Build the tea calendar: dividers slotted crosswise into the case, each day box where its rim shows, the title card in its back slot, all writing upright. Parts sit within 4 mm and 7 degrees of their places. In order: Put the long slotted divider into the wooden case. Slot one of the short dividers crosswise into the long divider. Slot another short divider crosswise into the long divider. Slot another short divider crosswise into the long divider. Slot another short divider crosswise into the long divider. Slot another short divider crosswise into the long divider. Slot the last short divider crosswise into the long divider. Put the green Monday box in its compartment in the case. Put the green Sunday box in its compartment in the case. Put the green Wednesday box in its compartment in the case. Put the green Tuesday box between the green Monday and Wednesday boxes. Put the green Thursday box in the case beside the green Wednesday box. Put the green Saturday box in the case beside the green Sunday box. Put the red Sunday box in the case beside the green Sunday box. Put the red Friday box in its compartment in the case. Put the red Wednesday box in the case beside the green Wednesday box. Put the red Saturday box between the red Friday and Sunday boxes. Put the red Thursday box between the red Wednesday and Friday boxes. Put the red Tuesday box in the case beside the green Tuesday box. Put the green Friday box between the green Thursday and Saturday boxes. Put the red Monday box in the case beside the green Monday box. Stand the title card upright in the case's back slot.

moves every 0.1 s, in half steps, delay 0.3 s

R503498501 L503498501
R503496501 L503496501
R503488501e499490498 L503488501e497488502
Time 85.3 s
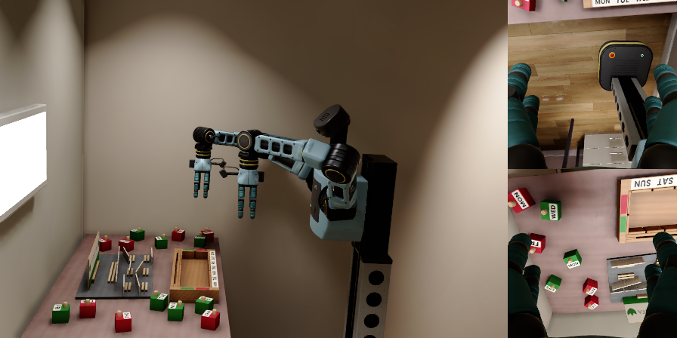C511 R457625792500600500502500400112t519434631i519566631m481566631r481434631e516583839 L501612684500600500497500600111t519566631i519434631m481434631r481566631e568565646

R503476501e499478498 L503476501e497474502
R503460501e499462498 L501460502e497460502
R504448502e498452497 L504448502e497450502
R502436503e500444496 L504436502e498444504
R501436502e500444496 L503434501e498442504
R503440501e500444496 L501438502e498442504
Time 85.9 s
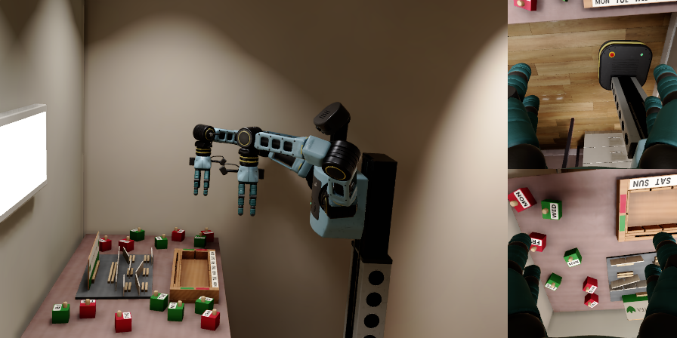C511 R457622792500600500502500400112t519434631i519566631m481566631r481434631e516580839 L501609684500600500497500600111t519566631i519434631m481434631r481566631e568562646

R503444501e498448497 L501444502e497444502
R503444501e499448498 L503446501e497444502
R501444502e499446498 L503444501e498444501
R503442501e499444498 L503442501e498444501
R504442502e499444498 L504442502e497444502
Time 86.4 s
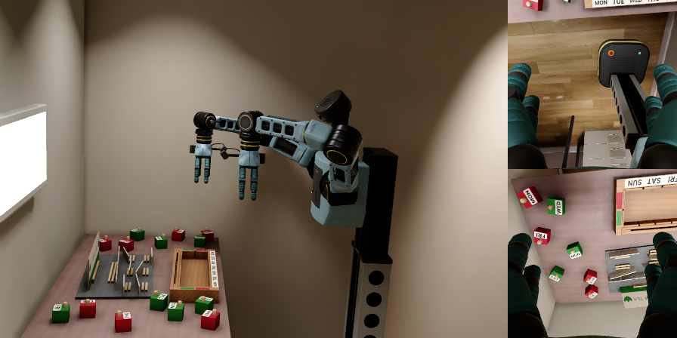C511 R457609792500600500502500400112t519434631i519566631m481566631r481434631e517568838 L501597684500600500497500600111t519566631i519434631m481434631r481566631e568550646

R504446502e499446498 L504444502e497444502
R504446502e499448498 L504446502e497444502
R503446501e498448497 L503446501e497444502
R503446501e498448497 L503446501e497444502
R503446501e498448497 L503446501e496446500
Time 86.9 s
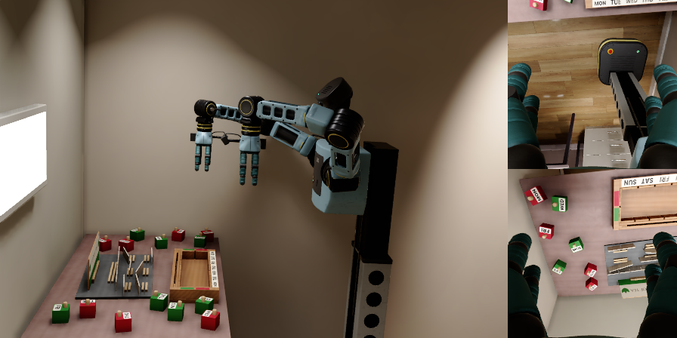C511 R457598792500600500502500400112t519434631i519566631m481566631r481434631e517557838 L501585684500600500497500600111t519566631i519434631m481434631r481566631e568539646

R503446501e499448498 L503446501e496446500
R501446502e499446498 L503444501e497444502
R501444502e499446498 L501444502e497444502
R504446502e499446498 L502446503e497444502
R504452502e498450501 L502454503e496448500
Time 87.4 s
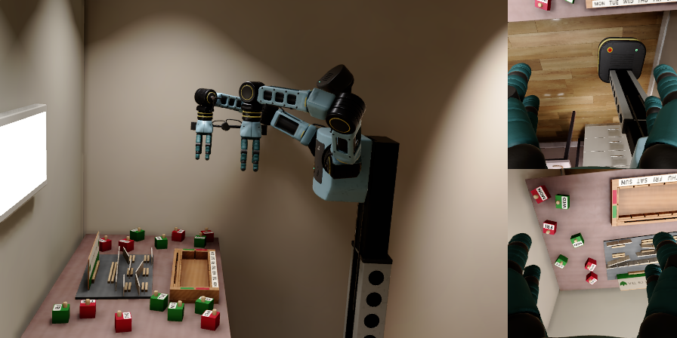C511 R457587792500600500502500400112t519434631i519566631m481566631r481434631e517546838 L501574684500600500497500600111t519566631i519434631m481434631r481566631e568528646

R504464502e498458501 L504464502e496454498
L503478501
R503490501
hold
hold
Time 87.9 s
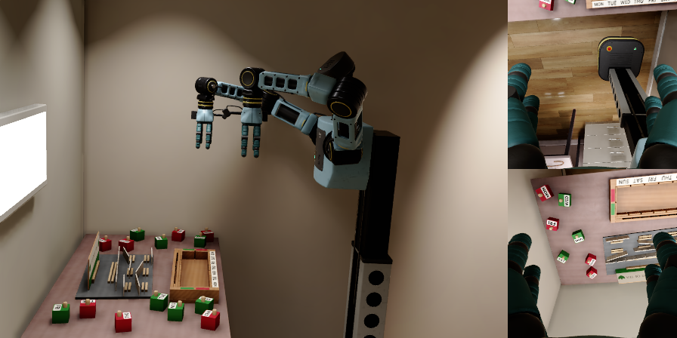C511 R457576792500600500502500400112t519434631i519566631m481566631r481434631e516534839 L501564684500600500497500600111t519566631i519434631m481434631r481566631e568515646

hold
hold
B500500501
B502500507
B505499516
B508498527
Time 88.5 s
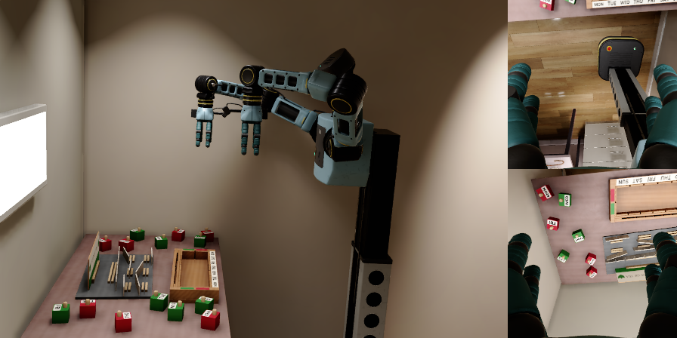C511 R457576792500600500502500400112t519434631i519566631m481566631r481434631e516533839 L501563684500600500497500600111t519566631i519434631m481434631r481566631e568515646

B511497537
B514497547
B516497556
B518497564
B521496570
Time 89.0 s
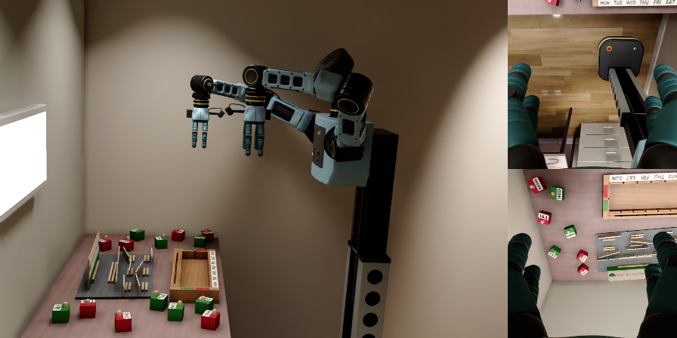C511 R452575783500600500509500400112t519434631i519566631m481566631r481434631e508534833 L504563678500600500490500600111t519566631i519434631m481434631r481566631e572515645

B523496575
B523496580
B524496583
B525496584
B525496584
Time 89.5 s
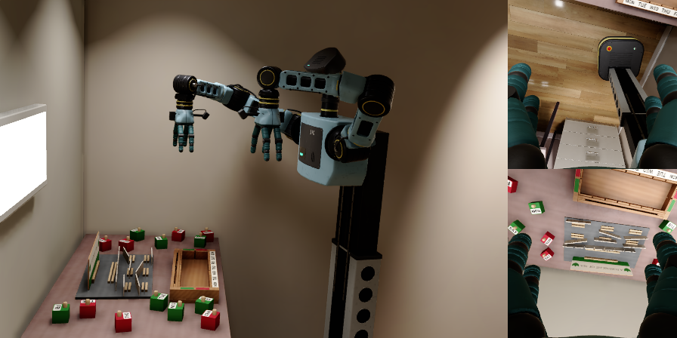C511 R440575750500600500532500405112t519434631i519566631m481566631r481434631e483533812 L515563660500600500467500595111t519566631i519434631m481434631r481566631e589515644

B524496583
B523496581
B522496576
B521496571
B519497564
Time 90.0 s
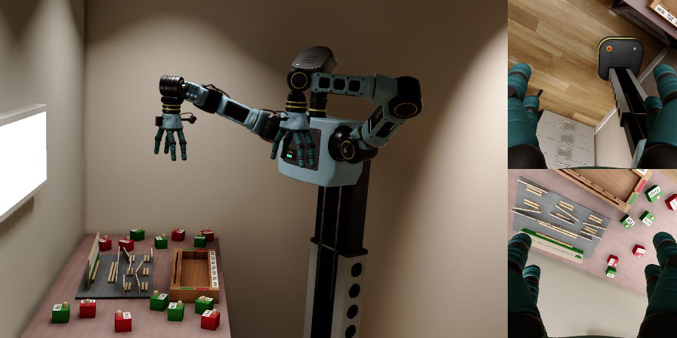C511 R436576705500600500559500419112t519434631i519566631m481566631r481434631e459533778 L534563641500600500441500581111t519566631i519434631m481434631r481566631e610515648

B517497557
B514497548
B511497539
B508498529
B505499518
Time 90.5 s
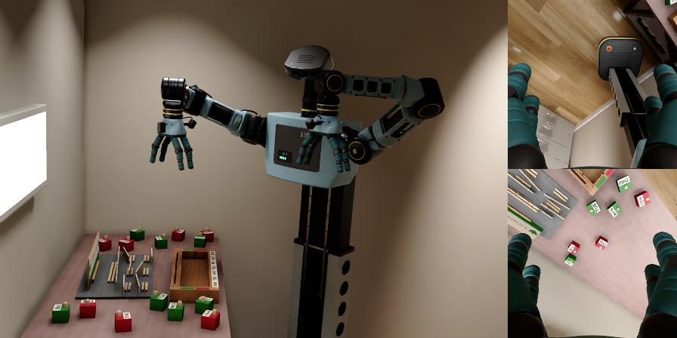C511 R444576666500600501578500437112t519434631i519566631m481566631r481434631e446533740 L555563630500600500422500562111t519566631i519434631m481434631r481566631e628515657

hold
L500498504
hold
hold
hold
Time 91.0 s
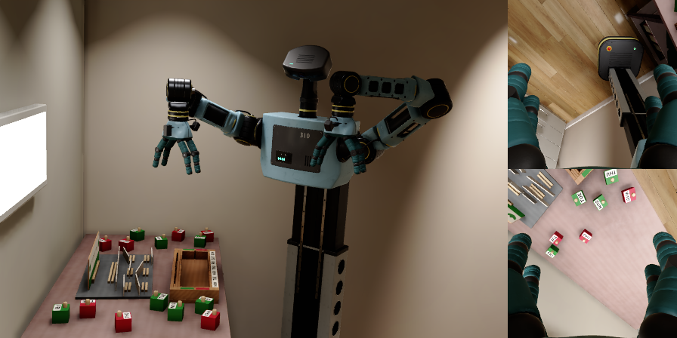C511 R448575656500600500582500443112t519434631i519566631m481566631r481434631e445533732 L562563628500600500417500556111t519566631i519434631m481434631r481566631e632515660

hold
R498502504
R485518509498494497500
R456548519496484493500
R422588537495472487500e453562542
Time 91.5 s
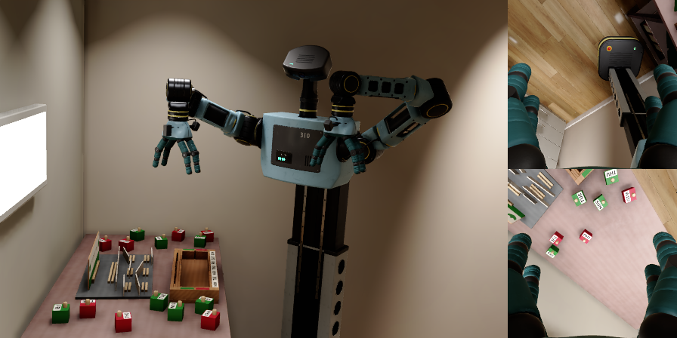C511 R448575656500600500582500443112t519434631i519566631m481566631r481434631e445533732 L562563629500600500417500556111t519566631i519434631m481434631r481566631e631515660

R387630560491462485500e439588569
R361668592488454484500e434608600
R347694630487448489500e439620629
R344704672486446497500e454614653 Le497498499
R354698708490444506500e476594670
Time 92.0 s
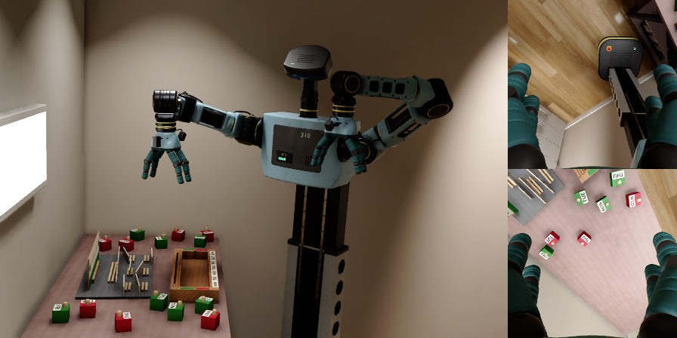C511 R438587660506600498589494454112t519434631i519566631m481566631r481434631e439541738 L562563629500600500417499556111t519566631i519434631m481434631r481566631e631515660

R370678731495444515500e496572670
R392646737502446520500e514544661
R415610720508450521500e523518637
R439574683511458519500e526502606
R461544630508470514500e520498569
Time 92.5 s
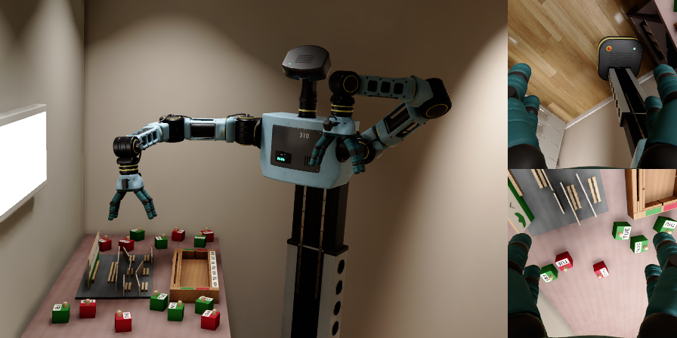C511 R408628694511599493599488491112t519434631i519566631m481566631r481434631e430563769 L561563629500600500417500556111t519566631i519434631m481434631r481566631e632515660

R481520574507484508500
R493506532
hold
hold
hold
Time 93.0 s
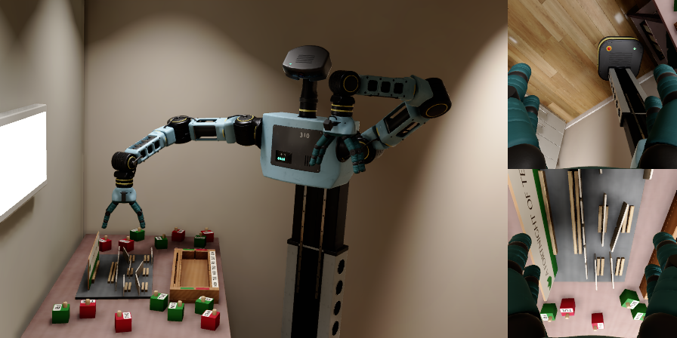C511 R394644730501600499598499519112t519434631i519566631m481566631r481434631e435565790 L561563629500600500417500556111t519566631i519434631m481434631r481566631e631515660

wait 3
R503496501
hold
hold
R504498502
hold
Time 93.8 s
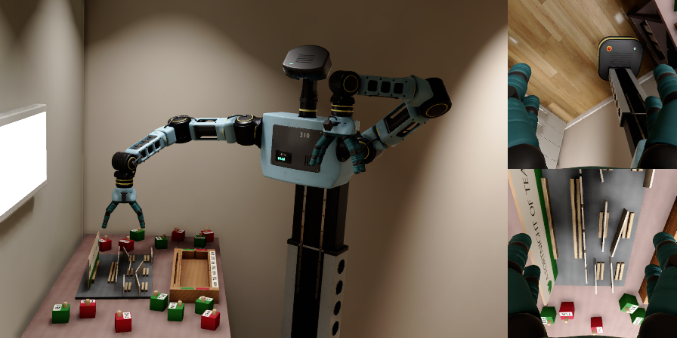C511 R394644731500600500598499519112t519434631i519566631m481566631r481434631e435565791 L561563629500600500417500556111t519566631i519434631m481434631r481566631e631515660

hold
R503498501
R499502498t500508500i500492500m500492500r500508500
R486510497t500512500i500488500m500488500r500512500
R476530495t500511500i500489500m500489500r500511500
R476566495498498501500t500511499i500489499m500489499r500511499
R482600497t500511500i500489500m500489500r500511500
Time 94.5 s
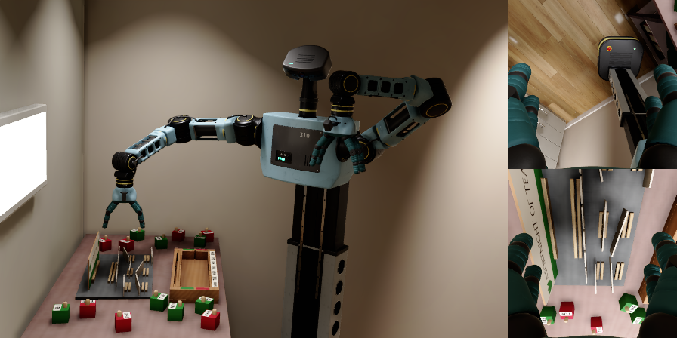C511 R394644731500600500598499519108t519438632i519562632m481562632r481438632e435565791 L562563629500600500417500556111t519566631i519434631m481434631r481566631e631515660

R490622499499498503500t500511500i500489500m500489500r500511500
R496626500t500512500i500488500m500488500r500512500
R498612501t500512500i500489500m500489500r500511500
R501586502t500512500i500489500m500489500r500511500
R503552501t500512500i500488500m500488500r500512500
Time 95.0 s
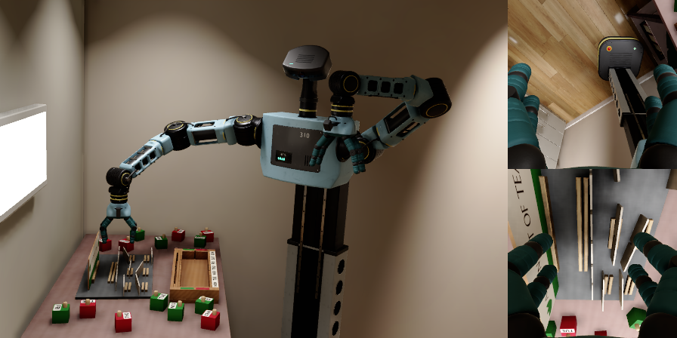C511 R390661730501600500598499520073t519456631i519545631m481545631r481455631e433570784 L561563629500600500417500556111t519566631i519434631m481434631r481566631e631515660

Rt500512500i500488500m500488500r500512500
Rt500512500i500488500m500488500r500512500
Rt500505500i500487500m500487500r500513500
Rt500505500i500494500m500494500r500506500
Rt500503500i500494500m500494500r500506500
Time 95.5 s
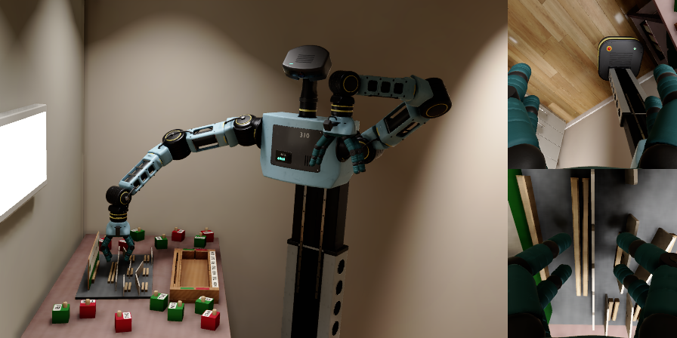C511 R390675730500600500598500520038t519475631i519529631m481529631r481471632e433578777 L561563629500600500417500556111t519566631i519434631m481434631r481566631e631515660

R501504502t500506499i500495498m500495498r500505498
R501520502t500510497i500486495m500486495r500514495
R502536503t500505500i500495500m500495500r500505500
R504534502t500503501
R504522502t500502501i500500502m500500502r500500502
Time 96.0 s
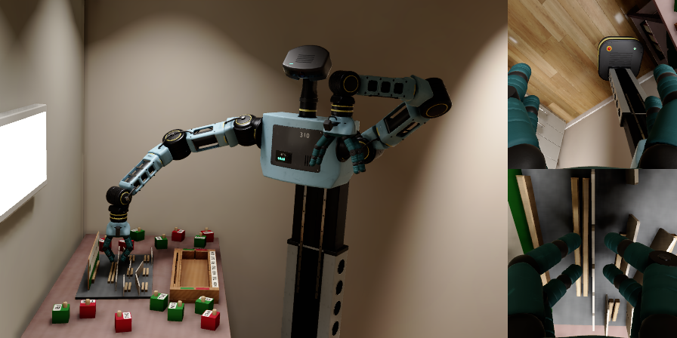C511 R389676730500600500598500520019t519483631i519518631m481518631r481482631e434578777 L561563629500600500417500556111t519566631i519434631m481434631r481566631e631515660

Rt500504501i500497501m500497501r500503501
Rt500505500i500496500m500496500r500504500
Rt500505500i500495500m500495500r500505500
Rt500505500i500495500m500495500r500505500
Rt500501500i500498500m500495500r500505500
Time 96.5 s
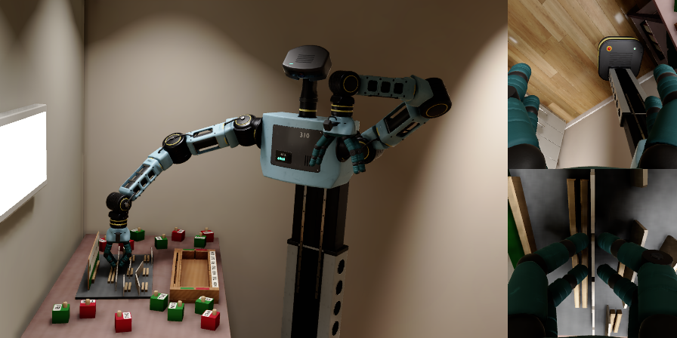C511 R390681730500600500598500520005t519490631i519512631m481512631r481488631e434581774 L561563629500600500417500556111t519566631i519434631m481434631r481566631e631515660

Rt500502499i500498499m500498499r500502499
Rt500508496i500488495m500489495r500510495
Rt500514493i500480490m500481490r500518490
Rt500516491i500476486m500477486r500523486
R503494501m500478487r500522487
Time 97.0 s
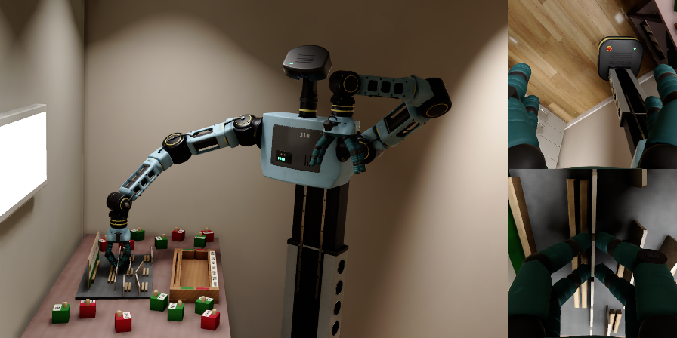C511 R390681730500600500598500520000t519493631i519509631m481508631r481492631e434581774 L562563629500600500417500556111t519566631i519434631m481434631r481566631e631515660

R503480501t500515492
R504460500
R512440500
R527430498
R560436499500502500500
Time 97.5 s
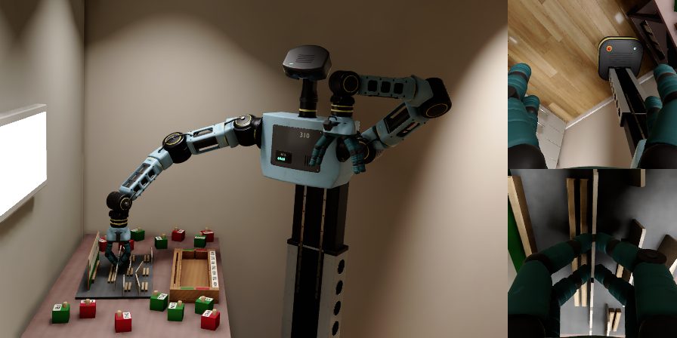C511 R390679730500600500598500520000t519495630i519508631m481507630r481493630e434580775 L561563629500600500417500556111t519566631i519434631m481434631r481566631e631515660

R593450496500504500500
R620470494
R631484494499506498500
R636494494499506498500
R636500494501506497500
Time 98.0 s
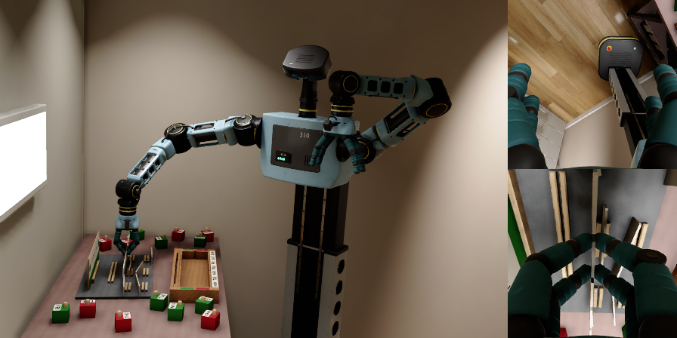C511 R400668729499600500598501519000t519495630i519508631m481507630r481493630e434573784 L561563629500600500417500556111t519566631i519434631m481434631r481566631e631515660

R636500494501506497500
R637500491501506497500
R636500494499506498500
R636500494499506498500
R631502494499506498500e496514481
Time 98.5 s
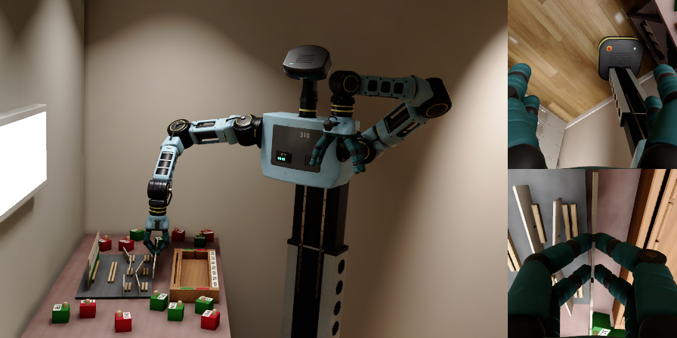C511 R427666728499600500599501515000t519495630i519508631m481507630r481493630e436570791 L562563629500600500417500556111t519566631i519434631m481434631r481566631e631515660

R622506495499506498500
R596514494
R568520497
R537516499
hold
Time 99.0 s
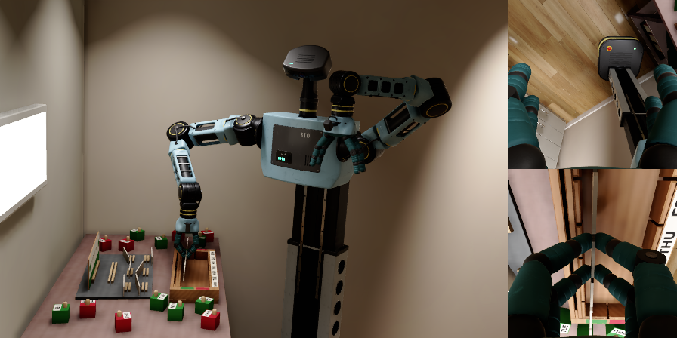C511 R453667726499600500599501511000t519495630i519508631m481507630r481493630e435572789 L562563629500600500417500556111t519566631i519434631m481434631r481566631e631515660

R505502501
hold
hold
hold
hold
hold
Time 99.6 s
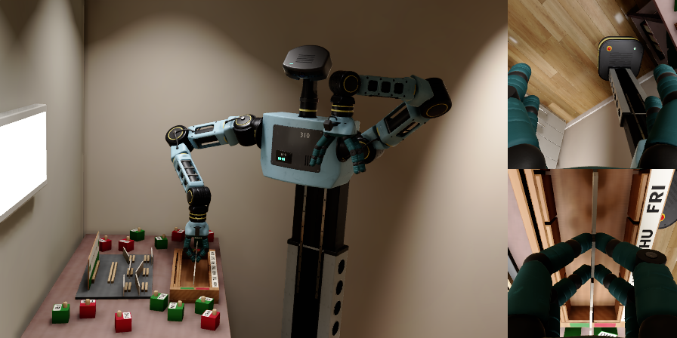C511 R459670725499600500599501510000t519495630i519508631m481507630r481493630e435575786 L562563629500600500417500556111t519566631i519434631m481434631r481566631e631515660

R499500503
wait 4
R500494500498498497500
R498488501495496496500
R497486499492496495500
R498492501495496496500
R500498500
R501504502
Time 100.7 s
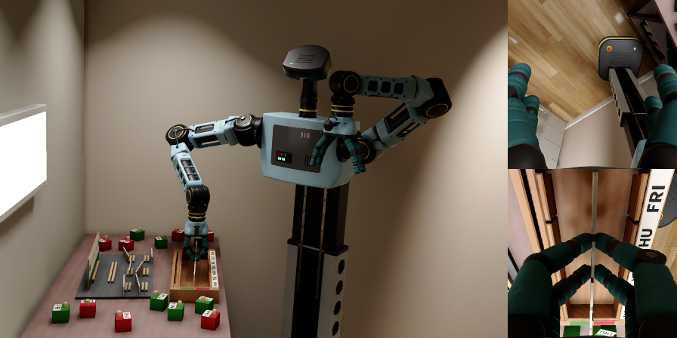C511 R459669725501600498599499511000t519495630i519508631m481507630r481493630e435575787 L562563629500600500417500556111t519566631i519434631m481434631r481566631e631515660

R501506502
R501506502
R501506502498500501500t500514493i500477486r500521488
R501506502
R504508502
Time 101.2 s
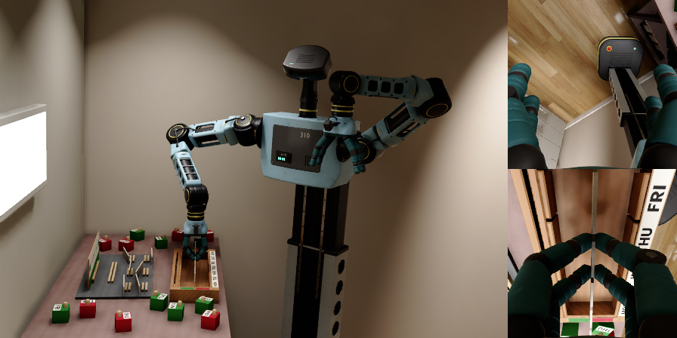C511 R459669725503600497599498513000t519495630i519508631m481507630r481493630e435574788 L562563629500600500417500556111t519566631i519434631m481434631r481566631e631515660

R501506502
R501506502
R498506501
R501506502
R502506503
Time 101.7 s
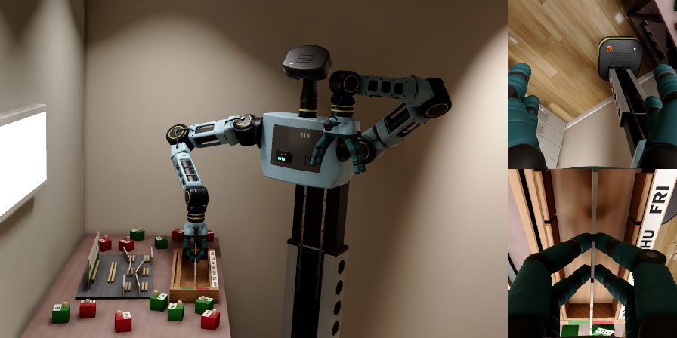C511 R459671725502600496599498513000t519495631i519508631m481507630r481493630e435574788 L562563629500600500417500556111t519566631i519434631m481434631r481566631e631515660

R503504505503500501500
R503504505
R502504503
R503506501503500501500
R503506501
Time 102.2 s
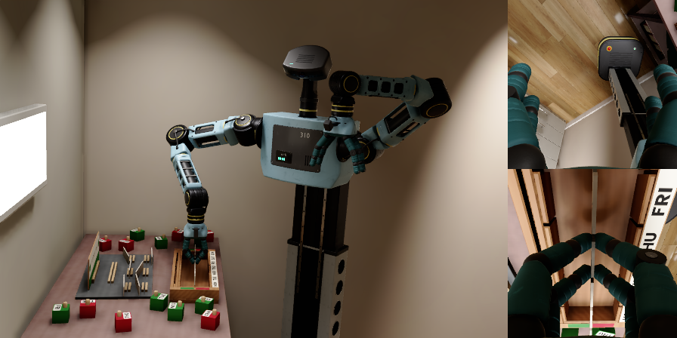C511 R459672726502600497599498513000t519495631i519508631m481507630r481493630e435575788 L562563629500600500417500556111t519566631i519434631m481434631r481566631e631515660

R501506502503500501500
R498506501
R498506501503500501500
R500508500
R501510502
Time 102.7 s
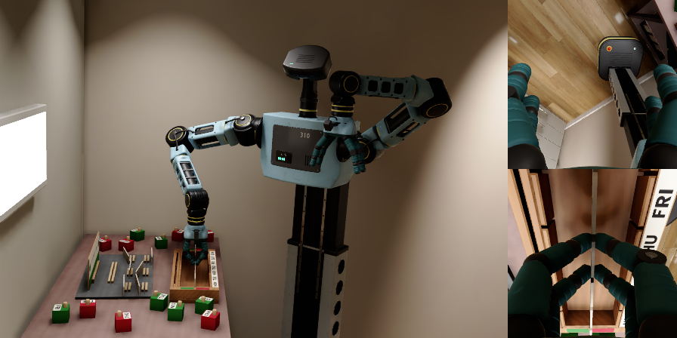C511 R459673726502600499599498513000t519495631i519508631m481507630r481493630e435576786 L562563629500600500417500556111t519566631i519434631m481434631r481566631e631515660

R503512501
R503514501
R503514501
R503514501
R501514502502500499500
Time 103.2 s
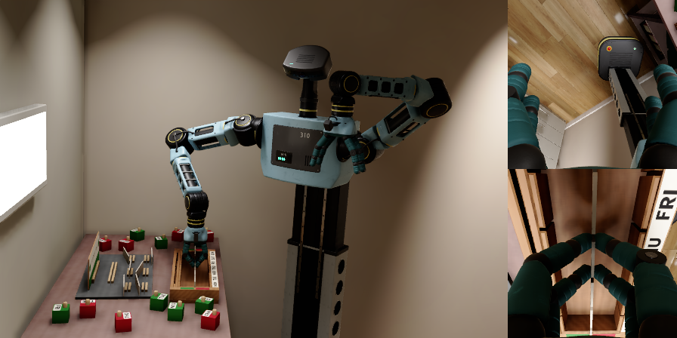C511 R459675725502600500599498513000t519495631i519508631m481507630r481493630e435578785 L562563629500600500417500556111t519566631i519434631m481434631r481566631e631515660

R501514502
R501512502
R503512501
R501512502
hold
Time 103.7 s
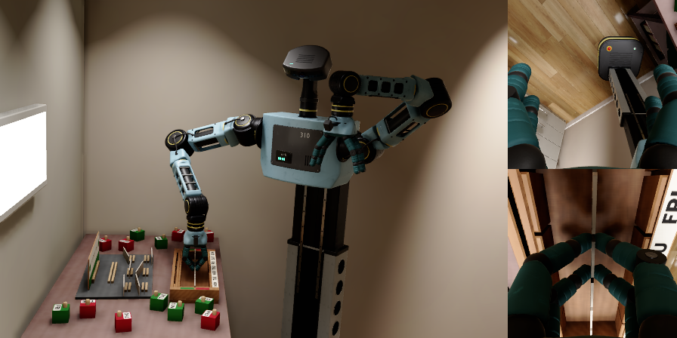C511 R459678725502600501599498513000t519495631i519508631m481507630r481493630e435579783 L562563629500600500417500556111t519566631i519434631m481434631r481566631e631515660

R501504502
hold
hold
hold
R500500500t500507497i500488494m500489494r500511495
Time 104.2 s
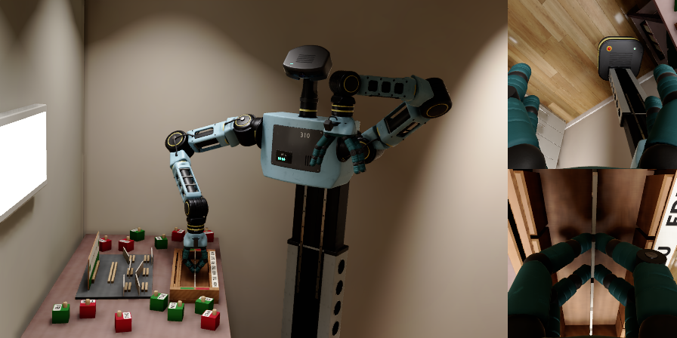C511 R459680725502600501599498513000t519495631i519508631m481507630r481493630e435580783 L562563629500600500417500556111t519566631i519434631m481434631r481566631e631515660

R501498502t500499500i500500501m500499500r500499500
R501496502t500498500i500502500m500502500r500498500
R501492502t500496500i500504500m500504500r500496500
R500476500t500489500i500510499m500510500r500490500
R496462498t500489500i500510500m500510500r500490500
R475454482498498501500t500493500i500506500m500507500r500493500
R450460462
R422472444500494500500e490490471
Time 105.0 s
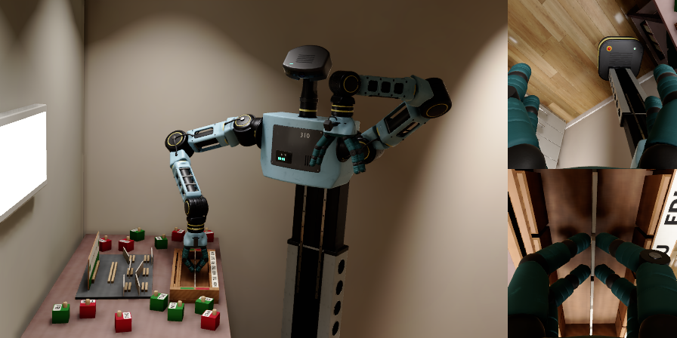C511 R459679725502600501599498513007t519489631i519512631m481511631r481489631e435579783 L562563629500600500417500556111t519566631i519434631m481434631r481566631e631515660

R405484431500490500500
R396492422499486503500
R393496422499486503500
R393498422499486503500
R394498423498486504500
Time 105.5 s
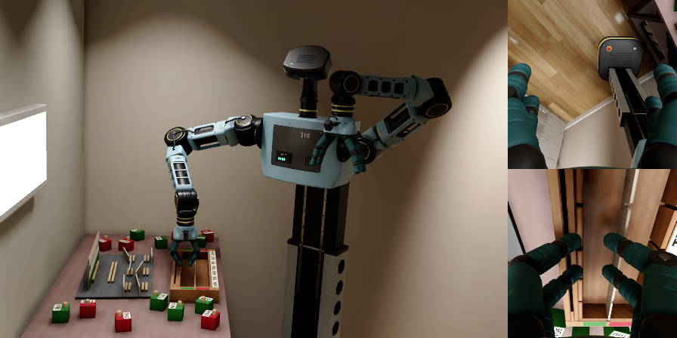C511 R448672718502600501599498516020t519482631i519518631m481518631r481482631e434576781 L562563629500600500417500556111t519566631i519434631m481434631r481566631e631515660

R397502424498486504500
R402508428498486504500
R422518444
R446526460499494503500
R472522480
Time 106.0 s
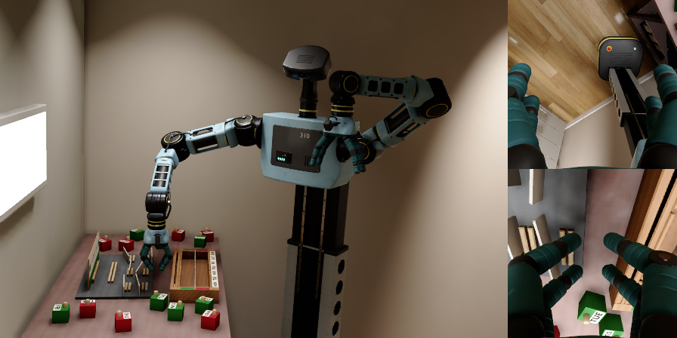C511 R426671701501600500597499526020t519482631i519518631m481518631r481482631e433579768 L562563629500600500417500556111t519566631i519434631m481434631r481566631e631515660

hold
hold
hold
hold
hold
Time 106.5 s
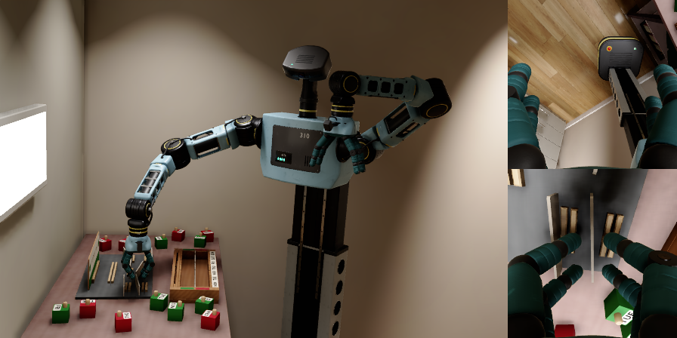C511 R415675693501600500595499530020t519482631i519518631m481518631r481482631e435583757 L562563629500600500417500556111t519566631i519434631m481434631r481566631e631515660

R501518502t500505500i500495500m500496500r500504500
R501536502
R501536502t500505500i500495500m500496500
R503524501t500505500i500495500m500496500r500504500
Rt500505500i500495500m500496500r500504500
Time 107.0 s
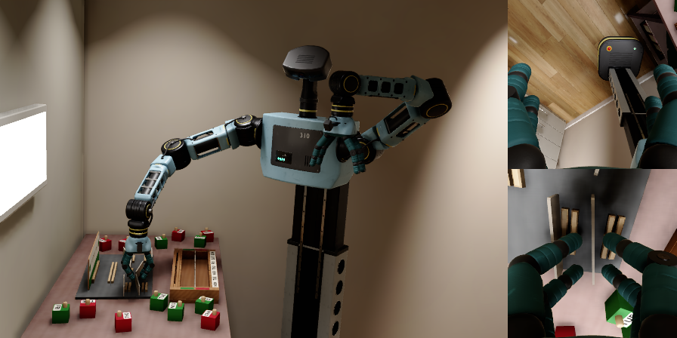C511 R414677693500600500595500530016t519484631i519517631m481517631r481483631e435584757 L562563629500600500417500556111t519566631i519434631m481434631r481566631e631515660

Rt500505500i500495500m500496500r500504500
Rt500505500i500495500m500496500r500504500
Rt500505500i500495500m500496500r500504500
Rt500499500i500500499m500496500r500504500
Rt500499499i500500499m500495500r500504500
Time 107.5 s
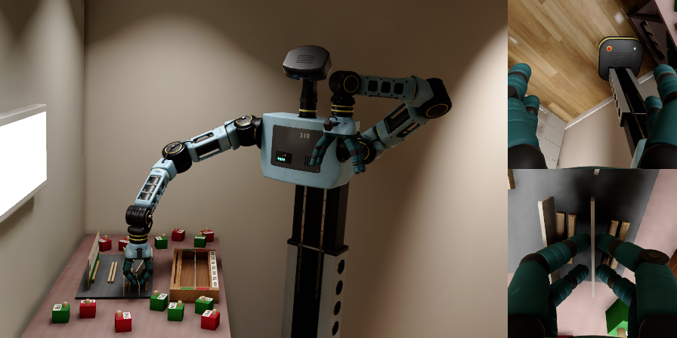C511 R415681693500600500595500530002t519492631i519510631m481511631r481489631e437586755 L562563629500600500417500556111t519566631i519434631m481434631r481566631e631515660

Rt500499499m500501500r500502500
R501496502t500508497i500489496m500492496r500507496
R501480502t500514494i500480491m500483491r500516491
R504460502500498500500t500518492i500475487m500476487r500522487
R515438502498492501500t500516492
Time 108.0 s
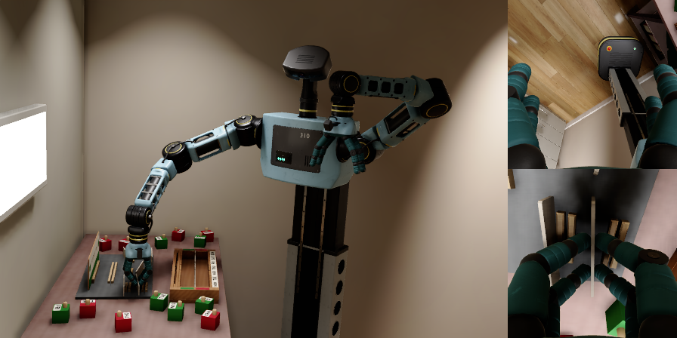C511 R415681693500600500595500530002t519492631i519510631m481509632r481492631e437586755 L562563629500600500417500556111t519566631i519434631m481434631r481566631e631515660

R530428503500484500500i500476486m500478487e482460529
R555436502500460500500e485462530
R575452504502438499500e490472522
R592474506502420499500e495486515
R598486505500414500500e497492507
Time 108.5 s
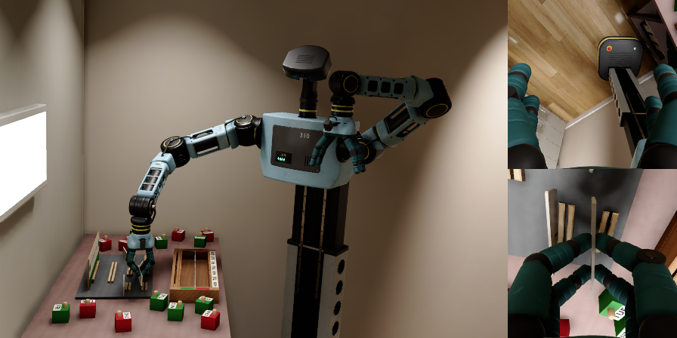C511 R417671693500600500594501535000t519494630i519508631m481507630r481493630e434582759 L562563629500600500417500556111t519566631i519434631m481434631r481566631e631515660

R601496505500410500500
R601498505500410500500
R598500505502412499500
R597500503502414499500
R598502505502416499500
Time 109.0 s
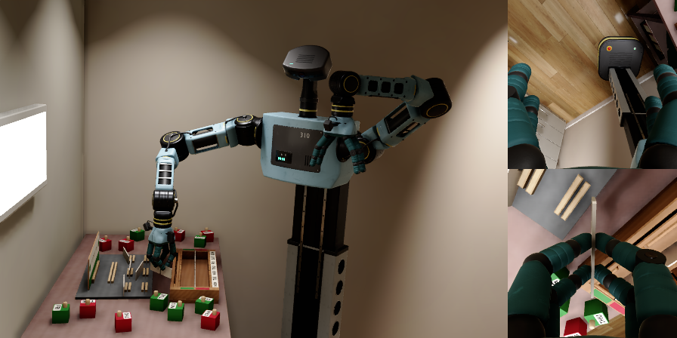C511 R436667694499600500560501580000t519494630i519508631m481507630r481493630e433578763 L562563629500600500417500556111t519566631i519434631m481434631r481566631e631515660

R596504506499418498500
R585512506499436498500
R566518505499458498500
R540516502
R520510502500492500500
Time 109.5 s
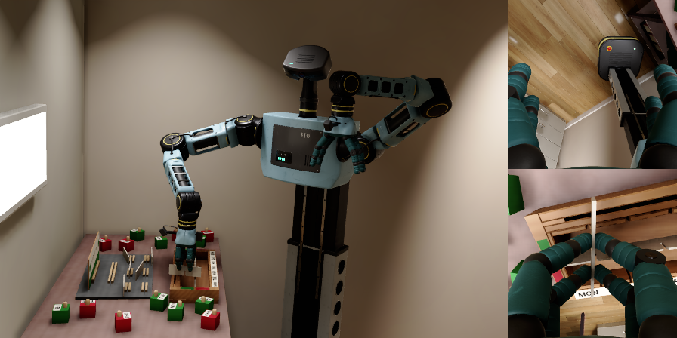C511 R456667694499600500503500600000t519494630i519508631m481507630r481493630e433579760 L562563629500600500417500556111t519566631i519434631m481434631r481566631e631515660

Ri500475485m500479488r500520489
hold
hold
hold
R501502502504498500500
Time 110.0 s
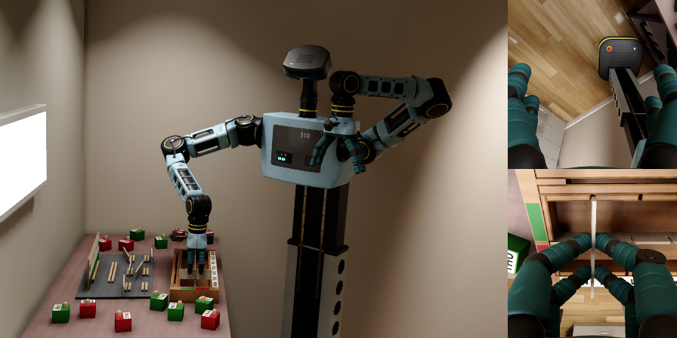C511 R462670694500600500490500599000t519494630i519508631m481507630r481493630e434581757 L562563629500600500417500556111t519566631i519434631m481434631r481566631e631515660

R500506500507496500500
R500510500
R500514500
R501514502501500502500
R501514502
R501512502
R499514503
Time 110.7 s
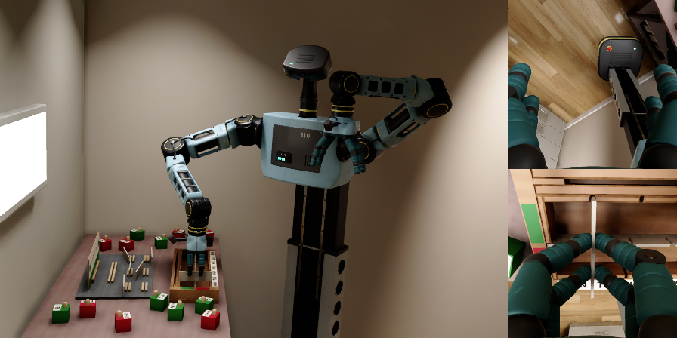C511 R462672694500600503488497599000t519494630i519508631m481507630r481493630e435582755 L562563629500600500417500556111t519566631i519434631m481434631r481566631e631515660

R501514502
R501516502
R501516502
R499516503
R499516503
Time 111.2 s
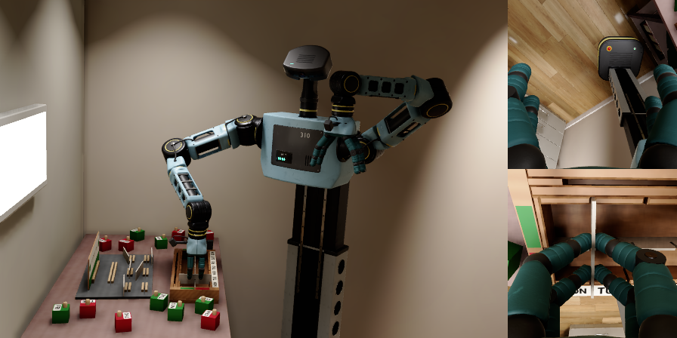C511 R462674694499600503488497599000t519494630i519507631m481507630r481493630e436583754 L562563629500600500417500556111t519566631i519434631m481434631r481566631e631515660

R501516502
R501516502
R501514502
R499514503
R499514503
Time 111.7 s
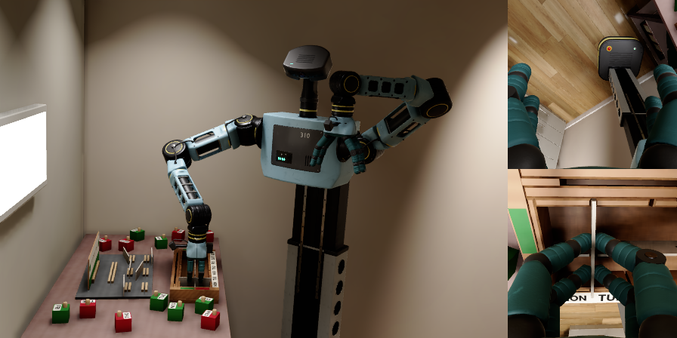C511 R462678694499600503488497599000t519494630i519507631m481507630r481493630e437585754 L562563629500600500417500556111t519566631i519434631m481434631r481566631e631515660

hold
R502508503m500480489r500519490
hold
hold
hold
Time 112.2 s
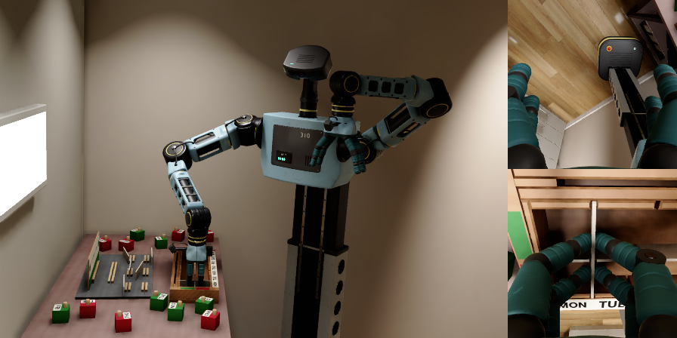C511 R462680694499600503488497599000t519494630i519507631m481507630r481493630e437586753 L562563629500600500417500556111t519566631i519434631m481434631r481566631e631515660

R501500502t500512494i500480489m500485492r500515493
R501498502t500504498i500493497m500495498r500505498
R501494502t500499500i500501500m500501500r500499500
R499490503t500497500i500503500m500503500r500497500
R499474503t500495500i500505500m500505500r500495500e492482502
R492458502500502500500t500489500i500510500m500510500r500489500
R462454499500514500500i500508500m500508500r500491500
R431460497500530500500t500494500i500505500r500494500
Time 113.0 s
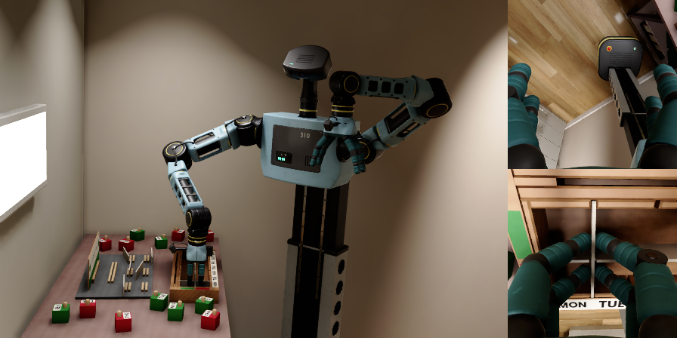C511 R462679694499600503488497599001t519492631i519510631m481509631r481491631e437586753 L562563629500600500417500556111t519566631i519434631m481434631r481566631e631515660

R405476493499552498500
R394488493497572499500
R389496494497584499500
R391498493498590501500
R392498494498590501500
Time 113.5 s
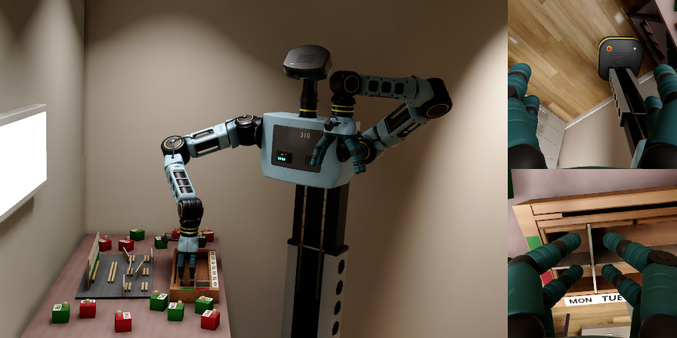C511 R454672693499600503502497600020t519482631i519518631m481518631r481482631e434581757 L562563629500600500417500556111t519566631i519434631m481434631r481566631e631515660

R392498494498592501500
R392498494499590503500
R394500493499590503500
R394504493499588503500
R396508494498584504500
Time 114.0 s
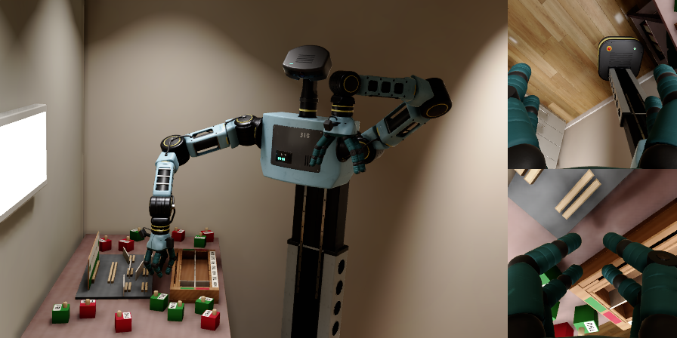C511 R431672692502600502560498580020t519482631i519518631m481518631r481482631e434581759 L562563629500600500417500556111t519566631i519434631m481434631r481566631e631515660

R412516497498566504500
R433524498499544503500
R461520497499522503500
R483512499
hold
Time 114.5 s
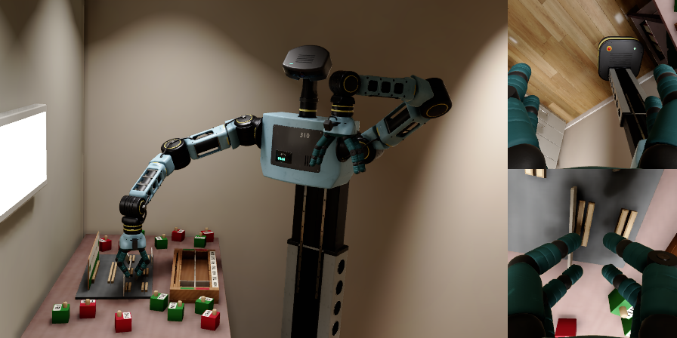C511 R409673690501600500595499531020t519482631i519518631m481518631r481482631e436583753 L562563629500600500417500556111t519566631i519434631m481434631r481566631e631515660

hold
hold
R501500502500500500500
hold
R503510501t500504500i500495500m500496500r500504501
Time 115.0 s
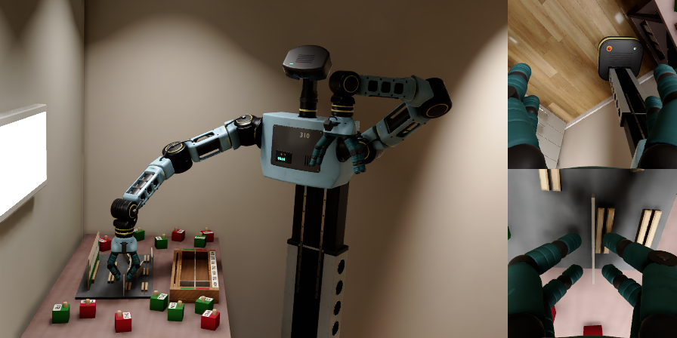C511 R404676690500600500598500522020t519482631i519518631m481518631r481482631e438585749 L562563629500600500417500556111t519566631i519434631m481434631r481566631e631515660

R504526502
R505534501t500504500i500495500m500496500
R504528500t500504500i500495500m500496500r500505500
R503514501t500504500i500495500m500496500r500506500
Rt500504500i500495500m500496500r500506500
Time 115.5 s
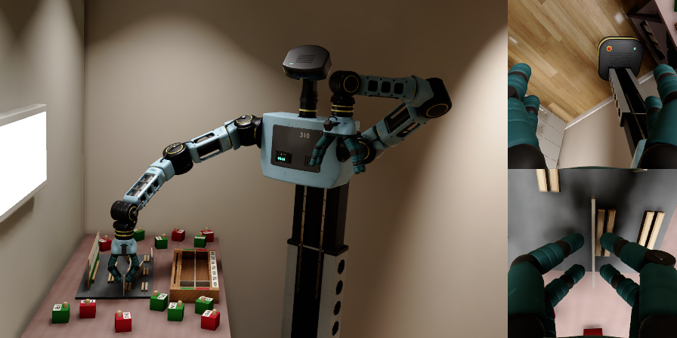C511 R404678690501600500598499522013t519485631i519514631m481515631r481485631e438586748 L562563629500600500417500556111t519566631i519434631m481434631r481566631e631515660

Rt500504500i500495500m500496500r500506500
Rt500504500i500495500m500496500r500506500
Rt500505500m500496500
Rt500501500i500497499m500499500r500502499
Rt500506497i500488494m500490495r500511494
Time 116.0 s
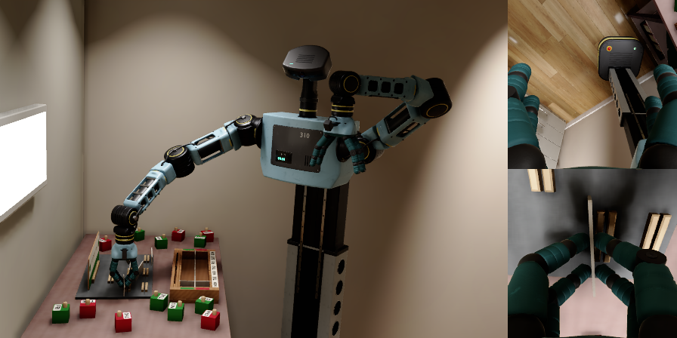C511 R404681690500600500598499522001t519491631i519508631m481510631r481492632e440588746 L562563629500600500417500556111t519566631i519434631m481434631r481566631e631515660

Rt500511494i500480489m500481490r500519489
R501490502t500515491i500476485m500477486r500524485
R501472502m500478487r500523486
R507450503500498500500t500514493r500522487
R517432506500496500500
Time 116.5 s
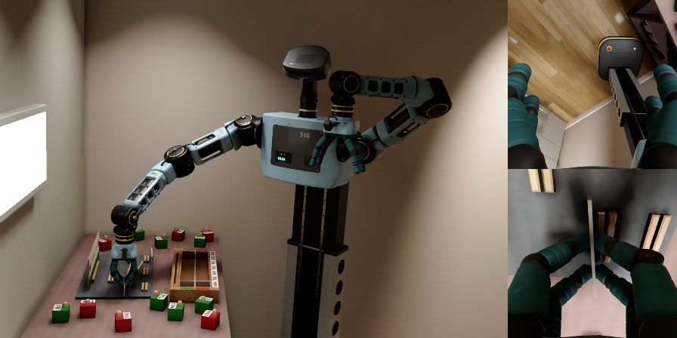C511 R404681690500600500598500522000t519493630i519506631m481508630r481494631e440588747 L562563629500600500417500556111t519566631i519434631m481434631r481566631e631515660

R538430513500480500500i500477487
R564442522500458500500e473458560
R589460529500436500500e477464560
R603478532500422500500
R608490533501416497500
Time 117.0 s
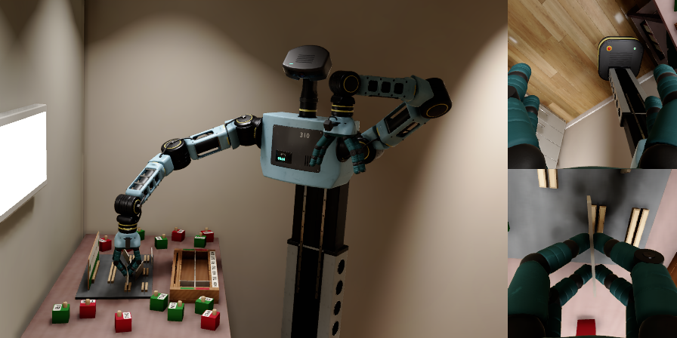C511 R407670691500600500596500527000t519493630i519506631m481508630r481494631e436583753 L562563629500600500417500556111t519566631i519434631m481434631r481566631e631515660

R608496533501414497500
R608500533501414497500
R607500534502414499500
R605500533502416499500
R603500532502418499500
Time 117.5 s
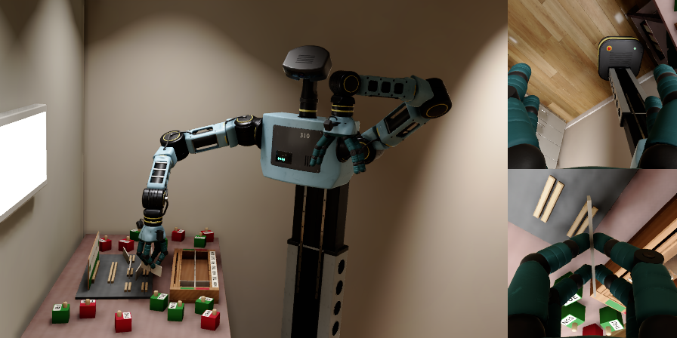C511 R430667697500600500564500577000t519493630i519506631m481508630r481494631e432577766 L562563629500600500417500556111t519566631i519434631m481434631r481566631e631515660

R602500530499420498500
R603502532499422498500
R595508530499434498500
R575516525501456497500
R550518517502478499500
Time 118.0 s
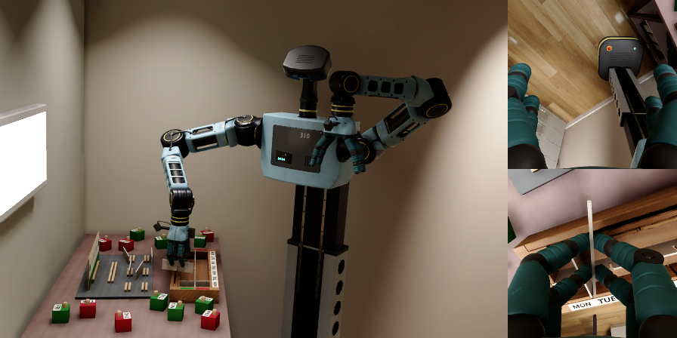C511 R449667703499600500516500599000t519493630i519506631m481508630r481494631e432577769 L562563629500600500417500556111t519566631i519434631m481434631r481566631e631515660

R527514510502492499500
hold
hold
hold
hold
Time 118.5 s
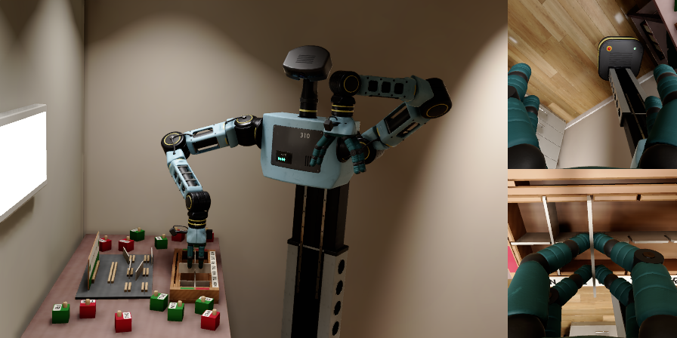C511 R461670707500600501490499600000t519493630i519506631m481508630r481494631e433580768 L562563629500600500417500556111t519566631i519434631m481434631r481566631e631515660

R500500500503504501500e500498488
R500504500505508501500e500498481
R500506500507508500500
R500508500
R501510502
R501510502
R499512503
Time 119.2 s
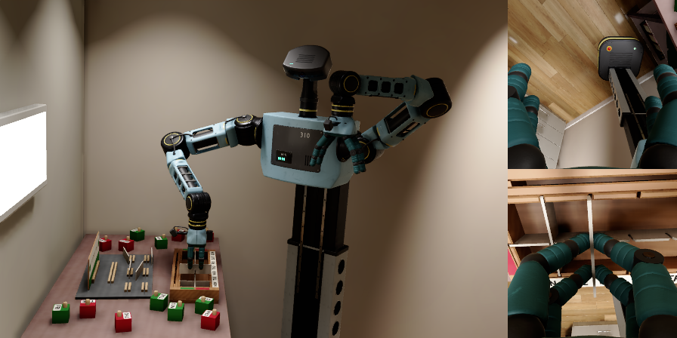C511 R461670706500600503493497600000t519493630i519506631m481508630r481494631e433579766 L562563629500600500417500556111t519566631i519434631m481434631r481566631e631515660

R501512502
R501514502
R501514502
R501514502
R501516502
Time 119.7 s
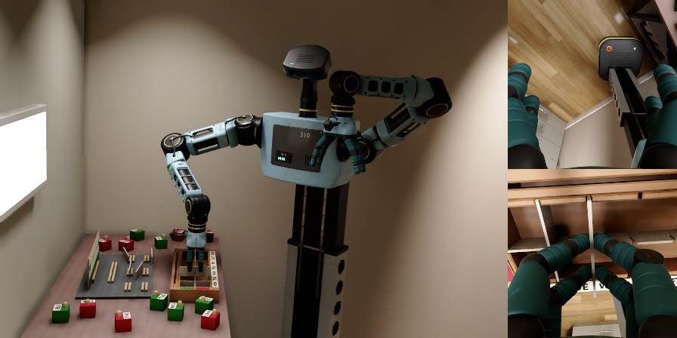C511 R461673706500600504494496600000t519493630i519506631m481508630r481494631e433580765 L562563629500600500417500556111t519566631i519434631m481434631r481566631e631515660

R501516502
R501516502
R501514502
R501514502
R501514502
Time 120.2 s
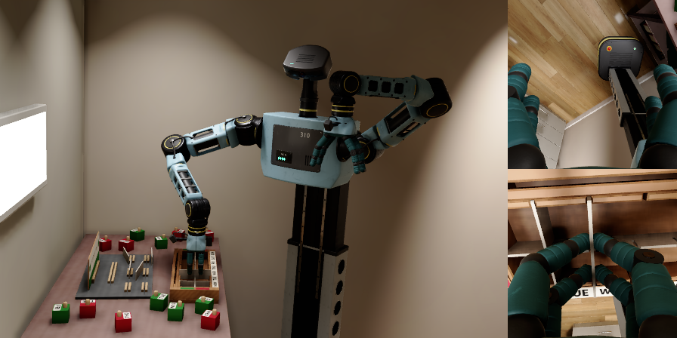C511 R461676706500600504494496600000t519493630i519506631m481508630r481494631e434582764 L562563629500600500417500556111t519566631i519434631m481434631r481566631e631515660

R501516502
R501516502
R501514502
R501510502
hold
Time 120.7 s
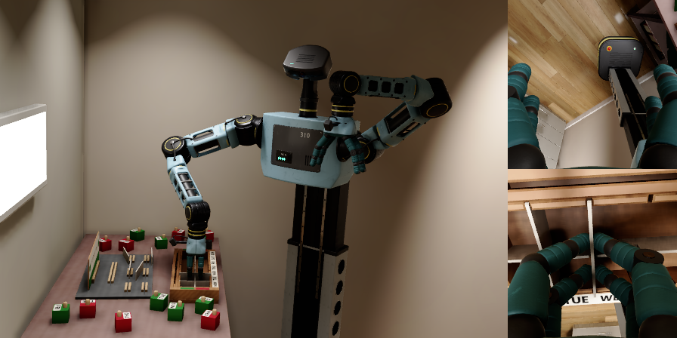C511 R461678706500600504494496600000t519493630i519506631m481508630r481494631e434583764 L562563629500600500417500556111t519566631i519434631m481434631r481566631e631515660

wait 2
R501500502t500510495i500482490m500483491r500517491
R501498502t500504498i500494497m500494497r500506497
R501494502t500499500i500501500m500501500r500499500
R501490502t500497500i500503500m500503500r500497500
R501476502t500495500i500505500m500505500r500495500
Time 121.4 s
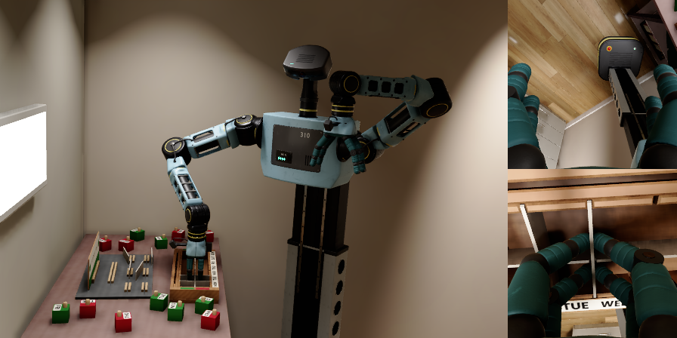C511 R461680706500600504494496600000t519492630i519506631m481508630r481494631e435584763 L562563629500600500417500556111t519566631i519434631m481434631r481566631e631515660

R497462507498502501500t500490500i500511500m500510500r500488500
R480456526498506501500t500492500m500508500r500490500
R460460547500516500500t500495501i500506500m500505501r500493500
R441474572500536500500r500498500
R427486588499556498500
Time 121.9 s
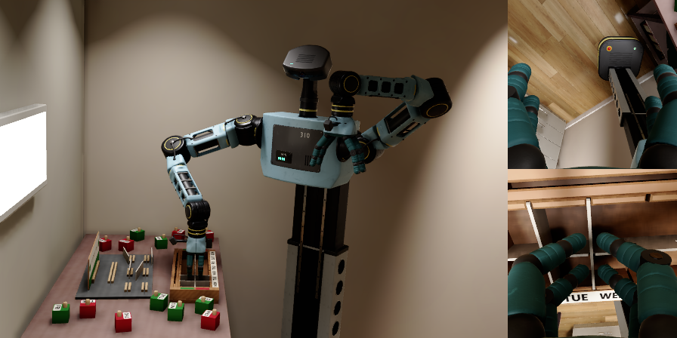C511 R461676707500600504495496600013t519485630i519514631m481515631r481486631e434582764 L562563629500600500417500556111t519566631i519434631m481434631r481566631e631515660

R421494598497572499500
R418498600498580501500
R418498600498582501500
R418500600498582501500
R419500599498582501500
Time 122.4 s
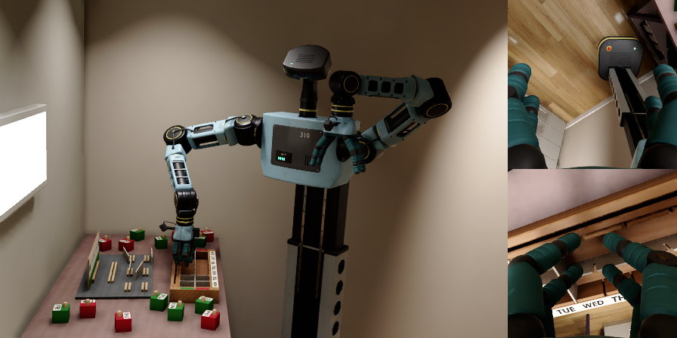C511 R448672722501600502527498596020t519482631i519518631m481518631r481482631e434575781 L562563629500600500417500556111t519566631i519434631m481434631r481566631e631515660

R418500597499582503500
R420498596501582502500
R421500594501580502500
R424504592501576502500
R428510590499568503500
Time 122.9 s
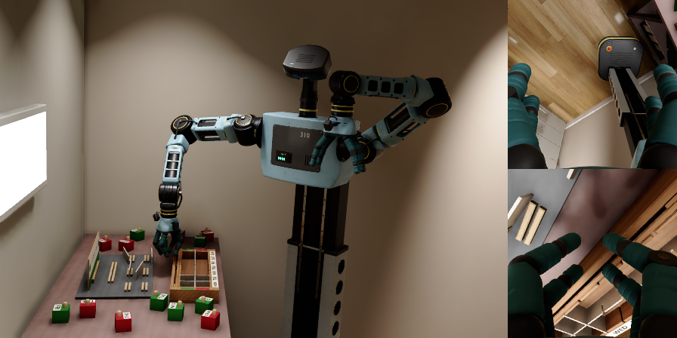C511 R431672742501600500576499565020t519482631i519518631m481518632r481482631e438566798 L562563629500600500417500556111t519566631i519434631m481434631r481566631e631515660

R441518572499550503500
R459524552499530503500
R478520529
hold
hold
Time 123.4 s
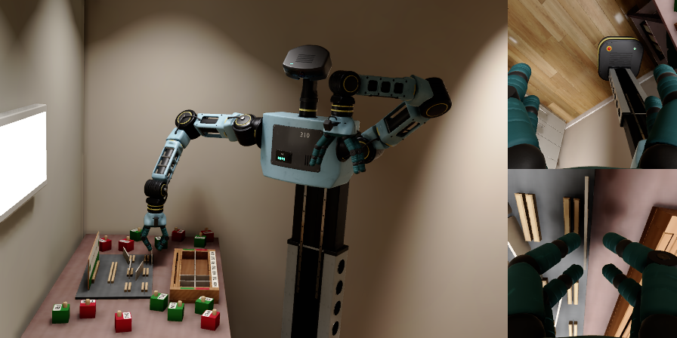C511 R416674760500600499598500522020t519482631i519518631m481518632r481482631e442561804 L562563629500600500417500556111t519566631i519434631m481434631r481566631e631515660

hold
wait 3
R504498500
hold
hold
hold
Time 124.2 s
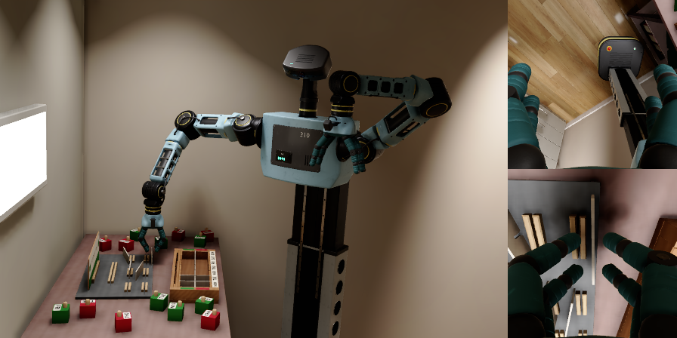C511 R414676762500600499598500519020t519482631i519518631m481518632r481482631e441562804 L561563629500600500417500556111t519566631i519434631m481434631r481566631e631515660

R501518502t500506500i500495500m500494500r500505500
R500534500502500499500
R502534499t500506500i500495500m500494500r500505500
R502522499t500506500i500495500m500494500r500505500
Rt500506500i500495500m500494500r500505500
Rt500506500i500495500m500494500r500505500
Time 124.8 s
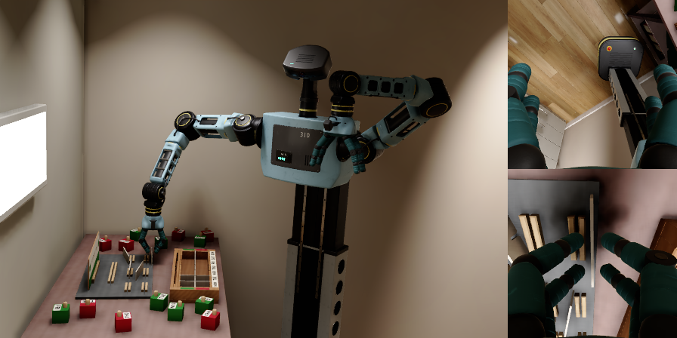C511 R414679762500600500598500519011t519487631i519514631m481514632r481486631e440564802 L562563629500600500417500556111t519566631i519434631m481434631r481566631e631515660

Rt500505500i500495500m500494500r500505500
Rt500501500i500499500r500505500
Rt500505498i500493497m500493497r500506498
R501496502t500510494i500484492m500485491r500514492
R501482502t500516491i500476486m500477485r500522486
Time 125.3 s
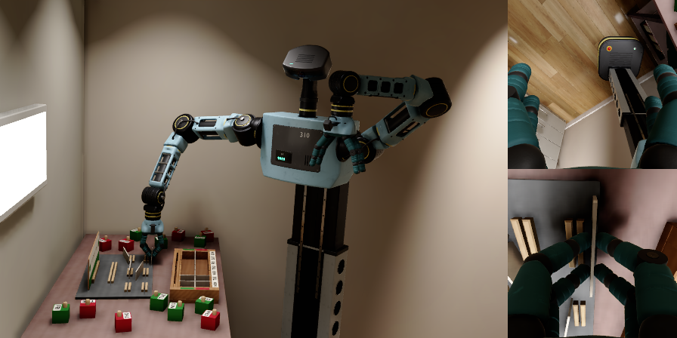C511 R415681762500600500598500519000t519493632i519510632m481508632r481491631e440565801 L562563629500600500417500556111t519566631i519434631m481434631r481566631e631515660

R503462501t500516491i500476486m500476485r500523486
R509440492500498500500t500515492m500477486
R522428482500490500500
R544434460500468500500e518480526 Le501500502
R564452443500444500500
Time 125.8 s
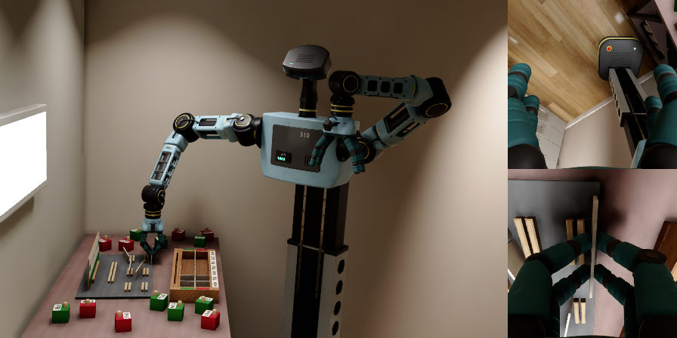C511 R414678762500600500598500519000t519495631i519508631m481506631r481493630e441562804 L561563629500600500417500556111t519566631i519434631m481434631r481566631e631515660

R578472428500426500500
R583486425500418500500
R586494421499414498500
R587498420499414498500
R586498421499414498500
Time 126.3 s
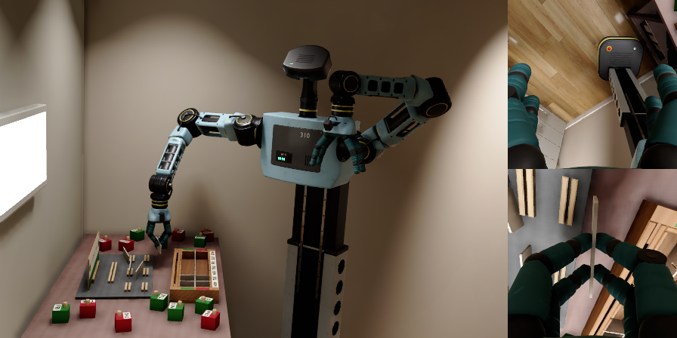C511 R423667754500600500590500543000t519495631i519508631m481506631r481493630e443560806 L562563629500600500417500556111t519566631i519434631m481434631r481566631e631515660

R587498423500414500500
R583498425500416500500
R582500426497418499500
R582502426497422499500
R580504427497426499500
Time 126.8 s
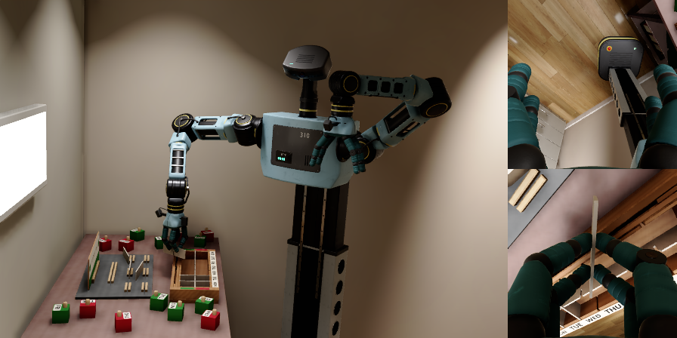C511 R442667736500600501544499590000t519495631i519508631m481506631r481493630e437567796 L562563629500600500417500556111t519566631i519434631m481434631r481566631e631515660

R568512439500446500500e486538425
R552518455500466500500e490528436
R530516475
R515508491
hold
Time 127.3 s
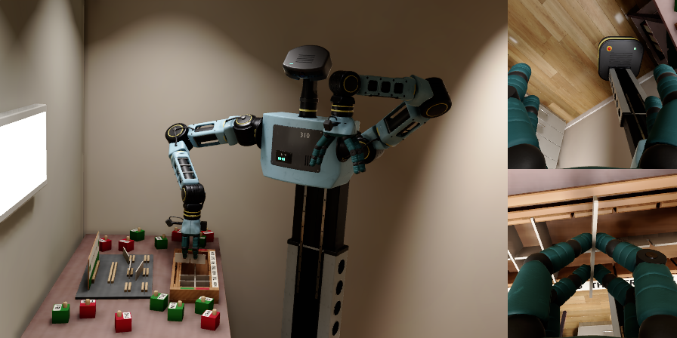C511 R457668721500600500494500600000t519495631i519508631m481506631r481493630e434575782 L562563629500600500417500556111t519566631i519434631m481434631r481566631e631515660

hold
R501500502
hold
R500500500500496500500
R500502500503490501500
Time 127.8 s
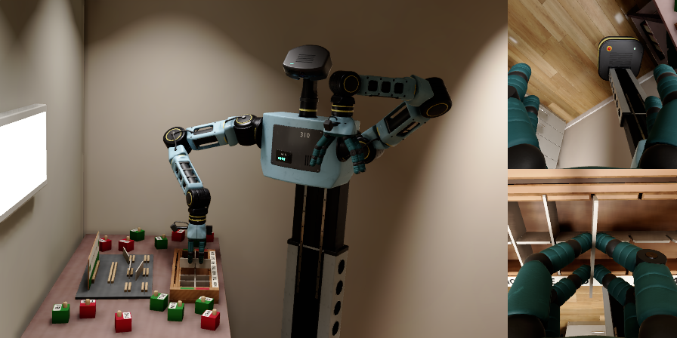C511 R460670719500600500490500600000t519495631i519508631m481506631r481493630e434576780 L562563629500600500417500556111t519566631i519434631m481434631r481566631e631515660

R500504500504488500500
R501506502
R501508502503496501500
R501510502
R501512502
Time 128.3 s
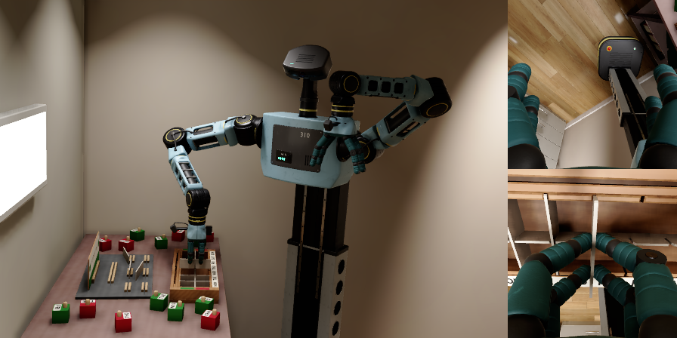C511 R460670719500600502485498599000t519495631i519508631m481506631r481493630e434577778 L562563629500600500417500556111t519566631i519434631m481434631r481566631e631515660

R501512502
R501512502
R501512502
R501514502
R501514502
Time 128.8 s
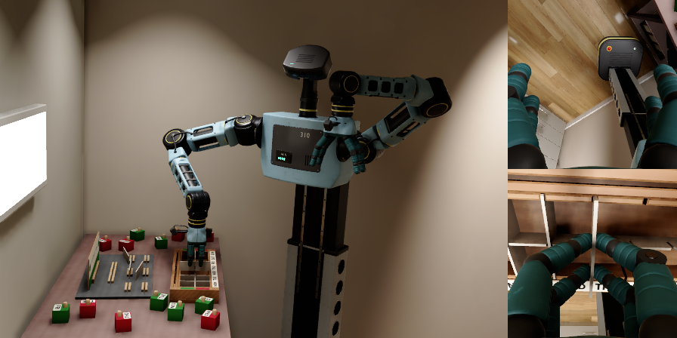C511 R460672719500600502485498599000t519495631i519508631m481506631r481493630e434578777 L562563629500600500417500556111t519566631i519434631m481434631r481566631e631515660

R500516500
R500516500
R500516500
R501516502
R501516502
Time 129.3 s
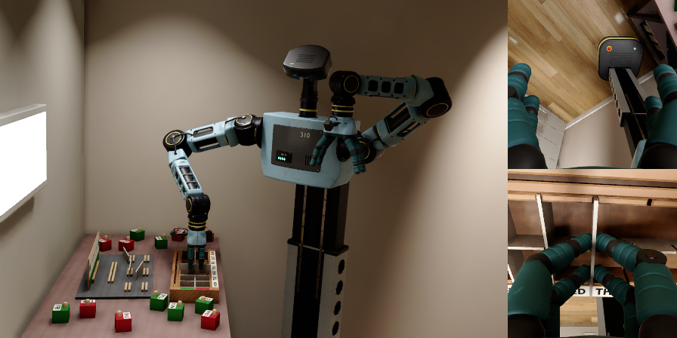C511 R460675719500600503485497599000t519495631i519508631m481506631r481493630e434579776 L562563629500600500417500556111t519566631i519434631m481434631r481566631e631515660

R501516502
R500516500
R500514500
R500512500
hold
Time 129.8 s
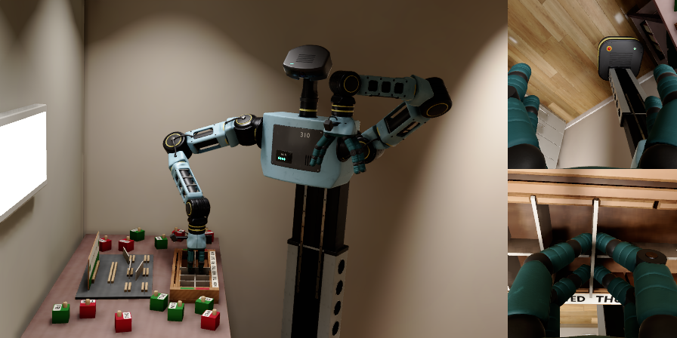C511 R460678719500600503485497599000t519495631i519508631m481506631r481493630e434580775 L562563629500600500417500556111t519566631i519434631m481434631r481566631e631515660

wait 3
Rt500507497i500487494m500488494r500512494
R500498500t499500500i500499500m500501500r500500501
R500496500t500498500i500502500m500502500r500498500
R501492502t500496500i500504500m500504500r500496500
R499476503t500489499i500510499m500510499r500489499
R494460506t500489500i500511499m500510499
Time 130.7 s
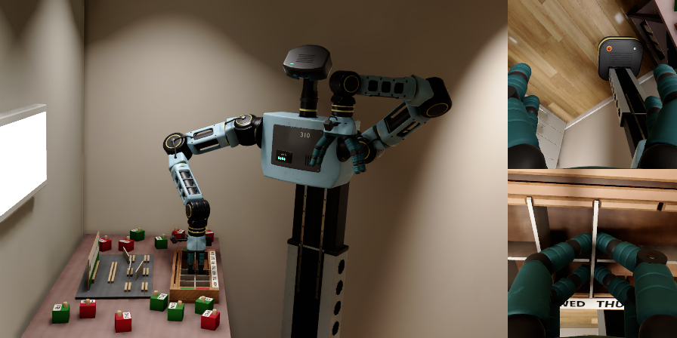C511 R460680719500600502485498599000t519494631i519509631m481507631r481492631e434581775 L562563629500600500417500556111t519566631i519434631m481434631r481566631e631515660

R470454520500506500500t500492500i500506500m500507500r500494500
R441460537500516500500i500501500
R412474555500534500500
R393486566499552498500
R383494569498566501500
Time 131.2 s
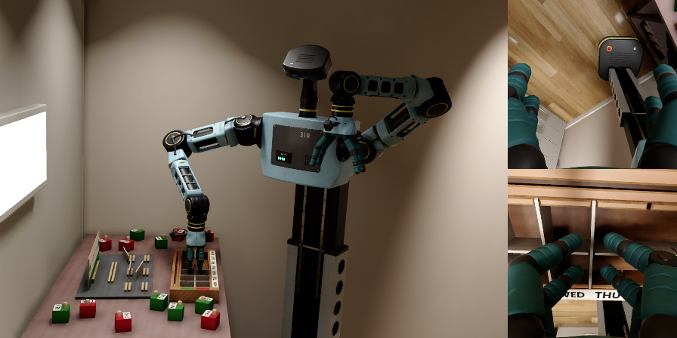C511 R459675719500600502485498599020t518483631i519519631m481517631r481482630e434578778 L562563629500600500417500556111t519566631i519434631m481434631r481566631e631515660

R380498571498572501500
R380500571498574501500
R378500572498576501500
R380500571499574503500
R380498571499574503500
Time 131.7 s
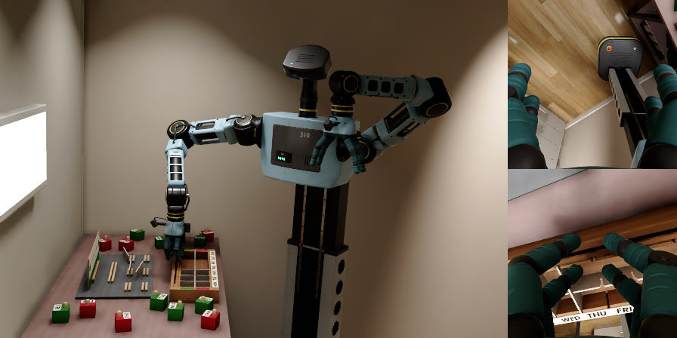C511 R438671732501600501520499598020t518482631i519518631m481518631r481482631e436570792 L562563629500600500417500556111t519566631i519434631m481434631r481566631e631515660

R380498571501574502500
R380498571501574502500
R383502569499570503500
R393510566499564503500
R415520553499546503500
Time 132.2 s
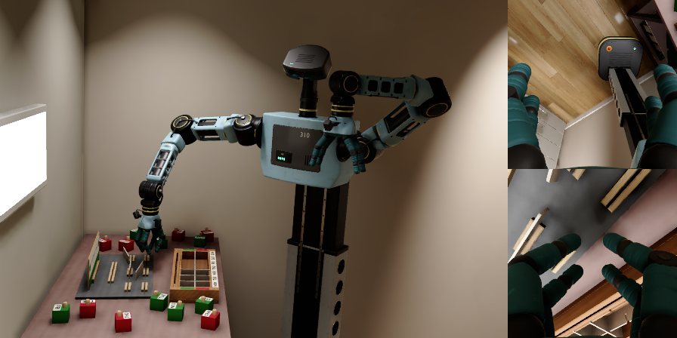C511 R413672747501600500567499574020t518482631i519518631m481518631r481482631e438566798 L562563629500600500417500556111t519566631i519434631m481434631r481566631e631515660

R441526537501528502500
R467522519
hold
hold
hold
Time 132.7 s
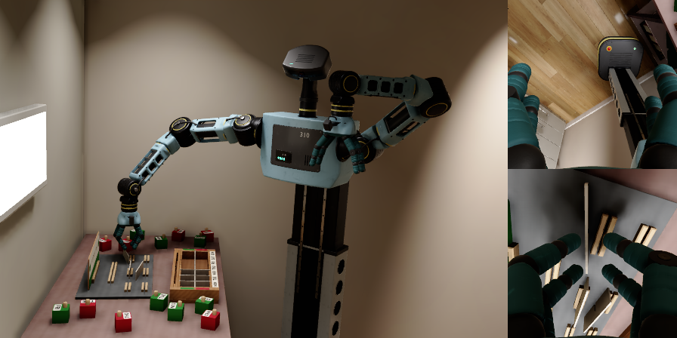C511 R392674759501600499591499541020t518482631i519518631m481518631r481482631e437569795 L561563629500600500417500556111t519566631i519434631m481434631r481566631e631515660

hold
R505516501t500504500i500496500m500495500r500504500
R505532501
R505534501t500504500i500496500m500495500r500504500
R503522501t500504500i500496500m500495500r500504500
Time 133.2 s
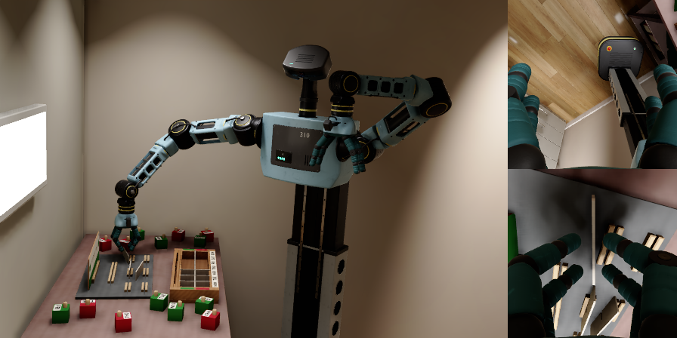C511 R390676760500600500592500540020t518482631i519518631m481518631r481482631e437570793 L562563629500600500417500556111t519566631i519434631m481434631r481566631e631515660

Rt500504500i500496500m500495500r500504500
Rt500504500i500496500m500495500r500504500
Rt500504500i500496500m500495500r500504500
Rt500504500i500496500m500495500r500504500
R503498501t500504500i500496500m500496500r500504500
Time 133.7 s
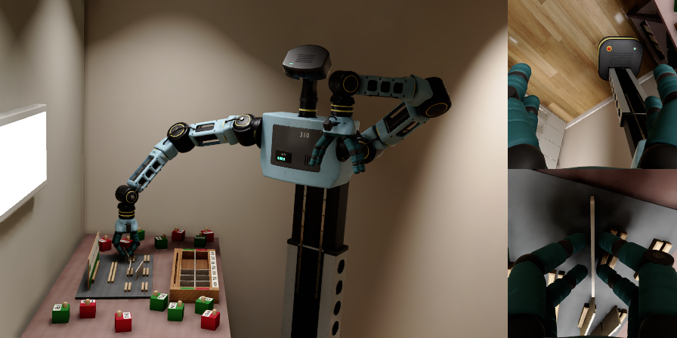C511 R390681760500600500592500540008t518488631i519513631m481511631r481488631e436573791 L561563629500600500417500556111t519566631i519434631m481434631r481566631e631515660

Rt500502500i500496500m500500499r500499500
Rt500503499i500495498m500493497r500506498
R503496501t500508496i500486493m500484492r500515493
R503480501t500514492i500479487m500477487r500523487
R504460500t500515492i500478487m500477486r500523487
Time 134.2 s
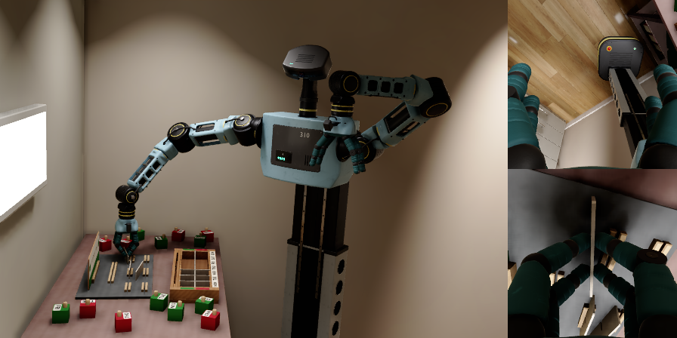C511 R390681760500600500592500540000t518492631i519509631m481507632r481491631e436573791 L561563629500600500417500556111t519566631i519434631m481434631r481566631e631515660

R514440496498498501500i500479488
R529428490498492501500t500513493
R561436478500474500500m500478487
R592450464500454500500
R617470454500438500500
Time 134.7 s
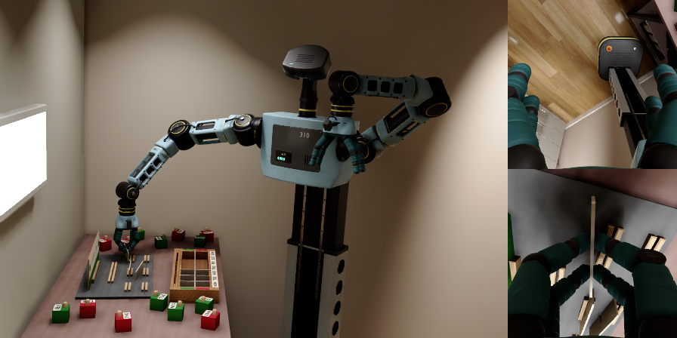C511 R391676760500600500592500540000t518494630i519507630m481505631r481492631e437570794 L561563629500600500417500556111t519566631i519434631m481434631r481566631e631515660

R628486449500430500500
R632496447500426500500
R634500448501424497500
R632500447501424497500
R633500449501424497500
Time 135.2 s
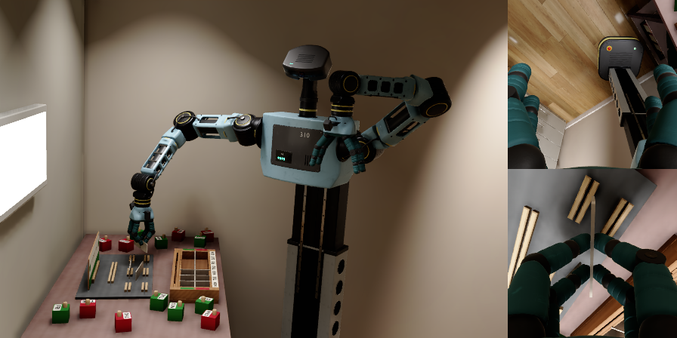C511 R408667753499600500576501566000t518493630i519507630m481505631r481492631e440562802 L562563629500600500417500556111t519566631i519434631m481434631r481566631e631515660

R630500448499424498500
R628498449499426498500
R626500451499430498500
R620504452500438500500e479536449
R597512463500456500500
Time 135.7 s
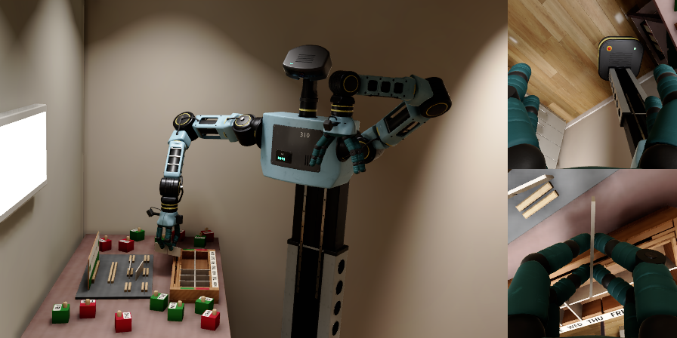C511 R435667742499600500531500595000t518493630i519507630m481505631r481492631e440564801 L562563629500600500417500556111t519566631i519434631m481434631r481566631e631515660

R568518474500474500500
R538516486
R520510495499496498500
hold
hold
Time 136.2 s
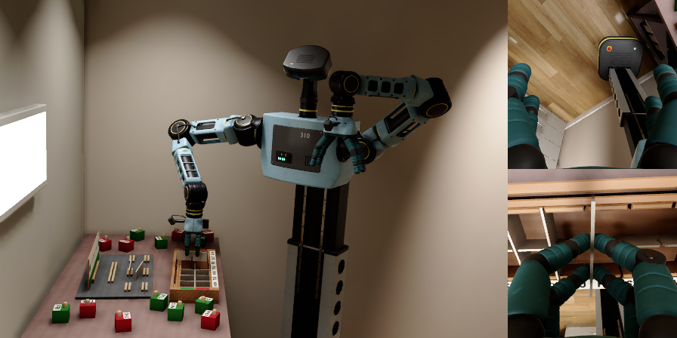C511 R457668732499600500492500600000t518493630i519507630m481505631r481492631e436571792 L562563629500600500417500556111t519566631i519434631m481434631r481566631e631515660

hold
hold
hold
hold
R498500501
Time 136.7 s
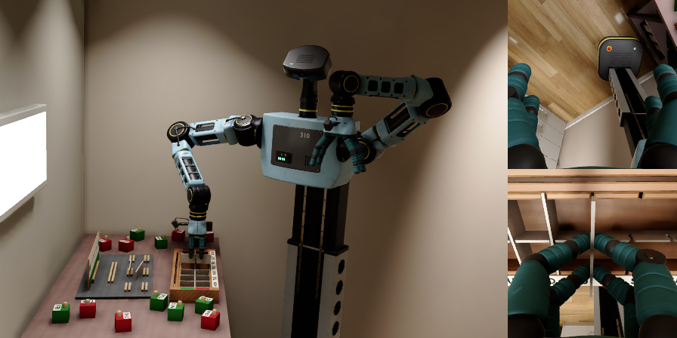C511 R459670731500600500490500599000t518493630i519507630m481505631r481492631e436572791 L562563629500600500417500556111t519566631i519434631m481434631r481566631e631515660

hold
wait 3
R501500502500498500500
R498500501503496498500
R498502501503494498500
R498504501
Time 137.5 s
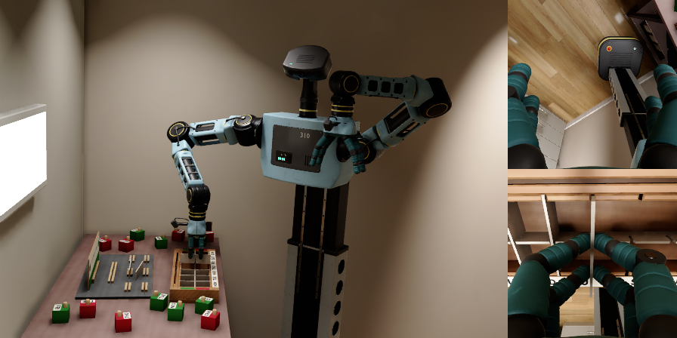C511 R459670731500600500490500599000t518493630i519507630m481505631r481492631e436572791 L562563629500600500417500556111t519566631i519434631m481434631r481566631e631515660

R501508502
R501510502
R503512501
R503512501
R503514501
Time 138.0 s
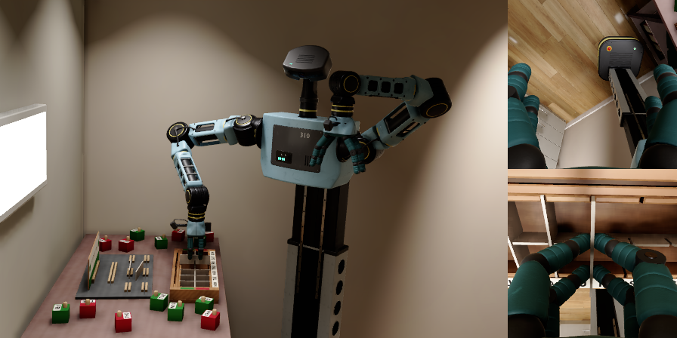C511 R458671731501600501487499599000t518493630i519507630m481505631r481492631e436572790 L562563629500600500417500556111t519566631i519434631m481434631r481566631e631515660

R501514502
R501514502
R501514502
R501516502
R500516500
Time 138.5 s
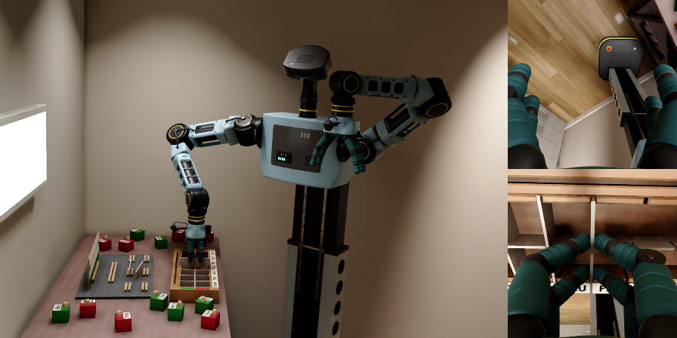C511 R458674731501600501487499599000t518493630i519507630m481505631r481492631e435574789 L562563629500600500417500556111t519566631i519434631m481434631r481566631e631515660

R500516500
R501516502
R501516502
R501516502
R500516500
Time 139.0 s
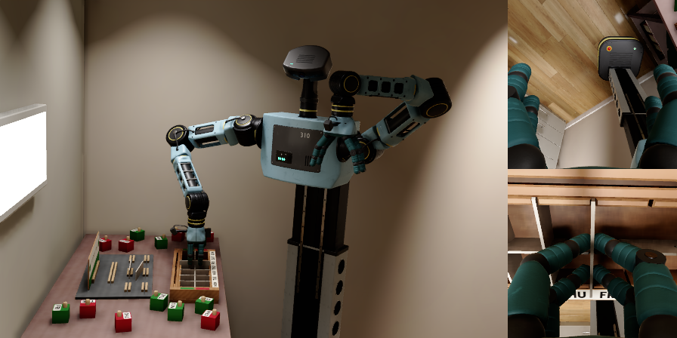C511 R458676731501600501487499599000t518493630i519507630m481506631r481492630e435575787 L562563629500600500417500556111t519566631i519434631m481434631r481566631e631515660

R500516500
R500512500r500523487
R500508500
hold
hold
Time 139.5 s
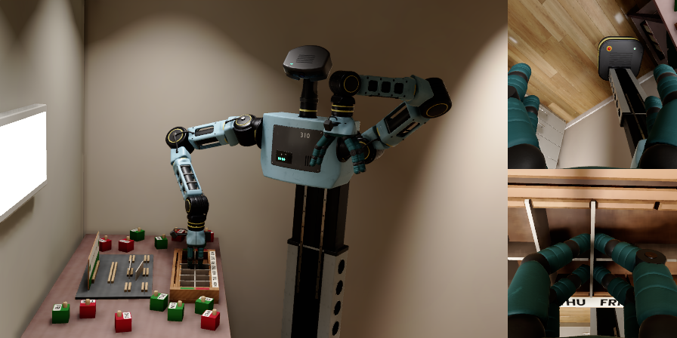C511 R458680731501600501487499599000t518493630i519507630m481506631r481492630e435577786 L562563629500600500417500556111t519566631i519434631m481434631r481566631e631515660

hold
R500500500t500510495i500484491m500483491r500518490
R500498500t500503498i500494497m500494497r500506497
R500496500t500499500i500501500m500501500r500499500
R501490502t500497500i500503500m500503500r500497500
R501476502t500495500i500505500m500505500r500495500
R496462500500502500500t500490501i500509500m500511500r500490500
R471456498500510500500t500492501r500493500
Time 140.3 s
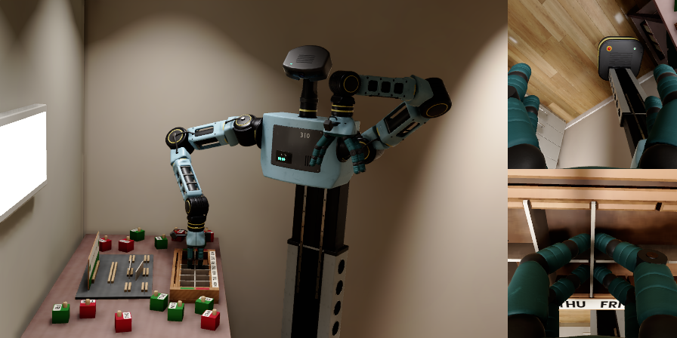C511 R458680731501600501487499599000t518492630i519508631m481507631r481491631e435577786 L562563629500600500417500556111t519566631i519434631m481434631r481566631e631515660

R444460496502522499500m500507500
R421472493503542501500
R412484492504560500500
R407494492504574500500
R407498492504580500500
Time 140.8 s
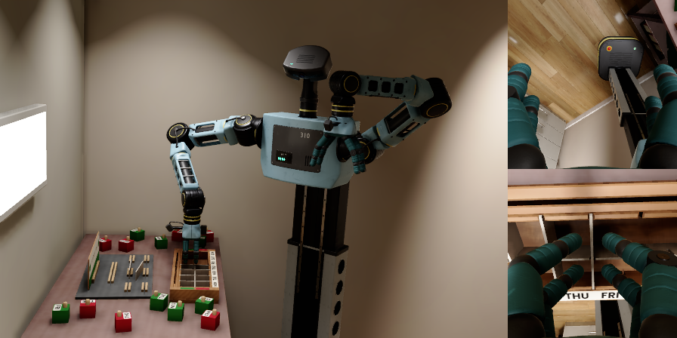C511 R453673731501600502494498600019t518483631i519517631m481518631r481483631e435573789 L562563629500600500417500556111t519566631i519434631m481434631r481566631e631515660

R406498491504584500500
R406498491504584500500
R407498492504584500500
R407498492504582500500
R407498492503582498500
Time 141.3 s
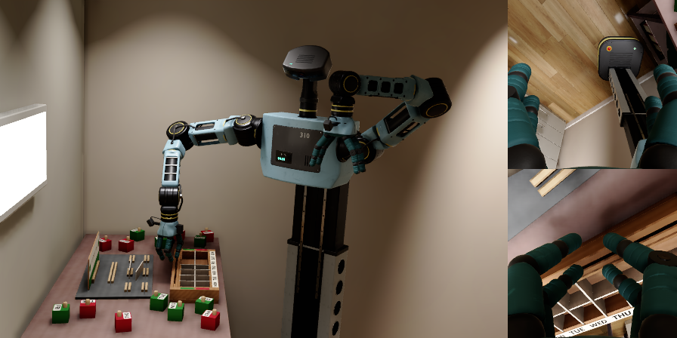C511 R434672729504600504546495589019t518482631i519518631m481518631r481482631e435571789 L562563629500600500417500556111t519566631i519434631m481434631r481566631e631515660

R408500494503580498500e492508467
R409504491502580496500
R410508493503576498500
R424516494502560499500
R444524496500538500500
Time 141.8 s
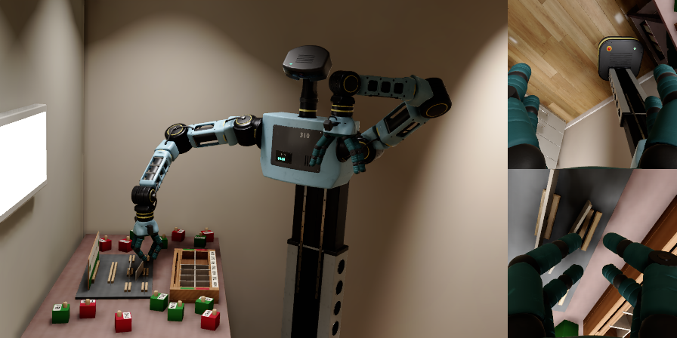C511 R414672728508600504587491548019t518482631i519518631m481518631r481482631e434573785 L562563629500600500417500556111t519566631i519434631m481434631r481566631e631515660

R469520500500518500500
R487512501
hold
R501500502499500503500
hold
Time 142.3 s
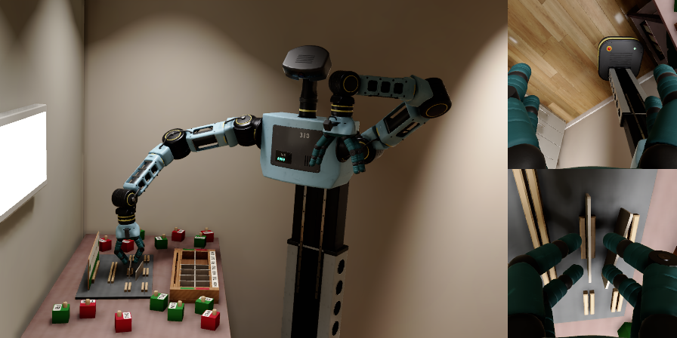C511 R401675726511599502598489516019t518482631i519518631m481518631r481482631e433577777 L561563629500600500417500556111t519566631i519434631m481434631r481566631e631515660

hold
hold
R503518501t500505500i500496500m500495500r500504500
R504534500
R504536500t500505500i500496500m500495500r500504500
R504522500t500505500i500496500m500495500r500504500
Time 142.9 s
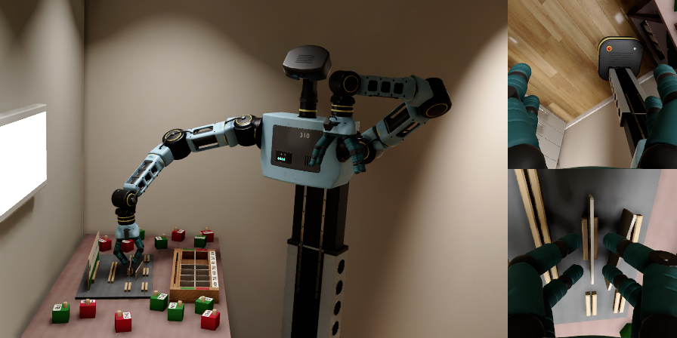C511 R401676726510599501598490516019t518482631i519518631m481518631r481482631e433577777 L562563629500600500417500556111t519566631i519434631m481434631r481566631e631515660

R503508501t500505500i500496500m500495500r500504500
Rt500505500i500496500m500495500r500504500
Rt500505500i500496500m500495500r500504500
Rt500505500i500496500m500495500r500504500
Rt501500500i500496500m500499500r500504500
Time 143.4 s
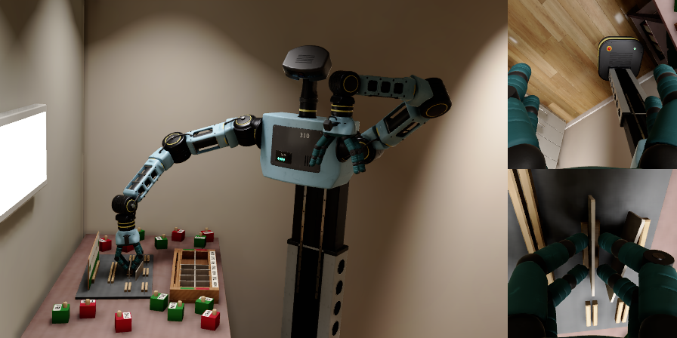C511 R401681726510599501598490516006t518490631i519513631m481512631r481488631e434580774 L561563629500600500417500556111t519566631i519434631m481434631r481566631e631515660

Rt500500499i500501500r500504500
Rt500505498i500496498m500494497r500503498
R501496502t500511495i500487494m500485493r500512494
R501480502t500516493i500478489m500476488r500519489
R504460502t500517491i500477487m500475486r500521488
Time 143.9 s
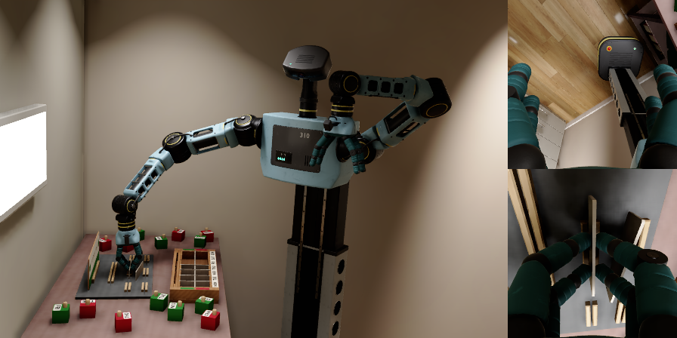C511 R401681726510599501598490516001t519492631i519510631m481509632r481492631e434580774 L562563629500600500417500556111t519566631i519434631m481434631r481566631e631515660

R515440505500496500500r500521488
R528428509500488500500
R554436517501466502500
R577450524499444503500
R595472530499426503500
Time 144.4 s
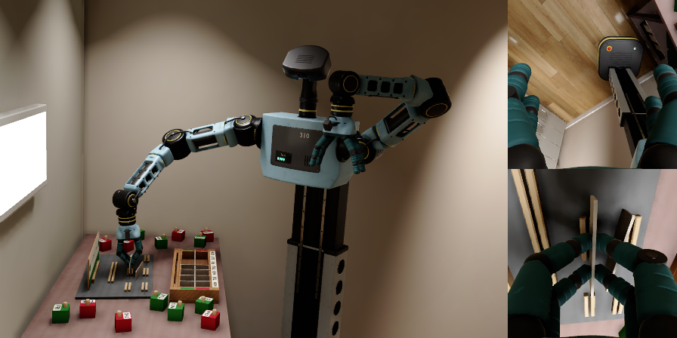C511 R402675727510600501598490517000t519495631i519508630m481507631r481493630e433578777 L561563629500600500417500556111t519566631i519434631m481434631r481566631e631515660

R603486532499416503500
R605494533498412504500
R605498533497412502500
R604500534497414502500
R604500534496414500500
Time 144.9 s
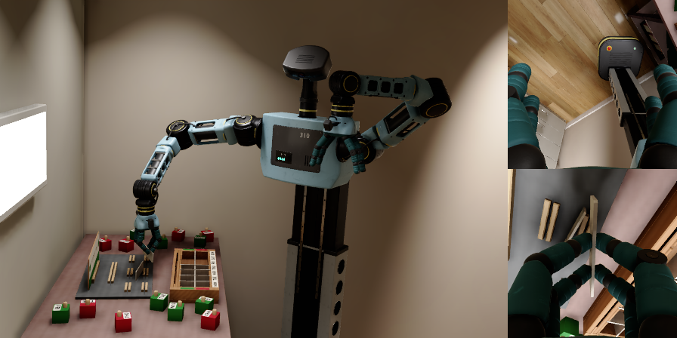C511 R418667731506600505582493557000t519495631i519508630m481507631r481493630e435570789 L562563629500600500417500556111t519566631i519434631m481434631r481566631e631515660

R601500533496416500500
R600500531496418500500
R600500531496420500500
R600504531497424499500
R585512529497442499500
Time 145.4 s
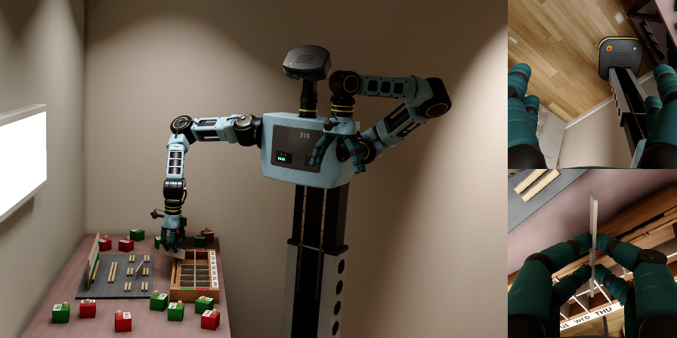C511 R439667738501600504534496594000t519495631i519508630m481507631r481493630e438567797 L562563629500600500417500556111t519566631i519434631m481434631r481566631e631515660

R564518522499464498500
R539516514499484498500
hold
R507504503
hold
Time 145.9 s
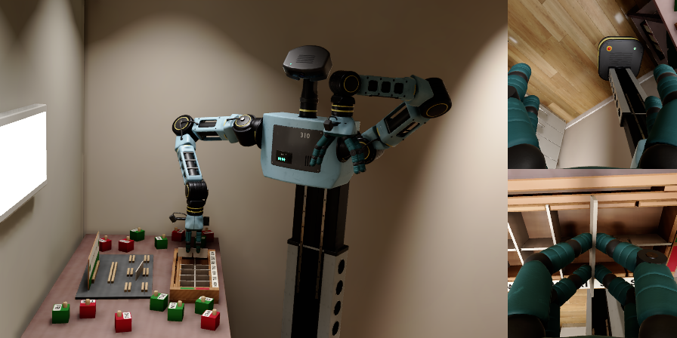C511 R457669743499600502491498600000t519495631i519508630m481507631r481493630e439567800 L562563629500600500417500556111t519566631i519434631m481434631r481566631e631515660

R501500502500500500500
hold
R503500501504498500500t500515492
R502502499512494500500
R502504499514492501500
R500506500
R500506500505498501500
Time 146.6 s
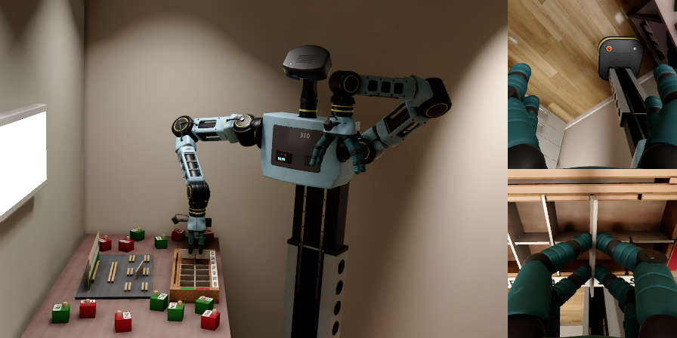C511 R457670744500600502490498599000t519495631i519508630m481507631r481493630e439567799 L562563629500600500417500556111t519566631i519434631m481434631r481566631e631515660

R503510501
R501512502
R501514502
R501512502
R503512501
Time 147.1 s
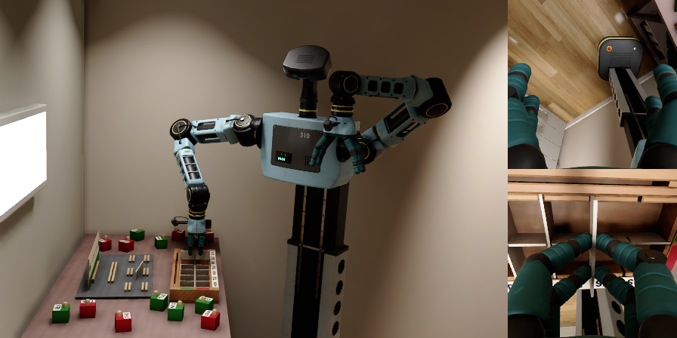C511 R457671743499600509487491599000t519495631i519508630m481507631r481493630e438570796 L562563629500600500417500556111t519566631i519434631m481434631r481566631e631515660

R501514502
R501516502
R501516502e496504489
R501516502
R501514502
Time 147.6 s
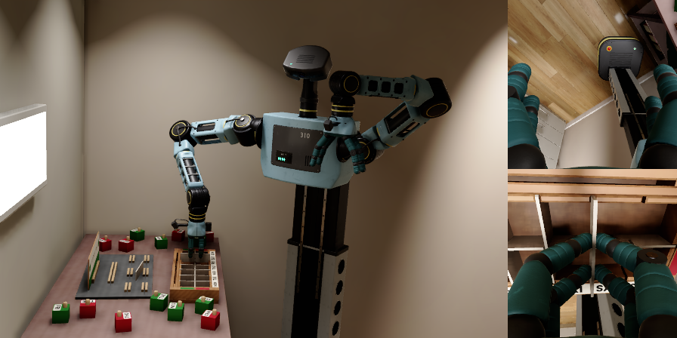C511 R458674744499600509487491599000t519495631i519508630m481507631r481493630e437571795 L562563629500600500417500556111t519566631i519434631m481434631r481566631e631515660

R501516502
R501516502
R501516502
R501514502
R501514502t500515493i501477487
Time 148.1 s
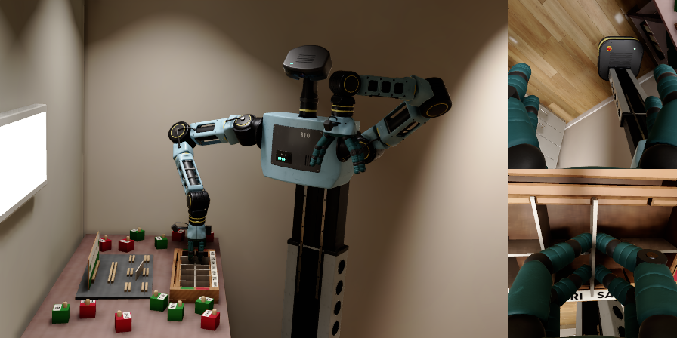C511 R457677744499600509487491599000t519495631i519508630m481507631r481493630e437572793 L562563629500600500417500556111t519566631i519434631m481434631r481566631e631515660

R501512502r501522488
hold
hold
R501502502
hold
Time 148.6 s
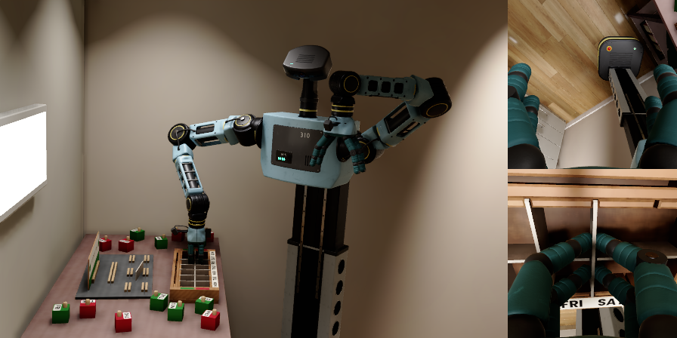C511 R457680744499600509487491599000t519495631i519508630m481507631r481493630e437574792 L562563629500600500417500556111t519566631i519434631m481434631r481566631e631515660

hold
R501500502t500508496i500488494m500488494r500512494
R501498502t500499500i500501500m500500499r500500499
R501496502t500498500i500502500m500502500r500498500
R500490500t500496500i500504500m500504500r500496500
R500476500t500489500i500510500m500510500r500490500
R495460499500498500500t500488500i500511500r500489500
R472456489500488500500t500492500i500505500r500493500
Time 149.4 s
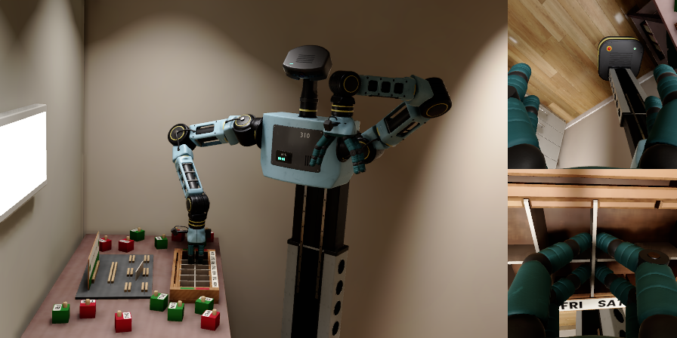C511 R457680744499600509487491599001t519492631i519510631m481509631r481491631e437574792 L562563629500600500417500556111t519566631i519434631m481434631r481566631e631515660

R447460478500472500500m500503500
R425474468497450499500i500499500
R414486465497432499500
R413494463495420499500
R413496463495414499500
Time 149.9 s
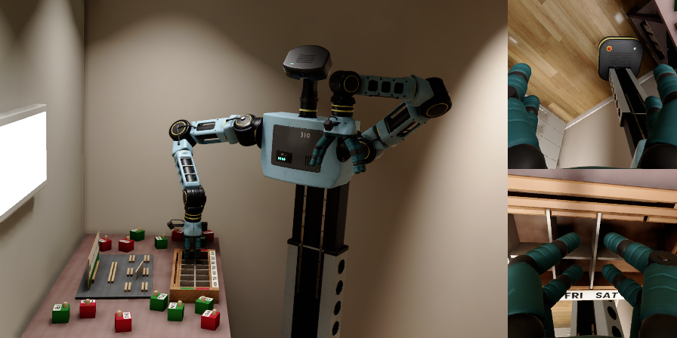C511 R452672741499600508478492597021t519481631i519518631m481518631r481482631e437570794 L562563629500600500417500556111t519566631i519434631m481434631r481566631e631515660

R413498463493414497500
R413498463496412498500
R414498465496414498500
R414500465496414498500
R414502465495414496500e488508461
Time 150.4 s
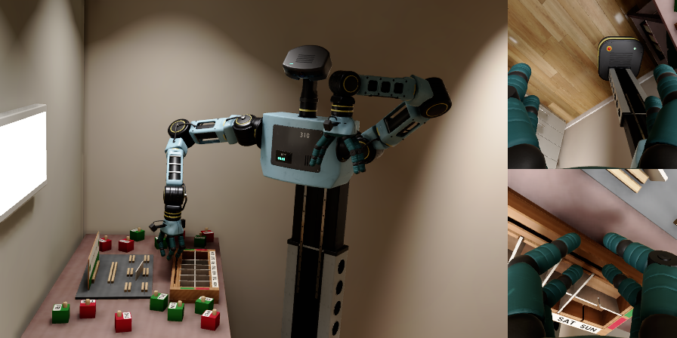C511 R434671734497600504429495570020t519481631i519518631m481518631r481482631e436570793 L562563629500600500417500556111t519566631i519434631m481434631r481566631e631515660

R414508465498416497500
R428516468498432497500
R446524476499454498500
R469520486498476501500
hold
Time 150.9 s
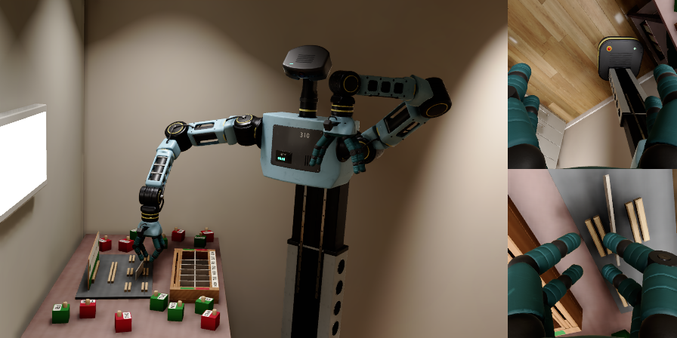C511 R414673726500600501401500513020t519481631i519518631m481518631r481482631e434572784 L562563629500600500417500556111t519566631i519434631m481434631r481566631e631515660

hold
R501500502
R503500501500500500500
hold
hold
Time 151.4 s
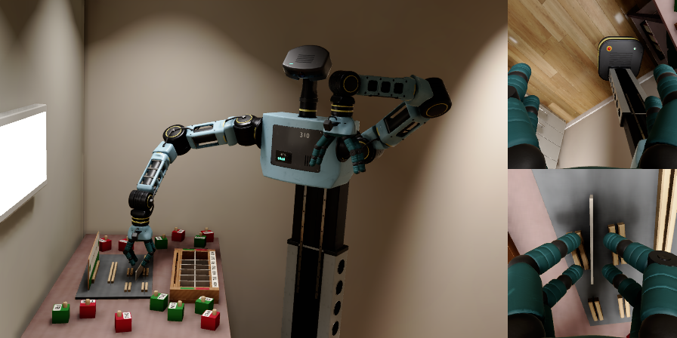C511 R410676724500600500400500503020t519481631i519518631m481518631r481482631e433574780 L562563629500600500417500556111t519566631i519434631m481434631r481566631e631515660

hold
R502516503t500505500i500496501m500495500r500504501
R503532505i500496501
R502534503t500505500i500495500m500494500r500504500
R502524503t500505500i500494500m500494500r500505500
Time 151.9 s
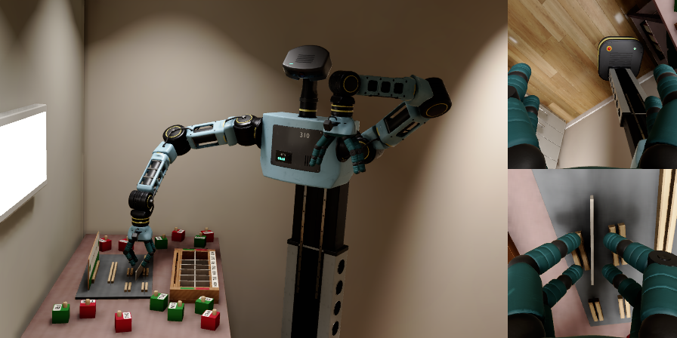C511 R410676724500600500400500503019t519482631i519518631m481517631r481482631e433574780 L562563629500600500417500556111t519566631i519434631m481434631r481566631e631515660

Rt500505500i500494500m500494500r500506500
Rt500505500i500494500m500494500
Rt500506500i500494500m500494500r500505500
Rt500505500i500494500r500506500
Rt500502499i500497499m500498499r500502499
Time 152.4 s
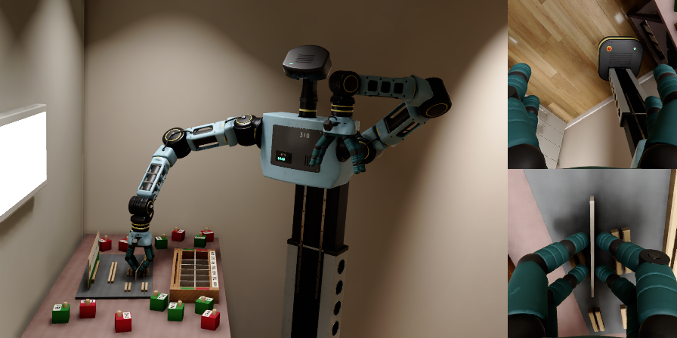C511 R410681724500600500400500503004t519490631i519510632m481510631r481489631e433577778 L561563629500600500417500556111t519566631i519434631m481434631r481566631e631515660

Rt500507496i500488494m500489494r500510495
Rt500512493i500480488m500480488r500519489
R501496502t500516491i500476485m500476485r500524486
R501480502m500477486r500523487
R503462501r500522487
R510442506500502500500
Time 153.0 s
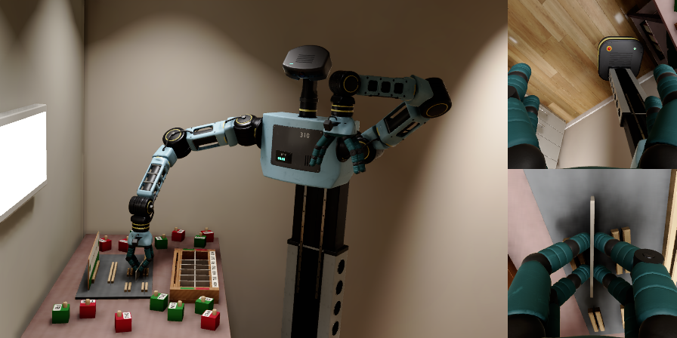C511 R410681724500600500400500503000t519493631i519507631m481506631r481492631e433577778 L562563629500600500417500556111t519566631i519434631m481434631r481566631e631515660

R522432513500510500500
R541436529500532500500
R561450543500554500500
R577468555499572498500
R582484560499580498500
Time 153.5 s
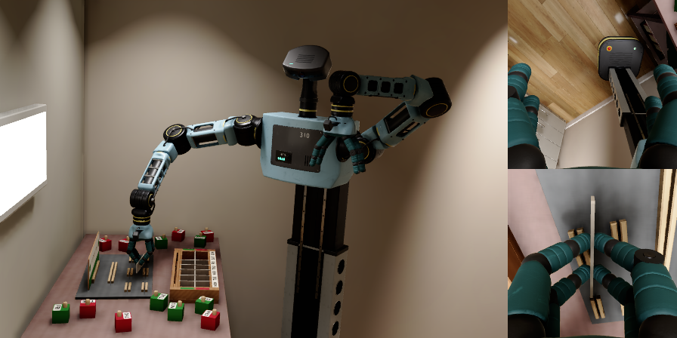C511 R412672725500600500400500506000t519494630i519507631m481506631r481493631e434571785 L561563629500600500417500556111t519566631i519434631m481434631r481566631e631515660

R585494561499582498500
R585498561502584499500
R587500560501584497500
R587500560501584497500
R584500559499582498500
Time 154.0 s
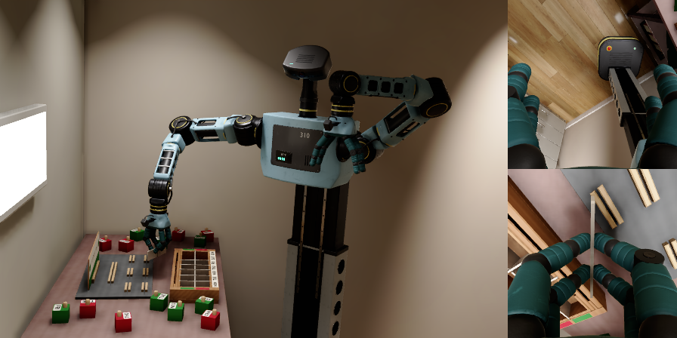C511 R425667735499600500412500548000t519494630i519507631m481506631r481493631e437566796 L562563629500600500417500556111t519566631i519434631m481434631r481566631e631515660

R581500559500580500500
R581502559502578499500
R580504557501574497500
R571512549499556498500
R553518538500536500500
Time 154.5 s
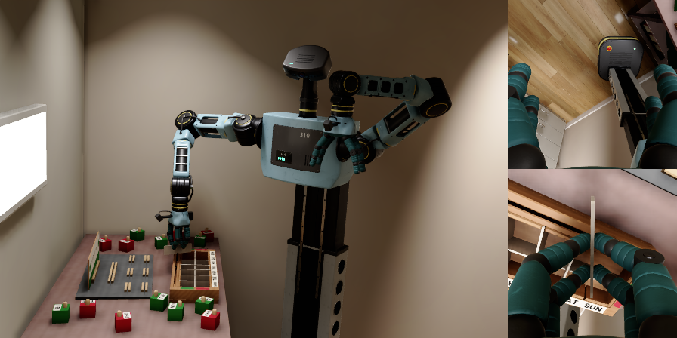C511 R443667747499600500454500589000t519494630i519507631m481506631r481493631e442561805 L562563629500600500417500556111t519566631i519434631m481434631r481566631e631515660

R532516523
R516510511502506499500
hold
R503500501
hold
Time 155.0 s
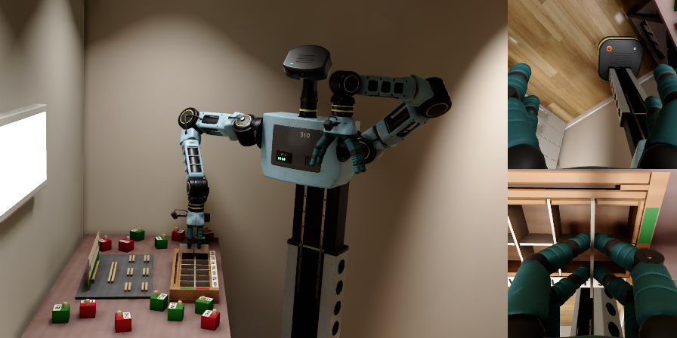C511 R455669756499600500489500599000t519494630i519507631m481506631r481493631e444559808 L562563629500600500417500556111t519566631i519434631m481434631r481566631e631515660

hold
R501502502
R501506502500498500500
R501512502500496500500
R501514502
R501514502
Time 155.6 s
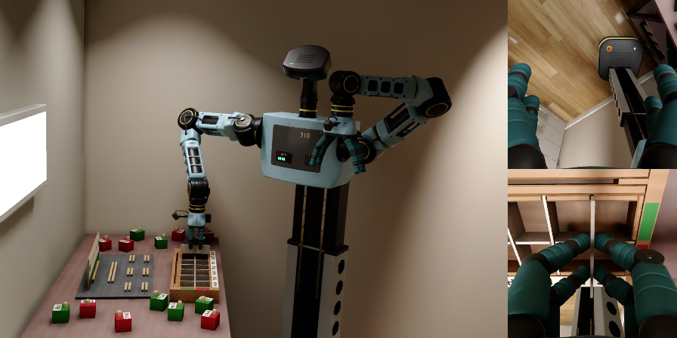C511 R456670756500600500490500599000t519494630i519507631m481506631r481493631e444560808 L562563629500600500417500556111t519566631i519434631m481434631r481566631e631515660

R501512502
R503512501
R501512502t500514493
R501514502
R500516500
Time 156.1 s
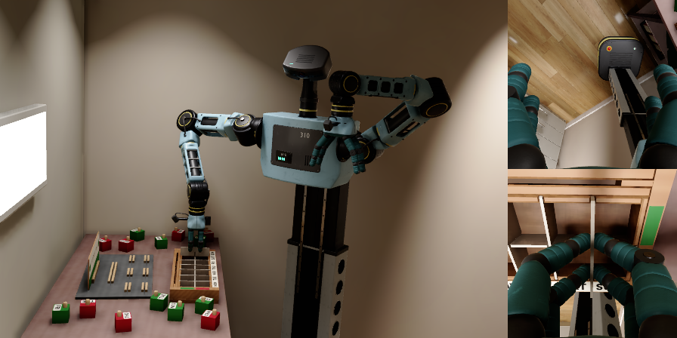C511 R456672756500600500488500599000t519494630i519507631m481506631r481493631e443561806 L562563629500600500417500556111t519566631i519434631m481434631r481566631e631515660

R500516500
R500516500
R501514502
R501514502
R501514502
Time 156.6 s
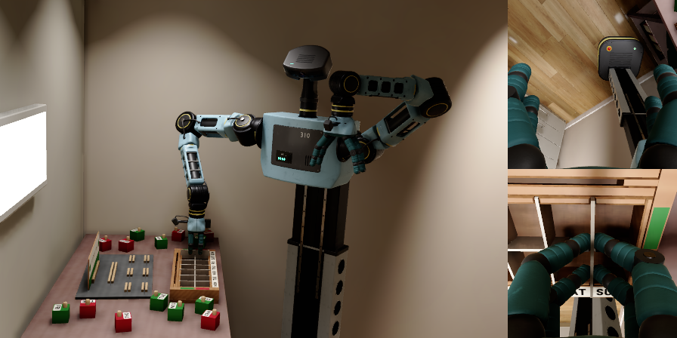C511 R456675756500600501488499599000t519494630i519507631m481506631r481493631e442563805 L562563629500600500417500556111t519566631i519434631m481434631r481566631e631515660

R501516502
R501516502
R500516500
R500512500
hold
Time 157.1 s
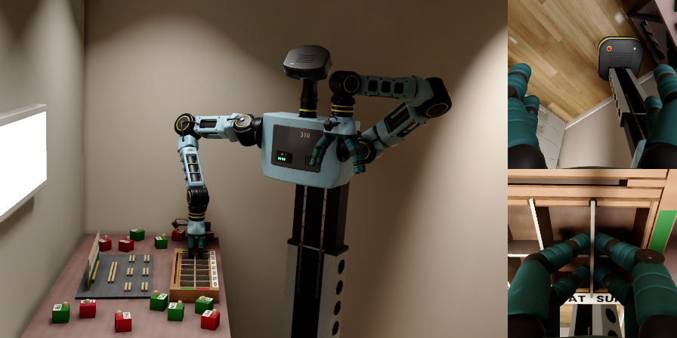C511 R456678756500600501488499599000t519494630i519507631m481506631r481493631e441565803 L562563629500600500417500556111t519566631i519434631m481434631r481566631e631515660

hold
R501502502
hold
hold
R500500500t500510495i500482490m500483491r500517491
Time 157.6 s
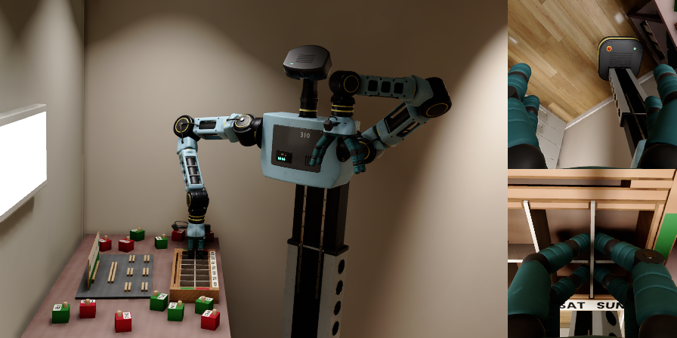C511 R456680756500600501488499599000t519494630i519507631m481506631r481493631e440566802 L562563629500600500417500556111t519566631i519434631m481434631r481566631e631515660

R500496500t500504498i500494497m500494497r500506497
R500494500t500499500i500501500m500501500r500499500
R500490500t500497500i500503500m500503500r500497500
R501478502t500495500i500505500m500505500r500495500
R499462505t500484500i500516500m500517500r500484500
R488454523501500497500t500486500i500514500m500515500r500487500e525462541 Le500500500
R472452547501500495500t500491500i500510500m500511500r500491500
R455464573502500487500
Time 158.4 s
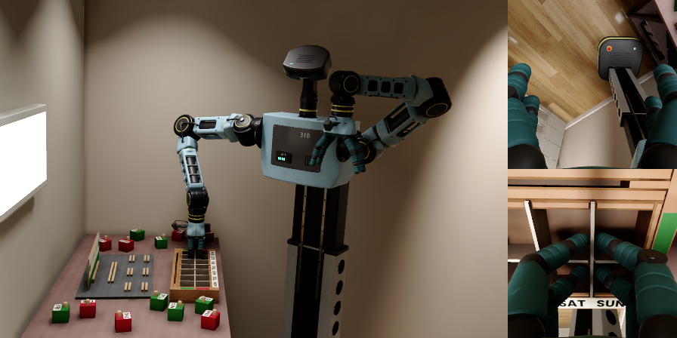C511 R456678756500600500488500599006t519489631i519511631m481510631r481488631e441564804 L562563629500600500417500556111t519566631i519434631m481434631r481566631e631515660

R442476595503500482500m500501500
R431488604503500477500
R427494608502500476500
R424496608501500474500e520484518
R425496609503500473500
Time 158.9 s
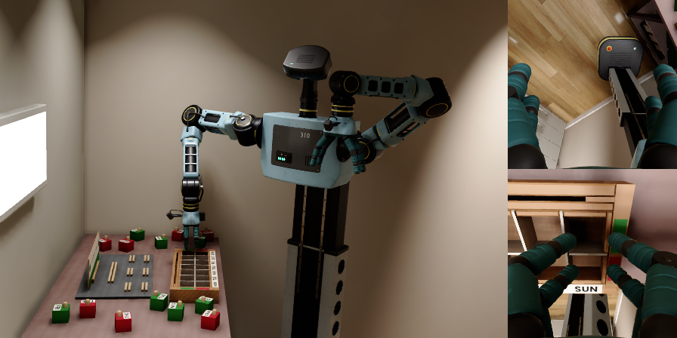C511 R450671766506600502488499599029t519477631i519523631m481523631r481477631e448555812 L562563629500600500417500556111t519566631i519434631m481434631r481566631e631515660

R427494608503500473500
R430496609503500473500
R432498605502500476500
R436504596503500477500
R448510577502500485500
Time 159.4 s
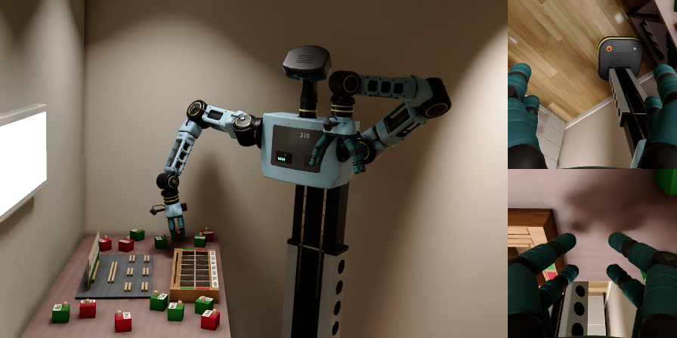C511 R435670789524597503488500599030t519477631i519523631m481523631r481477631e452552816 L561563629500600500417500556111t519566631i519434631m481434631r481566631e631515660

R464516556
R480514533
hold
hold
hold
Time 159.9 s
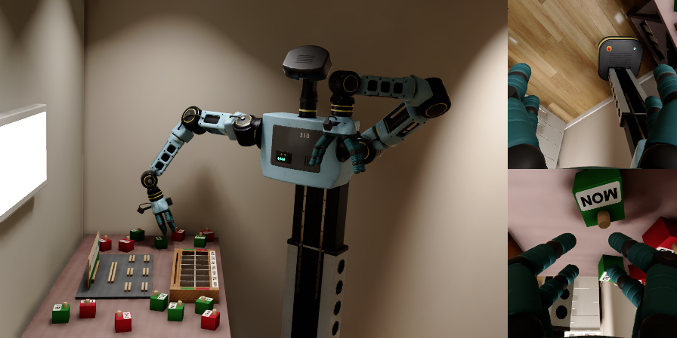C511 R423671807539592504489501599030t519477631i519523631m481523631r481477631e447558811 L561563629500600500417500556111t519566631i519434631m481434631r481566631e631515660

R503498501
hold
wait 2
R504498500
hold
hold
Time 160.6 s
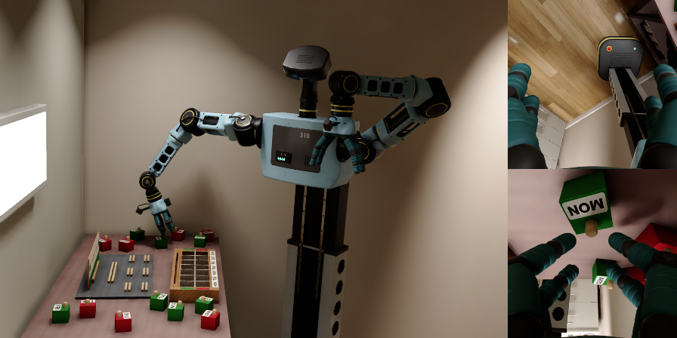C511 R422672809538592505488500599030t519477631i519523631m481523631r481477631e446559810 L561563629500600500417500556111t519566631i519434631m481434631r481566631e631515660

hold
R505514501t500505500i500493500m500494500r500506500
R505526501500498500500t500511500i500487500m500488500r500512500
R505528501t500511500m500488500
Rt500502500i500495499m500495499r500504499
R503506501500500500500t500506498i500489496m500489496r500510496
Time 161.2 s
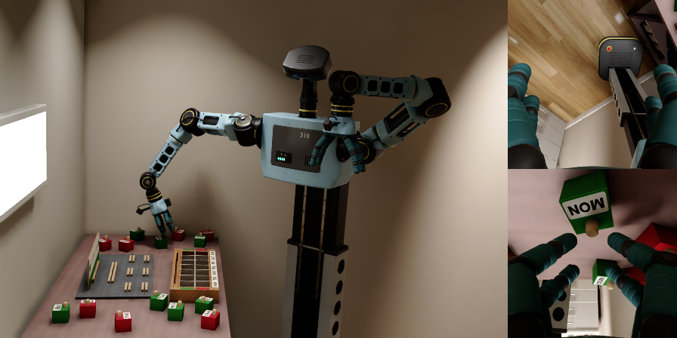C511 R422673809539592504488500599025t519480631i519520631m481521631r481480631e446559810 L561563629500600500417500556111t519566631i519434631m481434631r481566631e631515660

Rt500510496i500483492m500484493r500516493
Rt500513495i500481491m500483492r500517492
Rr500513494
Rt500512495i500482491m500488494
hold
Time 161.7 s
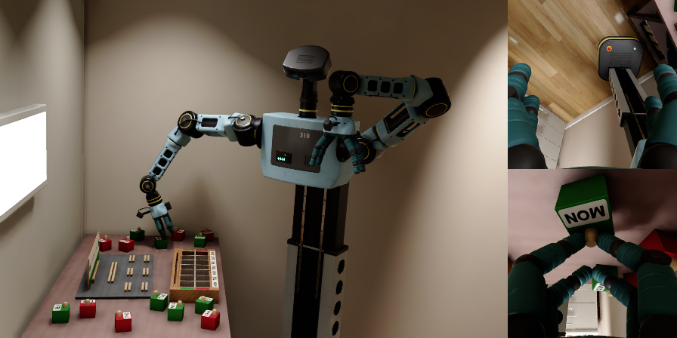C511 R423676809539592505488500599008t519487630i519511631m481506628r481494628e444562808 L561563629500600500417500556111t519566631i519434631m481434631r481566631e631515660

hold
R501480502
R502458499
R506432490500496500500
R511416475500488500500e541456545
R519418447500468500500
R526434419500448500500
R530458398500430500500
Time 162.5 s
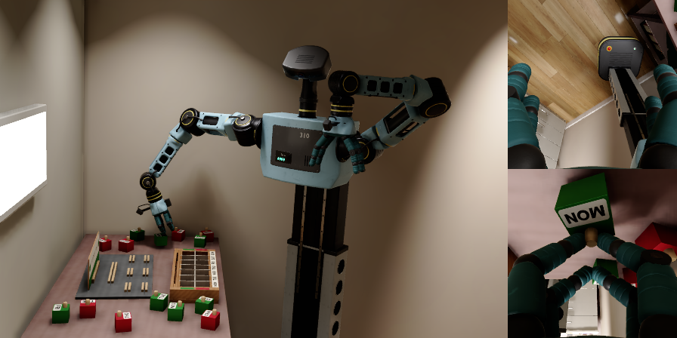C511 R422671809539592505487500599007t519488630i519511631m481505628r481494628e446558811 L561563629500600500417500556111t519566631i519434631m481434631r481566631e631515660

R531478391499420498500
R531492388499414498500
R531498388499414498500
R531500388500414500500
R531500388500414500500
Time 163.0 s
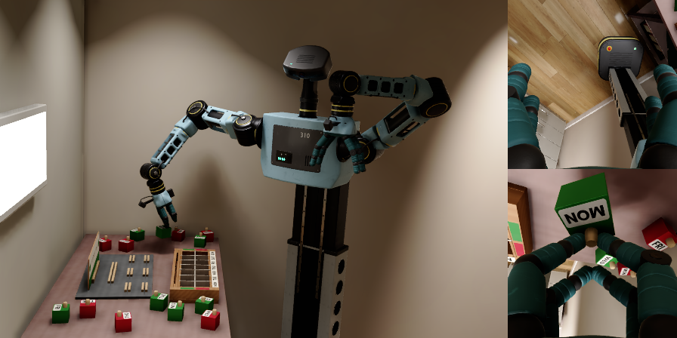C511 R427659794534592518453500588007t519488630i519511631m481505628r481494628e450552815 L562563629500600500417500556111t519566631i519434631m481434631r481566631e631515660

R530498387498414501500
R530498387497414499500
R529498385497414499500
R529498385500414500500
R529500385500416500500
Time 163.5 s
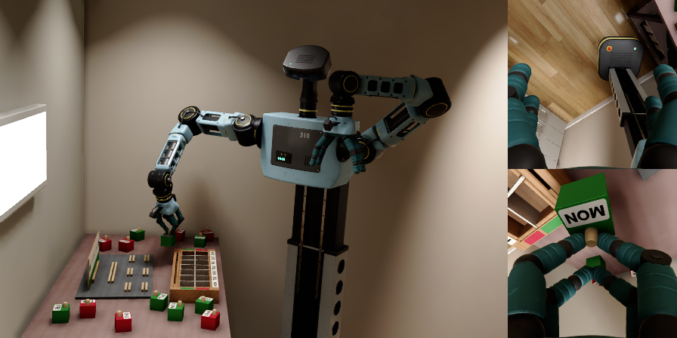C511 R432659771518592535410500545007t519488630i519511631m481505628r481494628e443559807 L561563629500600500417500556111t519566631i519434631m481434631r481566631e631515660

R528498383498416501500e471550412
R528500383498414501500e475544408
R530498382498414501500
R529498380498414501500
R531498379498414501500
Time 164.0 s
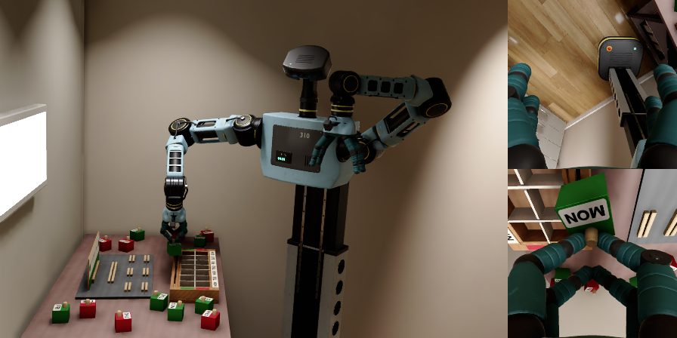C511 R437659747495592539401501485007t519488630i519511631m481505628r481494628e436570792 L561563629500600500417500556111t519566631i519434631m481434631r481566631e631515660

R531498379498414501500
R531498379498414501500
R530498382500416500500
R531500384500420500500
R533500383497430499500
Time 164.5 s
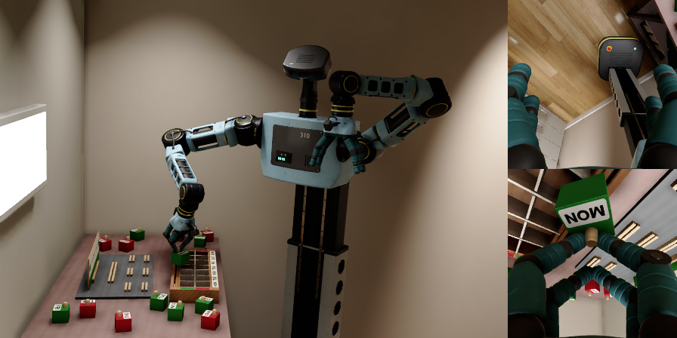C511 R442658722473592528428500430007t519488630i519511631m481505628r481494628e433578772 L562563629500600500417500556111t519566631i519434631m481434631r481566631e631515660

R533504387497442499500
R528512406497462499500
R521518434498478501500
R513516462
hold
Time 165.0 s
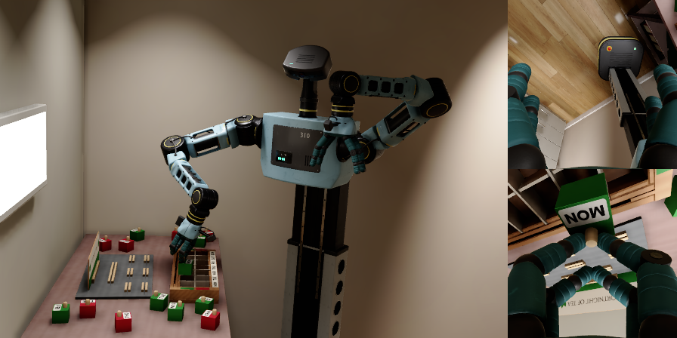C511 R448659696463592510474500403007t519488630i519511631m481505628r481494628e435581754 L562563629500600500417500556111t519566631i519434631m481434631r481566631e631515660

hold
hold
hold
hold
hold
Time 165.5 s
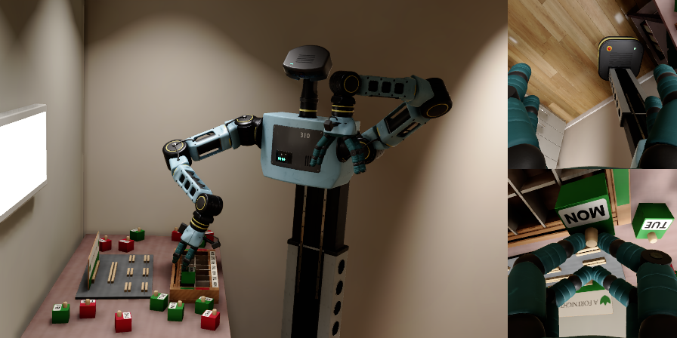C511 R450661687461592506484500401007t519488630i519511631m481505628r481494628e438583747 L562563629500600500417500556111t519566631i519434631m481434631r481566631e631515660

R499500503
R498500504
hold
hold
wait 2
R499502503502500499500
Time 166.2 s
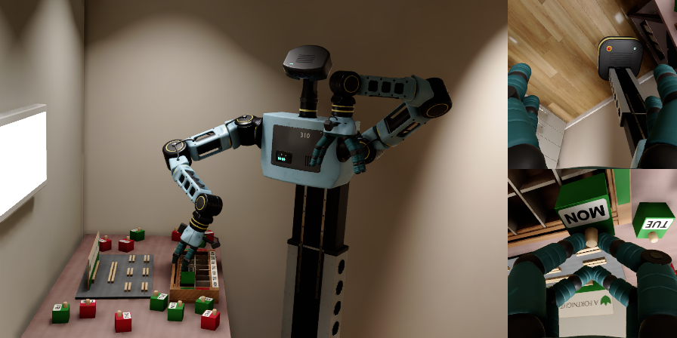C511 R450662687461592506484500401007t519488630i519511631m481505628r481494628e437583747 L562563629500600500417500556111t519566631i519434631m481434631r481566631e631515660

R498508501
R498512501
R501514502
R501514502
R502514503
R499514503
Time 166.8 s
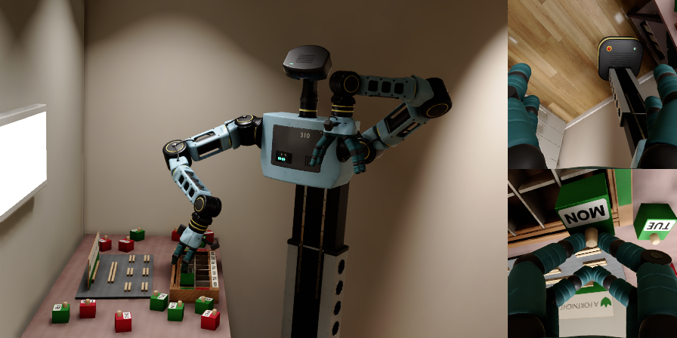C511 R450663687462592507484501401007t519488630i519511631m481505628r481494628e438584747 L562563629500600500417500556111t519566631i519434631m481434631r481566631e631515660

R499514503
R501514502
R501514502500500500500
R501514502
R501514502
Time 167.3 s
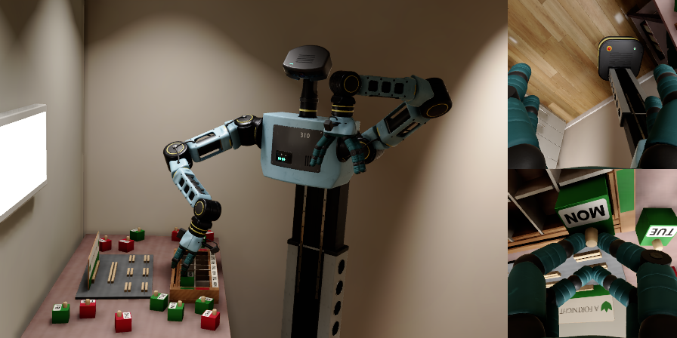C511 R450666687462592507484501401007t519488630i519511631m481505628r481494628e438585746 L562563629500600500417500556111t519566631i519434631m481434631r481566631e631515660

R501514502
R502514503
R499514503
R499514503
R499514503
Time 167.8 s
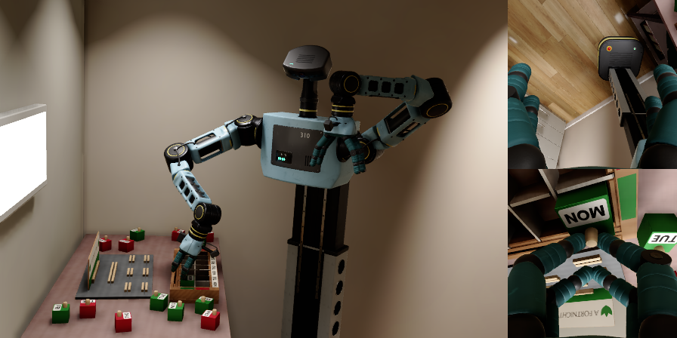C511 R450669687462592507484501401007t519488630i519511631m481505628r481494628e439586746 L562563629500600500417500556111t519566631i519434631m481434631r481566631e631515660

R501514502
hold
hold
hold
R501498502t500509496i500486494m500491496r500509496
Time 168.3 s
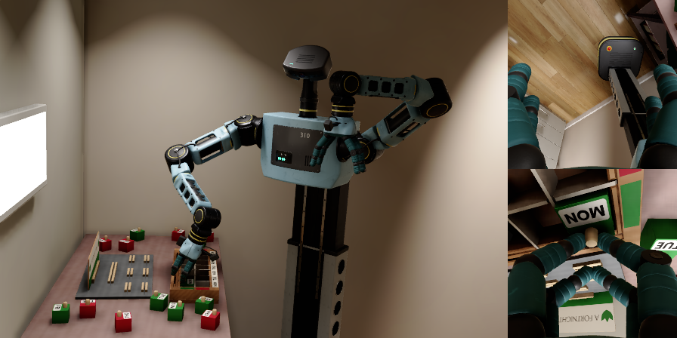C511 R450672687462592507484501401007t519488630i519511631m481505628r481494628e440588745 L562563629500600500417500556111t519566631i519434631m481434631r481566631e631515660

Rt500503499i500495499m500497499r500503499
R501494502t500499500i500501500m500501500r500499500
R501490502t500497500i500503500m500503500r500497500
R499476503t500495500i500505500m500505500r500495500
R501464497t500490500i500511499m500512501r500488501
R501456474t500492500i500509500m500513502r500488502
R502460445500498500500t500495500m500511502r500489502
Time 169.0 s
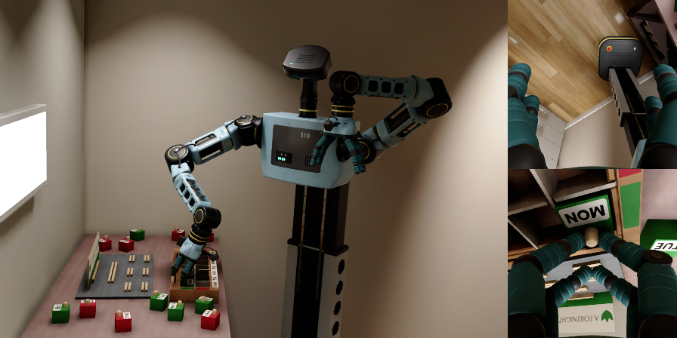C511 R450672687462592507484501401011t519486631i519513631m481507629r481492629e440588745 L562563629500600500417500556111t519566631i519434631m481434631r481566631e631515660

R506472413500492500500
R509484390500486500500m500504501r500496501
R511492377500484500500
R509498374498482501500
R508512381498482501500
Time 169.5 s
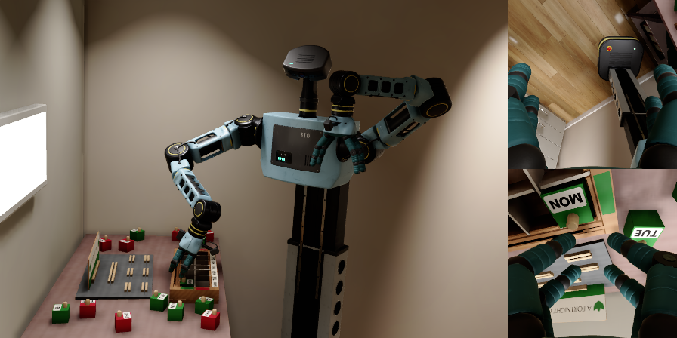C511 R450665680462592507485501401030t519477631i519522631m481521631r481479631e441585741 L562563629500600500417500556111t519566631i519434631m481434631r481566631e631515660

R508526393497484502500
R507538421497488502500
R505542453497492502500
R502532480
R500518496
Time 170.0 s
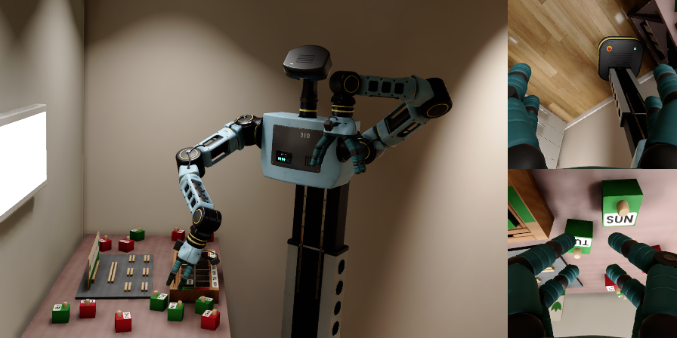C511 R451666655461592503496502400030t519477631i519523631m481523631r481477631e454586722 L562563629500600500417500556111t519566631i519434631m481434631r481566631e631515660

hold
R499502503499498498500
hold
hold
hold
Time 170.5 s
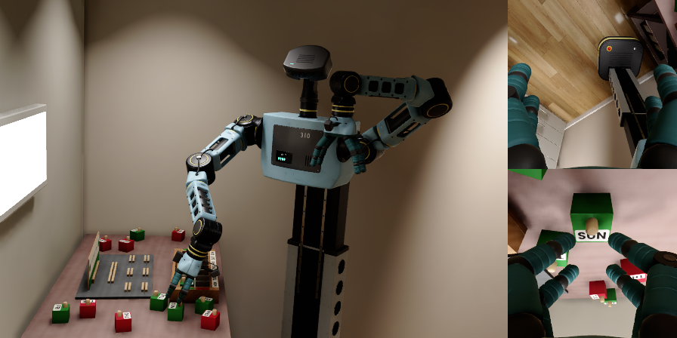C511 R452672649461592501499500400030t519477631i519523631m481523631r481477631e461589717 L562563629500600500417500556111t519566631i519434631m481434631r481566631e631515660

R498514504t500511500i500489500m500488500r500512500
R498526504
R498528504t500511500i500489500
Rt500502499i500495498m500494498r500506498
R499506503498500501500t500506497i500489495m500488495r500511495
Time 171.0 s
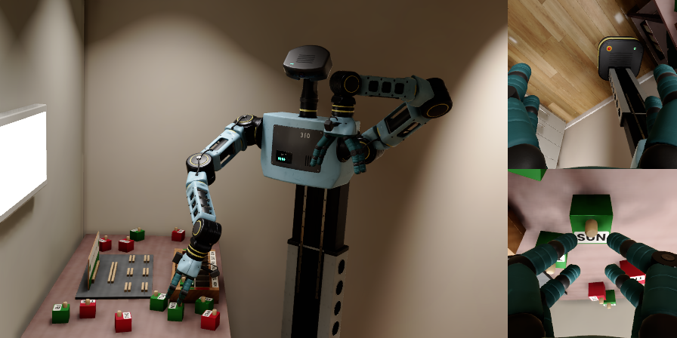C511 R452673648461592500500500400021t519482631i519519631m481518631r481482631e462589717 L562563629500600500417500556111t519566631i519434631m481434631r481566631e631515660

R500502504t500511495i500482492m500483492r500517492
Rt500512495i500483492m500484492r500515492
Rr500512494
hold
Rm500488494
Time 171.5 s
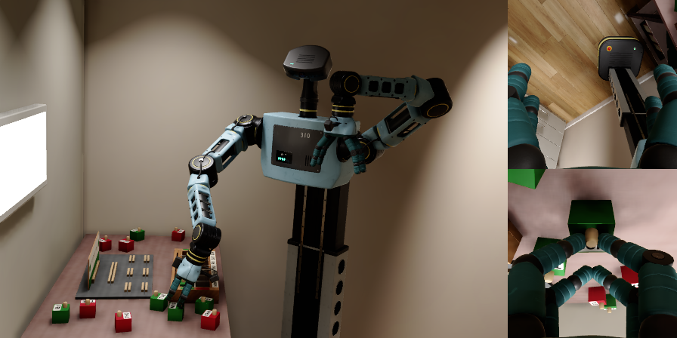C511 R452676648461592500500500400008t519488630i519511630m481506629r481494628e464591717 L562563629500600500417500556111t519566631i519434631m481434631r481566631e631515660

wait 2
R499480503
R499458505500502500500
R498428513500508500500t500509497i500486494m500491495r500509496
R496408528500516500500t500507497i500488495m500493496r500507496
R496408556500538500500t500509497i500486494m500491496r500509496
R493422583500560500500t500510496i500484493m500489494r500511494
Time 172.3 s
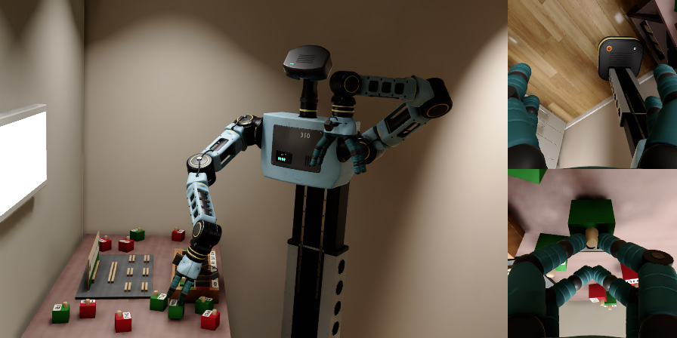C511 R452672649461592500500500400007t519488630i519512630m481506628r481494628e462590717 L562563628500600500417500556111t519566631i519434631m481434631r481566631e631515660

R492448605502578499500t500511496i500483493m500488494r500512494
R491472615502588499500
R493488618502590499500i500483492e463516559
R494496620503592501500
R496498619503590501500
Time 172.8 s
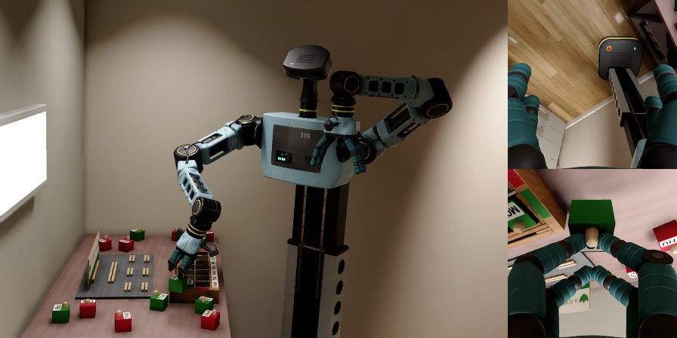C511 R451657662463592512466499406007t519488630i519512630m481506628r481494628e450583724 L562563629500600500417500556111t519566631i519434631m481434631r481566631e631515660

R496500619503592501500
R498500618502590499500
R497500616502592499500
R497500616502590499500
R498500615503592501500
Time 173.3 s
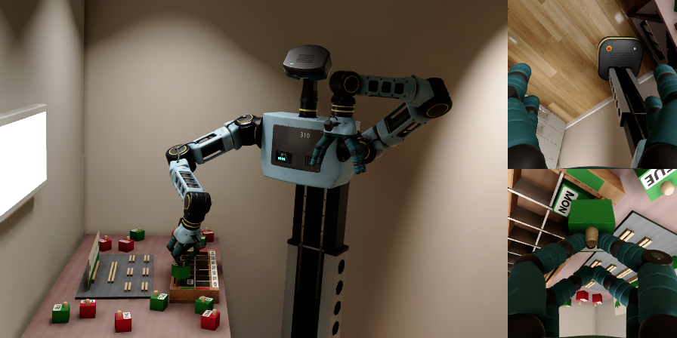C511 R451656689480592533414500450007t519488630i519512630m481506628r481494628e441586742 L562563629500600500417500556111t519566631i519434631m481434631r481566631e631515660

R500500614503590501500
R499500612502592499500
R498500610502590499500
R498500610502590499500
R499498608502590499500
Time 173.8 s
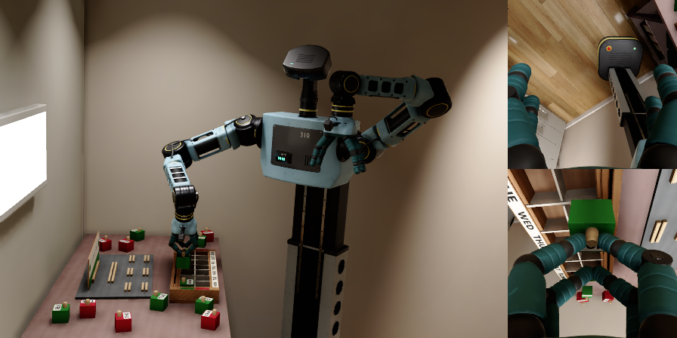C511 R451656709501592539400500504007t519488630i519512630m481506628r481494628e436586759 L562563629500600500417500556111t519566631i519434631m481434631r481566631e631515660

R499498608502590499500
R498498606502590499500
R497498604502590499500
R497498602500588500500
R496500600500586500500t500509497i500486494m500491496r500509496
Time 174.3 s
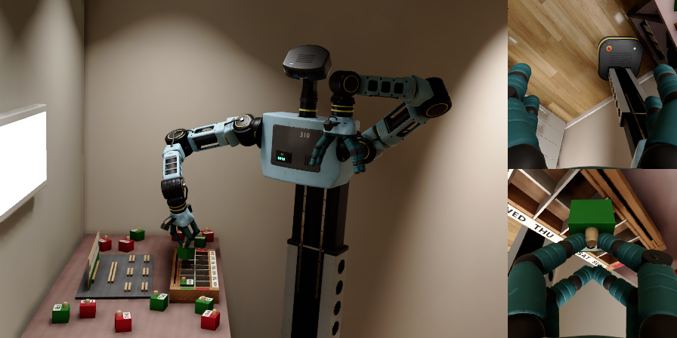C511 R451656731525592530423500563007t519488630i519512630m481506628r481494628e435578783 L562563629500600500417500556111t519566631i519434631m481434631r481566631e631515660

R495504605500580500500t500510496i500484493m500489495r500511495
R493512606500570500500t500506498i500489496m500494498r500505498
R493524590502548499500t500504498i500493497m500498499r500502499
R494532564502528499500
R498528536i500493497
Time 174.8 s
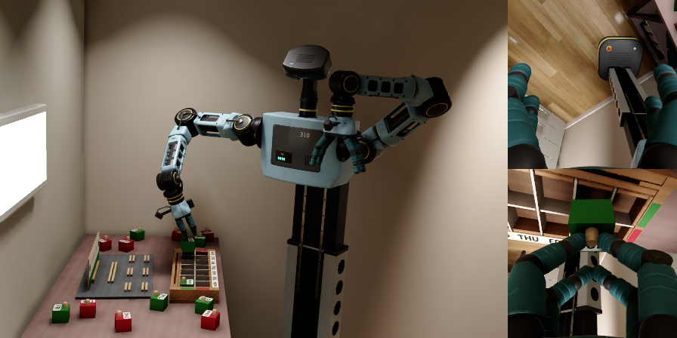C511 R451657752538592510473500596008t519488630i519512630m481506629r481494628e441560803 L562563629500600500417500556111t519566631i519434631m481434631r481566631e631515660

Rt500504499
hold
hold
hold
hold
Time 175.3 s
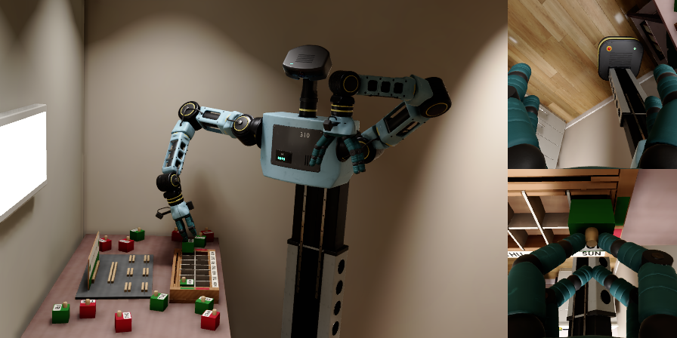C511 R450662762540592504490499600009t519487630i519512631m481507629r481493629e444553807 L561563629500600500417500556111t519566631i519434631m481434631r481566631e631515660

hold
hold
R502500499
R503498498
hold
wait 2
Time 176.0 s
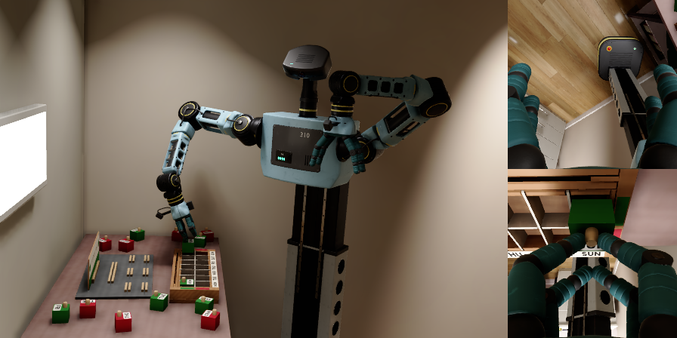C511 R450662762539592505490499599009t519487631i519512630m481507629r481493629e444553807 L561563629500600500417500556111t519566631i519434631m481434631r481566631e631515660

R501500502
R501502502497502499500
R503504501496502500500
R503508501
R503512501
R503514501
R501514502
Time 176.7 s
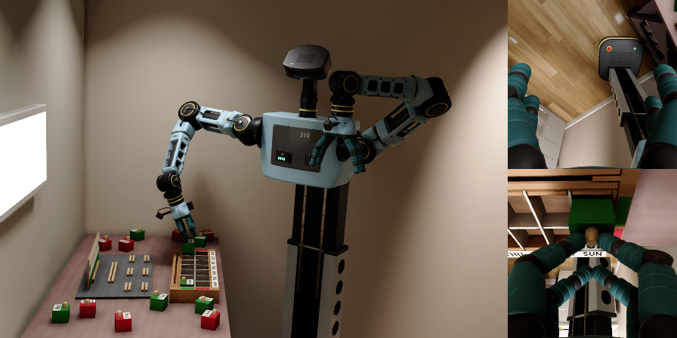C511 R450662762540592503491500600009t519487631i519512630m481507629r481493629e444553807 L562563629500600500417500556111t519566631i519434631m481434631r481566631e631515660

R501514502
R501514502
R503514501
R503514501
R503514501
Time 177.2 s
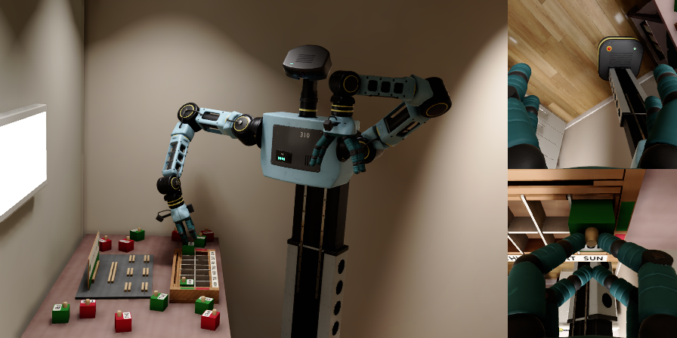C511 R450665762539592503491501600009t519487631i519512630m481507629r481493629e443555807 L562563629500600500417500556111t519566631i519434631m481434631r481566631e631515660

R501514502
R501514502
R501514502
R503514501
R503514501
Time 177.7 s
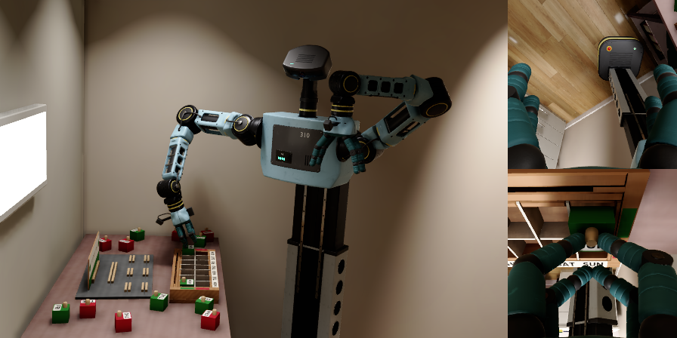C511 R450668762539592503491501600009t519487631i519512630m481507629r481493629e442557806 L562563629500600500417500556111t519566631i519434631m481434631r481566631e631515660

R503514501
R501514502
hold
hold
hold
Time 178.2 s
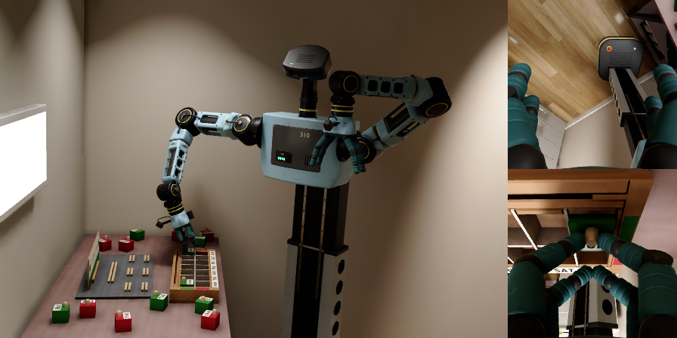C511 R450671762539592503491501600009t519487631i519512630m481507629r481493629e442560804 L562563629500600500417500556111t519566631i519434631m481434631r481566631e631515660

hold
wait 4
Rt500503499i500497499m500499499r500501499
R501496502t500501500i500500501m500499500r500499500
R501494502t500498500i500502500m500502500r500498500
R501490502t500495500i500504500m500504500r500496500
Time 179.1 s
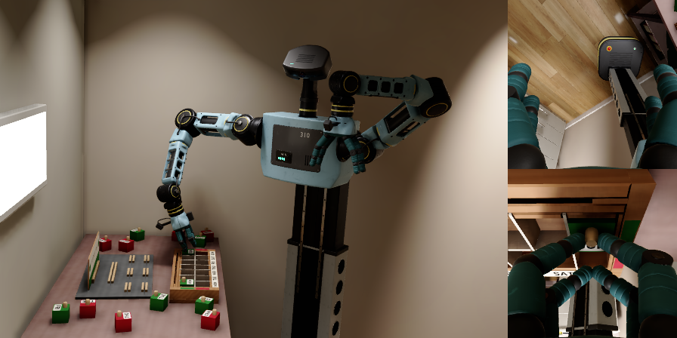C511 R450672762539592503491501600009t519487631i519512630m481507629r481493629e441560804 L562563629500600500417500556111t519566631i519434631m481434631r481566631e631515660

R503478501t500490500i500509499m500512501r500489501
R503464505t500491500i500509500m500513502r500488502
R507456531500498500500t500495500m500511502r500489502
R511458561500492500500m500507501r500493501e527450530
R517472595500482500500
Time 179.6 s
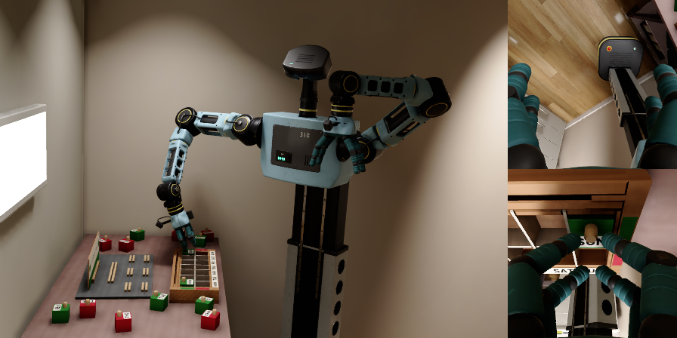C511 R450670762539592503491501600022t519480631i519518631m481513630r481487629e442559805 L561563629500600500417500556111t519566631i519434631m481434631r481566631e631515660

R519484614500472500500
R520494628502464499500
R519498633502460499500m500501500r500499500
R520498635502460499500
R520498635500460500500
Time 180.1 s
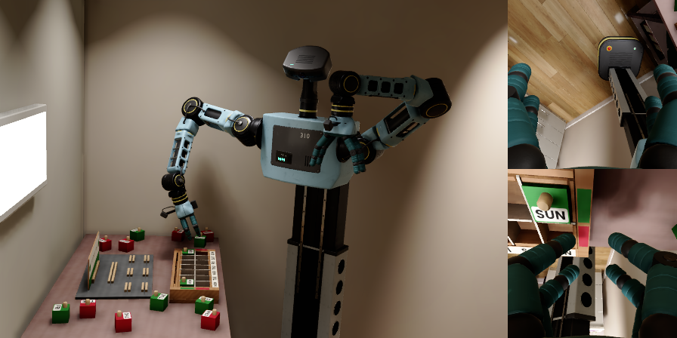C511 R452664778538592506480501598030t519477631i519523631m481522631r481478631e447549810 L562563629500600500417500556111t519566631i519434631m481434631r481566631e631515660

R521500634501460502500
R520502632501460502500
R517514627503460501500
R515528615503464501500e494514501
R512540583503474501500e486534499
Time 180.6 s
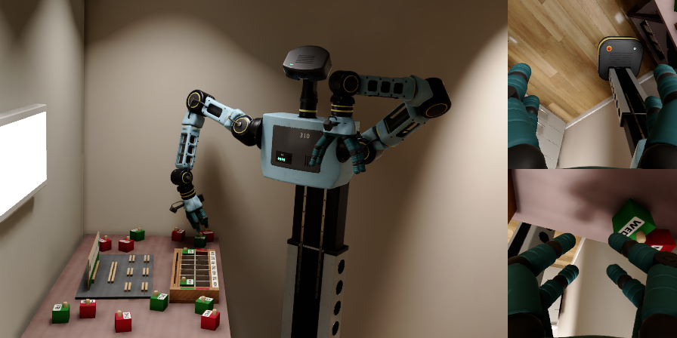C511 R456664805535592517453501589030t519477631i519523631m481523631r481477631e451540812 L561563629500600500417500556111t519566631i519434631m481434631r481566631e631515660

R507544551501484502500e486538499
R505534525
hold
hold
hold
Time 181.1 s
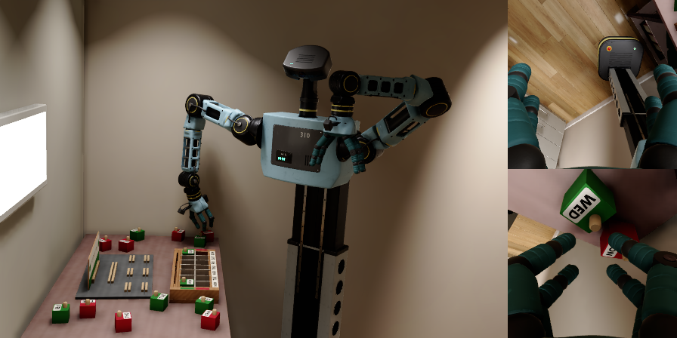C511 R459670824530592524437501578030t519477631i519523631m481523631r481477631e450543812 L562563629500600500417500556111t519566631i519434631m481434631r481566631e631515660

hold
hold
R502514499t500505500i500495500m500494500r500505500
R502528499t500511500i500489500m500488500r500511500
R500528500t500511500i500488500r500511500
R500518500t500501499i500497499m500497499r500503499
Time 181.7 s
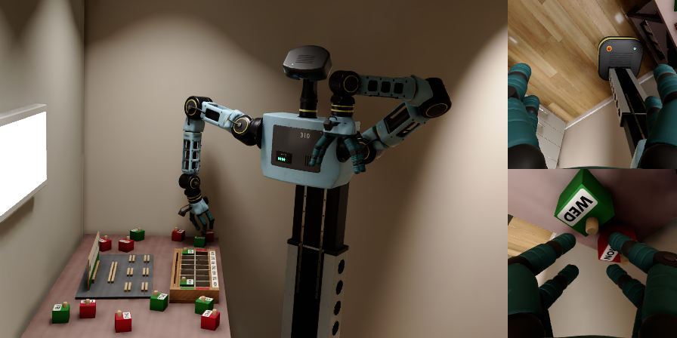C511 R459672825530592525436500577028t519478631i519522631m481522631r481478631e449545812 L562563629500600500417500556111t519566631i519434631m481434631r481566631e631515660

R500506500500500500500t500505498i500491497m500491497r500509497
Rt500510496i500485494m500485494r500515494
Rt500513495i500481492m500482492r500518492
Rt500511496r500513494
Rt500511496
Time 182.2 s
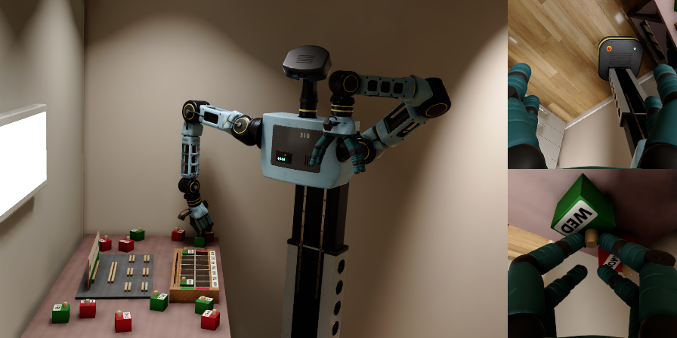C511 R459676825530592525436500577010t519486630i519512630m481511630r481489629e448549811 L561563629500600500417500556111t519566631i519434631m481434631r481566631e631515660

hold
hold
R503478501
R503456501
R502424492500496500500
R502408476500488500500
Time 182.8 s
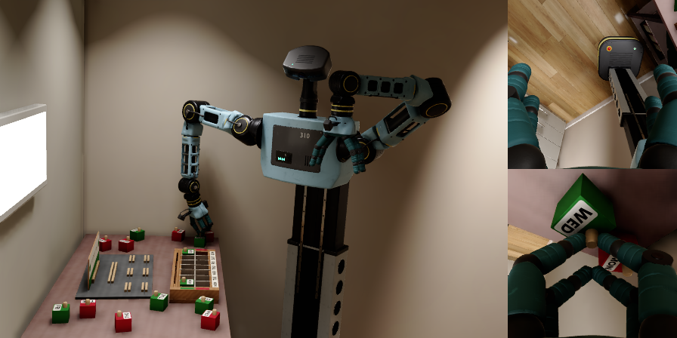C511 R459676825530592525436500577007t519488630i519511630m481505628r481494628e448549811 L562563629500600500417500556111t519566631i519434631m481434631r481566631e631515660

R499408443500472500500
R496424411500454500500e526442496
R493450383502440499500
R491476368500434500500
R489492360500430500500
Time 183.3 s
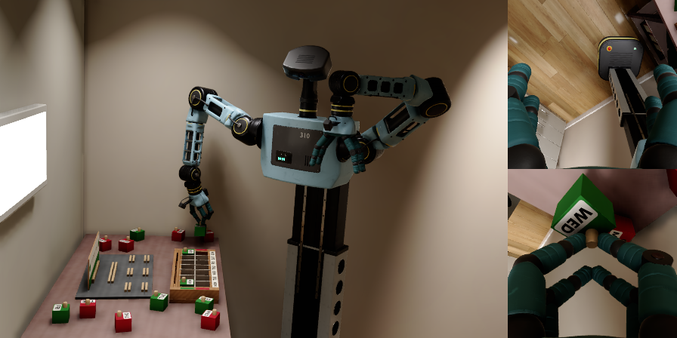C511 R458661819527592527430500571007t519488630i519511630m481505628r481494628e453536812 L562563629500600500417500556111t519566631i519434631m481434631r481566631e631515660

R490498357499430498500
R490500357498430501500
R490500357498430501500
R490500357498430501500
R491500356498430501500
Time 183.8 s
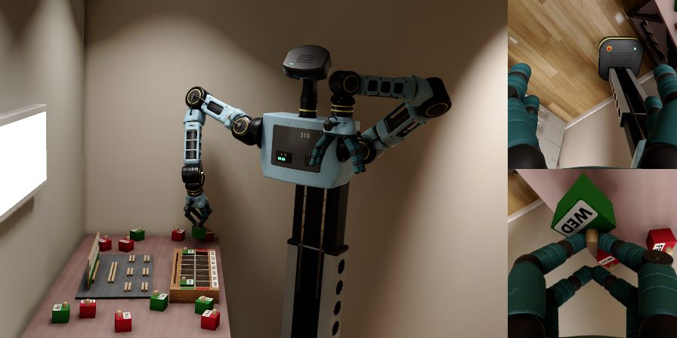C511 R455656789511592538403501526007t519488630i519511630m481505628r481494628e448541809 L561563629500600500417500556111t519566631i519434631m481434631r481566631e631515660

R491500356498430501500
R491500356498432501500
R490498355498432501500
R490498355498430501500e484612414
R492498354498430501500e488598405
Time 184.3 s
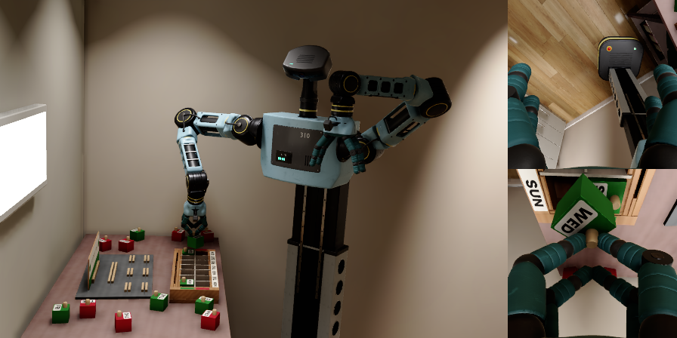C511 R452656760491592538403501476007t519488630i519511630m481505628r481494628e440565801 L562563629500600500417500556111t519566631i519434631m481434631r481566631e631515660

R492500354498430501500
R494504357498438501500
R495512366500446500500
R496524395498464501500
R498534429498480501500
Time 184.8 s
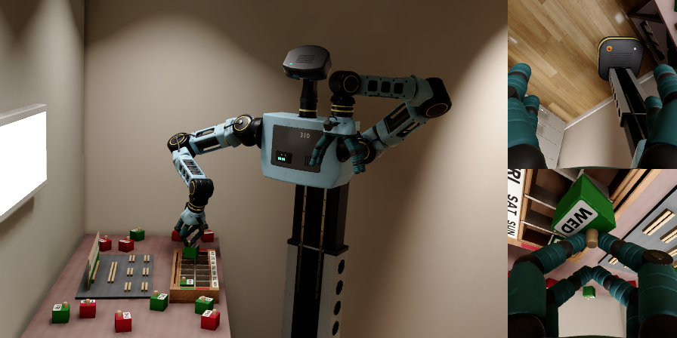C511 R450656732476592530422501437007t519488630i519511630m481505628r481494628e437582786 L562563629500600500417500556111t519566631i519434631m481434631r481566631e631515660

R498530466498492501500
hold
hold
hold
hold
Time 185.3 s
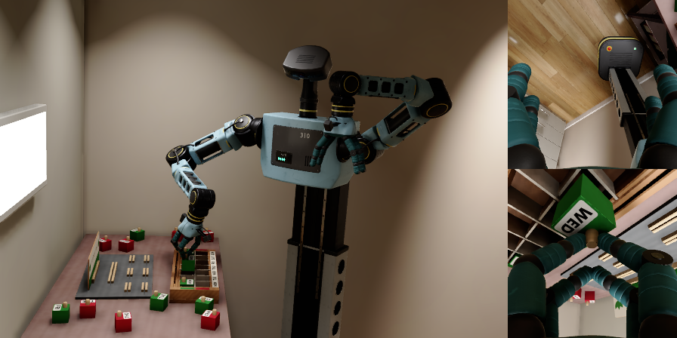C511 R449661714470592525437501423007t519488630i519511630m481505628r481494628e439592770 L562563629500600500417500556111t519566631i519434631m481434631r481566631e631515660

hold
R501504502
R502506503
R502510503
R502512503
R501514502
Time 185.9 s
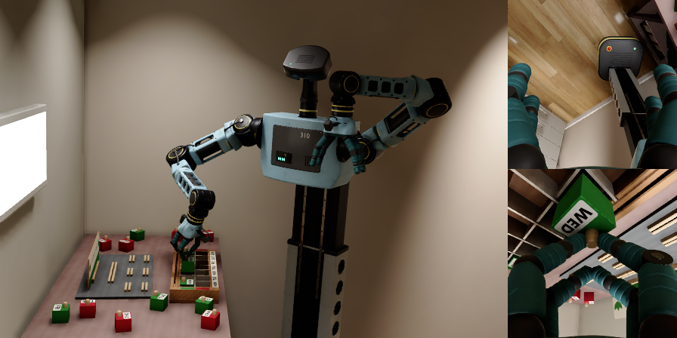C511 R449662714470592525437500423007t519488630i519511630m481505628r481494628e439593770 L562563629500600500417500556111t519566631i519434631m481434631r481566631e631515660

R501514502
R501514502
R501514502
R501516502
R501516502
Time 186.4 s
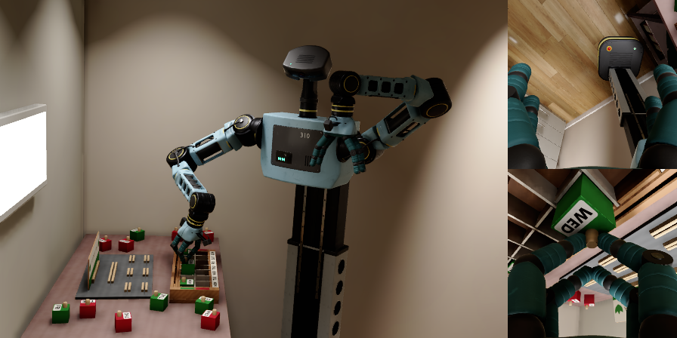C511 R449665714470592525437500423007t519488630i519511630m481505628r481494628e439593770 L562563629500600500417500556111t519566631i519434631m481434631r481566631e631515660

R501514502
R501514502
R501514502
R501514502
R501514502
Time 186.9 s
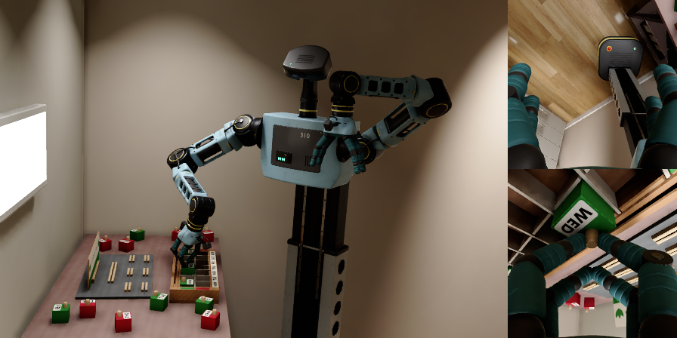C511 R449668714470592525437500423007t519488630i519511630m481505628r481494628e440594769 L562563629500600500417500556111t519566631i519434631m481434631r481566631e631515660

R501514502
R501514502
R501514502
R501512502
hold
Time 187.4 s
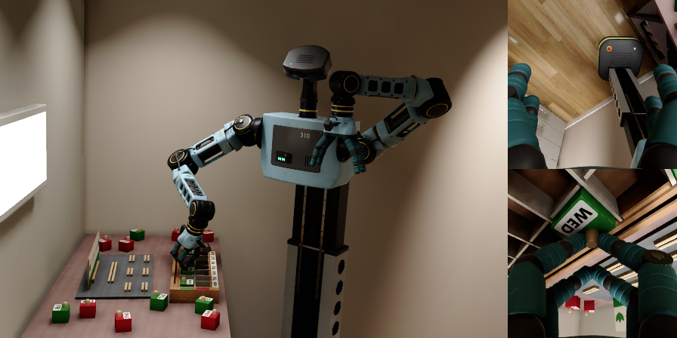C511 R449671714470592525437500423007t519488630i519511630m481505628r481494628e440595769 L562563629500600500417500556111t519566631i519434631m481434631r481566631e631515660

hold
R501500502
hold
hold
hold
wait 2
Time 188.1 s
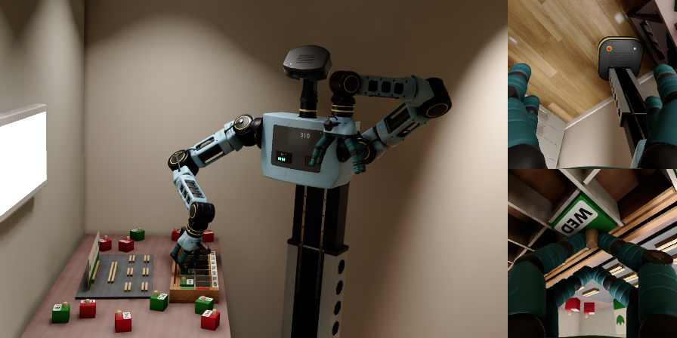C511 R449673714470592525437500423007t519488630i519511630m481505628r481494628e441596768 L562563629500600500417500556111t519566631i519434631m481434631r481566631e631515660

R499498503t500507498i500490496m500493497r500506497
R499496503t500501500i500498500m500499500r500501500
R500494500t500498500i500502500m500502500r500498500
R500490500t500496500i500504500m500504500r500496500
R501476502t500492500i500508500m500510501r500491501
R499462498t500490500i500509500m500512502r500488502
R490456476t500494500m500512502r500489502
R482460446r500492501
R471472415m500505501r500495501
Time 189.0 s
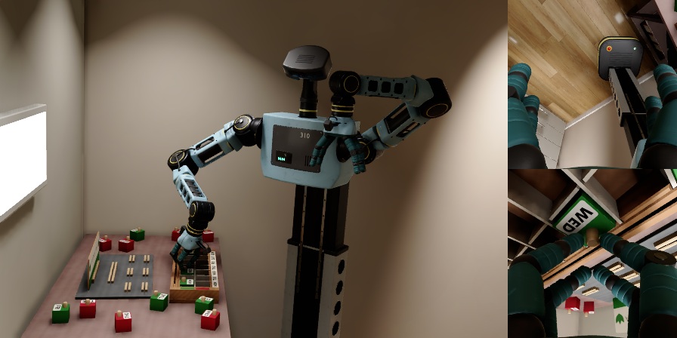C511 R449671714470592525437500423016t519483630i519516631m481510629r481490628e440596769 L562563629500600500417500556111t519566631i519434631m481434631r481566631e631515660

R466482395m500503501
R461490384499502503500t500500501r500498501
R459496380
R458498378m500501500
R457502381498502501500
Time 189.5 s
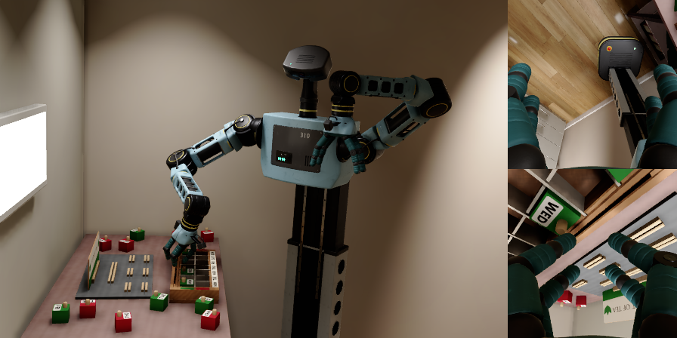C511 R444664702471592525437501423029t519477631i519523631m481521631r481478630e440595760 L562563629500600500417500556111t519566631i519434631m481434631r481566631e631515660

R460512386
R464524396
R473536423
R484542454
R492532479
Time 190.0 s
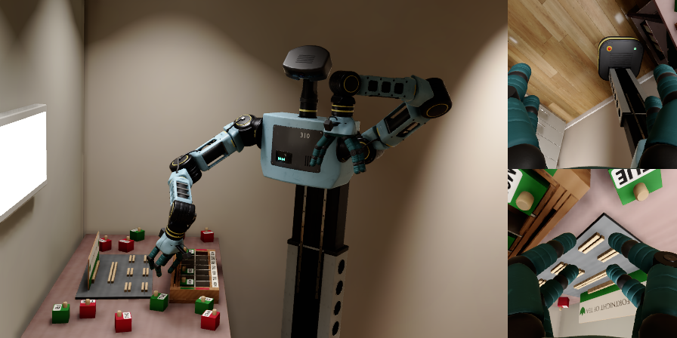C511 R436664678471592526435501424029t519477631i519523631m481523631r481477631e447595738 L562563629500600500417500556111t519566631i519434631m481434631r481566631e631515660

hold
hold
hold
hold
hold
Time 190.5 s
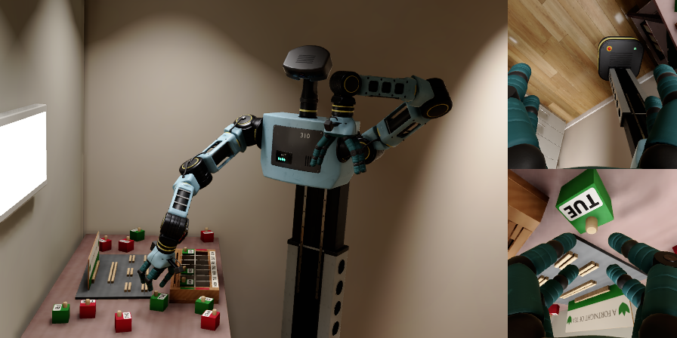C511 R432671667471592526435501424029t519477631i519523631m481523631r481477631e457594724 L562563629500600500417500556111t519566631i519434631m481434631r481566631e631515660

R500516504t500512499i500489500m500488500r500512500
R501532506
R501532506500502500500t500506500i500489501m500489500r500511500
Rt500504500i500496500
R499506503i500498499m500497499r500503499
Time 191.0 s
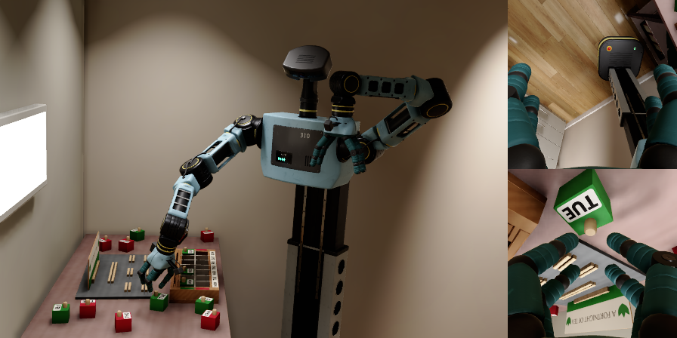C511 R432673667470592525435500424020t519483631i519519631m481518631r481482631e457594725 L562563629500600500417500556111t519566631i519434631m481434631r481566631e631515660

Rt500508497i500491496m500491496r500509496
Rt500511494i500484492m500485492r500515492
Rt500511495i500483492m500486493r500514493
Rt500512495i500482492m500488494r500512494
Rt500511496i500484493m500489495r500511495
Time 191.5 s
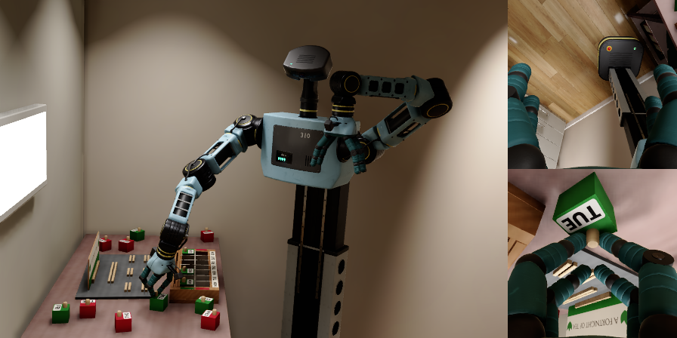C511 R432676667470592526435500424009t518488631i519513631m481507629r481493629e460595723 L562563629500600500417500556111t519566631i519434631m481434631r481566631e631515660

Rt500510496i500486494m500491496r500509496
Rt500511496i500483493m500489495r500511495
Rt500507498i500489496m500494498r500506498
Rt500505498i500492497m500497499r500503499
R500490504t500507497i500489495m500494497r500506497
R501474506t500508497i500487495m500492496r500508496
R502450508500498500500t500507497i500489496m500494497r500506497
R504426511500496500500t500505498i500492497m500497499r500503499e459488533
R511410522500492500500t500506498i500490496m500495498r500505498e450488546
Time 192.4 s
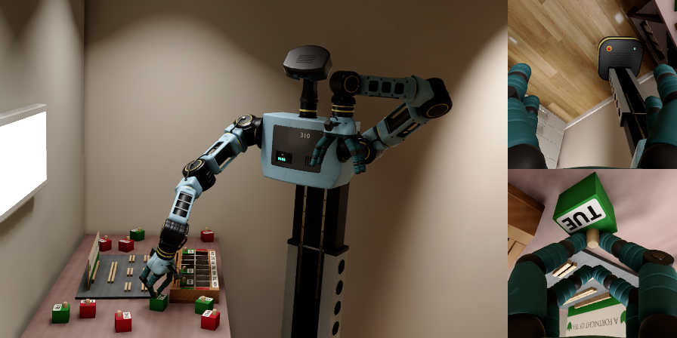C511 R432676667470592526435500424008t518489630i519513631m481506629r481494629e460595723 L562563629500600500417500556111t519566631i519434631m481434631r481566631e631515660

R520402542500486500500t500508497i500487495m500493497r500507497
R531414568500482500500t500509496i500485494m500491495r500509495
R542440591500478500500t500510496i500484493m500489495r500511495
R552468607502478499500t500511495i500483492m500488494r500512494
R557488615503476501500t500512495i500481491m500487493r500513493
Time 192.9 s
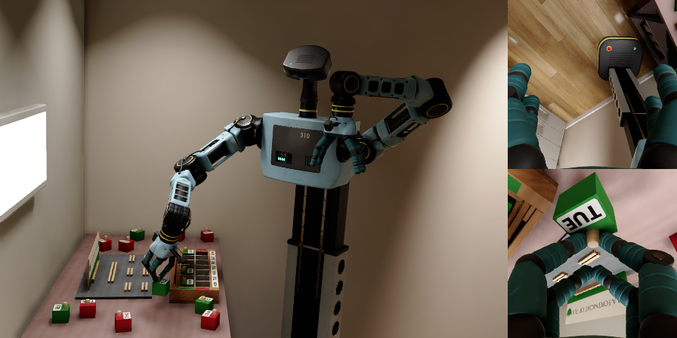C511 R433662670469592524438499422008t518489631i519513631m481506629r481494629e450593732 L562563629500600500417500556111t519566631i519434631m481434631r481566631e631515660

R556504613503478501500
R555520609502478499500
R546534589503484498500
R531546561503488498500
R515542533
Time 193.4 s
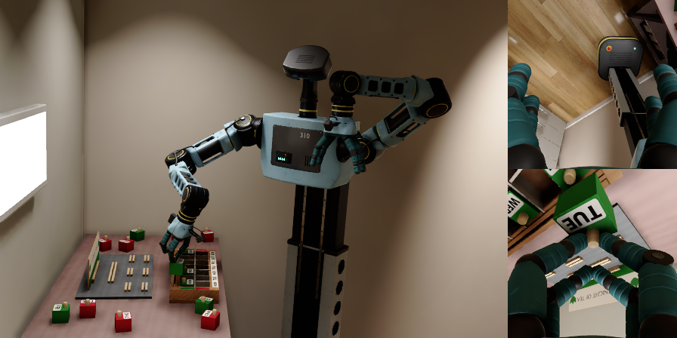C511 R443654689465592518452498413007t518489630i519513631m481506629r481494629e440592752 L562563629500600500417500556111t519566631i519434631m481434631r481566631e631515660

R506528515t500508497i500487495m500493497r500507497
Rt500504499i500492497m500498499r500502499
hold
hold
hold
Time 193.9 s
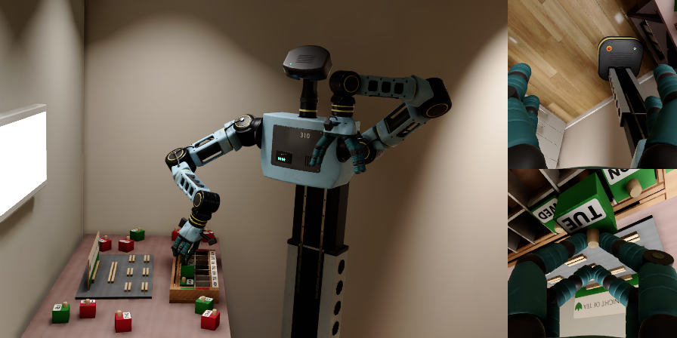C511 R449662701464592516459500409008t518489630i519513631m481506629r481494629e439593761 L562563629500600500417500556111t519566631i519434631m481434631r481566631e631515660

R501502502
R503504501499500498500
R502506499i500493497
R503510501
R501512502m500498499
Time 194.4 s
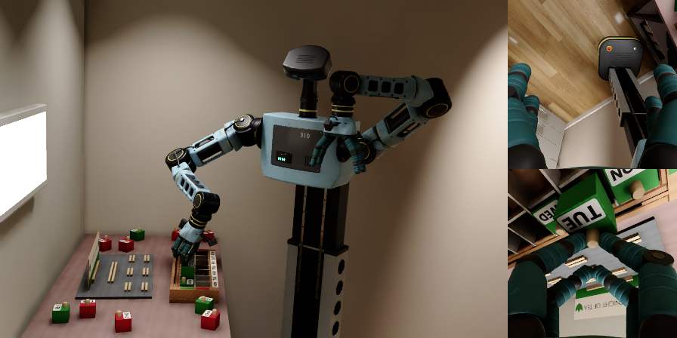C511 R449662701464592516459500409009t518488631i519513631m481507629r481493629e439593761 L562563629500600500417500556111t519566631i519434631m481434631r481566631e631515660

R501514502
R501514502
R501514502
R501514502
R500514500
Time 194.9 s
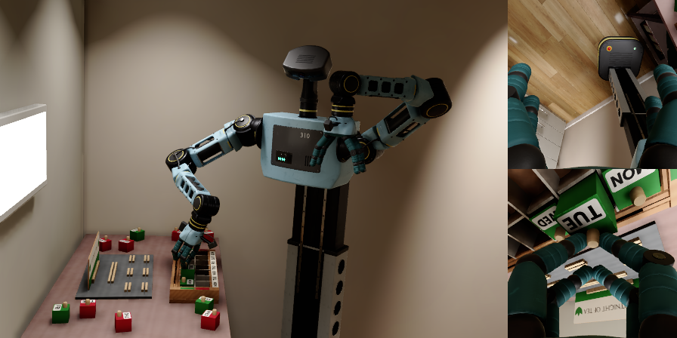C511 R450664701465592516459500409009t518488631i519513631m481507629r481494629e440594761 L562563629500600500417500556111t519566631i519434631m481434631r481566631e631515660

R501514502
R499514503
R499514503
R501514502e507510500
R501514502
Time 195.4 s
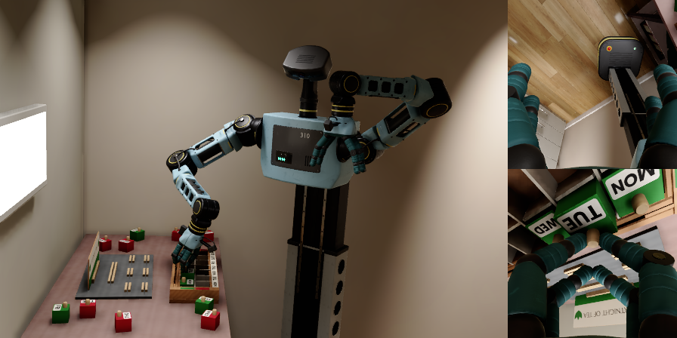C511 R450668701465592516459500409009t518488631i519513631m481507629r481494629e440595760 L562563629500600500417500556111t519566631i519434631m481434631r481566631e631515660

R501514502
R501514502
R501514502
R501512502
hold
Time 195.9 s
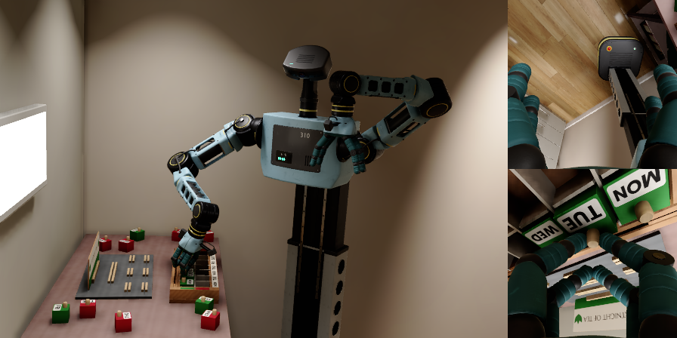C511 R449671701465592516459500409009t518488631i519513631m481507629r481494629e442597760 L562563629500600500417500556111t519566631i519434631m481434631r481566631e631515660

hold
Rt500505498i500491497m500496499
Rt500507497i499489496m500494497r500505497
Rt500508497i499487495m500493497r500507497
Rt500506497i500490496m500494497r500506497
R501498502t500502499i500497499m500498499r500502499
R501496502t500499500i500501500m500502500r500498500
R501494502t500497500i500504500m500504500r500496500
R501490502t500495500i500505500m500506500r500495500
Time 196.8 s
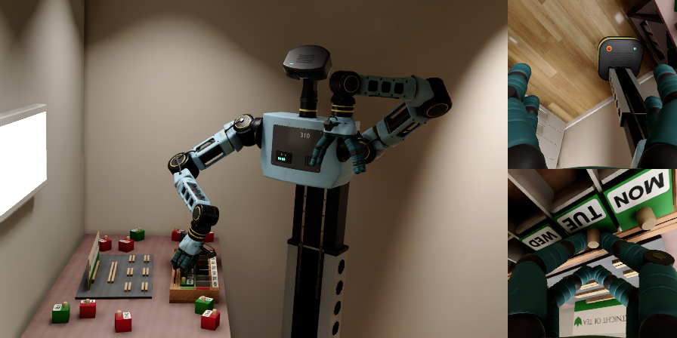C511 R450672701465592516459500409008t518489631i519513631m481506629r481494629e442597760 L562563629500600500417500556111t519566631i519434631m481434631r481566631e631515660

R501476502t500488500i500511500m500513501r500487501
R502460496500498500500t500491501i500507500m500512502r500488502
R516454467500492500500i500504500m500510501r500490501
R529460436500482500500m500506501r500494501
R547474402500468500500
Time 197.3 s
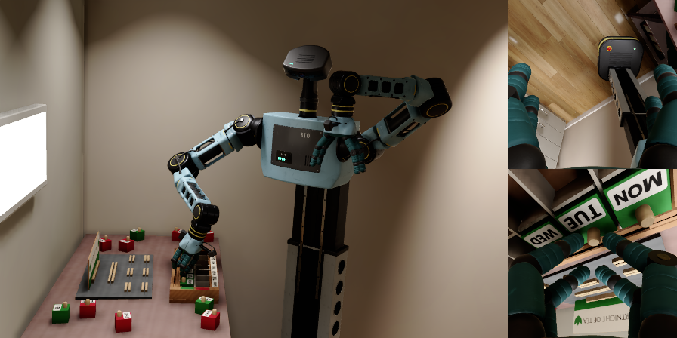C511 R450671701465592516459500409020t518483631i519519631m481513629r481488629e442597760 L562563629500600500417500556111t519566631i519434631m481434631r481566631e631515660

R554484384500454500500
R562492373500444500500
R563498372498440501500e542490394
R561510375498440501500e546486398
R555522386498444501500e548478404
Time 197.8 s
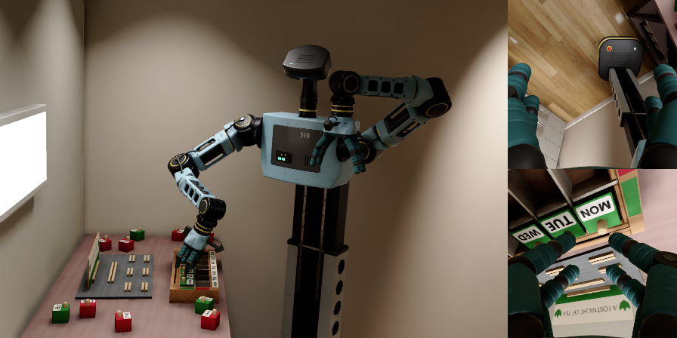C511 R455664687463592510473500404030t518477631i519523631m481523631r481478631e444597749 L562563629500600500417500556111t519566631i519434631m481434631r481566631e631515660

R541538413498456501500e545486427
R527544444497472499500e535492449
R512536474497486499500e520498474
hold
hold
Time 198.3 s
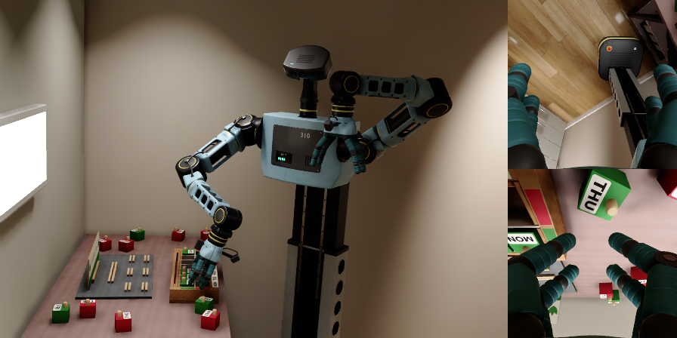C511 R467667662461592496513501401030t518477631i519523631m481523631r481477631e453594729 L562563629500600500417500556111t519566631i519434631m481434631r481566631e631515660

hold
hold
hold
R499516503500498500500t500513499i500488500m500489500r500511500
R499530503
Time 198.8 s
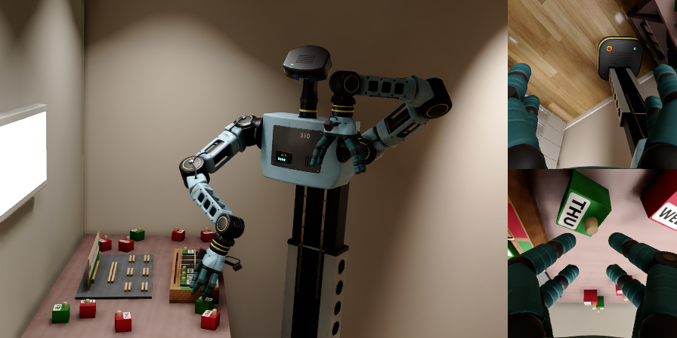C511 R469672658462592493519500402030t518477631i519523631m481523631r481477631e456594726 L562563629500600500417500556111t519566631i519434631m481434631r481566631e631515660

R500530504t500506500i500491500m500491500r500508500
R500518504t500504499i500494498m500494498r500506498
Rt500508497i500488495m500488495r500511495
Rt500513494i500482491m500483492r500518492
Rm500485493
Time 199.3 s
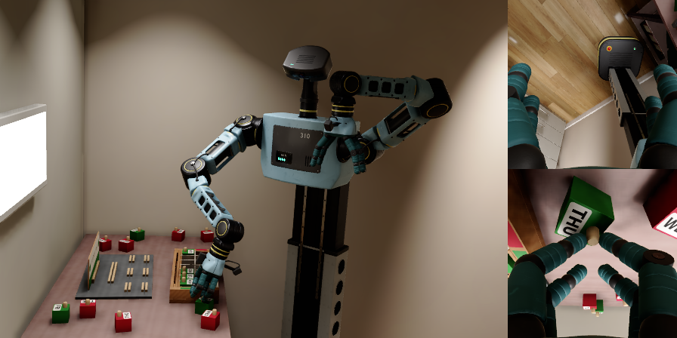C511 R469676658462592493519500402011t518487631i519514631m481513631r481487631e457595725 L562563629500600500417500556111t519566631i519434631m481434631r481566631e631515660

Rt500512495i500482492
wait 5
R498498504
hold
hold
hold
R501480502
R501458502
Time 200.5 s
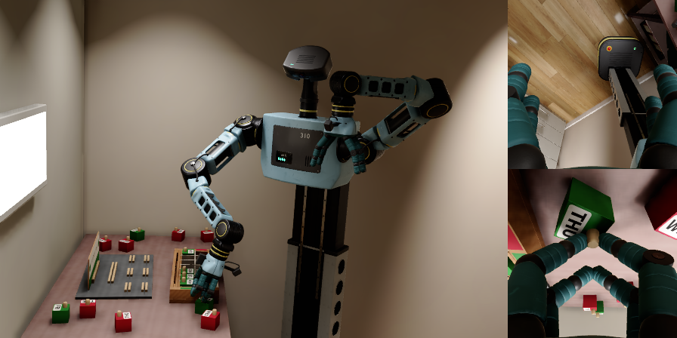C511 R468676659462592493519500402007t518489630i519512630m481506628r481495628e457595726 L562563629500600500417500556111t519566631i519434631m481434631r481566631e631515660

R498428508500506500500
R495408519500514500500
R484400547500532500500
R476408577500548500500
R464434608500560500500e450490565
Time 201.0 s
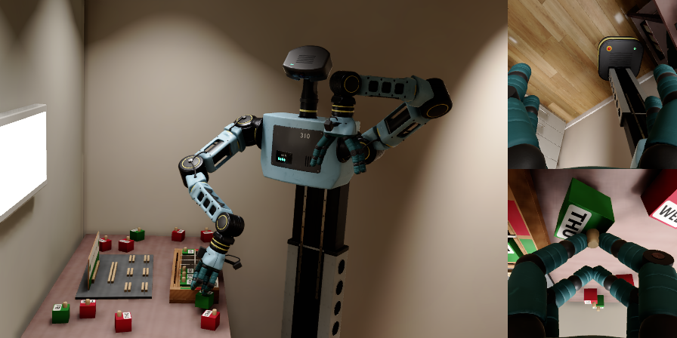C511 R468669659462592493518500402007t518489630i519512630m481506628r481495628e455593726 L562563629500600500417500556111t519566631i519434631m481434631r481566631e631515660

R459462627500566500500
R455484640503568501500
R455496643503568501500
R455500643503568501500
R456500642502568499500
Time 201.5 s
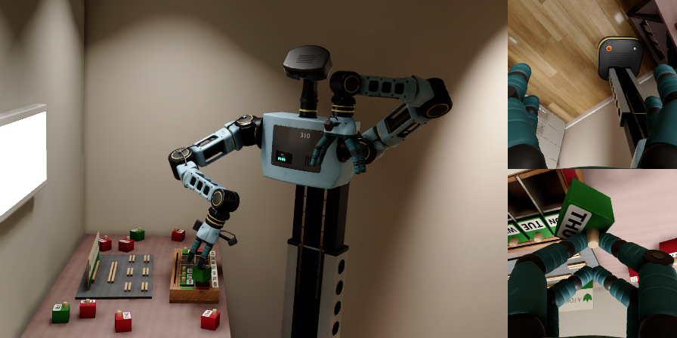C511 R463654677462592505483499401007t518489630i519512630m481506628r481495628e445588736 L562563629500600501417500556111t519566631i519434631m481434631r481566631e631515660

R457500644502568499500
R459504643502568499500
R459514638503564501500
R463526626503558501500
R473540595503540501500
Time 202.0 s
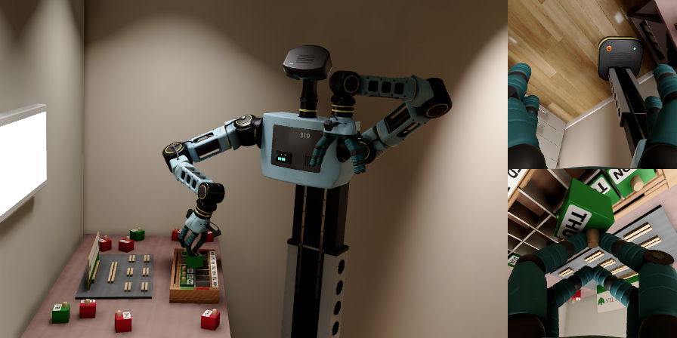C511 R453654709470593524436499423007t518489630i519512630m481506628r481495628e436586762 L562563629500600501417500556111t519566631i519434631m481434631r481566631e631515660

R485546560502524499500
R491536528
R497520511
hold
hold
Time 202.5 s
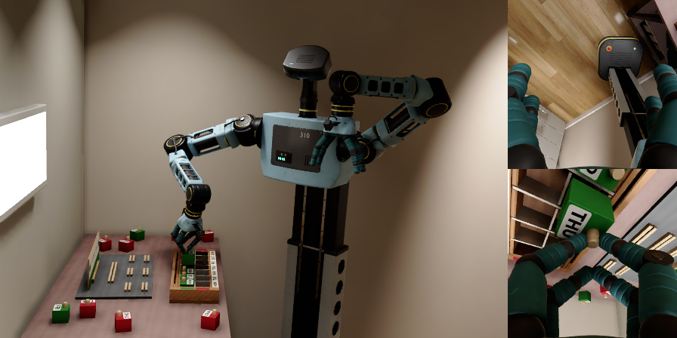C511 R448660727478592532418500443007t518489630i519512630m481506628r481495628e435583776 L562563629500600500417500556111t519566631i519434631m481434631r481566631e631515660

hold
hold
hold
R503498501
hold
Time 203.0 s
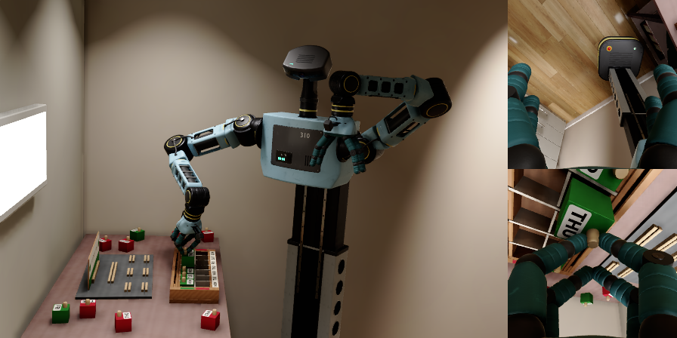C511 R448662727478592532418500443007t518489630i519512630m481506628r481495628e435583777 L562563629500600500417500556111t519566631i519434631m481434631r481566631e631515660

hold
R503500501499500503500
R504504500
R504508500499500505500
R504510500
R503512501
R501514502500500500500
R501514502
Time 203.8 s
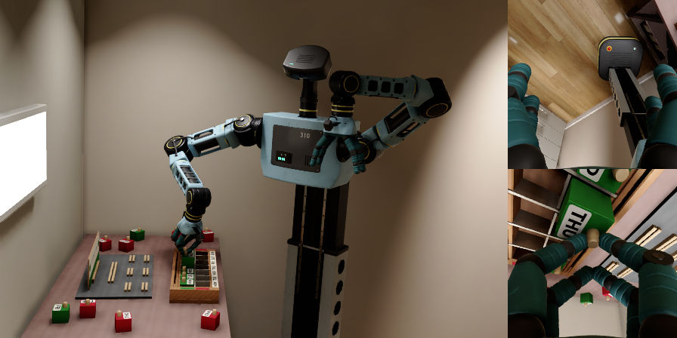C511 R448663727477592532418499443007t518489630i519512630m481506628r481495628e435584776 L562563629500600500417500556111t519566631i519434631m481434631r481566631e631515660

R501516502
R501498502
hold
hold
hold
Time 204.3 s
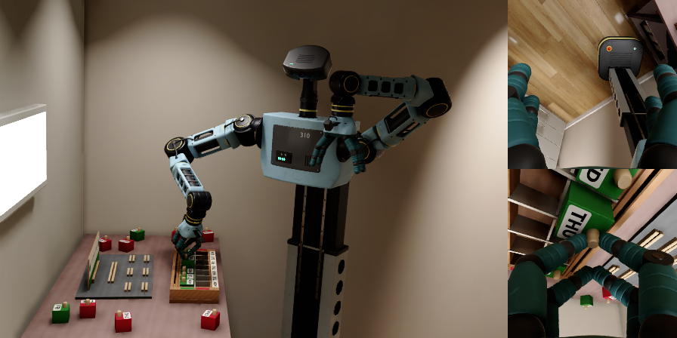C511 R449666727476592532418498443007t518489630i519513630m481506628r481495628e436585775 L562563629500600500417500556111t519566631i519434631m481434631r481566631e631515660

hold
hold
R501488502
R501480502
R501480502
hold
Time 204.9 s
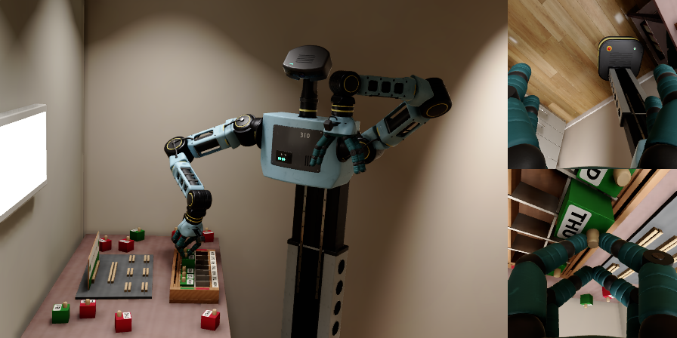C511 R449664727476592532418498443007t518489630i519513630m481506628r481495628e436585776 L562563629500600500417500556111t519566631i519434631m481434631r481566631e631515660

hold
hold
hold
hold
R499504503
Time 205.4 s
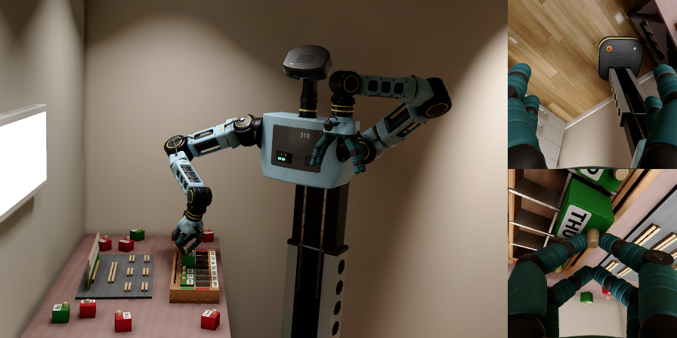C511 R449662727476592532418498443007t518489630i519513630m481506628r481495628e435584776 L562563629500600500417500556111t519566631i519434631m481434631r481566631e631515660

R499508503
R499512503
R501514502
R501514502
R501514502
R501514502
R501514502
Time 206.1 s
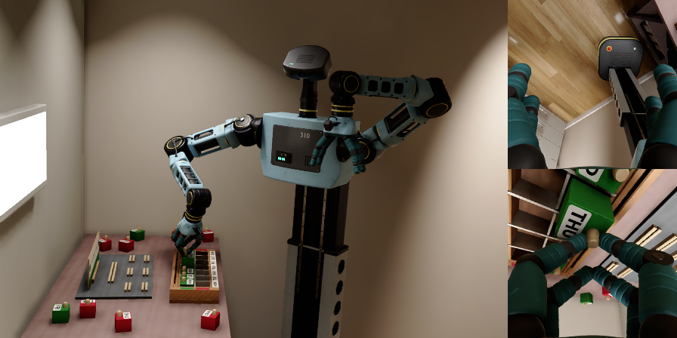C511 R448663727476592532418498443007t518489630i519513630m481506628r481495628e436584776 L562563629500600500417500556111t519566631i519434631m481434631r481566631e631515660

R501514502
R501514502
R501514502
R501514502497502499500
R501514502
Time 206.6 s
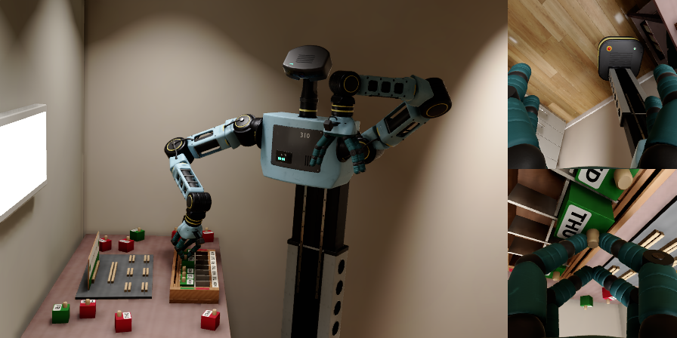C511 R448666727476592532418498443007t518489630i519513630m481506628r481495628e436586775 L562563629500600500417500556111t519566631i519434631m481434631r481566631e631515660

R501514502
R501516502500500500500
R503516501
R501514502
R501512502
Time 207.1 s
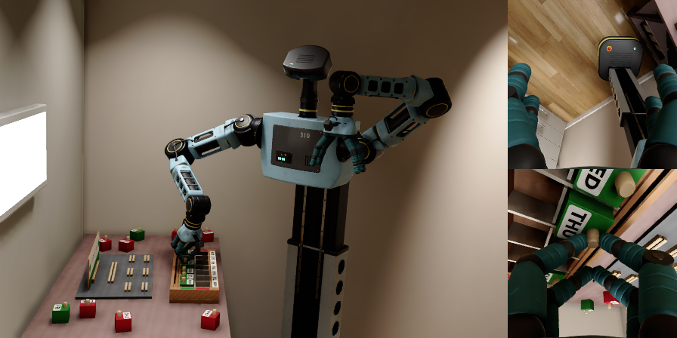C511 R448670727477592531417498444007t518489630i519513630m481506628r481495628e436587775 L562563629500600500417500556111t519566631i519434631m481434631r481566631e631515660

hold
hold
hold
R501498502t500509496i500486494m500492496r500508496
R501496502t500503499i500495498m500497499r500503499
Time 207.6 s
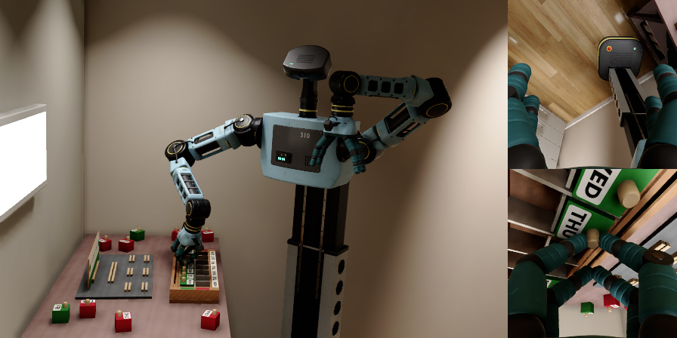C511 R448673727477592531417498444007t518489630i519513630m481506628r481495628e437588774 L562563629500600500417500556111t519566631i519434631m481434631r481566631e631515660

R501494502t500499500i500501500m500501500r500499500
R501488502t500497500i500503500m500503500r500497500
R499474503t500495500i500505500m500505500r500495500
R496458509t500489500i500510500m500512501r500488501
R479454536t500491500i500508500m500512502r500487502
R463460566500502500500i500505500m500510502r500489502
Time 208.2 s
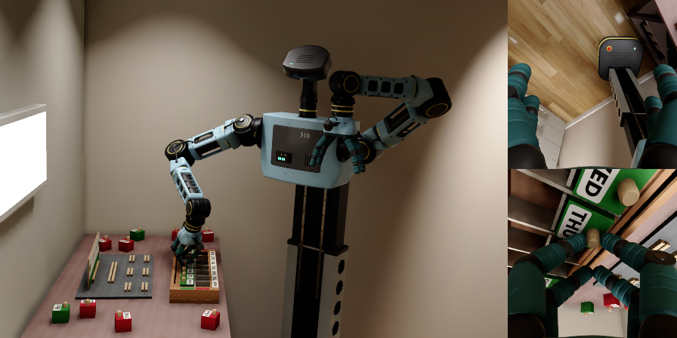C511 R448671727477592531417498444012t518487630i519515631m481508628r481492628e437588774 L562563629500600500417500556111t519566631i519434631m481434631r481566631e631515660

R444474598500506500500t500498501m500506502r500493502
R435488618500512500500m500504501
R428496626502514499500
R427498627502516499500
R427498627502516499500r500499500
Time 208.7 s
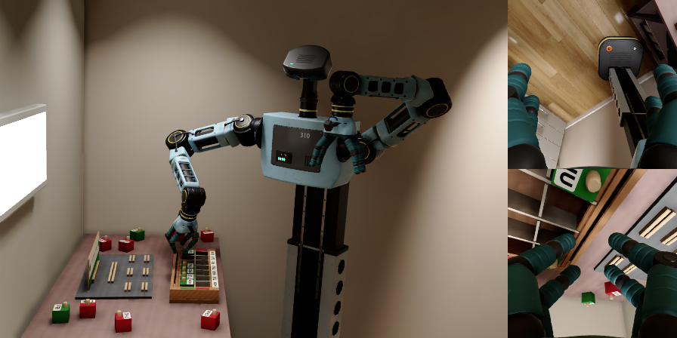C511 R441664741478592531416498446030t518477631i519523631m481521631r481478631e436576788 L562563629500600500417500556111t519566631i519434631m481434631r481566631e631515660

R428498626500518500500
R428498626501518502500
R428498626501516502500
R428498629501516502500
R428498629500516500500
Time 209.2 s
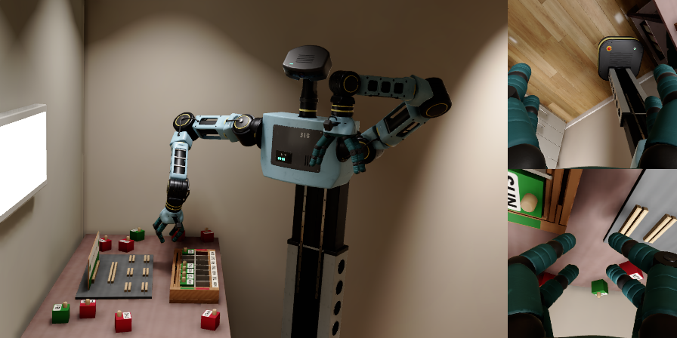C511 R427664764482592534410499456030t518477631i519523631m481523631r481477631e440564801 L562563629500600500417500556111t519566631i519434631m481434631r481566631e631515660

R427498627500516500500
R427498627500516500500e519476521
R428498626502516499500
R428496626500516500500
R428498626500518500500
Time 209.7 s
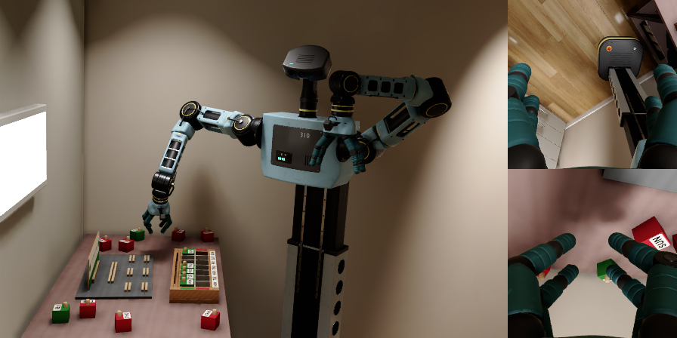C511 R412664790486592536406499466030t518477631i519523631m481523631r481477631e445553809 L562563629500600500417500556111t519566631i519434631m481434631r481566631e631515660

R428498626501518502500
R431508622501516502500
R437520614501512502500
R452536587501508502500
R469546558
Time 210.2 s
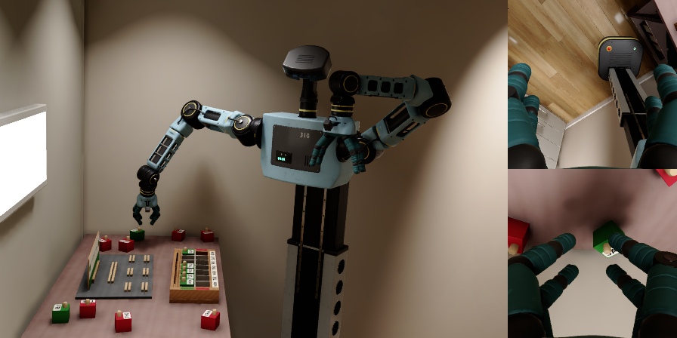C511 R396664819492592538402500480030t518477631i519523631m481523631r481477631e446553810 L561563629500600500417500556111t519566631i519434631m481434631r481566631e631515660

R486536527
hold
R501506502
hold
hold
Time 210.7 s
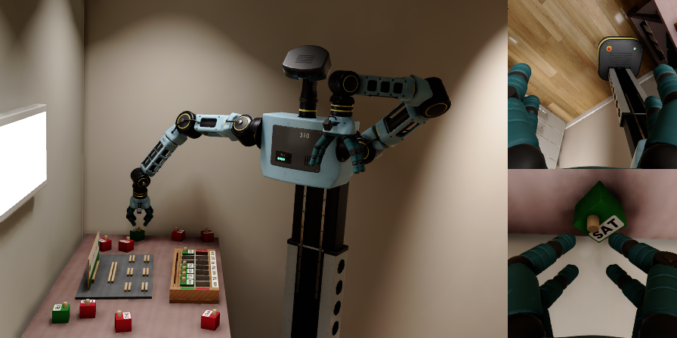C511 R389671831494592538401500483030t518477631i519523631m481523631r481477631e442562806 L561563629500600500417500556111t519566631i519434631m481434631r481566631e631515660

hold
hold
hold
R504498500
R506498499
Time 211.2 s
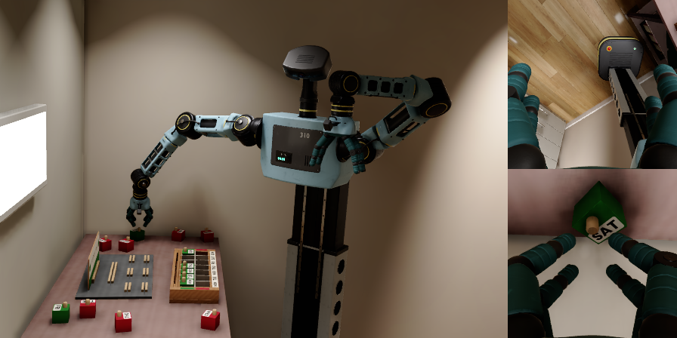C511 R389672831493592538401500483030t518477631i519523631m481523631r481477631e442563805 L561563629500600500417500556111t519566631i519434631m481434631r481566631e631515660

hold
hold
hold
R500514500500502500500t500507499i500495500m500495500r500506500
R500526500t500513499i500489500m500489500r500512500
R500526500502502499500t500512500i500489500m500489500r500512500
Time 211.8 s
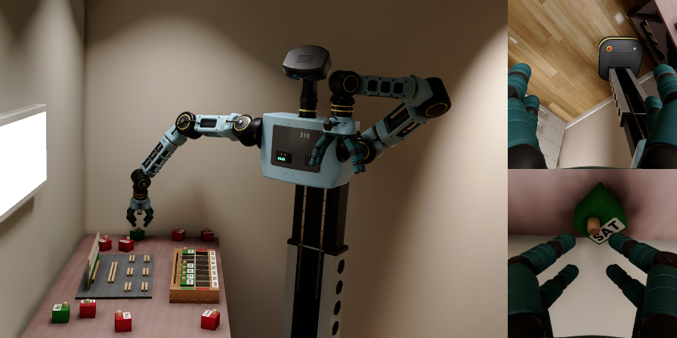C511 R389672831493592538401500483030t518477631i519523631m481523631r481477631e442562805 L561563629500600500417500556111t519566631i519434631m481434631r481566631e631515660

R500516500t500502499i500497499m500497499r500503499
Rt500505498i500491497m500491497r500509497
Rt500510496i500485494m500486494r500514494
Rt500512495i500482492m500482492r500518492
Rm500488494r500512494
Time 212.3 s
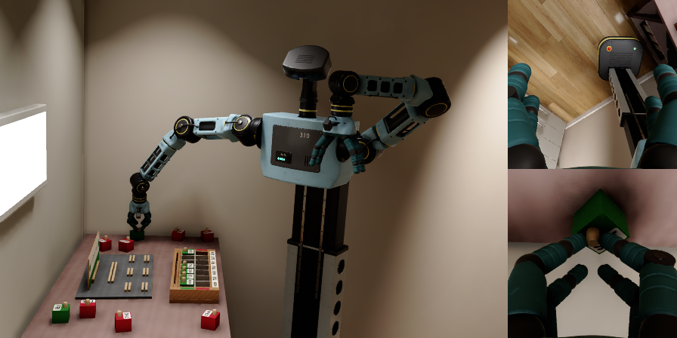C511 R389676831494592539401501484012t518487631i519515631m481514630r481487631e441566803 L561563629500600500417500556111t519566631i519434631m481434631r481566631e631515660

R503498501t500511495i500482492m500489495r500511494
hold
Rr500511495
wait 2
R503480501
R504458500498502501500
R507430496498506501500
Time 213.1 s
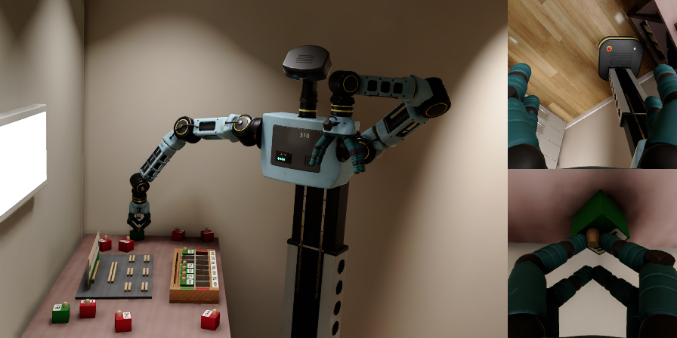C511 R389676831494592539401500484007t518489630i519513630m481506628r481495628e441567803 L561563629500600500417500556111t519566631i519434631m481434631r481566631e631515660

R514410489498514501500
R529402471500534500500
R546406452500556500500e528442532
R561430431500572500500e523460523
R571456416499582498500e516480516
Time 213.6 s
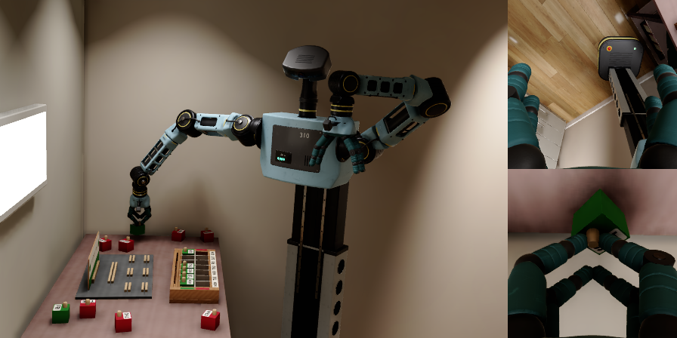C511 R389667830495592539401500487007t518489630i519513630m481506628r481495628e443559807 L561563629500600500417500556111t519566631i519434631m481434631r481566631e631515660

R578480407499586498500
R580492404499588498500
R581498401501588497500
R581498398501588497500
R581498398499588498500
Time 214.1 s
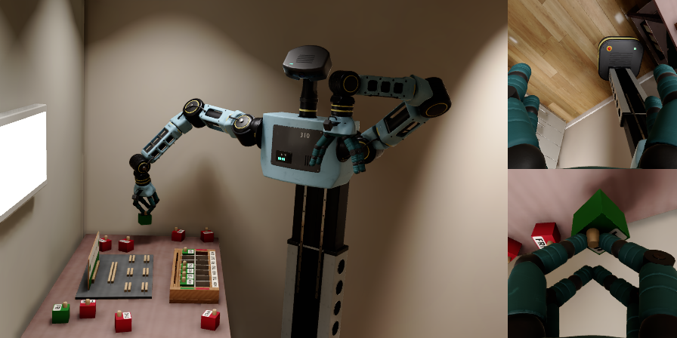C511 R401654817512592537406499533007t518489630i519513630m481506628r481495628e448550812 L561563629500600500417500556111t519566631i519434631m481434631r481566631e631515660

R583500397499588498500
R580500396499588498500
R580500396498588497500
R578498396496588498500
R578498396497588499500
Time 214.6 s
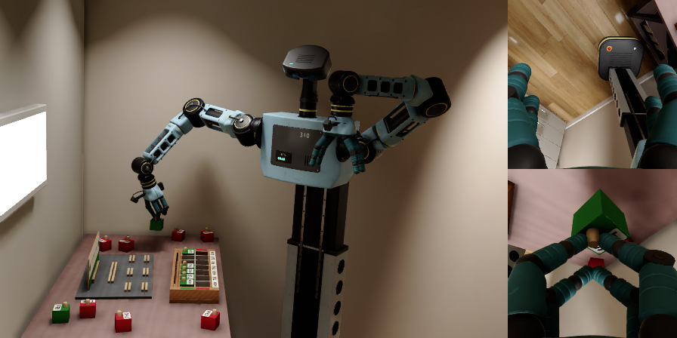C511 R419654794532592521447499585007t518489630i519513630m481506628r481495628e448550812 L561563629500600500417500556111t519566631i519434631m481434631r481566631e631515660

R576498397497588499500
R576498397499588498500e511496510
R573500396499586498500e507498508
R571502397499584498500
R571512397496578498500
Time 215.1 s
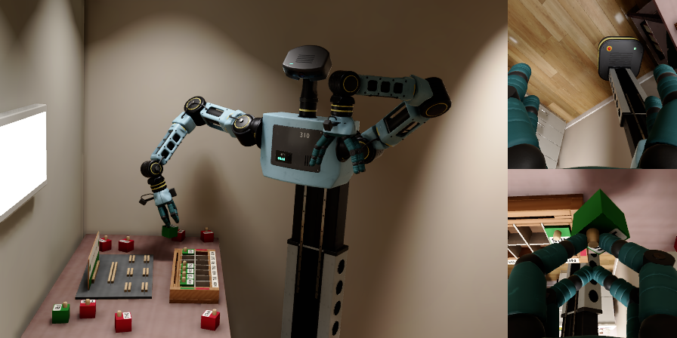C511 R433654774538592500499500600007t518489630i519513630m481506628r481495628e449548812 L561563629500600500417500556111t519566631i519434631m481434631r481566631e631515660

R568524404496568498500
R554538426496548498500
R535544454497528499500
R518536480
hold
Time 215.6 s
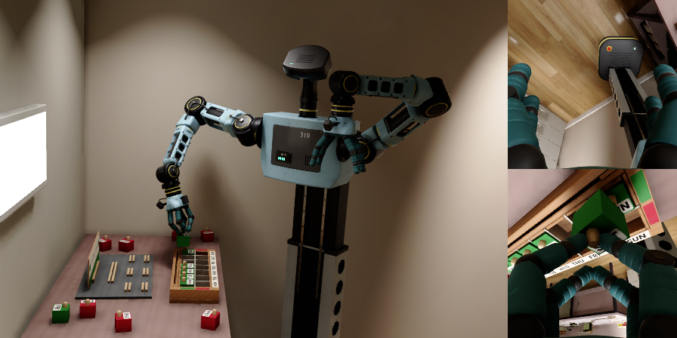C511 R446655753533592480553500585007t518489630i519513630m481506628r481495628e449549812 L562563629500600500417500556111t519566631i519434631m481434631r481566631e631515660

R504506500500502500500
hold
hold
hold
R500500500
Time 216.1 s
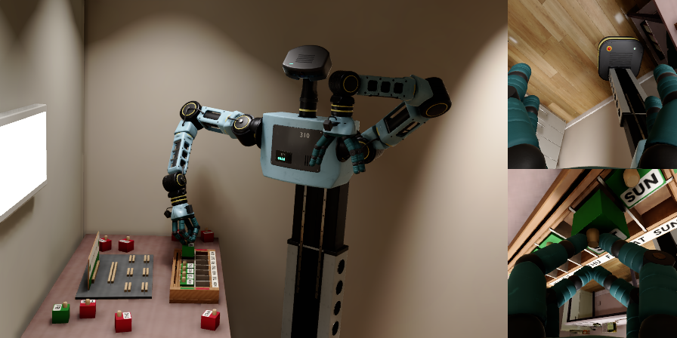C511 R451662747530592475563501578007t518489630i519513630m481506628r481495628e445553809 L561563629500600500417500556111t519566631i519434631m481434631r481566631e631515660

R500504500501500497500
R500508500502500496500
R500512500
R500514500
R501514502
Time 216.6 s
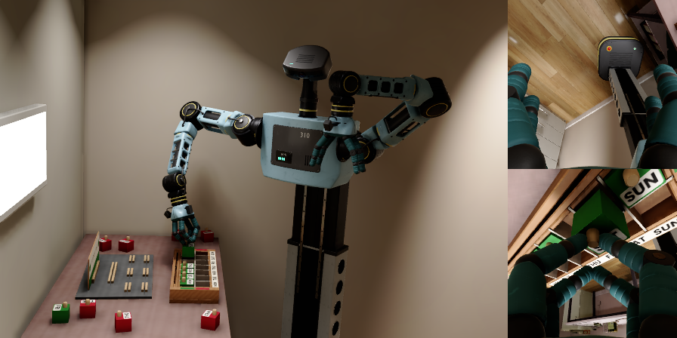C511 R450662747531592475563500578007t518489630i519513630m481506628r481495628e445553809 L562563629500600500417500556111t519566631i519434631m481434631r481566631e631515660

R503514501
R503514501
R503514501
R501514502
R501514502
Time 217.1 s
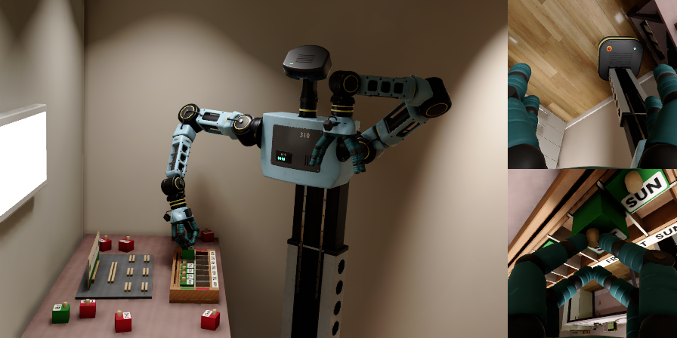C511 R450665746532592476563498578007t518489630i519513630m481506628r481495628e444555808 L562563629500600500417500556111t519566631i519434631m481434631r481566631e631515660

R501514502
R503514501
R503514501
R503514501
R501514502
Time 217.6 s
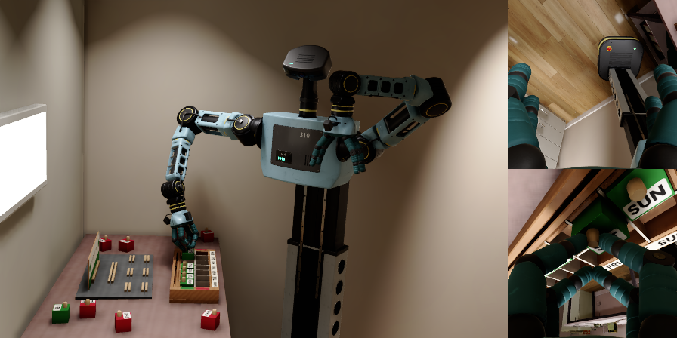C511 R450668747532592476563498578007t518489630i519513630m481506628r481495628e443558806 L562563629500600500417500556111t519566631i519434631m481434631r481566631e631515660

R501514502
R501514502
R503512501
hold
hold
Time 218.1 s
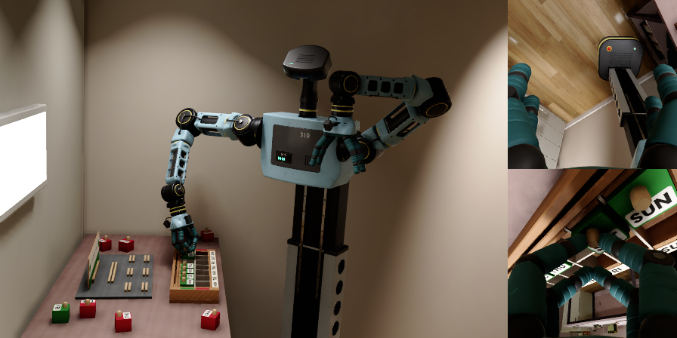C511 R450671747532592476563498578007t518489630i519513630m481506628r481495628e442560805 L562563629500600500417500556111t519566631i519434631m481434631r481566631e631515660

hold
R501498502t500508497i500486494m500492496r500508496
R501496502t500503499i500495498m500497499r500503499
R500494500t500499500i500501500m500501500r500499500
R500488500t500497500i500503500m500503500r500497500
R501474502t500495500i500505500m500505500r500495500
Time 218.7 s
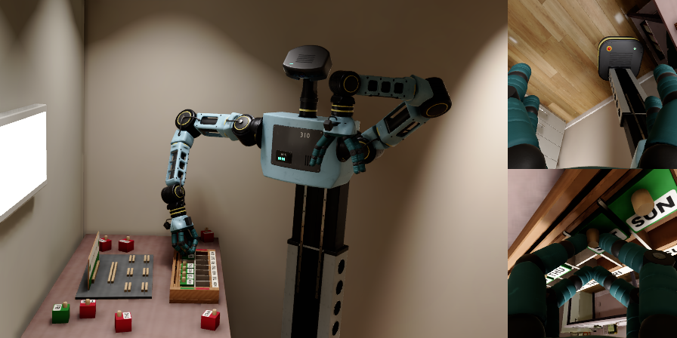C511 R451672746532592476563498578007t518489630i519513630m481506628r481495628e442561805 L562563629500600500417500556111t519566631i519434631m481434631r481566631e631515660

R496460505t500489500i500510500m500512501r500488501
R474456523500504500500t500491501i500508501m500512502r500487502
R446460542500510500500i500505501m500510502r500489502
R416472562500522500500m500506502
R400484574498532501500m500504501r500496501
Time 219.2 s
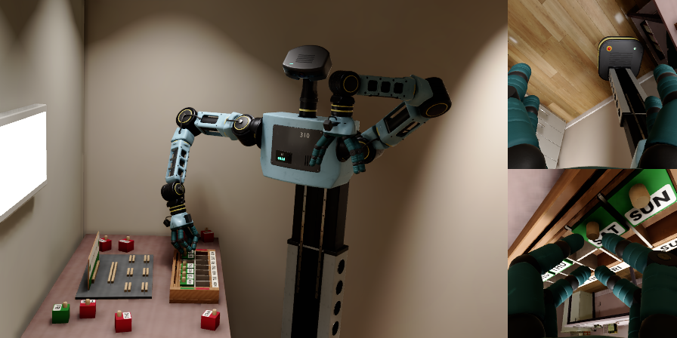C511 R450669747532592476563498578019t518483630i519518630m481512629r481489629e443558806 L561563629500600500417500556111t519566631i519434631m481434631r481566631e631515660

R389494580499540503500
R386498582499544503500e515496517
R386498582501546502500e510506513
R386498582501546502500
R387498584501546502500
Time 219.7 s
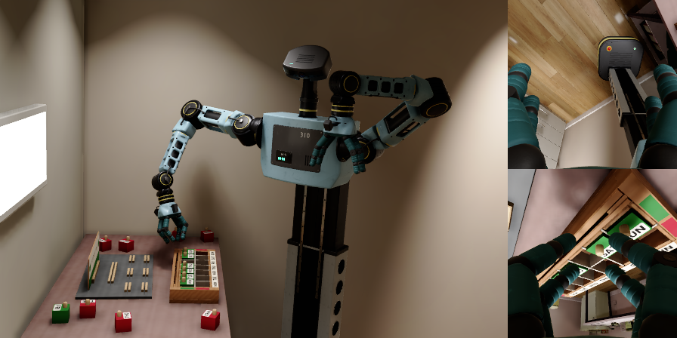C511 R434664758528592471574499567030t518477631i519523631m481522631r481478631e446552810 L562563629500600500417500556111t519566631i519434631m481434631r481566631e631515660

R387500584501546502500
R386500582499546503500
R386502582500546504500
R392512580502544503500
R401524575501540502500
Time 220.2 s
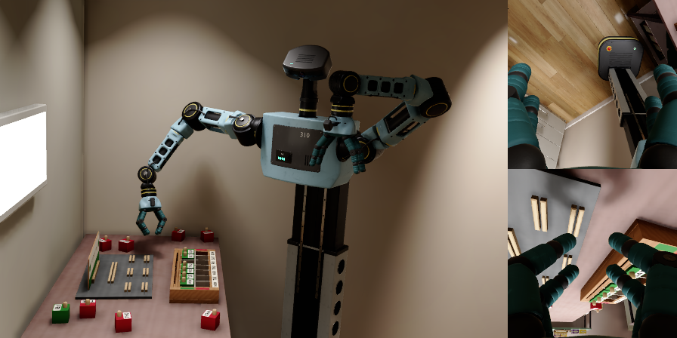C511 R410664775517592464592499539030t518477631i519523631m481523631r481477631e447554811 L561563629500600500417500556111t519566631i519434631m481434631r481566631e631515660

R424538557501530502500
R451546536501518502500
R477536516
R494522506
hold
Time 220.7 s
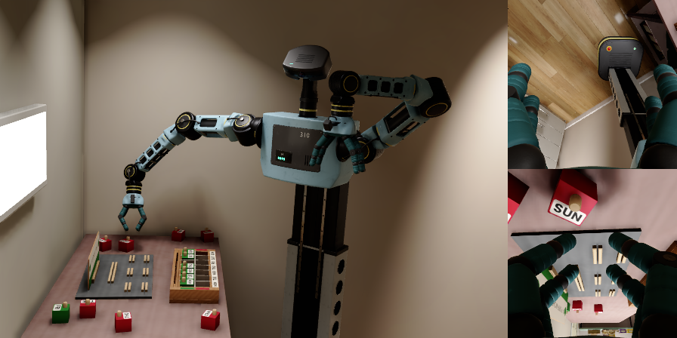C511 R388667791505592460599499511030t518477631i519523631m481523631r481477631e441565803 L561563629500600500417500556111t519566631i519434631m481434631r481566631e631515660

hold
hold
hold
R503516498501500502500t500512500i500488500m500488500r500512500
R504528495
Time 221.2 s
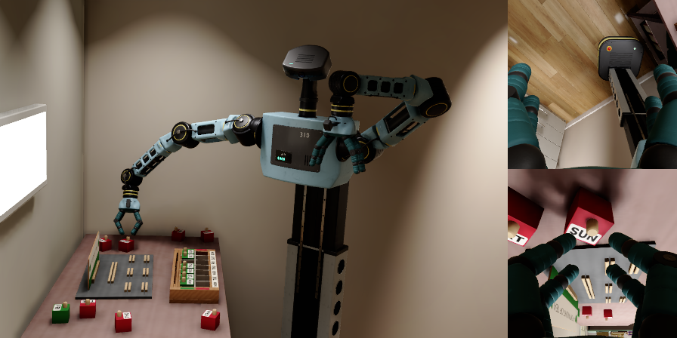C511 R385671793503592460600500507030t518477631i519523631m481523631r481477631e439571799 L562563629500600500417500556111t519566631i519434631m481434631r481566631e631515660

R504530495t500505500i500496500m500496500r500504500
Rt500505498i500491497m500492497r500508497
Rt500509496i500485494m500486494r500514494
Rt500514494i500479491m500480491r500521491
Rr500516493
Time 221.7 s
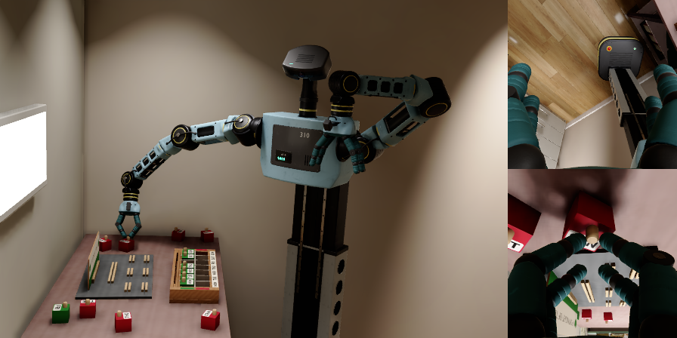C511 R385675792503592461600500507011t518487631i519514631m481514631r481486631e439574797 L561563629500600500417500556111t519566631i519434631m481434631r481566631e631515660

Rm500488495
Rt500508497i500488495m500494498r500506498
Rt500505499i500492498m500499500r500501500
Ri500492497
Rm500498499r500502499
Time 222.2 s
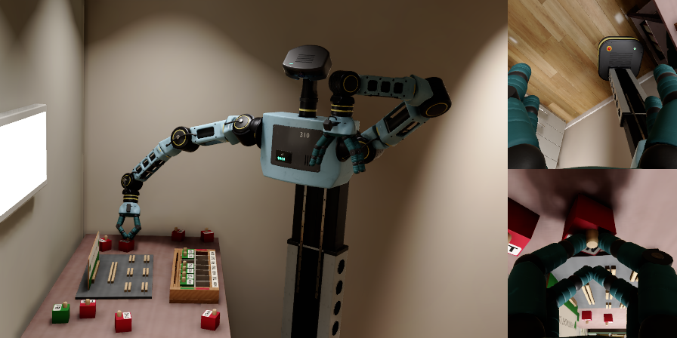C511 R385676792502592461600500507007t518488630i519512630m481506628r481495628e439575796 L561563629500600500417500556111t519566631i519434631m481434631r481566631e631515660

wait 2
R503480501
R503458501500498500500
R508424498500492500500
R521402492500480500500
R546396484500456500500t500507497i500490496m500496498r500505498
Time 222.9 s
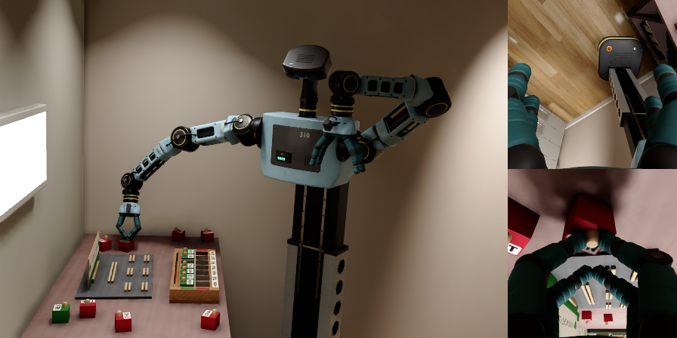C511 R385675792503592461600500507008t518488631i519512631m481507629r481493629e439575797 L561563629500600500417500556111t519566631i519434631m481434631r481566631e631515660

R571406474500434500500t500508496i500488495m500494497r500506497
R594434467499418498500t500509496i500486494m500492496r500508496e540448551
R608460462499412498500t500510496i500484493m500490496r500510495
R617482458499408498500t500511495i500482491m500489494r500511494
R621492456499408498500t500512495i500481491m500488494r500512494
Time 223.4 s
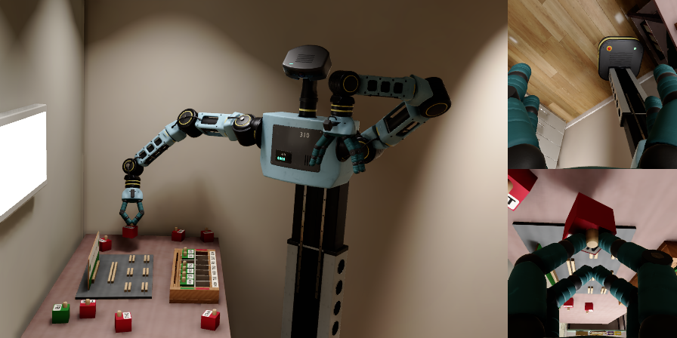C511 R391659790510592463596501526008t518488631i519512631m481507629r481494629e444559808 L561563629500600500417500556111t519566631i519434631m481434631r481566631e631515660

R622496458499408498500
R622498458499408498500
R623500460499408498500
R621500461499408498500
R618500460499408498500
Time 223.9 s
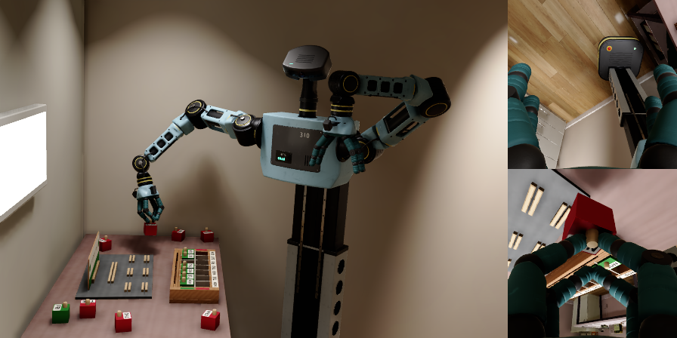C511 R413654781530592476562500578007t518488630i519512631m481506628r481494628e450551814 L561563629500600500417500556111t519566631i519434631m481434631r481566631e631515660

R618498460501410497500e494500494
R616498461501410497500e490508492
R612500461499412498500t501510496i500483492m500490495r500510495
R610510462499416498500t501509496i500485493m500492496r500508496
R606522463499426498500t500505498i500491497m500498499r500503499
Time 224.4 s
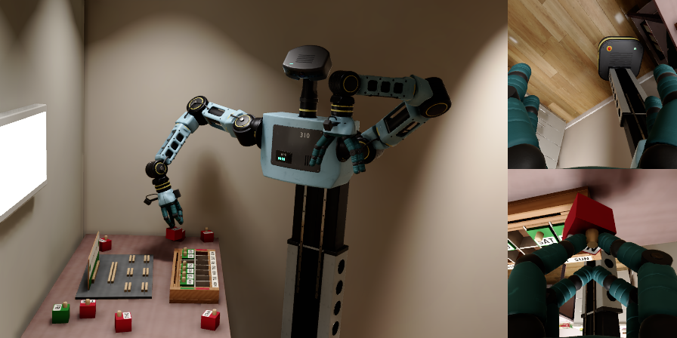C511 R440654773539592502496500600007t518488630i519512631m481506628r481494628e451548814 L561563629500600500417500556111t519566631i519434631m481434631r481566631e631515660

R582538470500446500500i500492497m500499499r500502499
R553546480500468500500
R525538492
Rt500506498i500489496m500495498r500504498
Rt500505498i500491496m500497499r500502499
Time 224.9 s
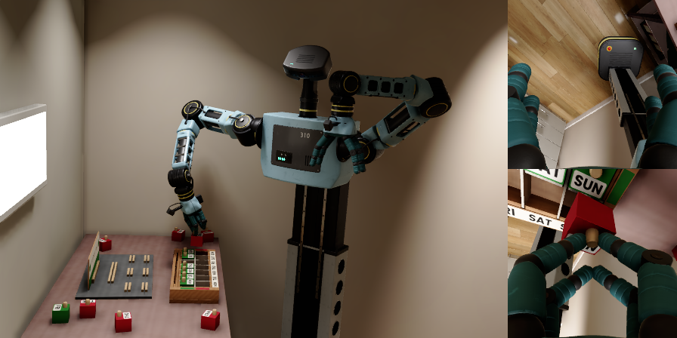C511 R460658766533592521446500584008t518488630i519512631m481507629r481494629e444555808 L562563629500600500417500556111t519566631i519434631m481434631r481566631e631515660

hold
hold
Ri500492497
hold
hold
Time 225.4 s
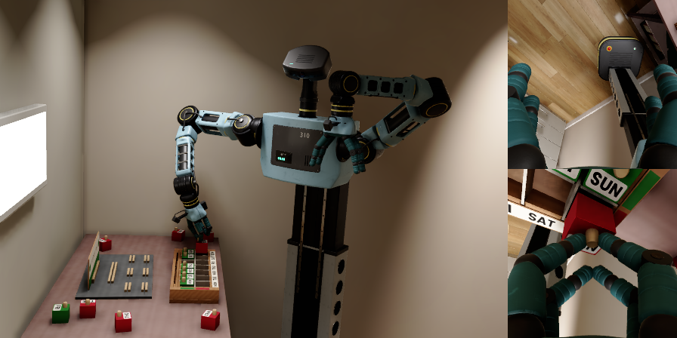C511 R462662765532592522443500582008t518488630i519512631m481507628r481494629e443557807 L562563629500600500417500556111t519566631i519434631m481434631r481566631e631515660

hold
R501500502
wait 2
R500500500
R500502500502500499500
R500506500503500498500
R501510502
R501514502
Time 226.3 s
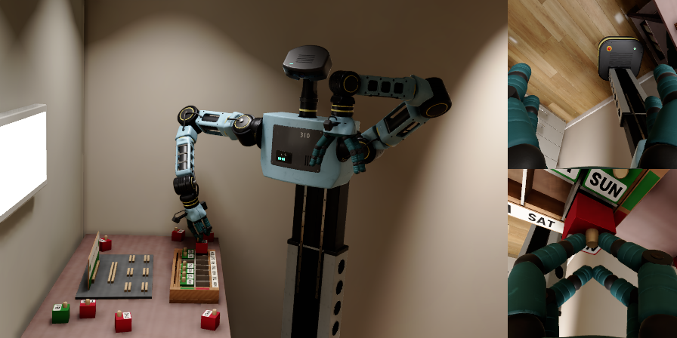C511 R462662765532592522443500582008t518488630i519512631m481507628r481494629e443557807 L562563629500600500417500556111t519566631i519434631m481434631r481566631e631515660

R503514501
R503514501
R503514501
R501514502
R501514502
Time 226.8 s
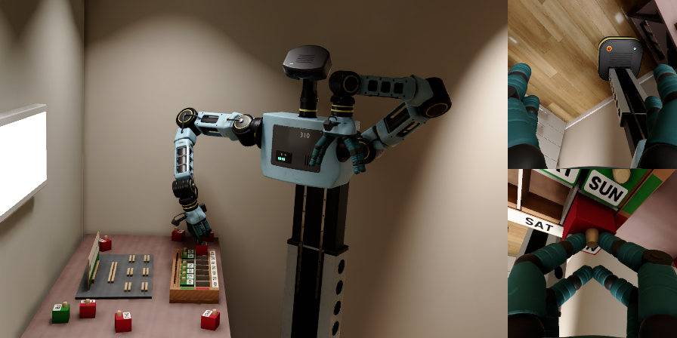C511 R462665765533591524443499582008t518488630i519512631m481507628r481494629e442560805 L562563629500600500417500556111t519566631i519434631m481434631r481566631e631515660

R501514502
R501514502
R503514501
R503514501
R503514501
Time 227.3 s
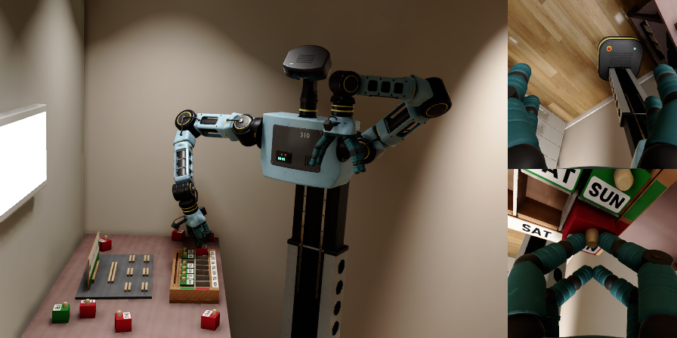C511 R462667765533591524443499582008t518488630i519512631m481507628r481494629e441561804 L562563629500600500417500556111t519566631i519434631m481434631r481566631e631515660

R500514500
R500514500
R500514500
R503512501
hold
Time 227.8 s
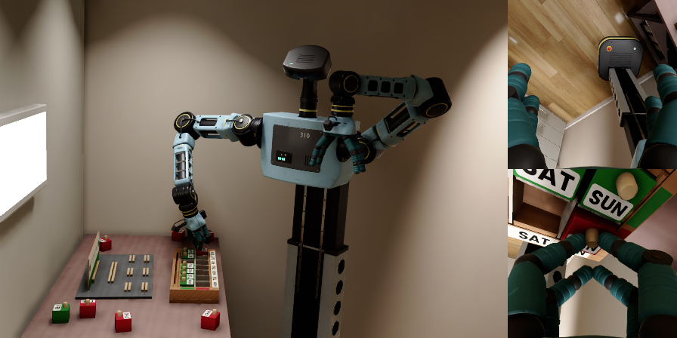C511 R462671765533591524443499582008t518488630i519512631m481507628r481494629e441564803 L562563629500600500417500556111t519566631i519434631m481434631r481566631e631515660

hold
hold
R501498502t500504499i500493497
Rt500501500i500498499m500499500r500501500
R501494502t500499500i500501500m500501500r500499500
R501490502t500497500i500503500m500503500r500497500
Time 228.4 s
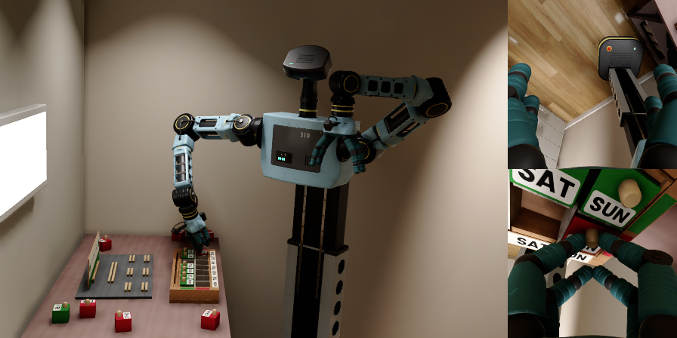C511 R462672765533591524443499582008t518488630i519512631m481507628r481494629e440565802 L562563629500600500417500556111t519566631i519434631m481434631r481566631e631515660

R501476502t500495500i500505500m500505500r500495500
R500462507500498500500t500490500i500510500m500512501r500487501
R487456533500494500500t500492500i500508500m500512502r500487502
R472460563500488500500t500495500m500510502
R457472595500476500500r500494501
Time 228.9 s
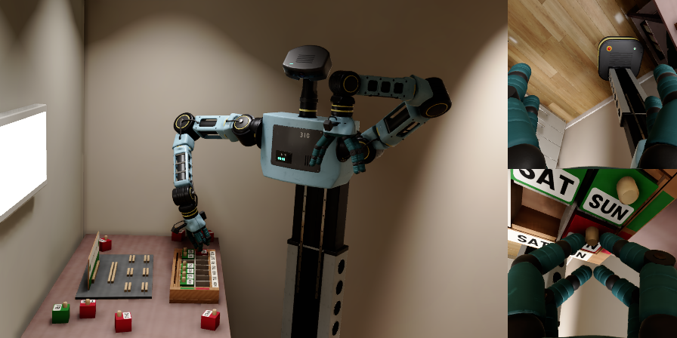C511 R462671765533591524443499582014t518485631i519515631m481509629r481491629e441564803 L562563629500600500417500556111t519566631i519434631m481434631r481566631e631515660

R447486615498462501500m500503501
R441494628498450501500m500502500e533452532
R438498630500444500500
R438498630500442500500m500501500
R439500629500442500500
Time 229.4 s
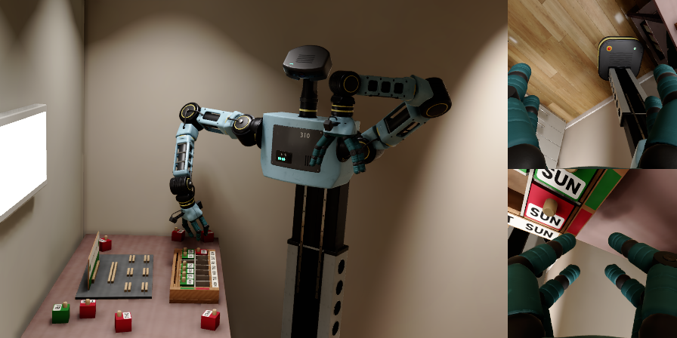C511 R456664778530592527434500575030t518477631i519523631m481521631r481478631e445553809 L562563629500600500417500556111t519566631i519434631m481434631r481566631e631515660

R439500629500442500500
R439500629499444503500
R439502629499444503500
R441506628499444503500e511488507
R446518625500444500500
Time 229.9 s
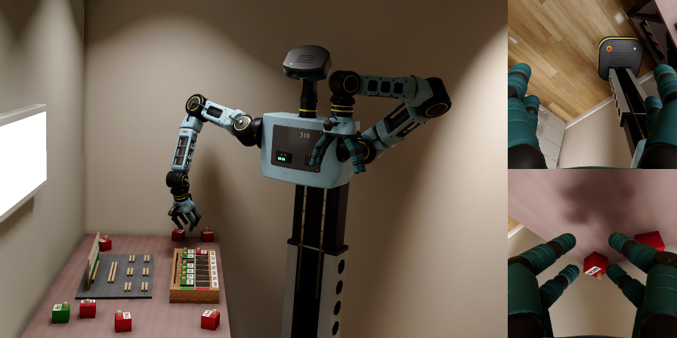C511 R441664807516592536408501540030t518477631i519523631m481523631r481478631e451543814 L562563629500600500417500556111t519566631i519434631m481434631r481566631e631515660

R456530617500450500500
R468538596500462500500
R479538571501478502500
R490528541501490502500
hold
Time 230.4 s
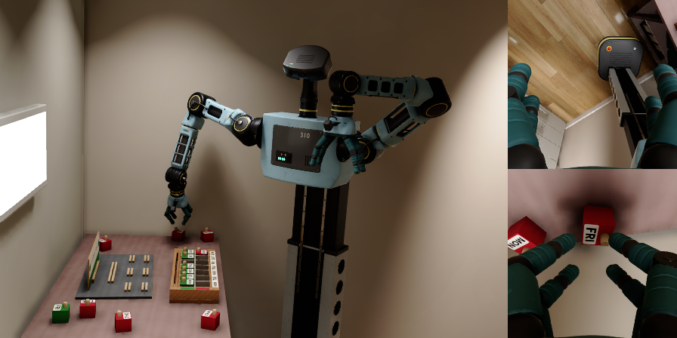C511 R430668833502592538400501503030t518477631i519523631m481523631r481478631e451545814 L562563629500600500417500556111t519566631i519434631m481434631r481566631e631515660

hold
hold
hold
hold
hold
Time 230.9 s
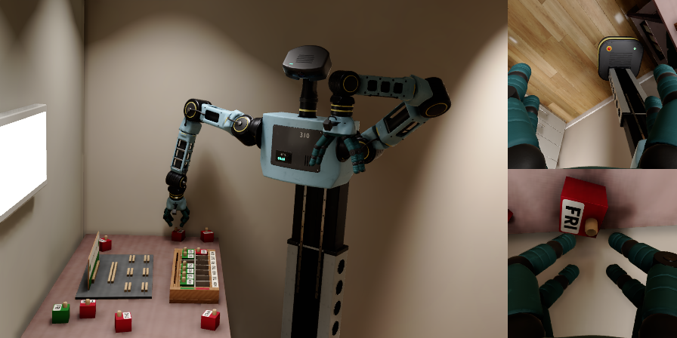C511 R427672840499592539400500496030t518477631i519523631m481523631r481478631e449548812 L561563629500600500417500556111t519566631i519434631m481434631r481566631e631515660

R504500500
hold
hold
hold
hold
R502512499t500511500i500488500m500489500r500511500
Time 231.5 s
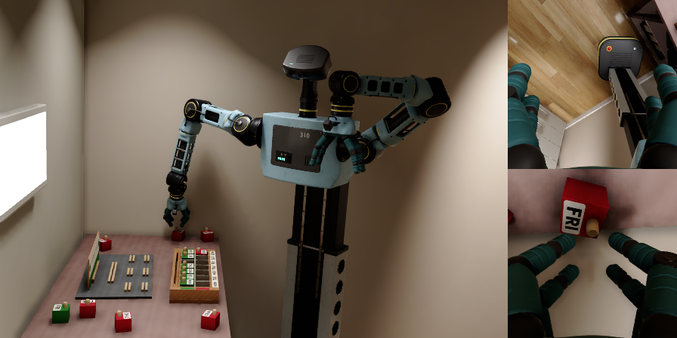C511 R428672840499592539400500496030t518477631i519523631m481523631r481478631e449548813 L561563629500600500417500556111t519566631i519434631m481434631r481566631e631515660

R502522499
R502524499i500491500m500491500r500508500
R501516502t500504499i500494498m500493498r500506498
R501506502t500507497i500488495m500488495r500512495
Rt500512494i500481491m500482491r500518491
hold
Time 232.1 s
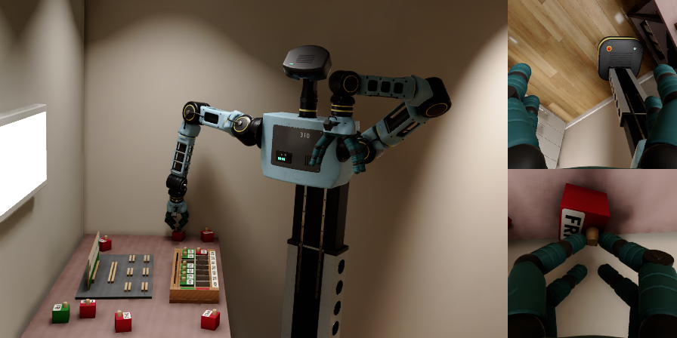C511 R428676840499592539400500496010t518487631i519513631m481512631r481487631e448551812 L561563629500600500417500556111t519566631i519434631m481434631r481566631e631515660

Rm500489495r500512495
Rt500511496m500489495r500511495
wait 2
R501480495500498500500
R503460486
R507430468
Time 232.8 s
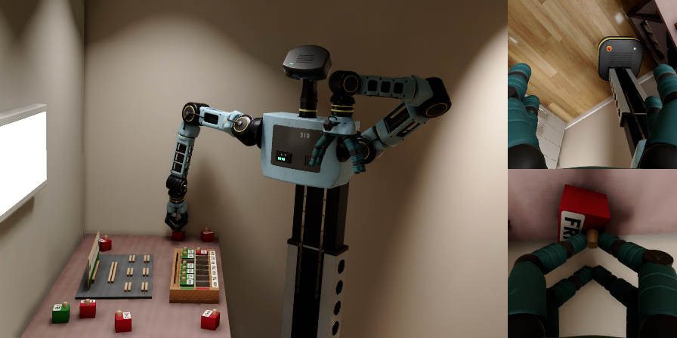C511 R428676840499592539400500496007t518488630i519512630m481506628r481494628e447551811 L561563629500600500417500556111t519566631i519434631m481434631r481566631e631515660

R513414451500498500500
R522410424500494500500e548422518
R532420402500490500500e543436514
R541444380500488500500e528462509
R546468370500488500500e508488502
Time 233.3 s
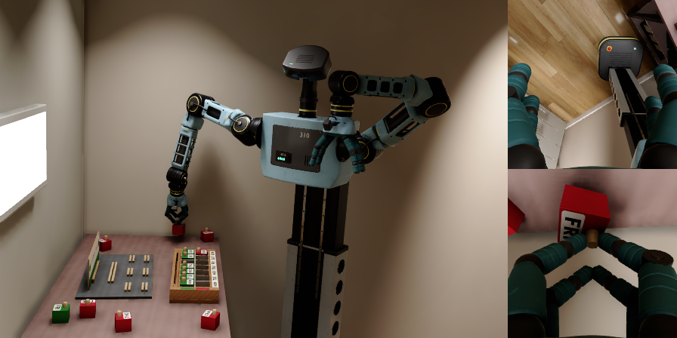C511 R428665834498592539400500495007t518488630i519512630m481506628r481494628e451543813 L561563629500600500417500556111t519566631i519434631m481434631r481566631e631515660

R548488365500486500500e493512500
R551496363499486498500
R551500363499486498500
R552500364498486501500
R552500364498486501500
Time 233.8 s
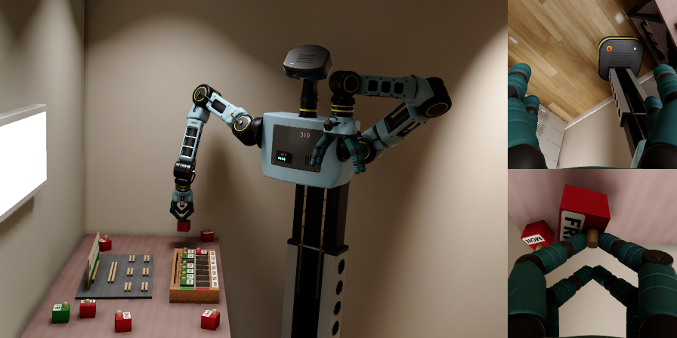C511 R438656806494592539401500485007t518488630i519512630m481506628r481494628e456537815 L562563629500600500417500556111t519566631i519434631m481434631r481566631e631515660

R551498363498486501500
R551498363499486498500
R552498364499486498500
R552500364500486500500
R552500364498486501500
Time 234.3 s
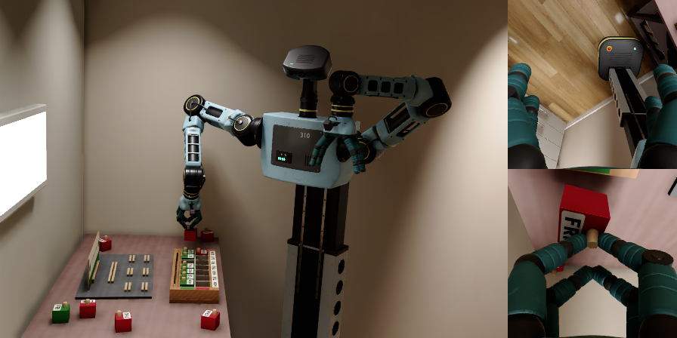C511 R447656778490592538403500475007t518488630i519512630m481506628r481494628e446550810 L562563629500600500417500556111t519566631i519434631m481434631r481566631e631515660

R553504366498488501500
R549512375498490501500e473606400
R539524400e483584408
R527534433500496500500e493562430
R516528465
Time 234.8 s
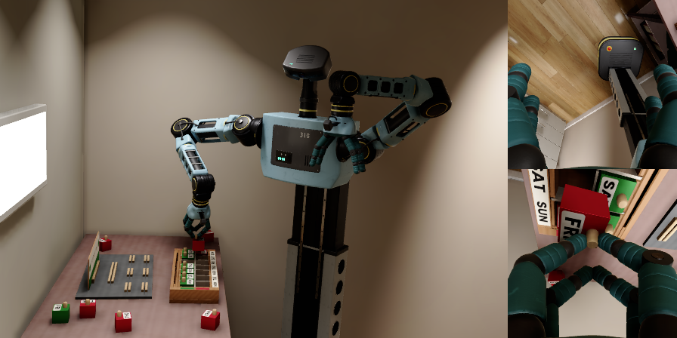C511 R456656753487592537406500467007t518488630i519512630m481506628r481494628e438569798 L562563629500600500417500556111t519566631i519434631m481434631r481566631e631515660

hold
hold
hold
hold
hold
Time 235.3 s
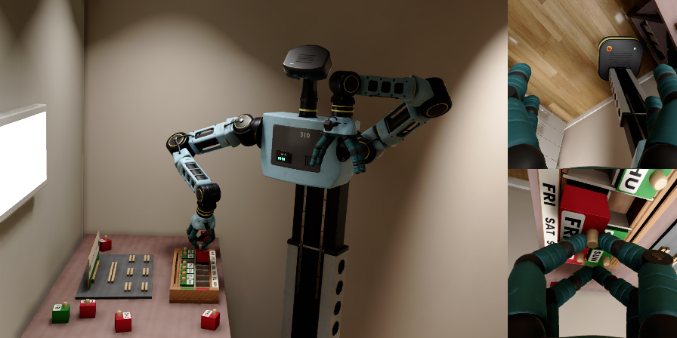C511 R461661741486592537406500465007t518488630i519512630m481506628r481494628e436582784 L562563629500600500417500556111t519566631i519434631m481434631r481566631e631515660

R501500502
hold
R499500505
hold
hold
hold
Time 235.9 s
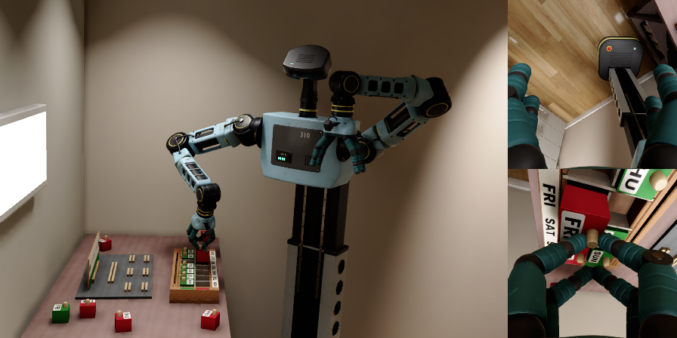C511 R461661741486592537406500465007t518488630i519512630m481506628r481494628e436582784 L562563629500600500417500556111t519566631i519434631m481434631r481566631e631515660

hold
R500500500
R499502498498498501500
R501504497
R502504499
R501506502
R501510502
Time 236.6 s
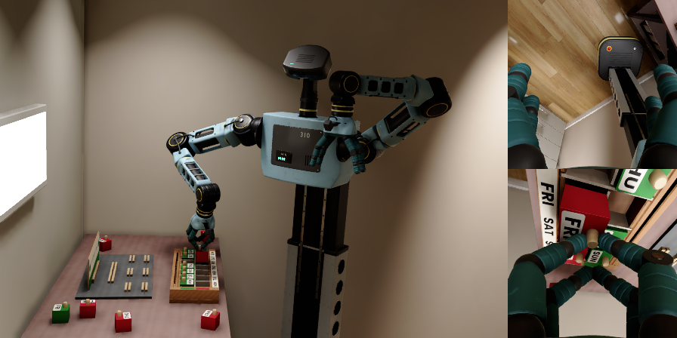C511 R460662741486592536407500464007t518488630i519512630m481506628r481494628e436582784 L562563629500600500417500556111t519566631i519434631m481434631r481566631e631515660

R501514502
R501514502
R501514502
R501514502
R501514502
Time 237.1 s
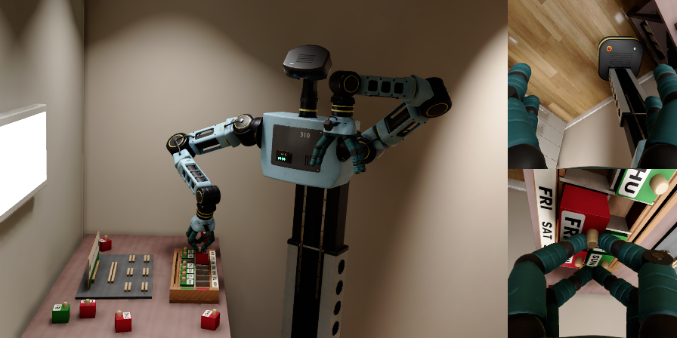C511 R460664741486592536407499464007t518488630i519512630m481506628r481494628e437582784 L562563629500600500417500556111t519566631i519434631m481434631r481566631e631515660

R501514502
R501514502
R503514501
R501516502
R501516502
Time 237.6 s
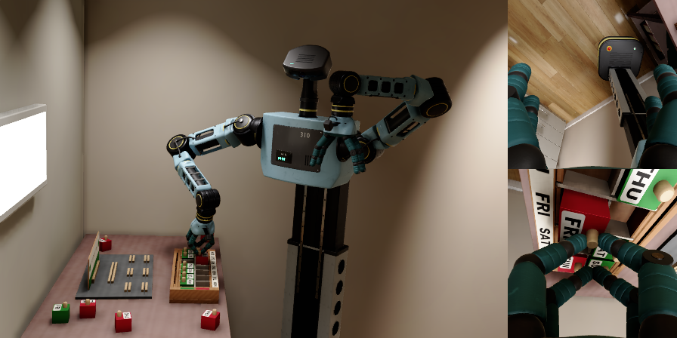C511 R460667741486592536407500464007t518488630i519512630m481506628r481494628e437584783 L562563629500600500417500556111t519566631i519434631m481434631r481566631e631515660

R501514502
R503514501
R501514502
R501514502
R501512502
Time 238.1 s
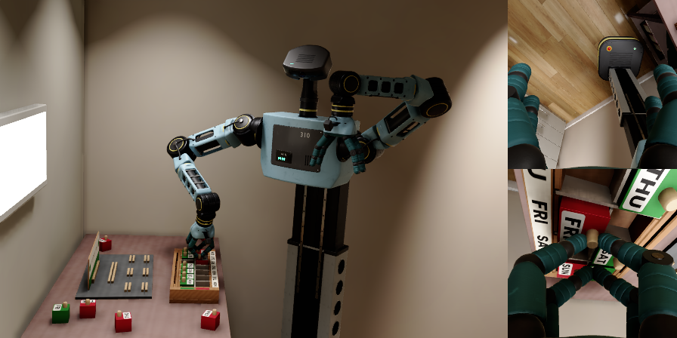C511 R460670741486592536407499464007t518488630i519512630m481506628r481494628e437585782 L562563629500600500417500556111t519566631i519434631m481434631r481566631e631515660

hold
hold
hold
R501498502t500508497i500486494m500491496r500508496
R501496502t500503499i500495498m500497499r500503499
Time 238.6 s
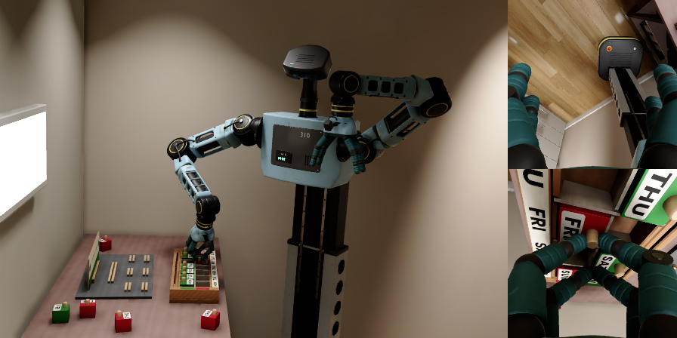C511 R460672741486592536407499464007t518489630i519512630m481506628r481494628e438586782 L562563629500600500417500556111t519566631i519434631m481434631r481566631e631515660

R501494502t500499500i500501500m500501500r500499500
R501490502t500497500i500503500m500503500r500497500
R500476500t500495500i500505500m500505500r500495500
R501462495t500489500i500510500m500512501r500488501
R507456468501506502500t500492500i500508500m500512502r500487502
R516460437500516500500m500511502r500489502
R525472409500536500500
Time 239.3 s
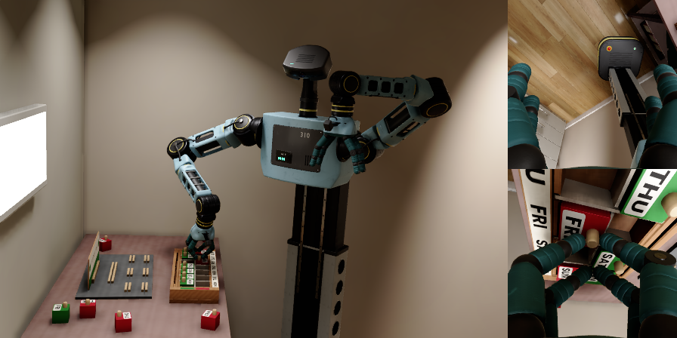C511 R460670741486592536407499464016t518484630i519516631m481510629r481491628e437585783 L562563629500600500417500556111t519566631i519434631m481434631r481566631e631515660

R530484394500556500500t500500501m500504501r500496501
R532492390500574500500
R532496390500582500500
R533498392499586498500
R532498393499586498500
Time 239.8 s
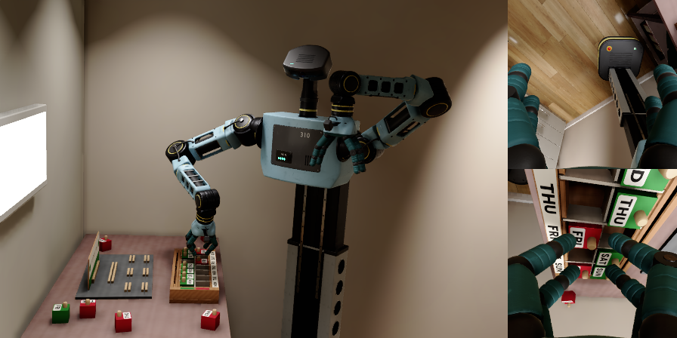C511 R463664728491592538402499480029t518477631i519523631m481522631r481478630e438589773 L562563629500600500417500556111t519566631i519434631m481434631r481566631e631515660

R532500393499586498500
R531500391498584501500
R531500388498584501500
R530500387498584501500
R529498388498586501500
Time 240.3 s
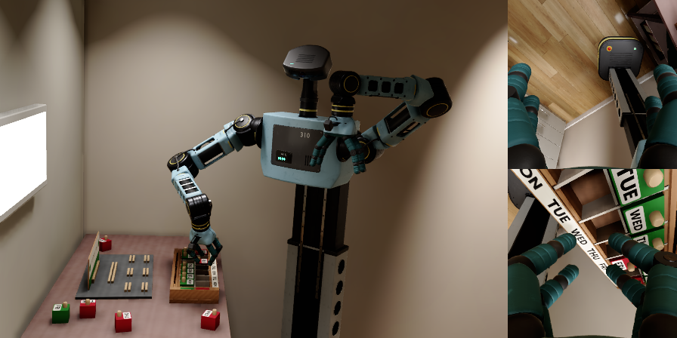C511 R470663705515592537408500539029t518477631i519523631m481522631r481477631e442597757 L562563629500600500417500556111t519566631i519434631m481434631r481566631e631515660

R529498388498586501500
R527498389498586501500
R526500387496586500500
R525500385496586500500
R523500386497586502500
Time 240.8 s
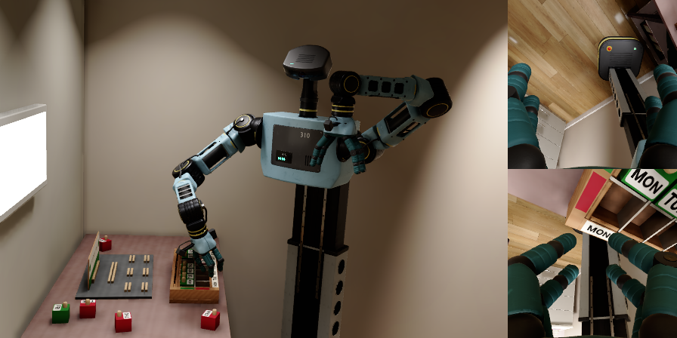C511 R477663681533592522446499584029t518477631i519523631m481523631r481477631e449601744 L562563629500600500417500556111t519566631i519434631m481434631r481566631e631515660

R520500386498586501500
R520502386497586502500
R519512387497580502500
R518526394497572502500
R514538417497552502500
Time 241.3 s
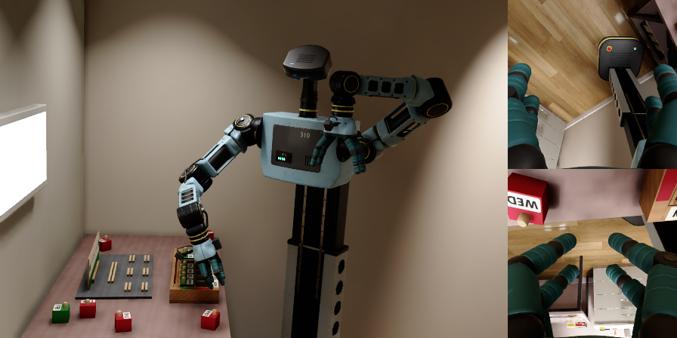C511 R482663654539592497510499599029t518477631i519523631m481523631r481477631e459602731 L562563629500600500417500556111t519566631i519434631m481434631r481566631e631515660

R509546448497532502500
R502536476
R499520494498506504500
hold
hold
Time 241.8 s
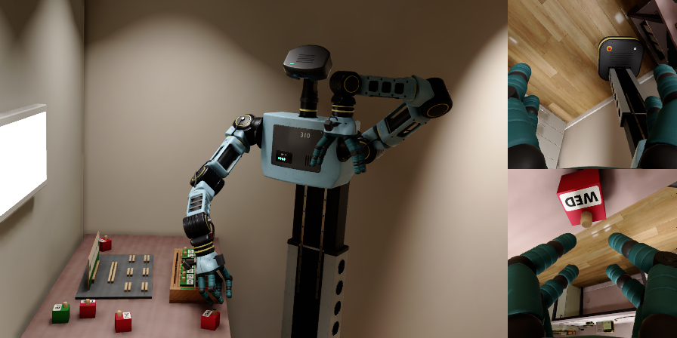C511 R486669636535592482548499588029t518477631i519523631m481523631r481477631e468601721 L562563628500600500417500556111t519566631i519434631m481434631r481566631e631515660

hold
hold
hold
hold
hold
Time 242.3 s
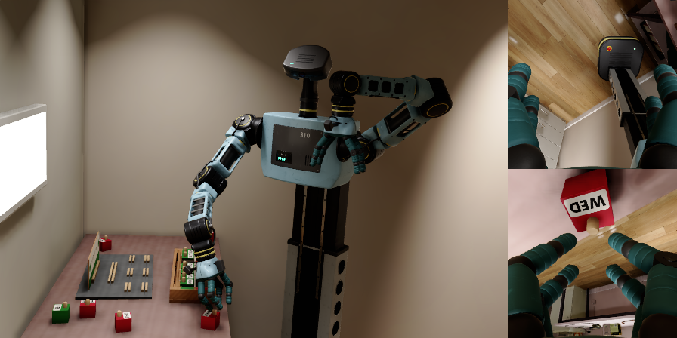C511 R486672635533592480550500586029t518477631i519523631m481523631r481477631e470601720 L562563629500600500417500556111t519566631i519434631m481434631r481566631e631515660

R498498504
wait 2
R500514504t500512499i500489500m500488500r500511500
R503526505499498498500
R503528505t500506500i500489500r500511500
Rt500504500i500496500r500505500
Rt500501499m500497499r500502499
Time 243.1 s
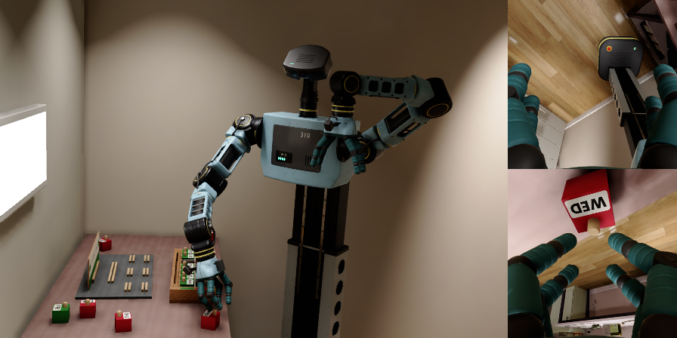C511 R485672635533592480550500586026t518480631i519521631m481521631r481479631e470601720 L562563629500600500417500556111t519566631i519434631m481434631r481566631e631515660

Rt500507497i500492496m500491496r500508496
R499500503t500511495i500484493m500485493r500514493
Rt500512494i500482491m500484491r500516492
Rt500512495m500487493
Ri500482492m500488494r500512494
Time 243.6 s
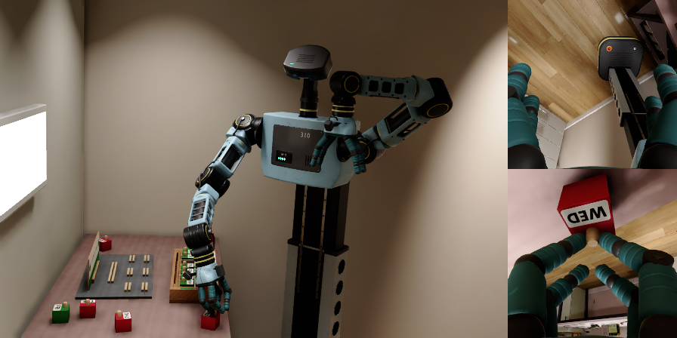C511 R486676635534592480550500587009t518488631i519513631m481509630r481490630e472601719 L562563629500600500417500556111t519566631i519434631m481434631r481566631e631515660

hold
hold
R500480504
R500458507
R499432517500488500500
R495418531500470500500
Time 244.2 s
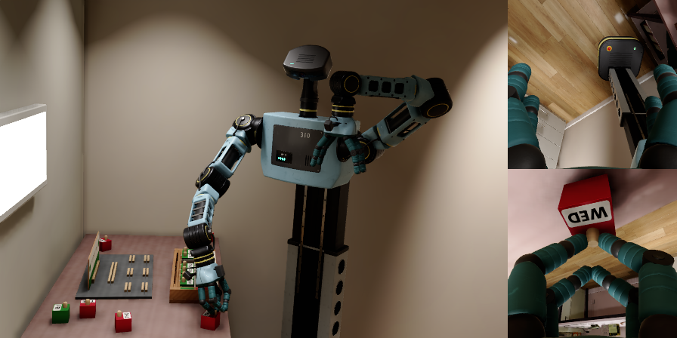C511 R486676635534592480550500587007t518489630i519512630m481505628r481494628e472601719 L562563629500600500417500556111t519566631i519434631m481434631r481566631e631515660

R493424546500446500500
R489440560500426500500
R487462568502414499500
R486476571502410499500
R483486573502408499500e488490500
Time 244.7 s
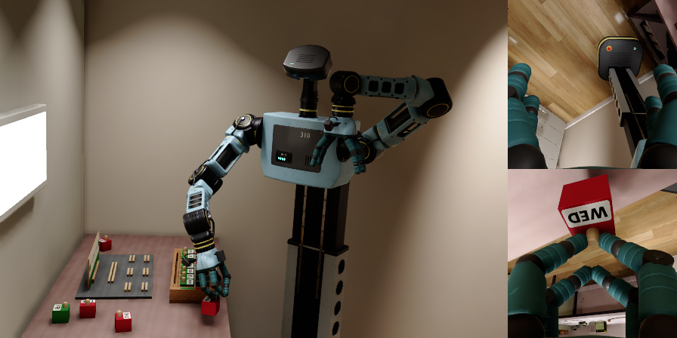C511 R485664639536592485538501593007t518489630i519513630m481505628r481494628e464600723 L562563629500600500417500556111t519566631i519434631m481434631r481566631e631515660

R482494576502408499500
R479496575500406500500
R479498575500406500500
R478498573500406500500
R478500573502408499500
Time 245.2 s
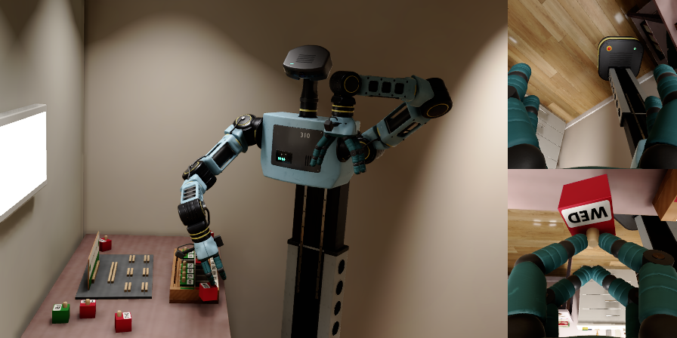C511 R482659653538592508477500597007t518489630i519513630m481505628r481494628e460597725 L562563629500600500417500556111t519566631i519434631m481434631r481566631e631515660

R478500573502408499500
R477500572503408501500
R477498572503408501500
R476498570503408501500
R475498568502408499500
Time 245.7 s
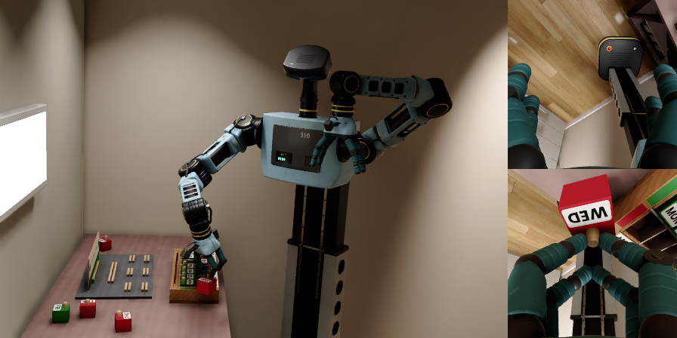C511 R478659670523592531419501558007t518489630i519513630m481505628r481494628e454596729 L562563629500600500417500556111t519566631i519434631m481434631r481566631e631515660

R475500568502408499500
R474500566502408499500e470492536
R476500565500410500500
R475500564500410500500
R477500563501410502500
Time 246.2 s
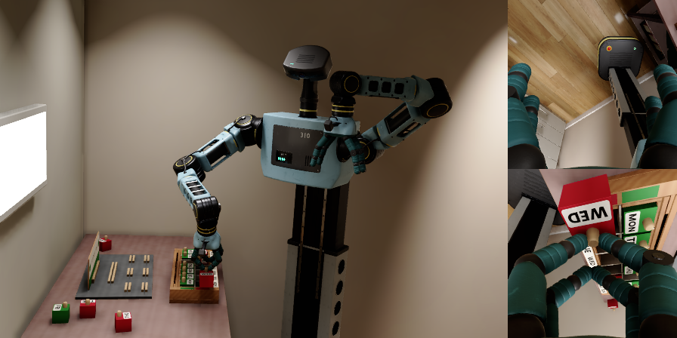C511 R473658682501592539400500503007t518489630i519513630m481505628r481494628e450594733 L562563629500600500417500556111t519566631i519434631m481434631r481566631e631515660

R477498563503410501500
R478498562503410501500
R479498559503410501500
R479500559500410500500
R479502563502412499500
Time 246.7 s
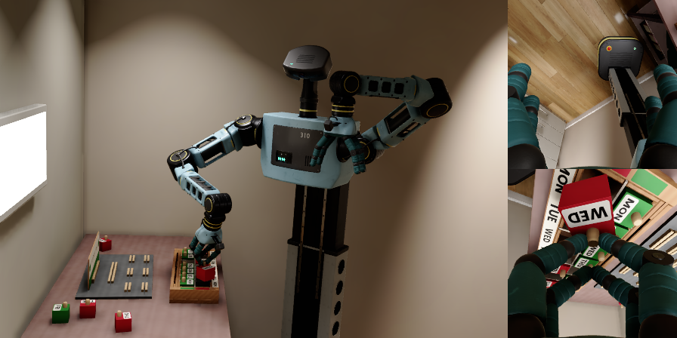C511 R467659695477592531419499442007t518489630i519513630m481505628r481494628e443591743 L562563629500600500417500556111t519566631i519434631m481434631r481566631e631515660

R480504568500416500500
R483512566500436500500
R487518557502460499500
R492516537503480501500
hold
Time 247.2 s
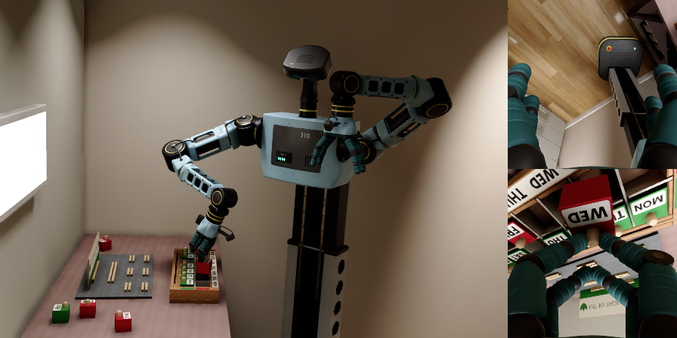C511 R462659707463592511470499405007t518489630i519513630m481505628r481494628e436584756 L562563629500600500417500556111t519566631i519434631m481434631r481566631e631515660

hold
hold
R501500502
hold
hold
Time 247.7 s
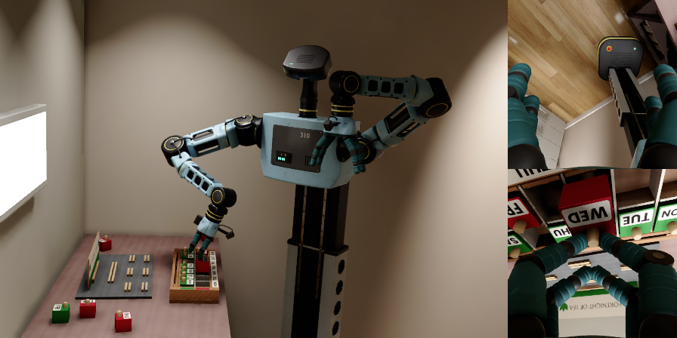C511 R460661714461592505488500401007t518489630i519513630m481505628r481494628e434582764 L562563629500600500417500556111t519566631i519434631m481434631r481566631e631515660

hold
R500500500
hold
Rt500510496i500481491
R501500502
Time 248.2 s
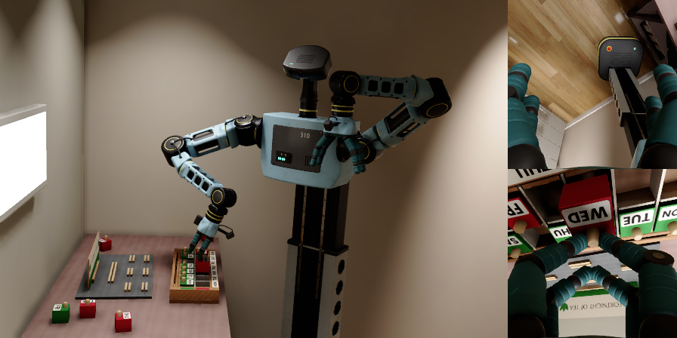C511 R460661714461592505488500401007t518489630i519513630m481505628r481494628e434582764 L562563629500600500417500556111t519566631i519434631m481434631r481566631e631515660

hold
hold
R503502501497500499500
hold
R503506501
R501510502498502501500
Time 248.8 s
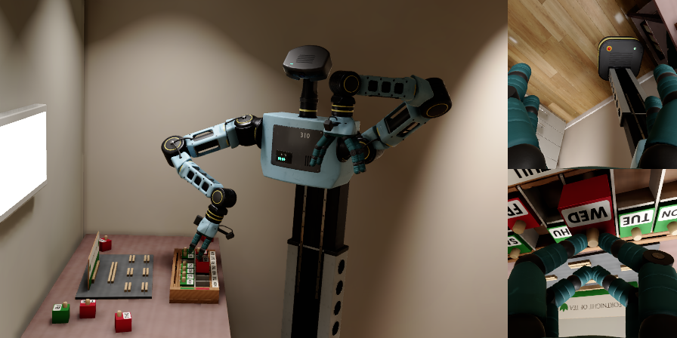C511 R460662714461592505488500401007t518489630i519512630m481505628r481494628e434582764 L562563629500600500417500556111t519566631i519434631m481434631r481566631e631515660

R500514500
R500514500
R501514502
R501514502
R501514502
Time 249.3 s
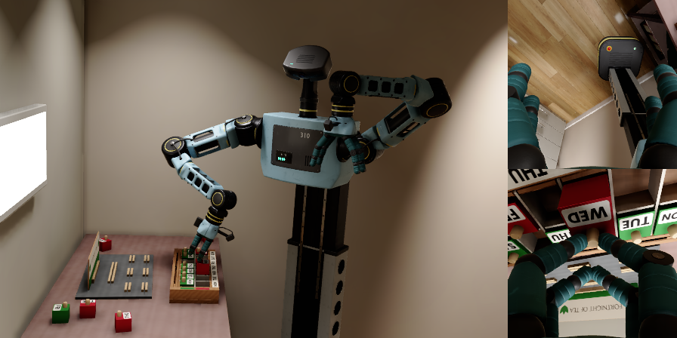C511 R460664714461592504487499401007t518489630i519512630m481505628r481494628e435583763 L562563629500600500417500556111t519566631i519434631m481434631r481566631e631515660

R501514502
R501514502
R501514502
R501514502
R501514502
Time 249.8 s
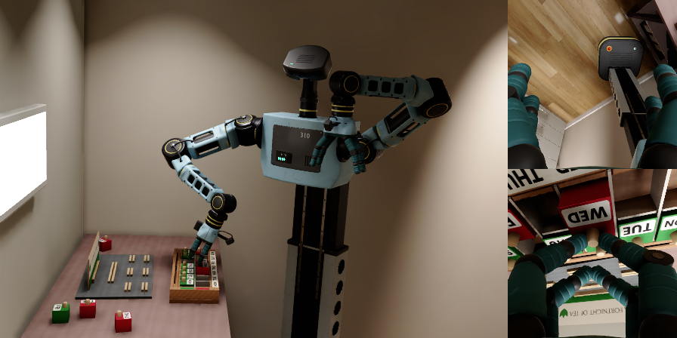C511 R460667714461592504487499401007t518489630i519512630m481505628r481494628e435584763 L562563629500600500417500556111t519566631i519434631m481434631r481566631e631515660

R501514502
R501514502
R501514502
R501516502
R501512502
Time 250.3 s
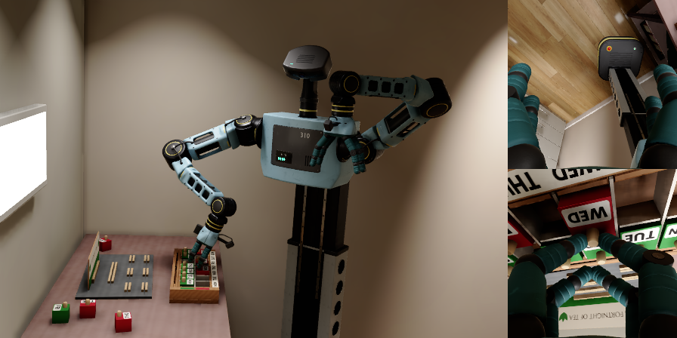C511 R461670714460592504487499401007t518489630i519512630m481505628r481494628e436586762 L562563629500600500417500556111t519566631i519434631m481434631r481566631e631515660

hold
hold
hold
R499500503t500505498i500490496m500494497r500506497
R499498503t501500500i500499500m500501500r500501500
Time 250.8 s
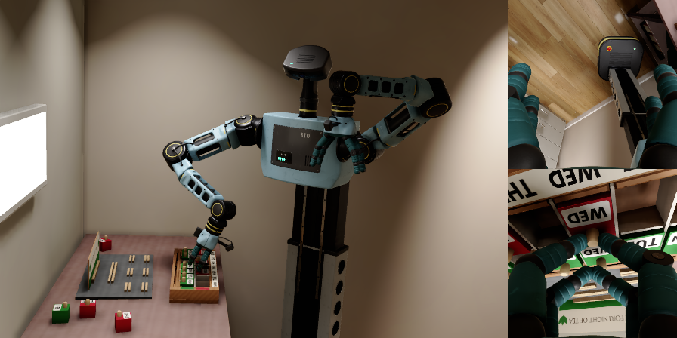C511 R461672714461592504487499401007t518489630i519512630m481505628r481494628e436587761 L562563629500600500417500556111t519566631i519434631m481434631r481566631e631515660

R499496503t500498500i500502500m500502500r500498500
R499490503t500496500i500504500m500504500r500496500
R499474503t500490500i500510500m500512501r500489501
R494458506t500490501i500510500m500513502r500488502
R470454525t500493501i500506500m500512502r500489502
R442460548500502500500m500508501
R415476572501508502500r500496501
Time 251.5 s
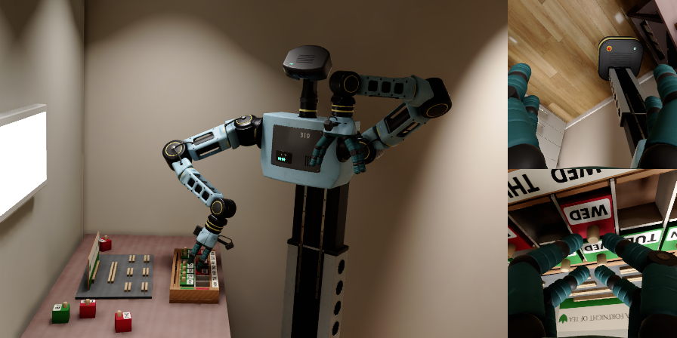C511 R460670714461592504487499401021t518482630i519519631m481512629r481487629e436586762 L562563629500600500417500556111t519566631i519434631m481434631r481566631e631515660

R398486584500512504500r500497501
R391496590501516506500
R390498593501518506500
R390500593501520506500
R389498591502520508500
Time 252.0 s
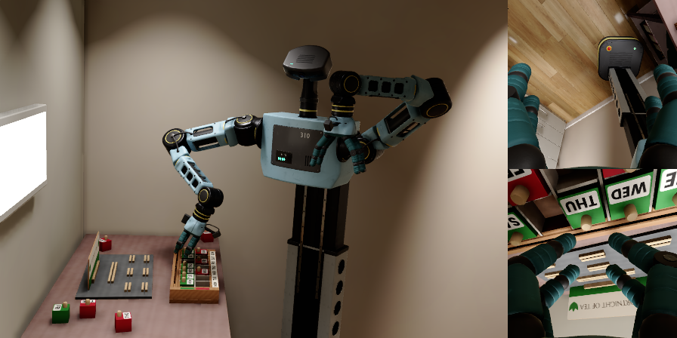C511 R446664725460592506483499401030t518477631i519523631m481522631r481478631e433577777 L562563629500600500417500556111t519566631i519434631m481434631r481566631e631515660

R389498591504520507500
R389498591504520507500
R389498591503520505500
R389498591501520506500
R389498591501520506500
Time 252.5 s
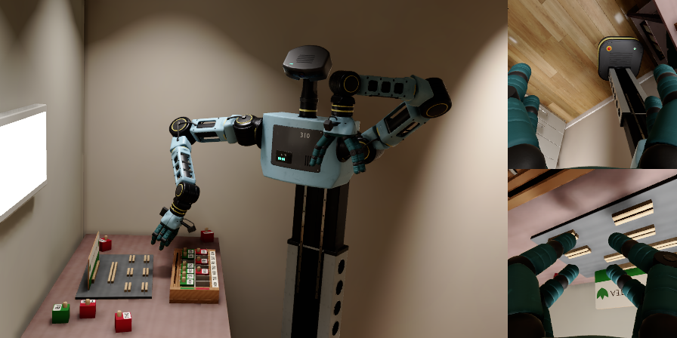C511 R423664744458590513470499405030t518477631i519523631m481523631r481477631e437568795 L562563629500600500417500556111t519566631i519434631m481434631r481566631e631515660

R389498591502520508500
R392498592504520507500
R392498592504520507500
R391498590504520507500
R390498589504520507500
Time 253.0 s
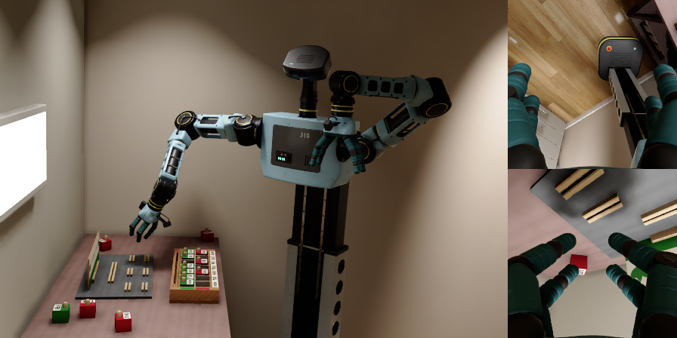C511 R400664763457588521456500410030t518477631i519523631m481523631r481477631e441562804 L562563629500600500417500556111t519566631i519434631m481434631r481566631e631515660

R390498589503520505500
R393500589503520505500
R396510587503518505500
R403524579503516505500
R426538560
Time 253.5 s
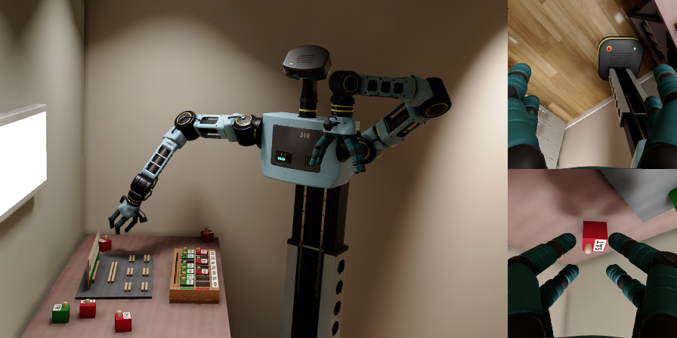C511 R377664782458586529444500417030t518477631i519523631m481523631r481477631e441562803 L561563629500600500417500556111t519566631i519434631m481434631r481566631e631515660

R454544536e482542446
R480536517
hold
R500506500501500502500
hold
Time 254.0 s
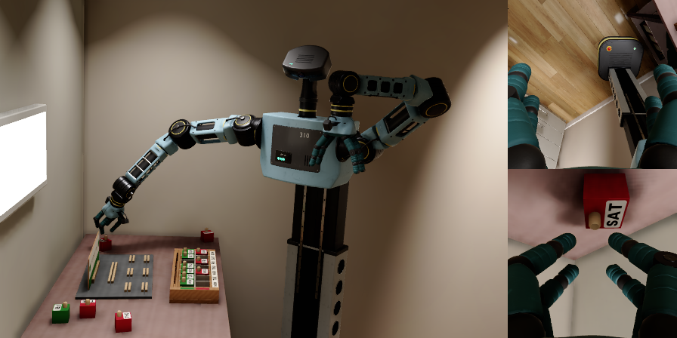C511 R361670796459585534437500423030t518477631i519523631m481523631r481477631e437570795 L561563629500600500417500556111t519566631i519434631m481434631r481566631e631515660

hold
hold
hold
hold
R506496499
hold
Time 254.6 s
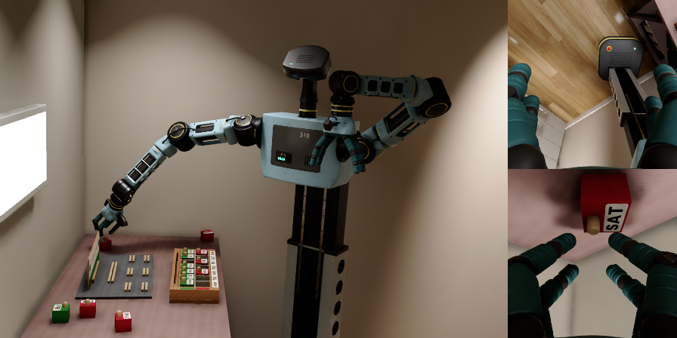C511 R360672796458584534437500423030t518477631i519523631m481523631r481477631e436572792 L561563629500600500417500556111t519566631i519434631m481434631r481566631e631515660

hold
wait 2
R502512499t500512500i500489501m500489501r500512500
R501522497
R501522497t500508500i500489500m500489500r500508500
R500512500t500505499i500493498m500493498r500507498
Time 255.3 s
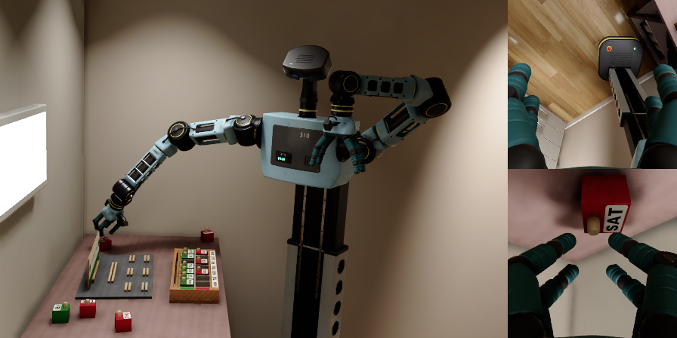C511 R360672796458584534437500423030t518477631i519523631m481523631r481477631e436572792 L561563629500600500417500556111t519566631i519434631m481434631r481566631e631515660

Rt500509496i500487494m500488494r500513494
Rt500514494i500482491m500483492r500519491
Rm500486493
R503500501i500482491m500488494
Rr500512494
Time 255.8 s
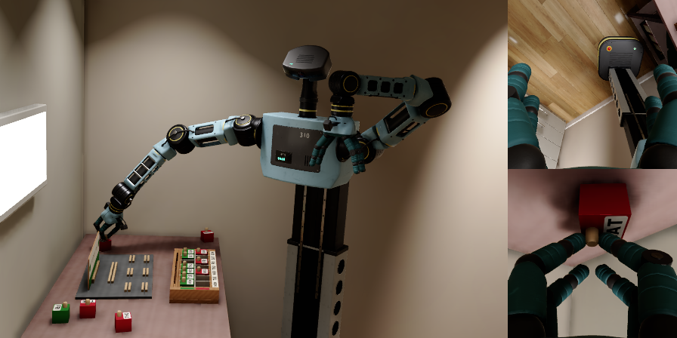C511 R360675796458584534437500423009t518488631i519513631m481509630r481491630e436574789 L561563629500600500417500556111t519566631i519434631m481434631r481566631e631515660

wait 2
R503480501
R504456502501502502500
R509424499499510503500
R519404496498522501500
R536402490500546500500
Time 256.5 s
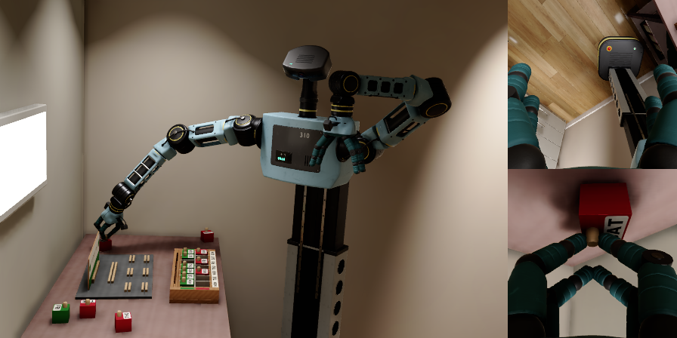C511 R360674796458584534437500423007t518489631i519512631m481506628r481495628e436574790 L561563629500600500417500556111t519566631i519434631m481434631r481566631e631515660

R551414484500566500500
R565436476500582500500
R572458473500590500500
R579478469500592500500
R584490469501592497500
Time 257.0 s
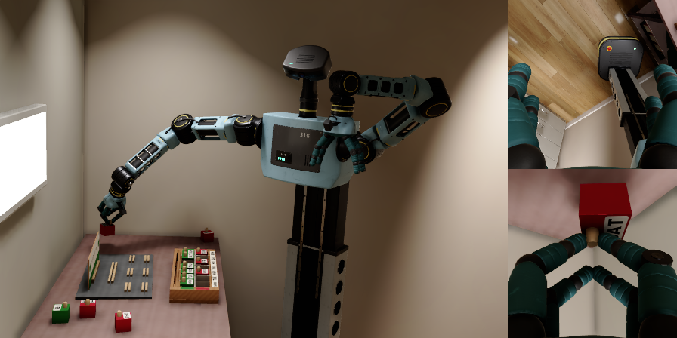C511 R366657794468584544419499442007t518489631i519512631m481506628r481495628e438565798 L562563629500600500417500556111t519566631i519434631m481434631r481566631e631515660

R586496468501592497500
R586498468501592497500
R586500465501592497500
R586500465499592498500
R585500463499592498500
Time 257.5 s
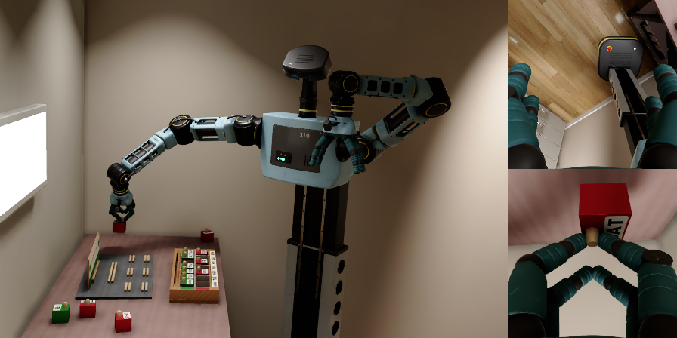C511 R384653787504584554400499508007t518489631i519512631m481506628r481495628e436566794 L561563629500600500417500556111t519566631i519434631m481434631r481566631e631515660

R585498463499592498500
R585498463501592497500
R584498464499592498500
R582500463499594498500
R582500463499594498500
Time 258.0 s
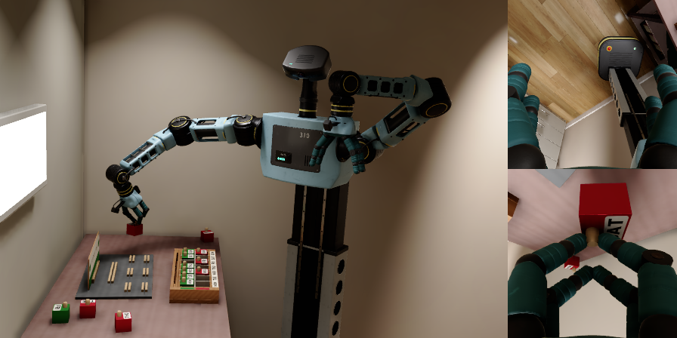C511 R400653780533584543421500561007t518489631i519512631m481506628r481495628e436567794 L561563629500600500417500556111t519566631i519434631m481434631r481566631e631515660

R582500463499594498500
R581498461499592498500
R581498461499592498500
R580498462499592498500e538470556 Le499500498
R580498462499594498500e545470560
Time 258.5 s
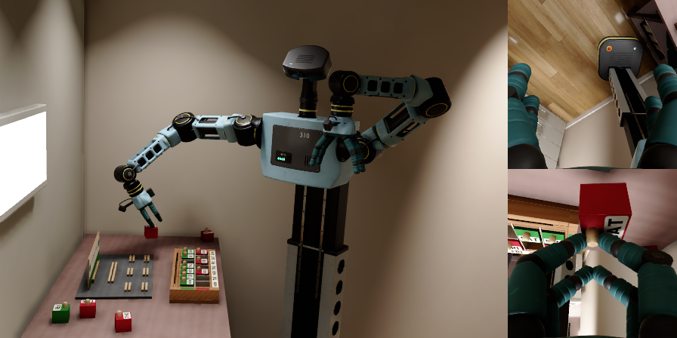C511 R417653772551585514473500596007t518489631i519512631m481506628r481495628e439564800 L561563629500600500417500556111t519566631i519434631m481434631r481566631e631515660

R579498460499594498500e549470559
R579498460499594498500e552468555
R577498461499592498500e554464552
R576498464497592499500e556462548
R576498464497592499500e555460542
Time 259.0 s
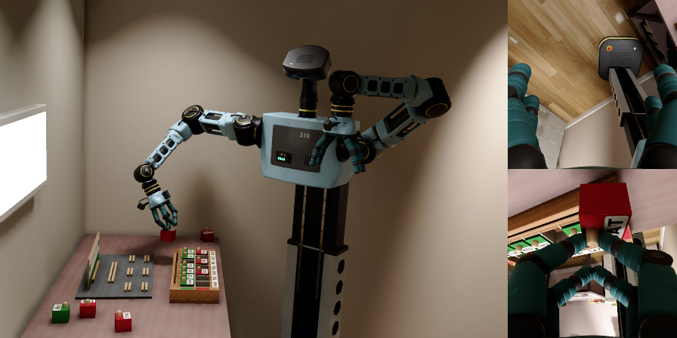C511 R432653763550585481536500593007t518489631i519512631m481506628r481495628e447557811 L561563629500600500417500556111t519566631i519434631m481434631r481566631e631515660

R575498465497592499500
R573500466499590498500
R568506469499578498500
R563512469500566500500
R558516472498554501500
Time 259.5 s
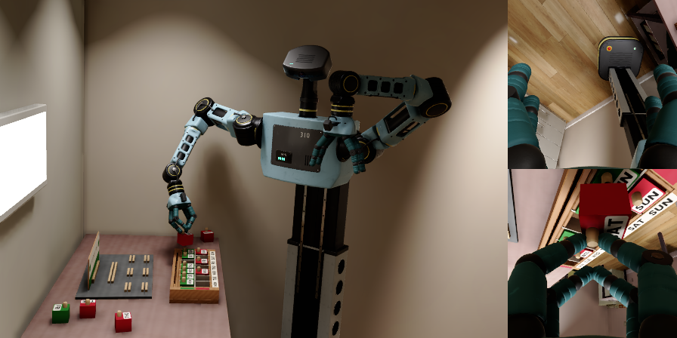C511 R447653754528584454585501553007t518489631i519512631m481506628r481495628e458549821 L562563629500600500417500556111t519566631i519434631m481434631r481566631e631515660

R551526477497540499500
R541540483497526499500t500513494i500483492
R526538489499514498500
R514526496
hold
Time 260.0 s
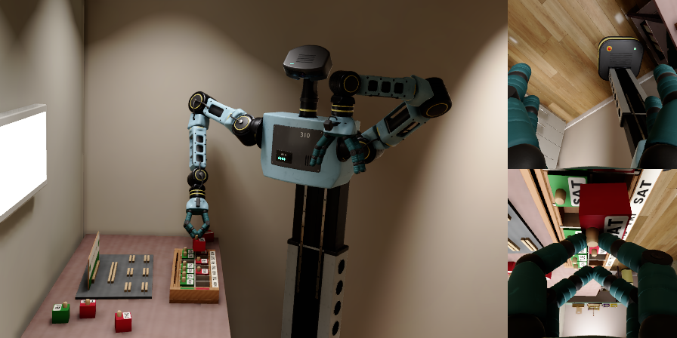C511 R458657748507584447599501513007t518489631i519512631m481506628r481495628e453542815 L562563629500600500417500556111t519566631i519434631m481434631r481566631e631515660

hold
hold
hold
hold
hold
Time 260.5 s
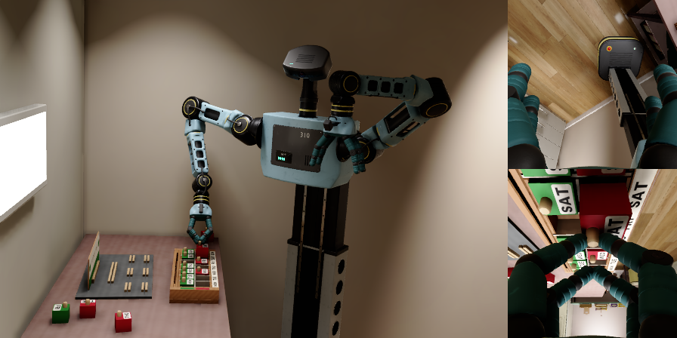C511 R461661747505584446600500509007t518489630i519513631m481506628r481495628e447547810 L562563629500600500417500556111t519566631i519434631m481434631r481566631e631515660

R499498503
R498498501
hold
hold
hold
hold
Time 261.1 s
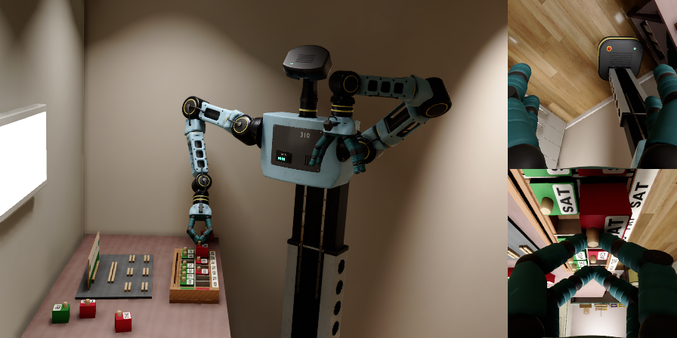C511 R460661747505584446600500509007t518489630i519513631m481506628r481495628e447547810 L562563629500600500417500556111t519566631i519434631m481434631r481566631e631515660

R503500501499500498500
R503502501500500496500
R503504501
R500506500
R501510502
R501512502
R501514502
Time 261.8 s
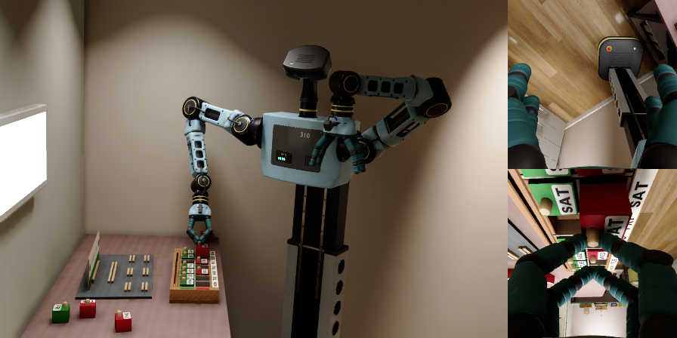C511 R460661747507584446600498509007t518489630i519513631m481506628r481495628e448548811 L562563629500600500417500556111t519566631i519434631m481434631r481566631e631515660

R501514502
R501514502
R501514502
R501514502
R503514501
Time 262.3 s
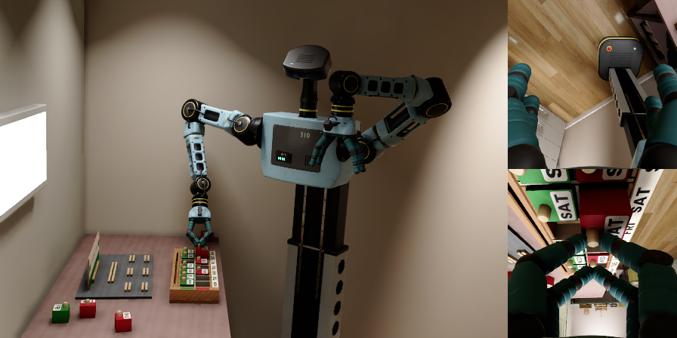C511 R460664747507584446600498509007t518489630i519513631m481506628r481495628e447550810 L562563629500600500417500556111t519566631i519434631m481434631r481566631e631515660

R503514501
R501514502
R501514502
R501514502
R501514502
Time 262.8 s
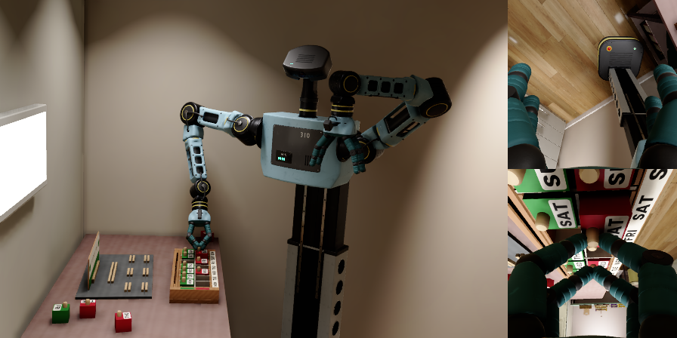C511 R460667747507584446600498509007t518489630i519513631m481506628r481495628e445553809 L562563629500600500417500556111t519566631i519434631m481434631r481566631e631515660

R501514502
R501514502
R502512503
R503508501
hold
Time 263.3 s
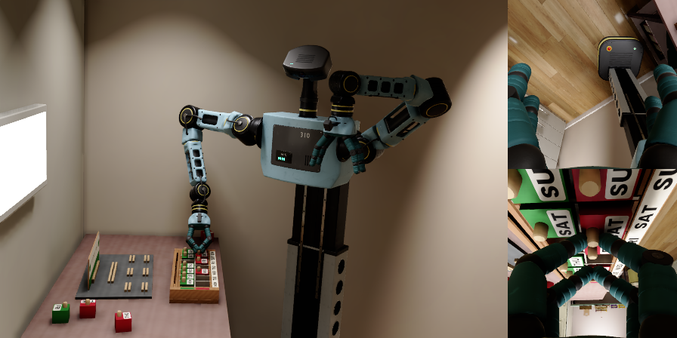C511 R460670747507584446600498509007t518489630i519513631m481506628r481495628e445556809 L562563629500600500417500556111t519566631i519434631m481434631r481566631e631515660

hold
R501500502
hold
hold
Rt501512495i499482492
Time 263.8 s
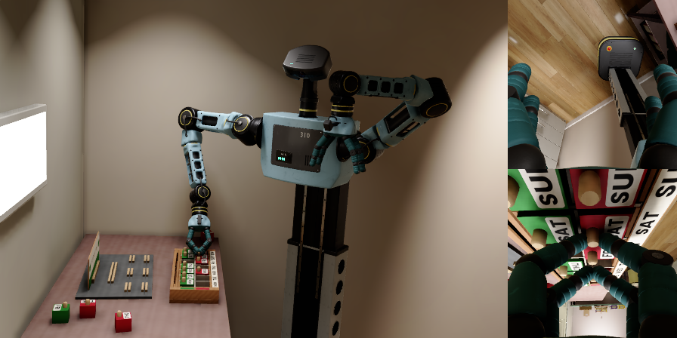C511 R460672747507584446600498509007t518489630i519513631m481506628r481495628e444557808 L562563629500600500417500556111t519566631i519434631m481434631r481566631e631515660

R501498502t500506498i500491497m500495498r500506498
R501496502t500499500i500501500m500501500r500499500
R501494502t500498500i500502500m500502500r500498500
R503490501t500496500i500504500m500504500r500496500
R503478501t500490500i500510500m500511501r500488501
R503460501t500490500m500512502r500487502
R503438501i500506500m500511502r500488502
R503418501m500507501
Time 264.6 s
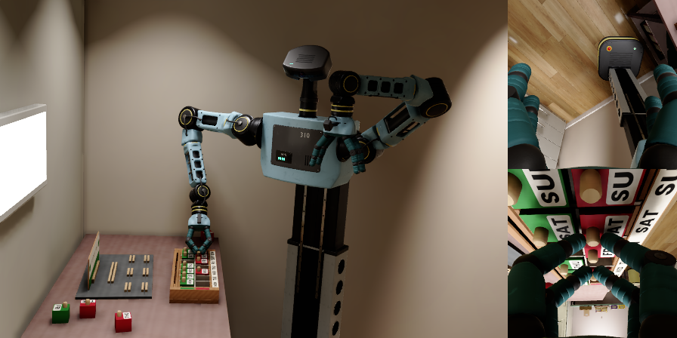C511 R460671747507584446600498509014t518486631i519516631m481509629r481492629e444556808 L561563629500600500417500556111t519566631i519434631m481434631r481566631e631515660

R503402501r500496501
R503394501m500503501
R504406500r500498500
R502428499
R502458499
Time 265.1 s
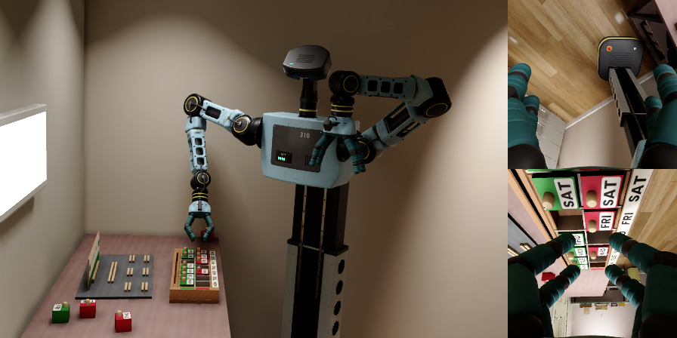C511 R460656747506584447600498509030t518477631i519523631m481522631r481478631e449544811 L561563629500600500417500556111t519566631i519434631m481434631r481566631e631515660

hold
hold
R500498500
hold
hold
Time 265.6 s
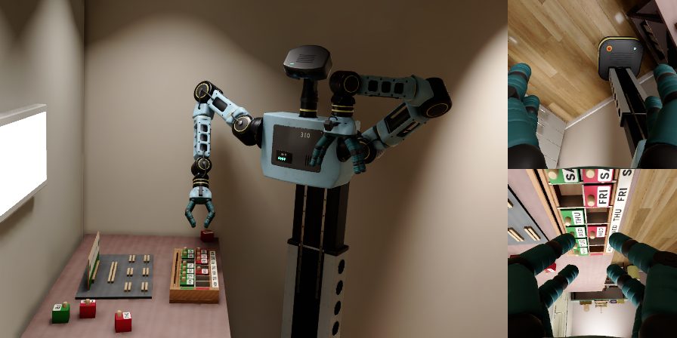C511 R460645747507584446600498509031t518477631i519523631m481523631r481477631e458532815 L562563629500600500417500556111t519566631i519434631m481434631r481566631e631515660

hold
hold
B504503500
B511509500
B520517500
B527523500
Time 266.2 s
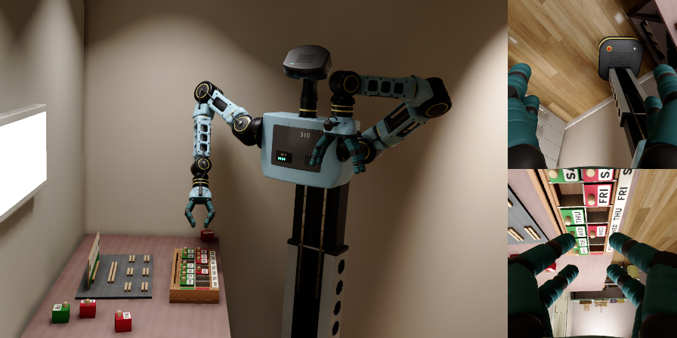C511 R460645747507584446600498509031t518477631i519523631m481523631r481477631e458532815 L562563629500600500417500556111t519566631i519434631m481434631r481566631e631515660

B534529500
B541534500
B546539500
B550542500
B552544500
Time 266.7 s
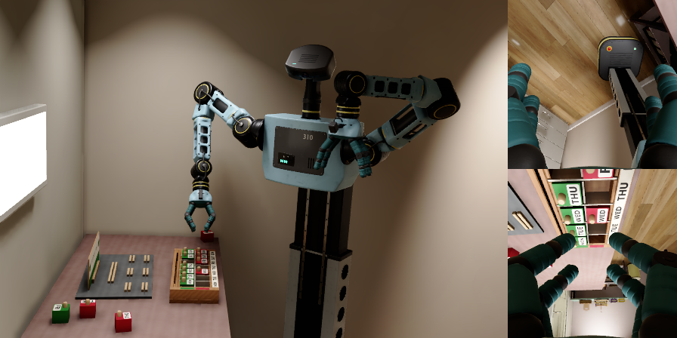C511 R462645728507584446600498509031t518477631i519523631m481523631r481477631e460532795 L564563610500600500417500556111t519566631i519434631m481434631r481566631e633515640

B554546500
B555546500
B554545500
B552543500
B548541500
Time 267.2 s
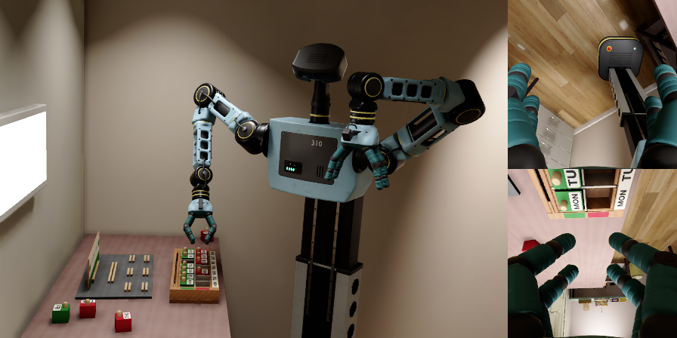C511 R465645696507584446600498509031t518477631i519523631m481523631r481477631e463532768 L566563578500600500417500556111t519566631i519434631m481434631r481566631e636515613

B544537500
B538532501
B532526501
B524521500
B516514499
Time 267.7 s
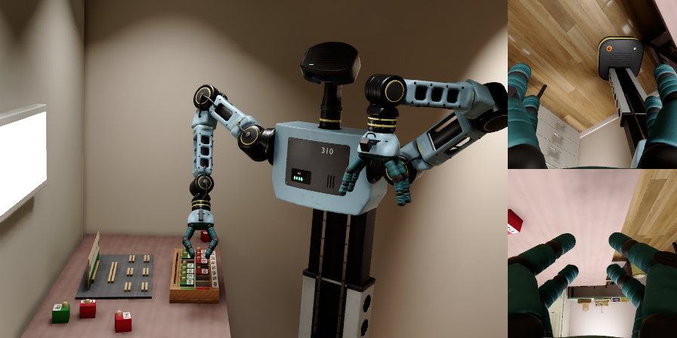C511 R468645663507584446600498509031t518477631i519523631m481523631r481477631e466532734 L570563544500600501417500556111t519566631i519434631m481434631r481566631e639515579

R500500507 B508507500
hold
hold
hold
hold
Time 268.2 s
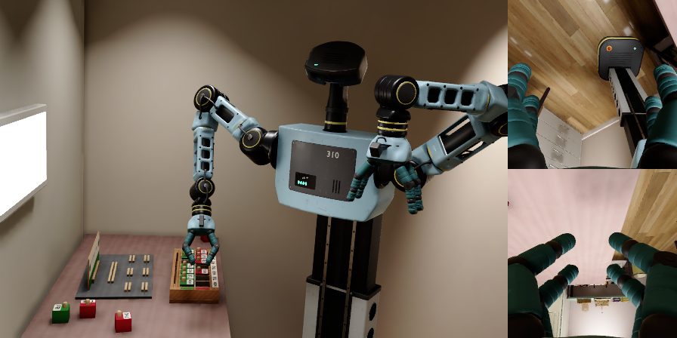C511 R470645650507584446600498509031t518477631i519523631m481523631r481477631e468532719 L571563532500600501417499556111t519566631i519434631m481434631r481566631e641515564

hold
hold
hold
hold
hold
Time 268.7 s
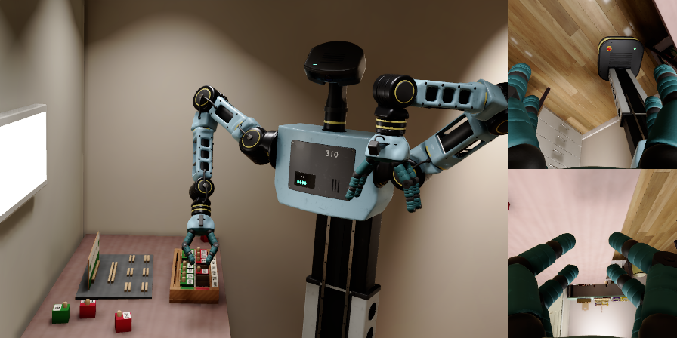C511 R469645651507584446600498509031t518477631i519523631m481523631r481477631e467532719 L571563533500600500417500556111t519566631i519434631m481434631r481566631e640515564

R501500502
R495506499499490503500
R477516493499468510500
R448532487501440521500
R414546481504412530500e461574497
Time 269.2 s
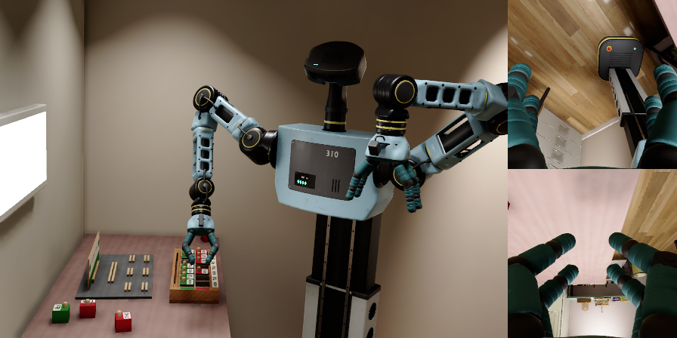C511 R469645651507584446600498509031t518477631i519523631m481523631r481477631e467532719 L571563533500600500417500556111t519566631i519434631m481434631r481566631e640515564

R373552478511392542500e450592486
R330546473519380552500e442604469
R294526471529380557500e435600450
R277498469538388556500e435588429
R281464472542406552500e439570420
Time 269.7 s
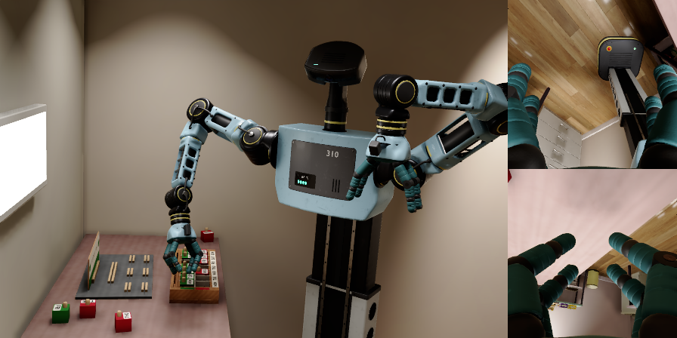C511 R451654647518589458574516565031t518477631i519523631m481523631r481477631e460548718 L571563533500600500417500556111t519566631i519434631m481434631r481566631e640515564

R306442478543426542500e448552419
R347432486537448531500e458536429
R398442493529466522500e471522447
R445462498e486510469
hold
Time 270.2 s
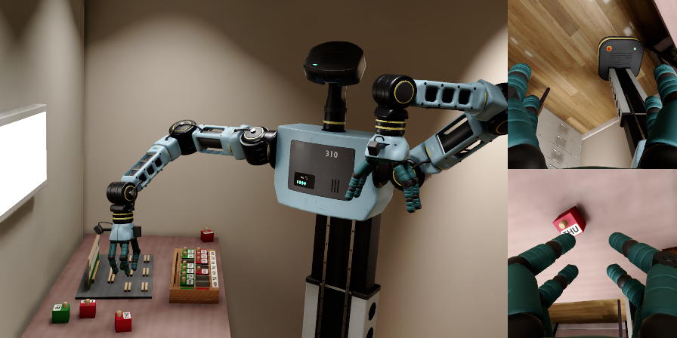C511 R411650643507599490516509598031t518477631i519523631m481523631r481477631e449561706 L571563533500600500417500556111t519566631i519434631m481434631r481566631e641515564

hold
hold
hold
hold
hold
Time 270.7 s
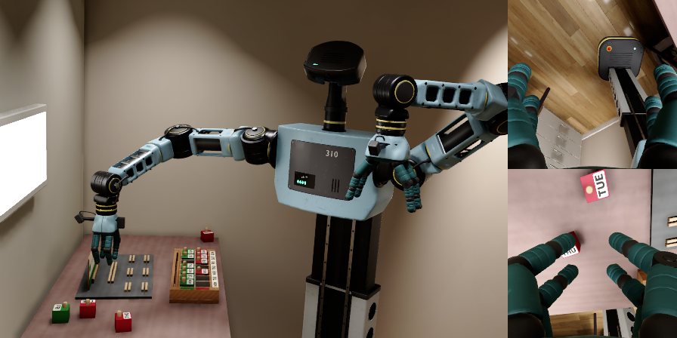C511 R401644643501600500505500600031t518477631i519523631m481523631r481477631e446563699 L571563533500600500417500556111t519566631i519434631m481434631r481566631e641515564

R504498500
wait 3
R518498487501498497500
R536498471500498493500
R562500447499496482500
R577510431498494473500
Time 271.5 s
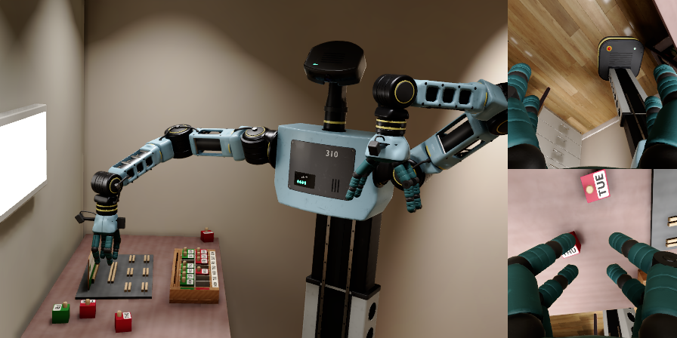C511 R401644643500600500505500600031t518477631i519523631m481523631r481477631e446563699 L571563533500600500417500556111t519566631i519434631m481434631r481566631e641515564

R576542429500492465500
R564576439500490461500e480542419
R544608457499490459500
R525620476498492462500
R512612488499494470500
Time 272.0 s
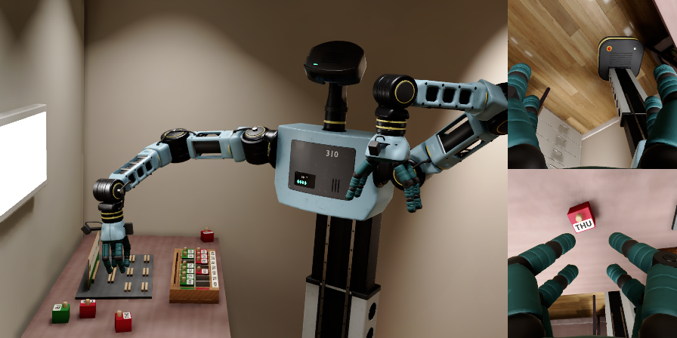C511 R414648631516599500502499600031t518477631i519523631m481523631r481477631e444566694 L571563533500600500417500556111t519566631i519434631m481434631r481566631e641515564

R508592498500496481500
R504556500
R504526502
hold
hold
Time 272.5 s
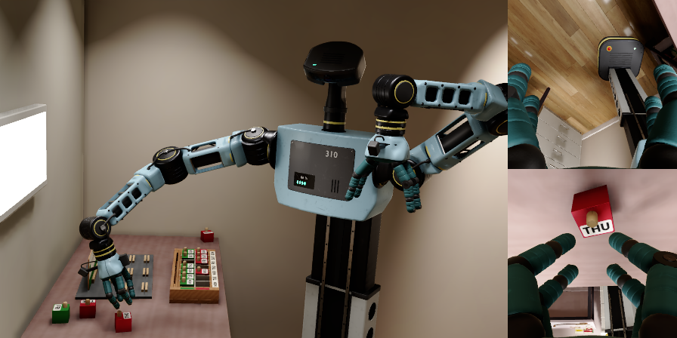C511 R419670626539592501496500600031t518477631i519523631m481523631r481477631e442579675 L571563533500600500417500556111t519566631i519434631m481434631r481566631e641515564

hold
R501500502500500500500
hold
R503498501
R503506501t500511501i500488500m500487500r500511501
R503520501r500512501
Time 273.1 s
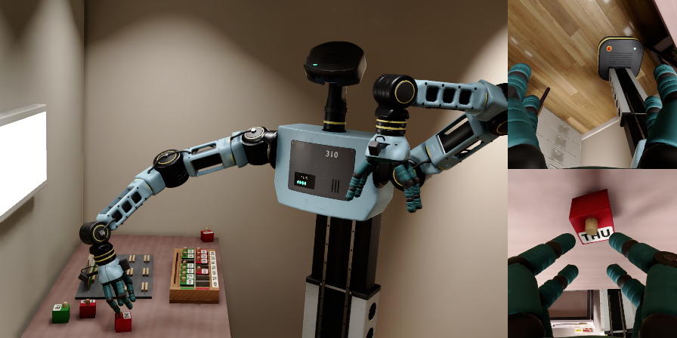C511 R419672626539592502496500600031t518477631i519523631m481523631r481477631e443581673 L571563533500600500417500556111t519566631i519434631m481434631r481566631e641515564

R503528501t500511500i500489500m500492500r500511500
R503522501m500495499
Rt500504499i500494498m500493498r500506498
R503504501t500506497i500489495m500489495r500510495
Rt500507497i500487495m500489496r500510496
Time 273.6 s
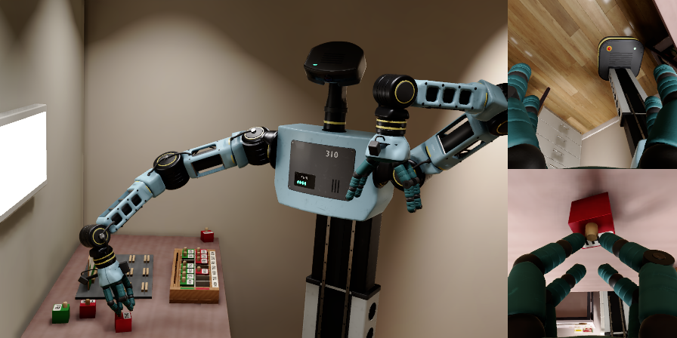C511 R419674626539592502496500600010t518487631i519513631m481513632r481487632e443583671 L571563533500600500417500556111t519566631i519434631m481434631r481566631e641515564

Rt500508497i500486494m500491496r500509496
Rt500509497i500485494m500491496r500509496
Rt500510496i500484493m500490495r500510495
hold
Rt500509497i500485494m500491496r500509496
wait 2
R504484502t500508497i500486494m500493497r500507497
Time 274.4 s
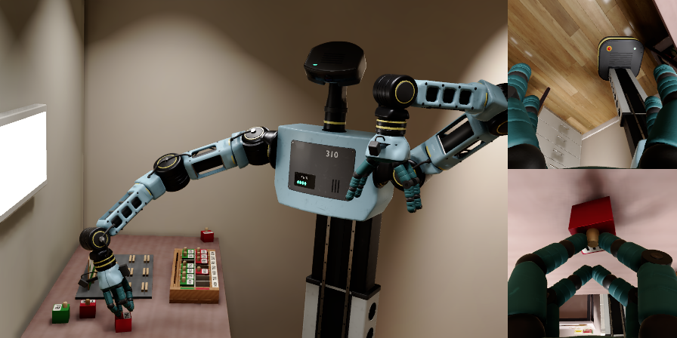C511 R419676626539592502496500600008t518489631i519513631m481505629r481494629e444583671 L571563533500600500417500556111t519566631i519434631m481434631r481566631e641515564

R504464502t500507497i500487495r500506497
R505434509t500505498i500490496m500496498r500504498
R509410515t500503499i500493498m500499500r500501500
R517400536499502498500r500501500
R529402560499504498500i500492497
R543428588499506498500t500505499m500497499r500503499
R552454607499506498500t500505498i500491496
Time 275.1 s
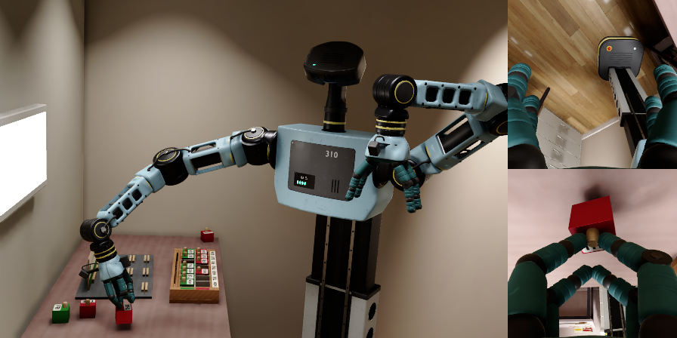C511 R419667627538592502496500600008t518488631i519513631m481506629r481493629e442578677 L571563533500600500417500556111t519566631i519434631m481434631r481566631e641515564

R557480620501506497500
R559492623501506497500
R560498625501506497500i500492497m500498499r500502499
R560498625502508499500
R560498625502508499500t500506498i500490496m500496498r500504498e553446573
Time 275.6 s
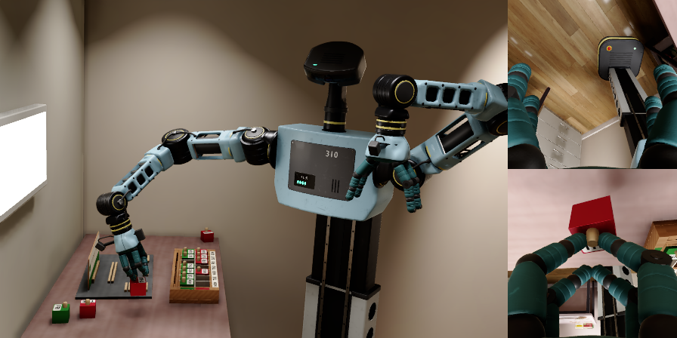C511 R427654644538592500500501600008t518488631i519513631m481506630r481493630e446566699 L571563533500600500417500556111t519566631i519434631m481434631r481566631e641515564

R560498625502508499500e560444569
R560498625499508498500m500495498r500505498e563448563
R560500625i500489496e562450554
R559498623500506500500
R559500623502506499500t500505498i500491496m500497498r500503498
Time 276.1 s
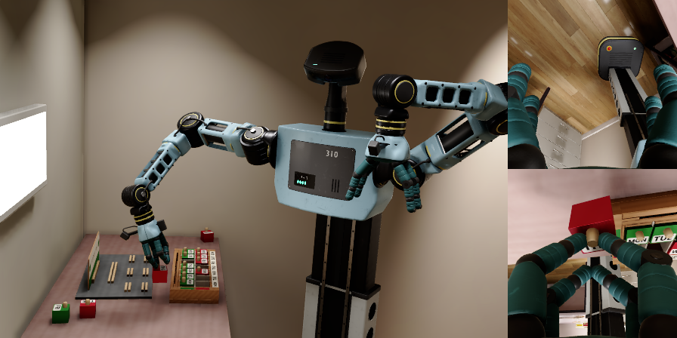C511 R440654672538592498506500600008t518488631i519513631m481506629r481493630e459552718 L571563533500600500417500556111t519566631i519434631m481434631r481566631e640515564

R559498623502508499500t500504499i500494498m500499500r500501500
R559498623502508499500e560462530
R559498623502506499500m500499500e561468529
R558502621500506500500e560476527
R558512617500506500500e547488521
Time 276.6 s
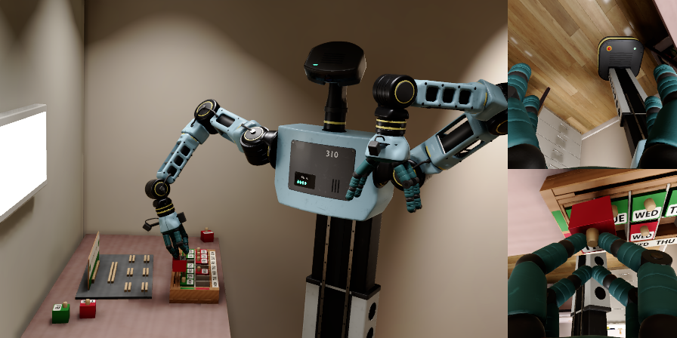C511 R451654694538592496510500599009t518488631i519513631m481506629r481493629e469544725 L571563533500600500417500556111t519566631i519434631m481434631r481566631e640515564

R553526608e534502517
R539538581502504499500e512518512
R523544551
R511534522
R504520507t500503499m500499500r500501500
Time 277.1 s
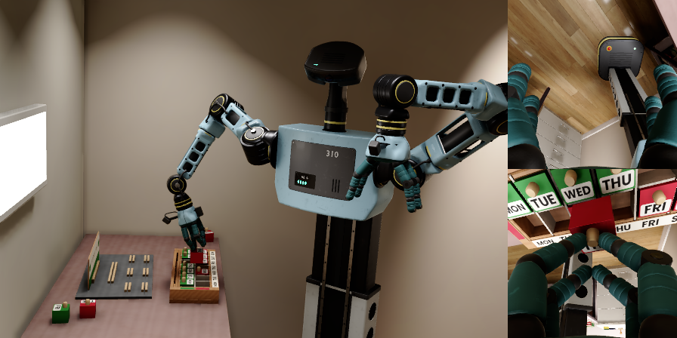C511 R463655719538592494515501599009t518488631i519513631m481507630r481492630e481539730 L571563533500600500417500556111t519566631i519434631m481434631r481566631e640515564

Ri500494498
Rm500500499r500500499
Ri500495498m500500499
Rt500502499m500501500r500499500
Rt500503499i500493498m500499500r500501500
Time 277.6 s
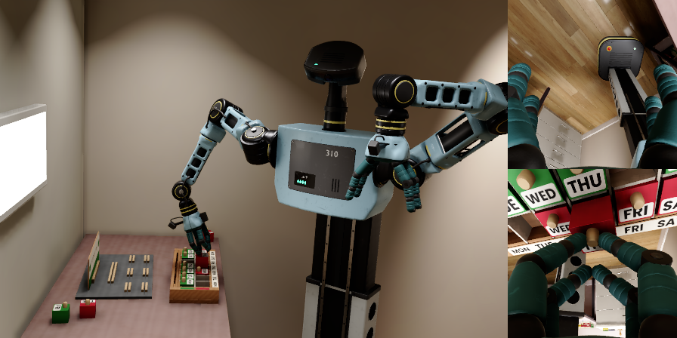C511 R466662725539592494516500599009t518488631i519513631m481507630r481492630e480543731 L571563533500600500417500556111t519566631i519434631m481434631r481566631e640515564

R501498497498500497500t500504498i500493497m500498499r500502499
Rm500498499r500502499
R501500497
R502504499t500504499
R503510501i500492497m500498499r500502499
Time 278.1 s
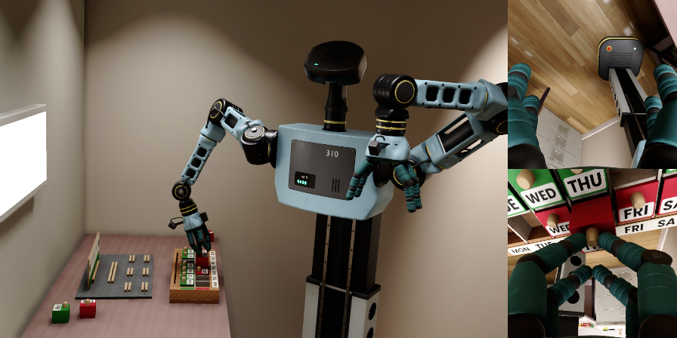C511 R466661725539592494516500599009t518488631i519513631m481507630r481492630e480543731 L571563533500600500417500556111t519566631i519434631m481434631r481566631e640515564

R503512501t500505499i500491497m500497499r500503499
R503514501
R500514500i500492497
R500514500t500504498i500493497m500498499r500502499
R500514500i500494498m500499500r500501500
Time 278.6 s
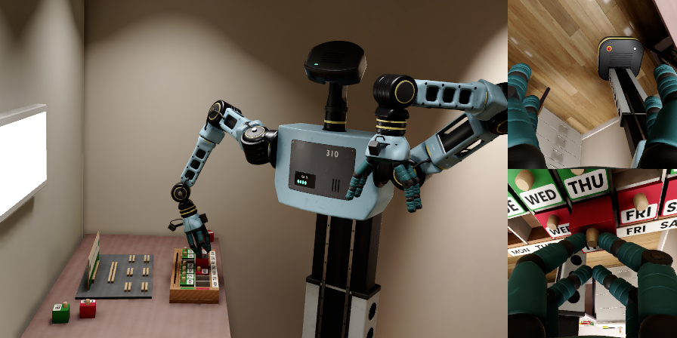C511 R466663725540591493516501599009t518488631i519513631m481506629r481493629e479544731 L571563533500600500417500556111t519566631i519434631m481434631r481566631e640515564

R502514499
R502514499i500493498
R503514501
R501514502
R501514502
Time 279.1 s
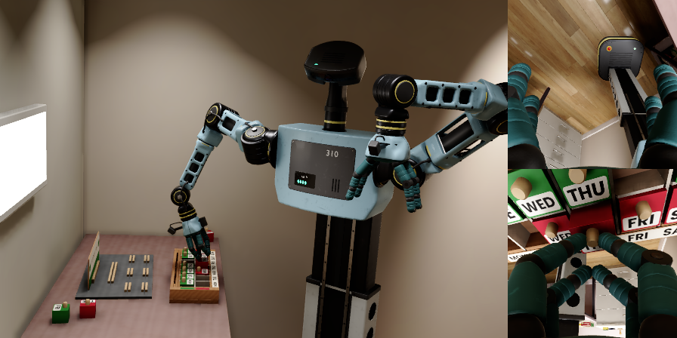C511 R466666725540591493516501599009t518488631i519513631m481507630r481492630e477547730 L571563533500600500417500556111t519566631i519434631m481434631r481566631e640515564

R502514499
R502514499
R502514499
R501514502
R500512500
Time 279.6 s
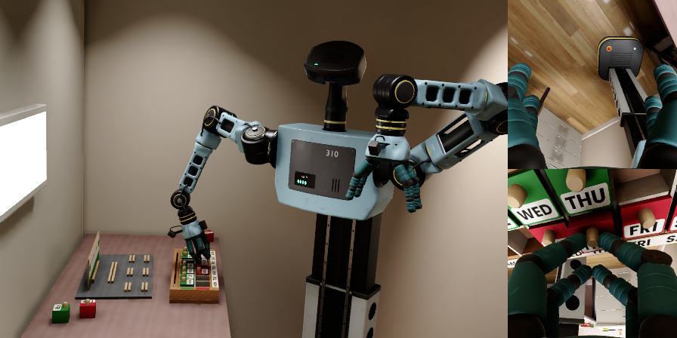C511 R466669725540591493516501599009t518488631i519513632m481507630r481492630e475549730 L571563533500600500417500556111t519566631i519434631m481434631r481566631e640515564

hold
hold
R503500501
hold
hold
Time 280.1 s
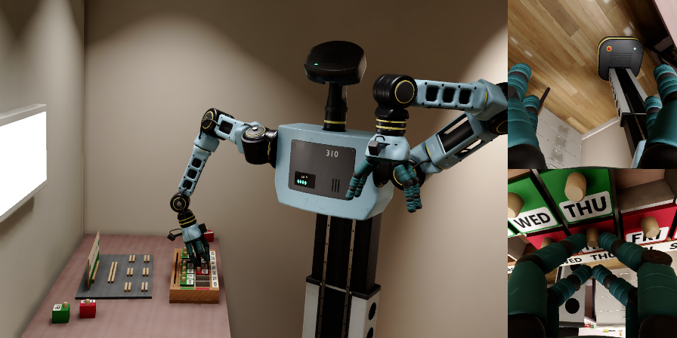C511 R466672725540591493516501599009t518488631i519513632m481507630r481492630e473551729 L571563533500600500417500556111t519566631i519434631m481434631r481566631e640515564

R503498501t500502500i500496499m500499500r500501500
R503496501t500501500i500501500m500499500r500501500
R503494501t500498500i500502500m500502500r500498500
R500490500t500496500i500504500m500505500r500495500
R500476500t500489499i500510499m500513500r500488500
R497460495m500514501r500487501
R480456475500496500500t500494500i500506500e510476501
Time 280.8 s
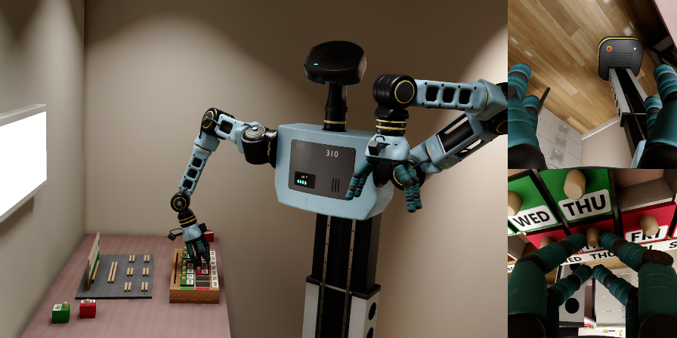C511 R466671725540591493516501599012t518486631i519515632m481507630r481491630e474551729 L571563533500600500417500556111t519566631i519434631m481434631r481566631e640515564

R459460450500488500500i500502500e493484492
R434474425500470500500m500503500r500497500e467502480
R419484411500452500500m500502500
R411494404500438500500
R410498403500430500500
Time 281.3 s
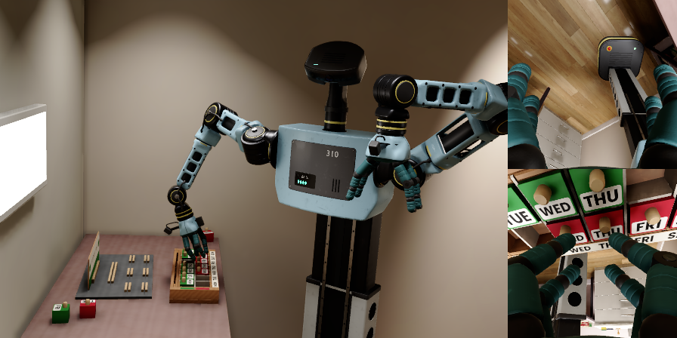C511 R462664720540591495512500599030t518477631i519523631m481521631r481479631e475546730 L571563533500600500417500556111t519566631i519434631m481434631r481566631e640515564

R410500403500426500500
R410500403498424501500
R410500403499422503500
R409500401499422503500
R407500402499424503500
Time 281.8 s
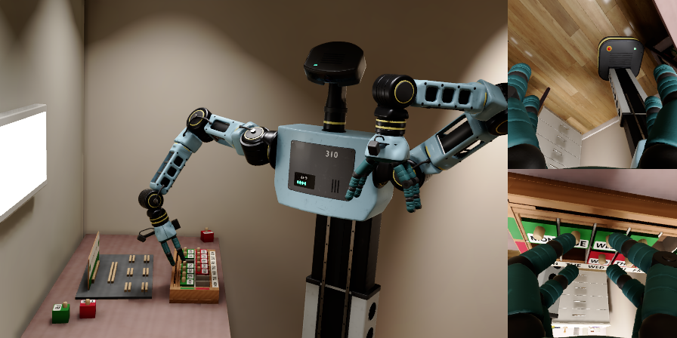C511 R443663701539591513467500594030t518477631i519523631m481523631r481477631e462551721 L571563533500600500417500556111t519566631i519434631m481434631r481566631e640515564

R407498402499424503500
R407498402499424503500
R406498400499422503500
R406498400499422503500e461540407
R404498401499422503500
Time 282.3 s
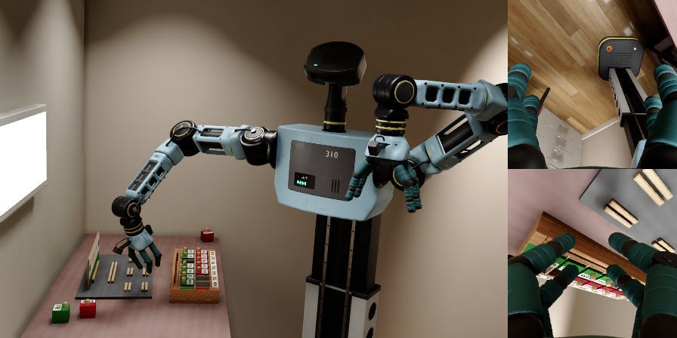C511 R423663682526592531423501563030t518477631i519523631m481523631r481477631e450562708 L571563533500600500417500556111t519566631i519434631m481434631r481566631e640515564

R403498399499422503500
R403500399499424503500
R407512402499430503500
R416526410499440503500
R438542435499458503500
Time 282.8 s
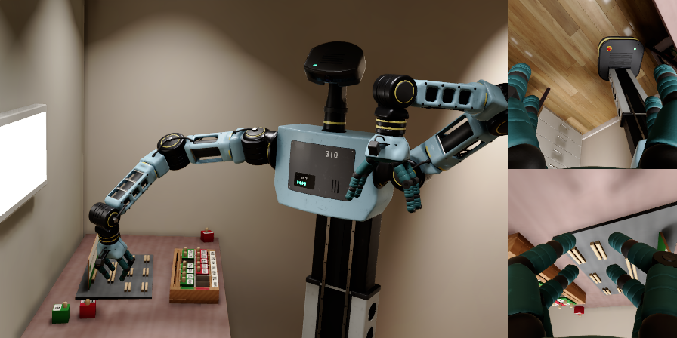C511 R400663659504592539400501508030t518477631i519523631m481523631r481477631e442572685 L571563533500600500417500556111t519566631i519434631m481434631r481566631e641515564

R462548460499474503500
R484536484
R493520497
hold
hold
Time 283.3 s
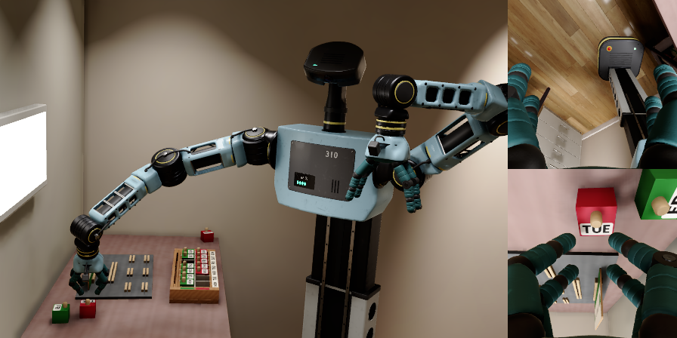C511 R388670646493592539402501480030t518477631i519523631m481523631r481477631e442579668 L571563533500600500417500556111t519566631i519434631m481434631r481566631e641515564

hold
hold
R502514503t500512500i500487500m500488500r500511500
R503526505
R503528505t500509500i500491500m500491500r500509500
Rt500505498i500493497m500493498r500507498
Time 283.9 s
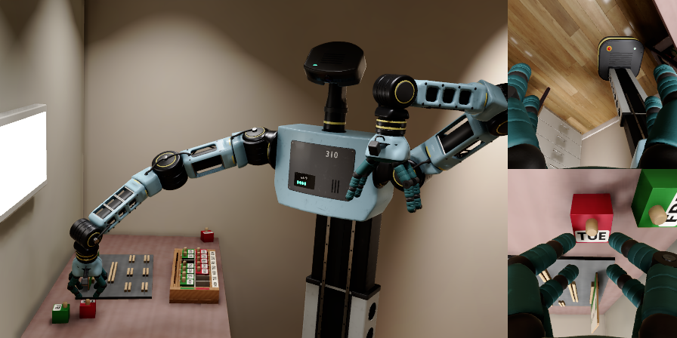C511 R387672646492592538402500479030t518477631i519523631m481523631r481477631e443581665 L571563533500600500417500556111t519566631i519434631m481434631r481566631e641515564

Rt500509496i500487494m500488495r500512495
Rt500513494i500480490m500482491r500518491
Rr500515493
hold
hold
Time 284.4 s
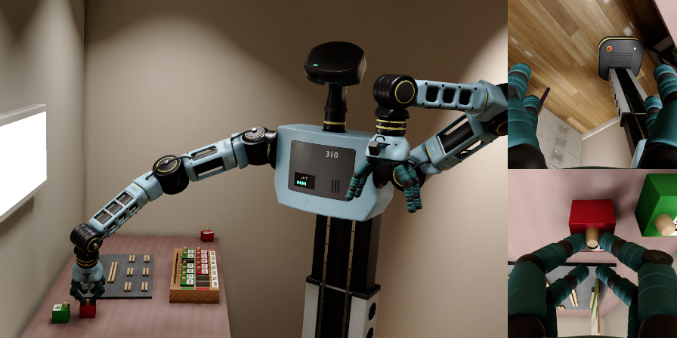C511 R387676646492592538402500479009t518488631i519513631m481509630r481490629e444584663 L571563533500600500417500556111t519566631i519434631m481434631r481566631e641515564

R503480501
R503456501
R508424505500504500500
R520402514500512500500
R545396533500532500500
R571406553499550498500
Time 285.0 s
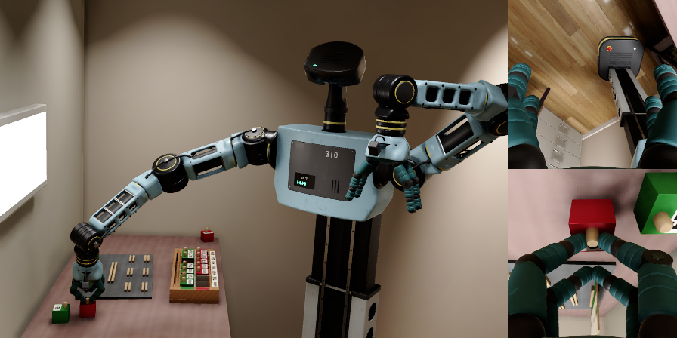C511 R387673646492592538402500479007t518489630i519512631m481505628r481494628e443582665 L571563533500600500417500556111t519566631i519434631m481434631r481566631e641515564

R598434572499566498500
R613464581499572498500
R622486588501576497500
R625494589501576497500
R625498589501576497500
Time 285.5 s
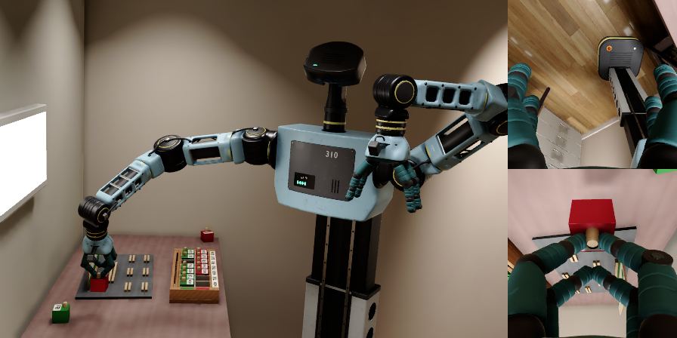C511 R397655653500592538400499502007t518489630i519512631m481505628r481494628e441570684 L571563533500600500417500556111t519566631i519434631m481434631r481566631e641515564

R627498588501576497500
R627498588501578497500
R627498588501578497500
R625498586501578497500e571454584
R624500584501576497500e581456582
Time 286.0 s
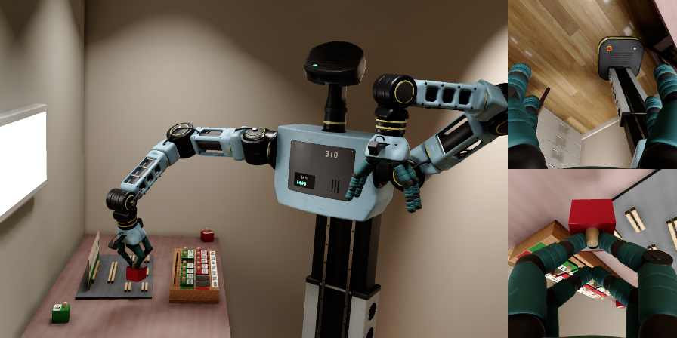C511 R422654670519593533414499551007t518489630i519512631m481505628r481494628e449562705 L571563533500600500417500556111t519566631i519434631m481434631r481566631e640515564

R624500584498576497500
R622502584498576497500
R619510583499570498500
R610522576501560497500e575462539
R583536558501542497500
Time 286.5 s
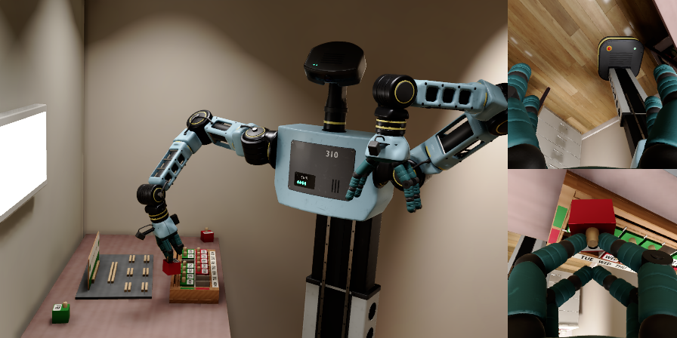C511 R448654687533592519452500588007t518489630i519512631m481505628r481494628e464553723 L571563533500600500417500556111t519566631i519434631m481434631r481566631e640515564

R552546537501524497500
R523536519500510500500
R509522507
hold
hold
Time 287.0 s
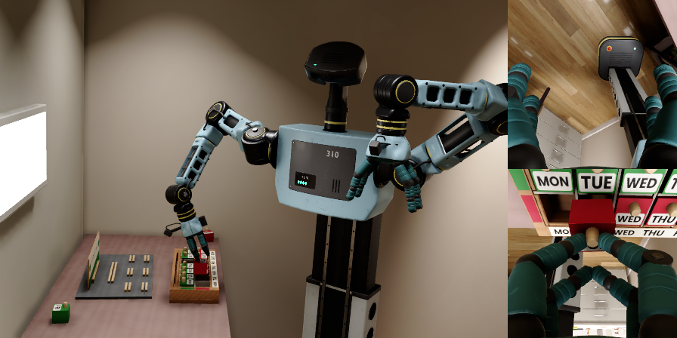C511 R468659700539592504489501599007t518489630i519512631m481505628r481494628e477546730 L571563533500600500417500556111t519566631i519434631m481434631r481566631e640515564

hold
hold
R503498501502500499500
R503498501503500498500
R503500498
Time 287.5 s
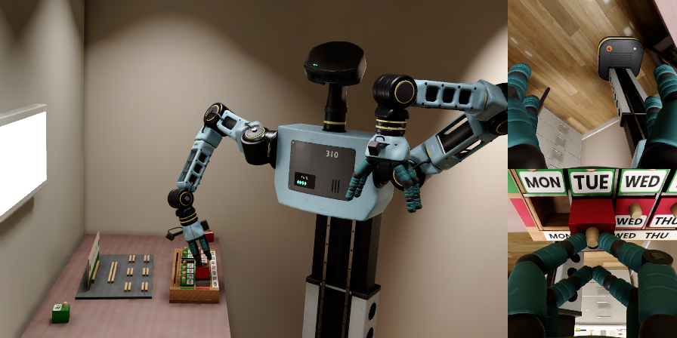C511 R469662701539592503490500600007t518489630i519512631m481505628r481494628e476547730 L571563533500600500417500556111t519566631i519434631m481434631r481566631e640515564

R502504499
R502508499
R501512502
R503514501
R503514501
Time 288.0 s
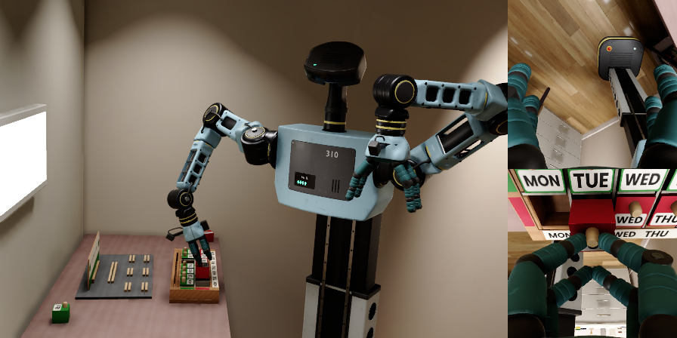C511 R469662701540592505490499600007t518489630i519512631m481505628r481494628e475547729 L571563533500600500417500556111t519566631i519434631m481434631r481566631e640515564

R503514501
R501514502
R501514502
R500514500
R502514499
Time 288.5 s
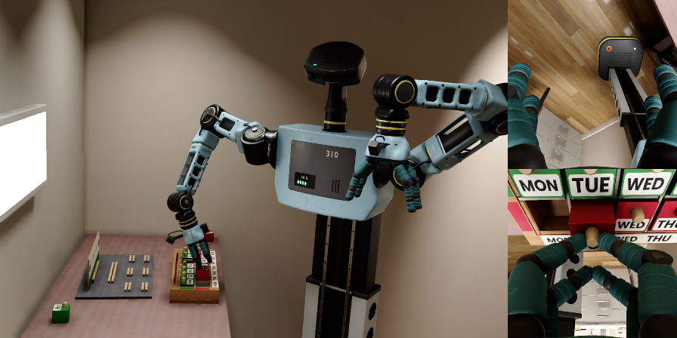C511 R469665701540592505490499600007t518489630i519512631m481505628r481494628e473549728 L571563533500600500417500556111t519566631i519434631m481434631r481566631e640515564

R502514499
R503514501
R501514502
R501514502
R500514500
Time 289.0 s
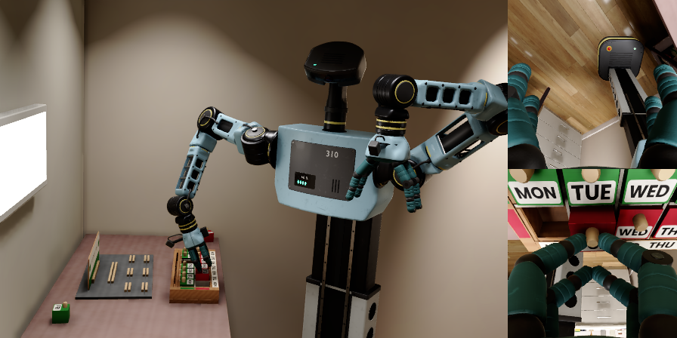C511 R469668701540592505490499600007t518489630i519512631m481505628r481494628e470551727 L571563533500600500417500556111t519566631i519434631m481434631r481566631e640515564

R503514501
R503514501e479504484
R503510501e483502487
hold
hold
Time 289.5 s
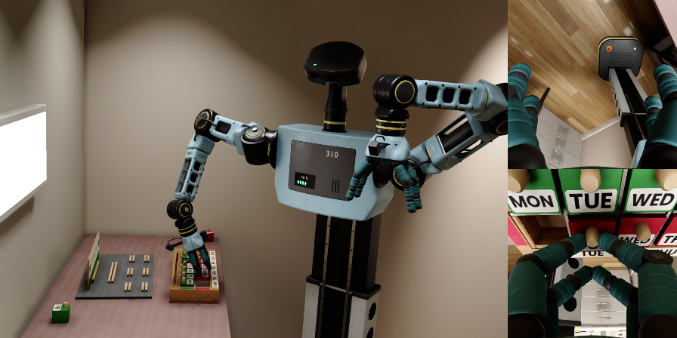C511 R469671701540592505490499600007t518489630i519512631m481505628r481494628e467552725 L571563533500600500417500556111t519566631i519434631m481434631r481566631e640515564

hold
Rt500509497i500485494m500492496r500508496
R501496502t500503499i500495498m500497499r500503499
R500494500t500499500i500501500m500501500r500499500
R502490499t500497500i500503500m500503500r500497500
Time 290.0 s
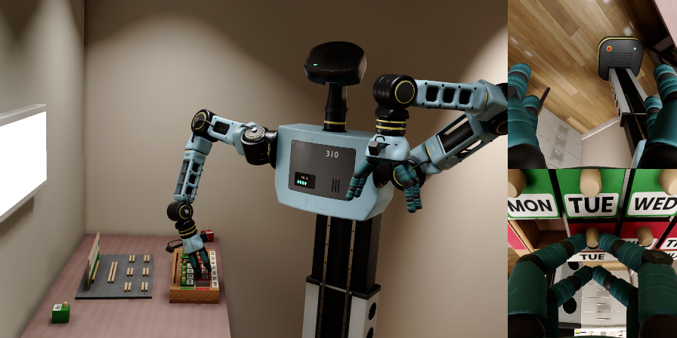C511 R469672701540592505490499600007t518489630i519512631m481505628r481494628e466552724 L571563533500600500417500556111t519566631i519434631m481434631r481566631e640515564

R502474499t500495500i500505500m500505500r500495500
R495460496500502500500t500489500i500510500m500512502r500488502
R472454480500506500500t500491500i500508500m500513502r500488502
R445460458500514500500t500495500m500511502r500489502
R416474436500536500500e482520490
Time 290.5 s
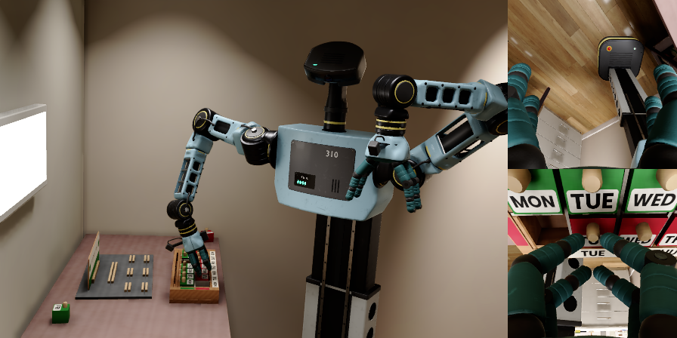C511 R469670701540592505490499600016t518484631i519516631m481509628r481490628e467551725 L571563533500600500417500556111t519566631i519434631m481434631r481566631e640515564

R398488423499556498500m500504501r500496501e472534484
R389496415500574500500e466538478
R385498412498584501500
R385498412498588501500
R385498412499590503500
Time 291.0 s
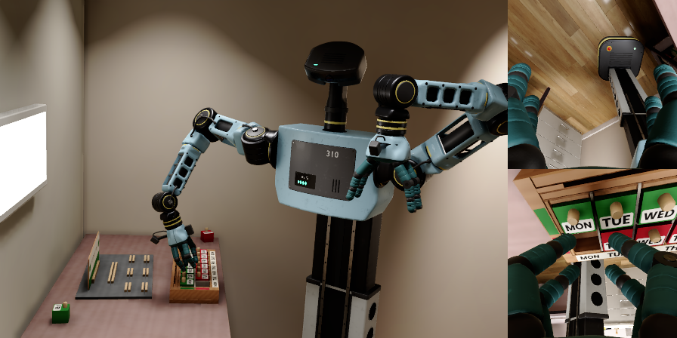C511 R452664688540591494517499598030t518477631i519523631m481522631r481478631e465553724 L571563533500600500417500556111t519566631i519434631m481434631r481566631e640515564

R386498414499590503500
R384500415499590503500
R384500415499590503500
R383500416501590502500
R383498416501590502500
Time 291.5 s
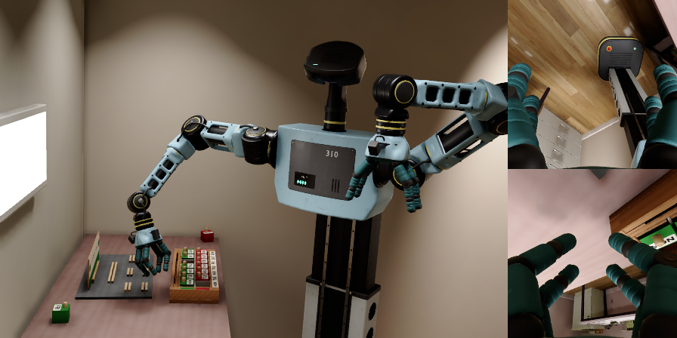C511 R431663672530592474567499574030t518477631i519523631m481523631r481478631e458558718 L571563533500600500417500556111t519566631i519434631m481434631r481566631e640515564

R382498419499590503500
R382500419499590503500
R383500421499590503500
R384500422502590503500
R385502424502588503500e467522413
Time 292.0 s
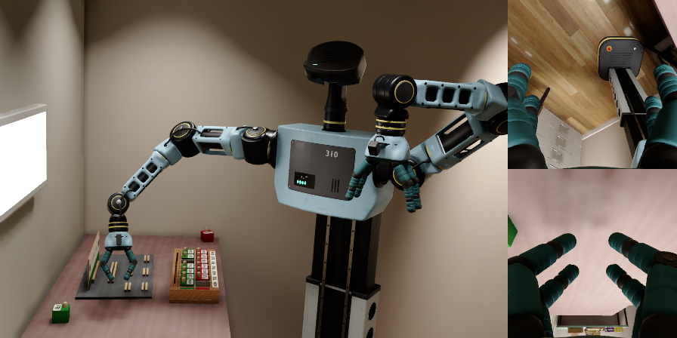C511 R405663654509592461598498519030t518477631i519523631m481523631r481477631e450563708 L571563533500600500417500556111t519566631i519434631m481434631r481566631e641515564

R386512426502580503500
R392524432502570503500
R418538449502550503500
R450546467502532503500
R477538485
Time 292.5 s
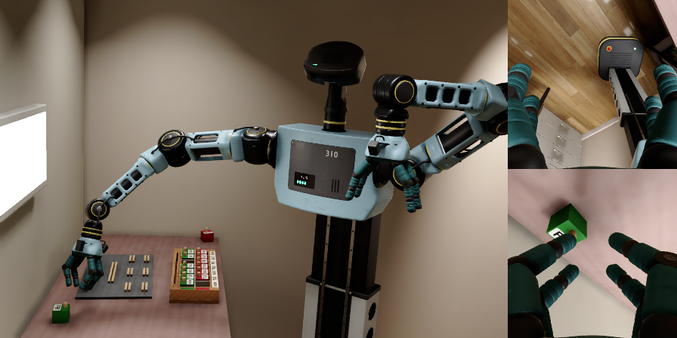C511 R381665638486592464592498460030t518477631i519523631m481523631r481477631e443568691 L571563533500600500417500556111t519566631i519434631m481434631r481566631e641515564

hold
hold
hold
hold
hold
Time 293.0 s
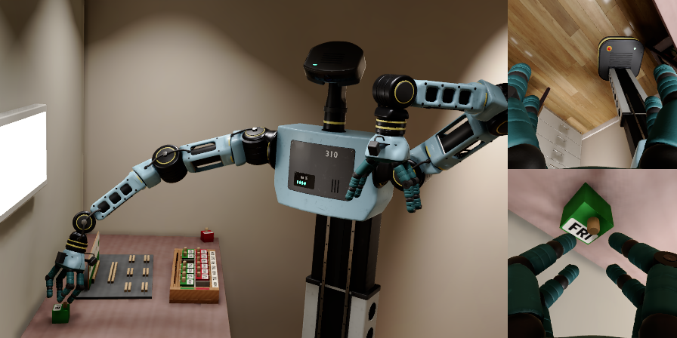C511 R371672633479592468583500444030t518477631i519523631m481523631r481477631e442577674 L571563533500600500417500556111t519566631i519434631m481434631r481566631e641515564

R504514500498498501500
R505526497498496501500
R506526499
R504516500
hold
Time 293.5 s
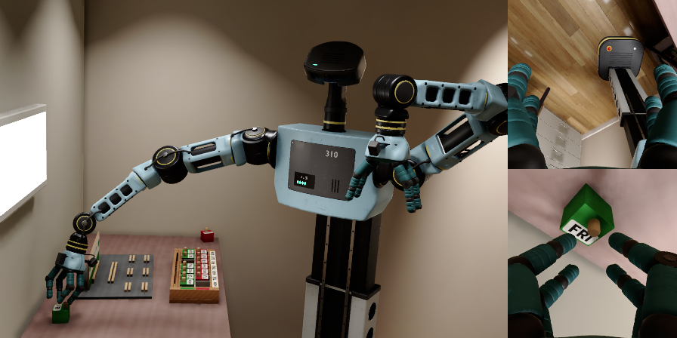C511 R371674632478592468583500444030t518477631i519523631m481523631r481477631e442580673 L571563533500600500417500556111t519566631i519434631m481434631r481566631e641515564

hold
hold
Rt500505500i500494500m500494500r500506500
Rt500511500i500488500m500488500r500512500
Rt500511500
Rt500502500i500496499m500496499r500504499
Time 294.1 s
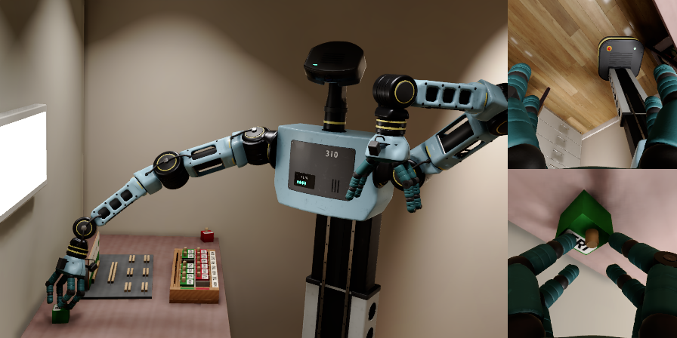C511 R372676632478592467584500445029t518477631i519523631m481523631r481478631e443582672 L571563533500600500417500556111t519566631i519434631m481434631r481566631e641515564

R501498502t500506498i500490496m500490496r500510496
Rt500507497i500488495m500489495r500510495
hold
Ri500490497m500494498r500505498
Rr500505499
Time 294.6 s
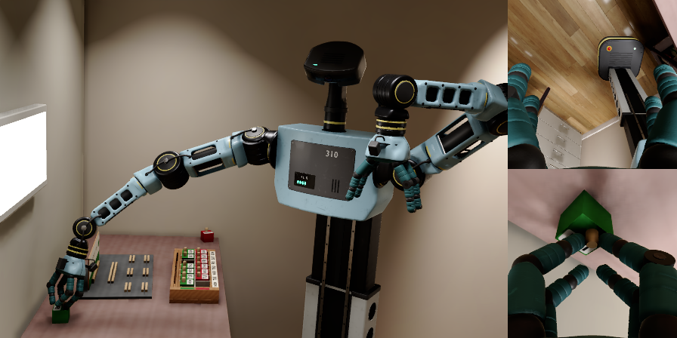C511 R372676632478592467584500445009t518487630i519513630m481510629r481490629e443582671 L571563533500600500417500556111t519566631i519434631m481434631r481566631e641515564

Ri500490496
Rt500507498i500489496m500495498r500506498
R503494501m500494497
R503478501t500508497r500506497
R504454502500498500500i500488495m500493497
R510424508500494500500r500507497
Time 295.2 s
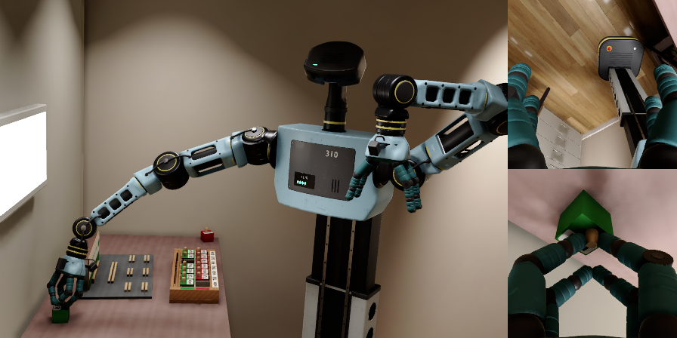C511 R371676632478592467584500445008t518488630i519512630m481506629r481494629e443582671 L571563533500600500417500556111t519566631i519434631m481434631r481566631e641515564

R517402518500484500500i500487495
R535398540500464500500t500509497i500486494m500491496r500508496
R555408561500444500500t500510496i500484493m500490495r500510495
R570436582499426498500t500511495i500482491m500488494r500512494
R578462593499414498500
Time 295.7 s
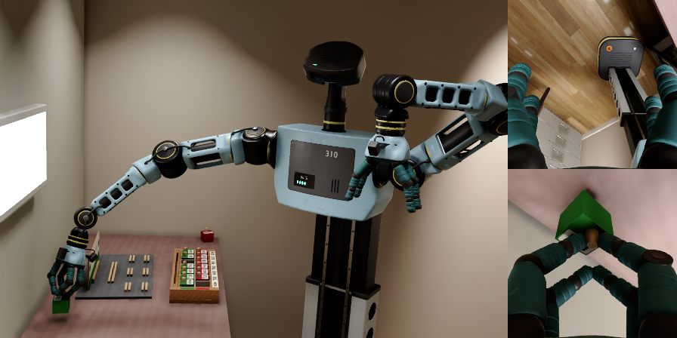C511 R372666633479592467585500448008t518488630i519512631m481506629r481494628e441573679 L571563533500600500417500556111t519566631i519434631m481434631r481566631e641515564

R582482598499410498500
R585492601499408498500
R586496602499408498500
R586498605500408500500
R587498607500408500500
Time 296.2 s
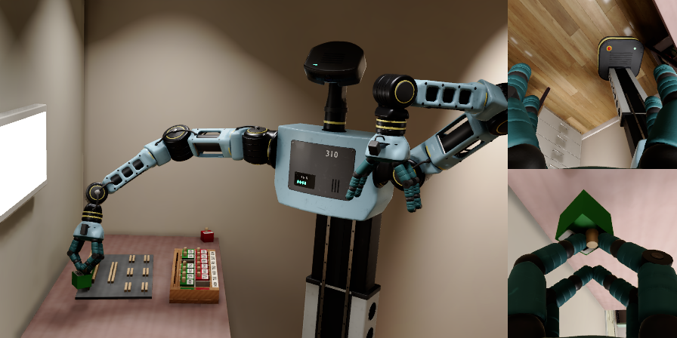C511 R387654650499592461600501500007t518488630i519512630m481506628r481495628e447564702 L571563533500600500417500556111t519566631i519434631m481434631r481566631e641515564

R586498609502408499500
R584498610501406497500e529492541 Le499500498
R584498610501406497500
R581498610501408497500
R582500612501408497500
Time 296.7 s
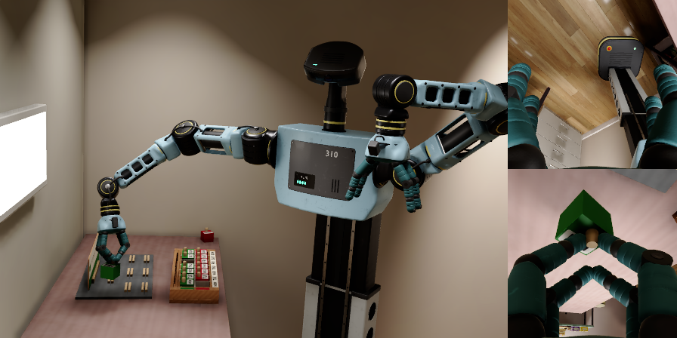C511 R403654669520592467584501554007t518488630i519512630m481506628r481495628e452561710 L571563533500600500417500556111t519566631i519434631m481434631r481566631e640515564

R581498613502408499500
R581498613500408500500
R578498612502408499500e549478543
R578498612502408499500
R575498611502408499500
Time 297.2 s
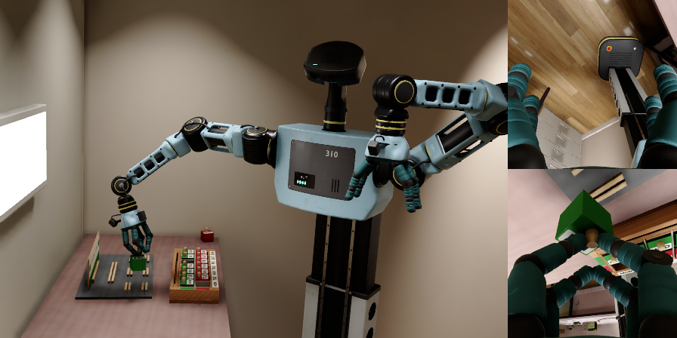C511 R421654694537592489528500596007t518488630i519512630m481506628r481495628e461558721 L571563533500600500417500556111t519566631i519434631m481434631r481566631e640515564

R575498611501408497500
R574498609501410497500e560464534
R572500609502414499500
R571508607500422500500
R570520603500434500500
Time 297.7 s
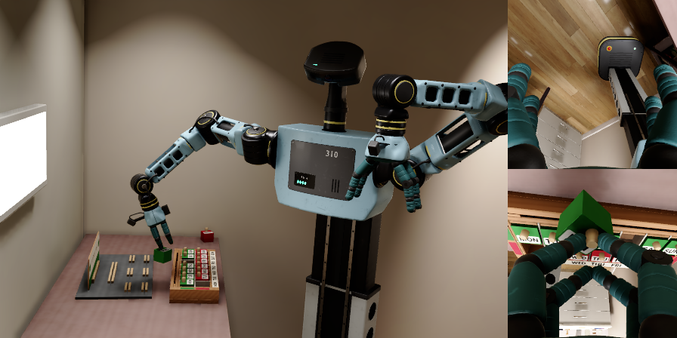C511 R435654715537592512470500595007t518488630i519512630m481506628r481495628e470553727 L571563533500600500417500556111t519566631i519434631m481434631r481566631e640515564

R556536578500456500500e528490511
R537546550502474499500
R516536523
hold
R501506502500500500500
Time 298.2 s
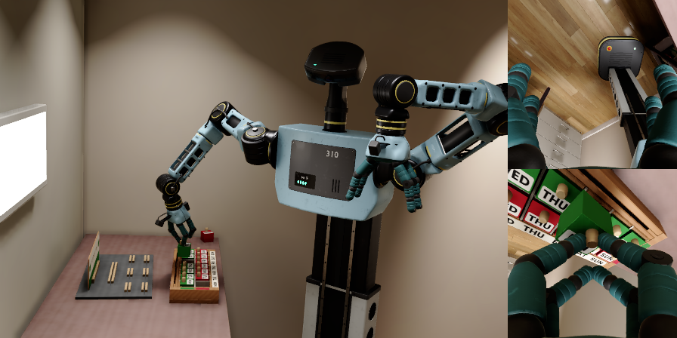C511 R449657737526592529426500567007t518488630i519512630m481506628r481495628e481546732 L571563533500600500417500556111t519566631i519434631m481434631r481566631e640515564

hold
hold
hold
R502500499
R502502496502500499500
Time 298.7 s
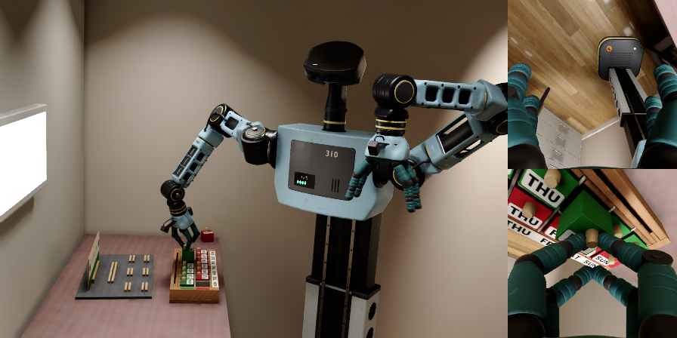C511 R451662740525592530423500564007t518488630i519512630m481506628r481495628e480548732 L571563533500600500417500556111t519566631i519434631m481434631r481566631e640515564

R504504495
R504504495
R503506498
R502510499
R500512500
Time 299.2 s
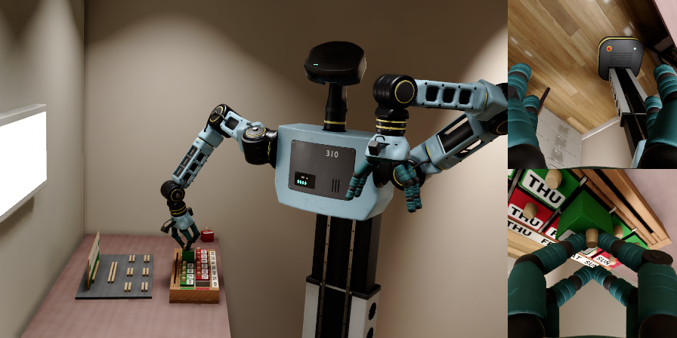C511 R451662740525592531423500564007t518488630i519512630m481506628r481495628e479548732 L571563533500600500417500556111t519566631i519434631m481434631r481566631e640515564

R500514500
R500514500501500502500
R503514501
R503514501
R503514501
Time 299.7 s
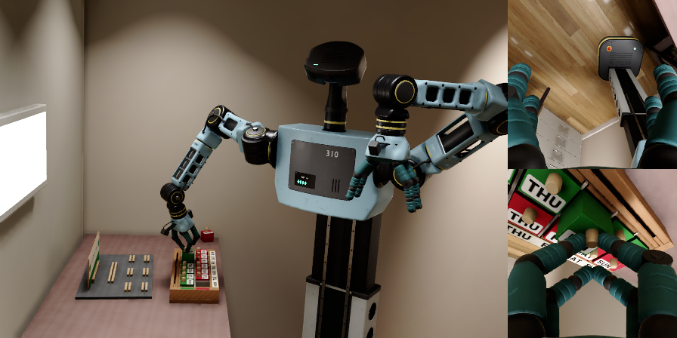C511 R451664739526592531423500564007t518488630i519512630m481506628r481495628e478549731 L571563533500600500417500556111t519566631i519434631m481434631r481566631e640515564

R503514501
R502514499
R502514499
R502514499
R501514502
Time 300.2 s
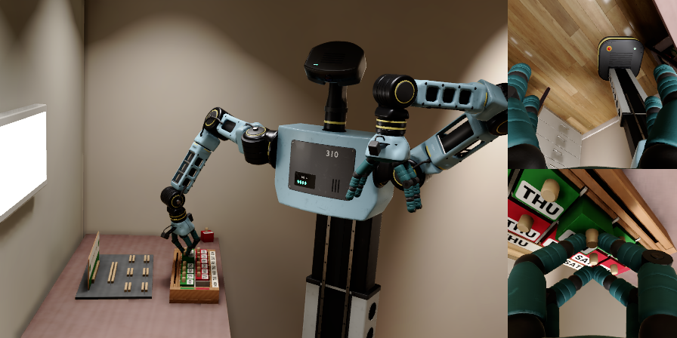C511 R452668739525591532423499564007t518488630i519512630m481506628r481495628e475551730 L571563533500600500417500556111t519566631i519434631m481434631r481566631e640515564

R500514500e495514499
R500514500
R502514499
R503510501
hold
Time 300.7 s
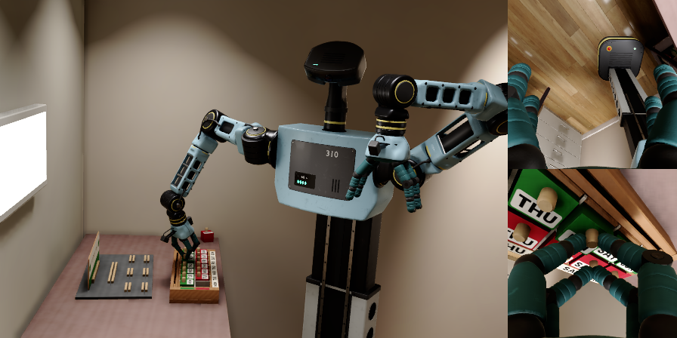C511 R451670739525592532423499564007t518488630i519512630m481506628r481495628e474553730 L571563533500600500417500556111t519566631i519434631m481434631r481566631e640515564

R502502499
hold
hold
R502498499t500508497i500486494m500491496r500509496
R502496499t500503499i500495498m500497499r500503499
R503494501t500499500i500501500m500501500r500499500
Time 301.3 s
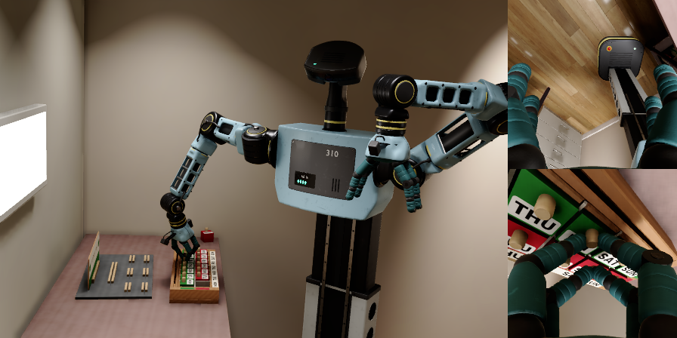C511 R452672739525592532423499564007t518488630i519512630m481506628r481495628e473554729 L571563533500600500417500556111t519566631i519434631m481434631r481566631e640515564

R501490502t500497500i500503500m500503500r500497500
R501476502t500495500i500505500m500505500r500495500
R501462502t500489500i500510500m500512501r500488501
R503452501t500492501m500513502r500487502
R503450501r500489502
R503462501i500502500m500506501r500493501
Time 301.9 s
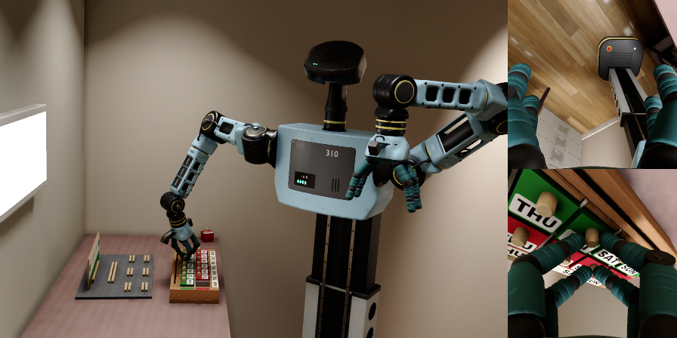C511 R451671739525592531423499564014t518485630i519515631m481509629r481492629e474553730 L571563533500600500417500556111t519566631i519434631m481434631r481566631e640515564

Rm500504501
hold
hold
hold
B498499499
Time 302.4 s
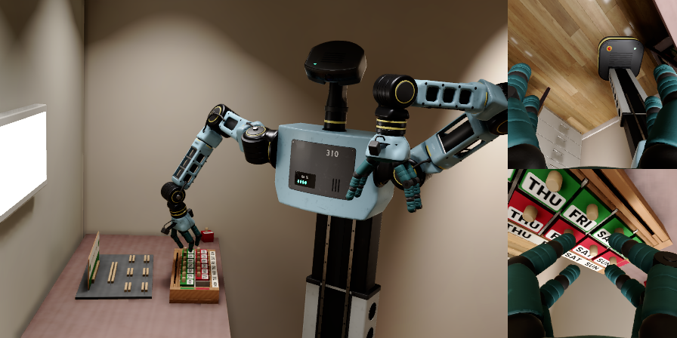C511 R452663739525592531423499564030t518477631i519523631m481521631r481478631e478548731 L571563533500600500417500556111t519566631i519434631m481434631r481566631e640515564

B491495497
B480489493
B469482489
B460477485
B452473482
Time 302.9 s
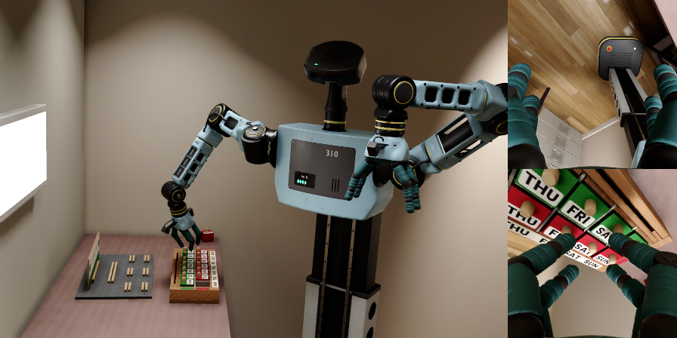C511 R452662741525591532423499564030t518477631i519523631m481523631r481477631e479548733 L570563534500600501418500557111t519566631i519434631m481434631r481566631e640515565

B446470480
B442468479
B440467478
B440467477
B442468478
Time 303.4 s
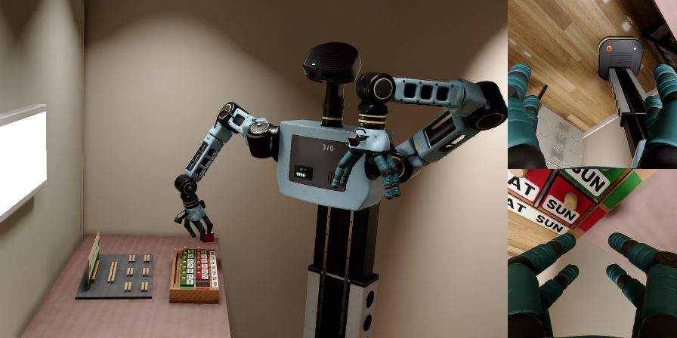C511 R461663776527592530427499569030t518477631i519523631m481523631r481477631e486548762 L566563562500600500421500562111t519566631i519434631m481434631r481566631e638515586

B446470480
B452473483
B460477485
B469483489
B479488492
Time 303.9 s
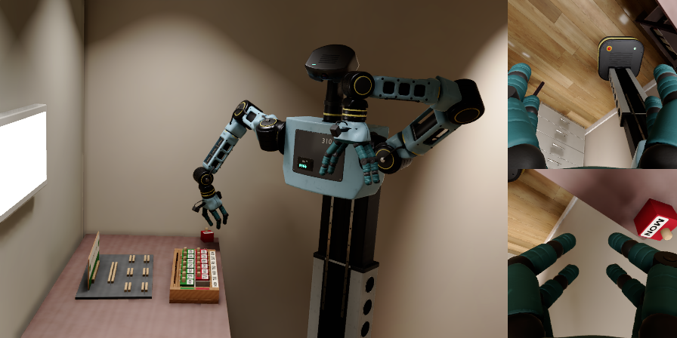C511 R476663821529592527433499574030t518477631i519523631m481523631r481477631e501548809 L563562600500600500427500568111t519566631i519434631m481434631r481566631e637515619

hold
hold
hold
hold
hold
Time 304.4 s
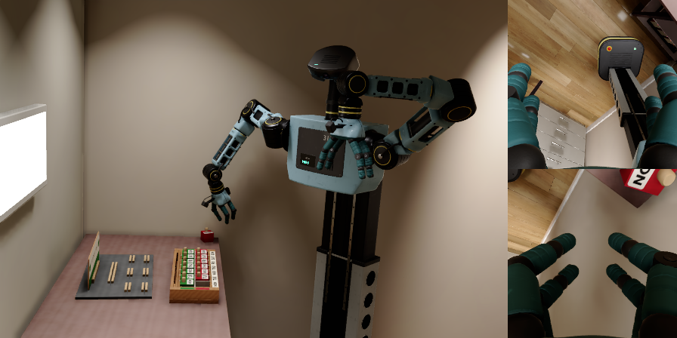C511 R481663834530592526435499576030t518477631i519523631m481523631r481477631e506548821 L564562611500600500428500570111t519566631i519434631m481434631r481566631e637515628

hold
hold
hold
hold
hold
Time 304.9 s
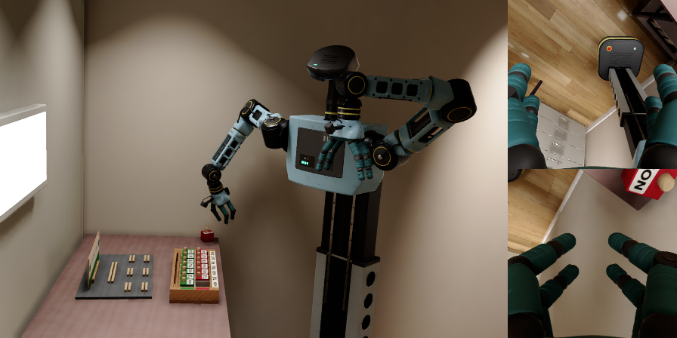C511 R481663833530592527435499576030t518477631i519523631m481523631r481477631e506548821 L563563609500600500428500570111t519566631i519434631m481434631r481566631e637515628

hold
hold
hold
R481500504502484499500
R458498508504468495500
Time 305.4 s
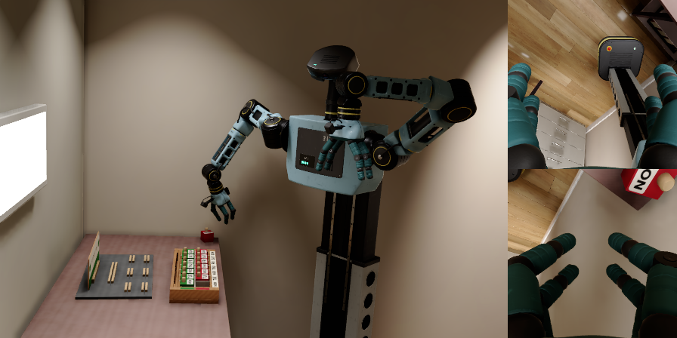C511 R480662833530592527435499576030t518477631i519523631m481523631r481477631e506548821 L563563609500600500428500570111t519566631i519434631m481434631r481566631e637515628

R431500513509446492500
R420504517513430490500e445518482
R420518526515418491500e443520478
R431532536516416493500e445526477
R453544542515424494500e444520473
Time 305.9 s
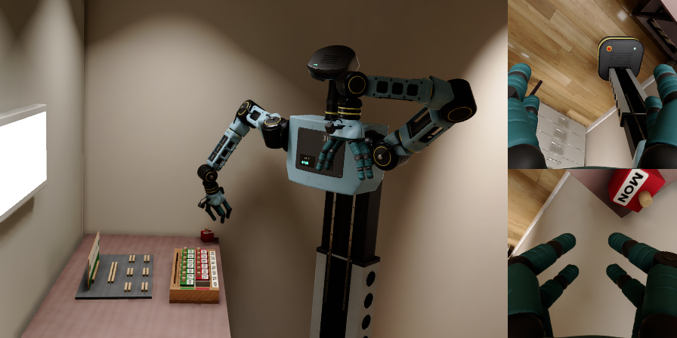C511 R473662835527590535422499562030t518477631i519523631m481523631r481477631e502549819 L563563609500600500428500570111t519566631i519434631m481434631r481566631e637515628

R471544541512440497500e446522472
R487532529506462499500e462514479
R496518516503480501500
hold
R503500501
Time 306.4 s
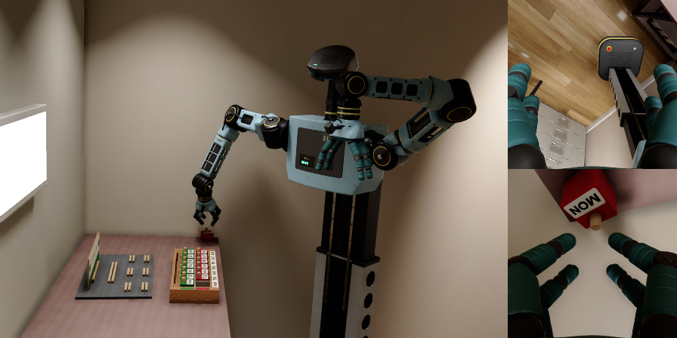C511 R461670843507584554401500513030t518477631i519523631m481523631r481477631e488554813 L563563609500600500428500570111t519566631i519434631m481434631r481566631e637515628

hold
hold
R502514499t500513500i500489501m500488500r500511501
R502526499e469518479
R502528499t500506499i500491500m500491499r500509500e465520477
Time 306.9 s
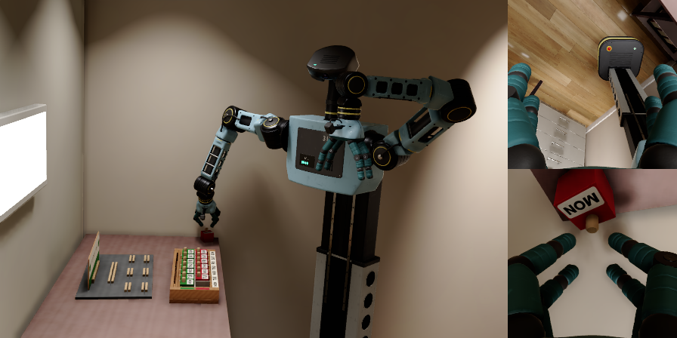C511 R461671844505584554400500509030t518477631i519523631m481523631r481477631e487554813 L563563609500600500428500570111t519566631i519434631m481434631r481566631e637515628

Rt500505498i500492497m500492497r500508497e474510480
Rt500509497i500487495m500487495r500513495
Rt500513495i500484493m500484493r500516493
R503500501i500484493m500486494r500513494
Rt501512495i500482492r500511495
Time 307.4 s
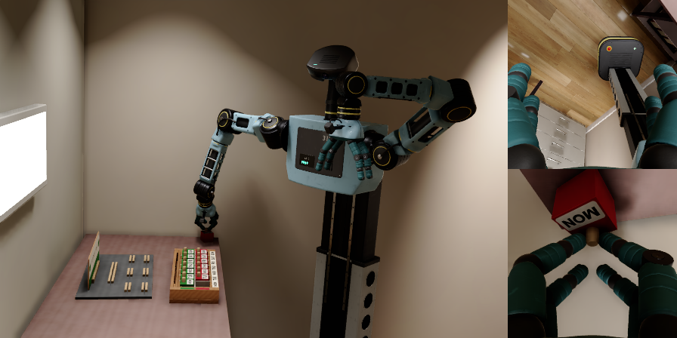C511 R460675844505584554400500510009t518488631i519513631m481509629r481491630e482556810 L563563609500600500428500570111t519566631i519434631m481434631r481566631e637515628

hold
R503500501
Rt500511495
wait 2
R502482496t500510496i500483493m500490495r500510495
R503464489
R504436475
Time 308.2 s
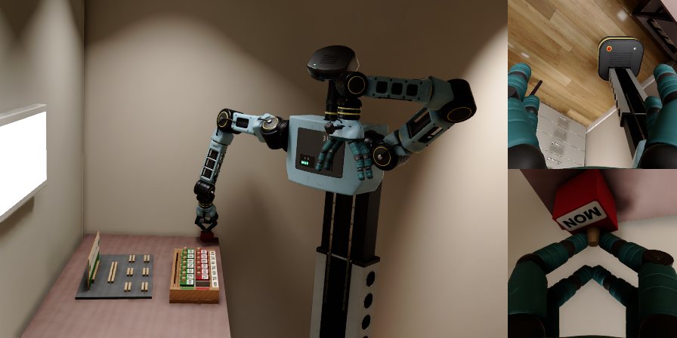C511 R461675844505584554400500510007t519489630i519513631m481505628r481494629e482556810 L563563609500600500428500570111t519566631i519434631m481434631r481566631e637515628

R504416460500496500500
R507404438502490499500
R508406416502482499500
R506426392501474502500m500491496r500509496
R505452376500468500500i500484493
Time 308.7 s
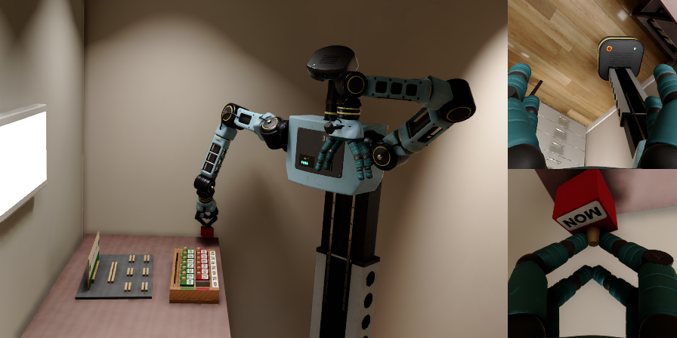C511 R461665839505584554400500509007t518489630i519513631m481505628r481494629e490547814 L563563609500600500428500570111t519566631i519434631m481434631r481566631e637515628

R504476365500466500500e495504499
R506490361500464500500
R505498360500464500500
R505500360500464500500
R507500359500466500500
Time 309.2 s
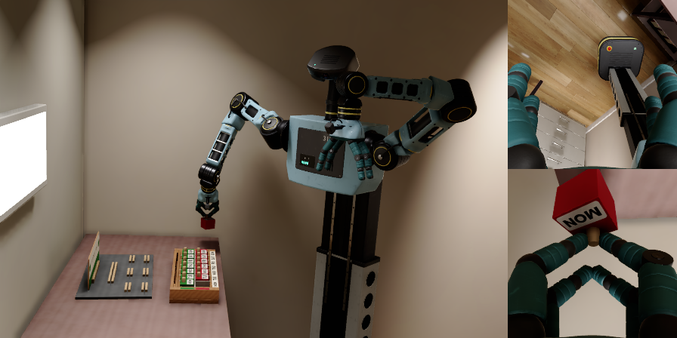C511 R462653816494584554401500489007t518489630i519513631m481506629r481494629e493542814 L563563609500600500428500570111t519566631i519434631m481434631r481566631e637515628

R507500359500466500500
R508500360498464501500
R508500360498464501500
R508500360498464501500
R505500360500464500500
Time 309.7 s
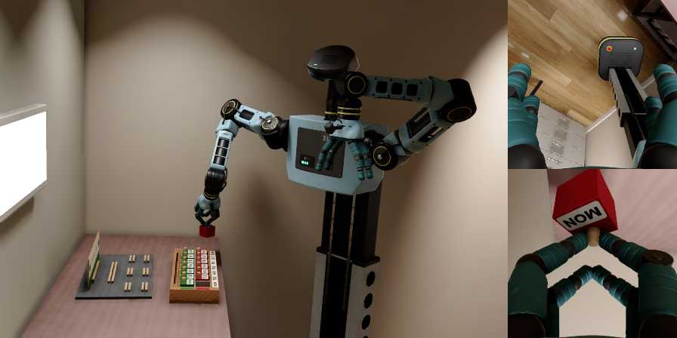C511 R462653790482584552406500467007t518489630i519513631m481506629r481494629e484550811 L563563609500600500428500570111t519566631i519434631m481434631r481566631e637515628

R507500359499464498500
R507500359499464498500
R508500360498466501500t500509497i501484493m500492496r500508496e450568409
R506500361498466501500
R506498361498464501500
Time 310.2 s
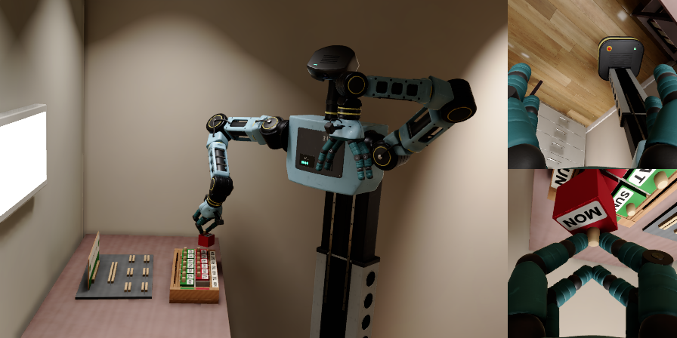C511 R462653761470584546417500444007t518489630i519513631m481506629r481494629e472565799 L563563609500600500428500570111t519566631i519434631m481434631r481566631e637515628

R507498359500464500500i501485493
R508498360500464500500t500508497i501486494m500493497r500507497
R507498359500464500500i501487494m500494497r500506497
R508500360498464501500t500507497i501487495
R508502360497466499500i501488495m500495498r500505498
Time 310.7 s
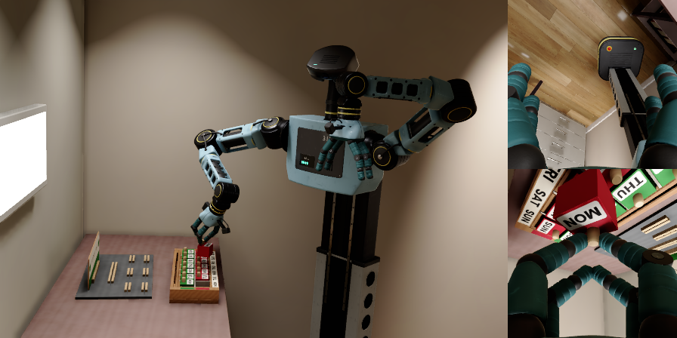C511 R463653732460584536434501425008t518489631i519513631m481506629r481494629e463578779 L563563609500600500428500570111t519566631i519434631m481434631r481566631e637515628

R506512366497470499500i501488495
R506524378497478499500i501488495
R505538411498486501500i501488495
R504546444498492501500i501488495r500505497
R503536477i501488495
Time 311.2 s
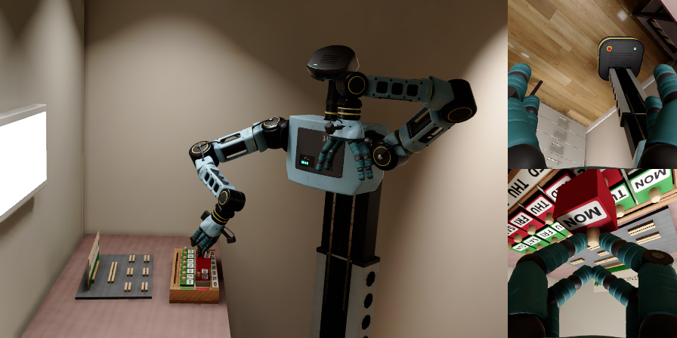C511 R463654699452584525455501411008t518489631i519513631m481506629r481493629e462586751 L563563609500600500428500570111t519566631i519434631m481434631r481566631e637515628

R501522495i501488495
Ri501487495m500494497r500506497
R499502503t500508497i501486494m500493497
Ri501486494r500507497
Ri501486494
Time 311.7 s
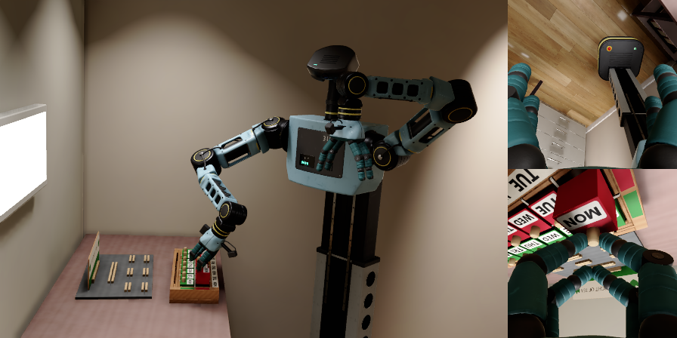C511 R464661689450584523459501409008t518489631i519513631m481506629r481493629e464589744 L563563609500600500428500570111t519566631i519434631m481434631r481566631e637515628

R499500503500498500500i501486494
Ri502486494
R500502504500496500500i502486494
R502506503i502486494
R502512503i502487494
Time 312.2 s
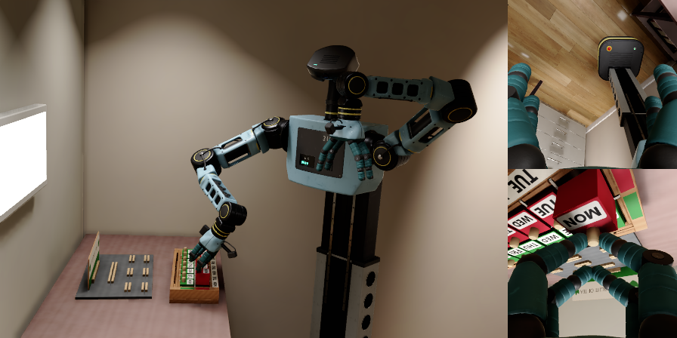C511 R464661689450584522460500408008t518489631i519513631m481505629r481493629e464589744 L563563609500600500428500570111t519566631i519434631m481434631r481566631e637515628

R501514502i502487494
R501514502i502487495
R501514502i502487495
R501514502i502486495
R501514502i502486494
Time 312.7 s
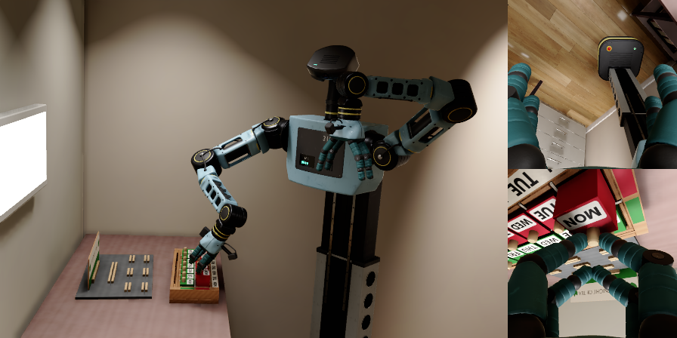C511 R464663690450584522461500408008t518489631i519513631m481505629r481493629e464590744 L563563609500600500428500570111t519566631i519434631m481434631r481566631e637515628

R501514502i502486494
R501514502i502487494
R501514502i502487494m500494497r500506497
R501514502i502487494
R501514502i502487495
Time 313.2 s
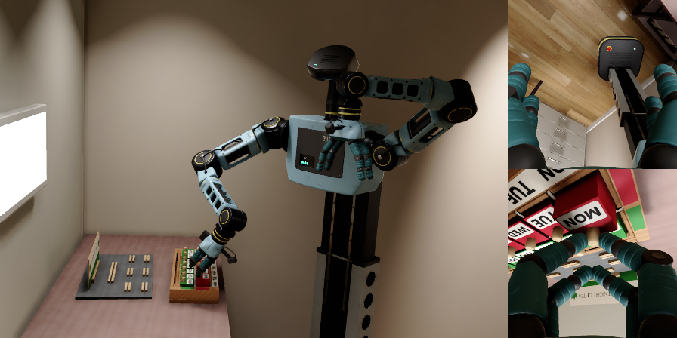C511 R464667689450584522461500408008t518489631i519513631m481505629r481493629e465591743 L563563609500600500428500570111t519566631i519434631m481434631r481566631e637515628

R501514502i502486495r500507497
R499514503i502486495m500493497
R499514503i502486494
R501512502i502486494m500494497
Ri502487494r500506497
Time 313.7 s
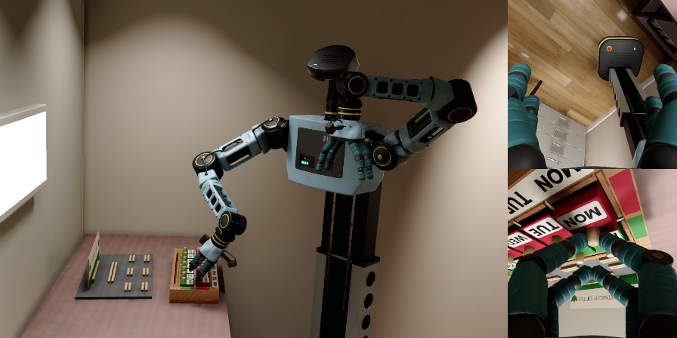C511 R464669689450584522461500408008t518489631i519513631m481505629r481493629e466592743 L563563609500600500428500570111t519566631i519434631m481434631r481566631e637515628

Ri502487494
Ri502487495
Ri502487495
Ri502487494
Ri502487494
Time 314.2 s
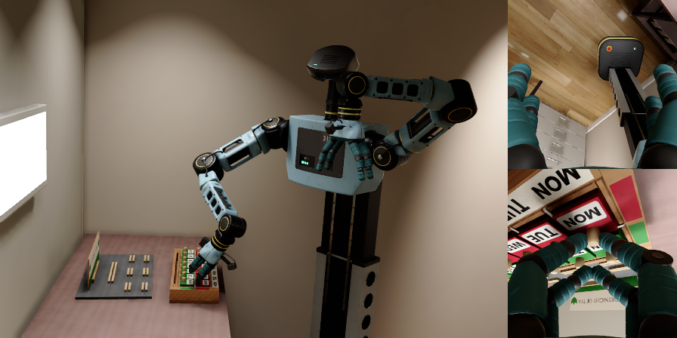C511 R464671689450584522461500408008t518489631i519513631m481505629r481493629e466593742 L563563609500600500428500570111t519566631i519434631m481434631r481566631e637515628

Ri502487494
R500500504i502487494r500507497
Ri502486494
Ri502486494m500493497
R499500503i502486494
Ri502486494
Ri503486494
Ri503486495
Rt500507497i502488495m500494497r500506497
Rt500503499i501495498m500498499r500503499
R499498503t500499500i500501500m500501500r500499500
R499494503t500497500i500503500m500503500r500497500
R499492503t500495500i500504500m500505500r500495500
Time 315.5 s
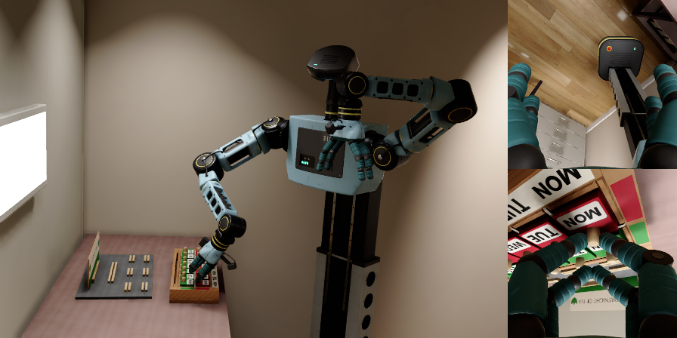C511 R464671690450584522461500408008t518489631i519513631m481505629r481493629e466593743 L563563609500600500428500570111t519566631i519434631m481434631r481566631e637515628

R501480502t500488500i500511500m500513501r500488501
R501466502t500490500i500508500m500513502r500488502
R501452502t500494500i500505500m500511502r500490502
R499448503m500507501r500494501
R501460502
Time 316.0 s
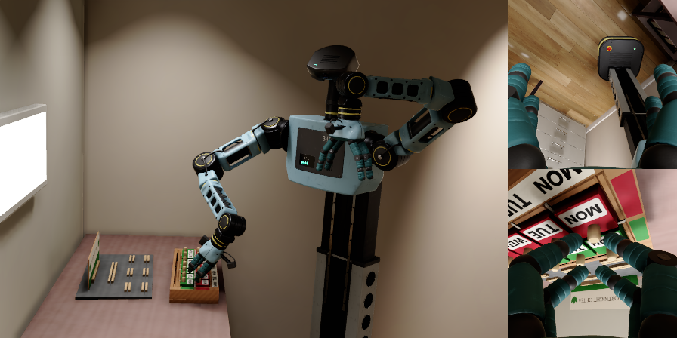C511 R464670690450584521461500408024t518480631i519520631m481514629r481485630e466592743 L563563609500600500428500570111t519566631i519434631m481434631r481566631e637515628

R501476502
Rr500499500
hold
hold
hold
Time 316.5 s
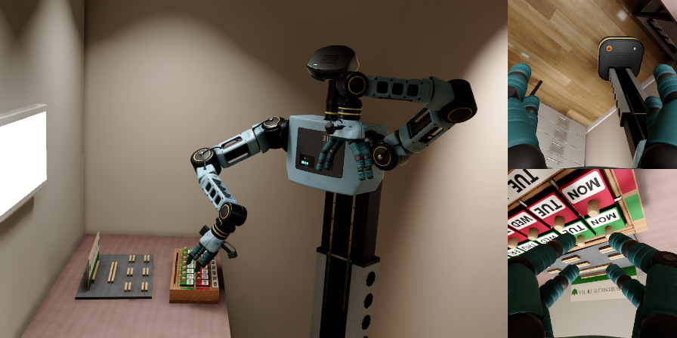C511 R464662690450584521461500408030t518477631i519523631m481523631r481478631e464589744 L563563609500600500428500570111t519566631i519434631m481434631r481566631e637515628

B499495507
B498486522
B497474540
B496464555
B495457564
B495455569
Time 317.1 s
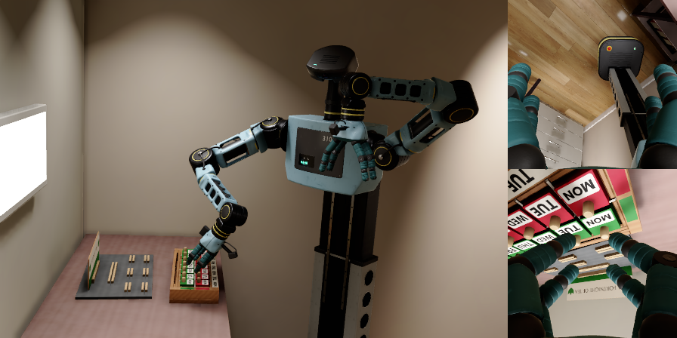C511 R463661686449584519466501406030t518477631i519523631m481523631r481477631e460589742 L567563611500600501424499565111t519566631i519434631m481434631r481566631e639515636

B495456568
B495461561
B496468549
B498479532
R503498501 B499491514
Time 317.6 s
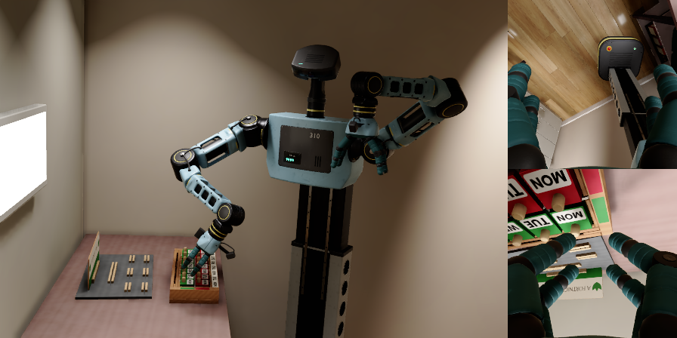C511 R460662678446584506489500401030t518477631i519523631m481523631r481477631e445589730 L578563630500600500411500546111t519566631i519434631m481434631r481566631e644515668

hold
hold
hold
hold
hold
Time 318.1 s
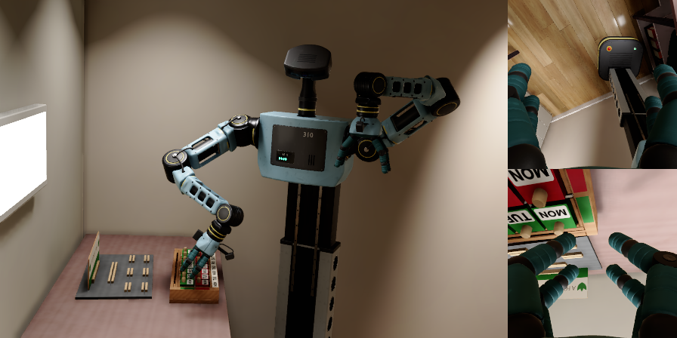C511 R459662675446584503495500400030t518477631i519523631m481523631r481477631e441589726 L580563633500600500409500541111t519566631i519434631m481434631r481566631e644515676

hold
hold
hold
hold
R494480506500502500500t500503499i500495499m500496499r500504499
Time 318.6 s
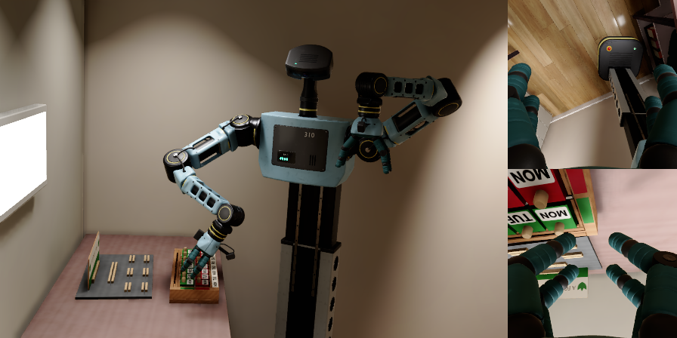C511 R460662675446584503495500400030t518477631i519523631m481523631r481477631e441589727 L581563633500600500409500541111t519566631i519434631m481434631r481566631e644515676

R479462512499506498500t500506499i500490498m500491498r500509498
R448450526499520491500t500501500i500499500m500499500r500501500
R418454542498534485500m500502501r500498501
R390468554495548480500t500497501
R375484563494556478500
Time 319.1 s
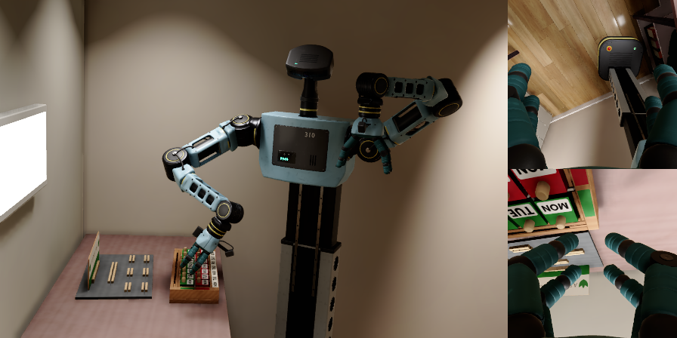C511 R458658676446584504493500400021t518481630i519518630m481518630r481482630e440588728 L581563633500600500409500541111t519566631i519434631m481434631r481566631e644515676

R369492566491560477500
R368496567491560477500i500501500
R368496567487562478500
R368496567485562479500
R368496567483562480500
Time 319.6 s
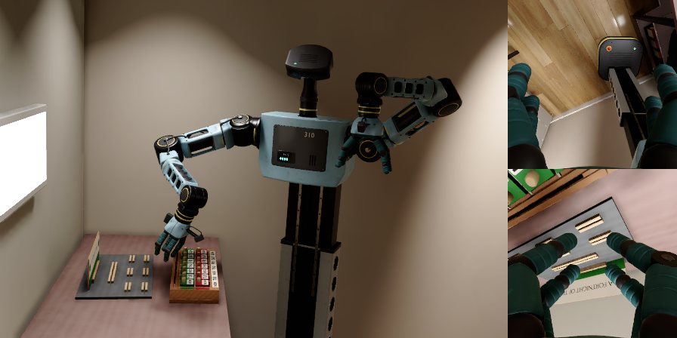C511 R436653688463591517459500409027t518478631i519521631m481521631r481479631e430580744 L581563633500600500409500541111t519566631i519434631m481434631r481566631e644515676

R369498569483560482500
R369498569479560484500
R370498570478560487500
R370496570477560488500
R371496569478560490500
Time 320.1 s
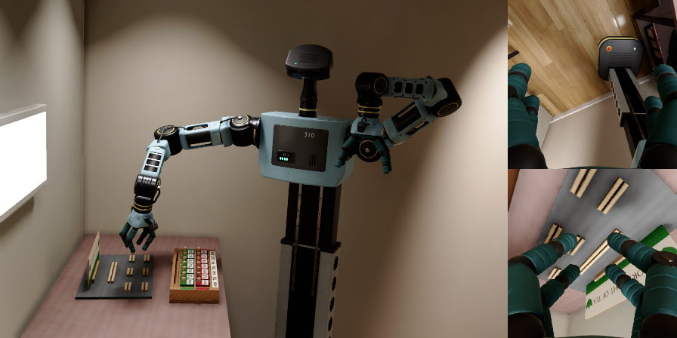C511 R406653703488598517421501438028t518478631i519522631m481521631r481479631e427571764 L580563633500600500409500541111t519566631i519434631m481434631r481566631e644515676

R374500570477556493500
R381504566481550495500
R404512554486536499500
R430518539
R462516522497508502500
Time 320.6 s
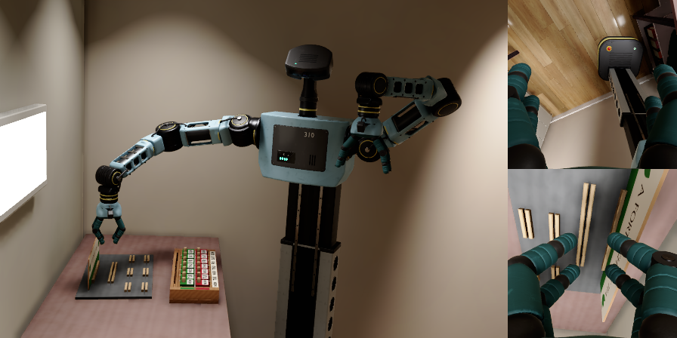C511 R380653717500600504403501475028t518478631i519522631m481522631r481479631e427570768 L580563634500600500409500541111t519566631i519434631m481434631r481566631e644515676

hold
hold
hold
hold
R503498501
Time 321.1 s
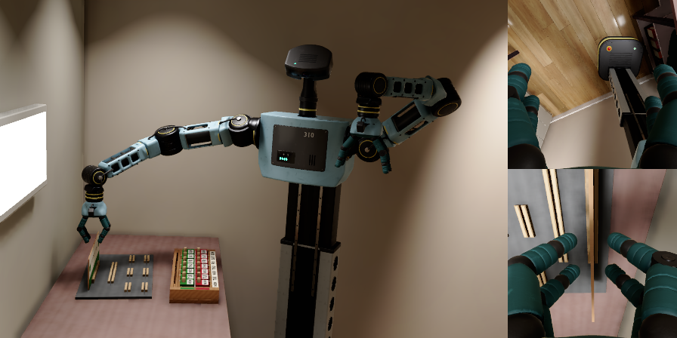C511 R370656722500600500401500485028t518478631i519522631m481522631r481479631e427572765 L580563633500600500409500541111t519566631i519434631m481434631r481566631e644515676

R503512501t500505500i500495500m500495500r500505500
R502534499
R503546498t500506500i500495500m500495500r500505500
R503536498t500506500i500495500m500495500r500505500
R504518500t500505500i500495500m500495500r500505500
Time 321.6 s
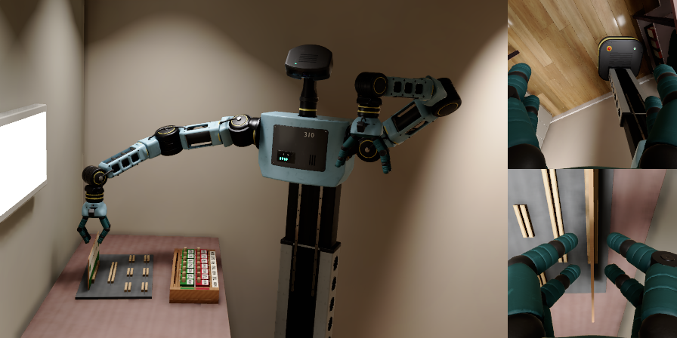C511 R371657722500600500401500484024t518480631i519520631m481520631r481480631e427573765 L580563634500600500409500541111t519566631i519434631m481434631r481566631e644515676

Rt500506500i500495500m500495500r500505500
R504500502t500506500i500495500m500495500r500505500
Rt500506500i500495500m500495500r500505500
Rt500506500i500495500m500495500r500505500
Ri500495500m500495500r500505500
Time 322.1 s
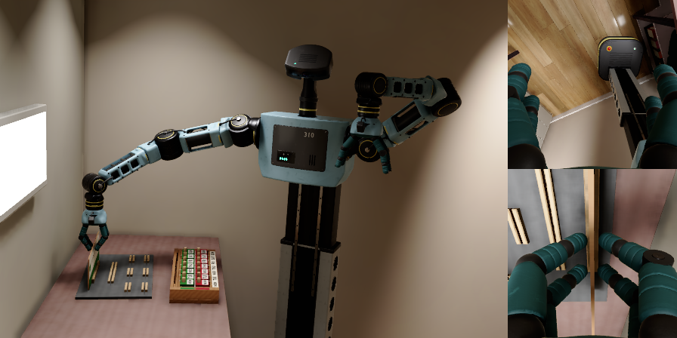C511 R371663722500600500401500484006t518490631i519512631m481512631r481488631e428576762 L580563633500600500409500541111t519566631i519434631m481434631r481566631e644515676

Rt500502499i500498499m500498499r500501499
Rt500507496i500490495m500489495r500509496
Rt500513493i500481490m500481490r500517491
Rt500517491i500476487m500476486r500523487
R503488501i500477487r500521487
R503470501r500521488
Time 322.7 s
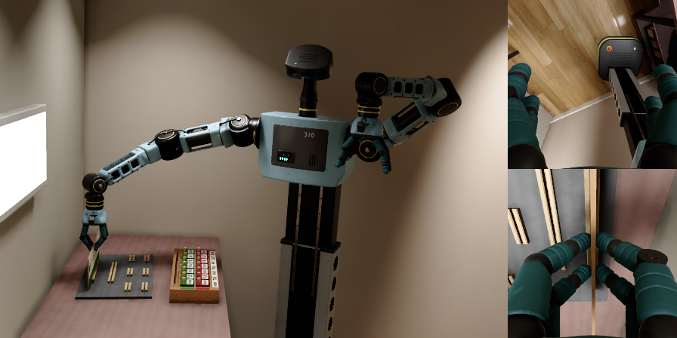C511 R371663722500600500401500484000t518493631i519509631m481509631r481493631e428576761 L580563633500600500409500541111t519566631i519434631m481434631r481566631e644515676

R508448502
R518432503
R544430504
R579440504500502500500
R610458505
R631476506499504498500
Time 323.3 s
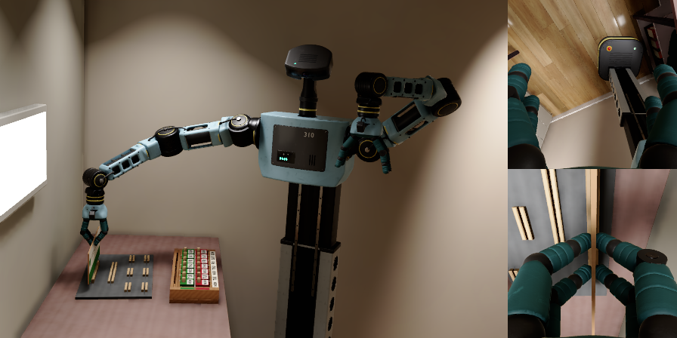C511 R371657721500600500401500484000t518494631i519508631m481508631r481494630e428572765 L580563633500600500409500541111t519566631i519434631m481434631r481566631e644515676

R639490506499504498500
R641498507
R640500505501504497500
R640500505
R640498505501504497500
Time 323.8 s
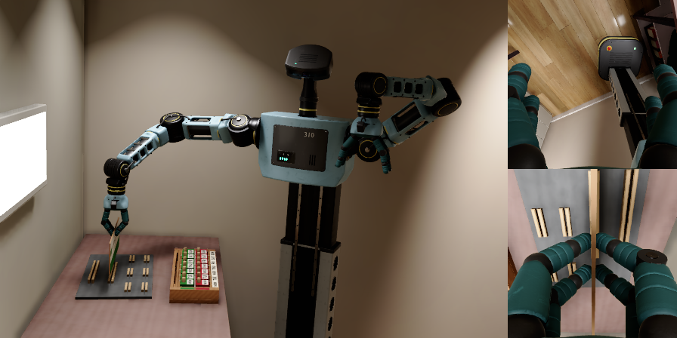C511 R394649722499600500401499486000t518494631i519508631m481508631r481494630e430559783 L580563634500600500409500541111t519566631i519434631m481434631r481566631e644515676

R641500507501504497500
R639500506e506492515
R636502505499504498500e504500507
R617508505e500506500
R591516504e496512493
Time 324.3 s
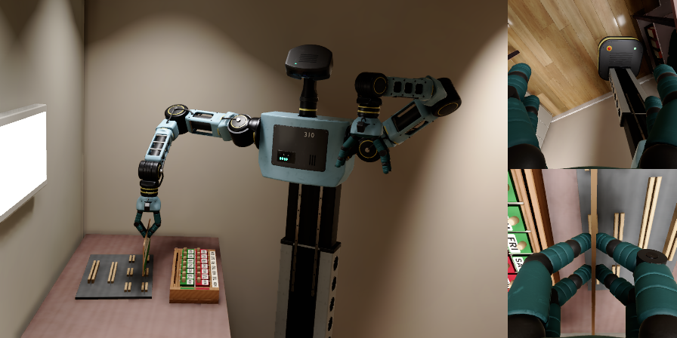C511 R420649723499600500401499488000t518494631i519508631m481508631r481494630e433555787 L580563633500600500409500541111t519566631i519434631m481434631r481566631e644515676

R559520505
hold
R513506502
R504500502501500497500
hold
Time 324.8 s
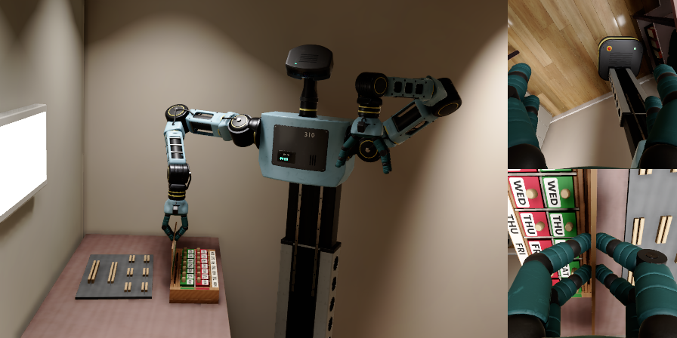C511 R441651723499600500400499490000t518494631i519508631m481508631r481494630e433556788 L581563633500600500409500541111t519566631i519434631m481434631r481566631e644515676

hold
hold
R501498502498500501500
R500498504494500501500
R501496509489498502500
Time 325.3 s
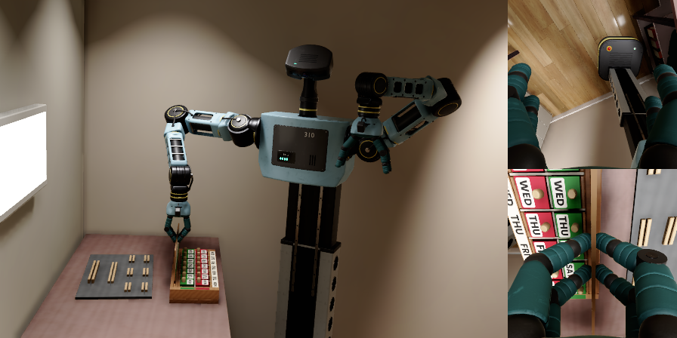C511 R443652724500600500400500490000t518494631i519508631m481508631r481494630e432556787 L581563633500600500409500541111t519566631i519434631m481434631r481566631e644515676

R501498509489498502500
R501502506
R502506503
R504506502
R501506502
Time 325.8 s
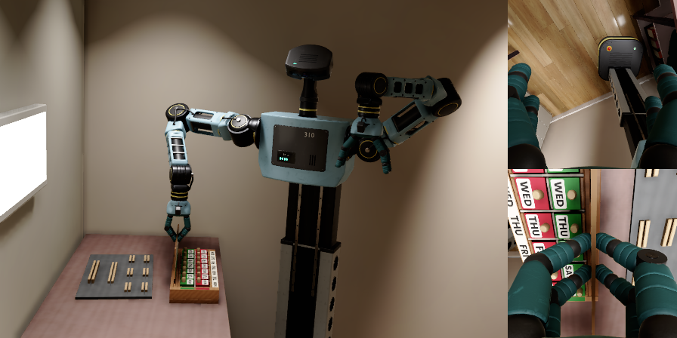C511 R443651724499600496401499490000t518494631i519508631m481508631r481494630e434554789 L580563633500600500409500541111t519566631i519434631m481434631r481566631e644515676

R501506502
R499506503
R499506503
hold
R502504503
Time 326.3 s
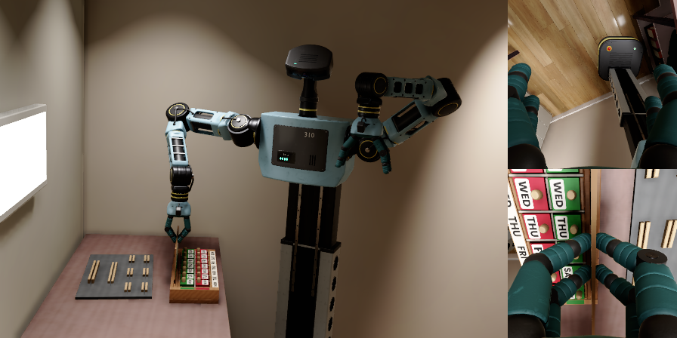C511 R443653724499600495401499489000t518494631i519508631m481508631r481494630e434554789 L580563633500600500409500541111t519566631i519434631m481434631r481566631e644515676

R502504503503500501500
R503506501
R502506499504500500500t500515492r500520489
R503504498
R503504498503500501500
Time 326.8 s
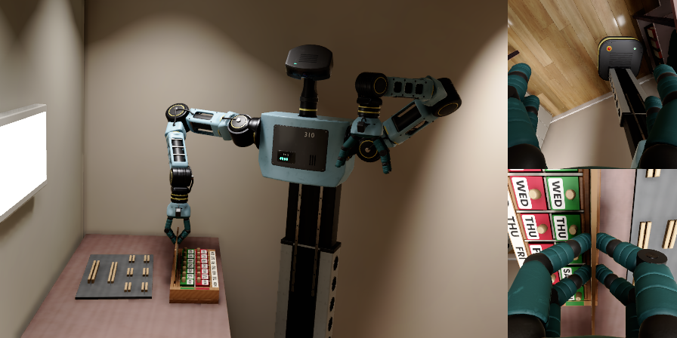C511 R443654725499600495401499489000t518494631i519508631m481508631r481494630e433555789 L581563633500600500409500541111t519566631i519434631m481434631r481566631e644515676

R501504497503500501500
R499506498
R499506498503500501500
R502510499
R503512498503500501500
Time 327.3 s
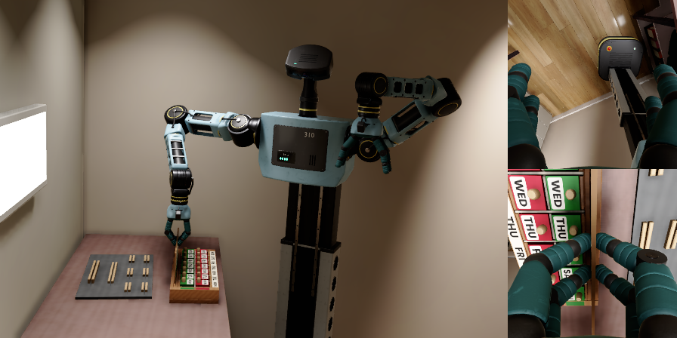C511 R443656724499600498401499489000t518494631i519508631m481508631r481494630e432557787 L581563633500600500409500541111t519566631i519434631m481434631r481566631e644515676

R504512500
R503512501
R501514502
R501514502
R501514502
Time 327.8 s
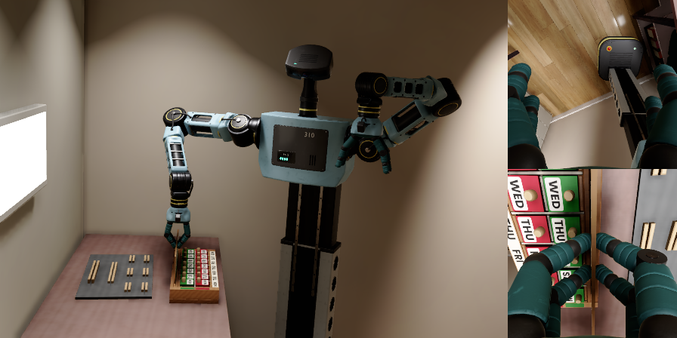C511 R443658724499600500401499489000t518494631i519508631m481508631r481494630e431559785 L580563633500600500409500541111t519566631i519434631m481434631r481566631e644515676

R501512502
R503512501
R501512502
hold
R501504502
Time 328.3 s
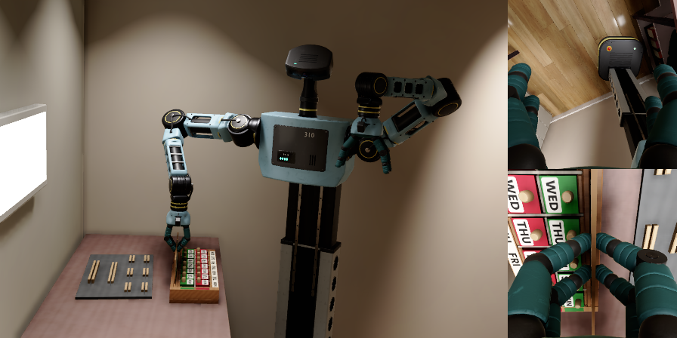C511 R443661724499600500401499489000t518494631i519508631m481508631r481494630e431560784 L581563633500600500409500541111t519566631i519434631m481434631r481566631e644515676

hold
hold
hold
R500500500t500513493i500480488m500480489r500517491
R500498500t500505498i500491496m500491496r500507497
R500496500t500499500i500501500m500501500r500499500
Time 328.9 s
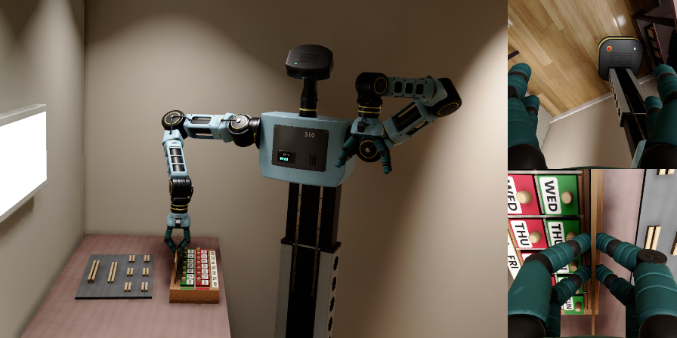C511 R443662724499600500401499489000t518494631i519508631m481508631r481494630e431561783 L581563633500600500409500541111t519566631i519434631m481434631r481566631e644515676

R501490502t500497500i500503500m500503500r500497500
R501474502t500496500i500505500m500505500r500496500
R502456503t500485500i500514500m500514500r500486500
R502440508t500480500i500518500m500518500r500481500
R501430521t500484500i500514500m500514500r500484500
R497434553
R492448588e552420572
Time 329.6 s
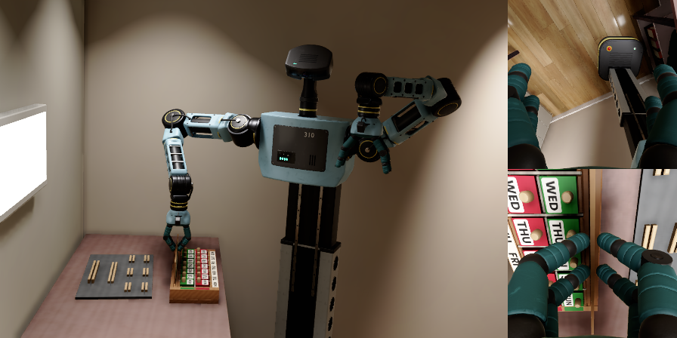C511 R443658724499600500401499489017t518484631i519517631m481517631r481485631e432558786 L580563633500600500409500541111t519566631i519434631m481434631r481566631e644515676

R490468620e569410580
R488484637e578410572
R488494644e581412559
R485498644e578418542
R486498641e573426529
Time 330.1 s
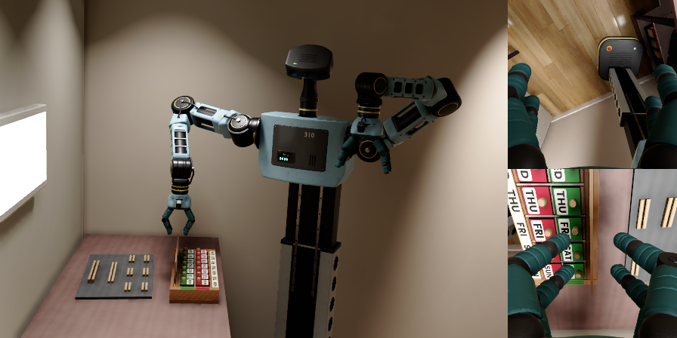C511 R442647735499600499401499489040t518472631i519528631m481528631r481472631e439545797 L580563633500600500409500541111t519566631i519434631m481434631r481566631e644515676

R486498634e564434518
R488498614e549450508
R492498588
R495498554
R497500527
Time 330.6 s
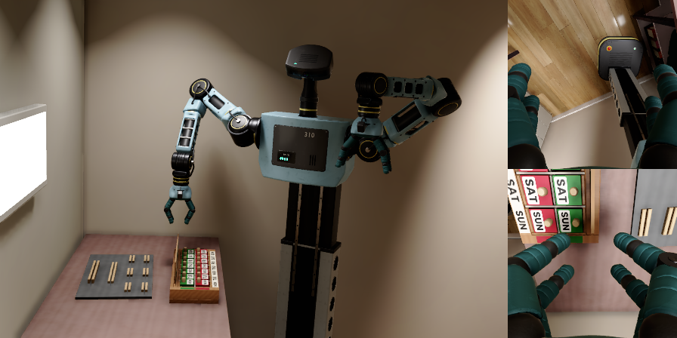C511 R439646767499600499401499489040t518472631i519528631m481528631r481472631e457527806 L581563633500600500409500541111t519566631i519434631m481434631r481566631e643515676

hold
hold
hold
hold
hold
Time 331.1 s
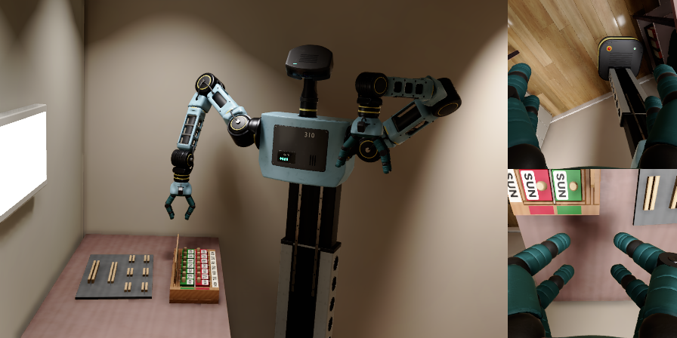C511 R438646776499600499401499489040t518472631i519528631m481528631r481472631e460524806 L581563634500600500409500541111t519566631i519434631m481434631r481566631e643515676

hold
R503500501
hold
hold
hold
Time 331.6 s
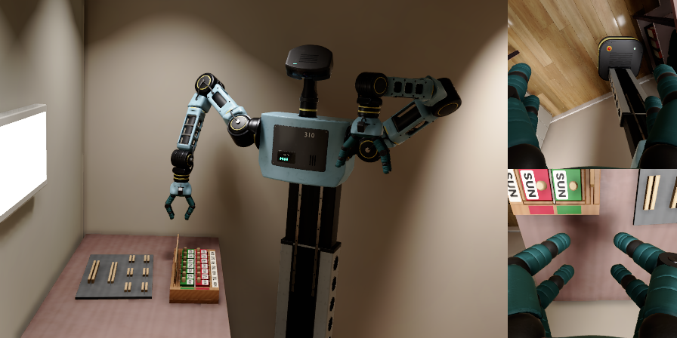C511 R438646776499600500401499489040t518472631i519528631m481528631r481472631e459524806 L581563634500600500409500541111t519566631i519434631m481434631r481566631e643515676

hold
hold
hold
hold
hold
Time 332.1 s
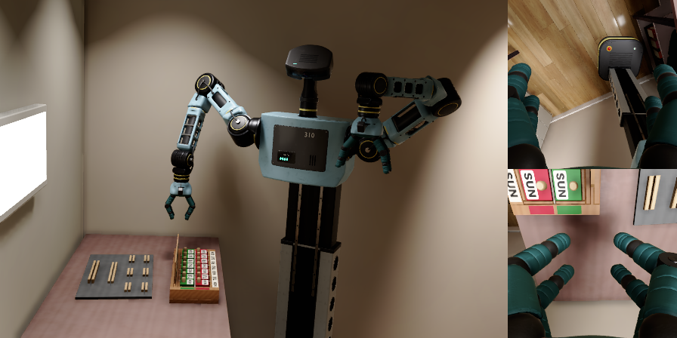C511 R438647776499600500401499489040t518472631i519528631m481528631r481472631e459524806 L581563634500600500409500541111t519566631i519434631m481434631r481566631e643515676

done
